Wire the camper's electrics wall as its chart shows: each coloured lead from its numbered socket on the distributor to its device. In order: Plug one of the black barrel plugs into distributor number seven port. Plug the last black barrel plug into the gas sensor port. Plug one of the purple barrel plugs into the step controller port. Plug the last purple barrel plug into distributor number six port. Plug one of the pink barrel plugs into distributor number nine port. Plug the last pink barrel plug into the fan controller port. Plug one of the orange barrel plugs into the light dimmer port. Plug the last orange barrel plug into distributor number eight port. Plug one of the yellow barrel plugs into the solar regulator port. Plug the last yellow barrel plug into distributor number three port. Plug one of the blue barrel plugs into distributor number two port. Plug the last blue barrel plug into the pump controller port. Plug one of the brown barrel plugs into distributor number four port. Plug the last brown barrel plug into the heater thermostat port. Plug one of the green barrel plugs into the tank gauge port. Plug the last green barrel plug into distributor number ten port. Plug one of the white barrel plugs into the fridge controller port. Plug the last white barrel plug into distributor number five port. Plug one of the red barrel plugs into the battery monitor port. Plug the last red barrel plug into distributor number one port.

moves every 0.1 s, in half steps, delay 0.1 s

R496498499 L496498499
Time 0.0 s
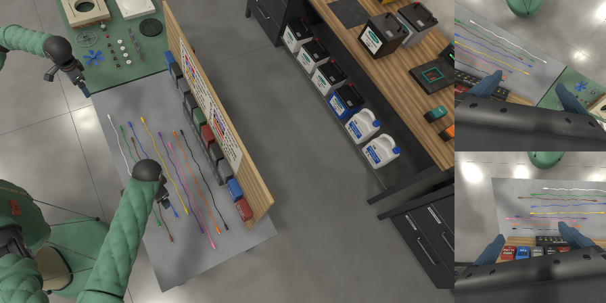C566 R456777323500600500434500575110e429696201 L367778435500600500434500575110e266777487

B502502497
B508509488
B516517476
B523524465
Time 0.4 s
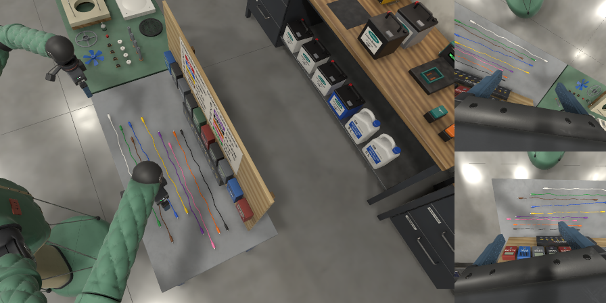C566 R457777320500600500437500578110e425696202 L372777436500600500437500578110e274777493

B528529459
B532532454
B532532453
B531531455
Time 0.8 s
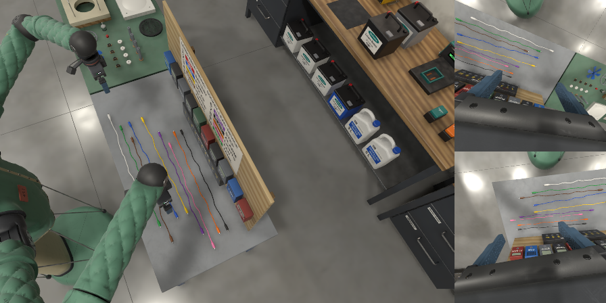C566 R462777318500600500449500586110e414696203 L395779444500600500449500586110e301777512

B526526462
B519519471
B511512483
hold
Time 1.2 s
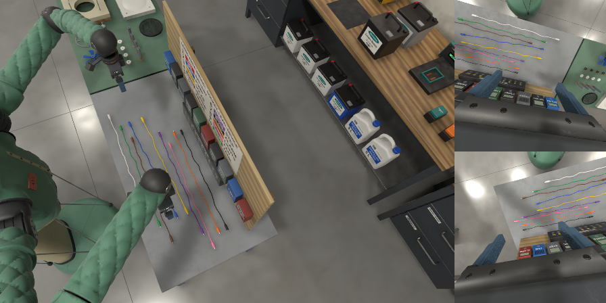C566 R463777315500600500455500590110e405697203 L405778446500600500455500590110e321776522

hold
L499496496
hold
R504500503
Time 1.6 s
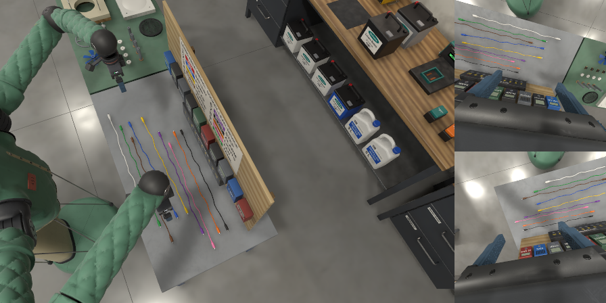C566 R463777314500600500456500590110e405696204 L405778445500600500455500590110e321777522

hold
hold
hold
hold
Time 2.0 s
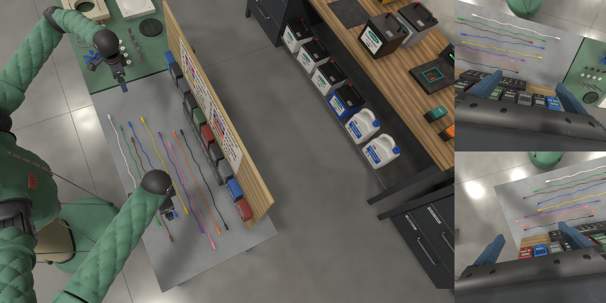C566 R463777315500600500455500590110e405696204 L405778445500600500455500589110e321777522

hold
R502500490504506503460 L504506499500504500460e509502497
R505504479505514505460 L512516498502508500460e506496499
R510508463509524509460 L519528495504512499460e509486495
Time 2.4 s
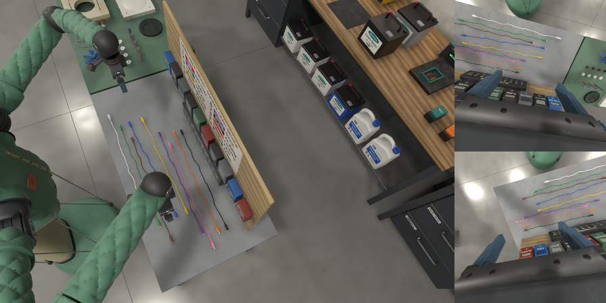C566 R464778311497600503462496592085e405698201 L407781445500600501459499591083e321776522

R511510453512530512460 L524534492504514499460e507482497
R512512447514532512460 L524532490504516499460e509476495
R510516447512532512469 L524536492504516499476e511482496
R508518451512532512500 L523538494504516499500e513480494
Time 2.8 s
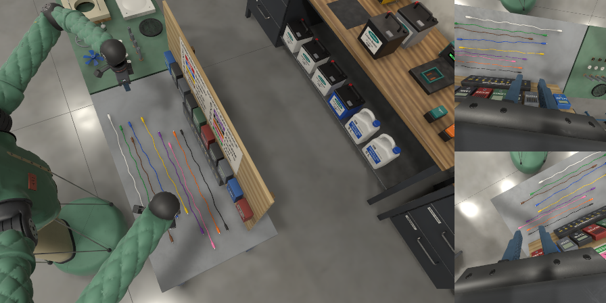C566 R467781302490599513483485597025e402710189 L412788443500600504469496595029e322771521

R507522455515534510500 L523540495504518499500e513478494
R507528455515534510500 L523540497504518501500e517482493
R507528455515532510500 L523538497504516501500e521494493
R505532456515532510500 L521538497504516499500
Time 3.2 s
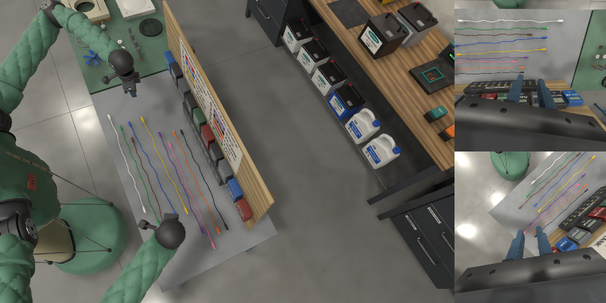C566 R469787292487595527509474596025e398725177 L418797442500600507481493598029e325767520

R505536458515532510500 L519540497504516499500
R502540462517532509500e477552466 L519540497504516501500
R502542464517532507500e468524475 L518540499506516501500
R499544467517530507500e465514478 L518540499506516501500
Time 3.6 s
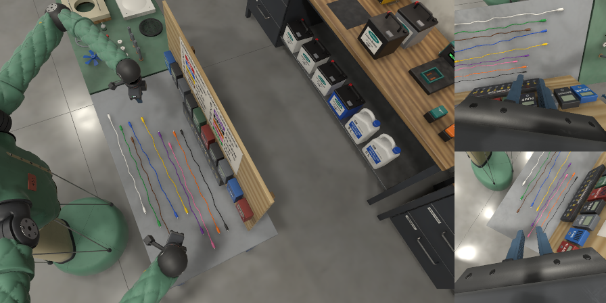C566 R471797283489590542533463587025e390736167 L423806441501599511493489599029e329770519

R496548471517530507500e470512483 L516540499504518501500
R498552473517532505500e470506485 L516542499504518503500
R499552478518532503500e472502487 L516540499506516503500
R499552484520530501500e477506490 L516540499506516501500
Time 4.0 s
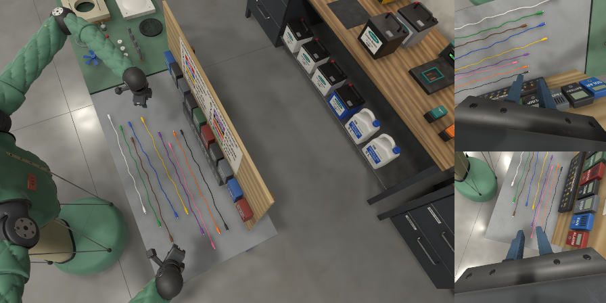C566 R471810277498582557556453568025e380736164 L428817441501599515508485599029e333774517

R498552488520530501500 L516542499506516501500
R497550491520530499500 L516542499506516503500
R497546495523530497500 L516540500506516503500
R498544500523530497500 L514542500504516503500
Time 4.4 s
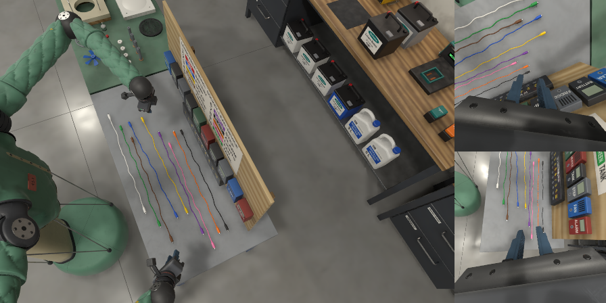C566 R472821275513571569569443545025e374737161 L432827440501598519520482596029e338778516

R499540504523528497500e503518494 L512542500506516503500e526514490
R501536508523528497500e502534488 L512542500506516503500e526512488
R503532509523530497500 L514542502505516505500e528516488
R502528512525528498500 L514544502505516505500e528518488
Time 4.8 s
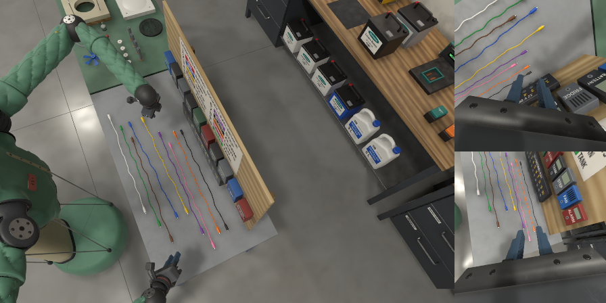C566 R472829277528560575574437522025e371743158 L435835440500598522531479593029e342781514

R504524513523528497500 L512542502506516503500
R506522515523528497500 L510544502505514505500
R508516513523526497500 L512538504505514505500
R508516511520524499500 L510536504505512505500
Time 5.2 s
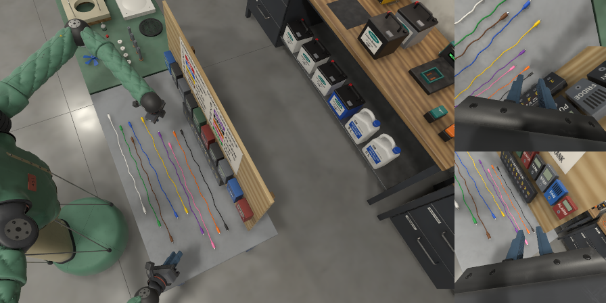C566 R475835280546545577575435493025e370755155 L439846441499596526543477587029e346784512

R509512509516520500500 L508530501506510503500
R507510509514518500500 L506528501504510503500
R509508507514518500500 L506526503504510503500
R511508508516520502500 L505528505503510505500
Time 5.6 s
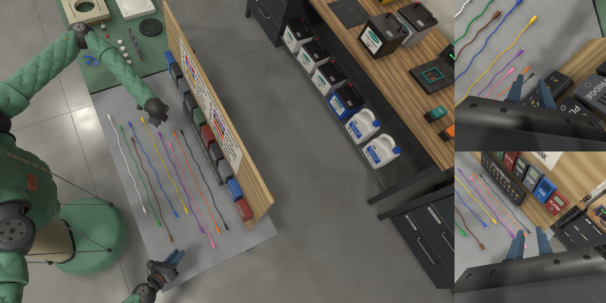C566 R478837281556536574574437475025e369768152 L441853441498595530550475583029e349787510

R513510508518522503500e516554499 L508528503505510505500
R515512508518524503500e522550501 L510534504505512505500
R521514507519526505500e530548505 L510540504507514505500
R525518506521528507500e541540508 L509542505507514507500
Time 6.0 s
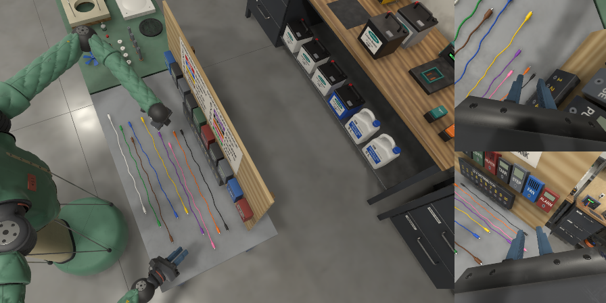C566 R482841283568528567569445453025e371779152 L443861442497594534559474577029e352789508

R528520504521530507500 L511542506507514507500
R528522502521530509500 L513540506507514507500
R530526503521532509500 L511542506507514507500e532510479
R533528499519532511500 L511538506507512507500
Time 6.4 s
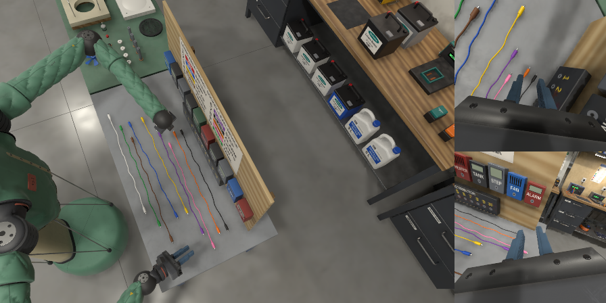C566 R488846283579524557561457433025e380783155 L446869443495592539567474570029e357791505

R535530497516532513500 L511536506509512507500
R535532495514530512500 L513536508509512507500
R535534497514530514500 L513536506509512507500
R537536496514532514500 L513532506509512507500
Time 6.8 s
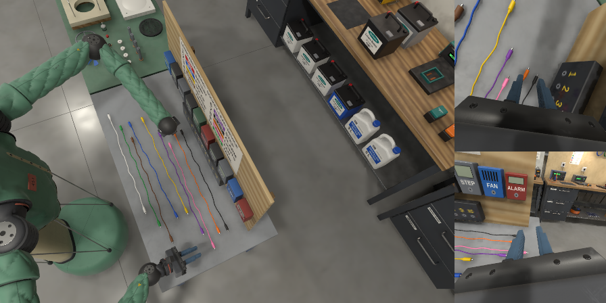C566 R498855282588527538545473415025e392785160 L450879444493588546575474561029e362794501

R539538494514534514500 L512530504509512509500
R539540494512534514500 L514530504509512509500
R539540494510532514500 L514526504509512507500
R541540496510532514500 L512524504509512509500
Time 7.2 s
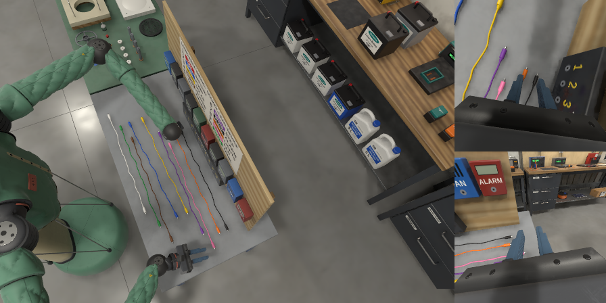C566 R506863281592533522528484405025e406787167 L453885445491585552581476553029e368796496

R539538496508534515500 L512520504509512509500
R539536498508534515500 L514518504509512507500
R538536500508534513500e578512561 L512516502509512507500
R536536504506536511500e581510565 L510512502509512509500e536502467
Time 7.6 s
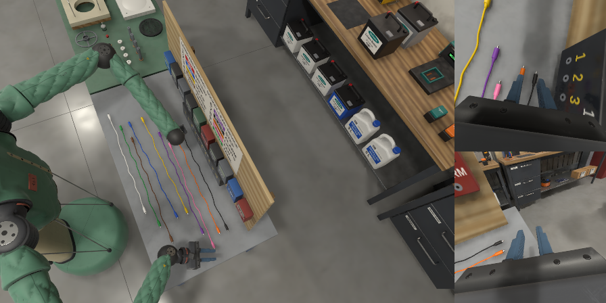C566 R515873280591542501504493400025e420789177 L456890446490581558587479544029e373797492

R535530508506536511500 L510510502509512509500
R532530513506536511500 L510508502509512509500
R530528517504536511500 L508508501509512509500
R529526525505538509500 L508504503509512509500
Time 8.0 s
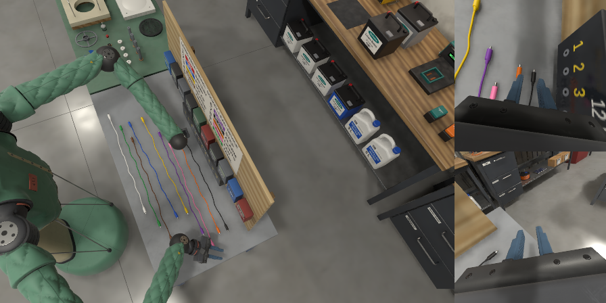C566 R523880282584550480479497402025e435792190 L459892446490576564592483535029e378796487

R525524532505536507500 L506504503507512509500
R520522540505536507500 L504504501507512509500
R517520547507538507500 L504500503506512511500
R511518556507538507500e565524603 L504498503506512511500
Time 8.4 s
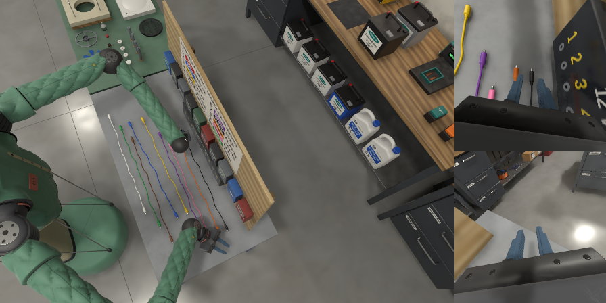C566 R529886292571556458450499414025e448797207 L461894446490571569596490524029e381796484

R504518563505536507500 L503498505507512509500
R496518576505536507500e557526612 L503498505507512509500
R489518581507536505500e554526620 L501498506507512509500
R486514579505532505500 L499496504507510509500
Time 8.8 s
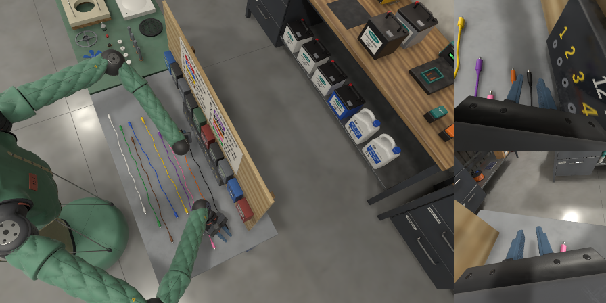C566 R529891306557561445431500428025e459801228 L462894447491567573599495516029e384794481

R483512572505526505500 L498494502505508509500
R481510558504520503500 L498496502503506507500
R485504544504514503500 L498496502503506505500
R490502527502508502500
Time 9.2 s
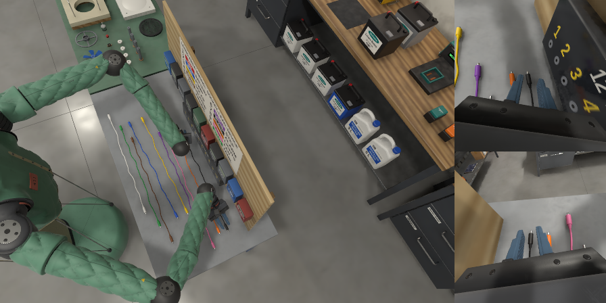C566 R526894319546564439420500440025e463806242 L462894448492565576599500511029e385793480

R495498509
hold
hold
hold
hold
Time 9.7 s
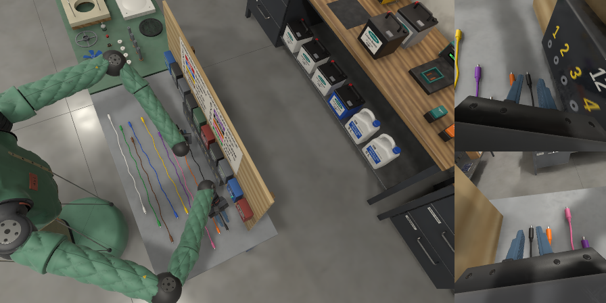C566 R525894320545564438419500441025e464806244 L462894448492564576599500510029e385793480

hold
R496492501 L496496501
hold
hold
hold
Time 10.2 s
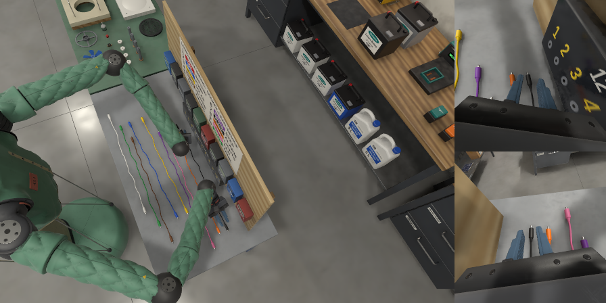C566 R525893320545564438419500441025e464806243 L462894448492564576599500510029e385793480

R502510498500506500500 L498508512500504500500
R507524495500512500500 L499522522500510500500
R507532495500514500500 L498532526500512500500
R505534495500514500500e504526537 L497536520500510500500
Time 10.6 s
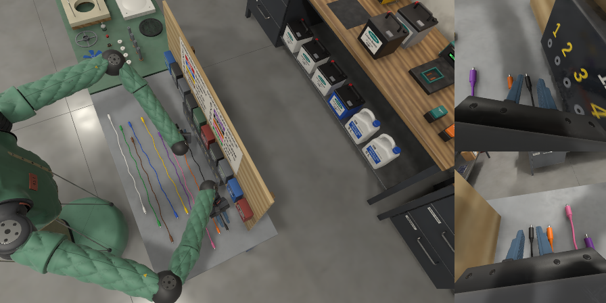C566 R527898319541565435415500447025e464809246 L462898452496564576600500505029e384794481

R501532492500510500500 L498532514500506500500
R501522494 L498524510
R499512496 L497512506
hold
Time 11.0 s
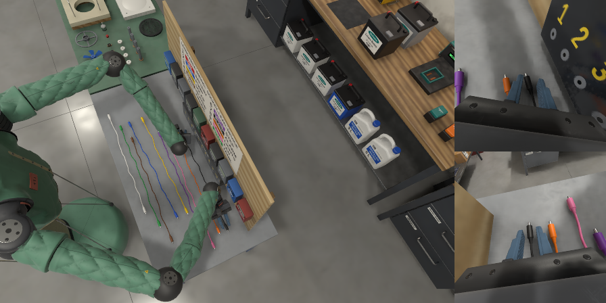C566 R528904318537565434413500450025e464812248 L462904454498564577600501502029e383797481

hold
R498496502500500498475 L498498500500500498471
hold
hold
hold
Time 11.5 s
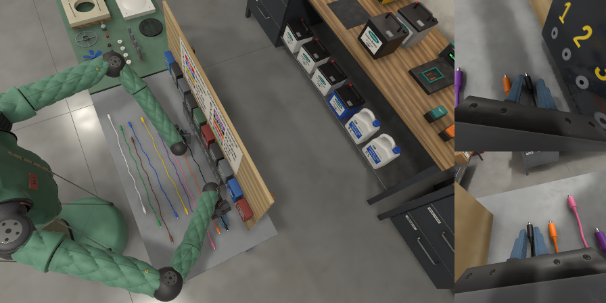C566 R528904318538565434413500450012e464812248 L462904454499564577600500502012e383797481

hold
hold
hold
R494476497 L492476499e505490497
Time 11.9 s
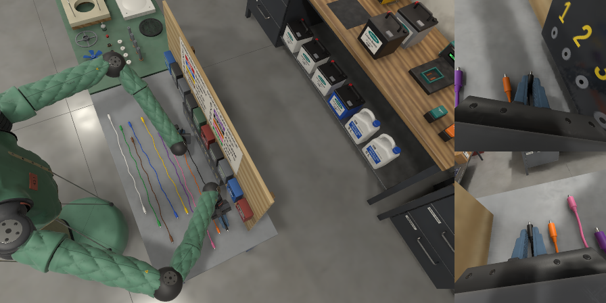C566 R528904318538565434413500450012e464812248 L462904454498564577600500502012e383797481

R488456496500498500500 L489454494500502500500e502474502
R484440498500488500500 L484430487500504500500e499462506
R482436497498478500500 L478418484500508502500
R482438497498470500500 L477412480500514500500
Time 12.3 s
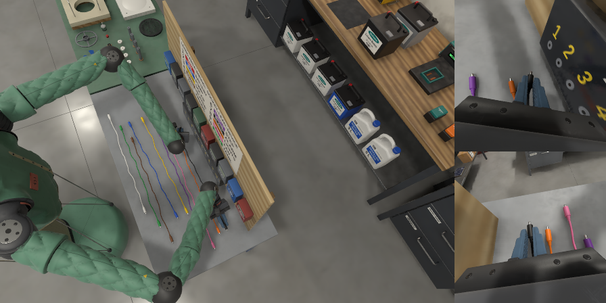C566 R525892317545564438420500441012e463806242 L459889451502564576600500497012e381787484

R482440499500464500500 L476418474500518500500
R480438499500462500500 L476418470500524500500
R478438497500460500500 L475420468500530500500e489440508
R476442496500462500500e483466451 L474426461500534500500
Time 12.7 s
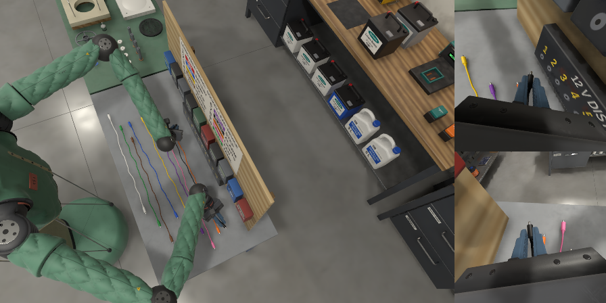C566 R521881317559564452437500422012e460798229 L454874445515564575598500480012e377774489

R474440496500460500500e480464448 L477426452500536500500
R472442498500462500500e477470450 L485440439500534502500
R470444497500462500500e474472447 L497458427500534500500
R470446495500462500500 L511480417500536500500
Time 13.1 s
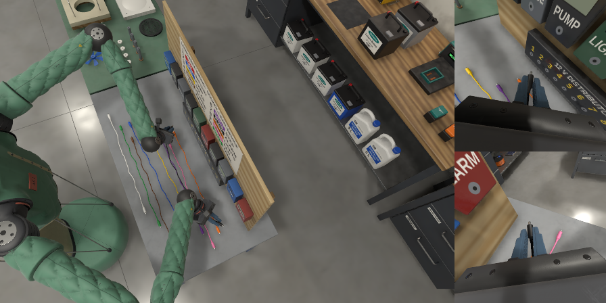C566 R515868316572564474466500406012e454790215 L452861429537564567588500452012e376763488

R471444493500460500500 L524498413500536500500
R471444491500460500500 L534516414500536500500
R473444490500460500500 L537528421500536500500
R480444483500462500500 L541536430498536500500
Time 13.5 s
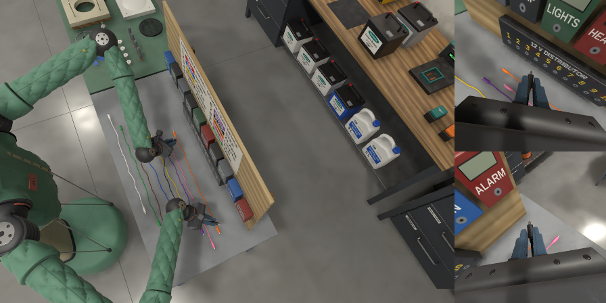C566 R509856314576565496495500400012e443785200 L460865411553564555572501430012e384764480

R491448478500462500500 L546542438498536500500e534526463
R516462488500460500500 L550554453498534500500e529532470
R540482504502460500500 L553560470498532498500e521538479
R553498520502460500500 L560564489498528498500
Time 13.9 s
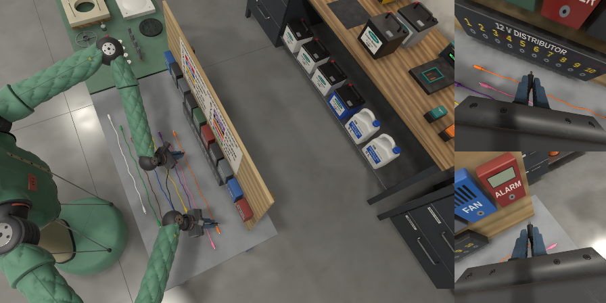C566 R514850312574565518524500403012e433782188 L472877401565564541553500415012e390770474

R554506531500462498500 L562560506500522500500
R552506532500468498500 L558546515500514500500
R546502529500478500500e528494529 L550532518498508500500
R537498522500488500500e530494529 L538518518
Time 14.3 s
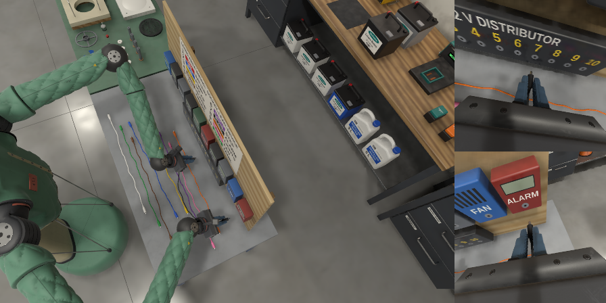C566 R526852319569565533544500410012e434782190 L484887404568565534545500411012e392776472

R524496516e526496528 L526504514500502498500
R511498508e519500523 L509500507
hold
hold
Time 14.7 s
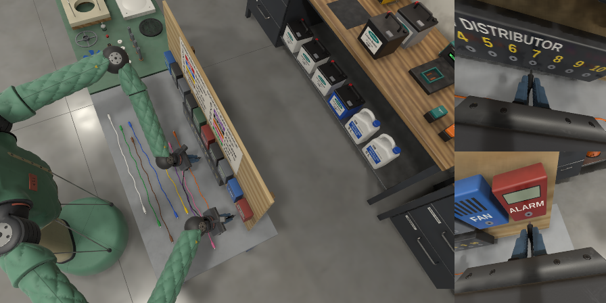C566 R529852320569564534544500410012e437781192 L487888405569564534544500410012e392777471

hold
hold
hold
R505500505 L509500505
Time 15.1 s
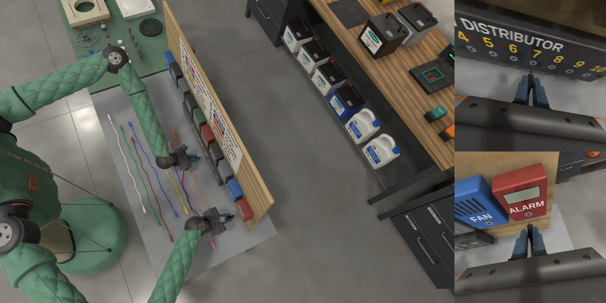C566 R529852320569564534544500410012e437781192 L487888405569564534544500410012e392777472

R515504508 L521500509
R519504511 L522500512
R519500511 L519498511
R517496511 L517496511500502500500
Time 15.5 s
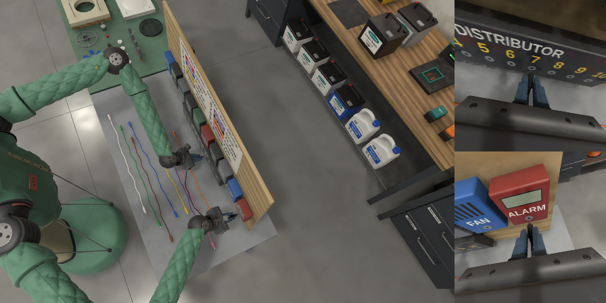C566 R533854322569565534544500410012e440781195 L492888407569564534544500410012e393778471

R515494510 L515496508
R519492511 L515496508
R522494514 L517496509
R522496514 L515496508
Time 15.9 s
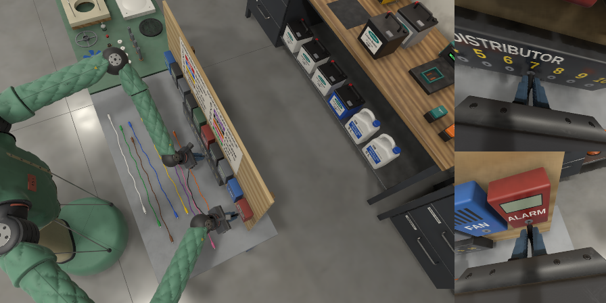C566 R534853322568566533544500410012e441780197 L494888408568565533544501410012e393778470

L513498508
hold
hold
hold
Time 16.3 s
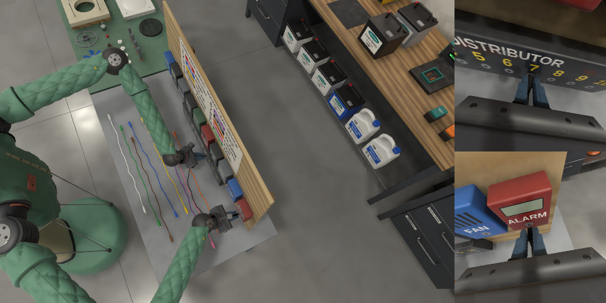C566 R535853323568566533544500410012e442780198 L495888408568565533544500410012e393778470

R499498504 L498498502e505502493
R492498501 L492498499
R490498498 L490498496
hold
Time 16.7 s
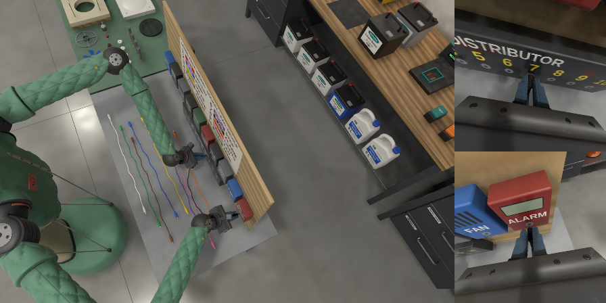C566 R535854323569565533544500410012e441781197 L494888408569564534543500410012e393777471

hold
hold
R486494496
R481496493
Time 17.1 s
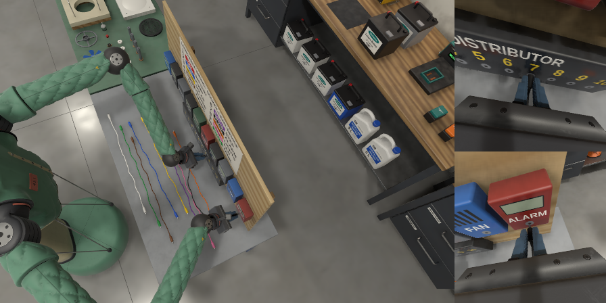C566 R534853322569564534544500410012e440781195 L494888408569564534543500410011e393777471

R477496492
R477496490
R481496491
R484496496
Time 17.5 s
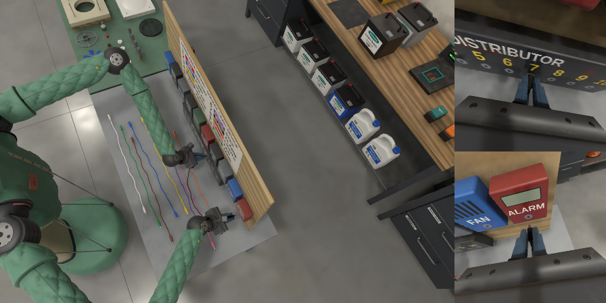C566 R530853320569564534544500410012e437781193 L494888408569564534544500410011e393777470

R490496498
hold
hold
R509498507
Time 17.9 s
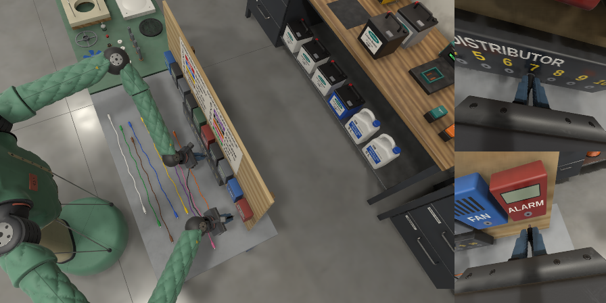C566 R529853320569564534544500410012e437782192 L494888408569564534543500410011e393777470

R522496514
R524496514
R519496511
R517496511
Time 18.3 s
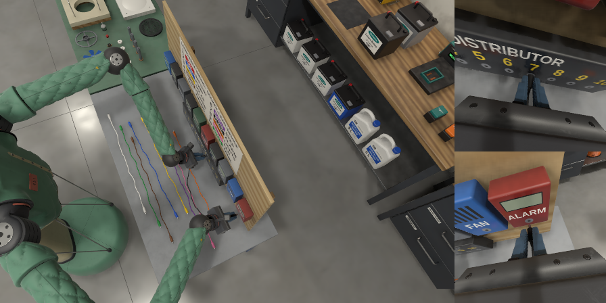C566 R535854323569565533544500410012e440781196 L494888408569564534544500410011e393777470

R515494510
R517494511e522494528 Le505508493
R521494511
R521494511
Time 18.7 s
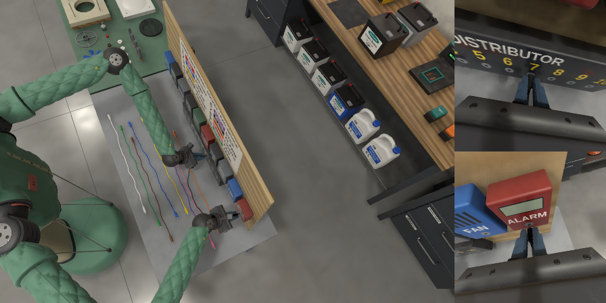C566 R536853323568566533544500410012e442780198 L494888408569564534544500410012e393777470

R517496511503500496500
hold
hold
hold
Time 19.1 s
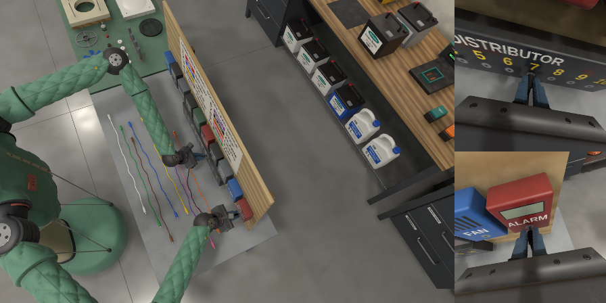C566 R537853323568566533544500410012e442780198 L494888408569564534544500410011e393778470

R499496504
R492496499
R490496498
hold
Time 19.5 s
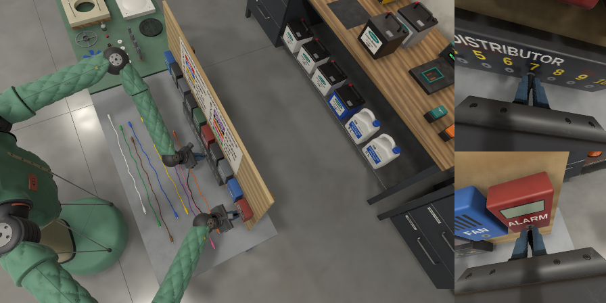C566 R536854324568565534544500410012e442781197 L494888408569564534543500410011e393777470

hold
hold
hold
hold
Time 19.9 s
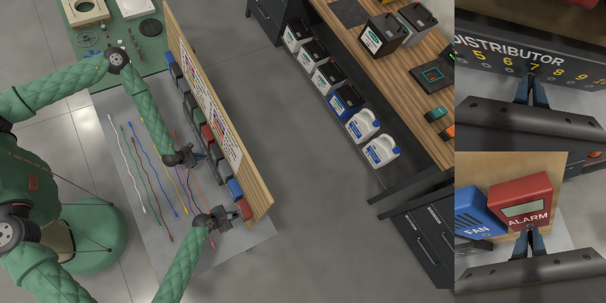C566 R536853323569565534544500410012e441781197 L494888408569564534544500410011e393777470

hold
R496496499
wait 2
R496496501
hold
R488498496
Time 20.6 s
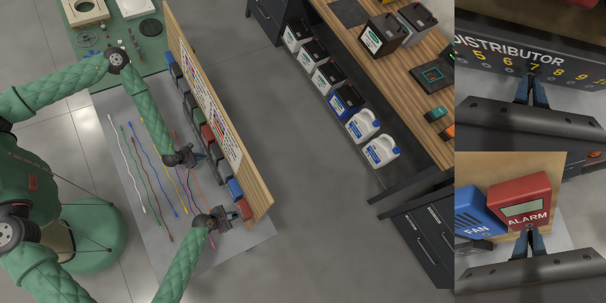C566 R535853323569565534544500410012e441781197 L494888408569564534544500410011e393777470

R473498490
R464500482500502500500
R461504478500504500500
R464512474500514500500
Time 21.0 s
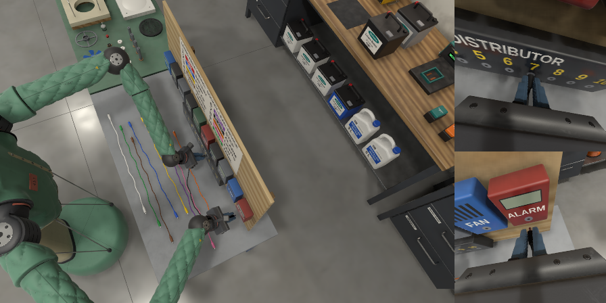C566 R530854320569564533543500410012e437782192 L494888408569564534544500410011e393777470

R466520472500526500500
R472526469500534500500
R481528469498538500500
R486532472498540500500
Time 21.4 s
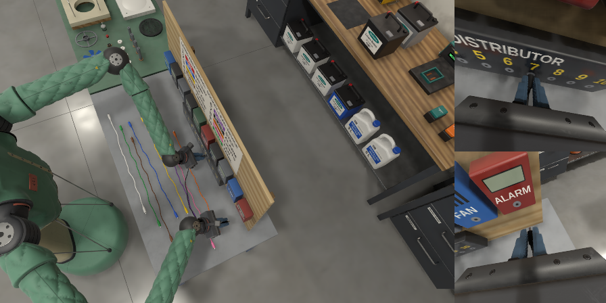C566 R524859314574565519525501403012e437785192 L494888408569564534544500410011e393777470

R490536472500540500500e532516539
R496536473500538500500e532514539
R500538474500540500500e536514544
R502540476498540500500e539520551
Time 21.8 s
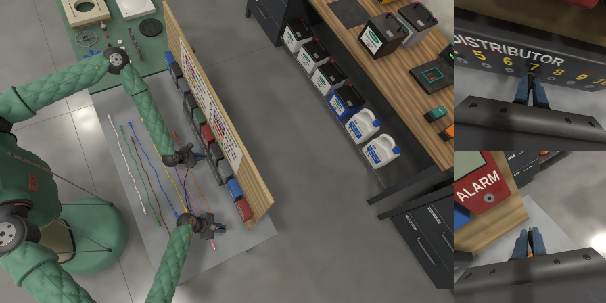C566 R523869307576565494491501400012e442788198 L494888408569564534544500410011e393777470

R505538479498540500500
R505540481500540500500
R509538481500538500500
R513538484498540500500
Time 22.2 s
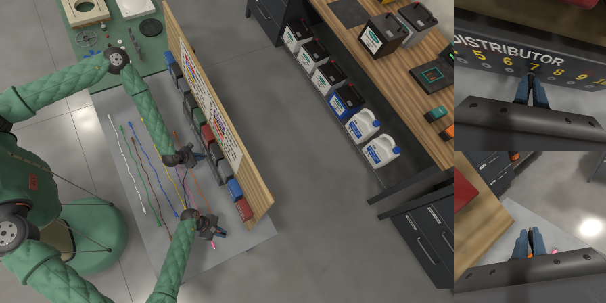C566 R526879302571565472463500407012e448792207 L494888408569564534544500410011e393777470

R516534488498540500500
R518534491500540500500
R519532493500538500500e534524566
R519532495500538500500
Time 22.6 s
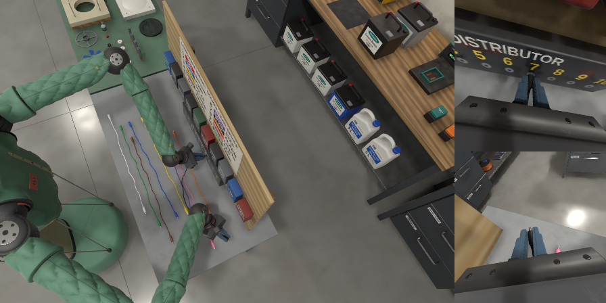C566 R530887299559565452437500422012e455797219 L494888408569564534544500410011e393777470

R519530497500538500500
R514534498500532500500
R512538500500524500500
R510538500500514500500
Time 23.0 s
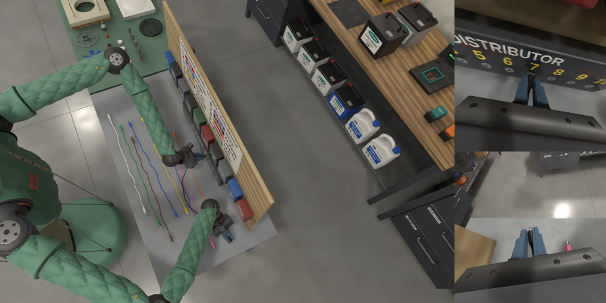C566 R534895299546565439420500439012e459803229 L494888408569564534544500410011e393777470

R506538501
R504532499
R500524500500500498500
R498514502500500498515
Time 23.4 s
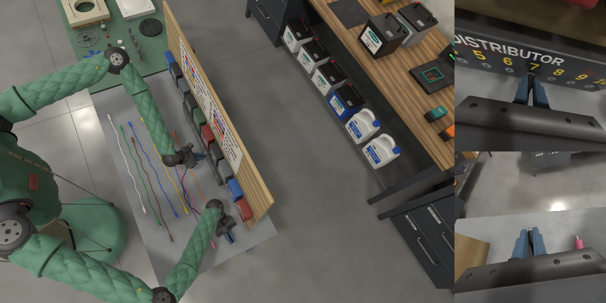C566 R536903299545565438419500442012e459808232 L494888408569564534544500410011e393777470

R498502502500500500514
hold
hold
hold
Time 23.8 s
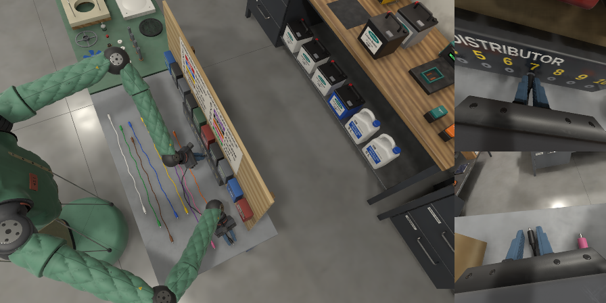C566 R536904299544565438419500442026e460808233 L494888408569564534544500410011e393777470

hold
hold
hold
R495496505500492500500
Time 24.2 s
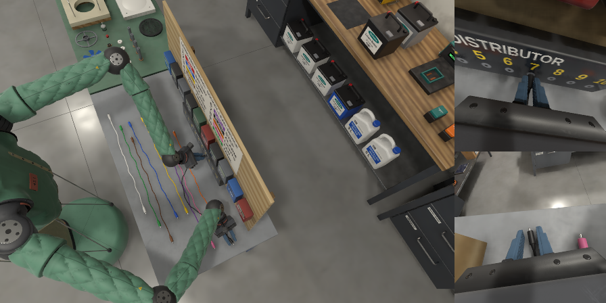C566 R536904299545565438419500441026e460808233 L494888408569564534544500410011e393777470

R491496509500484500500
R489498508500486498500
R489498506e506502515
R493498505500498500500
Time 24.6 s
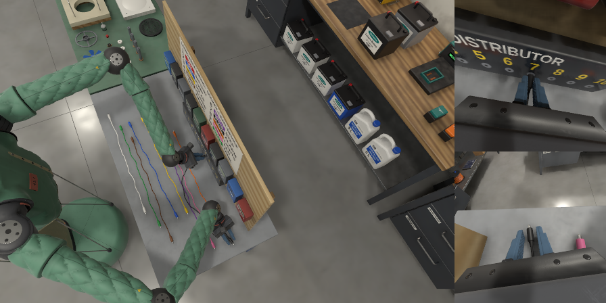C566 R534904300550565442424500435026e459807231 L494888408569564534544500410011e393777470

hold
hold
R496496501500500500475
hold
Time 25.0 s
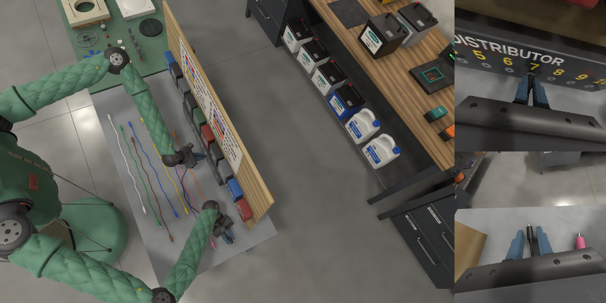C566 R534904300550565442424500435024e459807231 L494888408569564534544500410011e393777470

hold
hold
hold
hold
R494476499
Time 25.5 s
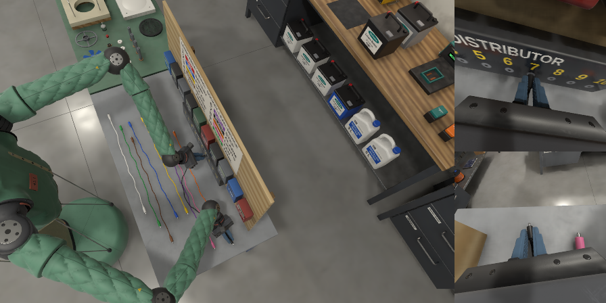C566 R534904300550565442424500435012e459807231 L494888408569564534544500410011e393777470

R488454498500498500500
R484438498500490500500
R480434497498482500500
R480430499498474500500
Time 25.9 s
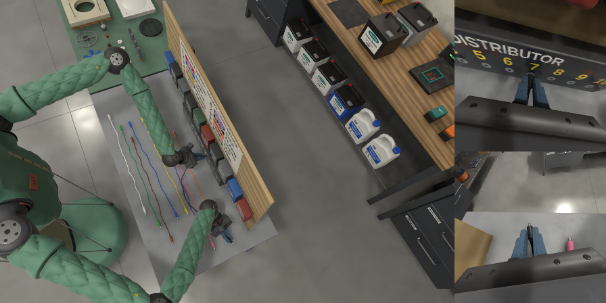C566 R531892300555565447431500428012e457801224 L494888408569564534544500410011e393777470

R478432499500466500500
R476430500500462500500e476466448
R474432500500460500500e472464445
R471434502500460500500e470466447
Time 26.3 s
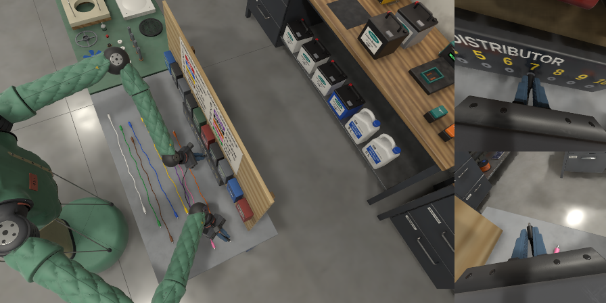C566 R526878300568565465455500411012e451793211 L494888408569564534544500410011e393777470

R469436501500462500500
R467436501500462498500
R465438501500460500500
R463436504500460500500
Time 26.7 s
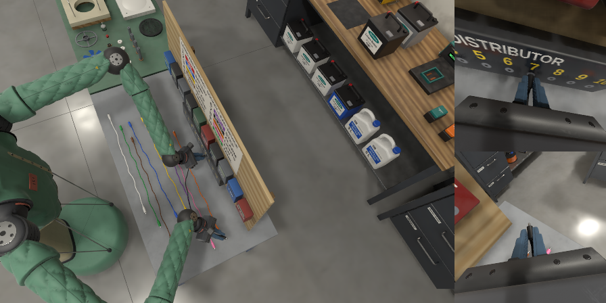C566 R520866300575565483478500402012e440787196 L494888408569564534544500410011e393777470

R464436509500460500500
R463438515500460500500
R466440523502460500500
R488456539502462500500
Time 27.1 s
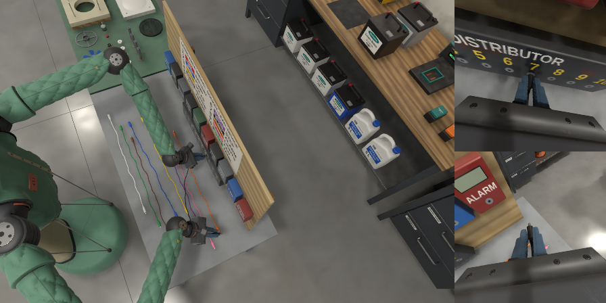C566 R512852304576565509512500401012e430784185 L494888408569564534544500410011e393777470

R510474552500462500500
R534492554500460500500
R547504550500462500500e527494524
R553506539502472500500e534492532
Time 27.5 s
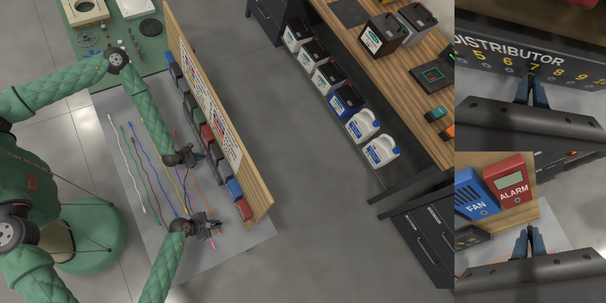C566 R520852315570565529538500408012e431783186 L494888408569564534544500410011e393777470

R550502532502482498500
R537500524500490498500
R524498516
R511496508
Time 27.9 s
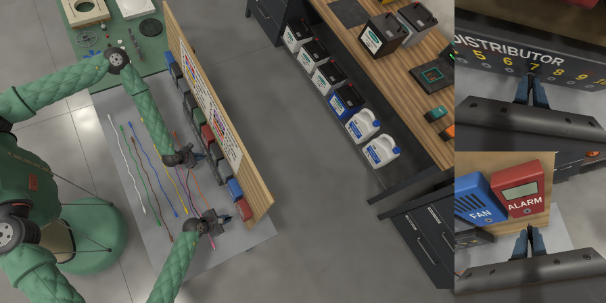C566 R528852319569564534544500410012e436782191 L494888408569564534544500410011e393777470

hold
hold
R511498506
R524500512
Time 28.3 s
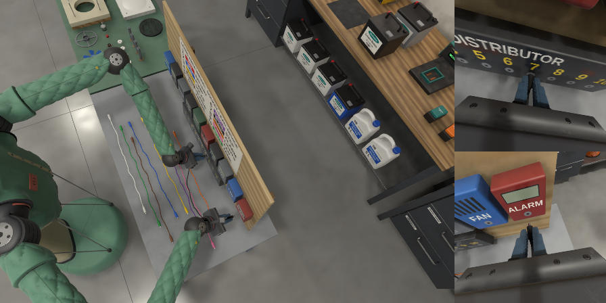C566 R530853320569564534544500410012e437782192 L494888408569564534544500410011e393777470

R526500514
R520498513
R517496511
R515494508
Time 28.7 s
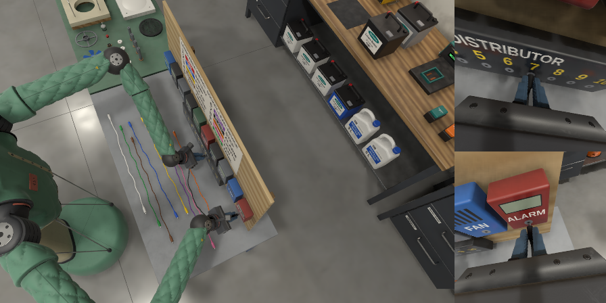C566 R535853322569565533544500410012e440782196 L494888408569564534544500410011e393777470

R517496509
R517496509
R515496508
hold
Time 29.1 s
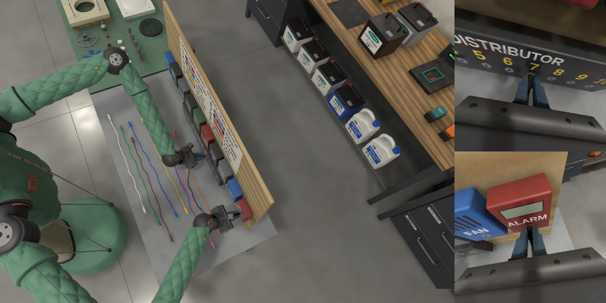C566 R536853323568565533544500410012e441781197 L494888408569564534544500410011e393777470

hold
hold
R500496500
R490496496
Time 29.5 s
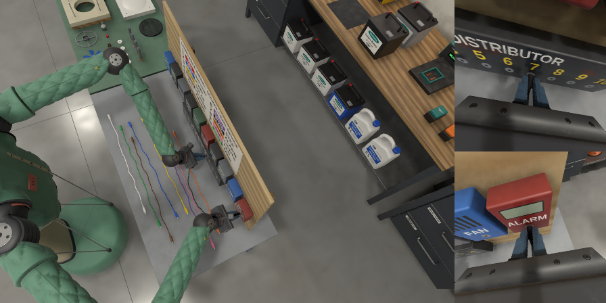C566 R536853323569565534544500410012e441782197 L494888408569564534544500410011e393777470

R488494496
hold
hold
R494494499500500500500 L496494499500500500500
hold
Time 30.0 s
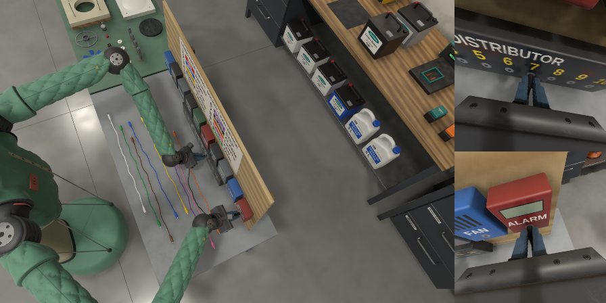C566 R536853323569564534544500410012e441782196 L494888408569564534544500410011e393777470

hold
hold
R494494499500500500514 L494494499500500498514
hold
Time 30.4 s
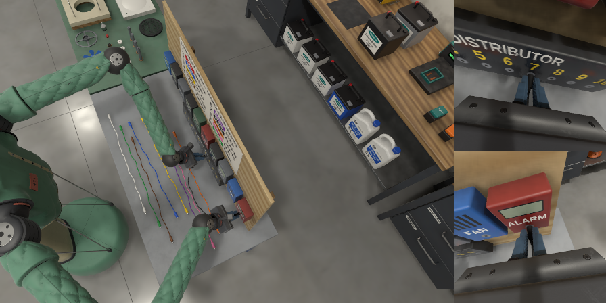C566 R536853323569564534544500410012e441782196 L494888408569564534544500410011e393777470

hold
L496494499
R490492496 L492494499
R475482490 L479484493498500502500
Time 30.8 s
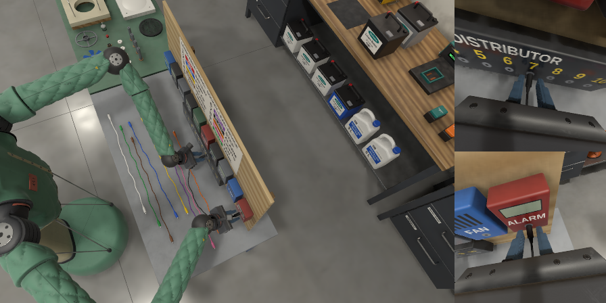C566 R535852322569564534544500410026e440782196 L493888407569563534544500410025e393777470

R458472481498506500500 L462472486498496502500
R447464474498516500500 L446464481500486500500
R440466470500526500500 L436464480500474500500
R436472468500534500500 L430468481500466500500e516500478
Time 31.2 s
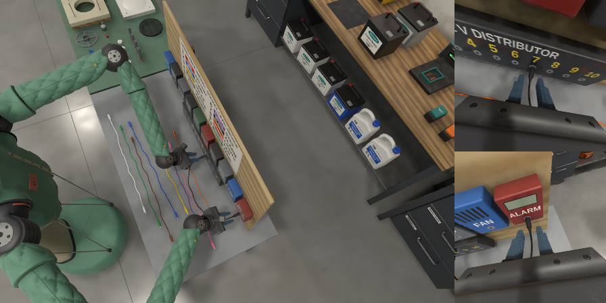C566 R525846317572564526534500406026e435782190 L483881404565564540552500415025e392774471

R436482468500538500500 L428476483500462500500e521508471
R434490467500540502500 L424482484502460500500
R432496469500540502500 L421488488502460502500
R430504469500540500500 L419494489500458502500
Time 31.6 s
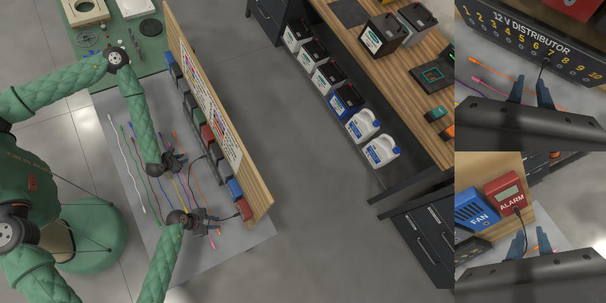C566 R509844309576565502502501400026e434782189 L465877400549565558576500436025e395775468

R429512473498540500500e521504520 L418498495500458500500
R430524479498540500500e531508535 L416500505500458500500
R438532492498540500500e543512547 L422502522502460500500
R448546506500540500500e555520565 L435502542502460500500e487524518
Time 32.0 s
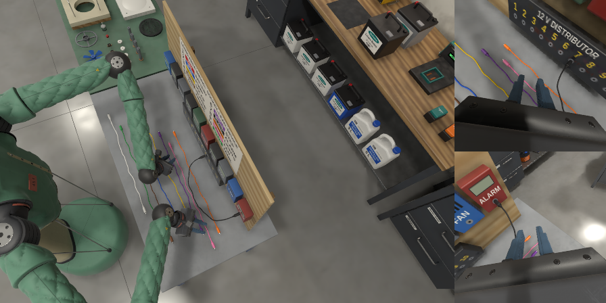C566 R497849305575564483477500403026e438784194 L450877402533564569591500458025e394782468

R463556518500540500500e564524583 L444504558500460500500e491496517
R477560529498540502500e567532591 L459502570500460500500e490478515
R489560533498540502500e564538597 L469502572500460500500e493470509
R495556534500540500500 L474502573500460500500e487478516
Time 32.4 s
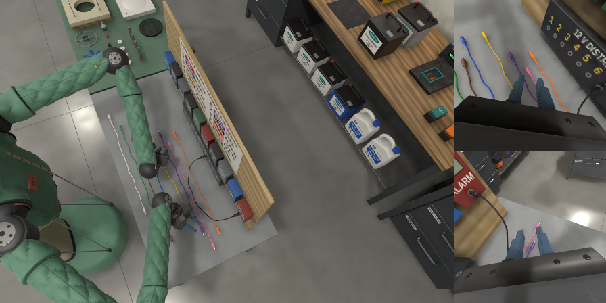C566 R492864311564564459446500416026e451790211 L441879418508564576599499489025e391778473

R499556534500540500500 L478502574500458500500e480500527
R499560530500538500500 L479510572500460502500
R500564524500538500500 L479520572500460500500
R500566514500538500500e526544569 L478530565500462500500
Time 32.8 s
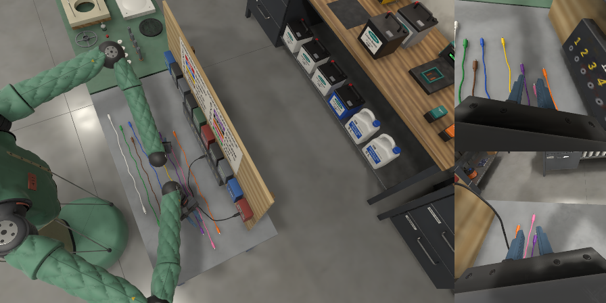C566 R493878317550564442424500435026e459799228 L437882433485565575598500520025e385780481

R501564506500538500500e527520571 L477534557500462500500e493516509
R502560498500538500500e526500567 L478540547500464500500e505508497
R504550490500530500500e520490554 L485534534502470500500e504520499
R502538490500516500500e514492539 L484534522500482500500
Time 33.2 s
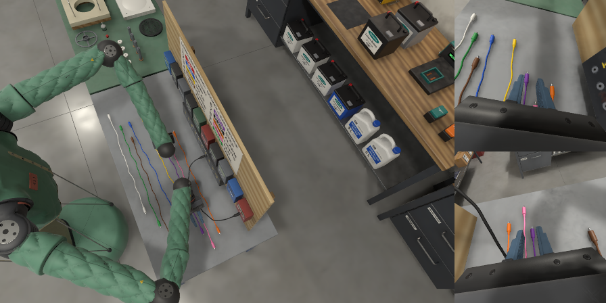C566 R494890316535564432411500454026e464799240 L434890442468564570591500541025e383783483

R499522494e508496524 L490522513
R498506498 L495508507
L496500501
hold
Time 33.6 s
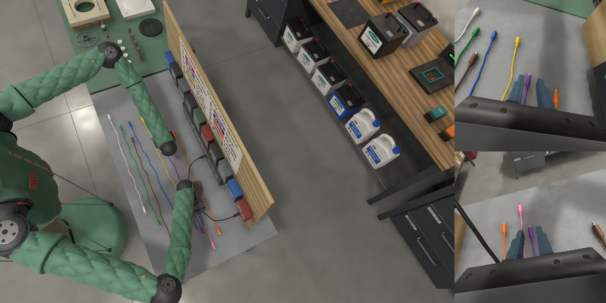C566 R494893316534564431410500456026e465798242 L432893444467564569590500544025e382785484

hold
hold
hold
R500496502
R499496504
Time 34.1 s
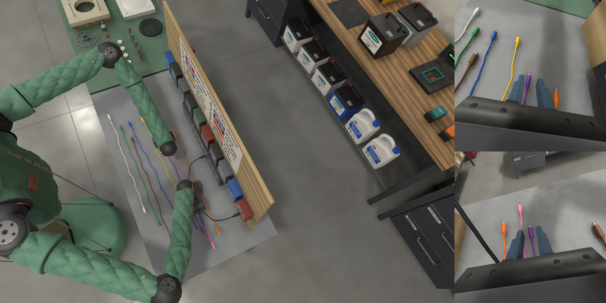C566 R495893316534564431410500456026e465798242 L432893443467564569590500544025e382785484

hold
hold
hold
R501512494 L495510507
R504526490500502500500 L491526517
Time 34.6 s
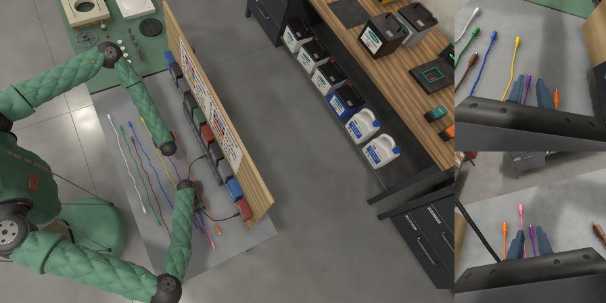C566 R495894315534564431410500456026e465799242 L432894444467564569590500544025e382786484

R506534489 L489536519
R505534491 L491536517
R501532492 L494532513
R501524494 L495526509
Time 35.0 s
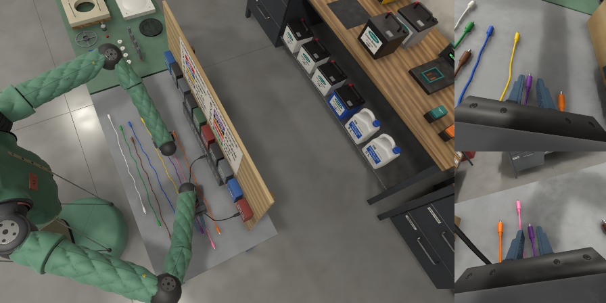C566 R496902313533564431410500457026e464803242 L431902448467564569590500544025e381791485

R498512498 L493514503
R498502500
hold
R498496502500500500475 L498498500500498500475
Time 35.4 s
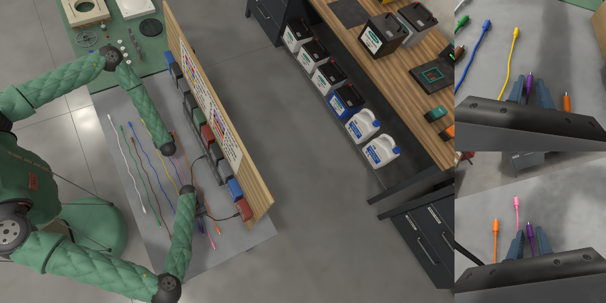C566 R497904313533564431410500457026e464804243 L431904448467564569590500544025e381792485

hold
L498498502500500500500
hold
hold
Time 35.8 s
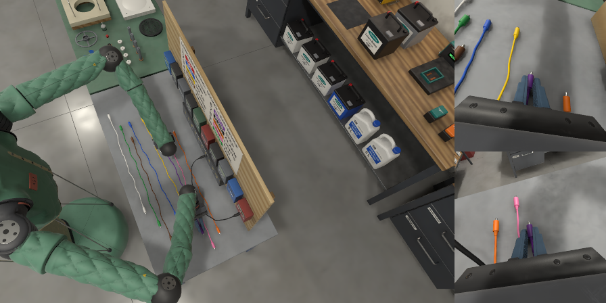C566 R497904313533564431410500457012e464804243 L431904448466564569590500544011e381792485

hold
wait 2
R494476499 L494476497
R486454498500498500500e503480496 L489454492500502500500e502476498
R467438491500492500500e499470482 L469438481500508500500e497462506
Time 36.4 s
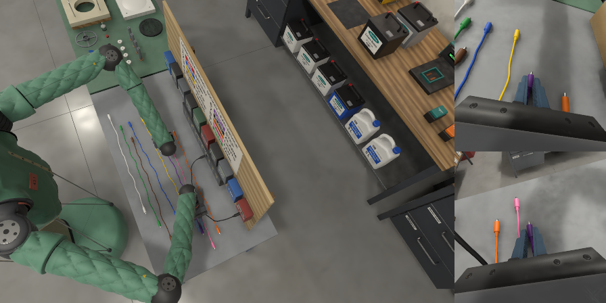C566 R495899313534565432411500455012e464801241 L429898447467564569590500543011e380789486

R446438481500484500500e493470467 L446438469500514500500e491462507
R429450475500474500500e486478457 L430450459500526500500e495468509
R423466472500468500500e484482457 L420466453500534500500e499476504
R421476472498464500500e482486457 L420472453500536500500e501480494
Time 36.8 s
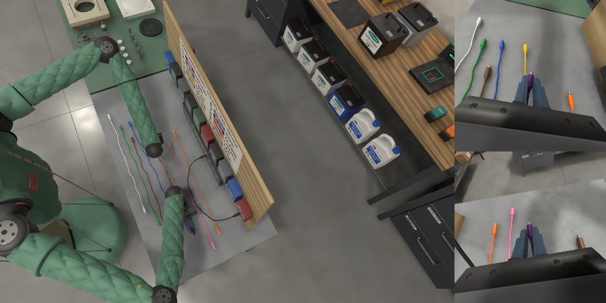C566 R482890308545565439420500441012e460795230 L416890439480565574597500526011e378780488

R425472474498462500500e481482453 L430460455500538500500
R437454486500462500500e481474454 L459436461500538502500
R456432499500462500500e482462459 L492414470502538502500
R479416519500462500500e487454470 L524406473500538500500
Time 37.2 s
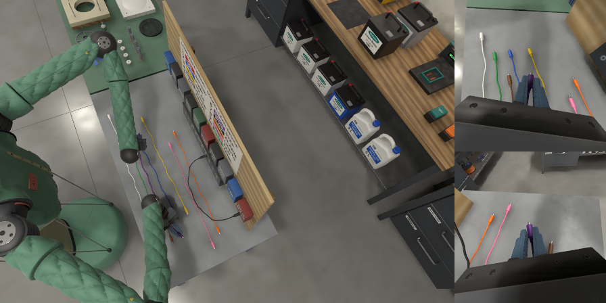C566 R469881305561565454440500420012e456789219 L408877430502564576600500497011e378769487

R496412536500460500500 L545410469500538500500
R508416550498462500500 L564426465500538500500
R515420561500460498500 L583444462500540500500
R523430570500460498500 L596472466500540500500
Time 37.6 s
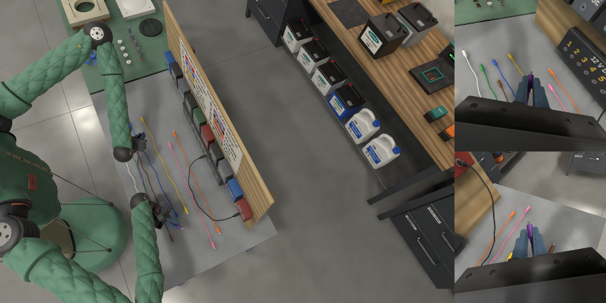C566 R470863314572565474466500406012e454779215 L421861423524565573595500469011e380753482

R531442576500460500500e508460515 L602496467500540498500e526480466
R538454583500460500500 L604514470500540498500e530494464
R539464585500462500500 L601526473498540500500e527508470
R543472588500460500500 L599536477498540500500e521526483
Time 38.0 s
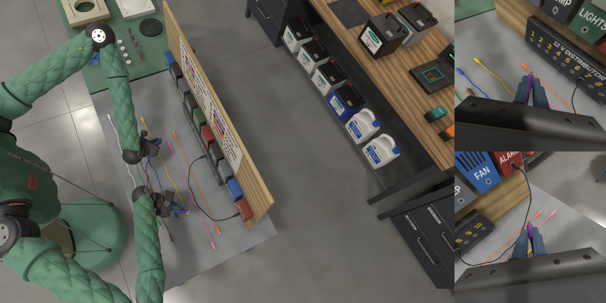C566 R480852334576565498498499400012e455771219 L447865415546564561580501440011e385751475

R545478586502460500500 L594542480498540498500e511562506
R548484584502460500500 L588554483498540498500e505580517
R552488583502460498500 L583564489498540498500e498594526
R557500578502462498500 L577568498498540498500e494590525
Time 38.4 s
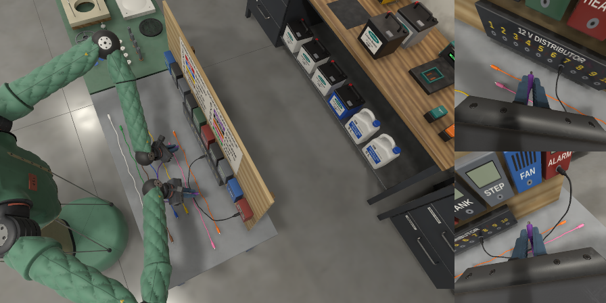C566 R490850350574564518524500403012e457767223 L464875412560565548562501422011e387764477

R558508570500464500500 L570566507498536498500e485598530
R556508555500474500500 L561552512500528500500e489580521
R550506540502484500500 L550538516500518500500e497548508
R537500524502492500500 L538516514498508498500
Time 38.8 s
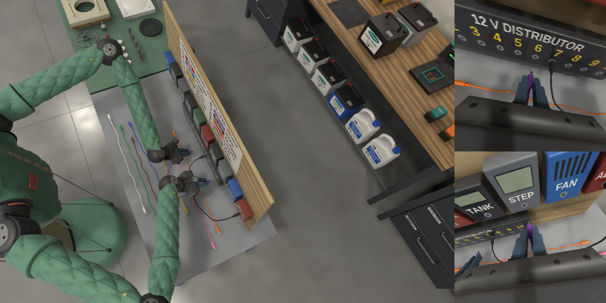C566 R504852363569564533543500410012e459766228 L480887414569564534544501410011e385777481

R524500514 L524510512
R511500506 L509504507
L501498504
hold
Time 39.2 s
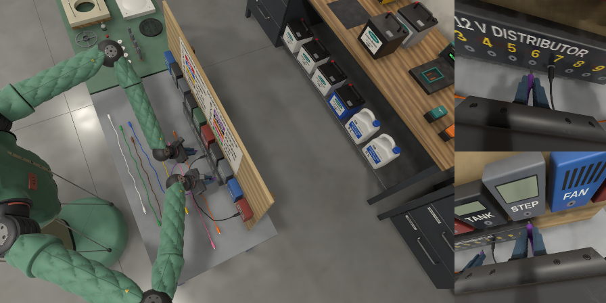C566 R506852364569564534544500410012e460766230 L482888415569564534544500410011e385779481

hold
hold
R507500505 L507498507
R517502511 L518500513
R518502513 L522500514
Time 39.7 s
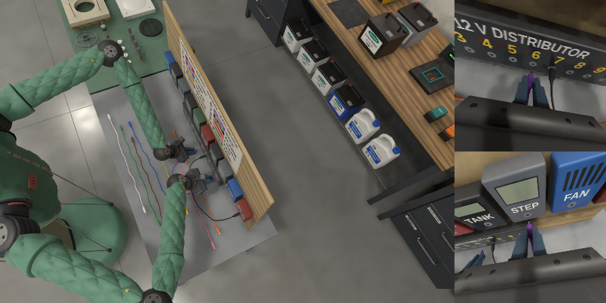C566 R509853365569564534544500410012e461766231 L485889417569564534544500410011e385779481

R518498513 L519498511
R517496511 L517496511
R515494510 L515496510
R515496508 L513496510
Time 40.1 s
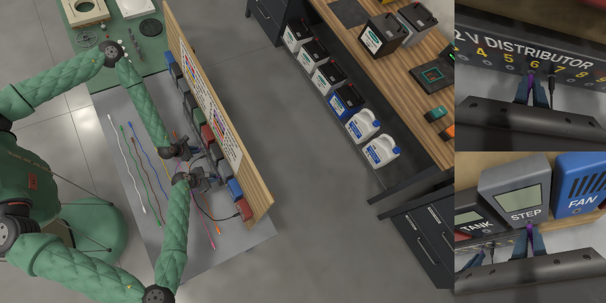C566 R512853367568565533544500410012e462766234 L488889418568565533544500410011e385779480

R517496511 L515496510
R515496508 L515498510
hold
hold
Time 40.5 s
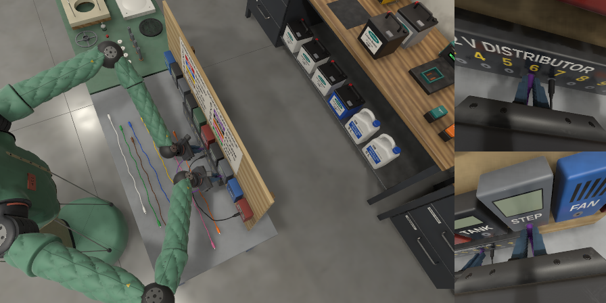C566 R513853368568565533544500410012e462766235 L490889419568565533544500410011e386779480

R500496502 L498496502
R492496499 L490496498
R490496496
L490496498500500500500
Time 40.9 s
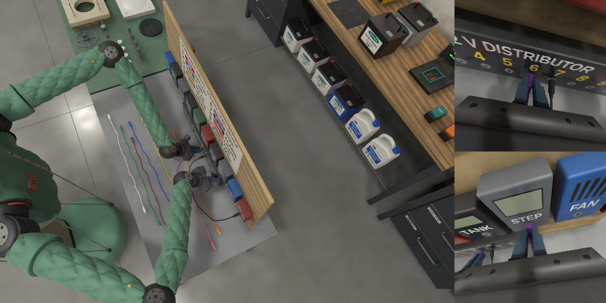C566 R513853368569564534544500410012e462766234 L490889419569564533544500410011e385780481

hold
hold
R494494499500500500500 L494494499500500500500
hold
L494494499
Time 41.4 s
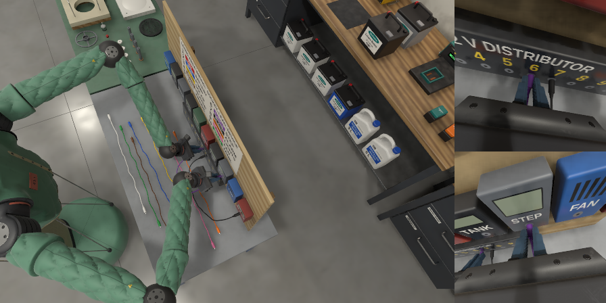C566 R513853368569564534544500410012e462767233 L489889419569564533543500410011e385779481

hold
R494494499500500500514 L494494499500500500514
hold
hold
hold
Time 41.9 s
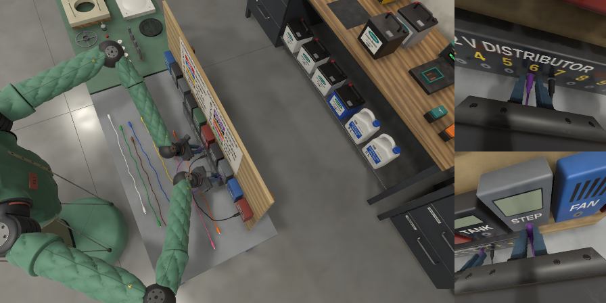C566 R513853367569564534544500410026e462766233 L489888419569564533543500410025e385779481

R492494499 L492496499
R477484492 L477486492
R458472481500502500500 L463474488500498500500
R442462469500508500500 L454468483500492500500
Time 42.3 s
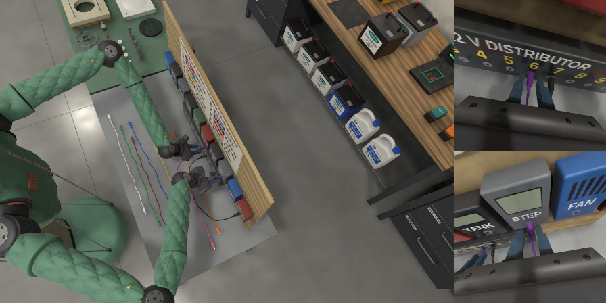C566 R509850365569564534543500410026e460765230 L485886417569564533544500410025e384778482

R433464459500516500500 L450468482500486500500
R432472453498526500500e497494493 L448472482500478500500
R435482451498532500500e503496509 L448478484500468500500
R433494449500538500500e506504511 L444482485500462500500
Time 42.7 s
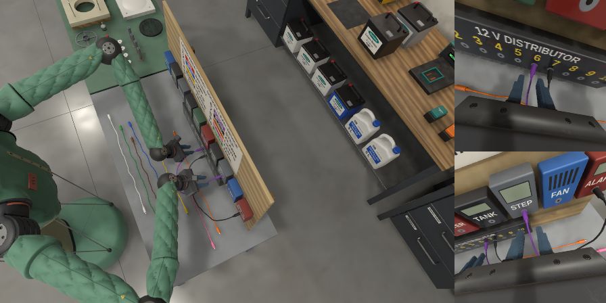C566 R496845357573564524531500405026e458764226 L476880414564564542555500416025e385777481

R434506443500540500500 L442484485500460500500
R441514440498540500500 L442488485502460500500e525522469
R449522435498540500500 L440490483502460500500e525526469
R463534427500542500500 L438494482500460500500e520532475
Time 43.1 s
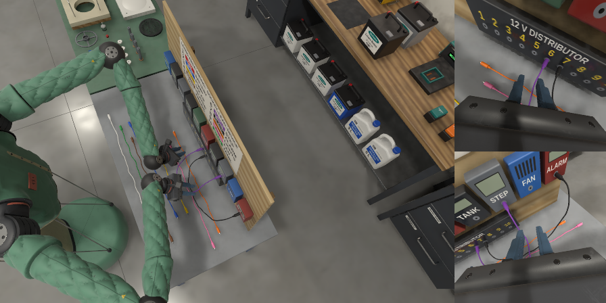C566 R482847342577564499499500400026e459767226 L462877410548564560579500438025e389780476

R481542426500540500500 L438498484500460502500
R499548431498540500500 L438498484500460502500
R512552435498540502500 L437500488500460500500e520510473
R522552437498540502500e503522505 L436502498502460500500e526478464
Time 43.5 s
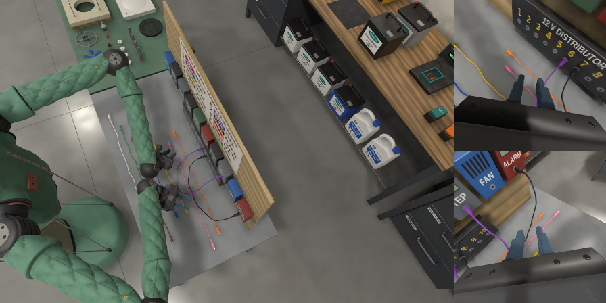C566 R482858327573565477470500405026e459774225 L449878406528565571593500463025e392785472

R530550438500540500500e502528502 L446498512502460500500e525462469
R531552442500540500500e503536505 L467502531500458500500e516460476
R535550445500540500500e505538509 L490502549500458500500e508470487
R538546449498540500500 L510502552500460500500e508474487
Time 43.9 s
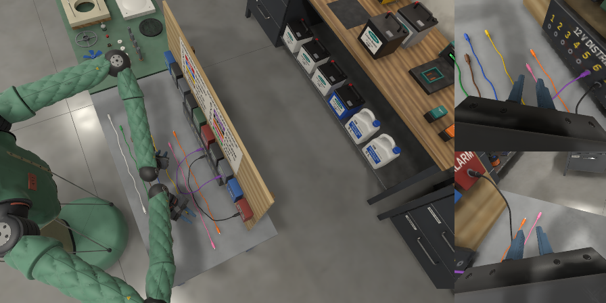C566 R489870314562565457443500418026e458780224 L442878412506564577600500493025e395776468

R543544456498540500500 L521504546498460500500e508492487
R552538464500540498500 L530506541500458500500
R557536470500538500500 L527514535500460500500
R556536476500538500500 L517524531500462500500
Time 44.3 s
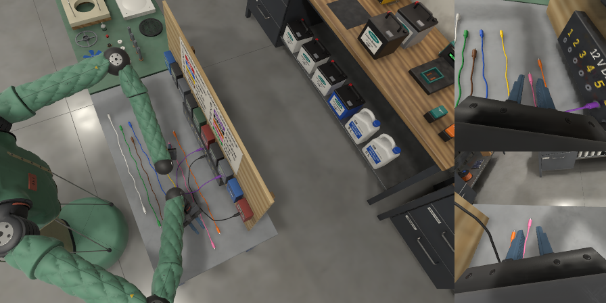C566 R501879306547564440421500438026e460786227 L448881421483564575597500522025e395777467

R546546481500534500500 L504540529500466500500
R529550480500528498500e513534536 L496546526500474500500
R515546480500518498500e508526526 L493542521500482500500
R507534483 L492534515
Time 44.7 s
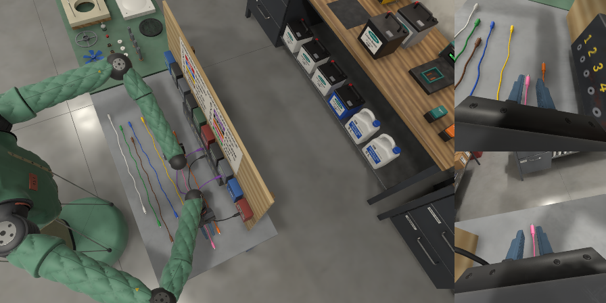C566 R509890301534564431410500456026e461792232 L449890426467564570591501542025e394787468

R502520490500502500500 L493522509500498498500
R499506496 L495508505
hold
R498498502
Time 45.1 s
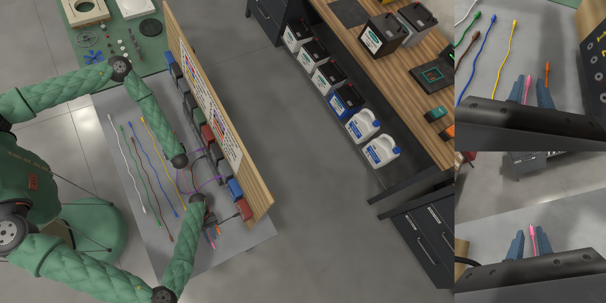C566 R509893300533564431410500457026e461793232 L448893428467564569590500543025e394789469

hold
hold
R501510494 L495512505
R504524486 L494526511
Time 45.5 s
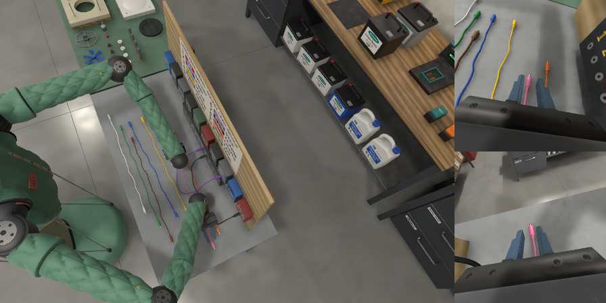C566 R509894299533564431410500457026e461794232 L448894428467564569590500543025e394790469

R506532485 L494534513
R506534487 L496534514
R502532488 L494532511
R501526492 L495526507e506524487
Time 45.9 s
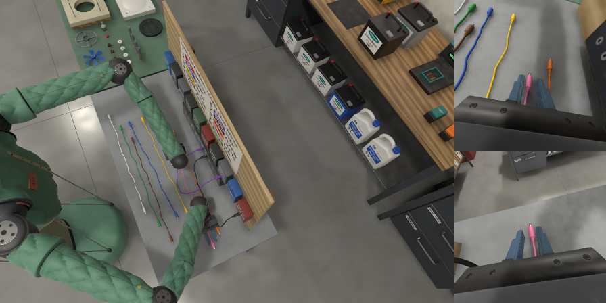C566 R511902296533564431410500457026e461797232 L447902431467564569590500543025e393795469

R499512496 L495514503e508514485
hold
hold
R498498500500500500475 L498496500500500500475
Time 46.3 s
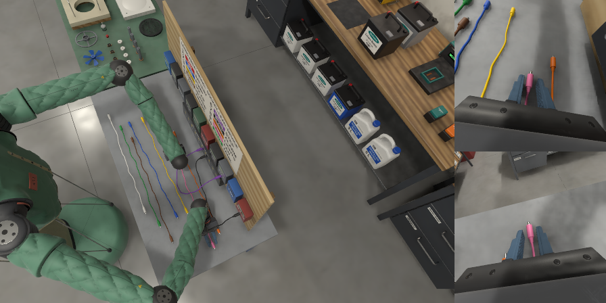C566 R511904296533564431410500457026e461798233 L447904431467564569590500543025e394795468

hold
L498498502
hold
hold
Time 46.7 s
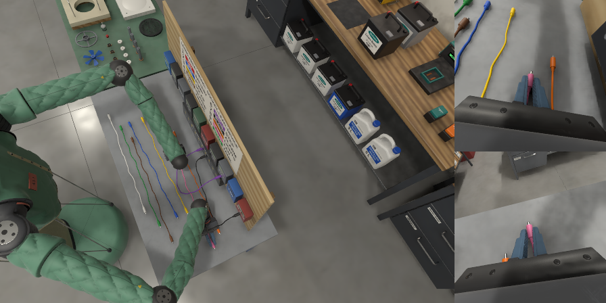C566 R511904296533565431410500457012e461798232 L447904431467564569590500543011e394795468

hold
R494476501 L494478497
R486454498e501482496 L487456492
R465440490500496500500e495474481 L465440480498504500500
R446440481500490500500e487476466 L440438466500510500500
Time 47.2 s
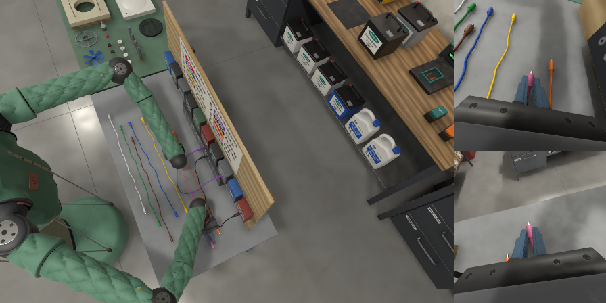C566 R508897295534565432410500455012e460794228 L444897429468565570591500541011e392790471

R433452473500484500500e480484456 L424452458500516500500
R428468470500478500500e475488450 L416468453500522502500
R426480470498470500500e473488449 L414478452500528502500
R423484472498464500500 L416478453500534500500
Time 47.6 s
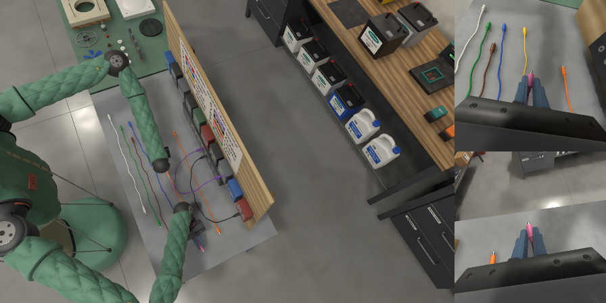C566 R491889288547564440422500438012e453789215 L425889418483565574597500522011e391784473

R425476474500462500500 L430460455500538500500
R430464479500462500500 L450436458500538500500e527408458
R448444494500462500500 L486418461500538500500e528386448
R470428508500462500500e458482445 L524408463502538502500
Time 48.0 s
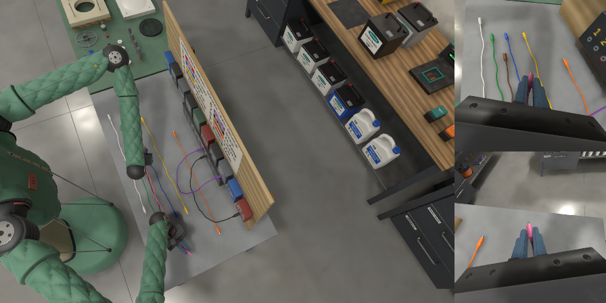C566 R479882285561565454440500420012e443786200 L417877410503564576600499496011e395767467

R492420525500462500500e459492451 L550414463500538502500
R506416541498460500500 L565424460500538500500
R512420552498460500500 L580444454500540500500
R517426557500460498500 L589468451500540500500
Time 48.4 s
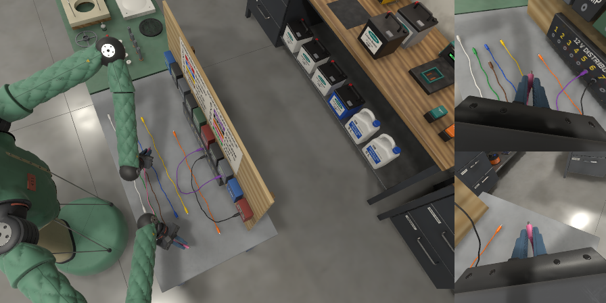C566 R480864294572565476469499405012e436782191 L433861399526564572594501465011e396752460

R526436565502460498500 L597488452500538498500
R533446572502460500500 L601504451498540498500e518516473
R539460577500460500500e517480521 L600518455498542498500
R542466581500460498500e522476526 L599528463500540498500
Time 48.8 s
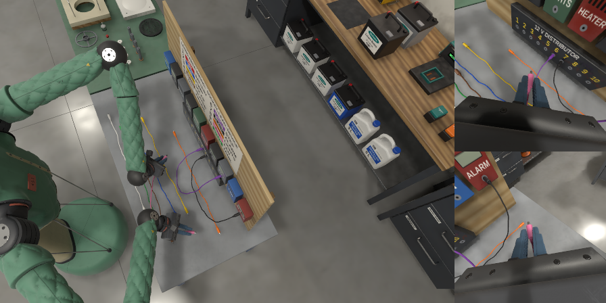C566 R487855307576565495494500400012e436779191 L452862390544564563582500443012e400752453

R546472582500460498500 L599536465500540500500
R546480580502460500500 L595544464498542500500
R548484578502460500500 L590552469498540498500
R551490575500464500500 L582558478498538498500
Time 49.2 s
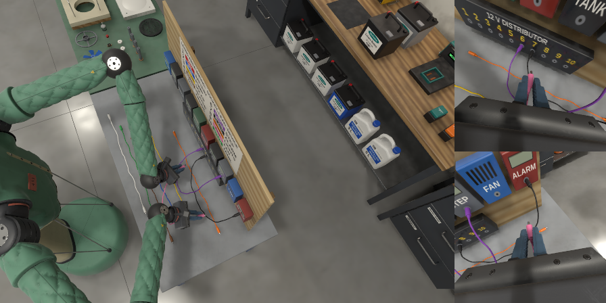C566 R499850326574564520527500404012e440775196 L476874382562564546559501419012e404757448

R554500569500468500500 L575564489498532500500e512570498
R557510562502474500500 L571564501498526500500e503596521
R557510551502482500500 L563552512498518500500e498596524
R551506538500490500500e531494545 L552534518498510498500e498568512
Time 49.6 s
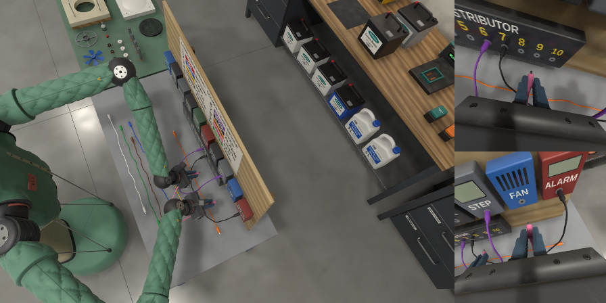C566 R511852338569564532542500409012e446773204 L490885382568565535546501411012e404772451

R537500524e526494541 L536518514
R524498514e520498529 L522508512
R511498506 L511500506
hold
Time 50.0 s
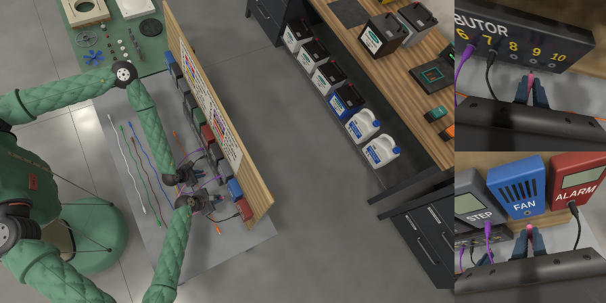C566 R517853342569564533544500410012e449772208 L497888384569564534544500410012e404775451

hold
L497498504
hold
hold
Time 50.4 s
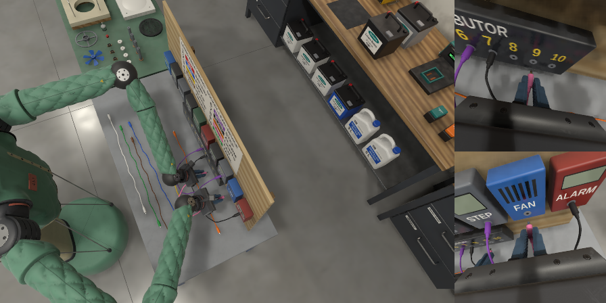C566 R517853342569564533544500410012e449772209 L497888384569564534544500410012e404776451

hold
L498496502
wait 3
R507498505 L507498505
R517498509 L519498509500502500500
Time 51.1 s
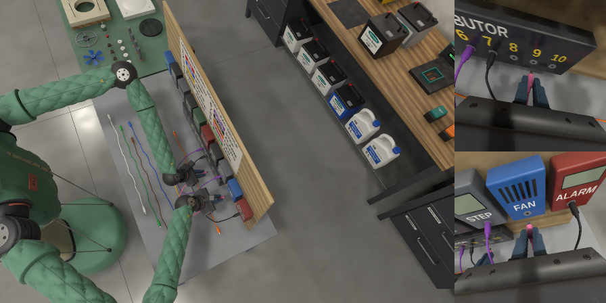C566 R517853342569564533544500410012e450772209 L497888384569564534544500410012e404776451

R521498511 L522498512
R519498511 L519498511
R517496511 L517496511
R515496510 L515496508
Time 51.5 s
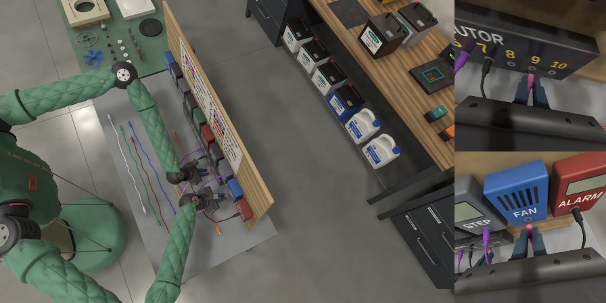C566 R523853344569565533544500410012e452772212 L502889387569564533543500410012e404776451

R515496508 L515496508
R515496508 L515496508
R513496508 L513496508
hold
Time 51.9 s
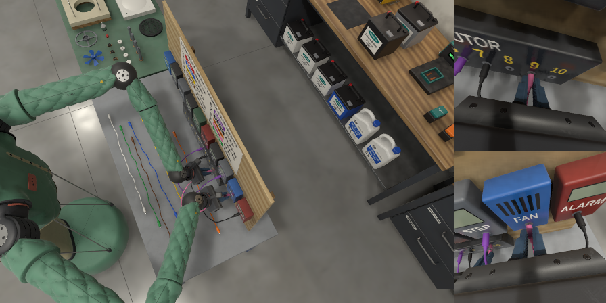C566 R525853345568565533544500410012e453771214 L504888388568565533543500410011e405777451

hold
hold
hold
R500496500 L498496500
R492496497 L492496497
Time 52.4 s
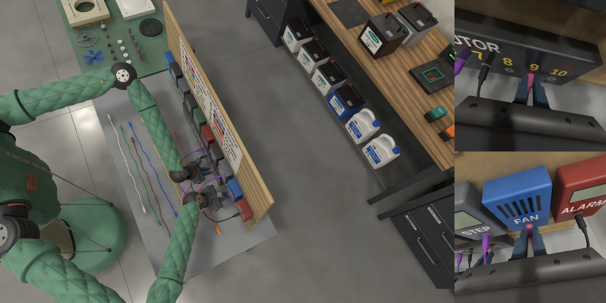C566 R525853345568565533544500410012e453771214 L504888388568565533543500410011e405777451

R490496496 L490496496
hold
hold
L494494499500500500500
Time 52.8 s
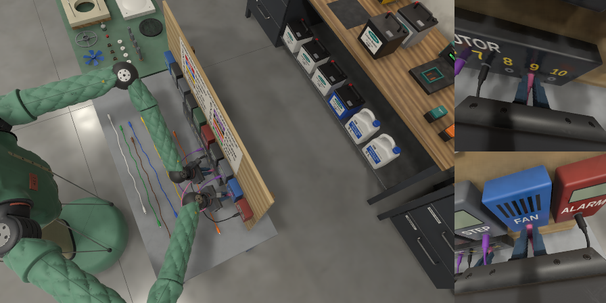C566 R525853345569564534544500410012e452772213 L504888388569564533543500410011e405777451

hold
hold
hold
R492496497500500500514 L494494499500500500514
hold
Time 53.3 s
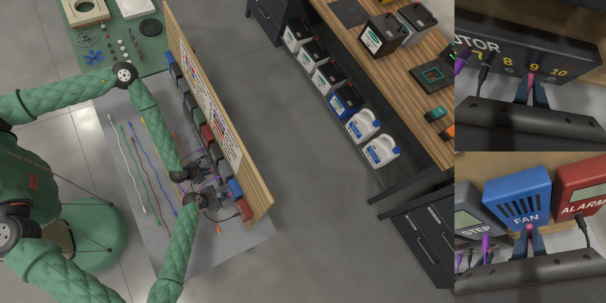C566 R525853345569564534544500410012e452772213 L504888388569564533543500410015e404777451

hold
hold
R492494499 L492494499
R483484495 L477484492
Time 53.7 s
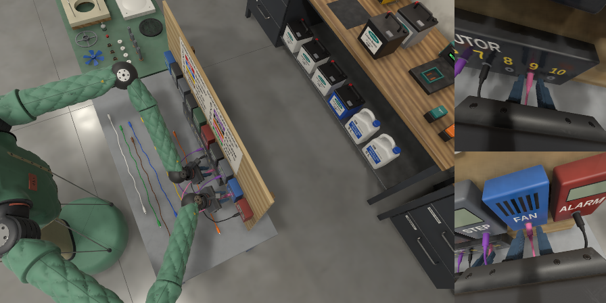C566 R523853344569564534544500410026e451772212 L503888387569564533543500410025e404776451

R470474487 L456470485500494500500
R460470482498504500500 L433458477500484500500
R457470479500510500500 L415456475500474500500e506486485
R457474477500516500500 L402464477500466500500e509496481
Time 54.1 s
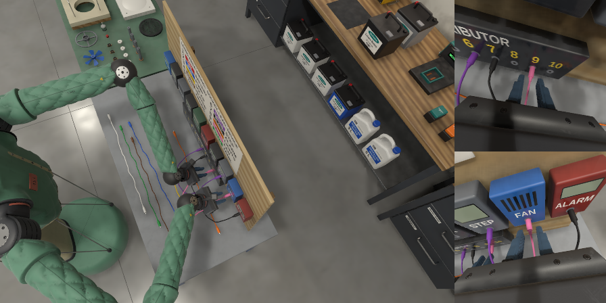C566 R516847341570564531541500409026e448771207 L490880383565564540552500415025e404772451

R457478475500524500500 L398476482500462500500e512512478
R457482475500532500500 L395488488500460502500e511524479
R455488475500536500500 L391496499500458502500e508528487
R455492475498538500500 L394500520502458500500e499534506
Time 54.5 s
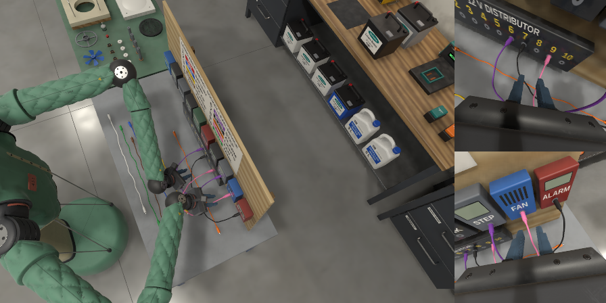C566 R509844335575564518523501403026e448770207 L471877380553565554572499430025e405773450

R452494472498540500500e518504527 L400500543502460500500e490534525
R450498470500540502500e518504529 L411502567500460500500e479530541
R452498470500540500500e520500529 L428498584500458500500
R450508470498542500500 L440502596502458502500
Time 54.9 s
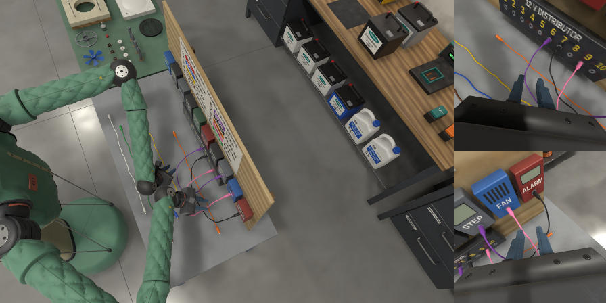C566 R498844328576564494492501400026e451771212 L450878393533565569590499457025e400778459

R454514471498542500500 L456502602502458502500
R458524471500540500500 L465502606500458500500
R464530474500540500500 L476502603500460500500e471484540
R468538475500542502500 L490500604500460500500e477470531
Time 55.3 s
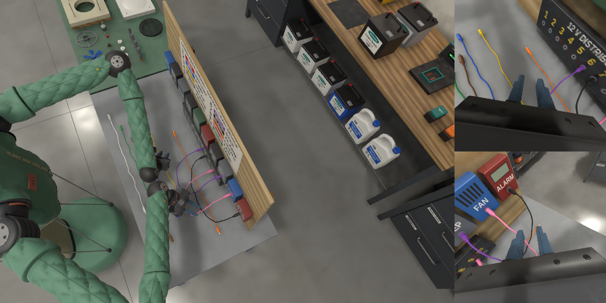C566 R490848322572564474466501406026e455774218 L443879412513565575599500483025e392778472

R475542478500540500500 L512498595502460500500e480490527
R481546481498538500500 L533502586500460500500
R486548486498538500500 L547510576500462500500
R492546489500534500500 L545526572500462500500
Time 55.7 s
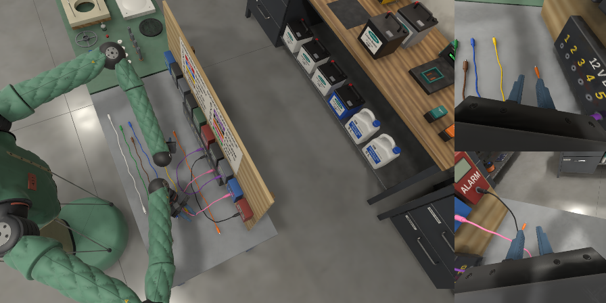C566 R485858318561564454440500420026e459781226 L448879432491565576599500512025e388779477

R495548491500530500500e516532539 L535542560500462500500
R499546494500522500500e513528532 L513548545500464500500
R501542496500514500500e510528528 L497544530500470498500
R501534496e507522521 L491534519500484498500
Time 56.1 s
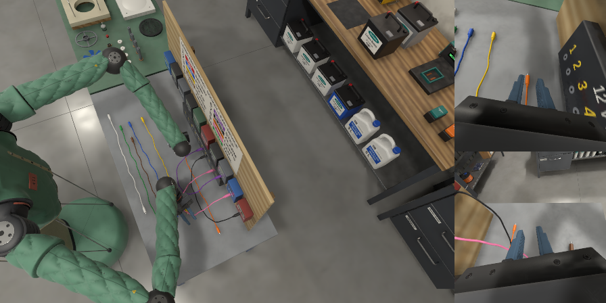C566 R485869316551564443426500433026e461787231 L454889444469564570592501540025e388789477

R500522498 L493522509
hold
L498500502
hold
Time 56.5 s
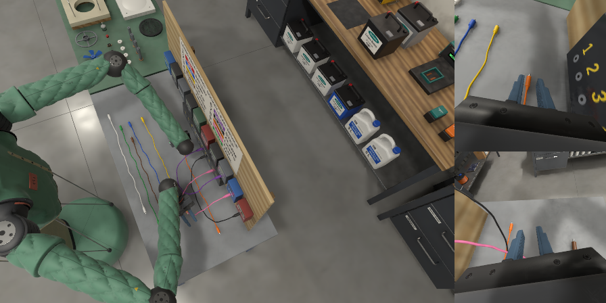C566 R486873316550564442425500434026e462788231 L453893446467565569590500543025e387792477

hold
L495512507
L492526513e510520485
L491534517e506526489
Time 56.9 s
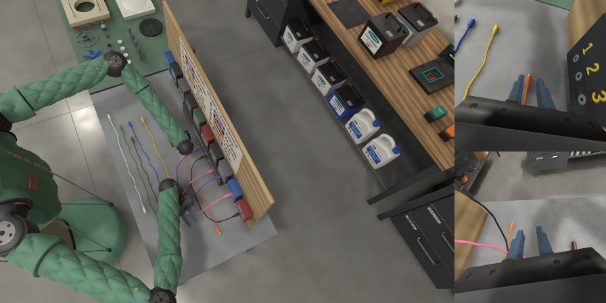C566 R486873316550564442425500434026e462788231 L453896447467565569590500543025e387793477

L494534515e504530490
R498498502 L492534513e504534490
L495524507e511526483
L495512503e508516487
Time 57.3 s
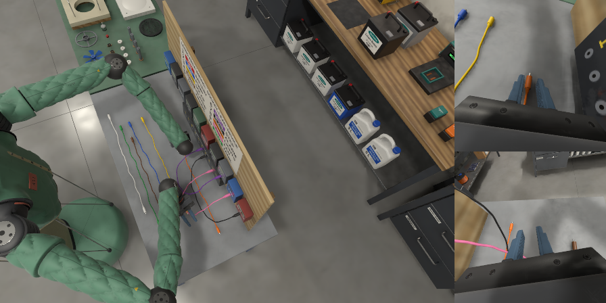C566 R486874316550564442425500434026e462788232 L452904450467564569590500543025e387797477

Le505516491
hold
L498498502500500500475
hold
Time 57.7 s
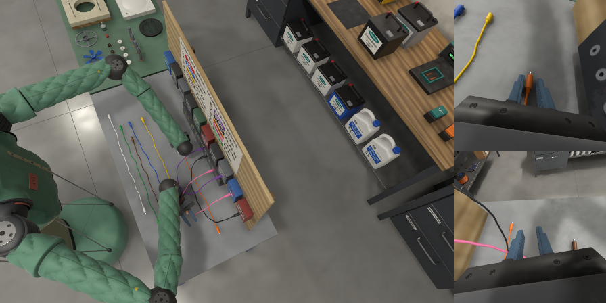C566 R486874316550564442425500434026e462788231 L452904450467565569590500543024e387797477

L496498499
hold
hold
hold
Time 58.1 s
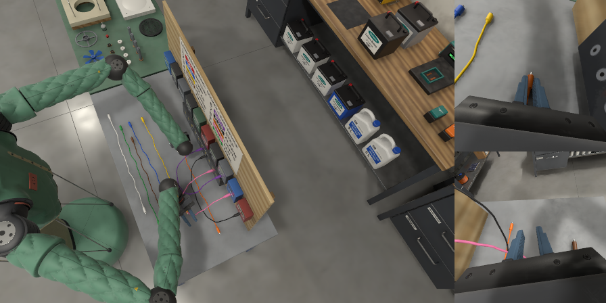C566 R486874316550564442425500434026e462788231 L452905450467564569590500543011e387797477

R489498521 L493478505
R477498543500502500500e523494560 L486456514
R465500569500504500500e536468605 L476446539
R458500589500504500500e539462628 L466446562
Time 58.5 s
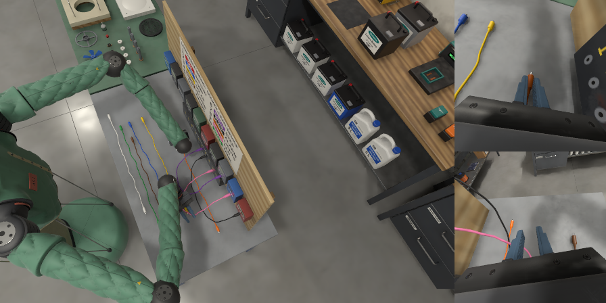C566 R481874327549564442424500436026e466785243 L448896455467565569590500543011e383792482

R452500600500504500500e535466639 L458454576500500500500
R452500600500506500500 L457462580500502500500
R454502598500508502500 L459472583500504500500
R453506596500508502500e510454657 L459476583502506500500e453478541
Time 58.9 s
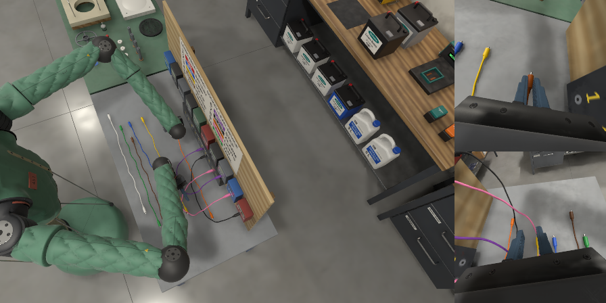C566 R471876348546565439420499439026e471783269 L440889473469565569591500541011e371784494

R454504598500508500500e504434667 L458480585502506500500e455474540
R455496604500508498500e494454653 L456484590500506500500
R454502602502508500500e488494630 L456486590500506500500
R458502601502506500500e483508619 L458490587500508500500
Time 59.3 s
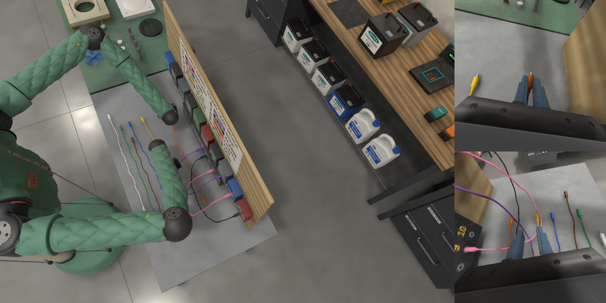C566 R463876368544564437418500443026e471772301 L432887490472565571593500537011e359777504

R460504599500506502500e477502622 L458492585500508500500
R465500598500506500500e471498621 L461486583502506500500
R462504599502508500500e469518610 L456492584500506500500e436520537
R466504602502508500500e462514614 L456492586500506500500e419532540
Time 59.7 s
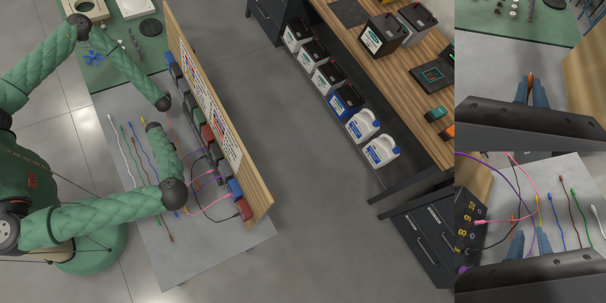C566 R455878390540564434415500448026e465772325 L423886509475565572595500532011e343775513

R471500605502506500500e454500616 L456492586500506500500e428522535
R477502606502506500500e453514608 L456494584502508500500e430530532
R498504601500506500500e458536591 L456494584502508500500e431528528
R522506594500506500500e459546581 L458494585502508498500e435520524
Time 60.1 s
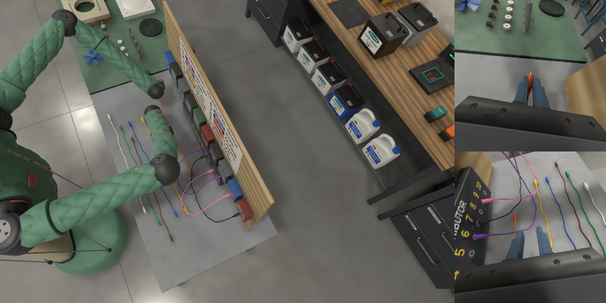C566 R452879416536564432412499453026e456774347 L413885531479565574596500527011e324779521

R543520574502506500500e466552563 L461492581500506498500e434526518
R557538549502504500500e470558550 L459494581500506500500e437526516
R552550520 L462494573502506500500
R533550499502502498500 L471494558502504500500
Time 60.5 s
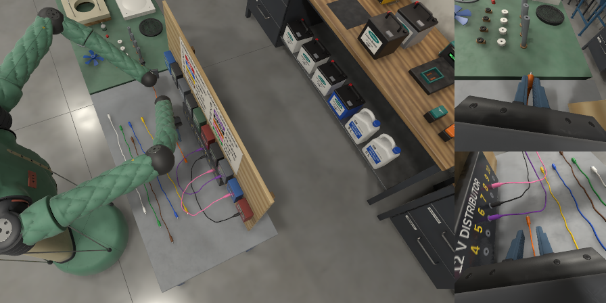C566 R461886426533564431410499456026e451782356 L406885546482565574597500523011e309782525

R519542485 L479494541500502500500
R510530485 L486494526500502500500
R504514490 L492494511
hold
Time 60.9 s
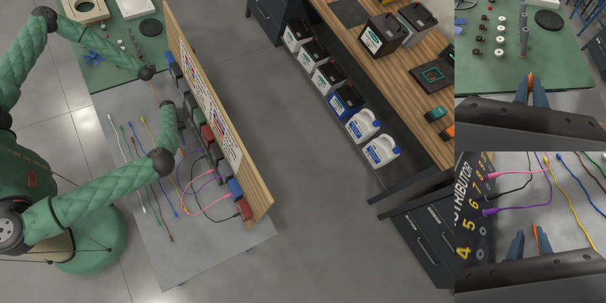C566 R464893424533565431410500456026e451787355 L402885553483565575598500522011e304782526

hold
hold
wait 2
R499496494 L499494494
L499494492
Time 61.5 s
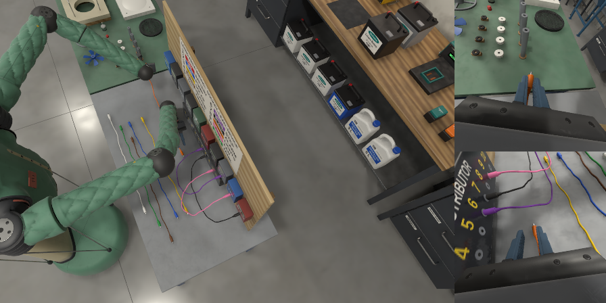C566 R464893424533565431410500456026e452787355 L402885553483565575598500522011e304782526

hold
R499498496
hold
hold
R497506493500498500500
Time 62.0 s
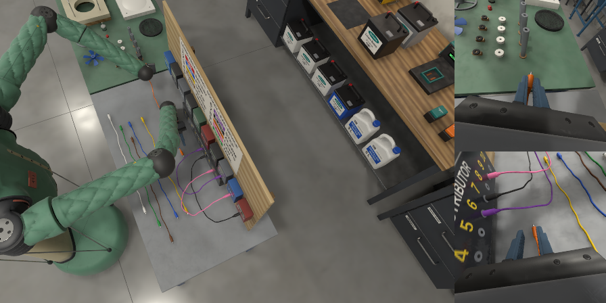C566 R464893424533565431410500456026e452787354 L403884553483565575598500522011e304782526

R496520485
R497530481500496500500e492530511
R499536482500496500500e490532511
R498534486500496500500e488532514
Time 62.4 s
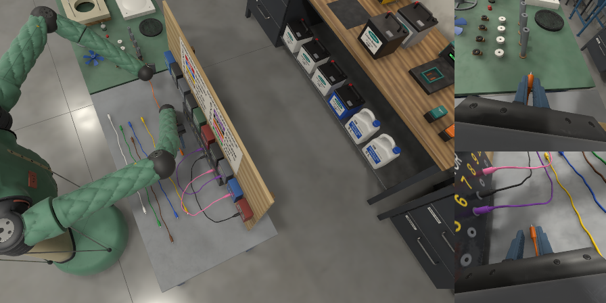C566 R464901420535564432411500454026e452790354 L403884553483564575598500522011e304782526

R500528488
R499520492
hold
hold
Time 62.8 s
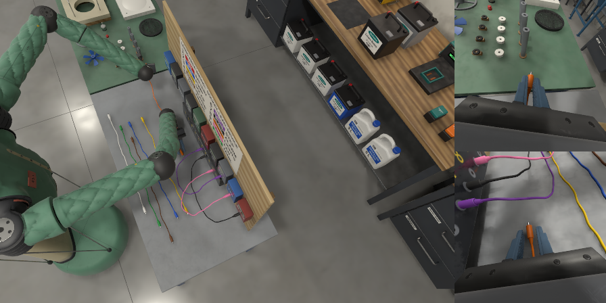C566 R464904419536564432412500453026e452793354 L403884553483565575598500522011e304781526

R498498498500500500475
hold
hold
hold
hold
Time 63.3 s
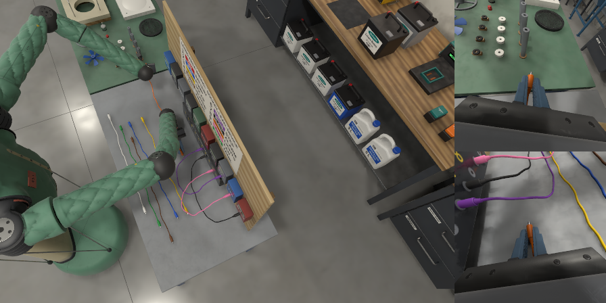C566 R464905419536564432412500453012e452793354 L403884553483565575598500522011e304781526

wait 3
R495476495 L497480483500504500500
R491456495 L495462469500506500500
R487440494500496500500 L496442449500510500500
R487434492500492500500e502462502 L498432433500516500500
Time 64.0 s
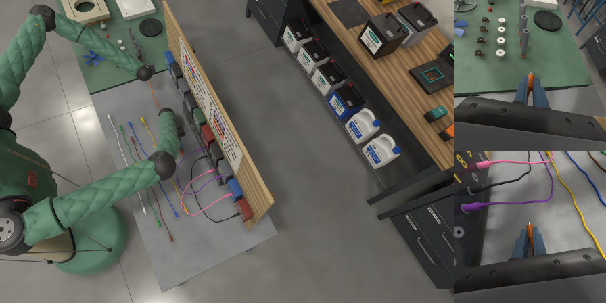C566 R462897419537564433412500452012e453788352 L402878546487565575599500517011e300779526

R489434492500488500500 L506432424502520500500e492478501
R489432494500482500500 L511438419500524500500e502474498
R491434495500474500500 L519442414500526500500
R493434495500468500500 L524450413500528500500
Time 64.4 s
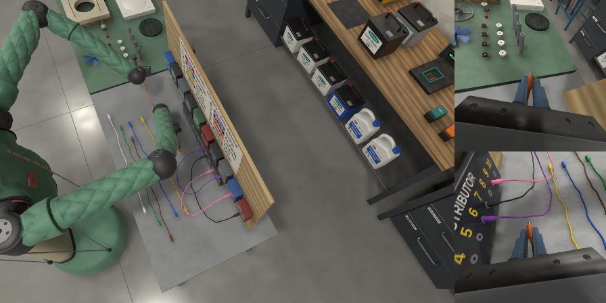C566 R460883418546565439420500440012e455774349 L405864529501565576600500499011e297773526

R491436495500466500500 L528458409500528500500
R491432495500466500500e497440491 L531462406500528500500e533486497
R491434491500466500500e498438488 L535466404500528500500e546484493
R492438485500466500500 L537472405500528500500e550488492
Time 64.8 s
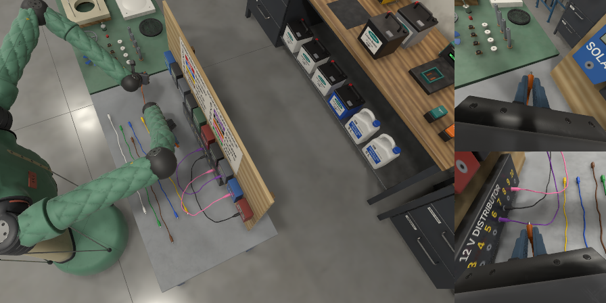C566 R459871417558564451435500424012e456759344 L410857512515564575598500481011e302769526

R498446471500464500500 L539476403500530500500e552492490
R506454460500464500500 L544480402500530500500e554492490
R512474449500464500500 L545484404500530500500e565494484
R519492446500466500500 L545488404500528500500e565494484
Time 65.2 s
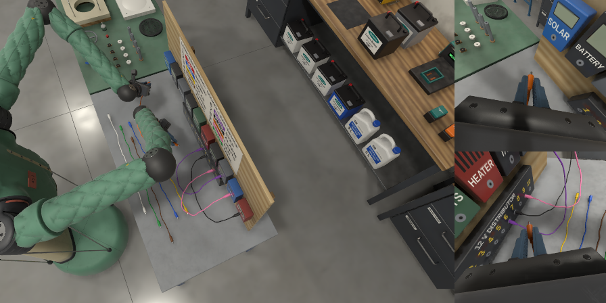C566 R459861411570564468458500409012e458746333 L419853492531564570592500460012e313767523

R523504445500464500500e525496433 L547488404500528500500e568496480
R523514445500464502500e538532411 L548490402500530500500e566498480
R524518447500466500500e545560396 L549490404498528500500e568496478
R526524449500464500500e544576385 L549492404500528500500e568498476
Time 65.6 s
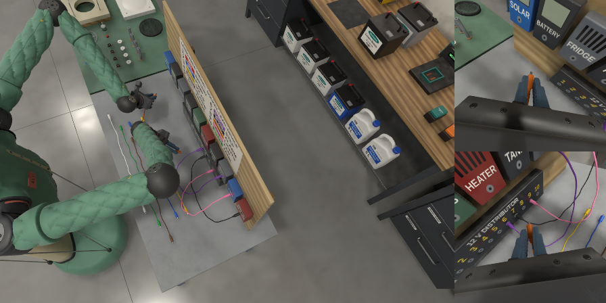C566 R465864399576565490487500401012e465749314 L431851469546565561580500439012e327765519

R529528454500464500500e537580382 L551492405500530500500e569498474
R530530460500464498500e529582381 L551492405500530498500e569498472
R533536469502464498500e520586386 L553492405498530500500e570498468
R536540479502464500500e511570403 L555494409498528500500e568500466
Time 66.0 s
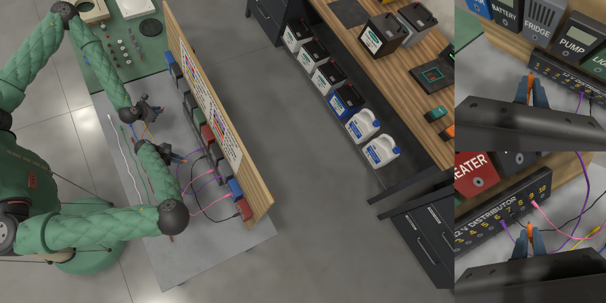C566 R472871390576565510514500401012e471765288 L443850449558565549564500424012e341763513

R536544489500464500500e505572416 L562496415500528500500
R536546502500468498500e502562438 L567498421500526500500
R541546508502474498500e501554458 L576504439500522500500e562510465
R544542515502478500500e500560464 L583508460500518498500e560512465
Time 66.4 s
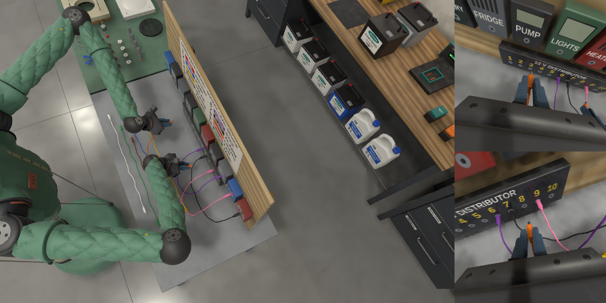C566 R479880390572564526534499406012e472778273 L455851433566565539551501414012e355763505

R546532517502484500500e499546482 L577504484498512498500e547506471
R544530517500490500500e500534502 L561510497498506500500
R536516518e501514516 L543500509
R524504514 L527496510
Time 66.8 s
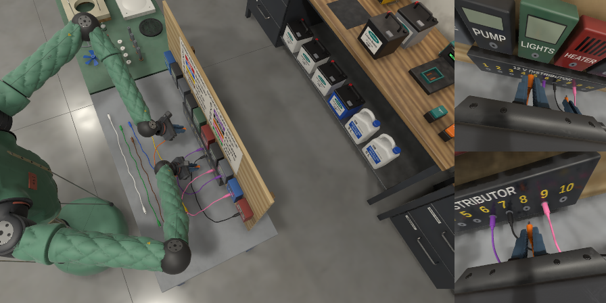C566 R490888393569565533544500410012e471784270 L473853430568565534544500410012e362763500

R511498508 L511496508
hold
hold
hold
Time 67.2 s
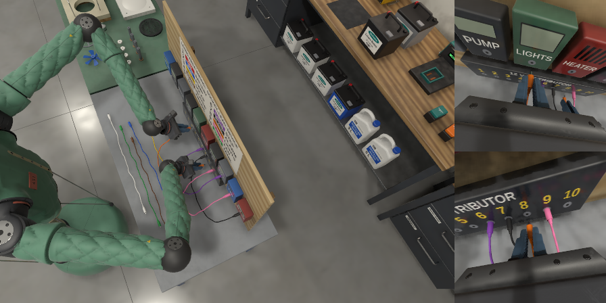C566 R492888394569564533544500410012e472784271 L474853431569565534544500410012e362763500

hold
hold
R498498502 L498498502
R497498504 L497498504
L495498503
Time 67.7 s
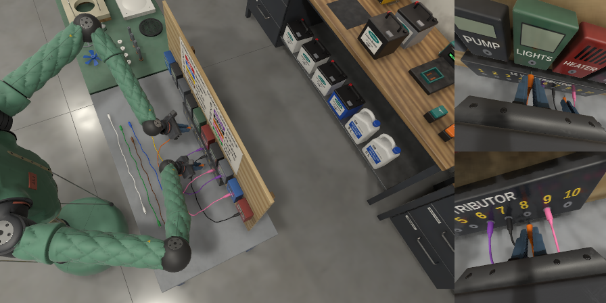C566 R492888395569564533544500410012e472784272 L474853432569565534544500410012e362763500

hold
hold
R508498503 L509498505
R517500509 L519498511
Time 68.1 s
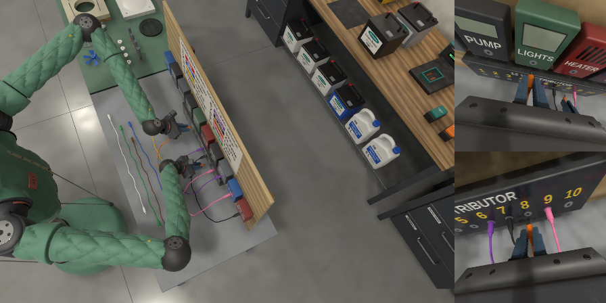C566 R493888395569564533544500410012e472784272 L476853433569565534544500410012e362764500

R521500511 L521498511
R519498511 L519498511
R517496511 L517498511
R515496510 L515496508
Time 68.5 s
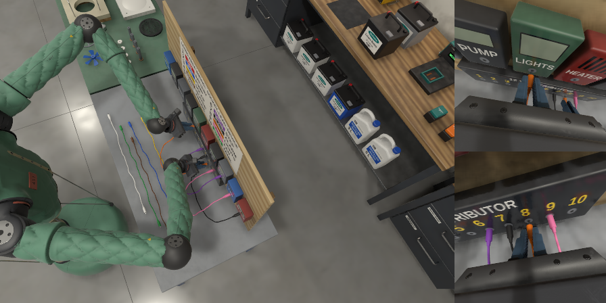C566 R497889397569565533544500410012e472784273 L480853435569565533544500410012e363764500

R515496508 L515496508
R517496509 L517496511
R517496509
hold
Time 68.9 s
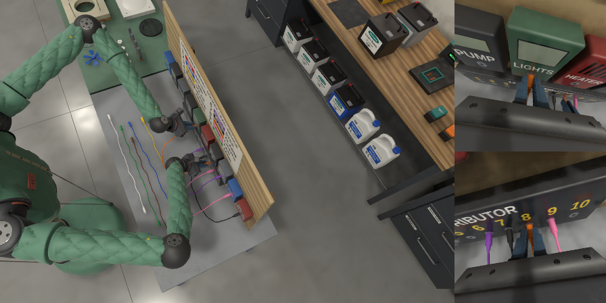C566 R499889398568565533544500410012e472784274 L482853435568565533544500410011e364764499

hold
hold
R500496502 L498498502
R492496499 L492498499
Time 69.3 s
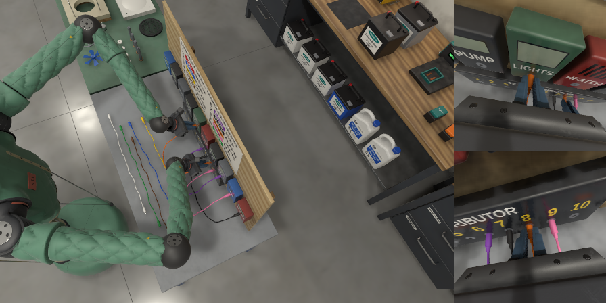C566 R499889398568565533544500410012e472784274 L482853435568565533544500410011e364764499

R490496498 L490498498
L490496498
R492496499
L490496498500500500500
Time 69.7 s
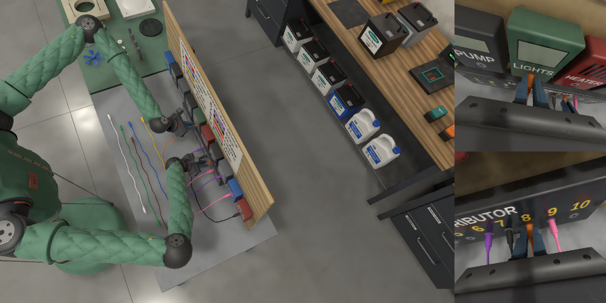C566 R499889398569564533544500410012e472784274 L482853435569564533544500410011e363764500

hold
hold
R496496499500500500500 L496496499500500500500
hold
hold
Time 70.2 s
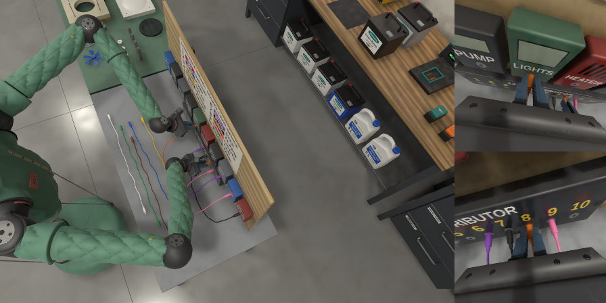C566 R499889398569564533544500410012e472784274 L482853435569564533544500410011e363765500

hold
R498496500 L498498500
hold
hold
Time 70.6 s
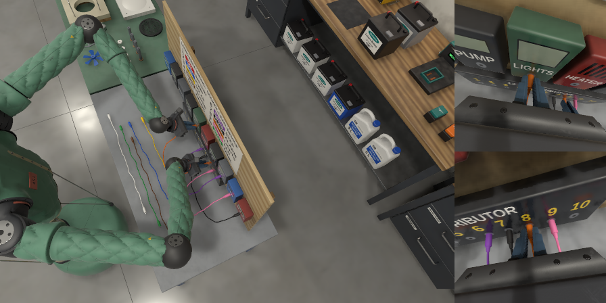C566 R499889398569564533544500410012e472784274 L482853435569564533544500410011e363765500

hold
R498496500500500500514 L498498500500500500514
hold
hold
R498498500
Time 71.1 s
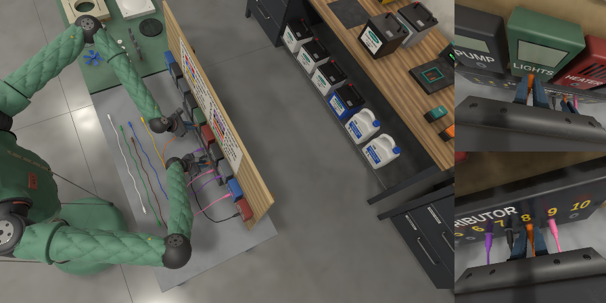C566 R499889398569565533544500410026e472784274 L482853435569564533544500410025e363765500

hold
R488492496 L484488496
R475482490 L465476489
R470474485 L448466486500496500500
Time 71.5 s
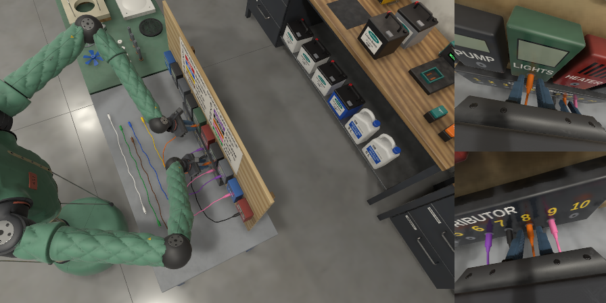C566 R498888397569565533544500410026e472784273 L480852435569564533544500410025e362764501

R470474485500502500500 L436462484500490502500
R473476482500506500500 L427468489500480502500
R473480480500512500500 L422478496500470500500e505494495
R475484476500520500500 L421486502500464500500
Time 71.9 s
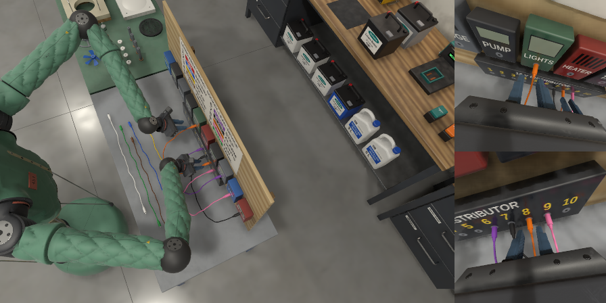C566 R491883394570564531541500409026e471782270 L465845432565564540553500415025e359760502

R474484474500526500500 L418492505502460500500
R474484472500530500500 L416500509502460502500
R474484470500534500500e502508527 L415506513500460500500
R475486468498538500500 L416512517500460500500
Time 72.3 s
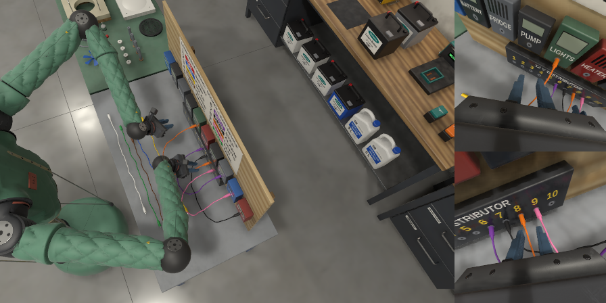C566 R486880388574564517522501402026e472783272 L448844434551564557574500433025e359762502

R473486467498538500500 L416518521500458500500
R471490467500538500500 L419526526500458500500
R473490465500538500500 L425534529502458502500e501526504
R475494464498538500500 L434540534502460502500e507502497
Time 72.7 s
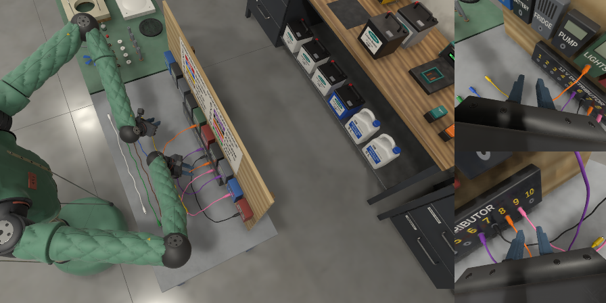C566 R480878380576565493491500400026e472786275 L429850439530565570592500461025e358768504

R476492462500540500500 L439546539502458500500e507500497
R474494461500538500500 L449550543500458500500e507502495
R472496461498538500500 L457554544500460500500e502518500
R474496461498538500500e501510520 L463554545500460500500e497540506
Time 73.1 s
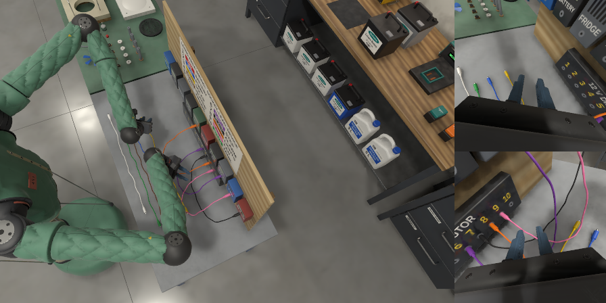C566 R475877372571565472463500407026e472791277 L418861449508564576599499490025e358768504

R475496464500538500500e501482533 L467560545500460502500
R475496464500538498500e503468533 L469560544500460502500e499538504
R474494461500538500500e502470529 L469562542500460500500e507524497
R476494460500534500500e501474518 L470562538500460500500e502530500
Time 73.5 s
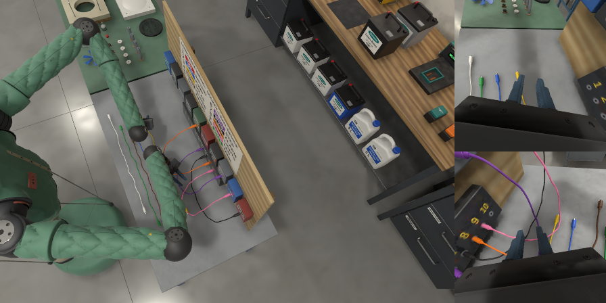C566 R470877364561565453439500421026e472785282 L412875458485564575598500520025e357775505

R480492460500528500500 L472560534500462500500
R484492459500522500500 L475560531500466500500
R490488460500518502500e500444512 L478556525500472500500e500536502
R501486468500510502500e500422524 L485544518500484500500e500540500
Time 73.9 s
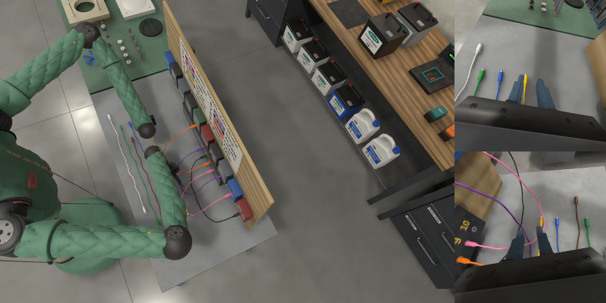C566 R466876356552565444427500432026e472779281 L407887465467564569591500542025e355784507

R511480479e498448512 L490530513e498532502
R510488487500502500500e499478504 L491520509500498498500
hold
R501498496 L500498498500500500500
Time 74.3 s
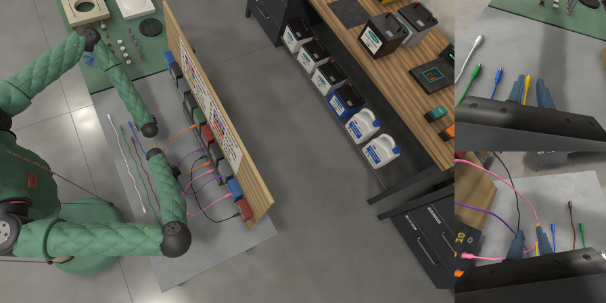C566 R468873353550564442425500434026e472770282 L405893468464564568588500547025e354787507

hold
hold
hold
L496496497
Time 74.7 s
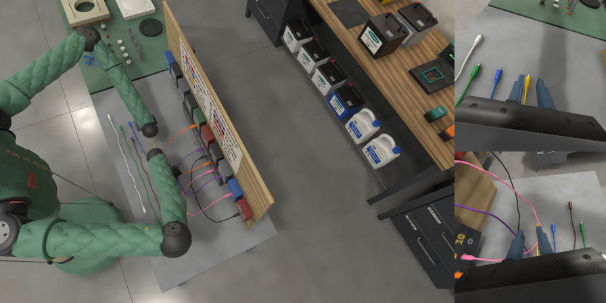C566 R469874352550565442425500434026e472771281 L405894468464564568588500547025e354787507

R496496497 L497496495
L499496496
hold
hold
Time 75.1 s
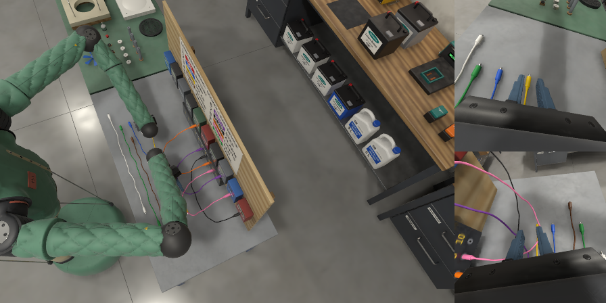C566 R468873352550565443425500434026e472771281 L405893467464564568588500547025e354787507

L495510503
L493526509
L492534513500498500500
L494536511
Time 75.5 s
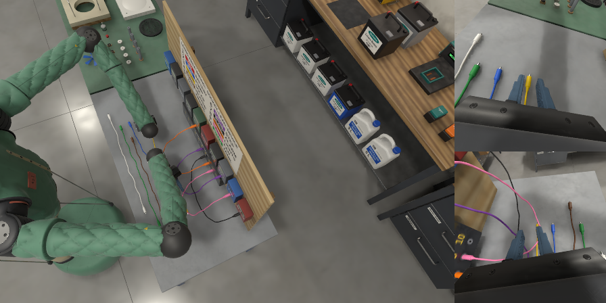C566 R468874352550565443425500434026e472771281 L404898469463564567588500548025e353790507

L495532509
L493524505
L496512501
L498502500
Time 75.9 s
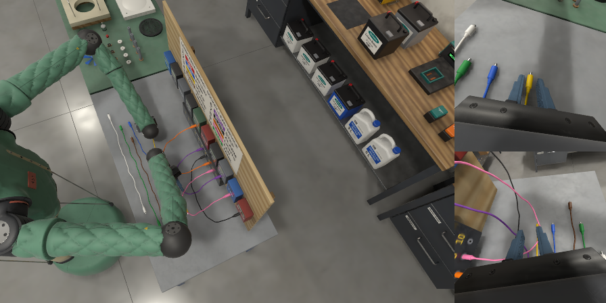C566 R468874352550565443425500434026e472771281 L404904471463564567588500548025e353793507

hold
L498498498500500500475
hold
hold
hold
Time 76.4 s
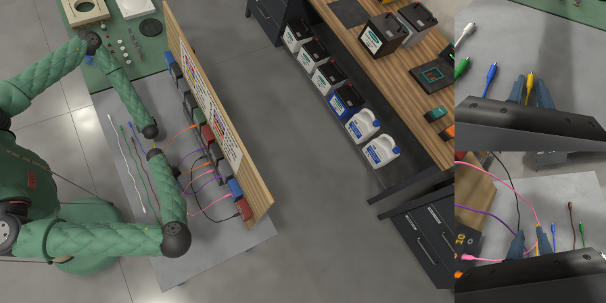C566 R468874352550565443425500434026e472771281 L404904471463564567588500548012e353793507

hold
hold
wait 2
R489498517 L496476501
R478500537500502500500 L489452506e491474509
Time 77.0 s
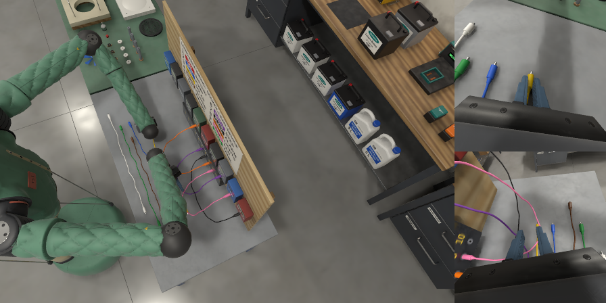C566 R468874354550565443425500434026e472771283 L403903471463564567588500548012e353793507

R465502557500504500500e498518575 L480434523e475458518
R457504568500506500500e492494604 L470424540e455448527
R456506574500506500500e490492606 L463426553500502500500
R456506576500508500500e486508601 L460430563500506500500
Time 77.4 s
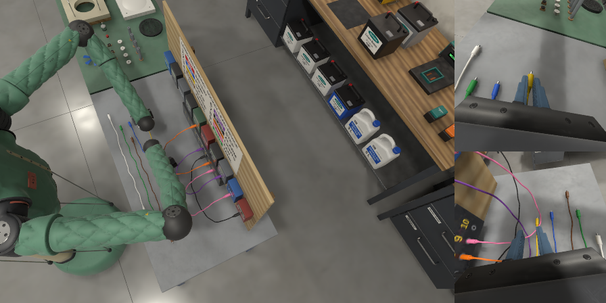C566 R460875368548564441422500437026e471770301 L398888479464565567588500547011e342781514

R456506572500508500500e479496606 L461440569502508500500
R457508570500508500500e478500600 L460448575502508500500
R459508570500508500500e478520588 L457458578502508500500
R457510568502510500500e477526579 L457466580500510500500
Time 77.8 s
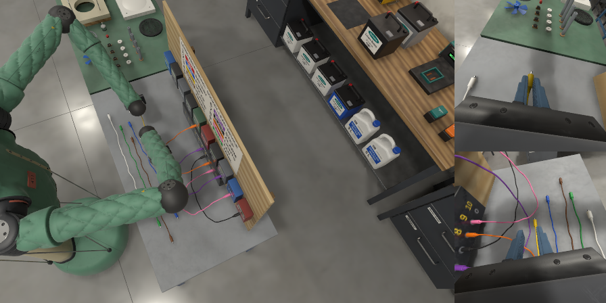C566 R451877384544564437418500442026e466771321 L389877495468565570591500542011e323771521

R457512570502510500500e467508596 L457474582500510500500
R459512570500508500500e463504597 L458476585502510500500
R456514572500508500500e464526588 L456482588502510500500e400518519
R457518568502508500500e469544572 L456486584500510500500e388542517
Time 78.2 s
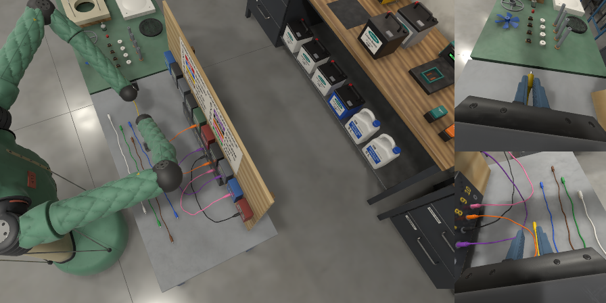C566 R440881402539564434414500449026e460773340 L379873517474565572594500534011e300770526

R459524568502506500500e467548570 L456490584500510500500e395542510
R462528565500506500500e463550571 L459490583502510500500e404534505
R470534552500504500500e464552559 L465492569502508500500e423530500
R478538539502502500500e470552548 L470494560502508500500
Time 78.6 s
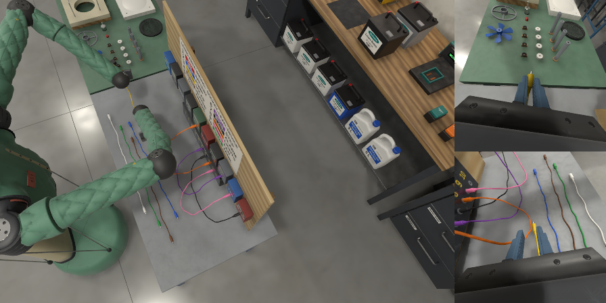C566 R433888415537564432412500452026e453781353 L371872534479565573596500528012e277777527

R487536516502502500500e479540531 L479494541
R496528501 L486494526
R501514496 L492494511500502500500
L496498501
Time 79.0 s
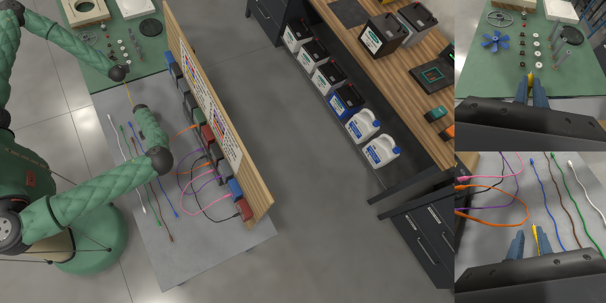C566 R432893417536564432412500453026e451786356 L368872539480564574597501526012e270777527

hold
hold
hold
hold
R501498494 L501496496
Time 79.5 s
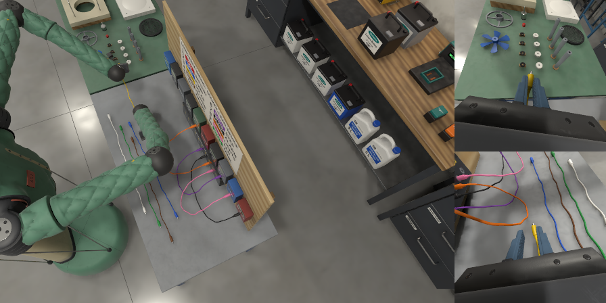C566 R432893417536564433412500453026e451786356 L368872540480565574597500525012e270777527

L503496494
hold
hold
hold
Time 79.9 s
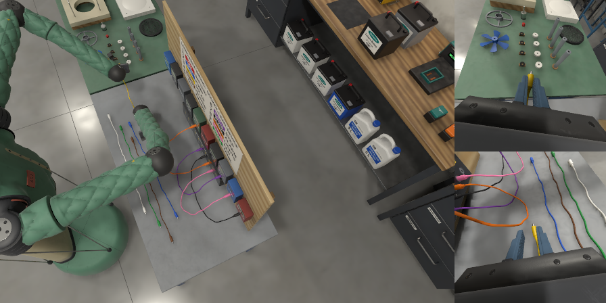C566 R432893417536564433412500453026e451786356 L369872539480564574597500525012e271777527

R500510488500498500500
R499524478500496500500
R502534474500494500500
R501536478500494500500
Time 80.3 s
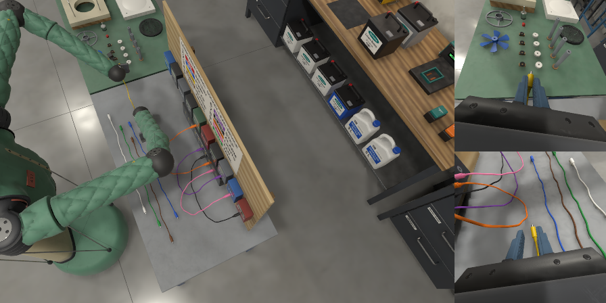C566 R432897414538564433413500451026e452789354 L368872539480565574597500525011e271777527

R502534484
R502526490
R501514494
hold
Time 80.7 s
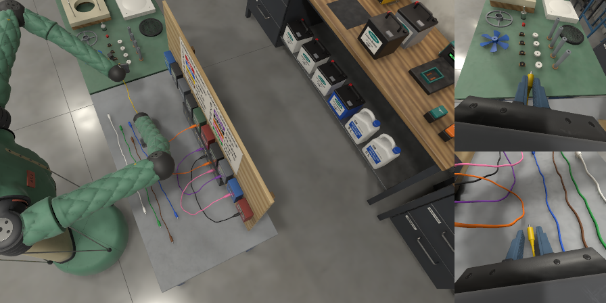C566 R433904411539564434414500449026e452793354 L369872539480565574597500525011e271777527

L498494498
R498496498500500500475
hold
hold
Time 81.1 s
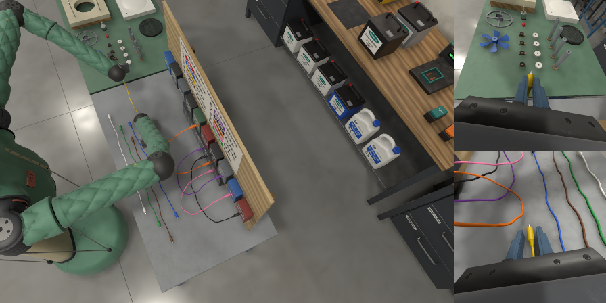C566 R433904411539564434414500449022e452793354 L368872539480564574597500525011e271777527

hold
hold
hold
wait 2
R498476498 L509482493500504498500
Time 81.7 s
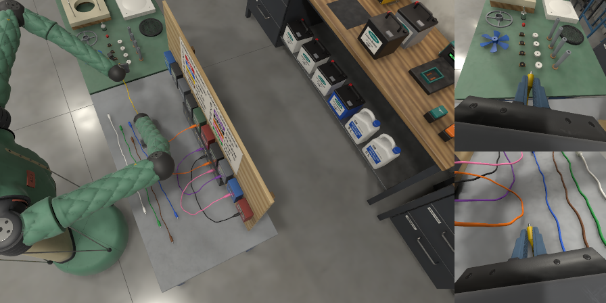C566 R433904411539564434414500449012e452793354 L369872539481565574597500525011e271777527

R500454500502498500500e502474502 L520466489500508498500
R502438502502490500500e501456504 L528458486500514500500
R503432505500480500500e499448506 L531458485502522500500
R507426507498470500500e496440510 L537458484502528500500e496500501
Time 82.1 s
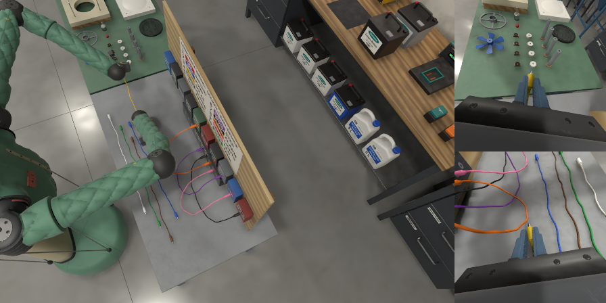C566 R434891413546565439420500440012e453783353 L375863537491564576599500512011e270776527

R508428511500464500500e495438507 L537462482500534500500e492512499
R510430514500462500500e495438503 L539464482500538500500
R512428514500460500500e493438503 L542464478500540500500
R512428516500460500500e494432497 L545468473500540500500
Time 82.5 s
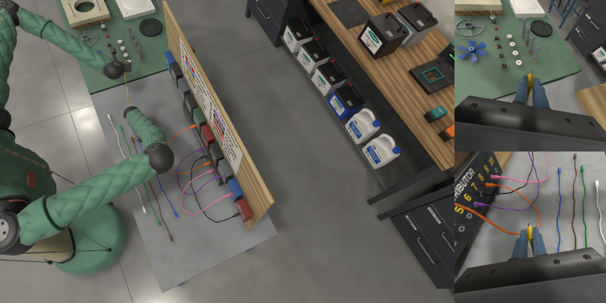C566 R436878416559565452438500422012e453767352 L383857534509564576599500488011e265776526

R513430518500460500500 L545472471500540498500
R517432523500462498500 L545476469500540498500
R520436527500462498500 L546480467500540500500
R527456537500460500500 L546482465500540500500
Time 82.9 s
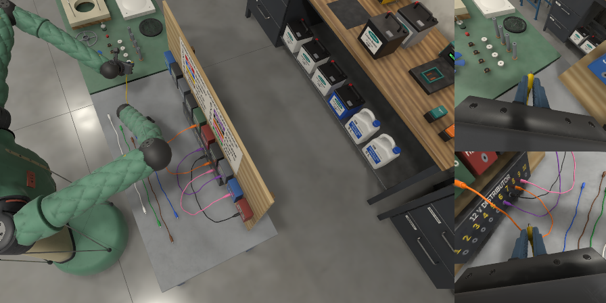C566 R440863422572564474466500406012e452752349 L394852526533564569590501456012e263776526

R534482544500460500500 L546484467500538498500
R535514546500462500500e497500506 L547486469500538498500
R534536542502460500500e499512508 L551488470500540500500
R535550538502460500500 L553490472498540500500
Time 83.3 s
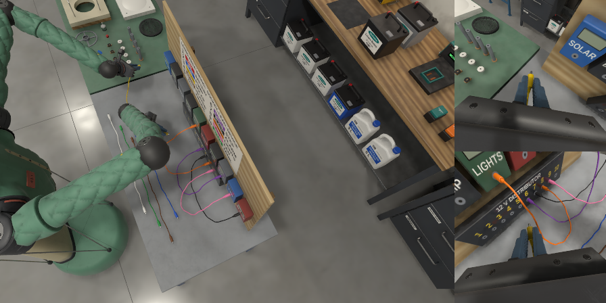C566 R448867432576564496495500400012e451749349 L405850520551564557574501433012e263775526

R533552534502460500500e518554491 L553494474498540500500
R532552529500460500500e536582465 L551498482500538498500
R534554528500460500500e542596452 L552502490500536498500
R538552528502460500500e536588453 L553506500500530500500
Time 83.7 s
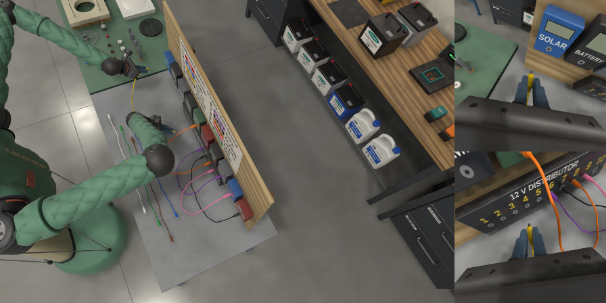C566 R456879439574565517524499403012e458762342 L417851517565564541553500415012e265774526

R540548529502460500500e529580454 L550506506500522500500
R542540527502468500500e519562467 L547504509500516500500
R541530523502478500500e514558476 L543502513500510500500e550490504
R535518520e511556479 L536498514e550484504
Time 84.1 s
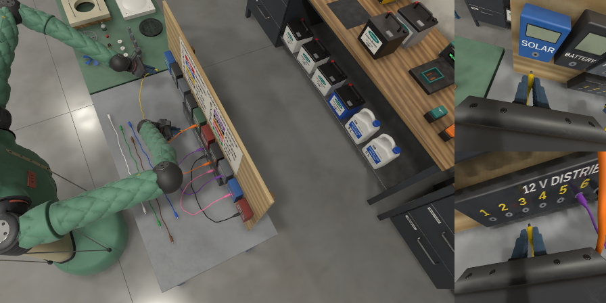C566 R464886445569565532542499409012e462774333 L426853520569565534544500410012e272773527

R527508510502496500500e508548489 L527494508
R514504502e502530498 L514496502
Re499516506
hold
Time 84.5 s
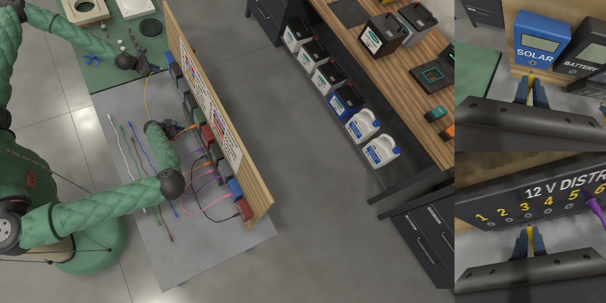C566 R467888447569564534544500410012e464778330 L430853521569564534544500410012e276771527

hold
hold
hold
hold
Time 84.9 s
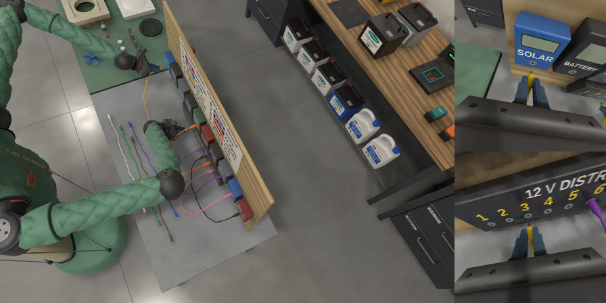C566 R467888447569564534544500410012e464779330 L430853521569564534544500410012e276771527

R510498504 L508500501
R519500507 L517500507
R523500510 L523498510
R521498509 L521498507
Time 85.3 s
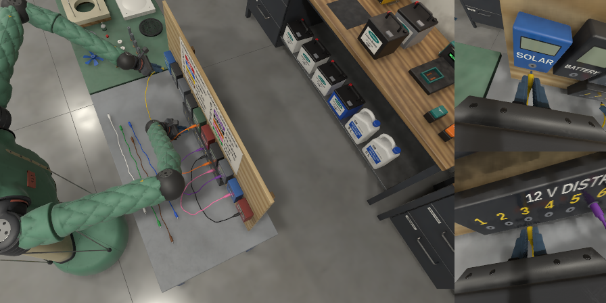C566 R471889449569565534544500410012e464779331 L434853524569564534544500410012e279771527

R519496507 L519496507
R516496504 L515496506
R517496507 L515496506
R519498509 L517496507
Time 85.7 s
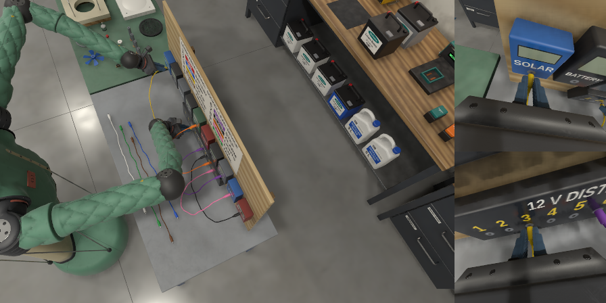C566 R474888450568565533544500410012e463779331 L436853524568565533544500410012e282771527

R517498507 L515496506
hold
hold
hold
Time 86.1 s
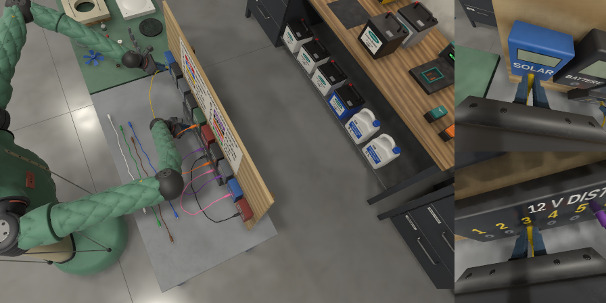C566 R474888450568566533544500410012e463780331 L437853525568565533544500410011e284770527

R502496500 L500496500
R495496495 L493496495
R493496495
L493496495
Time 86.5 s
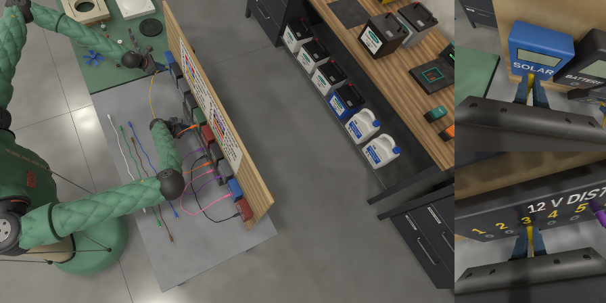C566 R474889450569564534544500410012e464780331 L437853525569564534544500410011e282771527

hold
hold
hold
R496494497 L497494495500500500500
hold
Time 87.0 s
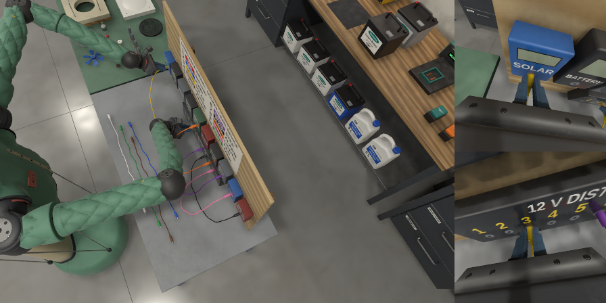C566 R474889450569565533544500410012e464780331 L437853525569564533544500410011e282771527

hold
hold
R496496497502500498514 L497494495500500500514
hold
hold
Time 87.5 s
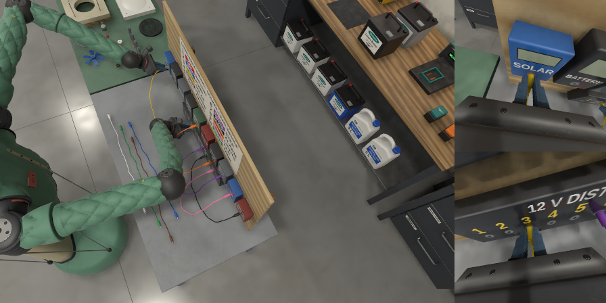C566 R474888450569564534544500410022e464780331 L437853525569564533544500410020e282771527

R499496496
R493494493 L493494495
R478484486498500502500 L476484486
R459470475 L459470477500496500500
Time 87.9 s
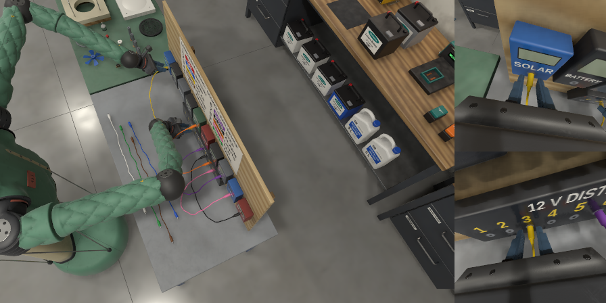C566 R472887449569564534544500410026e464779330 L435852524569564533544500410025e279771527

R439456460500506500500 L442462471500490500500
R431456447500512500500e500484498 L433462463500482500500
R429466438500520500500e497492508 L431470461500472500500
R430476432500528500500 L432482457500464500500
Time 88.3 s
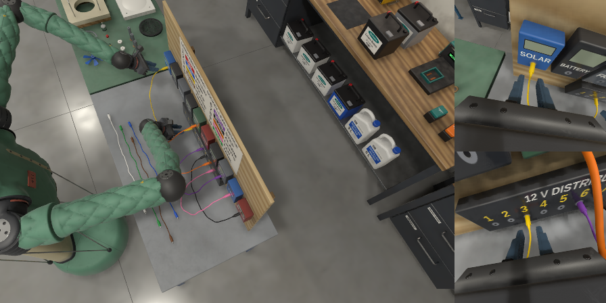C566 R458879439571564528536500407026e464774328 L421845517564564542555499416025e269772527

R432486427500536500500 L432494455500460502500
R440494418500540500500 L432502455502458502500e522498503
R449500409498540500500 L437510452502460500500
R461500401498540500500 L440516444500460500500
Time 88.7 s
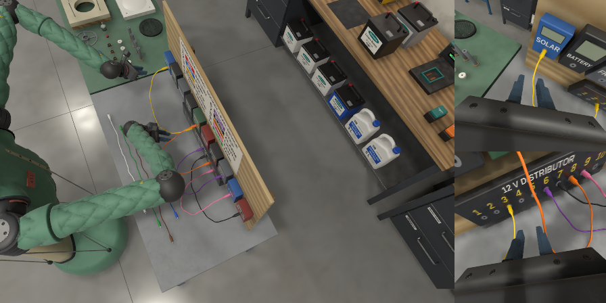C566 R445877422576564508510500401026e465778327 L407845508549564559577500436025e271772527

R476500393500542500500e508532475 L445524437500460500500
R491500389500542500500e512528461 L456530434500460502500e587508503
R503502391498540500500e514530452 L468534432500460502500e607508501
R511502390498542500500e514512452 L475538429502458502500e624512497
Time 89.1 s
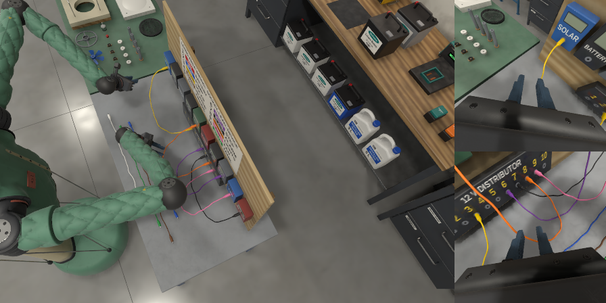C566 R443877400575564486481500402026e468783318 L397852495531565570592499461025e285774527

R515502391500542500500e510488459 L479542428502458502500e627524491
R520500396500540500500e508474461 L485542429500460500500e620532486
R522500396498540500500e508468459 L489544429500460500500
R524502397498542500500e511482445 L491546428500458500500e621540474
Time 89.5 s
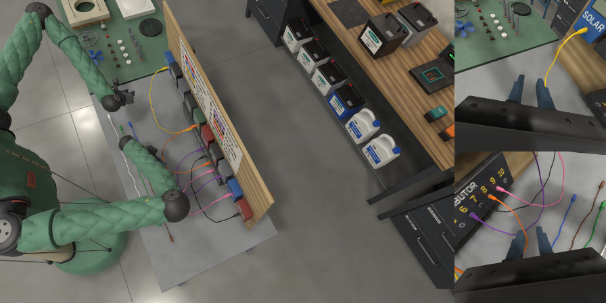C566 R447879377568564464454500411026e470778308 L393861480508564576599500490025e310780525

R526504399500542500500e511506427 L495546430500460500500e623524467
R526510397500540500500e511520417 L495548430500460502500e621508462
R526512397500540500500e507526414 L494552434500460502500e616504457
R526520401500540500500e505526418 L491558440500460500500e604508456
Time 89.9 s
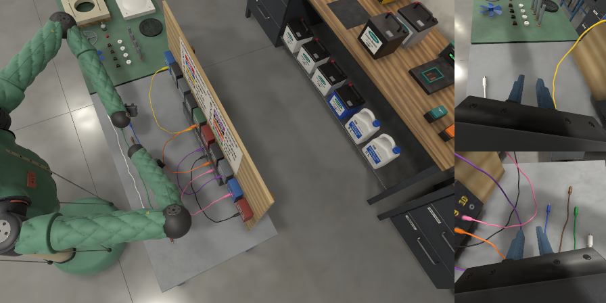C566 R453881356554565446429500429026e472780290 L392873466485564575598500519025e334783517

R524526409500536500500e501524427 L488562449500460500500e592508456
R521534420500530500500 L486566461498462500500e582506456
R518538436500522500500 L485564477498468500500e553516470
R513536455498516500500 L485554490498478500500e525532484
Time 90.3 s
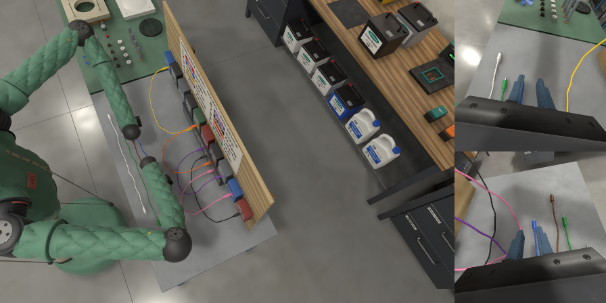C566 R458888339541565436415500447026e472784275 L390887458466564569589500545025e350785509

R508528475 L488540500498488500500e509532491
R502520486500502500500 L491526505
hold
R498502498 L498500500500500500500
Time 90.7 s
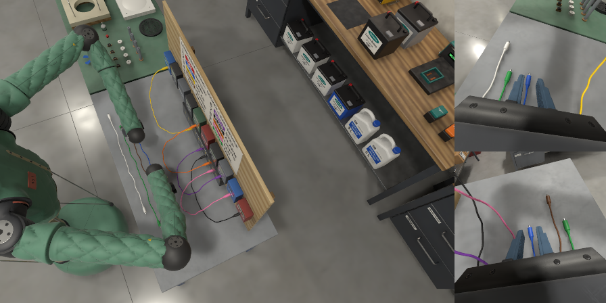C566 R459893335538564434413500450026e471787272 L388893458462564566587500550025e350789509

L500496500
hold
L498498500
hold
R500496502 L498498502
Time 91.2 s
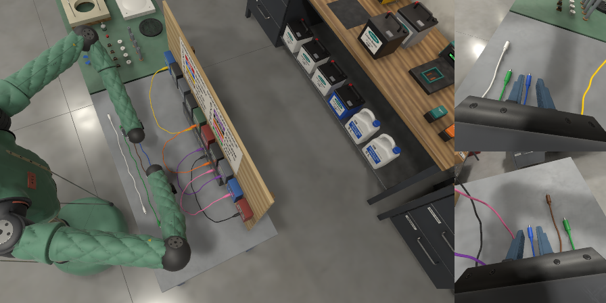C566 R459893335538564434413500450026e471787272 L388893458462564566587500550025e350789509

hold
L498498500
hold
hold
R503512492 L495512505
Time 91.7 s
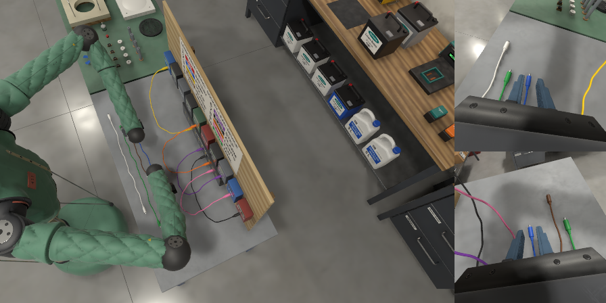C566 R459893335538564434413500450026e471787272 L388893458462564566587500550025e350789509

R510526487 L492526513500498500500
R511536483 L492534515
R508536485 L492534513
R508534489 L493534509
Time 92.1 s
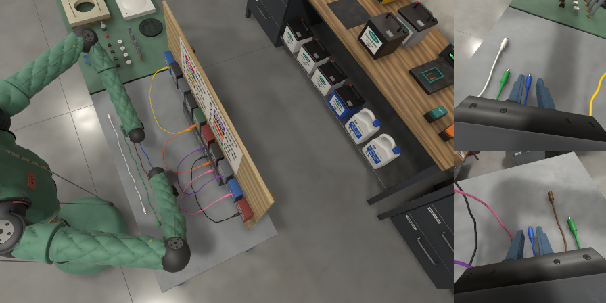C566 R462901332538564434413500450026e471791271 L387901461461564566586500551025e349793510

R505526493 L495526507
R499514494 L498514502
hold
hold
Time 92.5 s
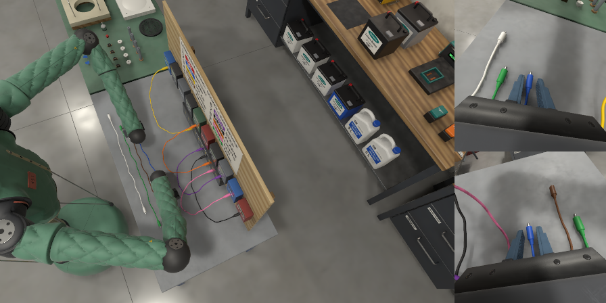C566 R463905331538564434413500450026e471793271 L387905462461564566586500551025e349795509

R498498500500498500475 L496496499500500500475
hold
L498498500
hold
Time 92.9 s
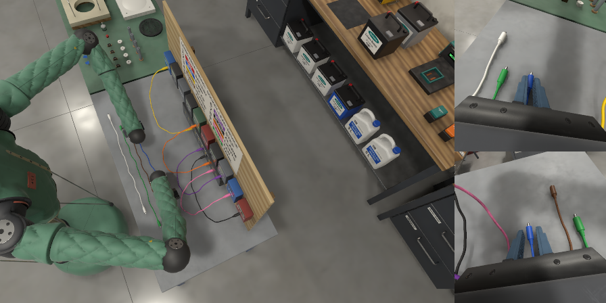C566 R463905332539564434414500449012e471793271 L386905462461564566586500551012e348795509

hold
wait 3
R498476500 L500478498e506486499
R499452504 L501456496e502476502
R498426510500496500500 L503438496499506496500e495464505
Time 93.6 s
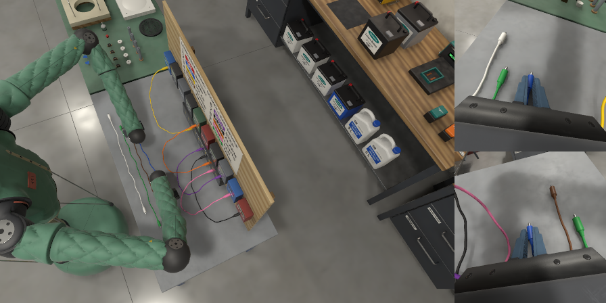C566 R463900332539565434414500449012e471790270 L387900462461565566586500551011e348792510

R498408516500492500500 L507432497499514494500
R500402524502486498500e503438505 L512430498498524490500
R503400535502480498500 L517430497496532487500
R504406549500472500500 L521430497496536485500
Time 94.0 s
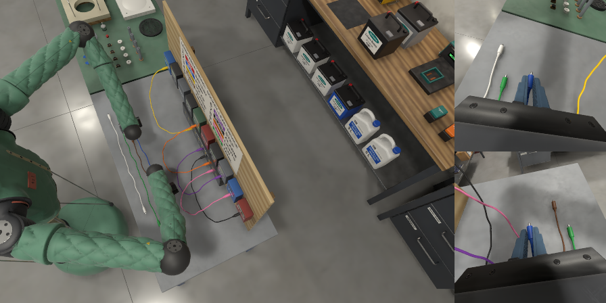C566 R463883336544565438418501442012e471777269 L389888462474568569592496539011e344781513

R505414559500466500500 L525432496496536485500e480440509
R502424575502462498500 L531434497497536483500
R499436585504462499500 L537436496497536483500
R496448592504462499500e496458564 L546444501496536485500
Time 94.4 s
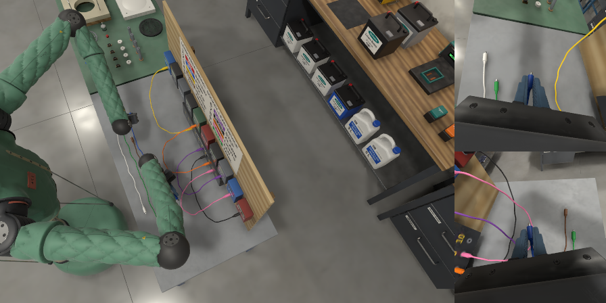C566 R464864353560566455439502421012e471765277 L396872461505571570598484510011e338769515

R493458596502462498500 L556456507496536485500
R490464602502462498500 L563476514494536485500e452504521
R488470601504462499500 L566496520494536485500e441548525
R488474603504462499500 L567512525497536483500e439562527
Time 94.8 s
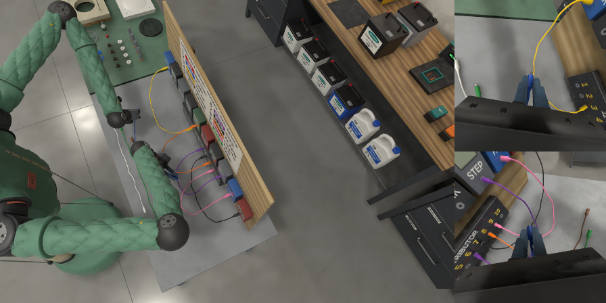C566 R463857372570566472460504409012e470757291 L408866463527572564596475488011e327768519

R488478603504462501500 L565522522497536483500e454542519
R488480603504462501500 L564524516495536483500e470526510
R488482601504462499500 L564528506495538483500e472538508
R488484603504462499500 L565530498495538483500e474554508
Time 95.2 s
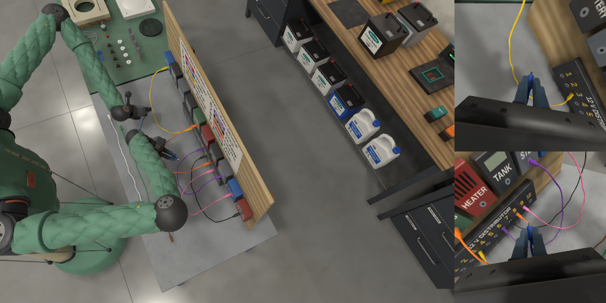C566 R460853399575566497491506401012e468753303 L424873468554569549584462461011e318776523

R486484605504462499500 L564528492495536483500
R485488607504460501500 L564530480495536483500
R490490604504462501500e491500547 L563526471495536483500
R490498604504462499500 L558530463494536485500
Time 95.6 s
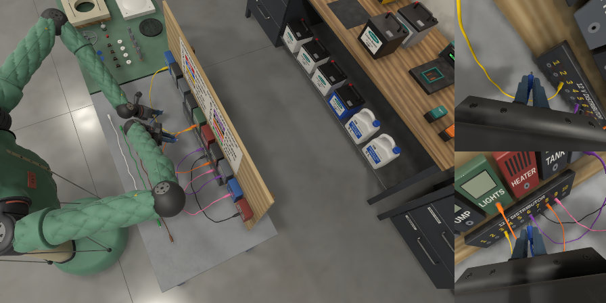C566 R457850420574565517516508402012e465751314 L437878466570564532568453444011e317783523

R492504602504466499500 L557528460494536485500
R498508601504470501500 L557528460494536485500
R506506594504476501500 L558524468496534485500
R516504577504484501500e489518545 L560522479496526487500
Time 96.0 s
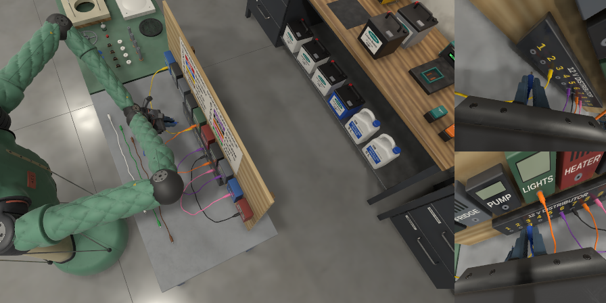C566 R457852442568564535538509408012e463754324 L450884458582556510546444431011e320790522

R526502557502492500500e490514537 L554520488497516493500
R527500535502496500500e497520522 L543512499498508498500
R522498518 L530506503
R512496504 L514502500
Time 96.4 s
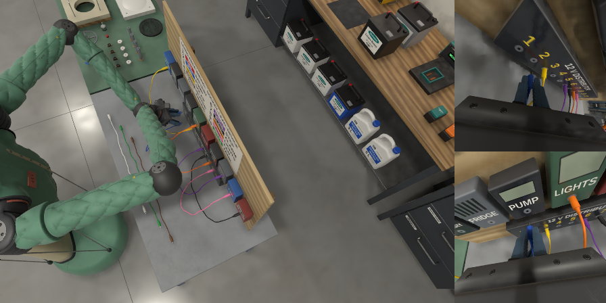C566 R462853454566564540544510411012e462755328 L460888457585552500536441427011e326794520

hold
L498496500
hold
hold
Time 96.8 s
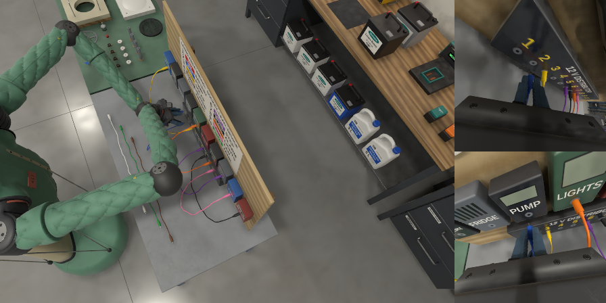C566 R463853455566564540544511411012e462755328 L462888457585552500536441427011e326794520

hold
R501498494 L501498496
R501498494
hold
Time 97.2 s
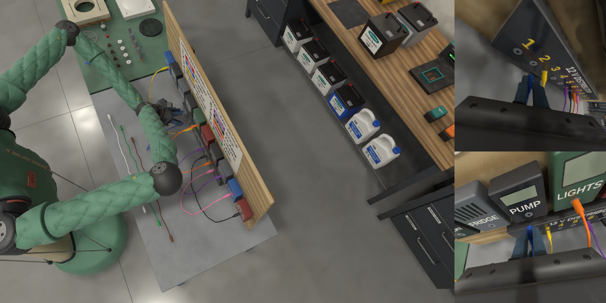C566 R463853454566564540544511411012e462755328 L462889457585552500536441427011e326794519

hold
R510498500 L510498502
R520498503 L519498505
R523498506 L523498506
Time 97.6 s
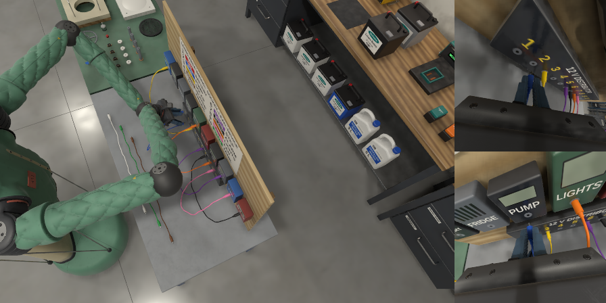C566 R465853455566564540544511411012e462755327 L464889458585552500536441427011e328794519

R521498507 L521496505
R519496507 L519496507
R515496506 L517496509
R517496505 L515496506
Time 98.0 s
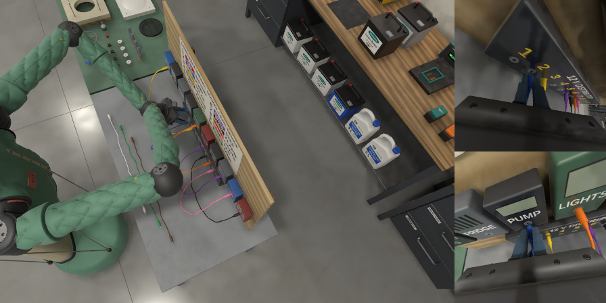C566 R469853457565564540544511411012e463756328 L468889460585553499536441427012e330794518

R519496505 L517496507
R517496505 L515496506
R514496502
hold
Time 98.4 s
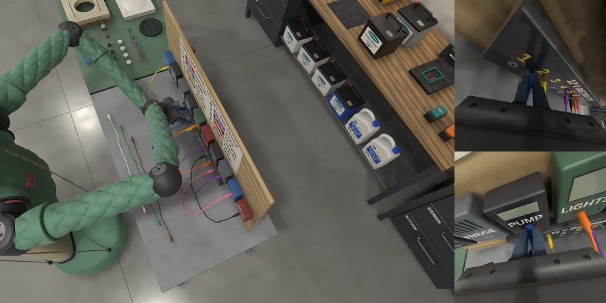C566 R470853458565565540544511411012e462757328 L469889460585553499536441427011e331793518

hold
R510496500
R503496496 L500498498
R495496493 L495498495e502510498
R493496493 L493496495e502510498
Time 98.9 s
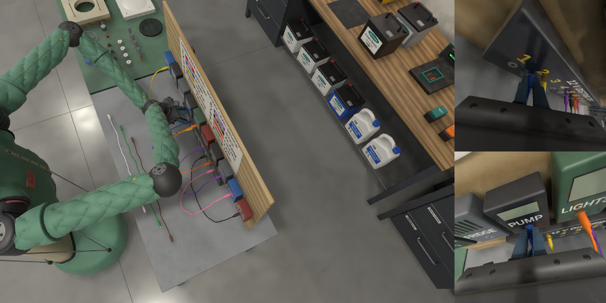C566 R470853458565564540544511411012e463757328 L469889460585553499536441427011e331794518

Le507506497
hold
hold
R497494495500500500500
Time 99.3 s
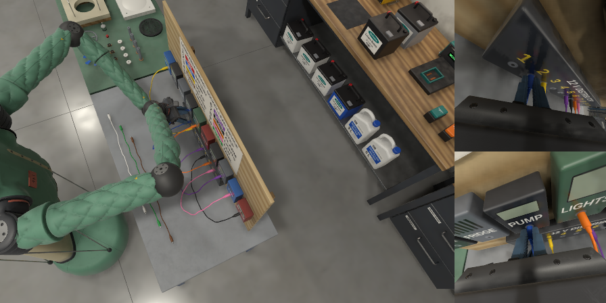C566 R470853458566564540544511411012e463756328 L469889460585552500536441427011e331794518

hold
hold
L493496495
R499496496
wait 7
R499496496500500500514 L493496495500500500515
L493496495500500500514
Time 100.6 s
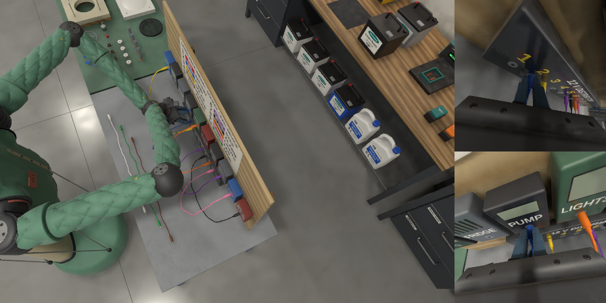C566 R470853458565564541544511411012e463756327 L469889460585552500536441427011e330794518

hold
R498496498
R498496498 L498498498
R486488488 L486492498
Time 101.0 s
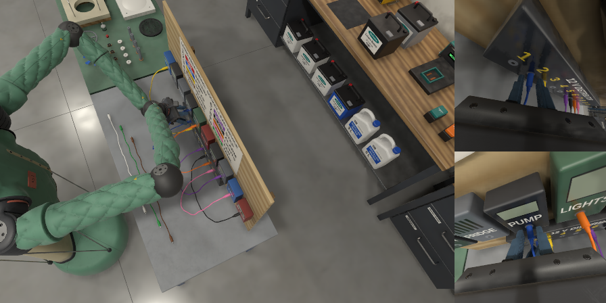C566 R470853457565564540544511411026e463757327 L468888460585552500536441427025e330794518

R470474473500502500500 L470482497
R453462452500504500500 L456474497500498500500
R441460434498508500500 L450472496502496502500
R442468416498514500500e504478474 L446476498503490505500
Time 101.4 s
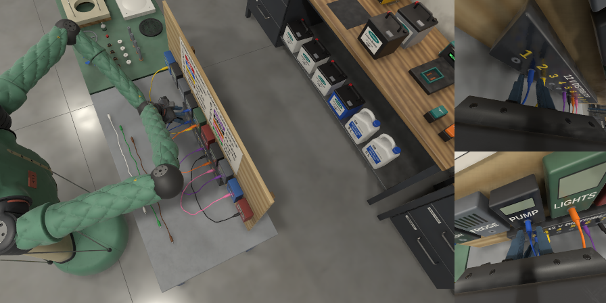C566 R463848450566564539543511410026e463751322 L462885460585552501537441428025e323791521

R446480405498520502500e504484476 L447478500503482507500
R455496398498526502500e505496479 L447484500502476510500
R462504393498530500500 L445488502504472513500
R467512388496534501500 L443488501506468515500e515484496
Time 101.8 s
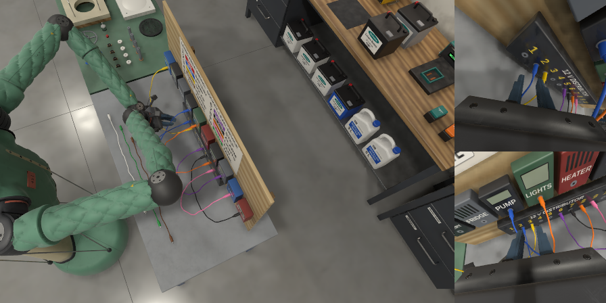C566 R451845428572565526526510404026e464748316 L448881461580558516552446434025e320787522

R473516387496538501500 L439490501506466515500e523482494
R481520386496538501500 L439492499506464515500e528490492
R488526385496536501500 L439494499505464517500
R494528382496538501500 L438494496505464517500
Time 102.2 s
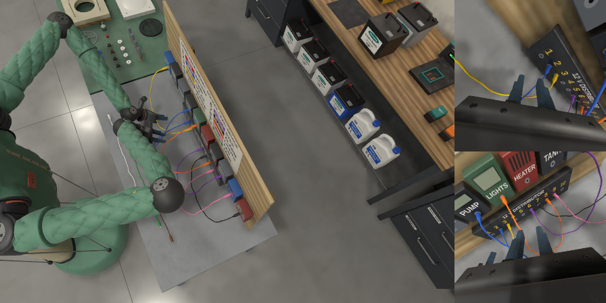C566 R447849404575566505499508400026e466752309 L435880461566566537573456448025e323784521

R498530384498538500500e514534464 L438496496506464515500
R502532385498538500500 L439498490506464515500
R504532385496538501500 L440498485505464517500
R507534388496536501500 L443498479505464517500
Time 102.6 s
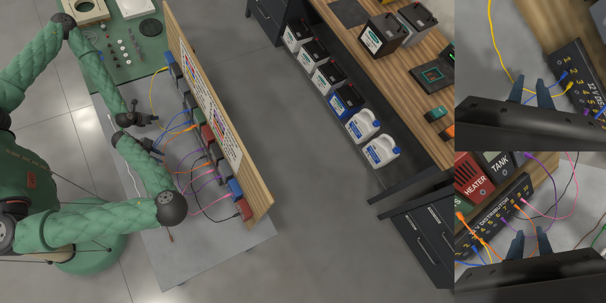C566 R447856380573566483473506404026e470758299 L422880460546570554589466468025e328785519

R509534388496536501500 L445496473508464515500e556514478
R511536388496538501500e508540436 L449496464508464515500
R511536388498538502500e505538432 L454498458505464517500
R511536390498538500500e503538428 L456498455505464517500
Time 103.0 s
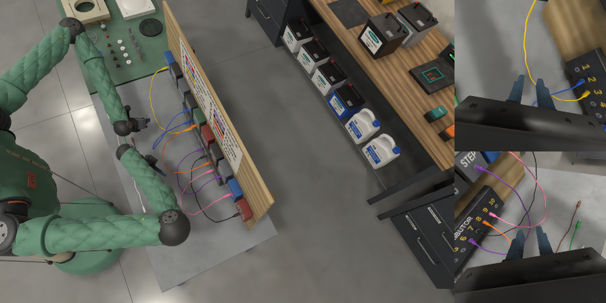C566 R449863359567566465451504413026e471766283 L412879454525571565596477488025e339788515

R511538392496536501500e502538425 L463498452506464515500e573520463
R512538397496534501500e498536423 L470498447506464515500e586496455
R512538399498534500500e494534422 L472500445505464517500e593480446
R512544399498536500500e492536424 L472506445506464515500e588484445
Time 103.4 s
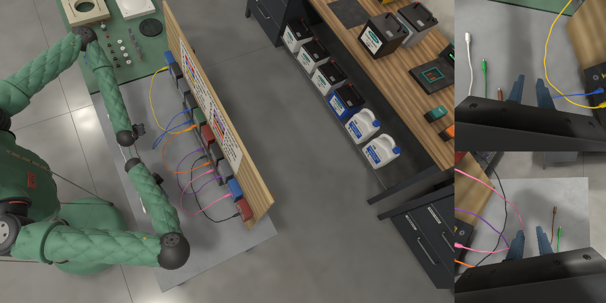C566 R452873334553565446427502432026e471773266 L404880443496570571598490516025e356788506

R511546403498534502500e489536425 L472508447506466515500e577492447
R512550411498530502500e488536431 L471520453504470513500e567500450
R511552419498526500500e487536439 L471530463502474510500e556502454
R508550434498520500500e490530458 L475540480503480509500e542502466
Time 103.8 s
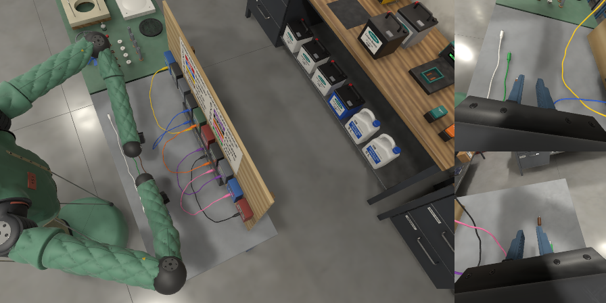C566 R455883316540565435414500448026e468781249 L399883434476566571594497535025e369787496

R507544453498512500500 L479544495501486506500e533498473
R506534473500506500500 L483538505499492504500e519502483
R502526484 L489528508
R499512492 L493514505
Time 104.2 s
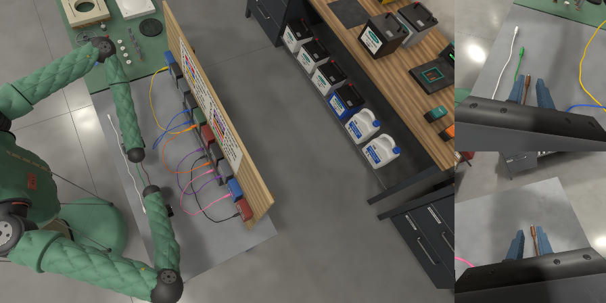C566 R457893306534565432410500456026e466784245 L395892433466564569590500543025e373787492

hold
L498498500
hold
hold
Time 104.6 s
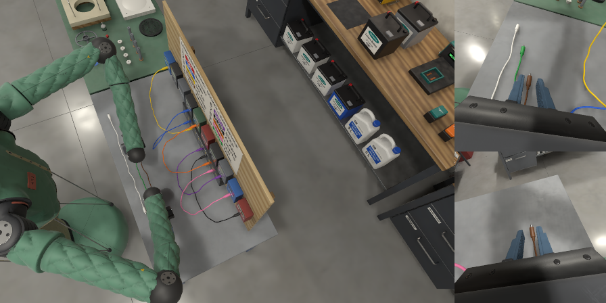C566 R457894305534565432410500456026e466785244 L395893433467564569590500543025e373788492

hold
R497496504 L498498502
R495496505 L495498503
R495496505
R495496503
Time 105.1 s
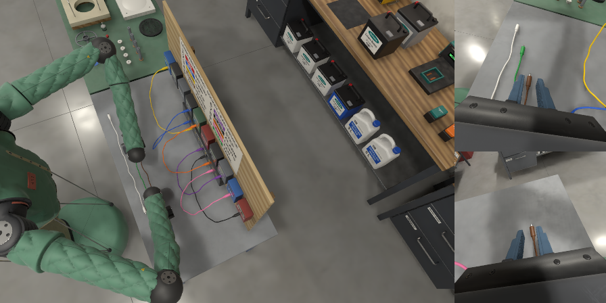C566 R457893306534565432410500456026e466785245 L394893434467564569590500543025e373788493

hold
hold
R501510492498502500500 L495512509
R504524484 L494526515
R507534483500502500500 L493534517
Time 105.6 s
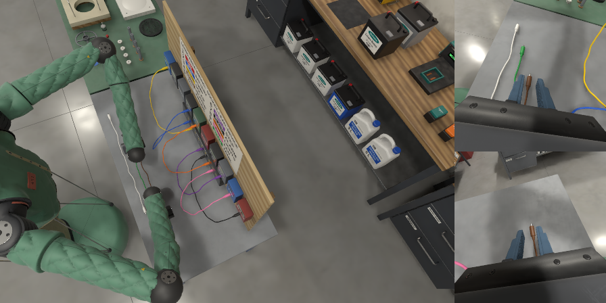C566 R457895305533564431410500456026e466786245 L394895435466564569590500544025e372790493

R504536484 L494536515
R502532486 L494534511
R501526492 L495526507
R500512498 L495512503
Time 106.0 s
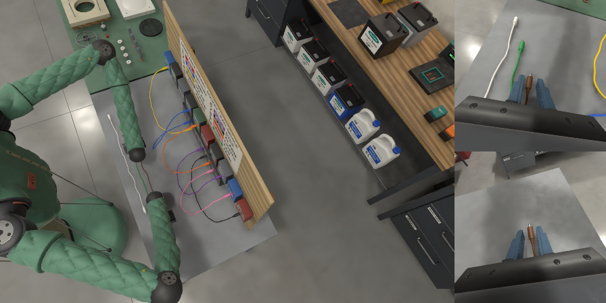C566 R459903302533564431410500457026e466790244 L393903437466564569590501544025e371794493

R498502500 L496502501
hold
R496496499500500500475 L498498502500500500475
R498496502
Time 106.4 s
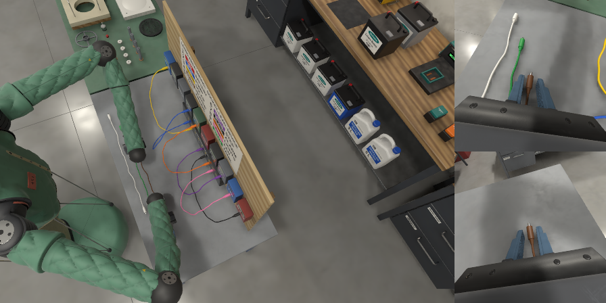C566 R459905301533564431410500457026e466791244 L393904438467564569590500543025e371794493

L498498500
hold
hold
hold
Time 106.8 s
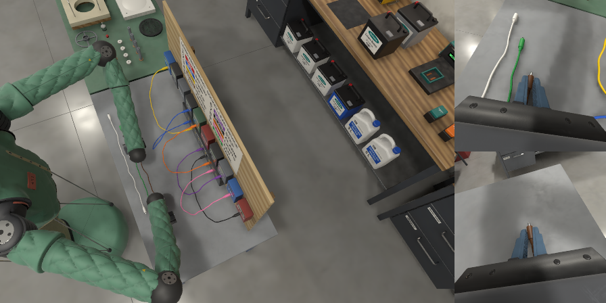C566 R459904302533565431410500457012e466791244 L393904438466564569590501543011e371794493

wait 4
R496496499
hold
hold
hold
R498476502 L498476500
R497452504 L500454500e502470502
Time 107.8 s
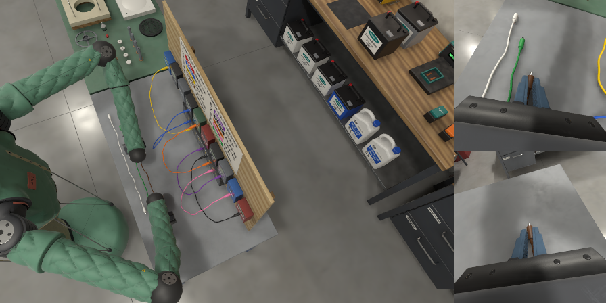C566 R459903301533564431410500457012e466790243 L393903438466564569590501543011e371793493

R498424510500492500500e501456494 L504432499500506498500e504454501
R500408514500484500500e501444496 L507422497500516500500e504444501
R505396523500474498500 L510416498500526500500
R506398529498466498500 L516418499500532500500
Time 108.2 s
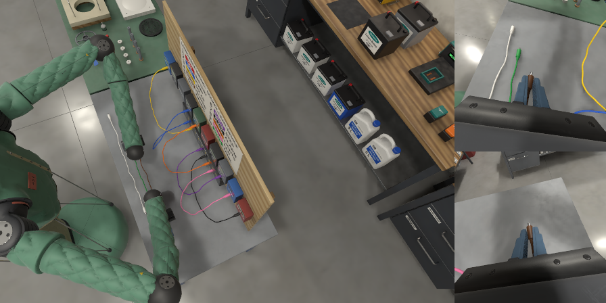C566 R459887304538565434414500450012e465778239 L395889437472565571593500536011e371781495

R508398540498462500500 L522416499500538500500
R510404550498460500500e500434514 L527418498502540500500
R514414565500460500500e502436529 L533420497502540500500
R514428577500462500500e506444541 L541428498500538500500
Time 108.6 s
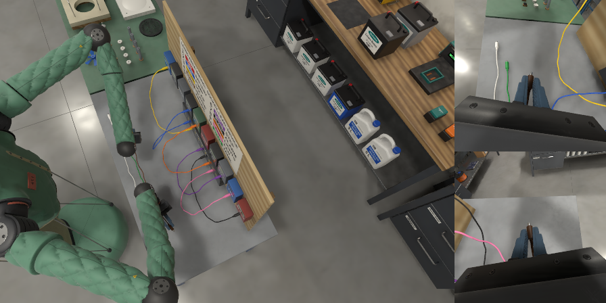C566 R462865315558565450434500424012e464764241 L401870436496564577600500505011e371764494

R516440592500462500500e510450554 L556440503500538500500
R517450602500460498500 L570456505500540498500
R516464604500460498500 L578480508500540498500
R516472606500460500500 L584498509500540500500e504472488
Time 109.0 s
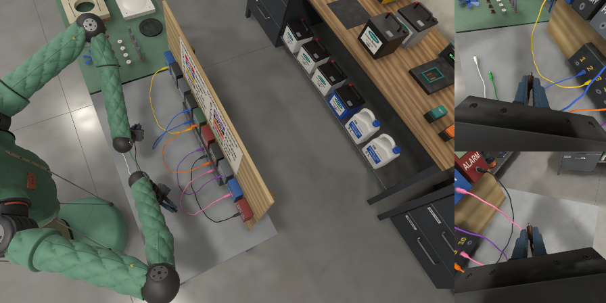C566 R466855333568564466455500411012e466754253 L414861437516564575598500479011e370752492

R518478608500460500500 L586512509500540500500e505486491
R516482608502460500500 L582520509498540500500e495518509
R515486612502460500500e509504548 L580528506498540500500e483556530
R513488611500460500500e511526536 L576534504498540498500e475580541
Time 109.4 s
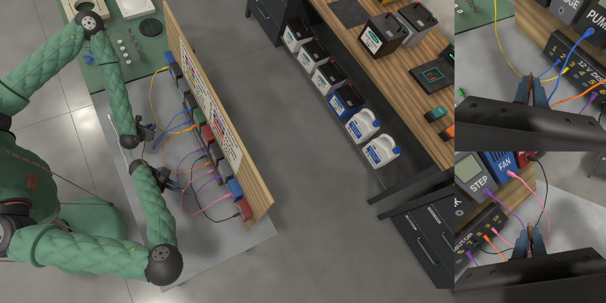C566 R471851359576565490487500401012e468750264 L435865439538565566586501449011e369754493

R515490612500460500500 L577540500498540498500e476594537
R515492612502460500500 L574542495498540498500e482578527
R513496609502460500500 L567548488498540498500e487578518
R513500609502458500500 L566552482500542498500e492570513
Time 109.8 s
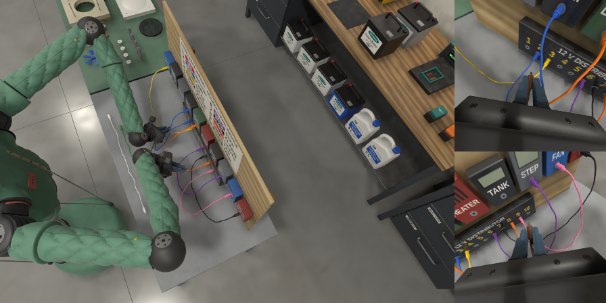C566 R474850383575565512516499401012e469751274 L451874438556565552568501426011e365770499

R516504604502460500500 L564552482500540498500
R521508596502464500500 L563550484498536500500
R529506575502474500500e506514523 L560542491498526500500e502554498
R534506556502482500500e504512529 L555532500498516500500e498562502
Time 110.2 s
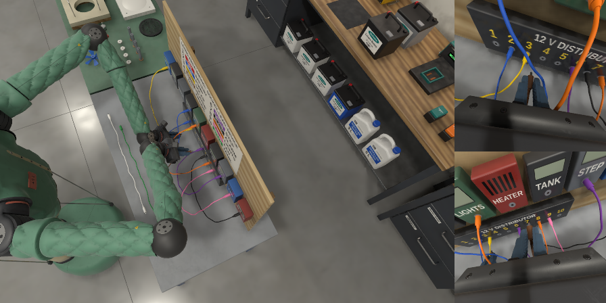C566 R478852402570565529539499408012e469752282 L464884435567564537548501413011e366779499

R531502535 L541520508
R522500518 L525508508
R511498506 L512502504
hold
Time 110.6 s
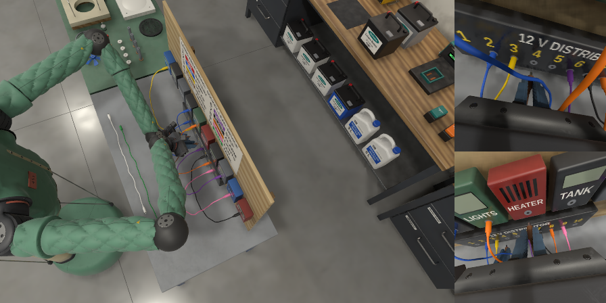C566 R485853410569565533544500410012e469752285 L472888437568565534544500410011e366783499

hold
L496498499500502500500
L498500500
hold
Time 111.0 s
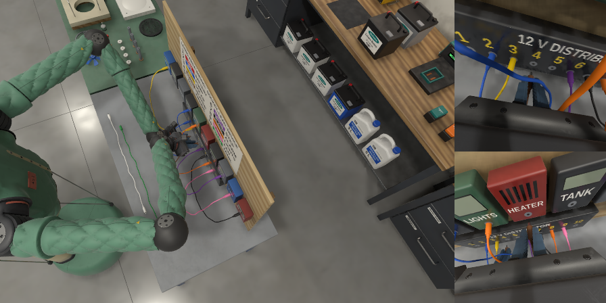C566 R485852409569565534544500410012e469752284 L472888437569565533543500410011e366783499

hold
hold
R498498498 L498496498
L499496496
hold
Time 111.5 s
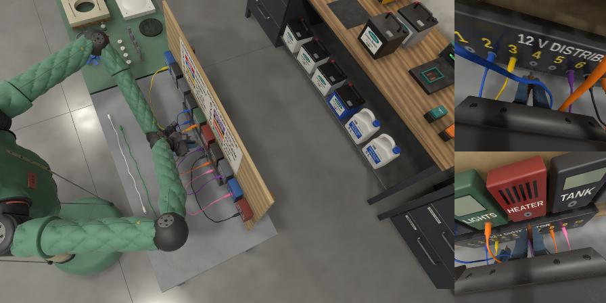C566 R485853409569565533544500410012e469752284 L472888436569565533543500410011e366783499

R498496498
hold
hold
R508498503 L508498503
R519500509 L519498509
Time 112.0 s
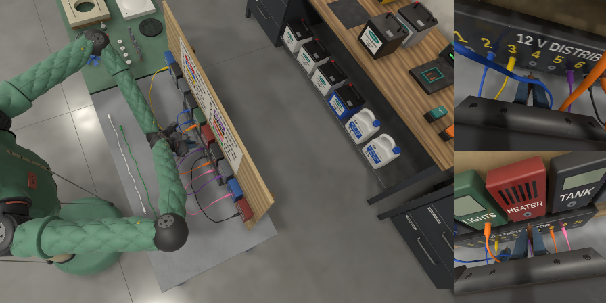C566 R486853409569565533544500410012e469752284 L473888436569565533543500410011e366783499

R523500510 L523498510
R521498509 L521498509
R517496509 L517496509
R515496508 L517496509
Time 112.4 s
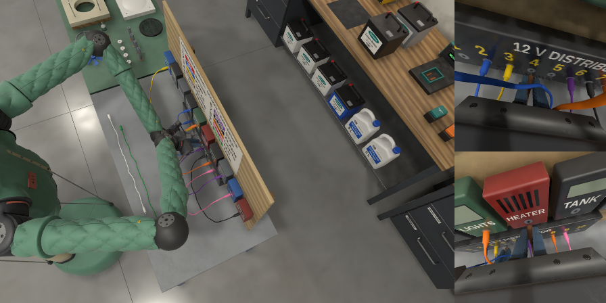C566 R491853412568565533544500410012e469753285 L478888439569565533543500410012e367784498

R515496506 L515496508
R517496507 L517496509
R515496506
hold
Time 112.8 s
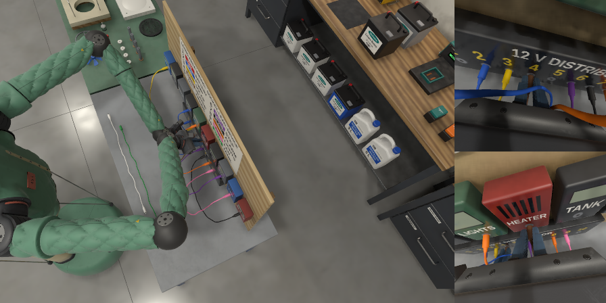C566 R492853413568566533544500410012e469753286 L480888440568565533543500410011e368783497

R508496503
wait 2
R500496500 L498496500
R493496495 L493496495
R491496495 L491496495
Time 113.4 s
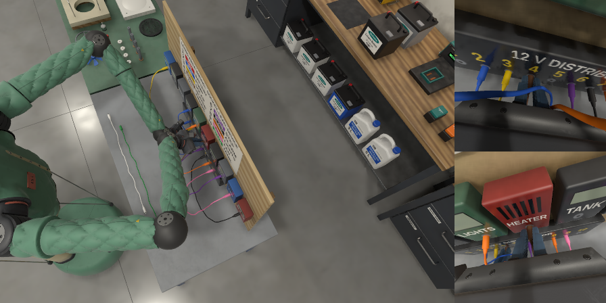C566 R492853413568565533544500410012e470753286 L480888440569565533543500410011e368784497

hold
hold
L494492497500500500500
hold
hold
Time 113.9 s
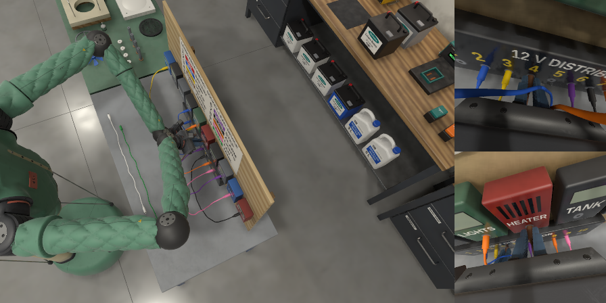C566 R492853413569564534544500410012e470753285 L480888440569564533543500410011e367784498

hold
R491496495500500500514 L494494497500500498514
hold
hold
hold
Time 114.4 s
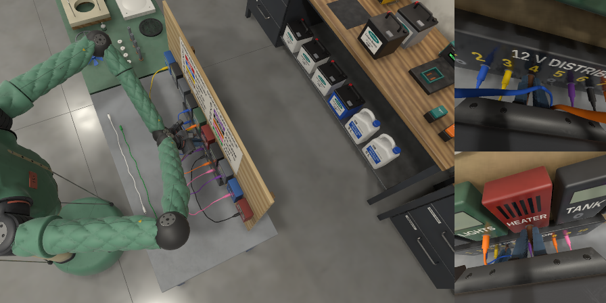C566 R491853412569564534544500410026e470753285 L479888440569564533543500410025e367784498

R493494495 L490492496
R481484489 L477486490500498502500
R465472476498504500500 L460474486500494502500
R448462457500514500500 L440462483500486500500
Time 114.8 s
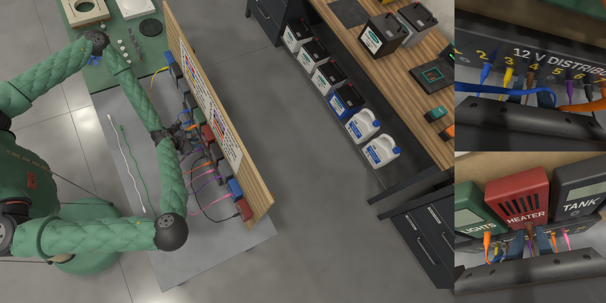C566 R487850410569564533543500410026e469751283 L475885438568565534545500411025e366782499

R436462441500526500500 L425460486500474500500
R434472427500534500500e497490504 L418466493500466500500e502502498
R438482419500540500500 L413474499502462500500e505504497
R444496416500540500500 L413482503502460500500
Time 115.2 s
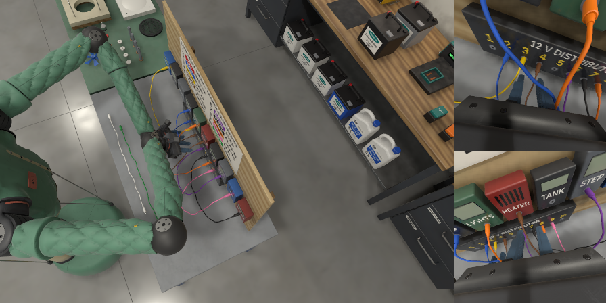C566 R476844397574564520525501403026e468747281 L460879436561564546561499421025e364781501

R447508413498542500500 L410490506500458500500
R449516409498542500500 L409496510500458502500
R449522409498542500500 L407500512500458502500
R451528411500540500500e507538497 L407500512502460500500
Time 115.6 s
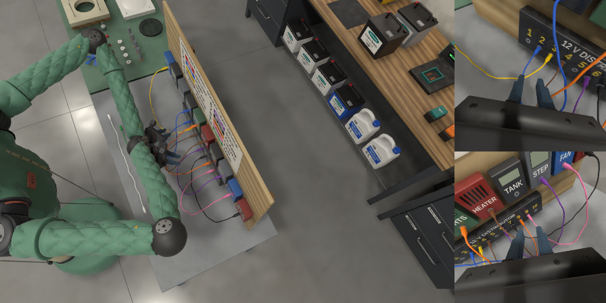C566 R463847376576564494492500400026e469752280 L439877438542565563584500445025e361786502

R451534413500540500500 L407500512502460500500e489534504
R451542413498542502500 L405500512502458500500e487534506
R454546418498542502500 L407500510500458500500e487524506
R454554418500542500500e506552499 L405502512500458500500e493500503
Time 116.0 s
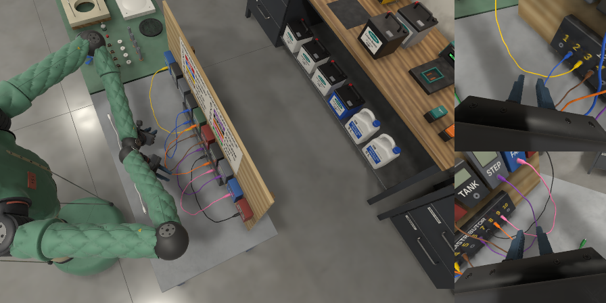C566 R453856358571565472463500407026e471762278 L419878440522565573596500472025e357792504

R458556421500540500500e502532510 L407502512502460500500e506476501
R457558423498540500500e503538505 L407502512502460502500e507470497
R459560425498542500500e503530509 L405504512500458502500e502466498
R463566427500542500500e503534505 L407508512500458500500e502470502
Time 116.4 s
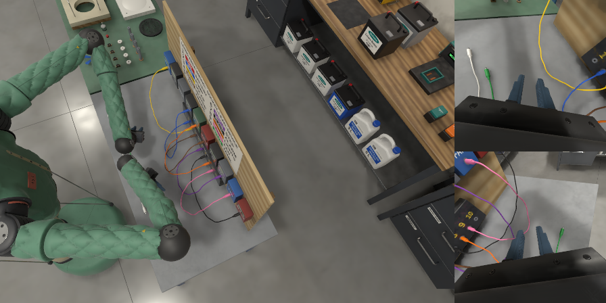C566 R446867344562564455441500419026e472769279 L402878443503564577600500496025e357786505

R468568432500540500500e502552486 L409518514500458500500e502470498
R473570437500540502500e500568472 L418530518500458502500e491492507
R479570440500540502500 L426540521500458502500
R487562453500536500500 L442546521500462500500
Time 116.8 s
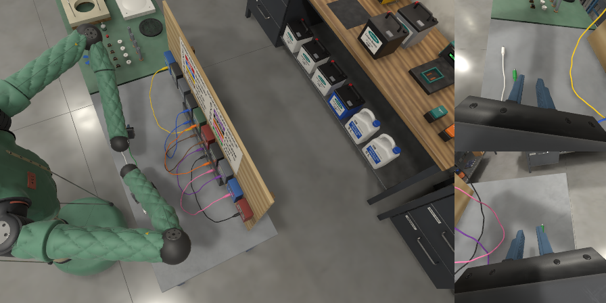C566 R440882330545564438419500441026e472781274 L384884446480564574596500526025e354785507

R493550467500530500500 L459546518500470500500
R497536477500518500500 L477536515500482500500
R500522486 L489522508
R499508494 L495508503500498500500
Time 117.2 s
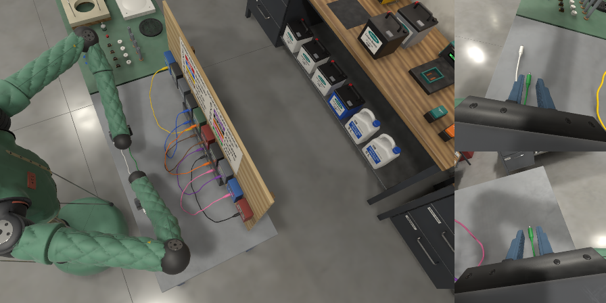C566 R439892323533564431410500456026e471788269 L377893450467564569590500543025e349792509

hold
R498498500
hold
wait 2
R500498502
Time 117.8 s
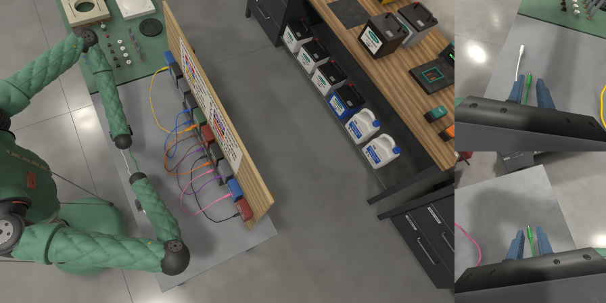C566 R439893323534564431410500456026e471789269 L376893451467564569590500544025e349792509

hold
hold
L500498500
hold
L498498500
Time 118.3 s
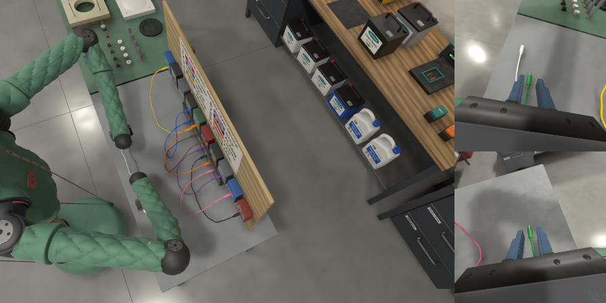C566 R439893323534564431410500456026e471789269 L377893451467564569590500544025e349792509

R503510494 L495508505
R510524489 L494522515
R510532487 L493532519
R510534487500498500500 L493536517e500514498
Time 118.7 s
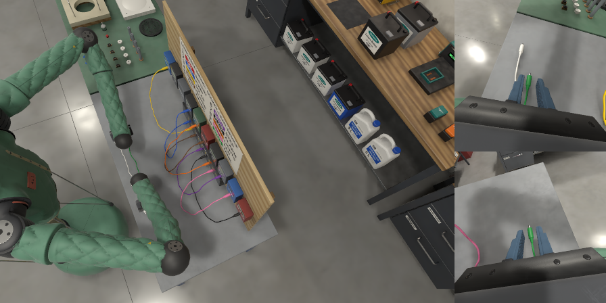C566 R441898321533564431410500456026e471791268 L376898454466564569590500544025e347794510

R508532489 L494532511500498500500
R504528490 L495528507
R501516496 L495518503
R498504498
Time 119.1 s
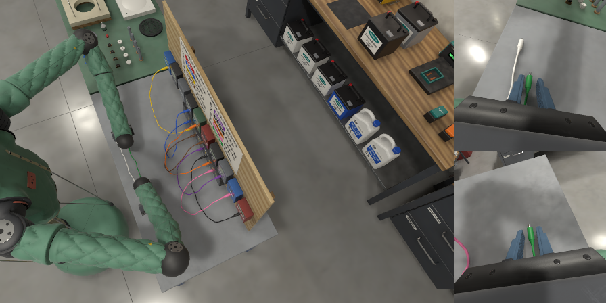C566 R442904320534564431411500455026e470794268 L375904456466564568589500545025e347797510

hold
R498498498500500500475 L498496498500500500475
hold
hold
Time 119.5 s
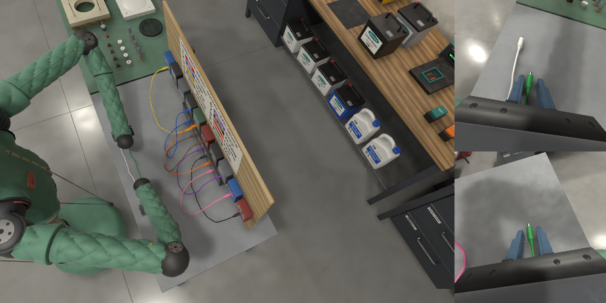C566 R442905320534564431411500455022e470794268 L375904455466564568589500545015e347797510

hold
hold
hold
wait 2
R498476502e503482505 L500476498
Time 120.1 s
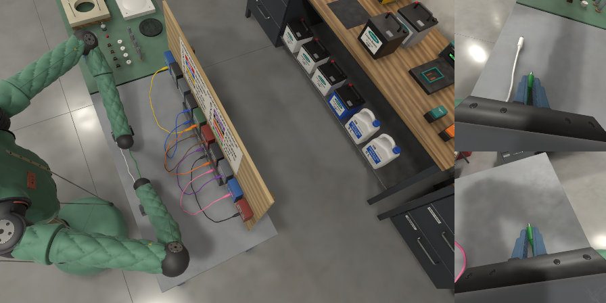C566 R442905320534564431411500455012e470794268 L375904456466564568589500545011e347797510

R498454502 L501452496500502500500
R499438504502496498500 L505426493500504500500
R501430506502492498500 L512408490500508500500e504444503
R503426509504486499500 L521396485500514498500e510434498
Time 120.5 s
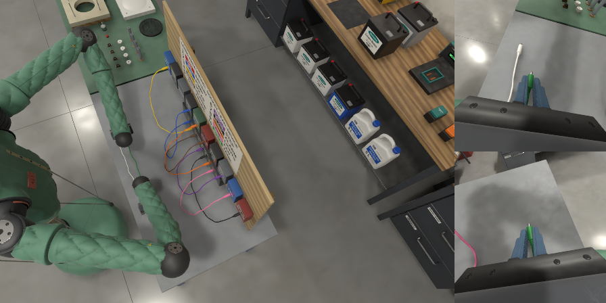C566 R442893321537565433412501453012e471786266 L377890454468565569591500542011e346788511

R506426511507480497500 L529396480500520498500e515432496
R510430514509474497500 L538400476500526500500e520436489
R513428518511470496500 L549404469500532498500e534426479
R513430520513466496500 L561420459500536498500e561402457
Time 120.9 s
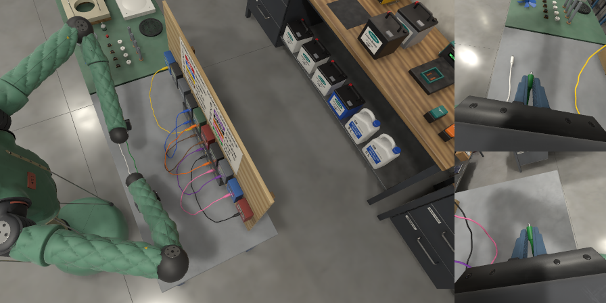C566 R445878324549568446422506437012e470773261 L385869449483565574597499523011e350772509

R515430523513466496500 L572436451500536498500e571408446
R526436528513464494500 L586448443500538498500e570438442
R535446536513464494500 L586460441498536498500e559464448
R544460545513464496500 L588468439499536496500e556470450
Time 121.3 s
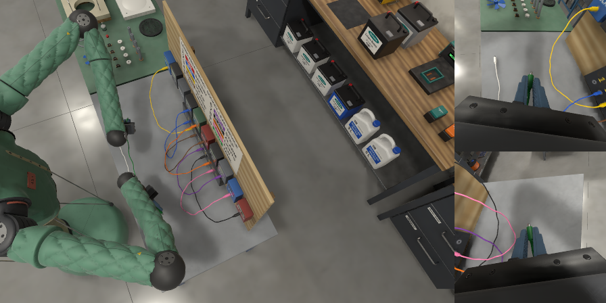C566 R450865330563570467441515420012e468760255 L402858438504565575600498497011e364757498

R551472552513464496500e488488458 L591474437499538496500e554474450
R554488553513464496500e489532442 L591480437499538496500e550480451
R555500551513464494500e488560431 L591484437499536496500e545484456
R557510549515464494500e486572431 L591486433499538496500e544486454
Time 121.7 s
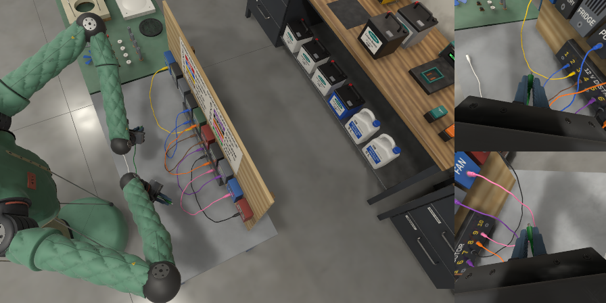C566 R461861340570571489462523411012e465764243 L420854426523566572596496473011e375751487

R555514547515464494500e487556443 L589488433498538498500e539494459
R553518549515464494500e487542455 L591490435496538497500e531510468
R551520552513462496500e486550457 L591490437497538495500e529512470
R549524550513464496500 L588492439497536495500e530506466
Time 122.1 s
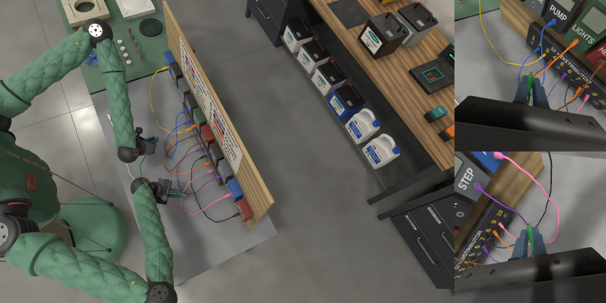C566 R475866352571568517491534406012e462774233 L443852409545566560583494445011e383750478

R549528546515464494500 L591490435499538496500e532502461
R548532544515464496500 L593492436499538496500e530502464
R544536541515464496500 L593494438499538496500e528504466
R539542538513464496500 L593496438496536497500e525510469
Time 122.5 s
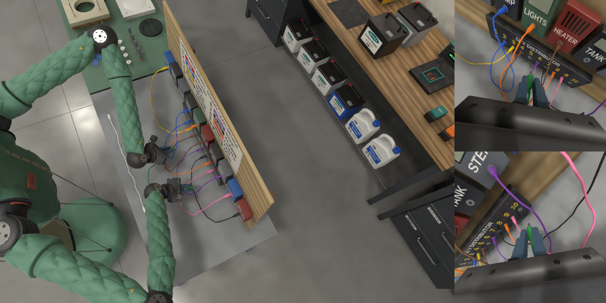C566 R486872362566562542516543411012e460779228 L463850395561565545565492424011e389749470

R535550536513466496500 L594498444496534497500e525516469
R535550534510474498500 L594504458499528496500e524520473
R539548532508478499500 L593510472499522496500e527526470
R542538529506486499500 L578510492498514498500e519528483
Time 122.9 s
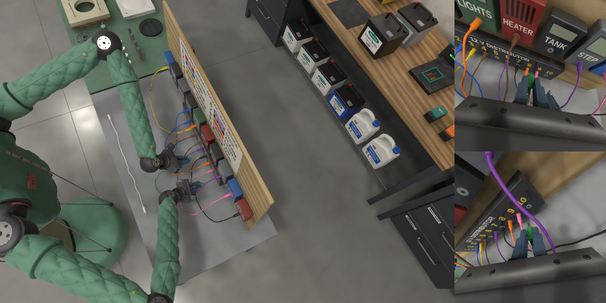C566 R493882368558557558533548419012e461785229 L482851385570564532549491413011e394751463

R540530527504492499500 L564504506498510500500e511524492
R533518521 L545500513
R524510514 L526498514
R511500508 L509498507
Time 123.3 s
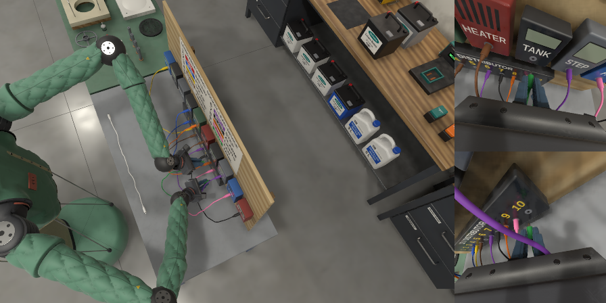C566 R502888374555556563538550422012e462789233 L496853386571564528544490411011e395753462

L502498502
hold
hold
R498498500
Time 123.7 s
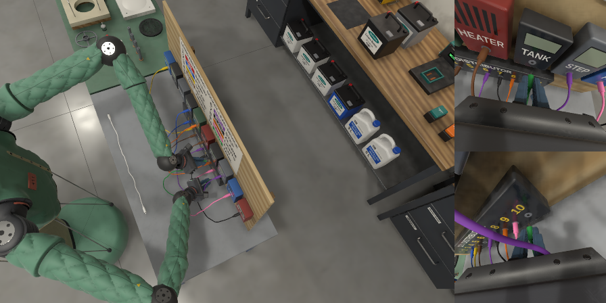C566 R503888374555555563538550422012e462789233 L496853386572564528544490411011e395753462

hold
L495496503
L493496503
L495496503
hold
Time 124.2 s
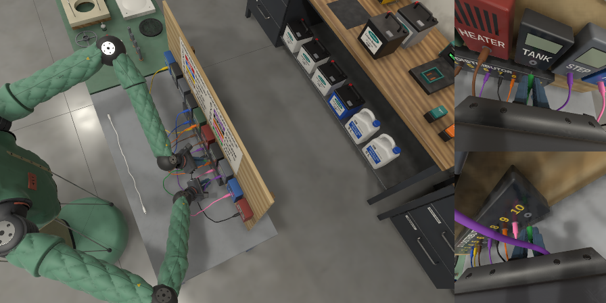C566 R503888374555556563538550422012e462789233 L496853387571564528544490411011e395753463

hold
hold
R507498507 L507498505
R516498513 L517498511
R520498513 L521498511
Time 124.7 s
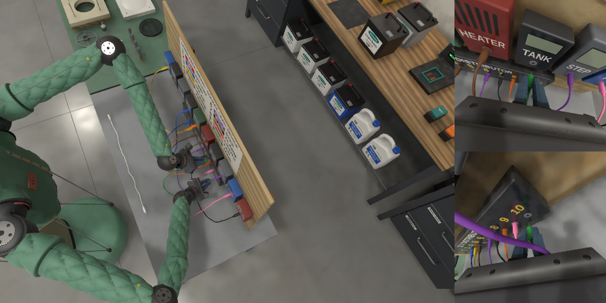C566 R504888375555555563538550422012e463789235 L497853388571564528544490411011e395754463

R519498511 L519498511
R517496511 L517496511
R515496510 L515496508
R517494509 L513496510
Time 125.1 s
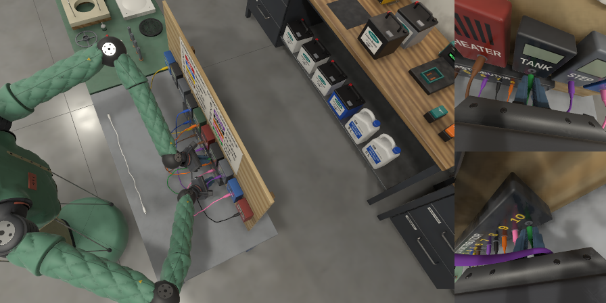C566 R508889377554556563538550422012e464789237 L502853390571564527544490411012e396754462

R517494509 L515496510500500498500
R515494508
hold
hold
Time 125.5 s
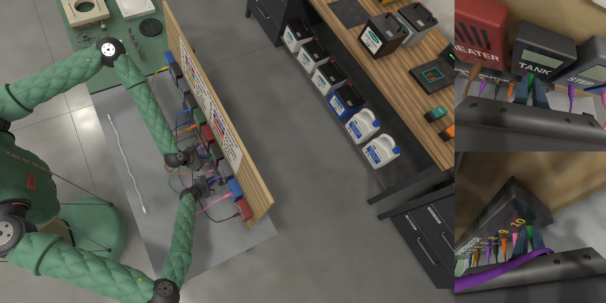C566 R510889378554557563538550422012e464788238 L503853390571565527544490411011e396755462

hold
hold
R500494502 L498496502
R492494497 L490496498
R492494497500500498500
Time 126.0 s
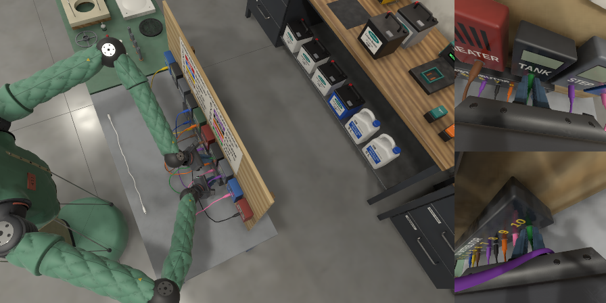C566 R510889378555556563538550422012e464789238 L503853390572564527544490411011e396755463

hold
R492494499
hold
R496494499 L496494501500500500500
hold
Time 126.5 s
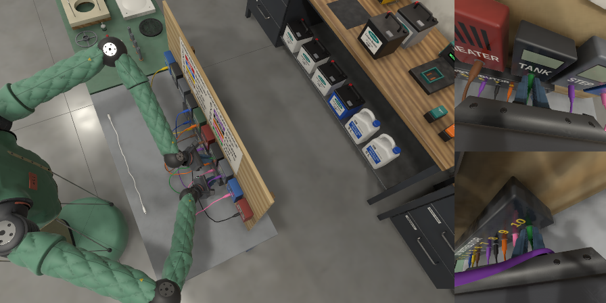C566 R510889378554556563538550422012e464789238 L503853390572564527543490410011e396755463

hold
L494494499
R494494499500500500515 L494496499500500498514
R494494499500500500514
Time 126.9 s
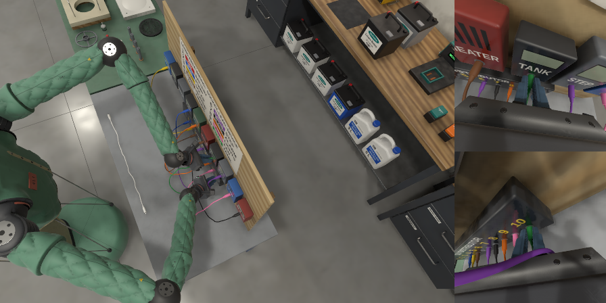C566 R510889378554556563538550422012e464789238 L503853390572564527543489410017e395755463

hold
hold
L498496502
R489492490 L484488498
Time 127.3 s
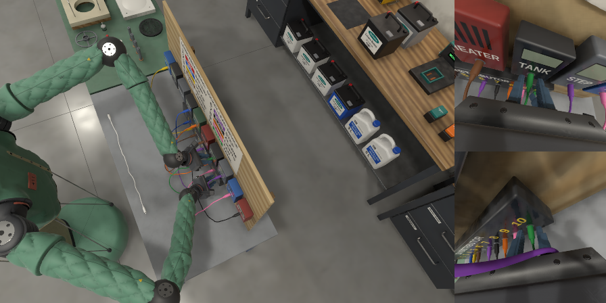C566 R509888377554556563538550422026e464789237 L503853390572563527543489410025e395755463

R475480478 L465476490500498502500
R464470468500502500500 L436464484500496502500
R457468465498506500500 L412458480500494500500
R455474465496510501500 L399464488500488500500e489476508
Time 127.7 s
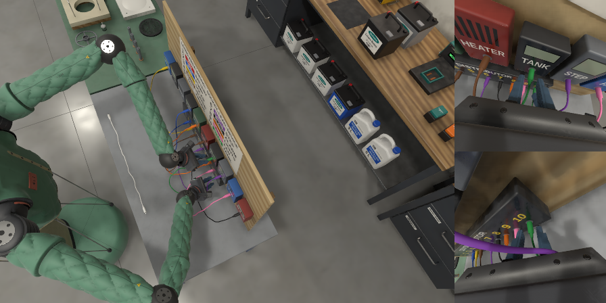C566 R503884371555556561536550421026e461786230 L491847387571564529545489412025e392750465

R455478467494516501500 L393478496500484502500e494484501
R455482467491522503500 L390496503502478502500e498496502
R453486466490526502500 L387508511502472502500e502510500
R450488468489530504500 L387516523501468504500e501518506
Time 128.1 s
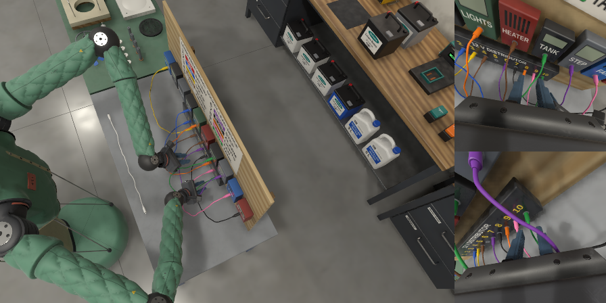C566 R494880363563560549523546414026e460783227 L468845387566564540558490419025e390746467

R448490470489532504500 L389522535501466504500e500526510
R445492473487532504500 L393524548502464502500e495526521
R443496475487532504500 L398524555502466502500e490530525
R441498475488534502500 L402526560501466504500e485534532
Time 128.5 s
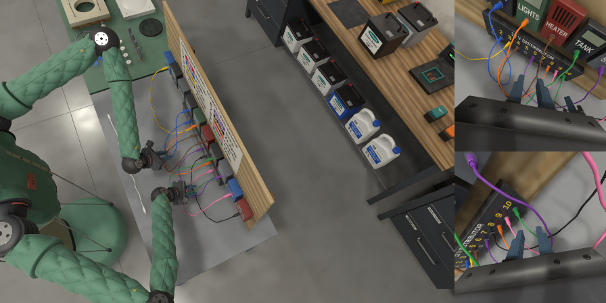C566 R482879357570566528501539408026e462783232 L446850396553565554576492436025e388750471

R441498477488534502500 L401530563501464504500e482538536
R443498479487532504500 L405530566502466502500e478538539
R438500480487532504500 L404528568502466502500e471540544
R438500482487534504500 L407528566502466502500e469540546
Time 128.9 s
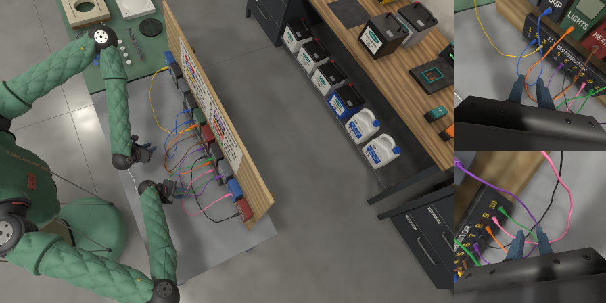C566 R472879352572569508480531407026e465786242 L428856408539566564588493453025e383757480

R436498484487534504500 L406530570501464504500e462540551
R437498486487534504500 L408530573501464504500e455538554
R437500488487534504500 L410530573502466502500
R435498490487534504500e512530565 L412528571502466502500
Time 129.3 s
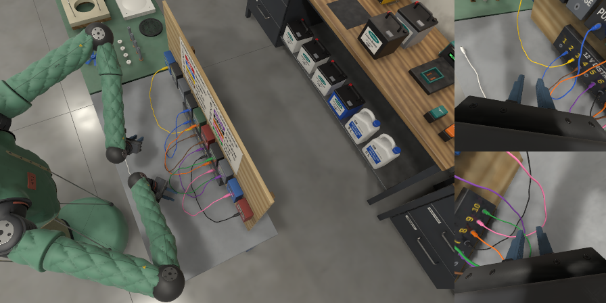C566 R459879349569571485457522412026e468791254 L409862423520566572597496477025e373764492

R433498490487534504500e511520573 L410530571500466502500
R434498492488532502500e514498579 L412530569502466502500
R432500493487534504500e513480595 L410534571501466504500
R434500494487534504500e510478593 L415534568501468504500
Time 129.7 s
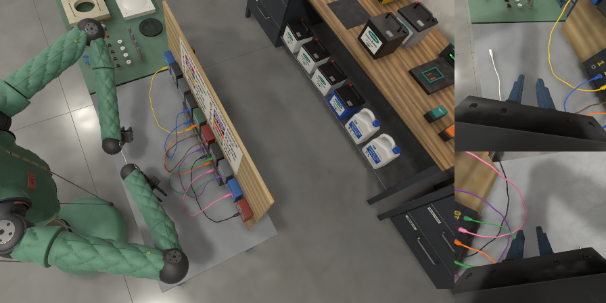C566 R443880346559570460435512425026e471791270 L388870441498566575600498505025e359772504

R434500494487534504500e506476590 L417534568502466502500
R433506491489532504500e503476587 L417540566502466502500
R435512490489532504500e501474583 L419542566500468502500
R439520486489530504500e498476581 L425544563500472502500
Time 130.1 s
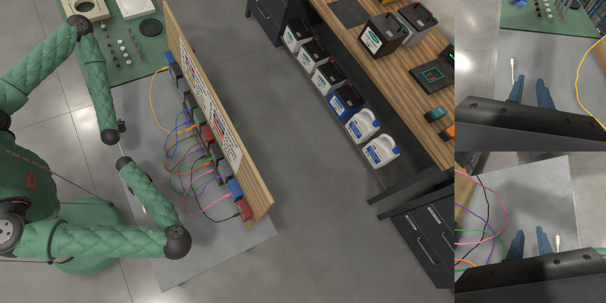C566 R431881345548568444421506439026e472786288 L372878454481565573597499526025e341778514

R444528483491526505500e496472576 L430548558502476502500
R459538479493520503500e494484562 L444546546502482502500
R473544478496516501500e496506536 L460542534500486500500
R487540480e498522510 L476534523500492500500
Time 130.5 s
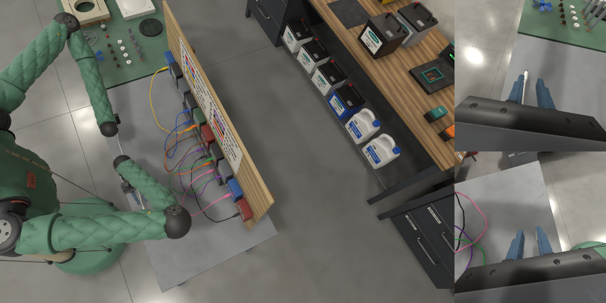C566 R421889341535564432411501454026e471783300 L358889467468565569590500543025e327784520

R497532483500504502500e500520498 L486526514
R502516490 L495512505
hold
hold
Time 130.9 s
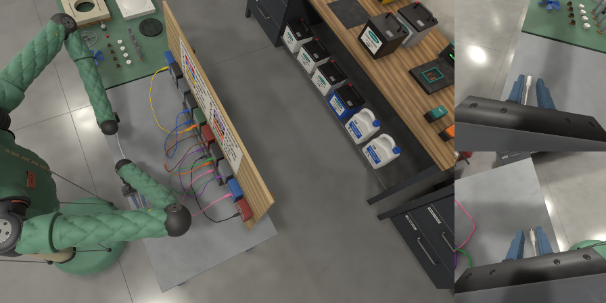C566 R420893338534564431410500456026e471786300 L357894469466564569590500544025e325785520

hold
L498496498
hold
L501496496
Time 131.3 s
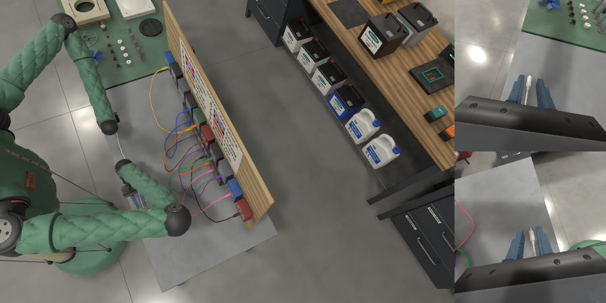C566 R420893339534564431410500456026e471786300 L356894469466565569590500544025e325785521

R501498496 L501496492
L501496492
R499498496
hold
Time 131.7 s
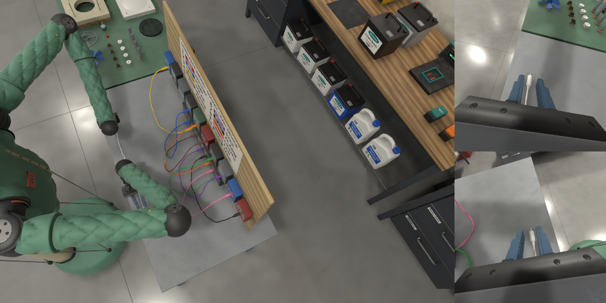C566 R420893338534564431410500456026e471786300 L357893468466565569590500544025e326785520

hold
R501514496 L497510508
R503530494 L496524516
R503536494 L493534517
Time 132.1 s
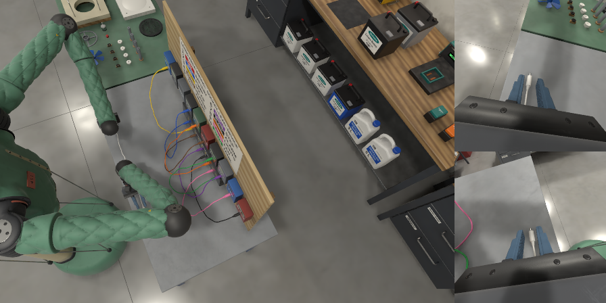C566 R421897338533564431410500456026e471788300 L356896470466564569590500544025e325786521

R503534494500498500500 L494534513
R503532492 L495532509
R503526492 L495526505
R501514494 L498514502
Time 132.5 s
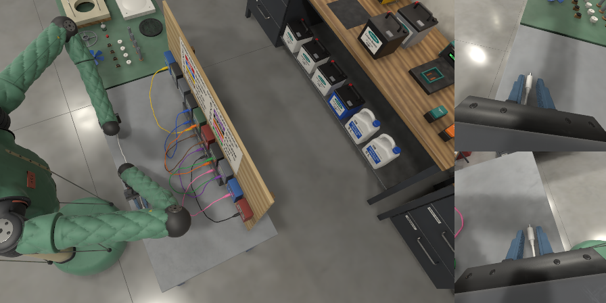C566 R422904337534564431410500455026e470793300 L355904473466564569590500544025e324790520

R499504496
hold
R498498498502500500475 L498498498500500500475
hold
R498498498
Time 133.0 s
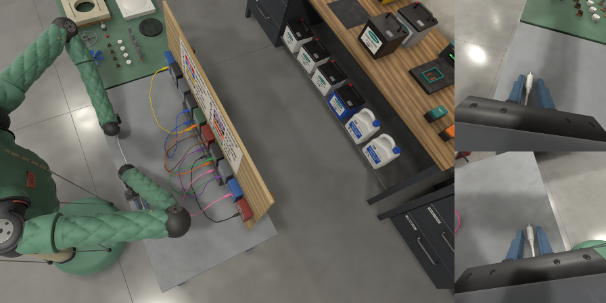C566 R422904337534565432411500455026e470793300 L355904473466565569590500544025e324790520

hold
hold
hold
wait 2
R498478500 L501474496
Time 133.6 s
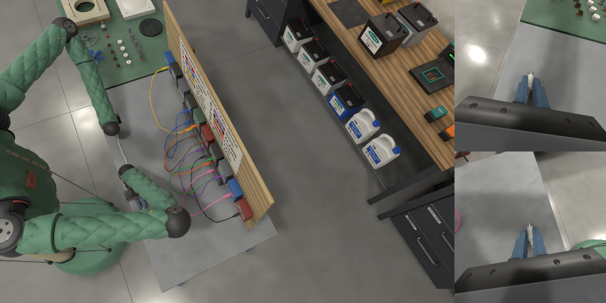C566 R422904337534565432411500455012e470793300 L355904473466565569590500544012e324790520

R500452502 L501450496
R501426506500494500500e504446501 L505428495500508500500e493458503
R504408511500484500500e503428509 L509416495502516500500e495444503
R509398518498474500500 L517406497502524500500
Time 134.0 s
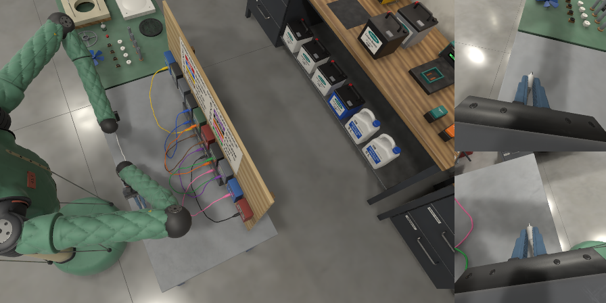C566 R422890339538565434413500450012e471782300 L357891473471565570592500538012e321782522

R512398524498468498500 L523404495502534500500
R517400531500462498500 L529406494502538500500
R522408540500462500500 L535412493500538500500e492428497
R532422558500462500500 L548418493500538500500
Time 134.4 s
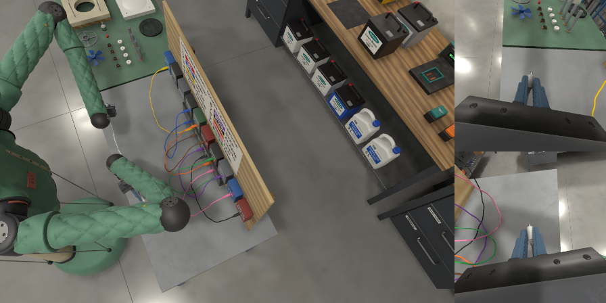C566 R426869346554565446430500429012e470763302 L363871472491565576599500512011e317767522

R539442573500462500500 L559426495502540500500
R547464586500460500500e484444536 L574436495502540500500e490462496
R551482591500460500500e484456540 L583448497500538500500e481490503
R552494593500460498500 L587460497500538500500e476514510
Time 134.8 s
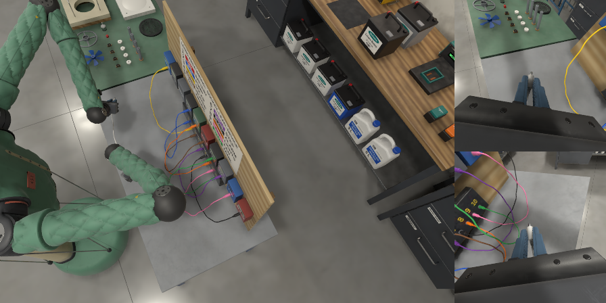C566 R437861366568564466456499410012e466750309 L381857472515565575598501480011e315758522

R552504595502460498500 L593468498500540498500e478528509
R552512593502460500500 L596476497500542498500e482526509
R551518591502460500500 L596480497500540498500e485534508
R552520593502458500500 L600482497500540498500e491530505
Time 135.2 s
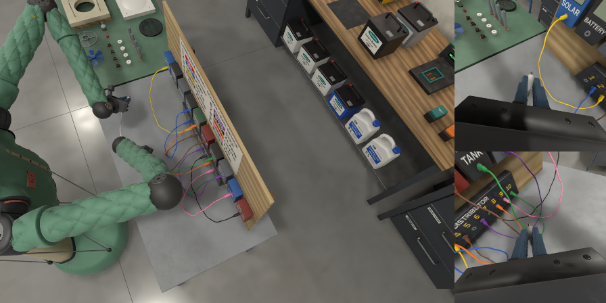C566 R449864387575564487484499401012e464746316 L402852472536565567588501453011e311763523

R551526591502460500500e513550496 L598488497500540498500e491532507
R551528589502460500500e527588470 L600488497498542498500e497520504
R550538583502460500500e521578479 L598490497498540498500
R548544580502460500500e514570490 L598492497500540498500
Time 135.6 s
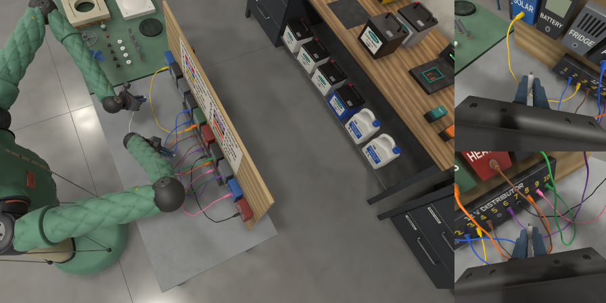C566 R460871407576565509513499401012e467757314 L423850472554564554570500429011e311766524

R543552576502460500500e512576490 L595496499500540500500
R544562566502460500500e514590478 L593504502498538500500
R546564554502464500500e512590474 L588508508498536498500
R546552540502474500500 L577508512498528498500
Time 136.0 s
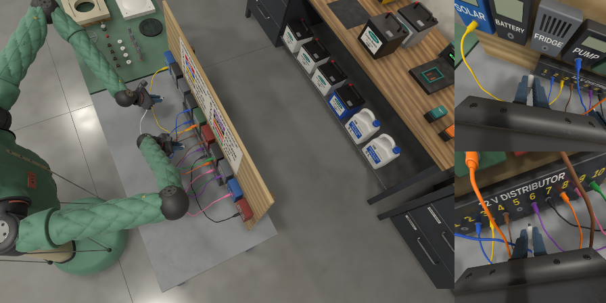C566 R469882420571565527537499407012e469773310 L441851473566564539551500414011e314764523

R544536531502482500500 L564506516498518500500
R535520522 L544502515
R524510512502498500500 L529500511
R512502504 L512498504
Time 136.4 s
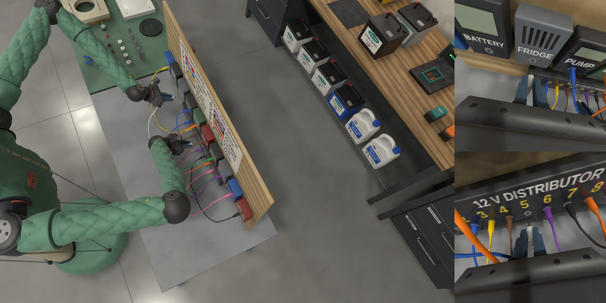C566 R477888426569565533544500410012e470777310 L452853476569565533544500410011e318764522

hold
L498498498
hold
hold
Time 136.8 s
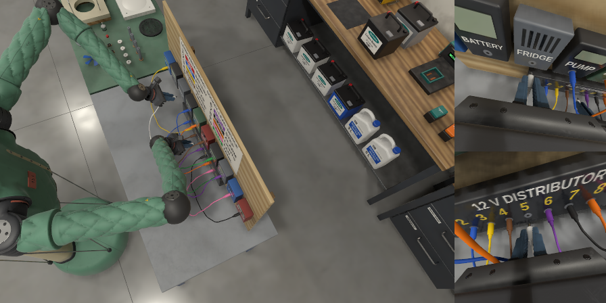C566 R477888426569565533544500410012e470777310 L452853476569565533544500410011e318764522

hold
L498498498
L498498498
L498498498
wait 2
R508498501 L508496503
R519500507 L519498509
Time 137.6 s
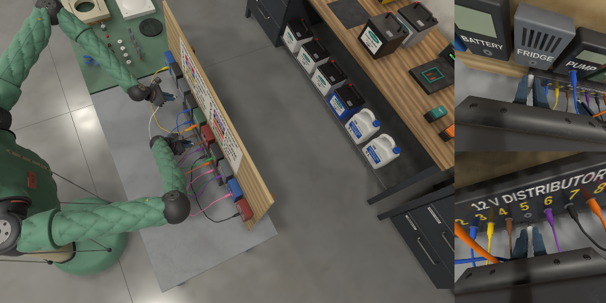C566 R478888426569565533544500410012e470778310 L453853477569565533544500410011e319764522

R523500510 L523498510
R521498507 L521498505
R517496507 L519496505e530498490
R517496507 L515494506
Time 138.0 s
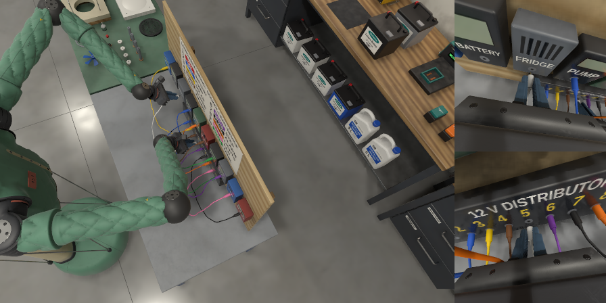C566 R482889428569565533544500410012e469778310 L457853479569565533544500410011e322764521

R517496507 L513494506
R517496507 L517496507
R515496506 L515496506
hold
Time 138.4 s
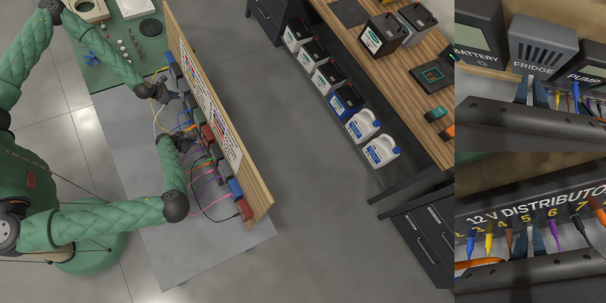C566 R484889429568565533544500410012e469778311 L459853480568566533544500410011e323763520

hold
hold
hold
R500496498 L500496498
R495496495 L493496495
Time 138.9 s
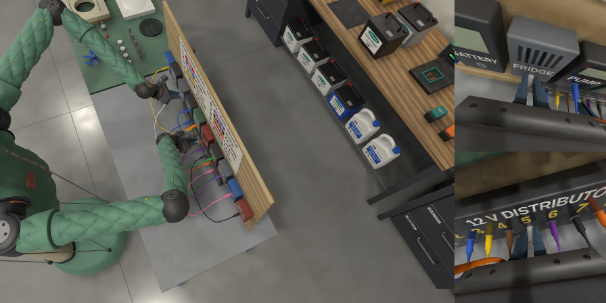C566 R484889429568565533544500410012e469778311 L460853480568565533544500410011e323763520

R493496495
L493496495
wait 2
L497494495500500500500
hold
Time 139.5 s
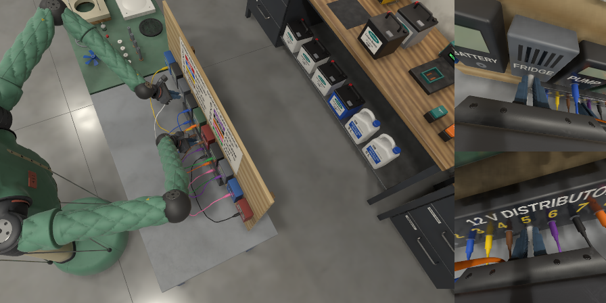C566 R484889429569564533544500410012e469778311 L460853480569564533544499410011e322764521

hold
hold
R493496495500500500514 L495494495500500500514
hold
hold
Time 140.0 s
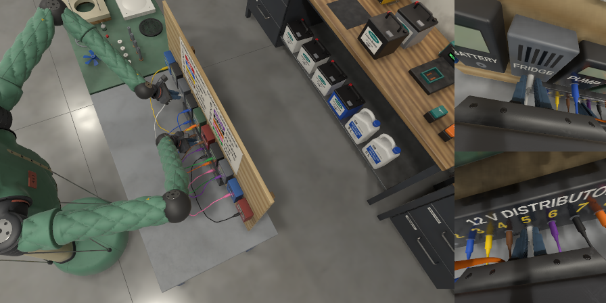C566 R484889429569564534544500410026e469778311 L459853480569564533544499410025e322763521

hold
R495494495 L494494497
R481482489 L481486491502500500500
R463464478 L466474483
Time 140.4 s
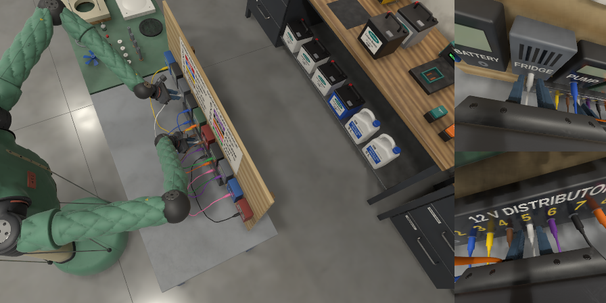C566 R482887428569564533544500410026e469777310 L457852479569564533544500410025e321763521

R445448465 L457466475
R433438451500500502500 L454462473500500502500
R428434442e503458470 L451466474
R429438438497500504500 L451472474497500504500
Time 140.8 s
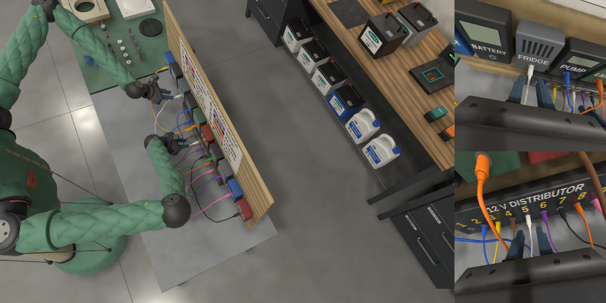C566 R468875419568565534544500410026e470769303 L448845475568565533544500410025e314760522

R432442433497500506500 L451476474497500504500
R441444426497500506500 L449482474497500506500e482488501
R458440419497500506500 L448486470497500506500
R475434415497500506500 L450486470497498506500
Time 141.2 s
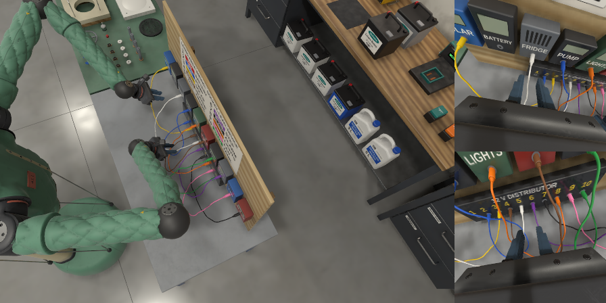C566 R455861402565569533545500410026e470760291 L435841469566568532544499410025e307758523

R488428411497500506500e492444412 L446490471497498508500
R495426412497500508500 L446490471499500508500
R503428415497500508500 L448484472499500506500
R509430414495500505500 L451478474497500506500
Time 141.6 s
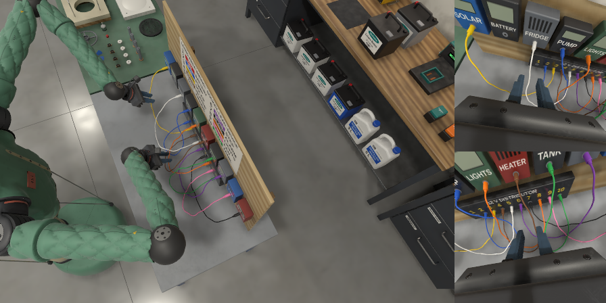C566 R455846383562572531545500411026e467747268 L424839463562572531544500410025e301757524

R513426415495500505500 L455468475497500508500
R516424413497500506500 L459460477497500508500
R517428416497500506500e455462384 L465456478497500506500
R519428418497500508500e452482381 L469450479497500506500
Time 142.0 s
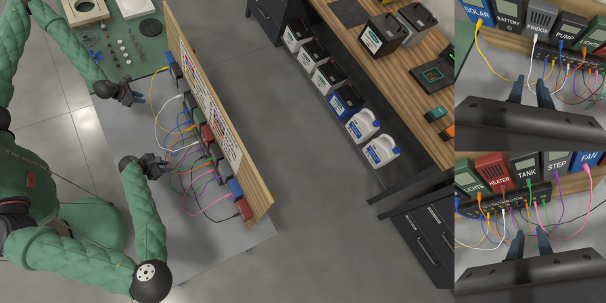C566 R458830365559575530545500411026e459738242 L416830458559575529544500410025e295754524

R519428420497502508500e455516376 L473448482497498508500e489470494
R518438426497502506500e456522392 L476448484497498506500e491470495
R518446438497500504500 L478446486497500506500e487470494
R513458455 L481450489e493480495
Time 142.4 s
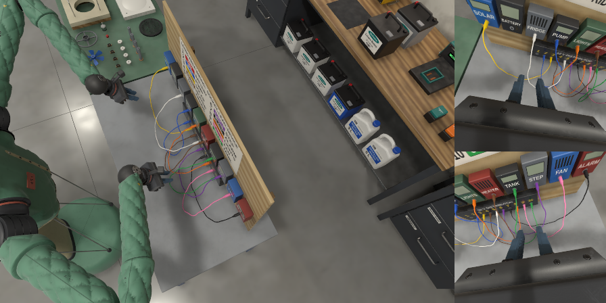C566 R462818351556578528545500411026e448740217 L411819455556578528545500411025e290748523

R509470469498500502500 L485460494e497484495
R505480481 L490474496500500502500e503490496
hold
L498494500
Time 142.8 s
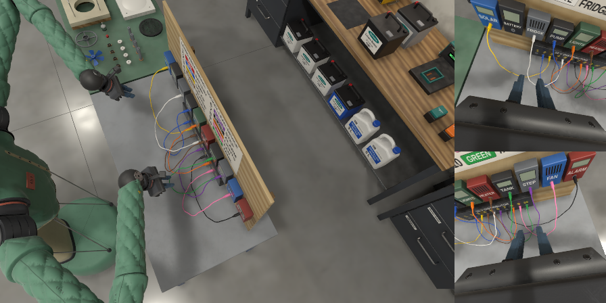C566 R463815347555579528545500411026e444740210 L409815455555579527545500411025e288745523

hold
hold
hold
hold
R496496497 L496496497
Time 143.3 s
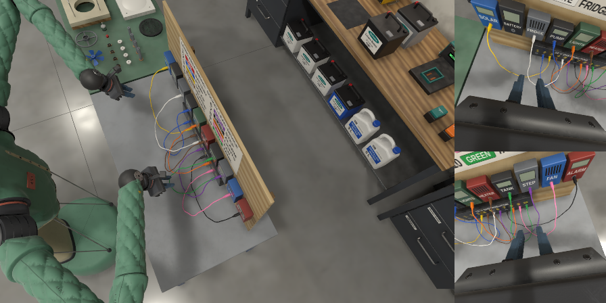C566 R463815347555579528545500411026e444740211 L409815455555579527545500410025e288745523

R496496499
hold
hold
hold
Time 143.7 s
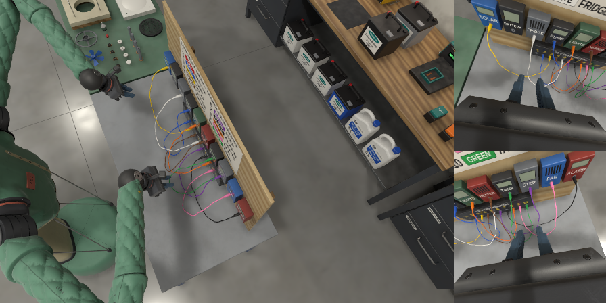C566 R463815348555579528545500411026e444740211 L409815455555579527545500411025e288745523

B501499499
B502495497
B504490494
B505483491
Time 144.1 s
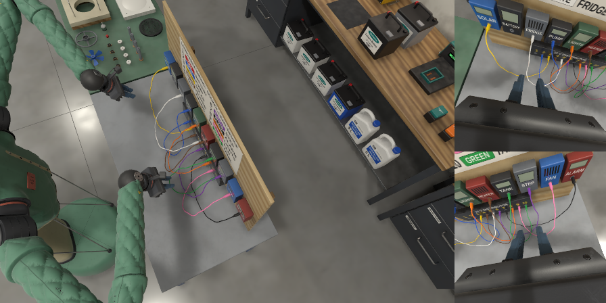C566 R464814345556579527544499410026e445740208 L412815453555579527544500410025e291745521

B507476488
B510471485
B511465481
B513459477
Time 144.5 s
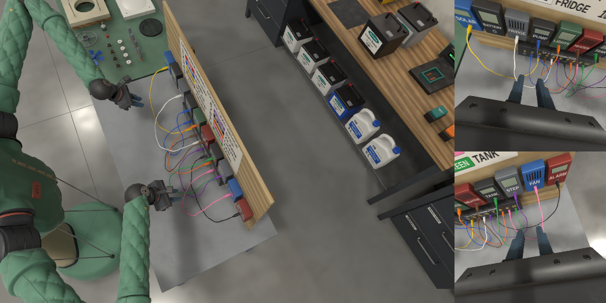C566 R474815327557579524540500408026e447740191 L427815437556579524539500408025e310745512

B514455475
B515450473
B516447472
B517443469
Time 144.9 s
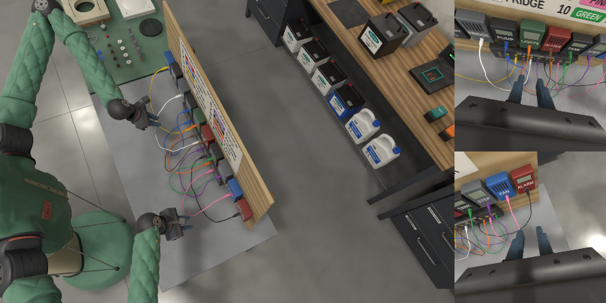C566 R490815292559579519531500405026e451740163 L452815406558579519531500405025e339745494

B518440467
B519438466
B519438467
B519437465
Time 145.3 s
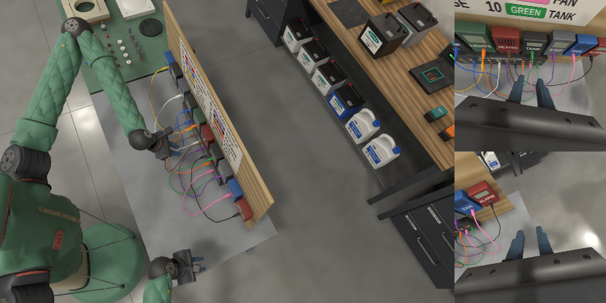C566 R505815251560579513522500402026e452740128 L479815368560579513521500402025e373745468

B518438466
B518438466
B519439467
B518442469
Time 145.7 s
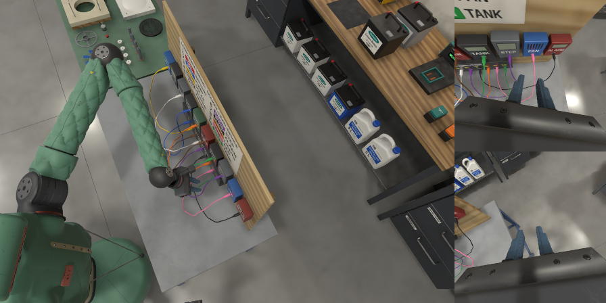C566 R513815215561579508513500401026e449740092 L497814334561579508512500401025e405745438

B517444470
B515449472
B514452474
R493494505500500500500 B514456476
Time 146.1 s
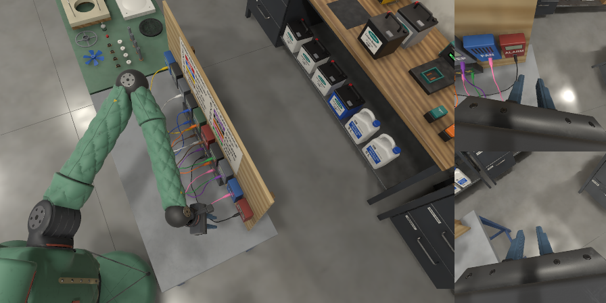C566 R518815178562579503504500400026e444740061 L513815298561579502504500400025e430745410

B512463479
B510468482
B508473486
B507478489
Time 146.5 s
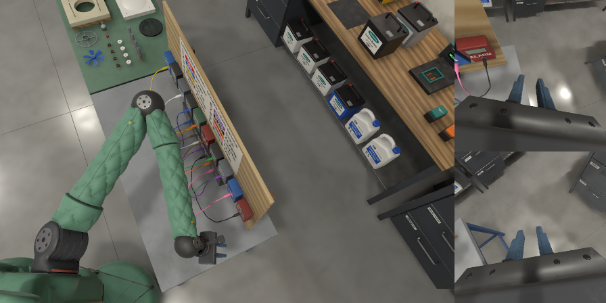C566 R520815155561579499499500400026e440740043 L522815275561579499498500400025e445746392

B505485492
B503492495
hold
B501498503
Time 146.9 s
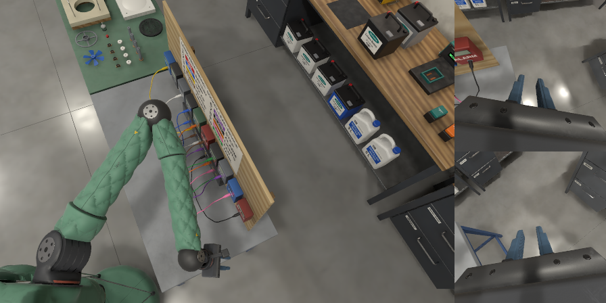C566 R520815148561579498497500400026e438740037 L524815268561579498497500400025e449746386

B503495507
B505491511
B506488514
B508485517
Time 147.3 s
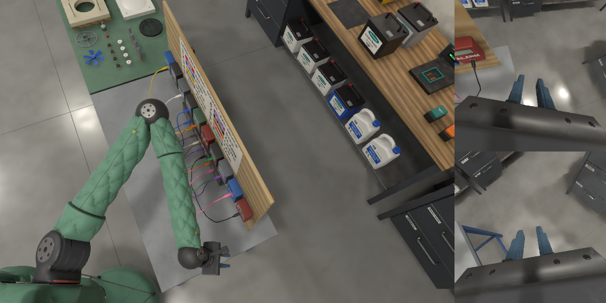C566 R525815150561579500501500400026e445740036 L524815270561579500500500400025e446745385

B510482521
B512479525
B514476528
B516473531
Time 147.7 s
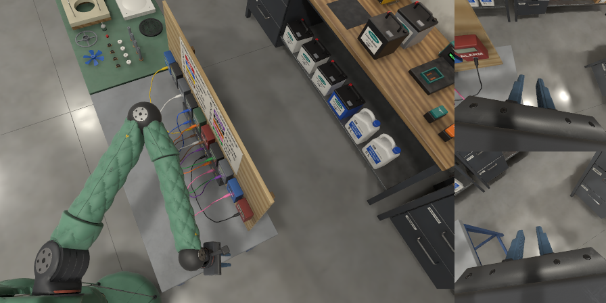C566 R533814152561579504507500400026e463740033 L524815272561579504507500400025e439745381

B517470534
B519467538
B521464541
B523462544
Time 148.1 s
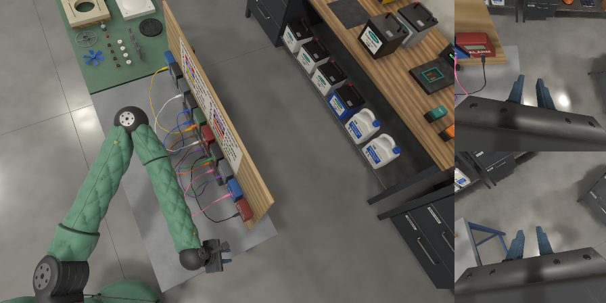C566 R548814159560579512520500402026e490740031 L525815276560579512519500402025e427745375

B525459547
B525457549
B526456551
B529453555
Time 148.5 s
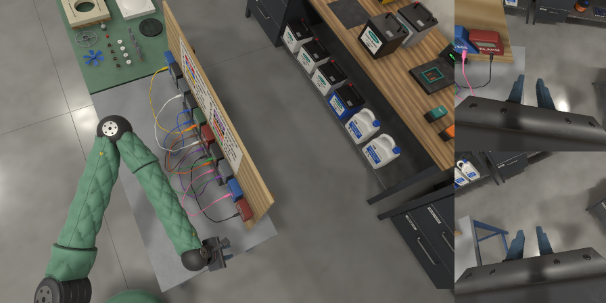C566 R566815168558579521534500406026e526740034 L525815281558579521534500406025e414745364

B530451557
B531449559
B532448560
B534445564
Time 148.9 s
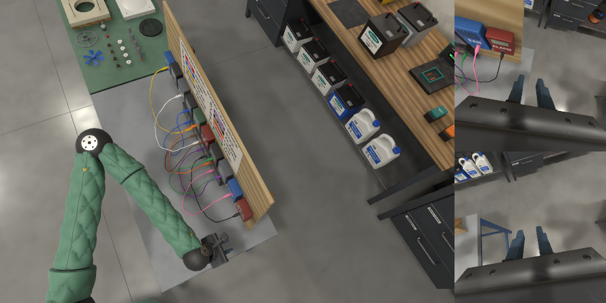C566 R582814181554579530549500413026e569740044 L524815286554579530548500413025e400745349

B534444565
B535443567
B536442567
B538440570
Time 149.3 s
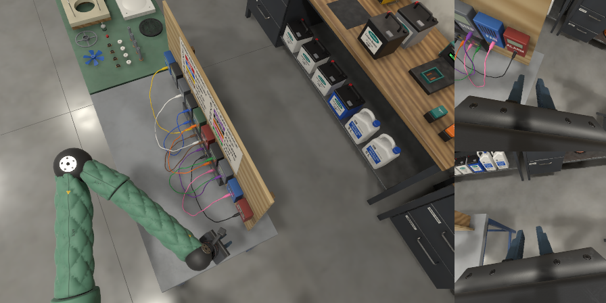C566 R602814204546579541567500426026e614740063 L521815293546579541567500426025e388745329

B538439571
B538438572
B540437574
B540437574
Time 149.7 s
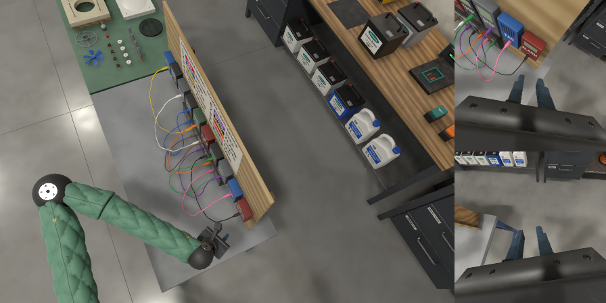C566 R614814226537579549580500440026e658740095 L518815298537579549580500440025e379745305

B539437573
B540437574
B540436575
B539438573
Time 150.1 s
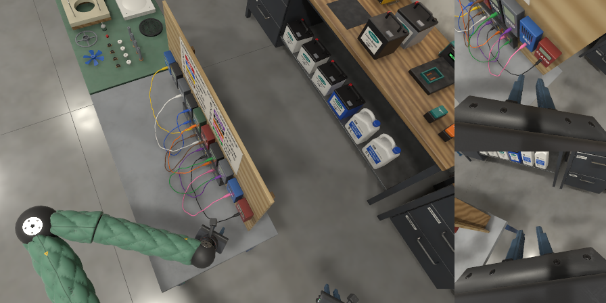C566 R623815258523579557592500462026e694740136 L512815304524579557592500461025e376745280

B540437574
R498498500 B539438572
B538438572
B538439572
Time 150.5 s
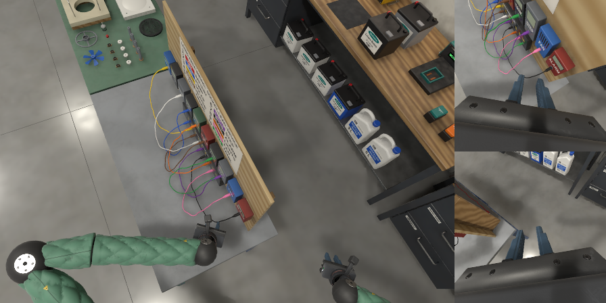C566 R625815287510579561599500483026e720740184 L506815307511579560598500483025e378745253

B538440570
B537440569
B536442567
B535444566
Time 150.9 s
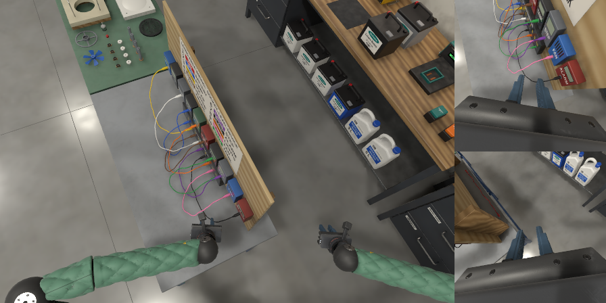C566 R621815311499579561600500501026e735740233 L501815309500579561600500501025e386745230

B535444566
B533446562
B532448561
B532448561
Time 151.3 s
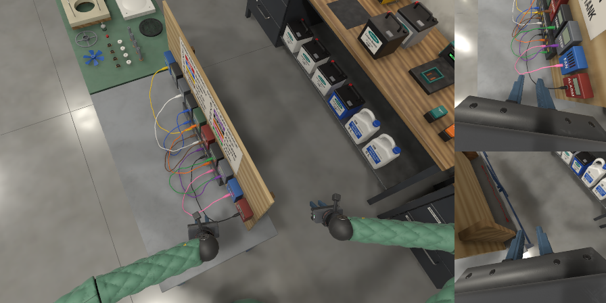C566 R612815335487579560598500521026e739740281 L494815310488579560598500520025e397745210

B530451556
B529452556
B527456551
B526457550
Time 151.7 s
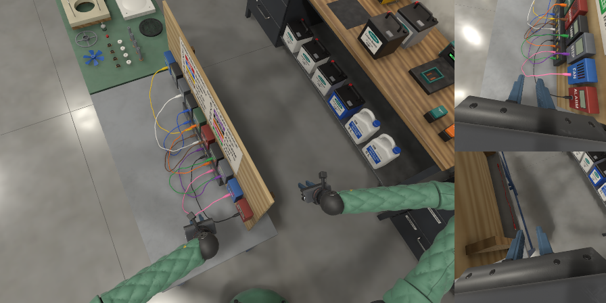C566 R600815356477579557593500538026e735740321 L489815310477579557593500538025e409745196

B524459547
B523462544
B522464542
B519467538
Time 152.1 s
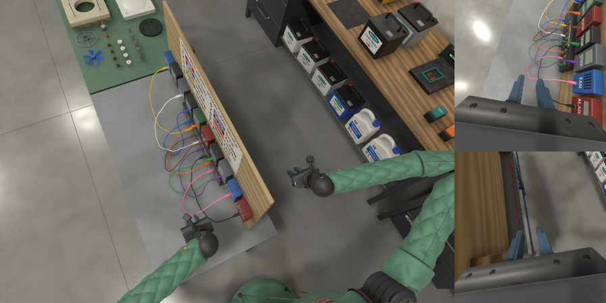C566 R588815369469579553587500550026e727740354 L484815309470579553587500549025e421745185

B517470534
B516472531
B514476528
B512479525
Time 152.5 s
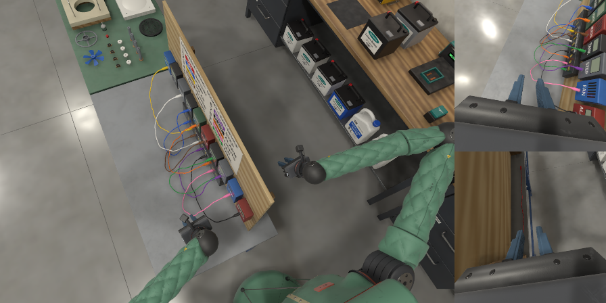C566 R581815377465579551582500557026e719740376 L482815309465579551583500556025e430745179

B511481521
B509484518
B507488514
B505491510
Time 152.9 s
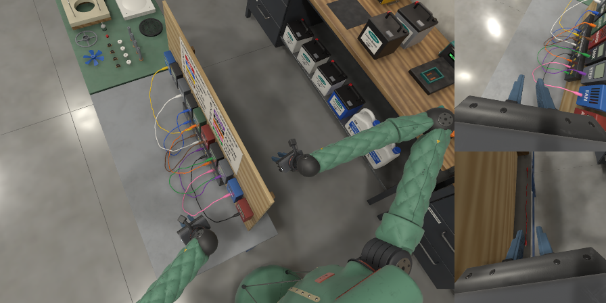C566 R575815381462579549579500561026e713740388 L480815308463579549579500561025e436745176

B503494506
B501497503
B500497503
B498492508
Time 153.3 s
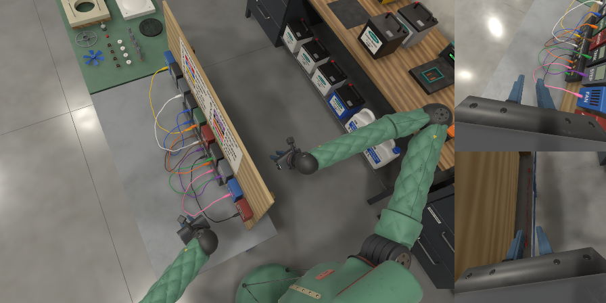C566 R574815382462579548578500562026e712740391 L480815307462579548579500562025e438745175

B496484515
B495476521
B494469527
B493461533
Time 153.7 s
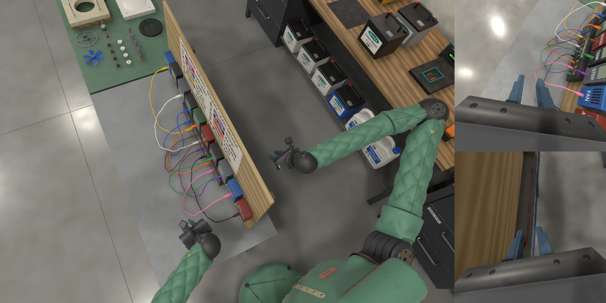C566 R572814383459579546574500567026e711740401 L483815303459579546574500567025e450745168

B492457537
B491451543
B491446547
B490442551
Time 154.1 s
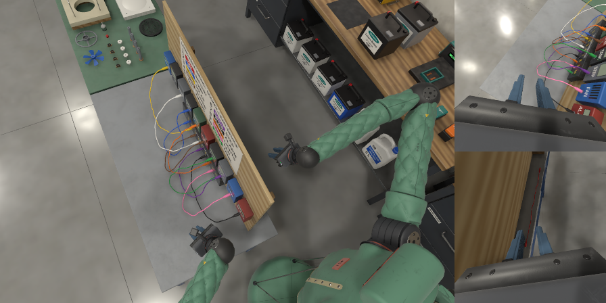C566 R570814386453579539564500577026e705740421 L494815294453579540564500577025e476745157

B490442551
B490438553
B490439552
B489439553
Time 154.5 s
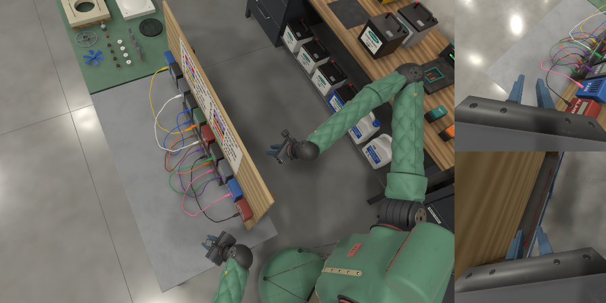C566 R568815389448579532553500585026e695740444 L505815287448579533553500585025e510745148

B490440552
B490442550
B491447546
B492453542
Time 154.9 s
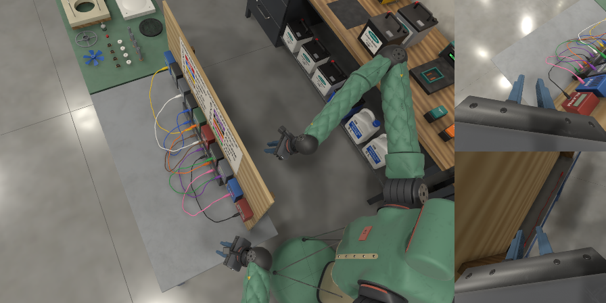C566 R565815392443579523538500592026e683740464 L520814281443579524538500592025e544745144

B492457538
B493463532
B494469527
B496477520
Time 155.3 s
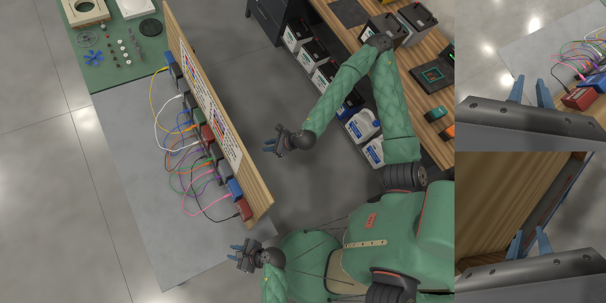C566 R563815392441579518530500595026e672740477 L527815278441579519530500595025e567745144

B497485513
B498493506
hold
hold
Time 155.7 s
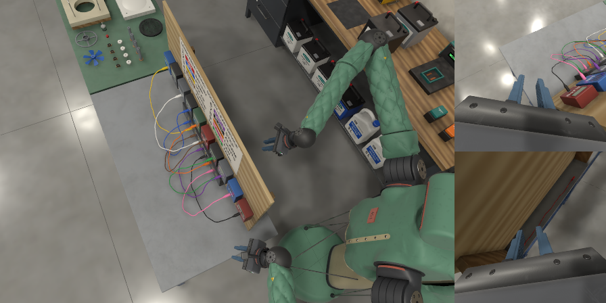C566 R563815392441579517528500596026e670740480 L529815277441579517528500596025e573746144

hold
hold
hold
B500499501
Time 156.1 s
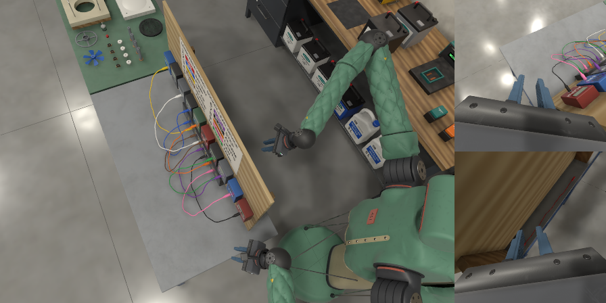C566 R563815392441579517528500596026e670740480 L529815277441579517528500596025e572745145

B499496503
B498491508
B496485513
B495479518
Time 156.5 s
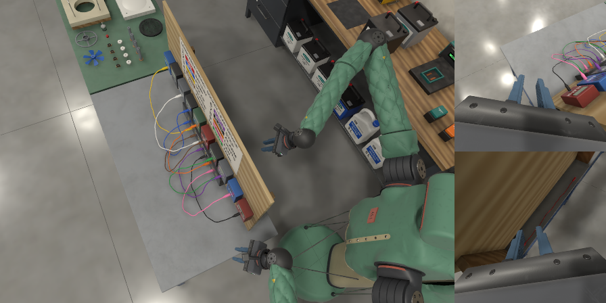C566 R562815392441579516526500597026e668740482 L531815276441579516526500597025e578745145

B494472523
B493467528
B492462533
B491457537
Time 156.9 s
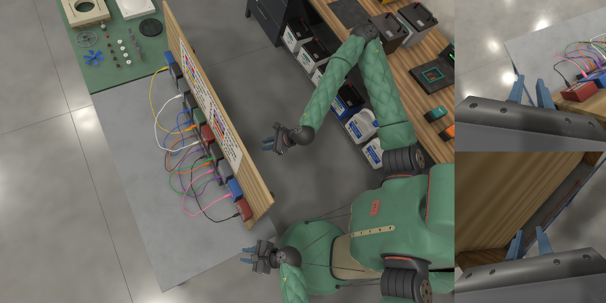C566 R561815393439579511517500598026e659740492 L540815275440579511518500598025e596745148

B490453540
B489449543
B488444548
B489443549
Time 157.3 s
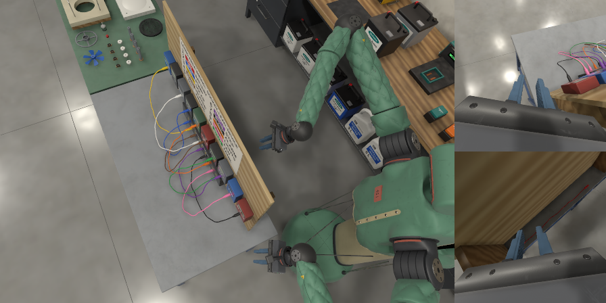C566 R559815394439579503505500600026e643740505 L553815275439579503505500600025e626745156

B488440551
B487437553
B487437554
B488437554
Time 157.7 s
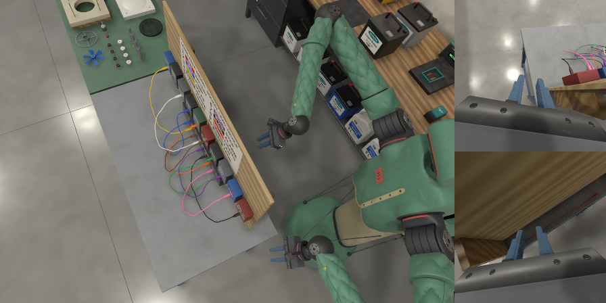C566 R556815396439579493489500599026e621740518 L570815277439579493489500599025e660745171

B488436554
B488437553
B487437553
B488439552
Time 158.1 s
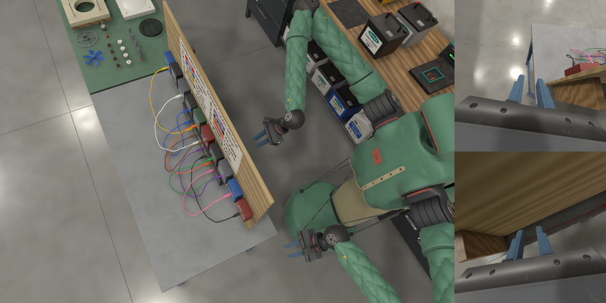C566 R552815396441579482471500596026e598740527 L587815282441579482471500596025e691745191

B489441550
B489446546
B489448544
B490453540
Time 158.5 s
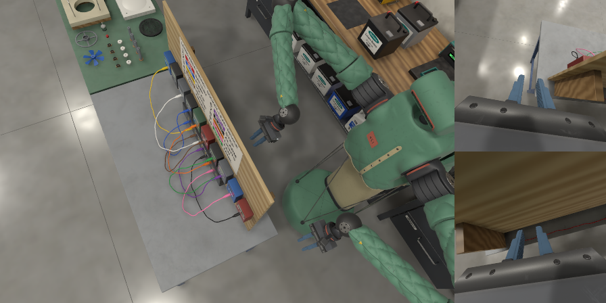C566 R550815397444579475459500591026e576740532 L598815288444579475460500592025e716745213

B491457537
B492461534
B493468528
B494472524
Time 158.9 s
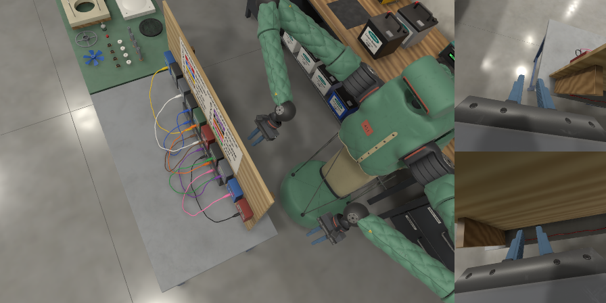C566 R548815397447579469450500586026e560740534 L608815293447579469450500586025e733745231

B495478518
B496484514
B498490509
B499495503
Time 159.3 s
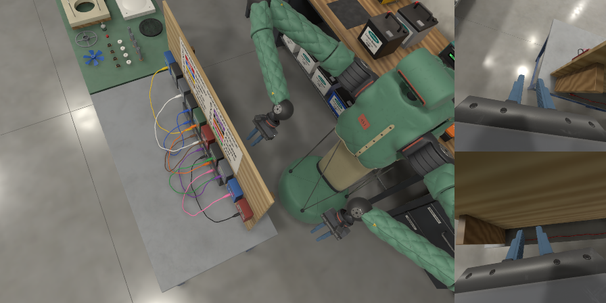C566 R547815397448579467447500585026e553740534 L611815295448579467447500585025e739745239

B499495500
B499489498
B499482496
B498474495
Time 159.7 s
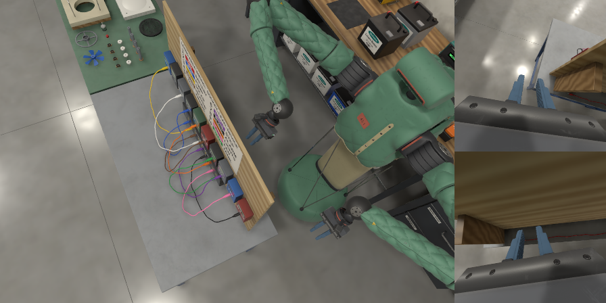C566 R545814400448579468447499585026e551740540 L609815298448579468447499585025e736745243

B497466494
B496459492
B496455491
B495449490
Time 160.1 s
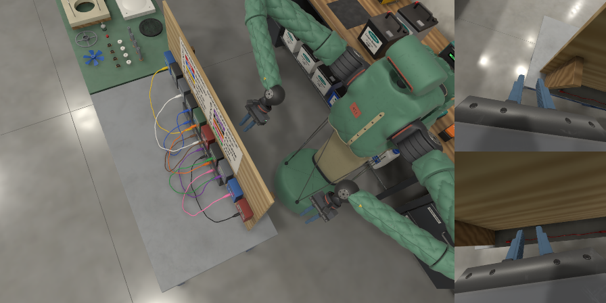C566 R536815421447579468449500586026e546740559 L598815317447579469449500586025e723745258

B495446490
B495442489
B494440488
B494440488
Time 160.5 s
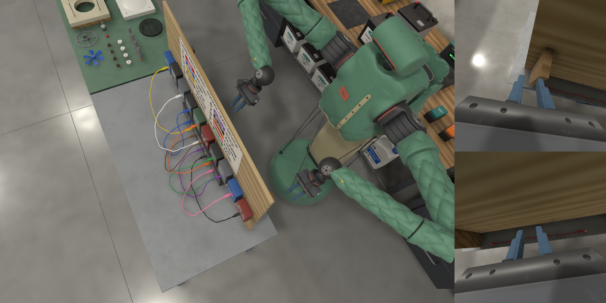C566 R524815451446579471452500588026e540740585 L582815346446579471452500588025e708745279

B494440489
B495443489
B495445489
B495448490
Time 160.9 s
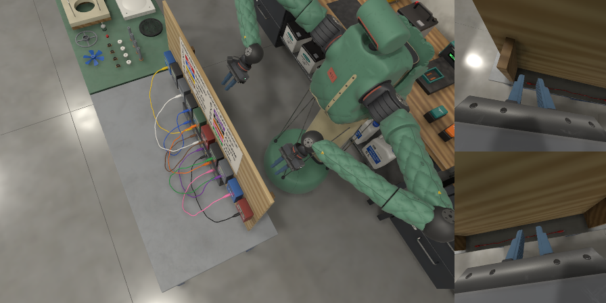C566 R514815480445579472455500589026e534740614 L568815373445579472455500589025e691745302

B496454492
B496460492
B496465493
B498473495
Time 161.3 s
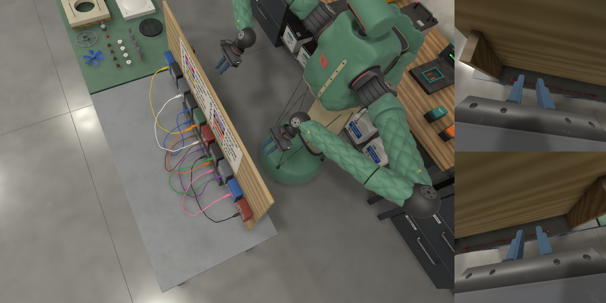C566 R508815499445579473457500590026e530740634 L559815391445579474457500590025e681745319

B499479496
B499488498
hold
hold
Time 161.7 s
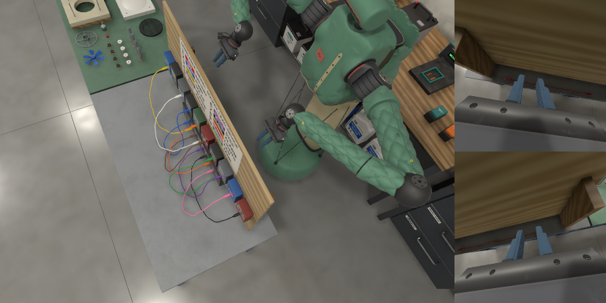C566 R506815504445579474457500590026e528740640 L557815396444579474458500591025e677746324

R496514497502508502500 L500516488500492500500
R484538501502516502500 L492536485498484500500
R471566502501526504500 L485558477496474499500
R468584499501532506500e446518421 L484572471494466499500
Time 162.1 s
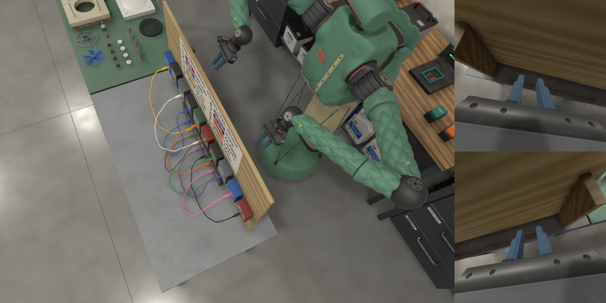C566 R503823504441578481468498595026e524742634 L556822392448579467448501585025e671747324

R472592496501534506500e443524410 L488576472494464501500
R479590493501536506500e443532408 L494572473494464501500
R487592492501536508500e442546402 L502570476495464503500
R491592493501536508500e446554403 L503564480495464503500
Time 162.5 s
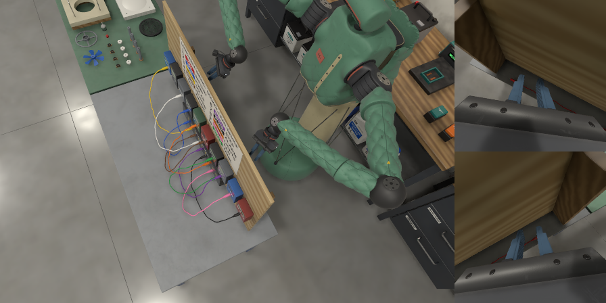C566 R497846502434575501497497600026e512748615 L553841385460577450424503565025e656752325

R495592493499536508500e454558406 L505562483493462503500
R497590493499534508500e460562409 L505558483493464503500e431530516
R499586496501536506500e465566414 L506554485496464501500
R498578498501536506500e471562414 L508548487496464501500
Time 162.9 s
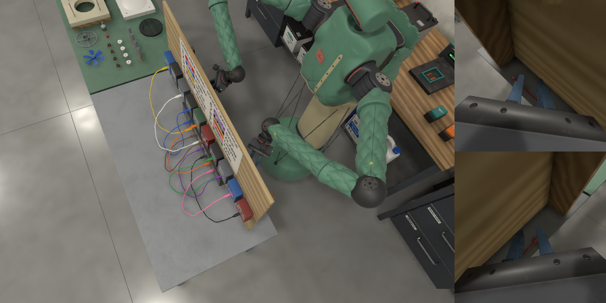C566 R495866500433571519524497597026e504761597 L554854381475574438409504542025e643758328

R500570498503536507500e477566426 L510548489494462501500
R500560498503534505500e484564437 L508542489493464503500
R502556500503536505500e487564441 L510544487494464501500
R500544500501536504500e491552444 L508540489494464501500
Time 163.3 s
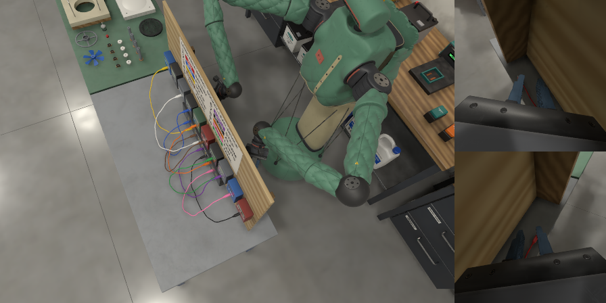C566 R495878499436568536546497589026e500774583 L555863378490571431402504519025e634766330

R502540500501536504500e492550448 L507542491494464501500
R502536500501536504500 L507544491494462501500
R502532498501536504500 L506546489494464501500
R502528500501536504500 L504550490494464501500
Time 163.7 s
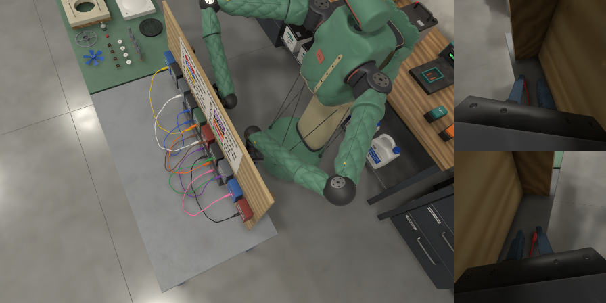C566 R495887499448566554571498571026e499784575 L557875375511568427401504488025e626775333

R502524500501536504500 L504558490493462503500
R502522500500534502500 L504562488493464503500
R502518500500530502500e501532478 L506558489496470501500
R502514502500526502500e501514470 L507552491496474501500
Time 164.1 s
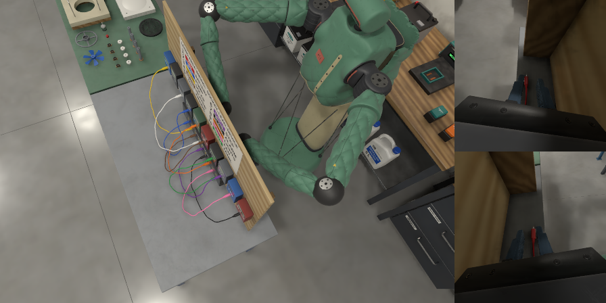C566 R495892499461565566586499552026e499791571 L557888372528565430407502464025e621786336

R504508503500520502500e499496467 L505540493497482504500
R504504503500514502500e499494467 L505532495498488502500
L505514497498494502500
R500498502500502500500
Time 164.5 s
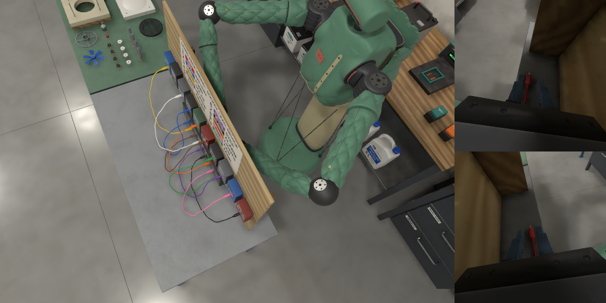C566 R495894499466564569590500544026e499790567 L558894371533564431410500456025e619791337

L502496502500500500500
hold
hold
hold
L500496502
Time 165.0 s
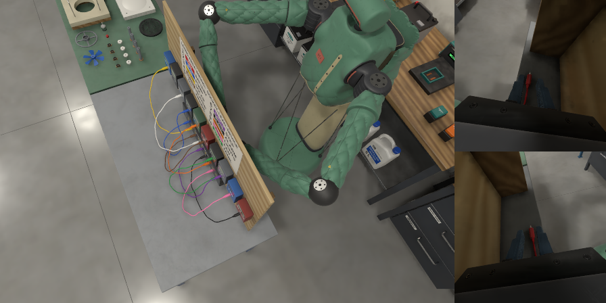C566 R495894499467564569590500544026e499790567 L558894371533564431410500456025e619791337

R501498504 L499496504
hold
hold
hold
R497512504 L503510494
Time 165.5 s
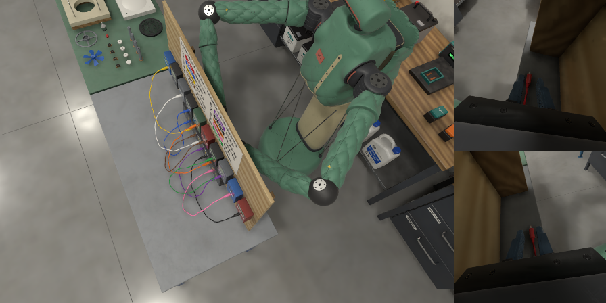C566 R495894499467564569590500544026e499790567 L558894371533564431410500456025e619791337

R495526507 L506524487
R494534511 L508534485e491516507
R494534511 L506534487e489516508
R496532510 L505530491
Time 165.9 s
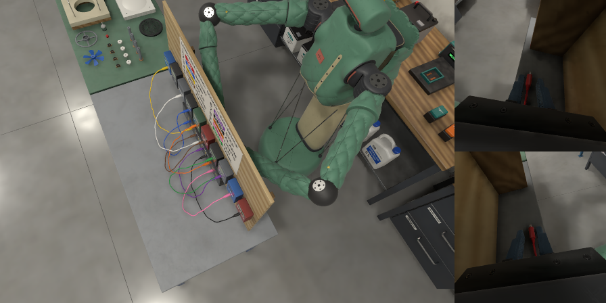C566 R494901501467564569590499544026e499794567 L559901368533564431410500456025e619794337

R499524508 L505524495
R501514506 L504512499
hold
hold
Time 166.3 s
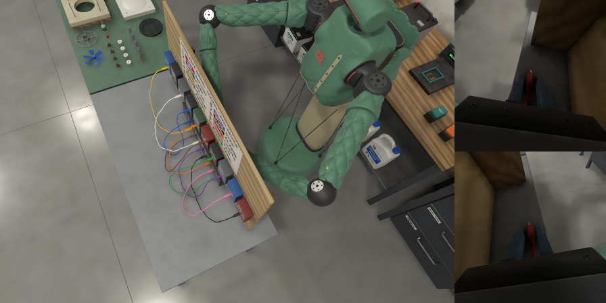C566 R493905502467564569590499544026e500796567 L559905367533564431410500456025e619796338

R502496500500498500475 L502496502500500500475
hold
L500498502
hold
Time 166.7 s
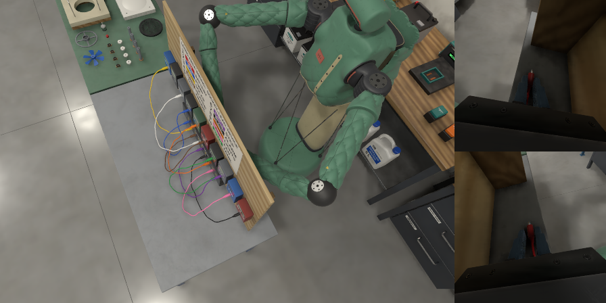C566 R493904501466564569589499545012e500796567 L559904367534564431410500456012e619796338

hold
hold
R502498502
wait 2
R504476501 L501476506
R508454499e498480500 L502454510
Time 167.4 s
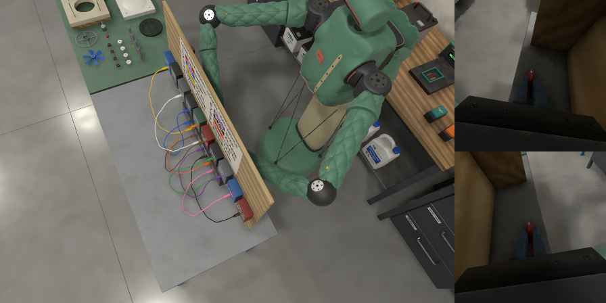C566 R494903501466564569589499545012e499795567 L559903368534564431410500456011e619795337

R512434500e497468504 L506434515
R517424505e497462508 L509426520500500500500
R521420509500496500500e498458514 L508422526500508500500
R521420511500488500500e498454516 L510422528500516500500
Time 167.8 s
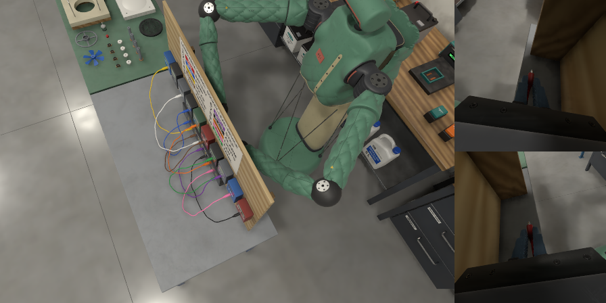C566 R497886502464564568588500547012e499786571 L560886372530565430408500460011e622787335

R522426516500476500500e499450520 L512424528498526500500
R525428522502466500500e502446527 L515430531498534500500
R526426526500462500500 L515426535500538500500
R532438531500462500500 L522438538500538498500
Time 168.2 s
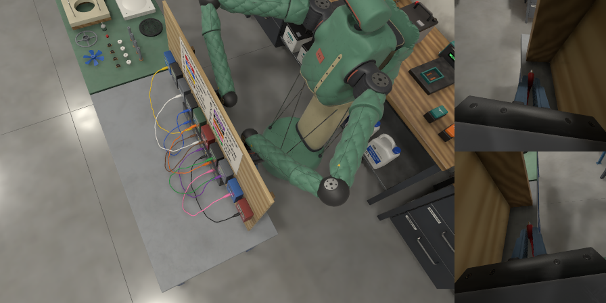C566 R503871507448564556574500568012e499773579 L564872379511565425401499485011e625776333

R533438534500462500500 L524438542498540500500
R533442537500462500500 L525440546498540500500
R533450537500462500500 L527448545500538500500
R531460537502462500500e517458549 L524458540500536500500
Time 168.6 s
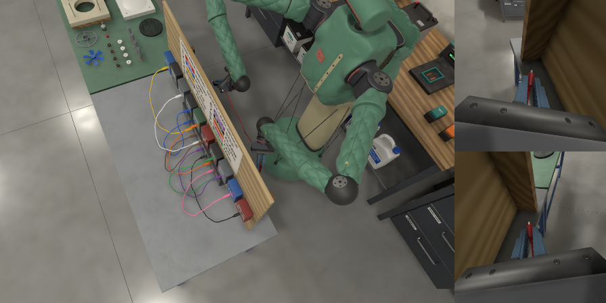C566 R510859514434564539551500586012e502762591 L569860388489564424401499514011e629768332

R524472528502470500500 L519468533500532500500e508474501
R517482519500480500500 L513480522500524498500e506476499
R509490509500490500500 L506490511500514500500
L503496505500504500500
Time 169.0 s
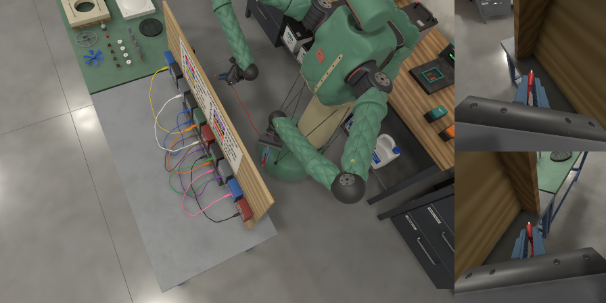C566 R512856518429564530539500592012e505757598 L571856392477564427404500529011e631763332

hold
hold
hold
hold
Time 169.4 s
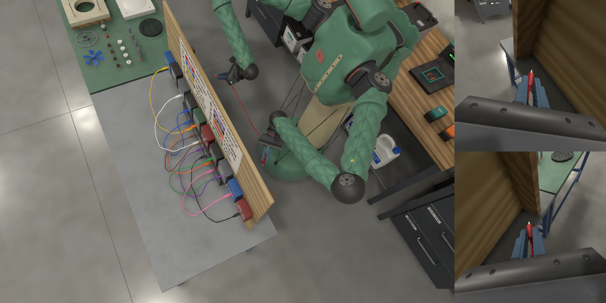C566 R512856517429564530539500592012e505757598 L571857392478564427404500529011e631763332

hold
R504496501 L504498501
hold
hold
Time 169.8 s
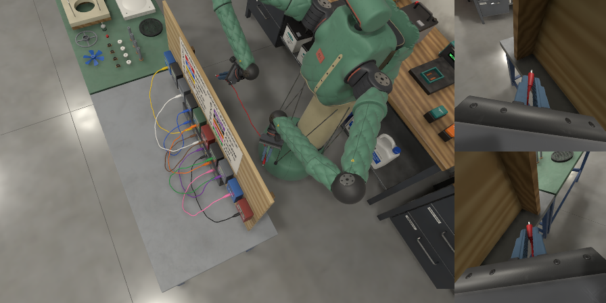C566 R513856517429564530539500592012e505757598 L571857392478564427404500529011e631763332

hold
B500501500
B500506500
B500515500
B500523501
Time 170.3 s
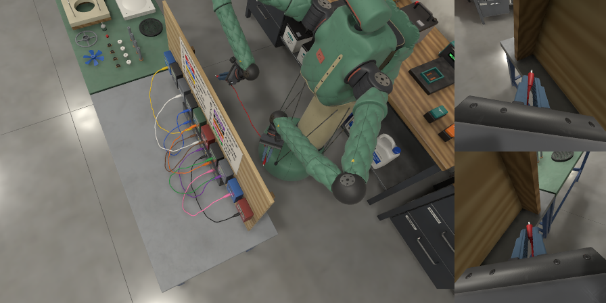C566 R513857516430564530539500592012e506757595 L572856390478564426404500529011e633763329

B500530501
B501537501
B501543502
B500548502
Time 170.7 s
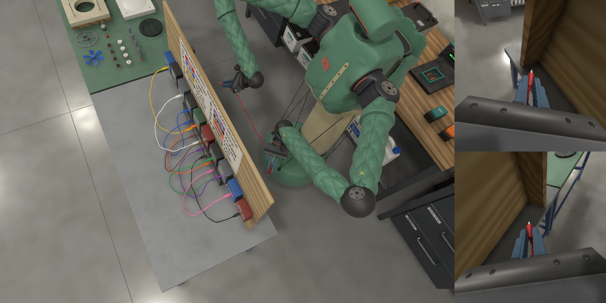C566 R521856497429564530538499592012e512757580 L581857372478564427404500528011e640763314

B500553502
B500557502
B501560503
B501560503
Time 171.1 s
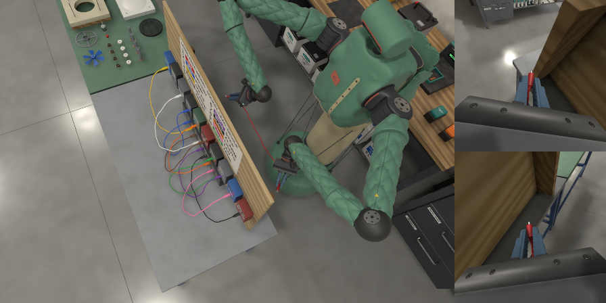C566 R532856474429564529538500593012e522757558 L592856349479564426404500528011e651763292

B500561503
B500561502
B501559502
B501556503
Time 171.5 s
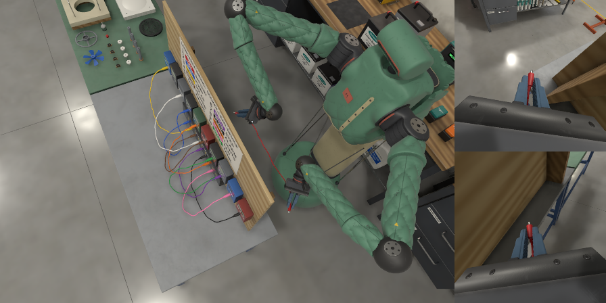C566 R542856453429564529537499593012e532757534 L602857328479564426404500527011e663763269

B500553502
B500548502
B500542502
B500535501
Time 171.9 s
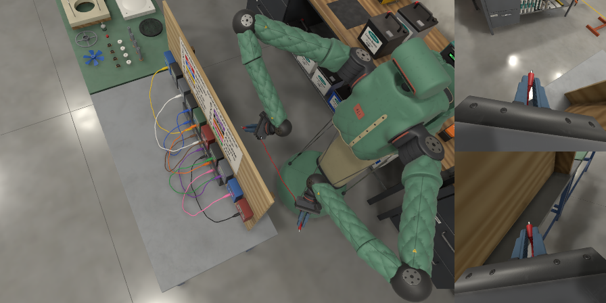C566 R551856433429564529537499593012e541757514 L612857308479564426404500527011e674763250

B500528501
B501521501
B501512501
hold
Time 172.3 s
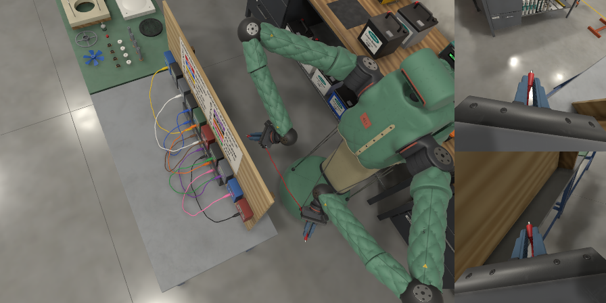C566 R555856424429564529537499593012e544757505 L616857300480564426404500526011e678763242

B500502499
B499504496
B499507494
B500510493
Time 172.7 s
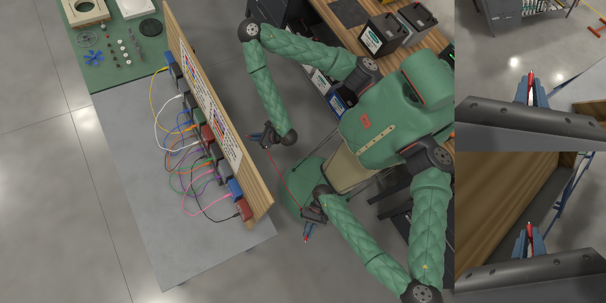C566 R555856424429564529538500593012e546757505 L616856300479564426404500527011e678763240

R505496497 B500513491
B500516488
B500518486
B499521484
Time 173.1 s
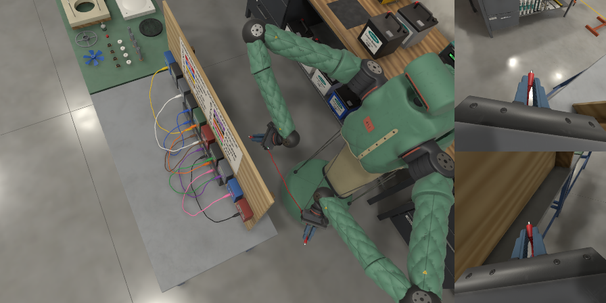C566 R558856423430564531541500591012e552757504 L615857297477564427405500530011e674763236

B499524483
B500528481
B500530479
B500532477
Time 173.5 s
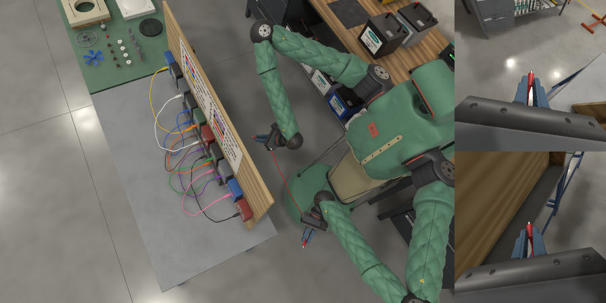C566 R564856422432564536547500589012e562757504 L612856292472564429407500537011e668763228

B500535475
B499537474
B499540471
B500543469
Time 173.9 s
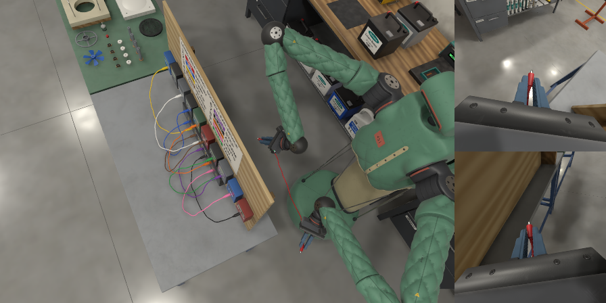C566 R571856421435564541553500585012e576757501 L609857287467564431410500543011e660763218

B500544469
B500547467
B500549465
B500550465
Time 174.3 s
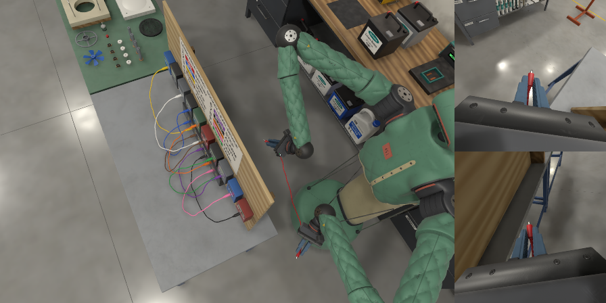C566 R580856416440564548562500578012e592757497 L604857280459564435415500553011e648763207

B500553463
B500554462
B500556460
B500558459
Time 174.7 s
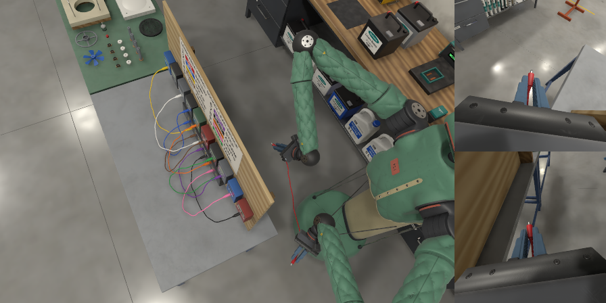C566 R590856411446564554571500571012e611757490 L597857272452564440422500563011e632763195

B500559458
B501561456
B501560457
B500564455
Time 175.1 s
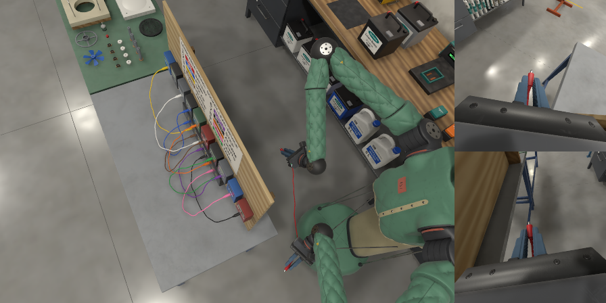C566 R599856405453564560578500562012e631757479 L590856267445564446430500571011e614763184

B500563456
B501565454
B501564455
B501565454
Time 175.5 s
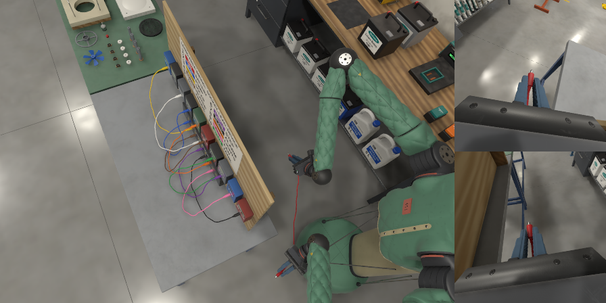C566 R608856396461564566586500551012e649757465 L580857260439564454440500580011e593763176

B501566453
B500566453
B500565454
B501567453
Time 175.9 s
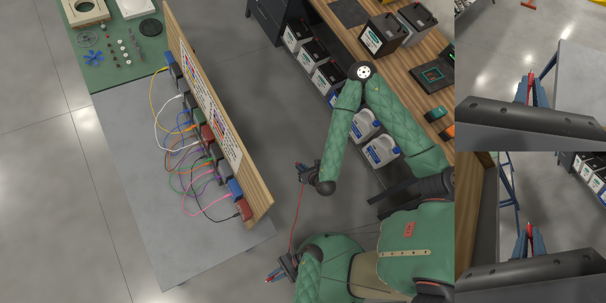C566 R617856384472564572593500537012e667757449 L568857254432564465454500589011e570763170

B501567453
B501566453
B501564454
B501565454
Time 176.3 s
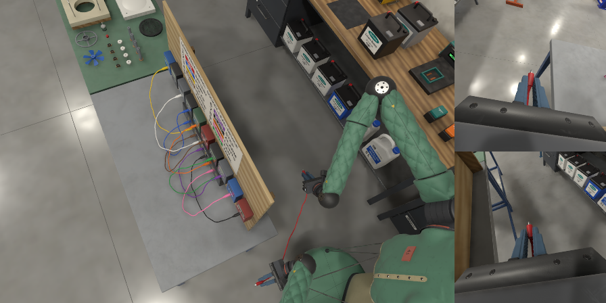C566 R623856373483564575597499523012e682757429 L557857251428564474467500594011e547763167

B500566453
B500565453
B501563455
B501563456
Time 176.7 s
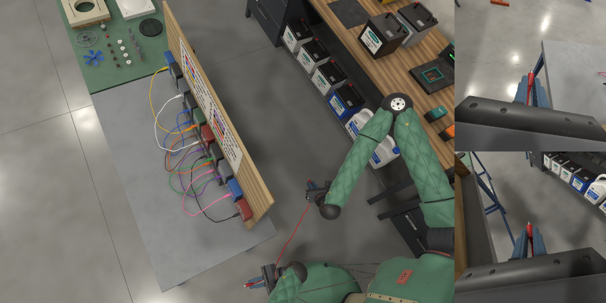C566 R628856361493564576600500509012e694757409 L546856249425564485480500598011e524763168

B500561457
B500559458
B501557459
B501556460
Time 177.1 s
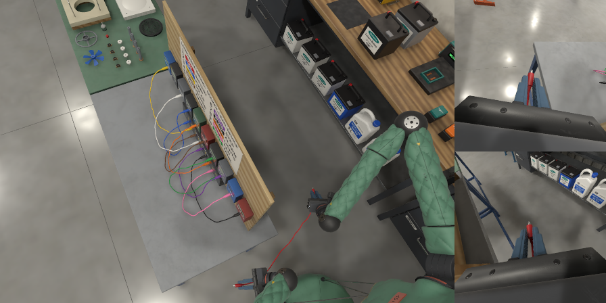C566 R631856349503564577600500497012e703757388 L535857249424564494492500600011e503763171

B500555461
B500554462
B500552463
B500550464
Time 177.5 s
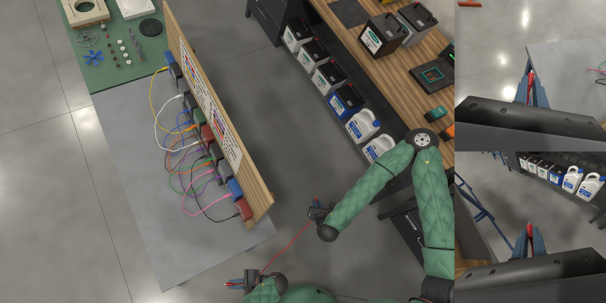C566 R632856340511564576599500487012e708757369 L527857250423564502503500600011e484763177

B500547467
B500547467
B500544469
B500541471
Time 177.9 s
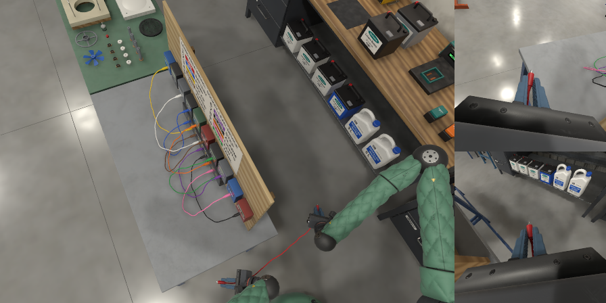C566 R632856330519564574597500476012e711757352 L517857252424564510513500599011e469763183

B500538473
B499535475
B499533476
B500532477
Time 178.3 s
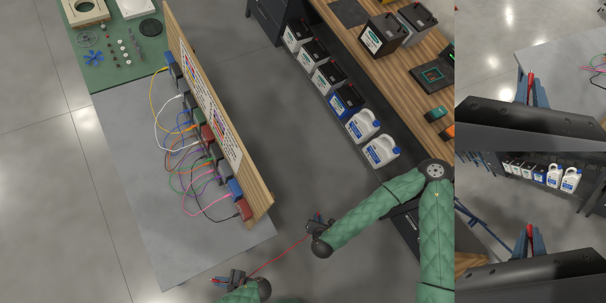C566 R632856323524564573595500469012e712757339 L512857254425564516521500598011e458763189

B500528480
B500526482
B500523484
B499520486
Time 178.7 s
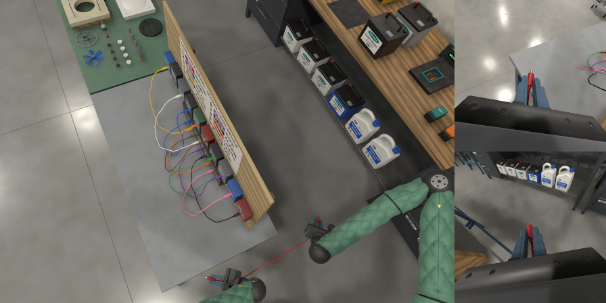C566 R631856318528564571593499464012e712757329 L507857256426564520526500597011e450763194

B499517488
B500515489
B500512491
B500508494
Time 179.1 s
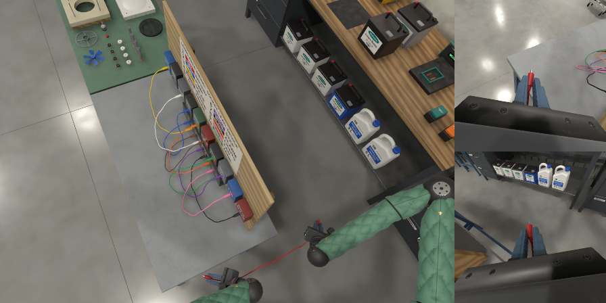C566 R631856315530564571592500461012e712757323 L505857257427564522529500596011e445763197

B500505496
hold
B500502499
B500505498
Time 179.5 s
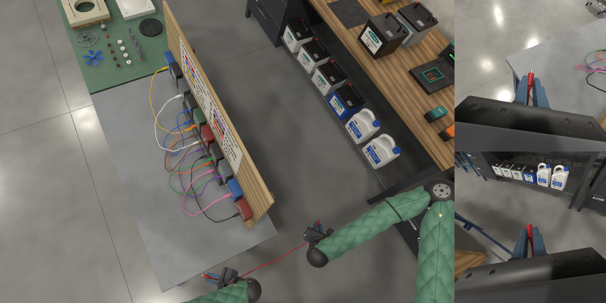C566 R631856315531564570592500460012e712757322 L505857257427564523529500596011e444763197

B500510495
B501514492
B502518489
B502524487
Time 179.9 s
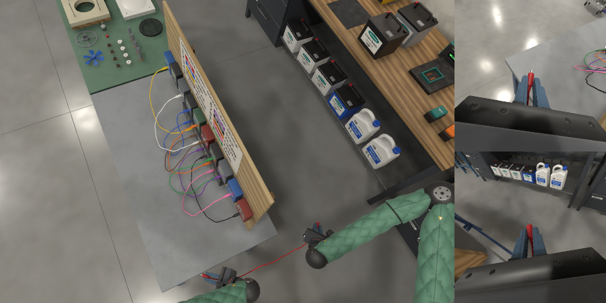C566 R629856312533564569591500458012e710757318 L501856258427564525532500595011e440763199

B502528485
B502532482
B502535481
B503540478
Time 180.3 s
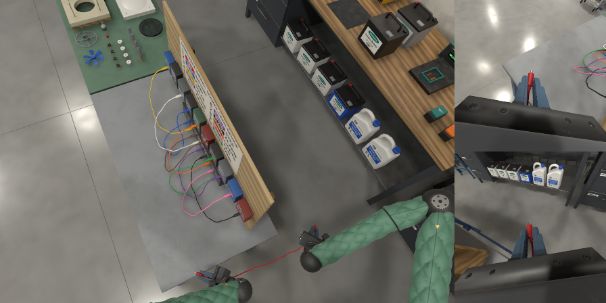C566 R624856307536564568588500453012e706757309 L494856260429564529537500593011e430763204

B504544476
B504547475
B504550472
B504552471
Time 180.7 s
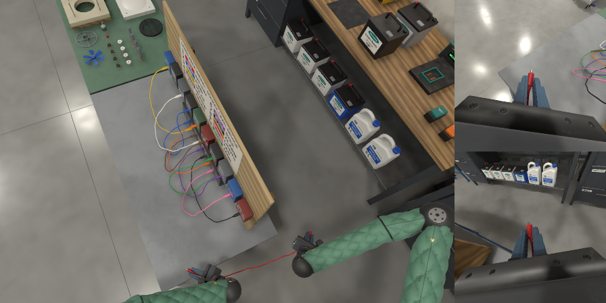C566 R618856301541564565585500447012e699757296 L485857263431564533543500590011e416763213

B505556469
B505558468
B505559468
B505562466
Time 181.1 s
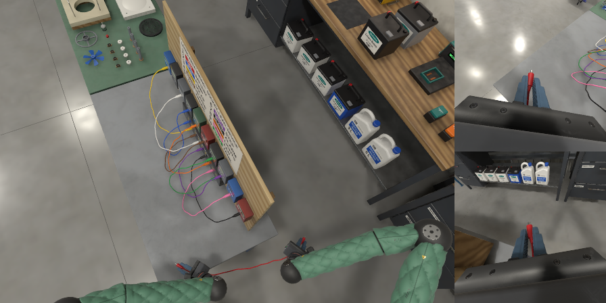C566 R607856293548564560579500438012e689757281 L471856269435564541553500585011e399763225

B505563465
B506564465
B506565465
B505564465
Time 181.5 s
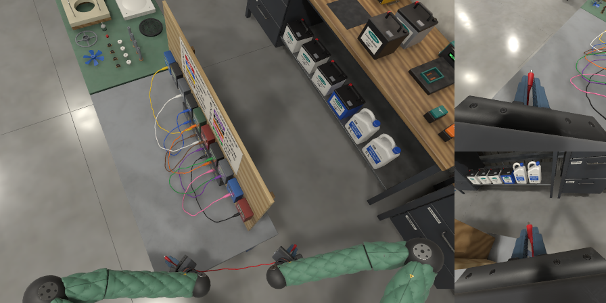C566 R597856287553564556573500431012e676757266 L459857276439564546561500580011e382763240

B506566464
B506566464
B506564465
B506561466
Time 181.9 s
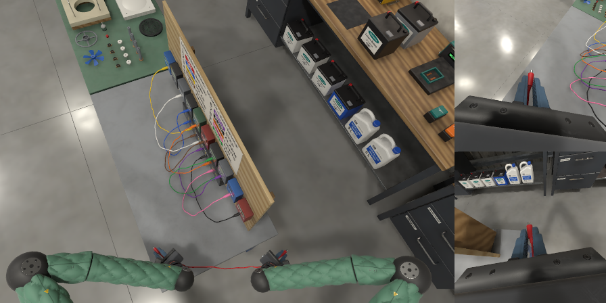C566 R583856280559564549564499423012e661757251 L445857286445564553570500572011e366763258

B505561466
B505560467
B505558468
B505555470
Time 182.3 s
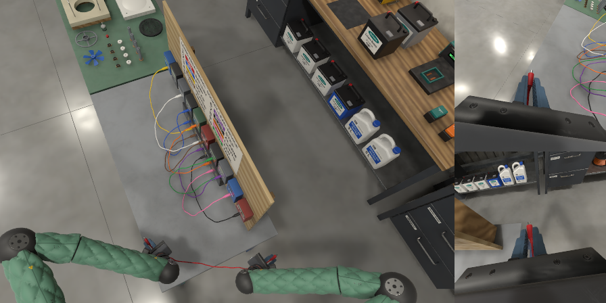C566 R573856276563564543557500418012e646757239 L436857294450564558576500565011e353763275

B505553471
B504549473
B503547474
B503544476
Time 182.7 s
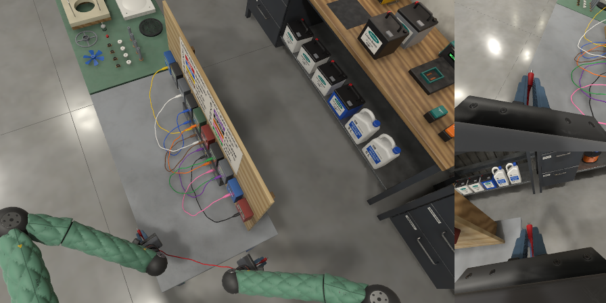C566 R563856273567564538550499413012e633757230 L428857303455564562581500559011e344763291

B503540478
B503536480
B503532482
B502528484
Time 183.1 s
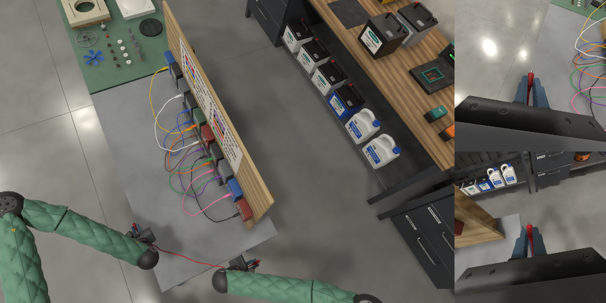C566 R556856272569564534544499410012e622757225 L422857309459564565584500554011e338763303

B502524487
B501520490
B501515492
B501510494
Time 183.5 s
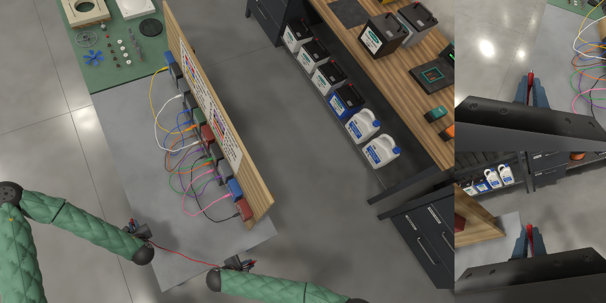C566 R551856271570564531541499409012e617757222 L419857313461564566586500551011e335763309

hold
hold
hold
hold
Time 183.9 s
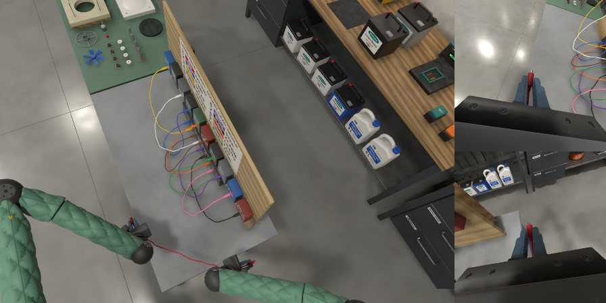C566 R551856271570564531541500409012e616757221 L420857313461564566586500550011e334763311

hold
hold
B500501499
B500505497
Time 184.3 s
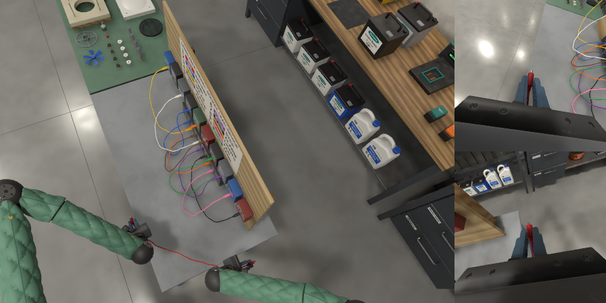C566 R551856271570564531541500409012e616757221 L419857313461564566586500550011e334763311

B500511494
B500517490
B500523486
B500529483
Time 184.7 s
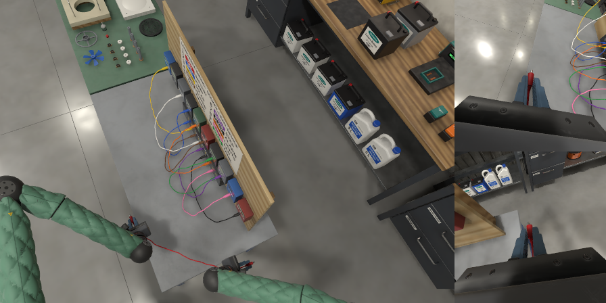C566 R548856270571564529538500408012e611757219 L418856316463564567588500548011e332763316

B500533480
B500538477
B500544474
B501547472
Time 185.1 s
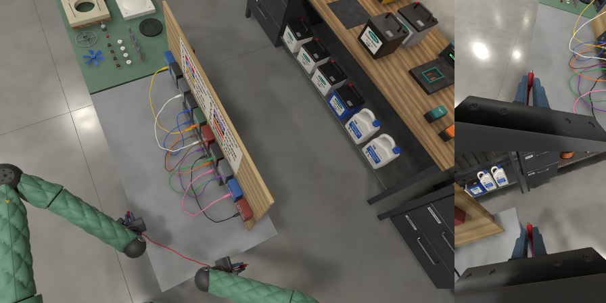C566 R539856267573564523531500405012e600757212 L413856323469564570591500541011e328763328

B501551469
B501556467
B501559465
B501560464
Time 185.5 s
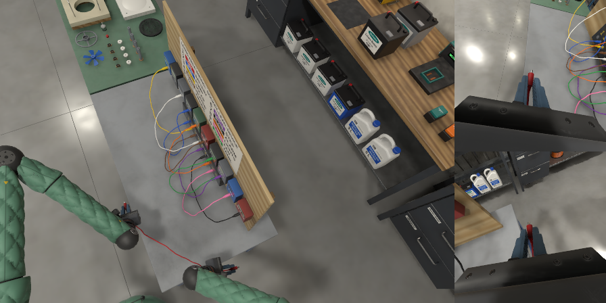C566 R529856265575564517522500403012e583757204 L408857332475564572594500533011e324763346

B501562463
B501562463
B501564462
B501563463
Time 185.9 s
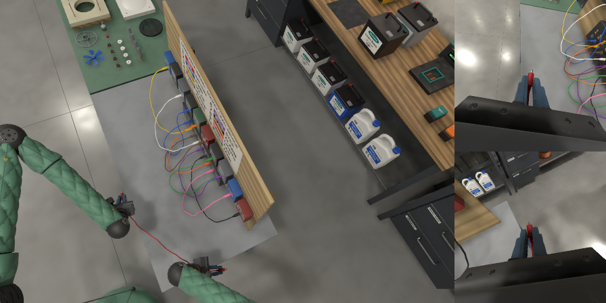C566 R514856264576564507510500400012e563757197 L403857346484564575598500520011e321763367

B501565461
B501563463
B501561464
B501558465
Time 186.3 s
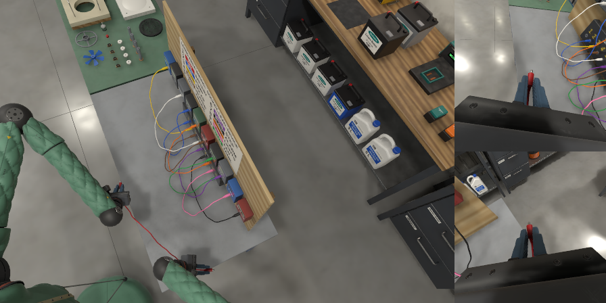C566 R501856264577564499499499400012e541757193 L399857358493564576600500509011e321763389

B501557466
B501554468
B501550470
B501546472
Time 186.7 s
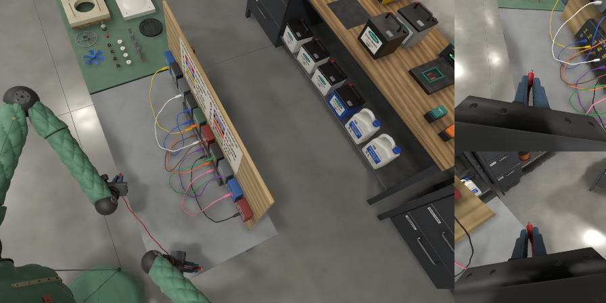C566 R490856266576564491489499401012e523757190 L398857369500564577600500500011e323763407

B501541476
B500536479
B500530482
B500525485
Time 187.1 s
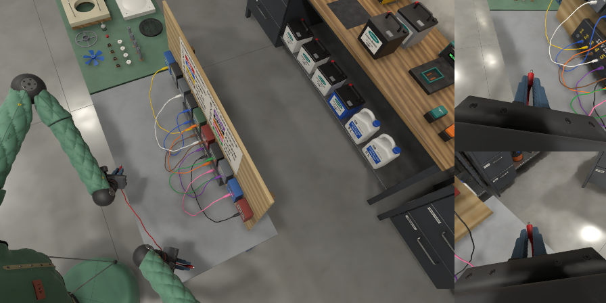C566 R483856267576564487484499401012e510757190 L397857376504564576600500494011e325763420

B500520488
B500514491
B500507495
B500504498
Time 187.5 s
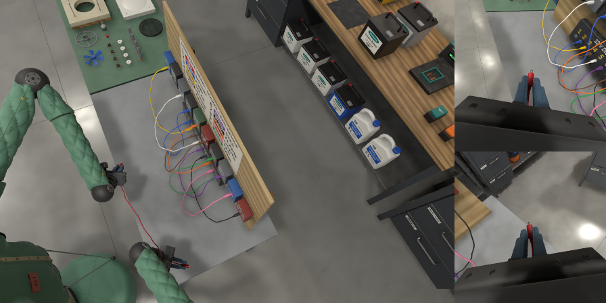C566 R481856268575564485481499402012e505757190 L397857378507564576600500492011e326763425

B502507498
B505514496
B508522493
B511531490
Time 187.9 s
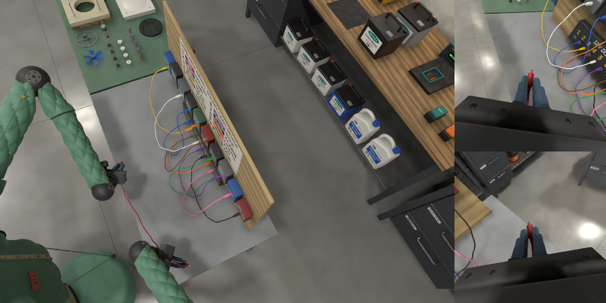C566 R480856270575564484480500402012e503757194 L398856382507564577600500490011e326763431

B514537489
B516544487
B518550485
B520555483
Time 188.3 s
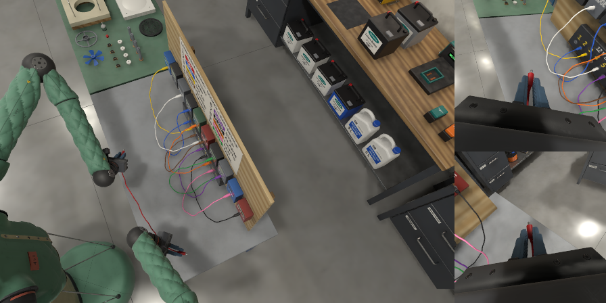C566 R475856284574564481476500403012e495757206 L397856399510564576599500486011e328763449

B521556483
B522560482
B522559482
B522560482
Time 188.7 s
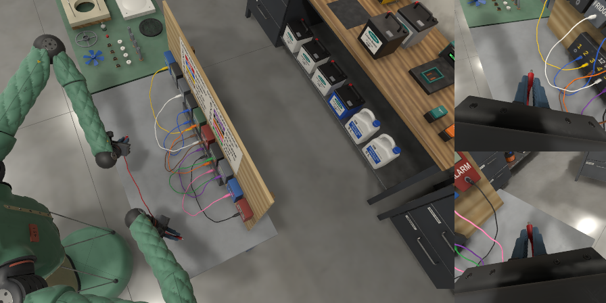C566 R469856304573564477470500405012e486757222 L399856423515564575598500480011e333763474

B521557483
B519553485
B518550485
B516543487
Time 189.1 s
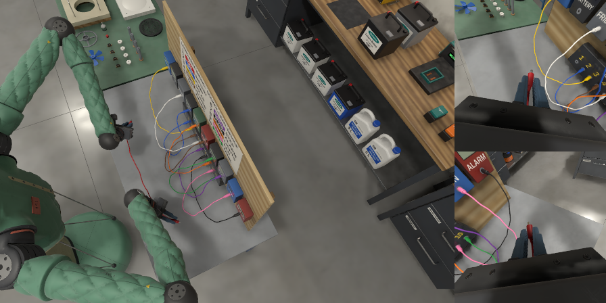C566 R466856320572564473466499406012e478757238 L401857443519564574597500476011e337763497

B513537489
B511530491
B508521493
B504512497
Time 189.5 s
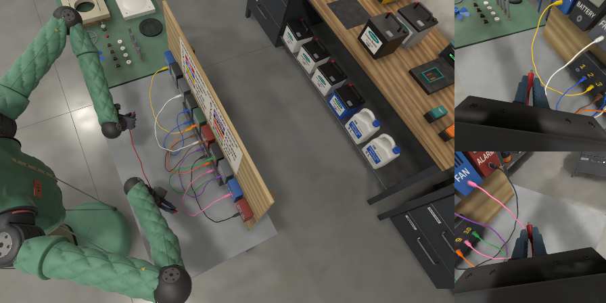C566 R464856328571564471463499407012e474757246 L402857452520565574596500474011e341763510

hold
hold
hold
hold
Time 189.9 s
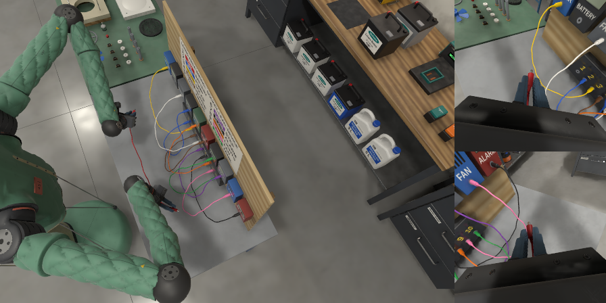C566 R464856328571564472463500407012e474757247 L402856452520564574596500474011e341763511

hold
hold
hold
hold
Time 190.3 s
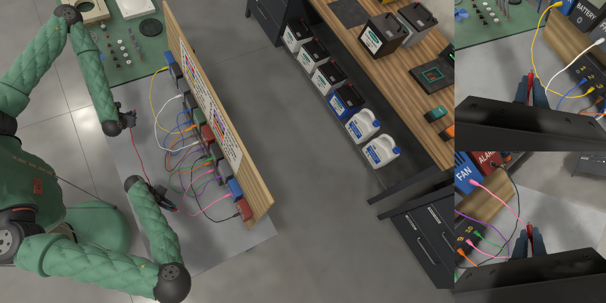C566 R464856328571564472463499407012e474757248 L402857452520564574596500474011e341763511

hold
hold
R497498520500498500500 L511496506500502500500
R495500546500496500500 L524496516500504500500
R493502574500492500500 L528494527500508500500
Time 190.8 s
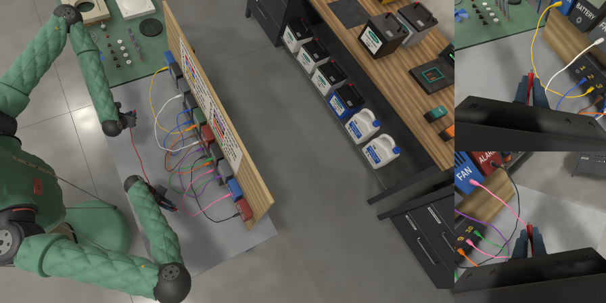C566 R464856333572564473465499406012e475757253 L405856454521564574596500472011e340763511

R490502592500490500500 L526494530500512500500
R484504601500486500500e513504601 L521492532500514500500
R482504602500482500500e506504604 L519488531500518498500
R482506600502480500500e503508596 L517488531500520498500e451506515
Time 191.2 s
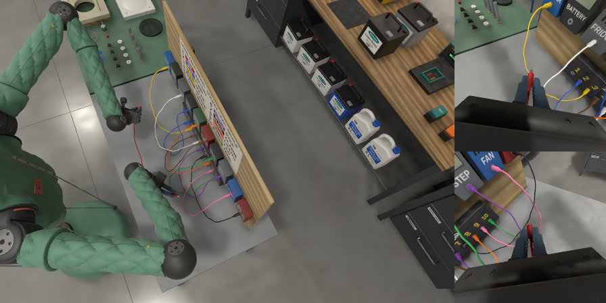C566 R462858351574564478472499404012e478758274 L410855460527564572593500464011e333760513

R480508600502480500500e500512591 L515488531500520500500e440524523
R481508598502480500500e498512589 L515488531500520500500e432536522
R480510600502480500500e494512588 L515490533500520498500e430538521
R479508598502480500500 L513490532500520498500e432536518
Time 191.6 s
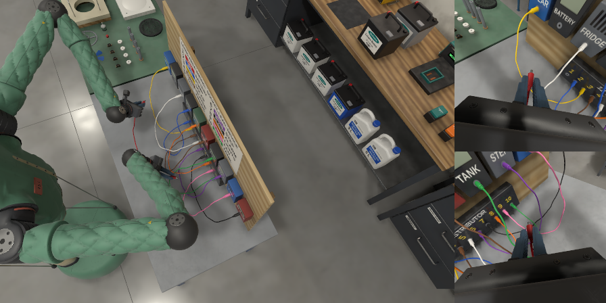C566 R458860373576564489486499401012e477759293 L414854467537565567587500451011e318766518

R479508598500480500500 L513488532500520500500e431536516
R479510596500480500500 L513490530500520500500
R477510598502480500500 L513490530500520498500
R477510598502480500500 L515488531500522498500
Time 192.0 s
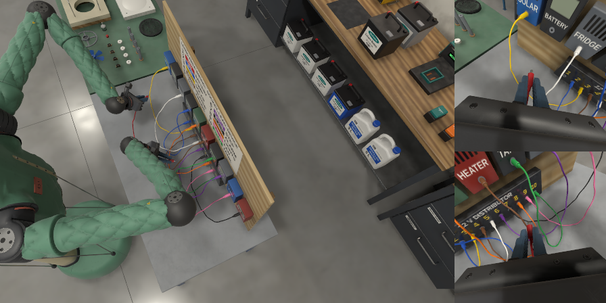C566 R453863398577564502503499400012e474762310 L417852476548564559578500437011e303770521

R479512598502480500500 L515490533500520500500
R479512598502480500500e478514574 L515490531500520500500
R478516600502480500500e476516573 L517492531500520500500
R481516596500480500500e475520569 L517494531500520500500e463514502
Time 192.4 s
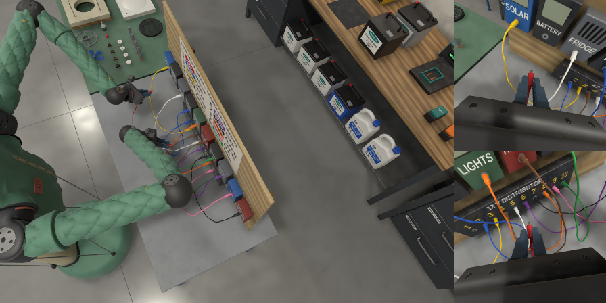C566 R449866421575564513517500401012e470764326 L421851484557564551567500426011e293769521

R483520597500480500500e476526565 L520496527500520500500e467526501
R485520597502480500500e474526563 L522496526500520498500
R489528593502480500500 L525500524500520498500
R496536590502480500500 L529500523500520498500
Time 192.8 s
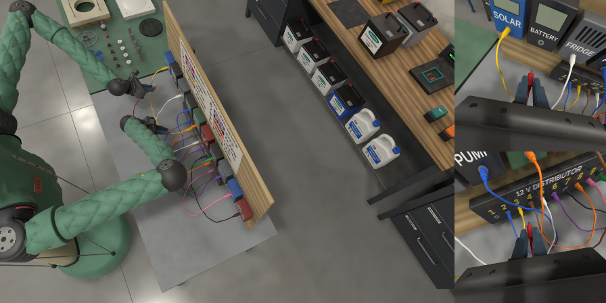C566 R446871439573564522529499404012e464768340 L425851490563564544557500418011e286773522

R503546585502480500500 L532504517500518500500
R516552579502484500500 L534504517500514500500
R528554567502488500500 L534502517500512500500
R536542552502492500500e481544531 L532500515500508500500
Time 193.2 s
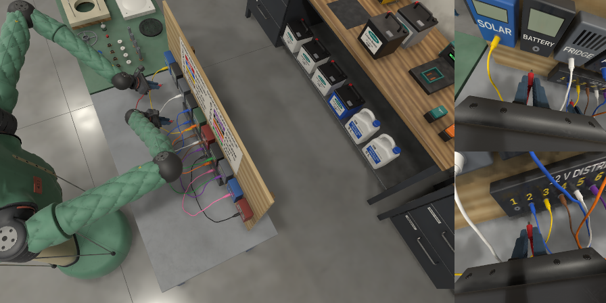C566 R449883460570564532542500409012e460778348 L434853495568564535546500411011e287772522

R539530538500494500500e484532526 L532498515500504500500
R532514525 L528498513
R524506512 L523498508
R514502502 L512496504
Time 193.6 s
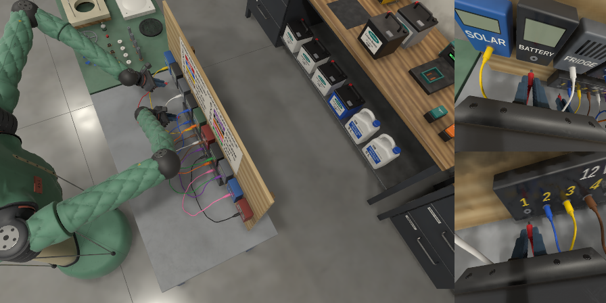C566 R456888467569565534544500410012e458781351 L440853498569565534544500410011e292771522

hold
hold
hold
hold
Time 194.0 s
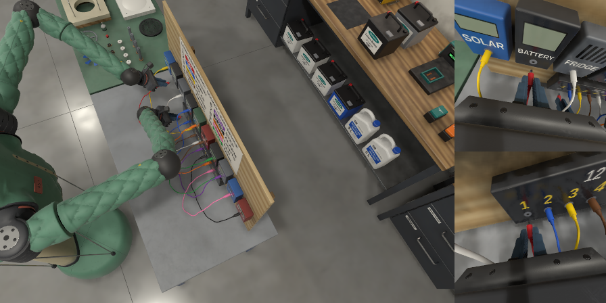C566 R456888467569564534544500410012e458781351 L440853499569564534544500410011e292771522

hold
R500496498 L501498496
R500496498
L500496498
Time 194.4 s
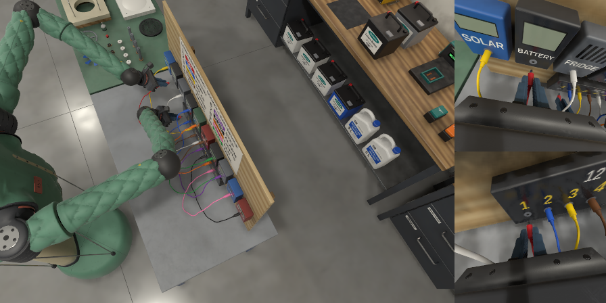C566 R457888467569564534544500410012e458781351 L441853499569564534544500410011e292771522

hold
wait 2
R508498501 L506496501
R515498506 L516496504
R519496507 L519496505
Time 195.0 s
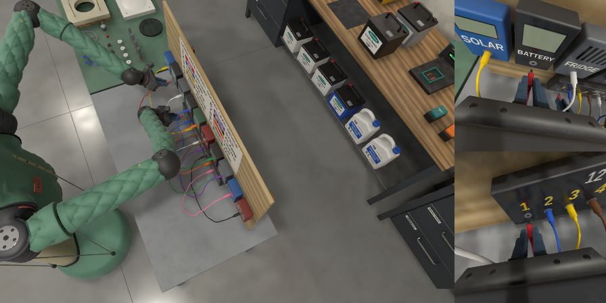C566 R459889468569564534544500410012e458782351 L443853500569564534544500410011e294771522

R521496507 L521496507
R519496507 L517496507
R517496507 L515496506
R517494507 L515496506
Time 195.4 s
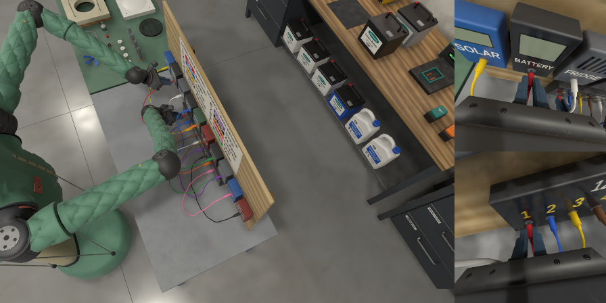C566 R462889470568565533544500410012e458782351 L446853501569565533544500410011e297771521

R519496507 L517496507
R517496507 L515496506
hold
hold
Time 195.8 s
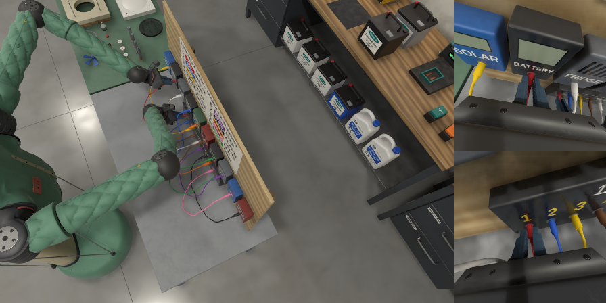C566 R463889470568565533544500410012e458783351 L447853502568565533544500410011e299770521

R504496501 L502496500
R498496498 L496496497
R496496497 L497496495
R498496498502500498500
hold
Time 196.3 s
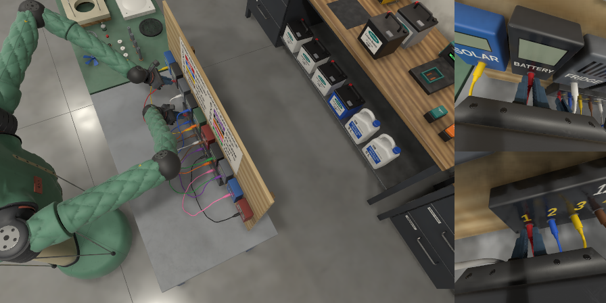C566 R463889470569564534544500410012e458783351 L447853502569565534544500410011e298771521

hold
hold
R498496498
L497496495
L495494495
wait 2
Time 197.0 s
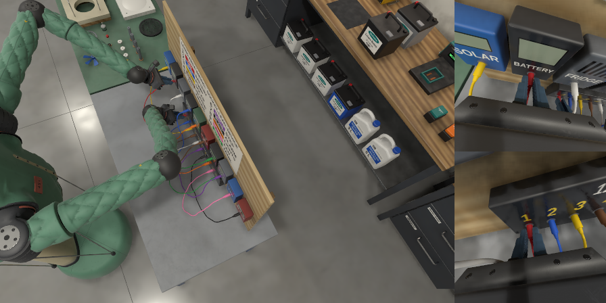C566 R463889470569564534544500410012e458782351 L447853502569564534544500410011e298771521

L499496496
hold
hold
hold
L498496498
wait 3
R498496498500500500514 L498496498500500500514
hold
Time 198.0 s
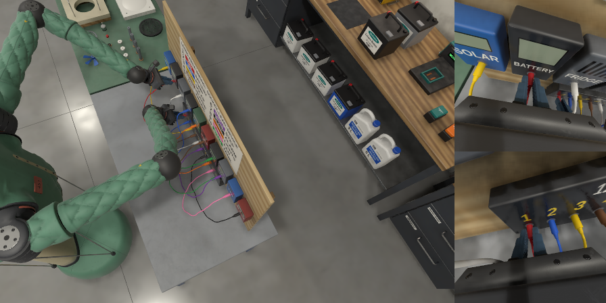C566 R463889470569564534544500410012e458783351 L447853502569564533544500410011e298771521

hold
hold
R497492493 L497494493
R486480486 L484484487
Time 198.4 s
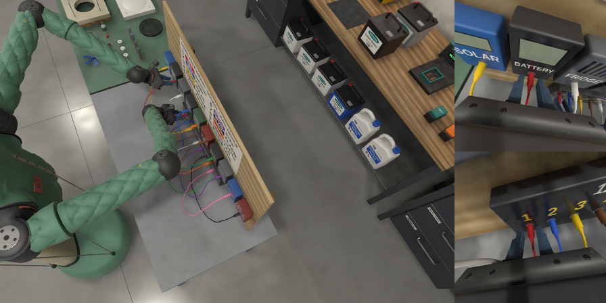C566 R463888470569564534544500410026e458782351 L447853502569565533544499410025e298771521

R474466474 L469472481
R465448452 L459466477502500498500
R462436433503500496500 L460466473
R466430422503500492500 L460470471503500496500
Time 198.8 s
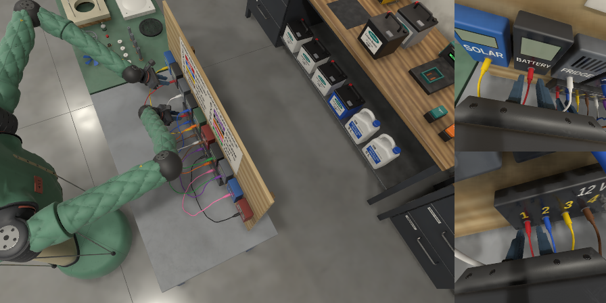C566 R457880463569564534544500410026e462774344 L441848499569564534544500410025e290770522

R473434417504500490500e518452460 L464472472503500492500
R481432412506502489500e517448458 L462472472506500489500
R483434412506502485540 L462474470506500485500
R486434411507500483540 L462476470509500483500
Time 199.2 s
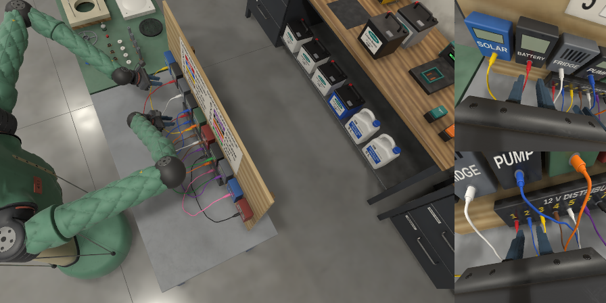C566 R451866445574557537544501410026e466762334 L432842493573558536544500410025e280773521

R488432407509500481540 L460474470509500481540
R490434407509502481540 L463474468509500481540e472514498
R490436405509502481540 L461476466509500479540e476514496
R492436406509502481524 L463478466511500479540
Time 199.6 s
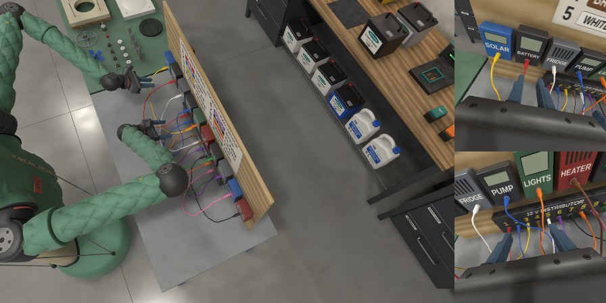C566 R448850423581542540544501410106e469752323 L423837486581543540544500410051e272776521

R492436406509500481500 L461480466511500481540
R494440408507500481500e503460458 L461480466509500481540
R497442415509502481500e500462464 L461478466509500481520
R497450427506502485500 L461482466506500485500
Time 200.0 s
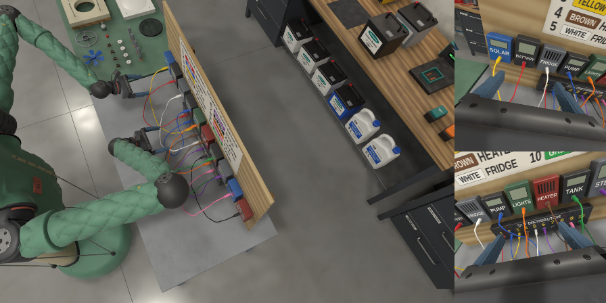C566 R447839406585530543545500411110e470742312 L416833480586530542544500410110e266780520

R497462441506502489500 L463484468506500489500
R499470457504502490500 L470488473505500491500
R499482469503502494500 L479492480
R500490484 L488494488
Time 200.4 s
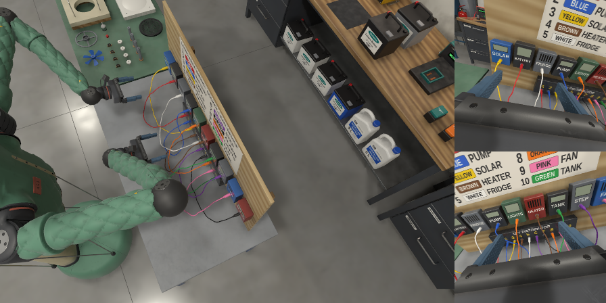C566 R447831395588522543544500410110e470738306 L408831474588521543544500410110e262782519

R499496494500500498500 L497496493
L501496496500500498500
hold
hold
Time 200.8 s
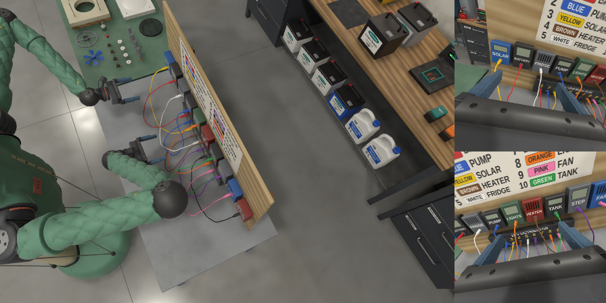C566 R447831394588521543544500410110e470738306 L408831473588521543544499410110e262782519

hold
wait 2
L500498498
R499498496
hold
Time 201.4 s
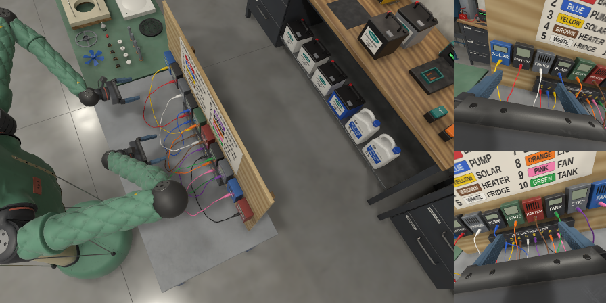C566 R447831394588521543544500410110e470738306 L408831473588521543544499410110e262782519

hold
hold
hold
hold
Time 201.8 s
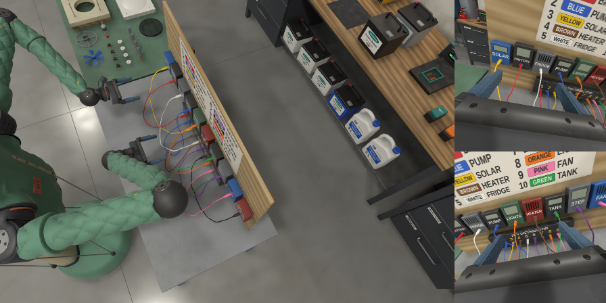C566 R447831394588521543544500410110e470738306 L408831473588521543544499410110e262782519

hold
hold
hold
hold
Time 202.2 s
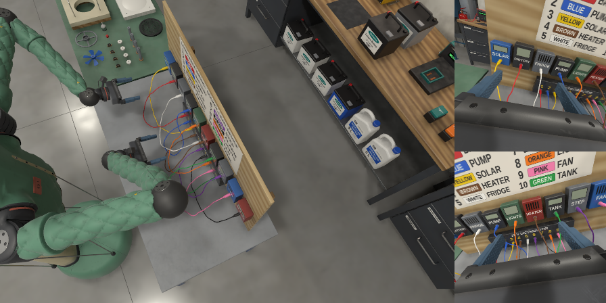C566 R447831394588521543544500410110e470738306 L408831473588521543544499410110e262782519

done
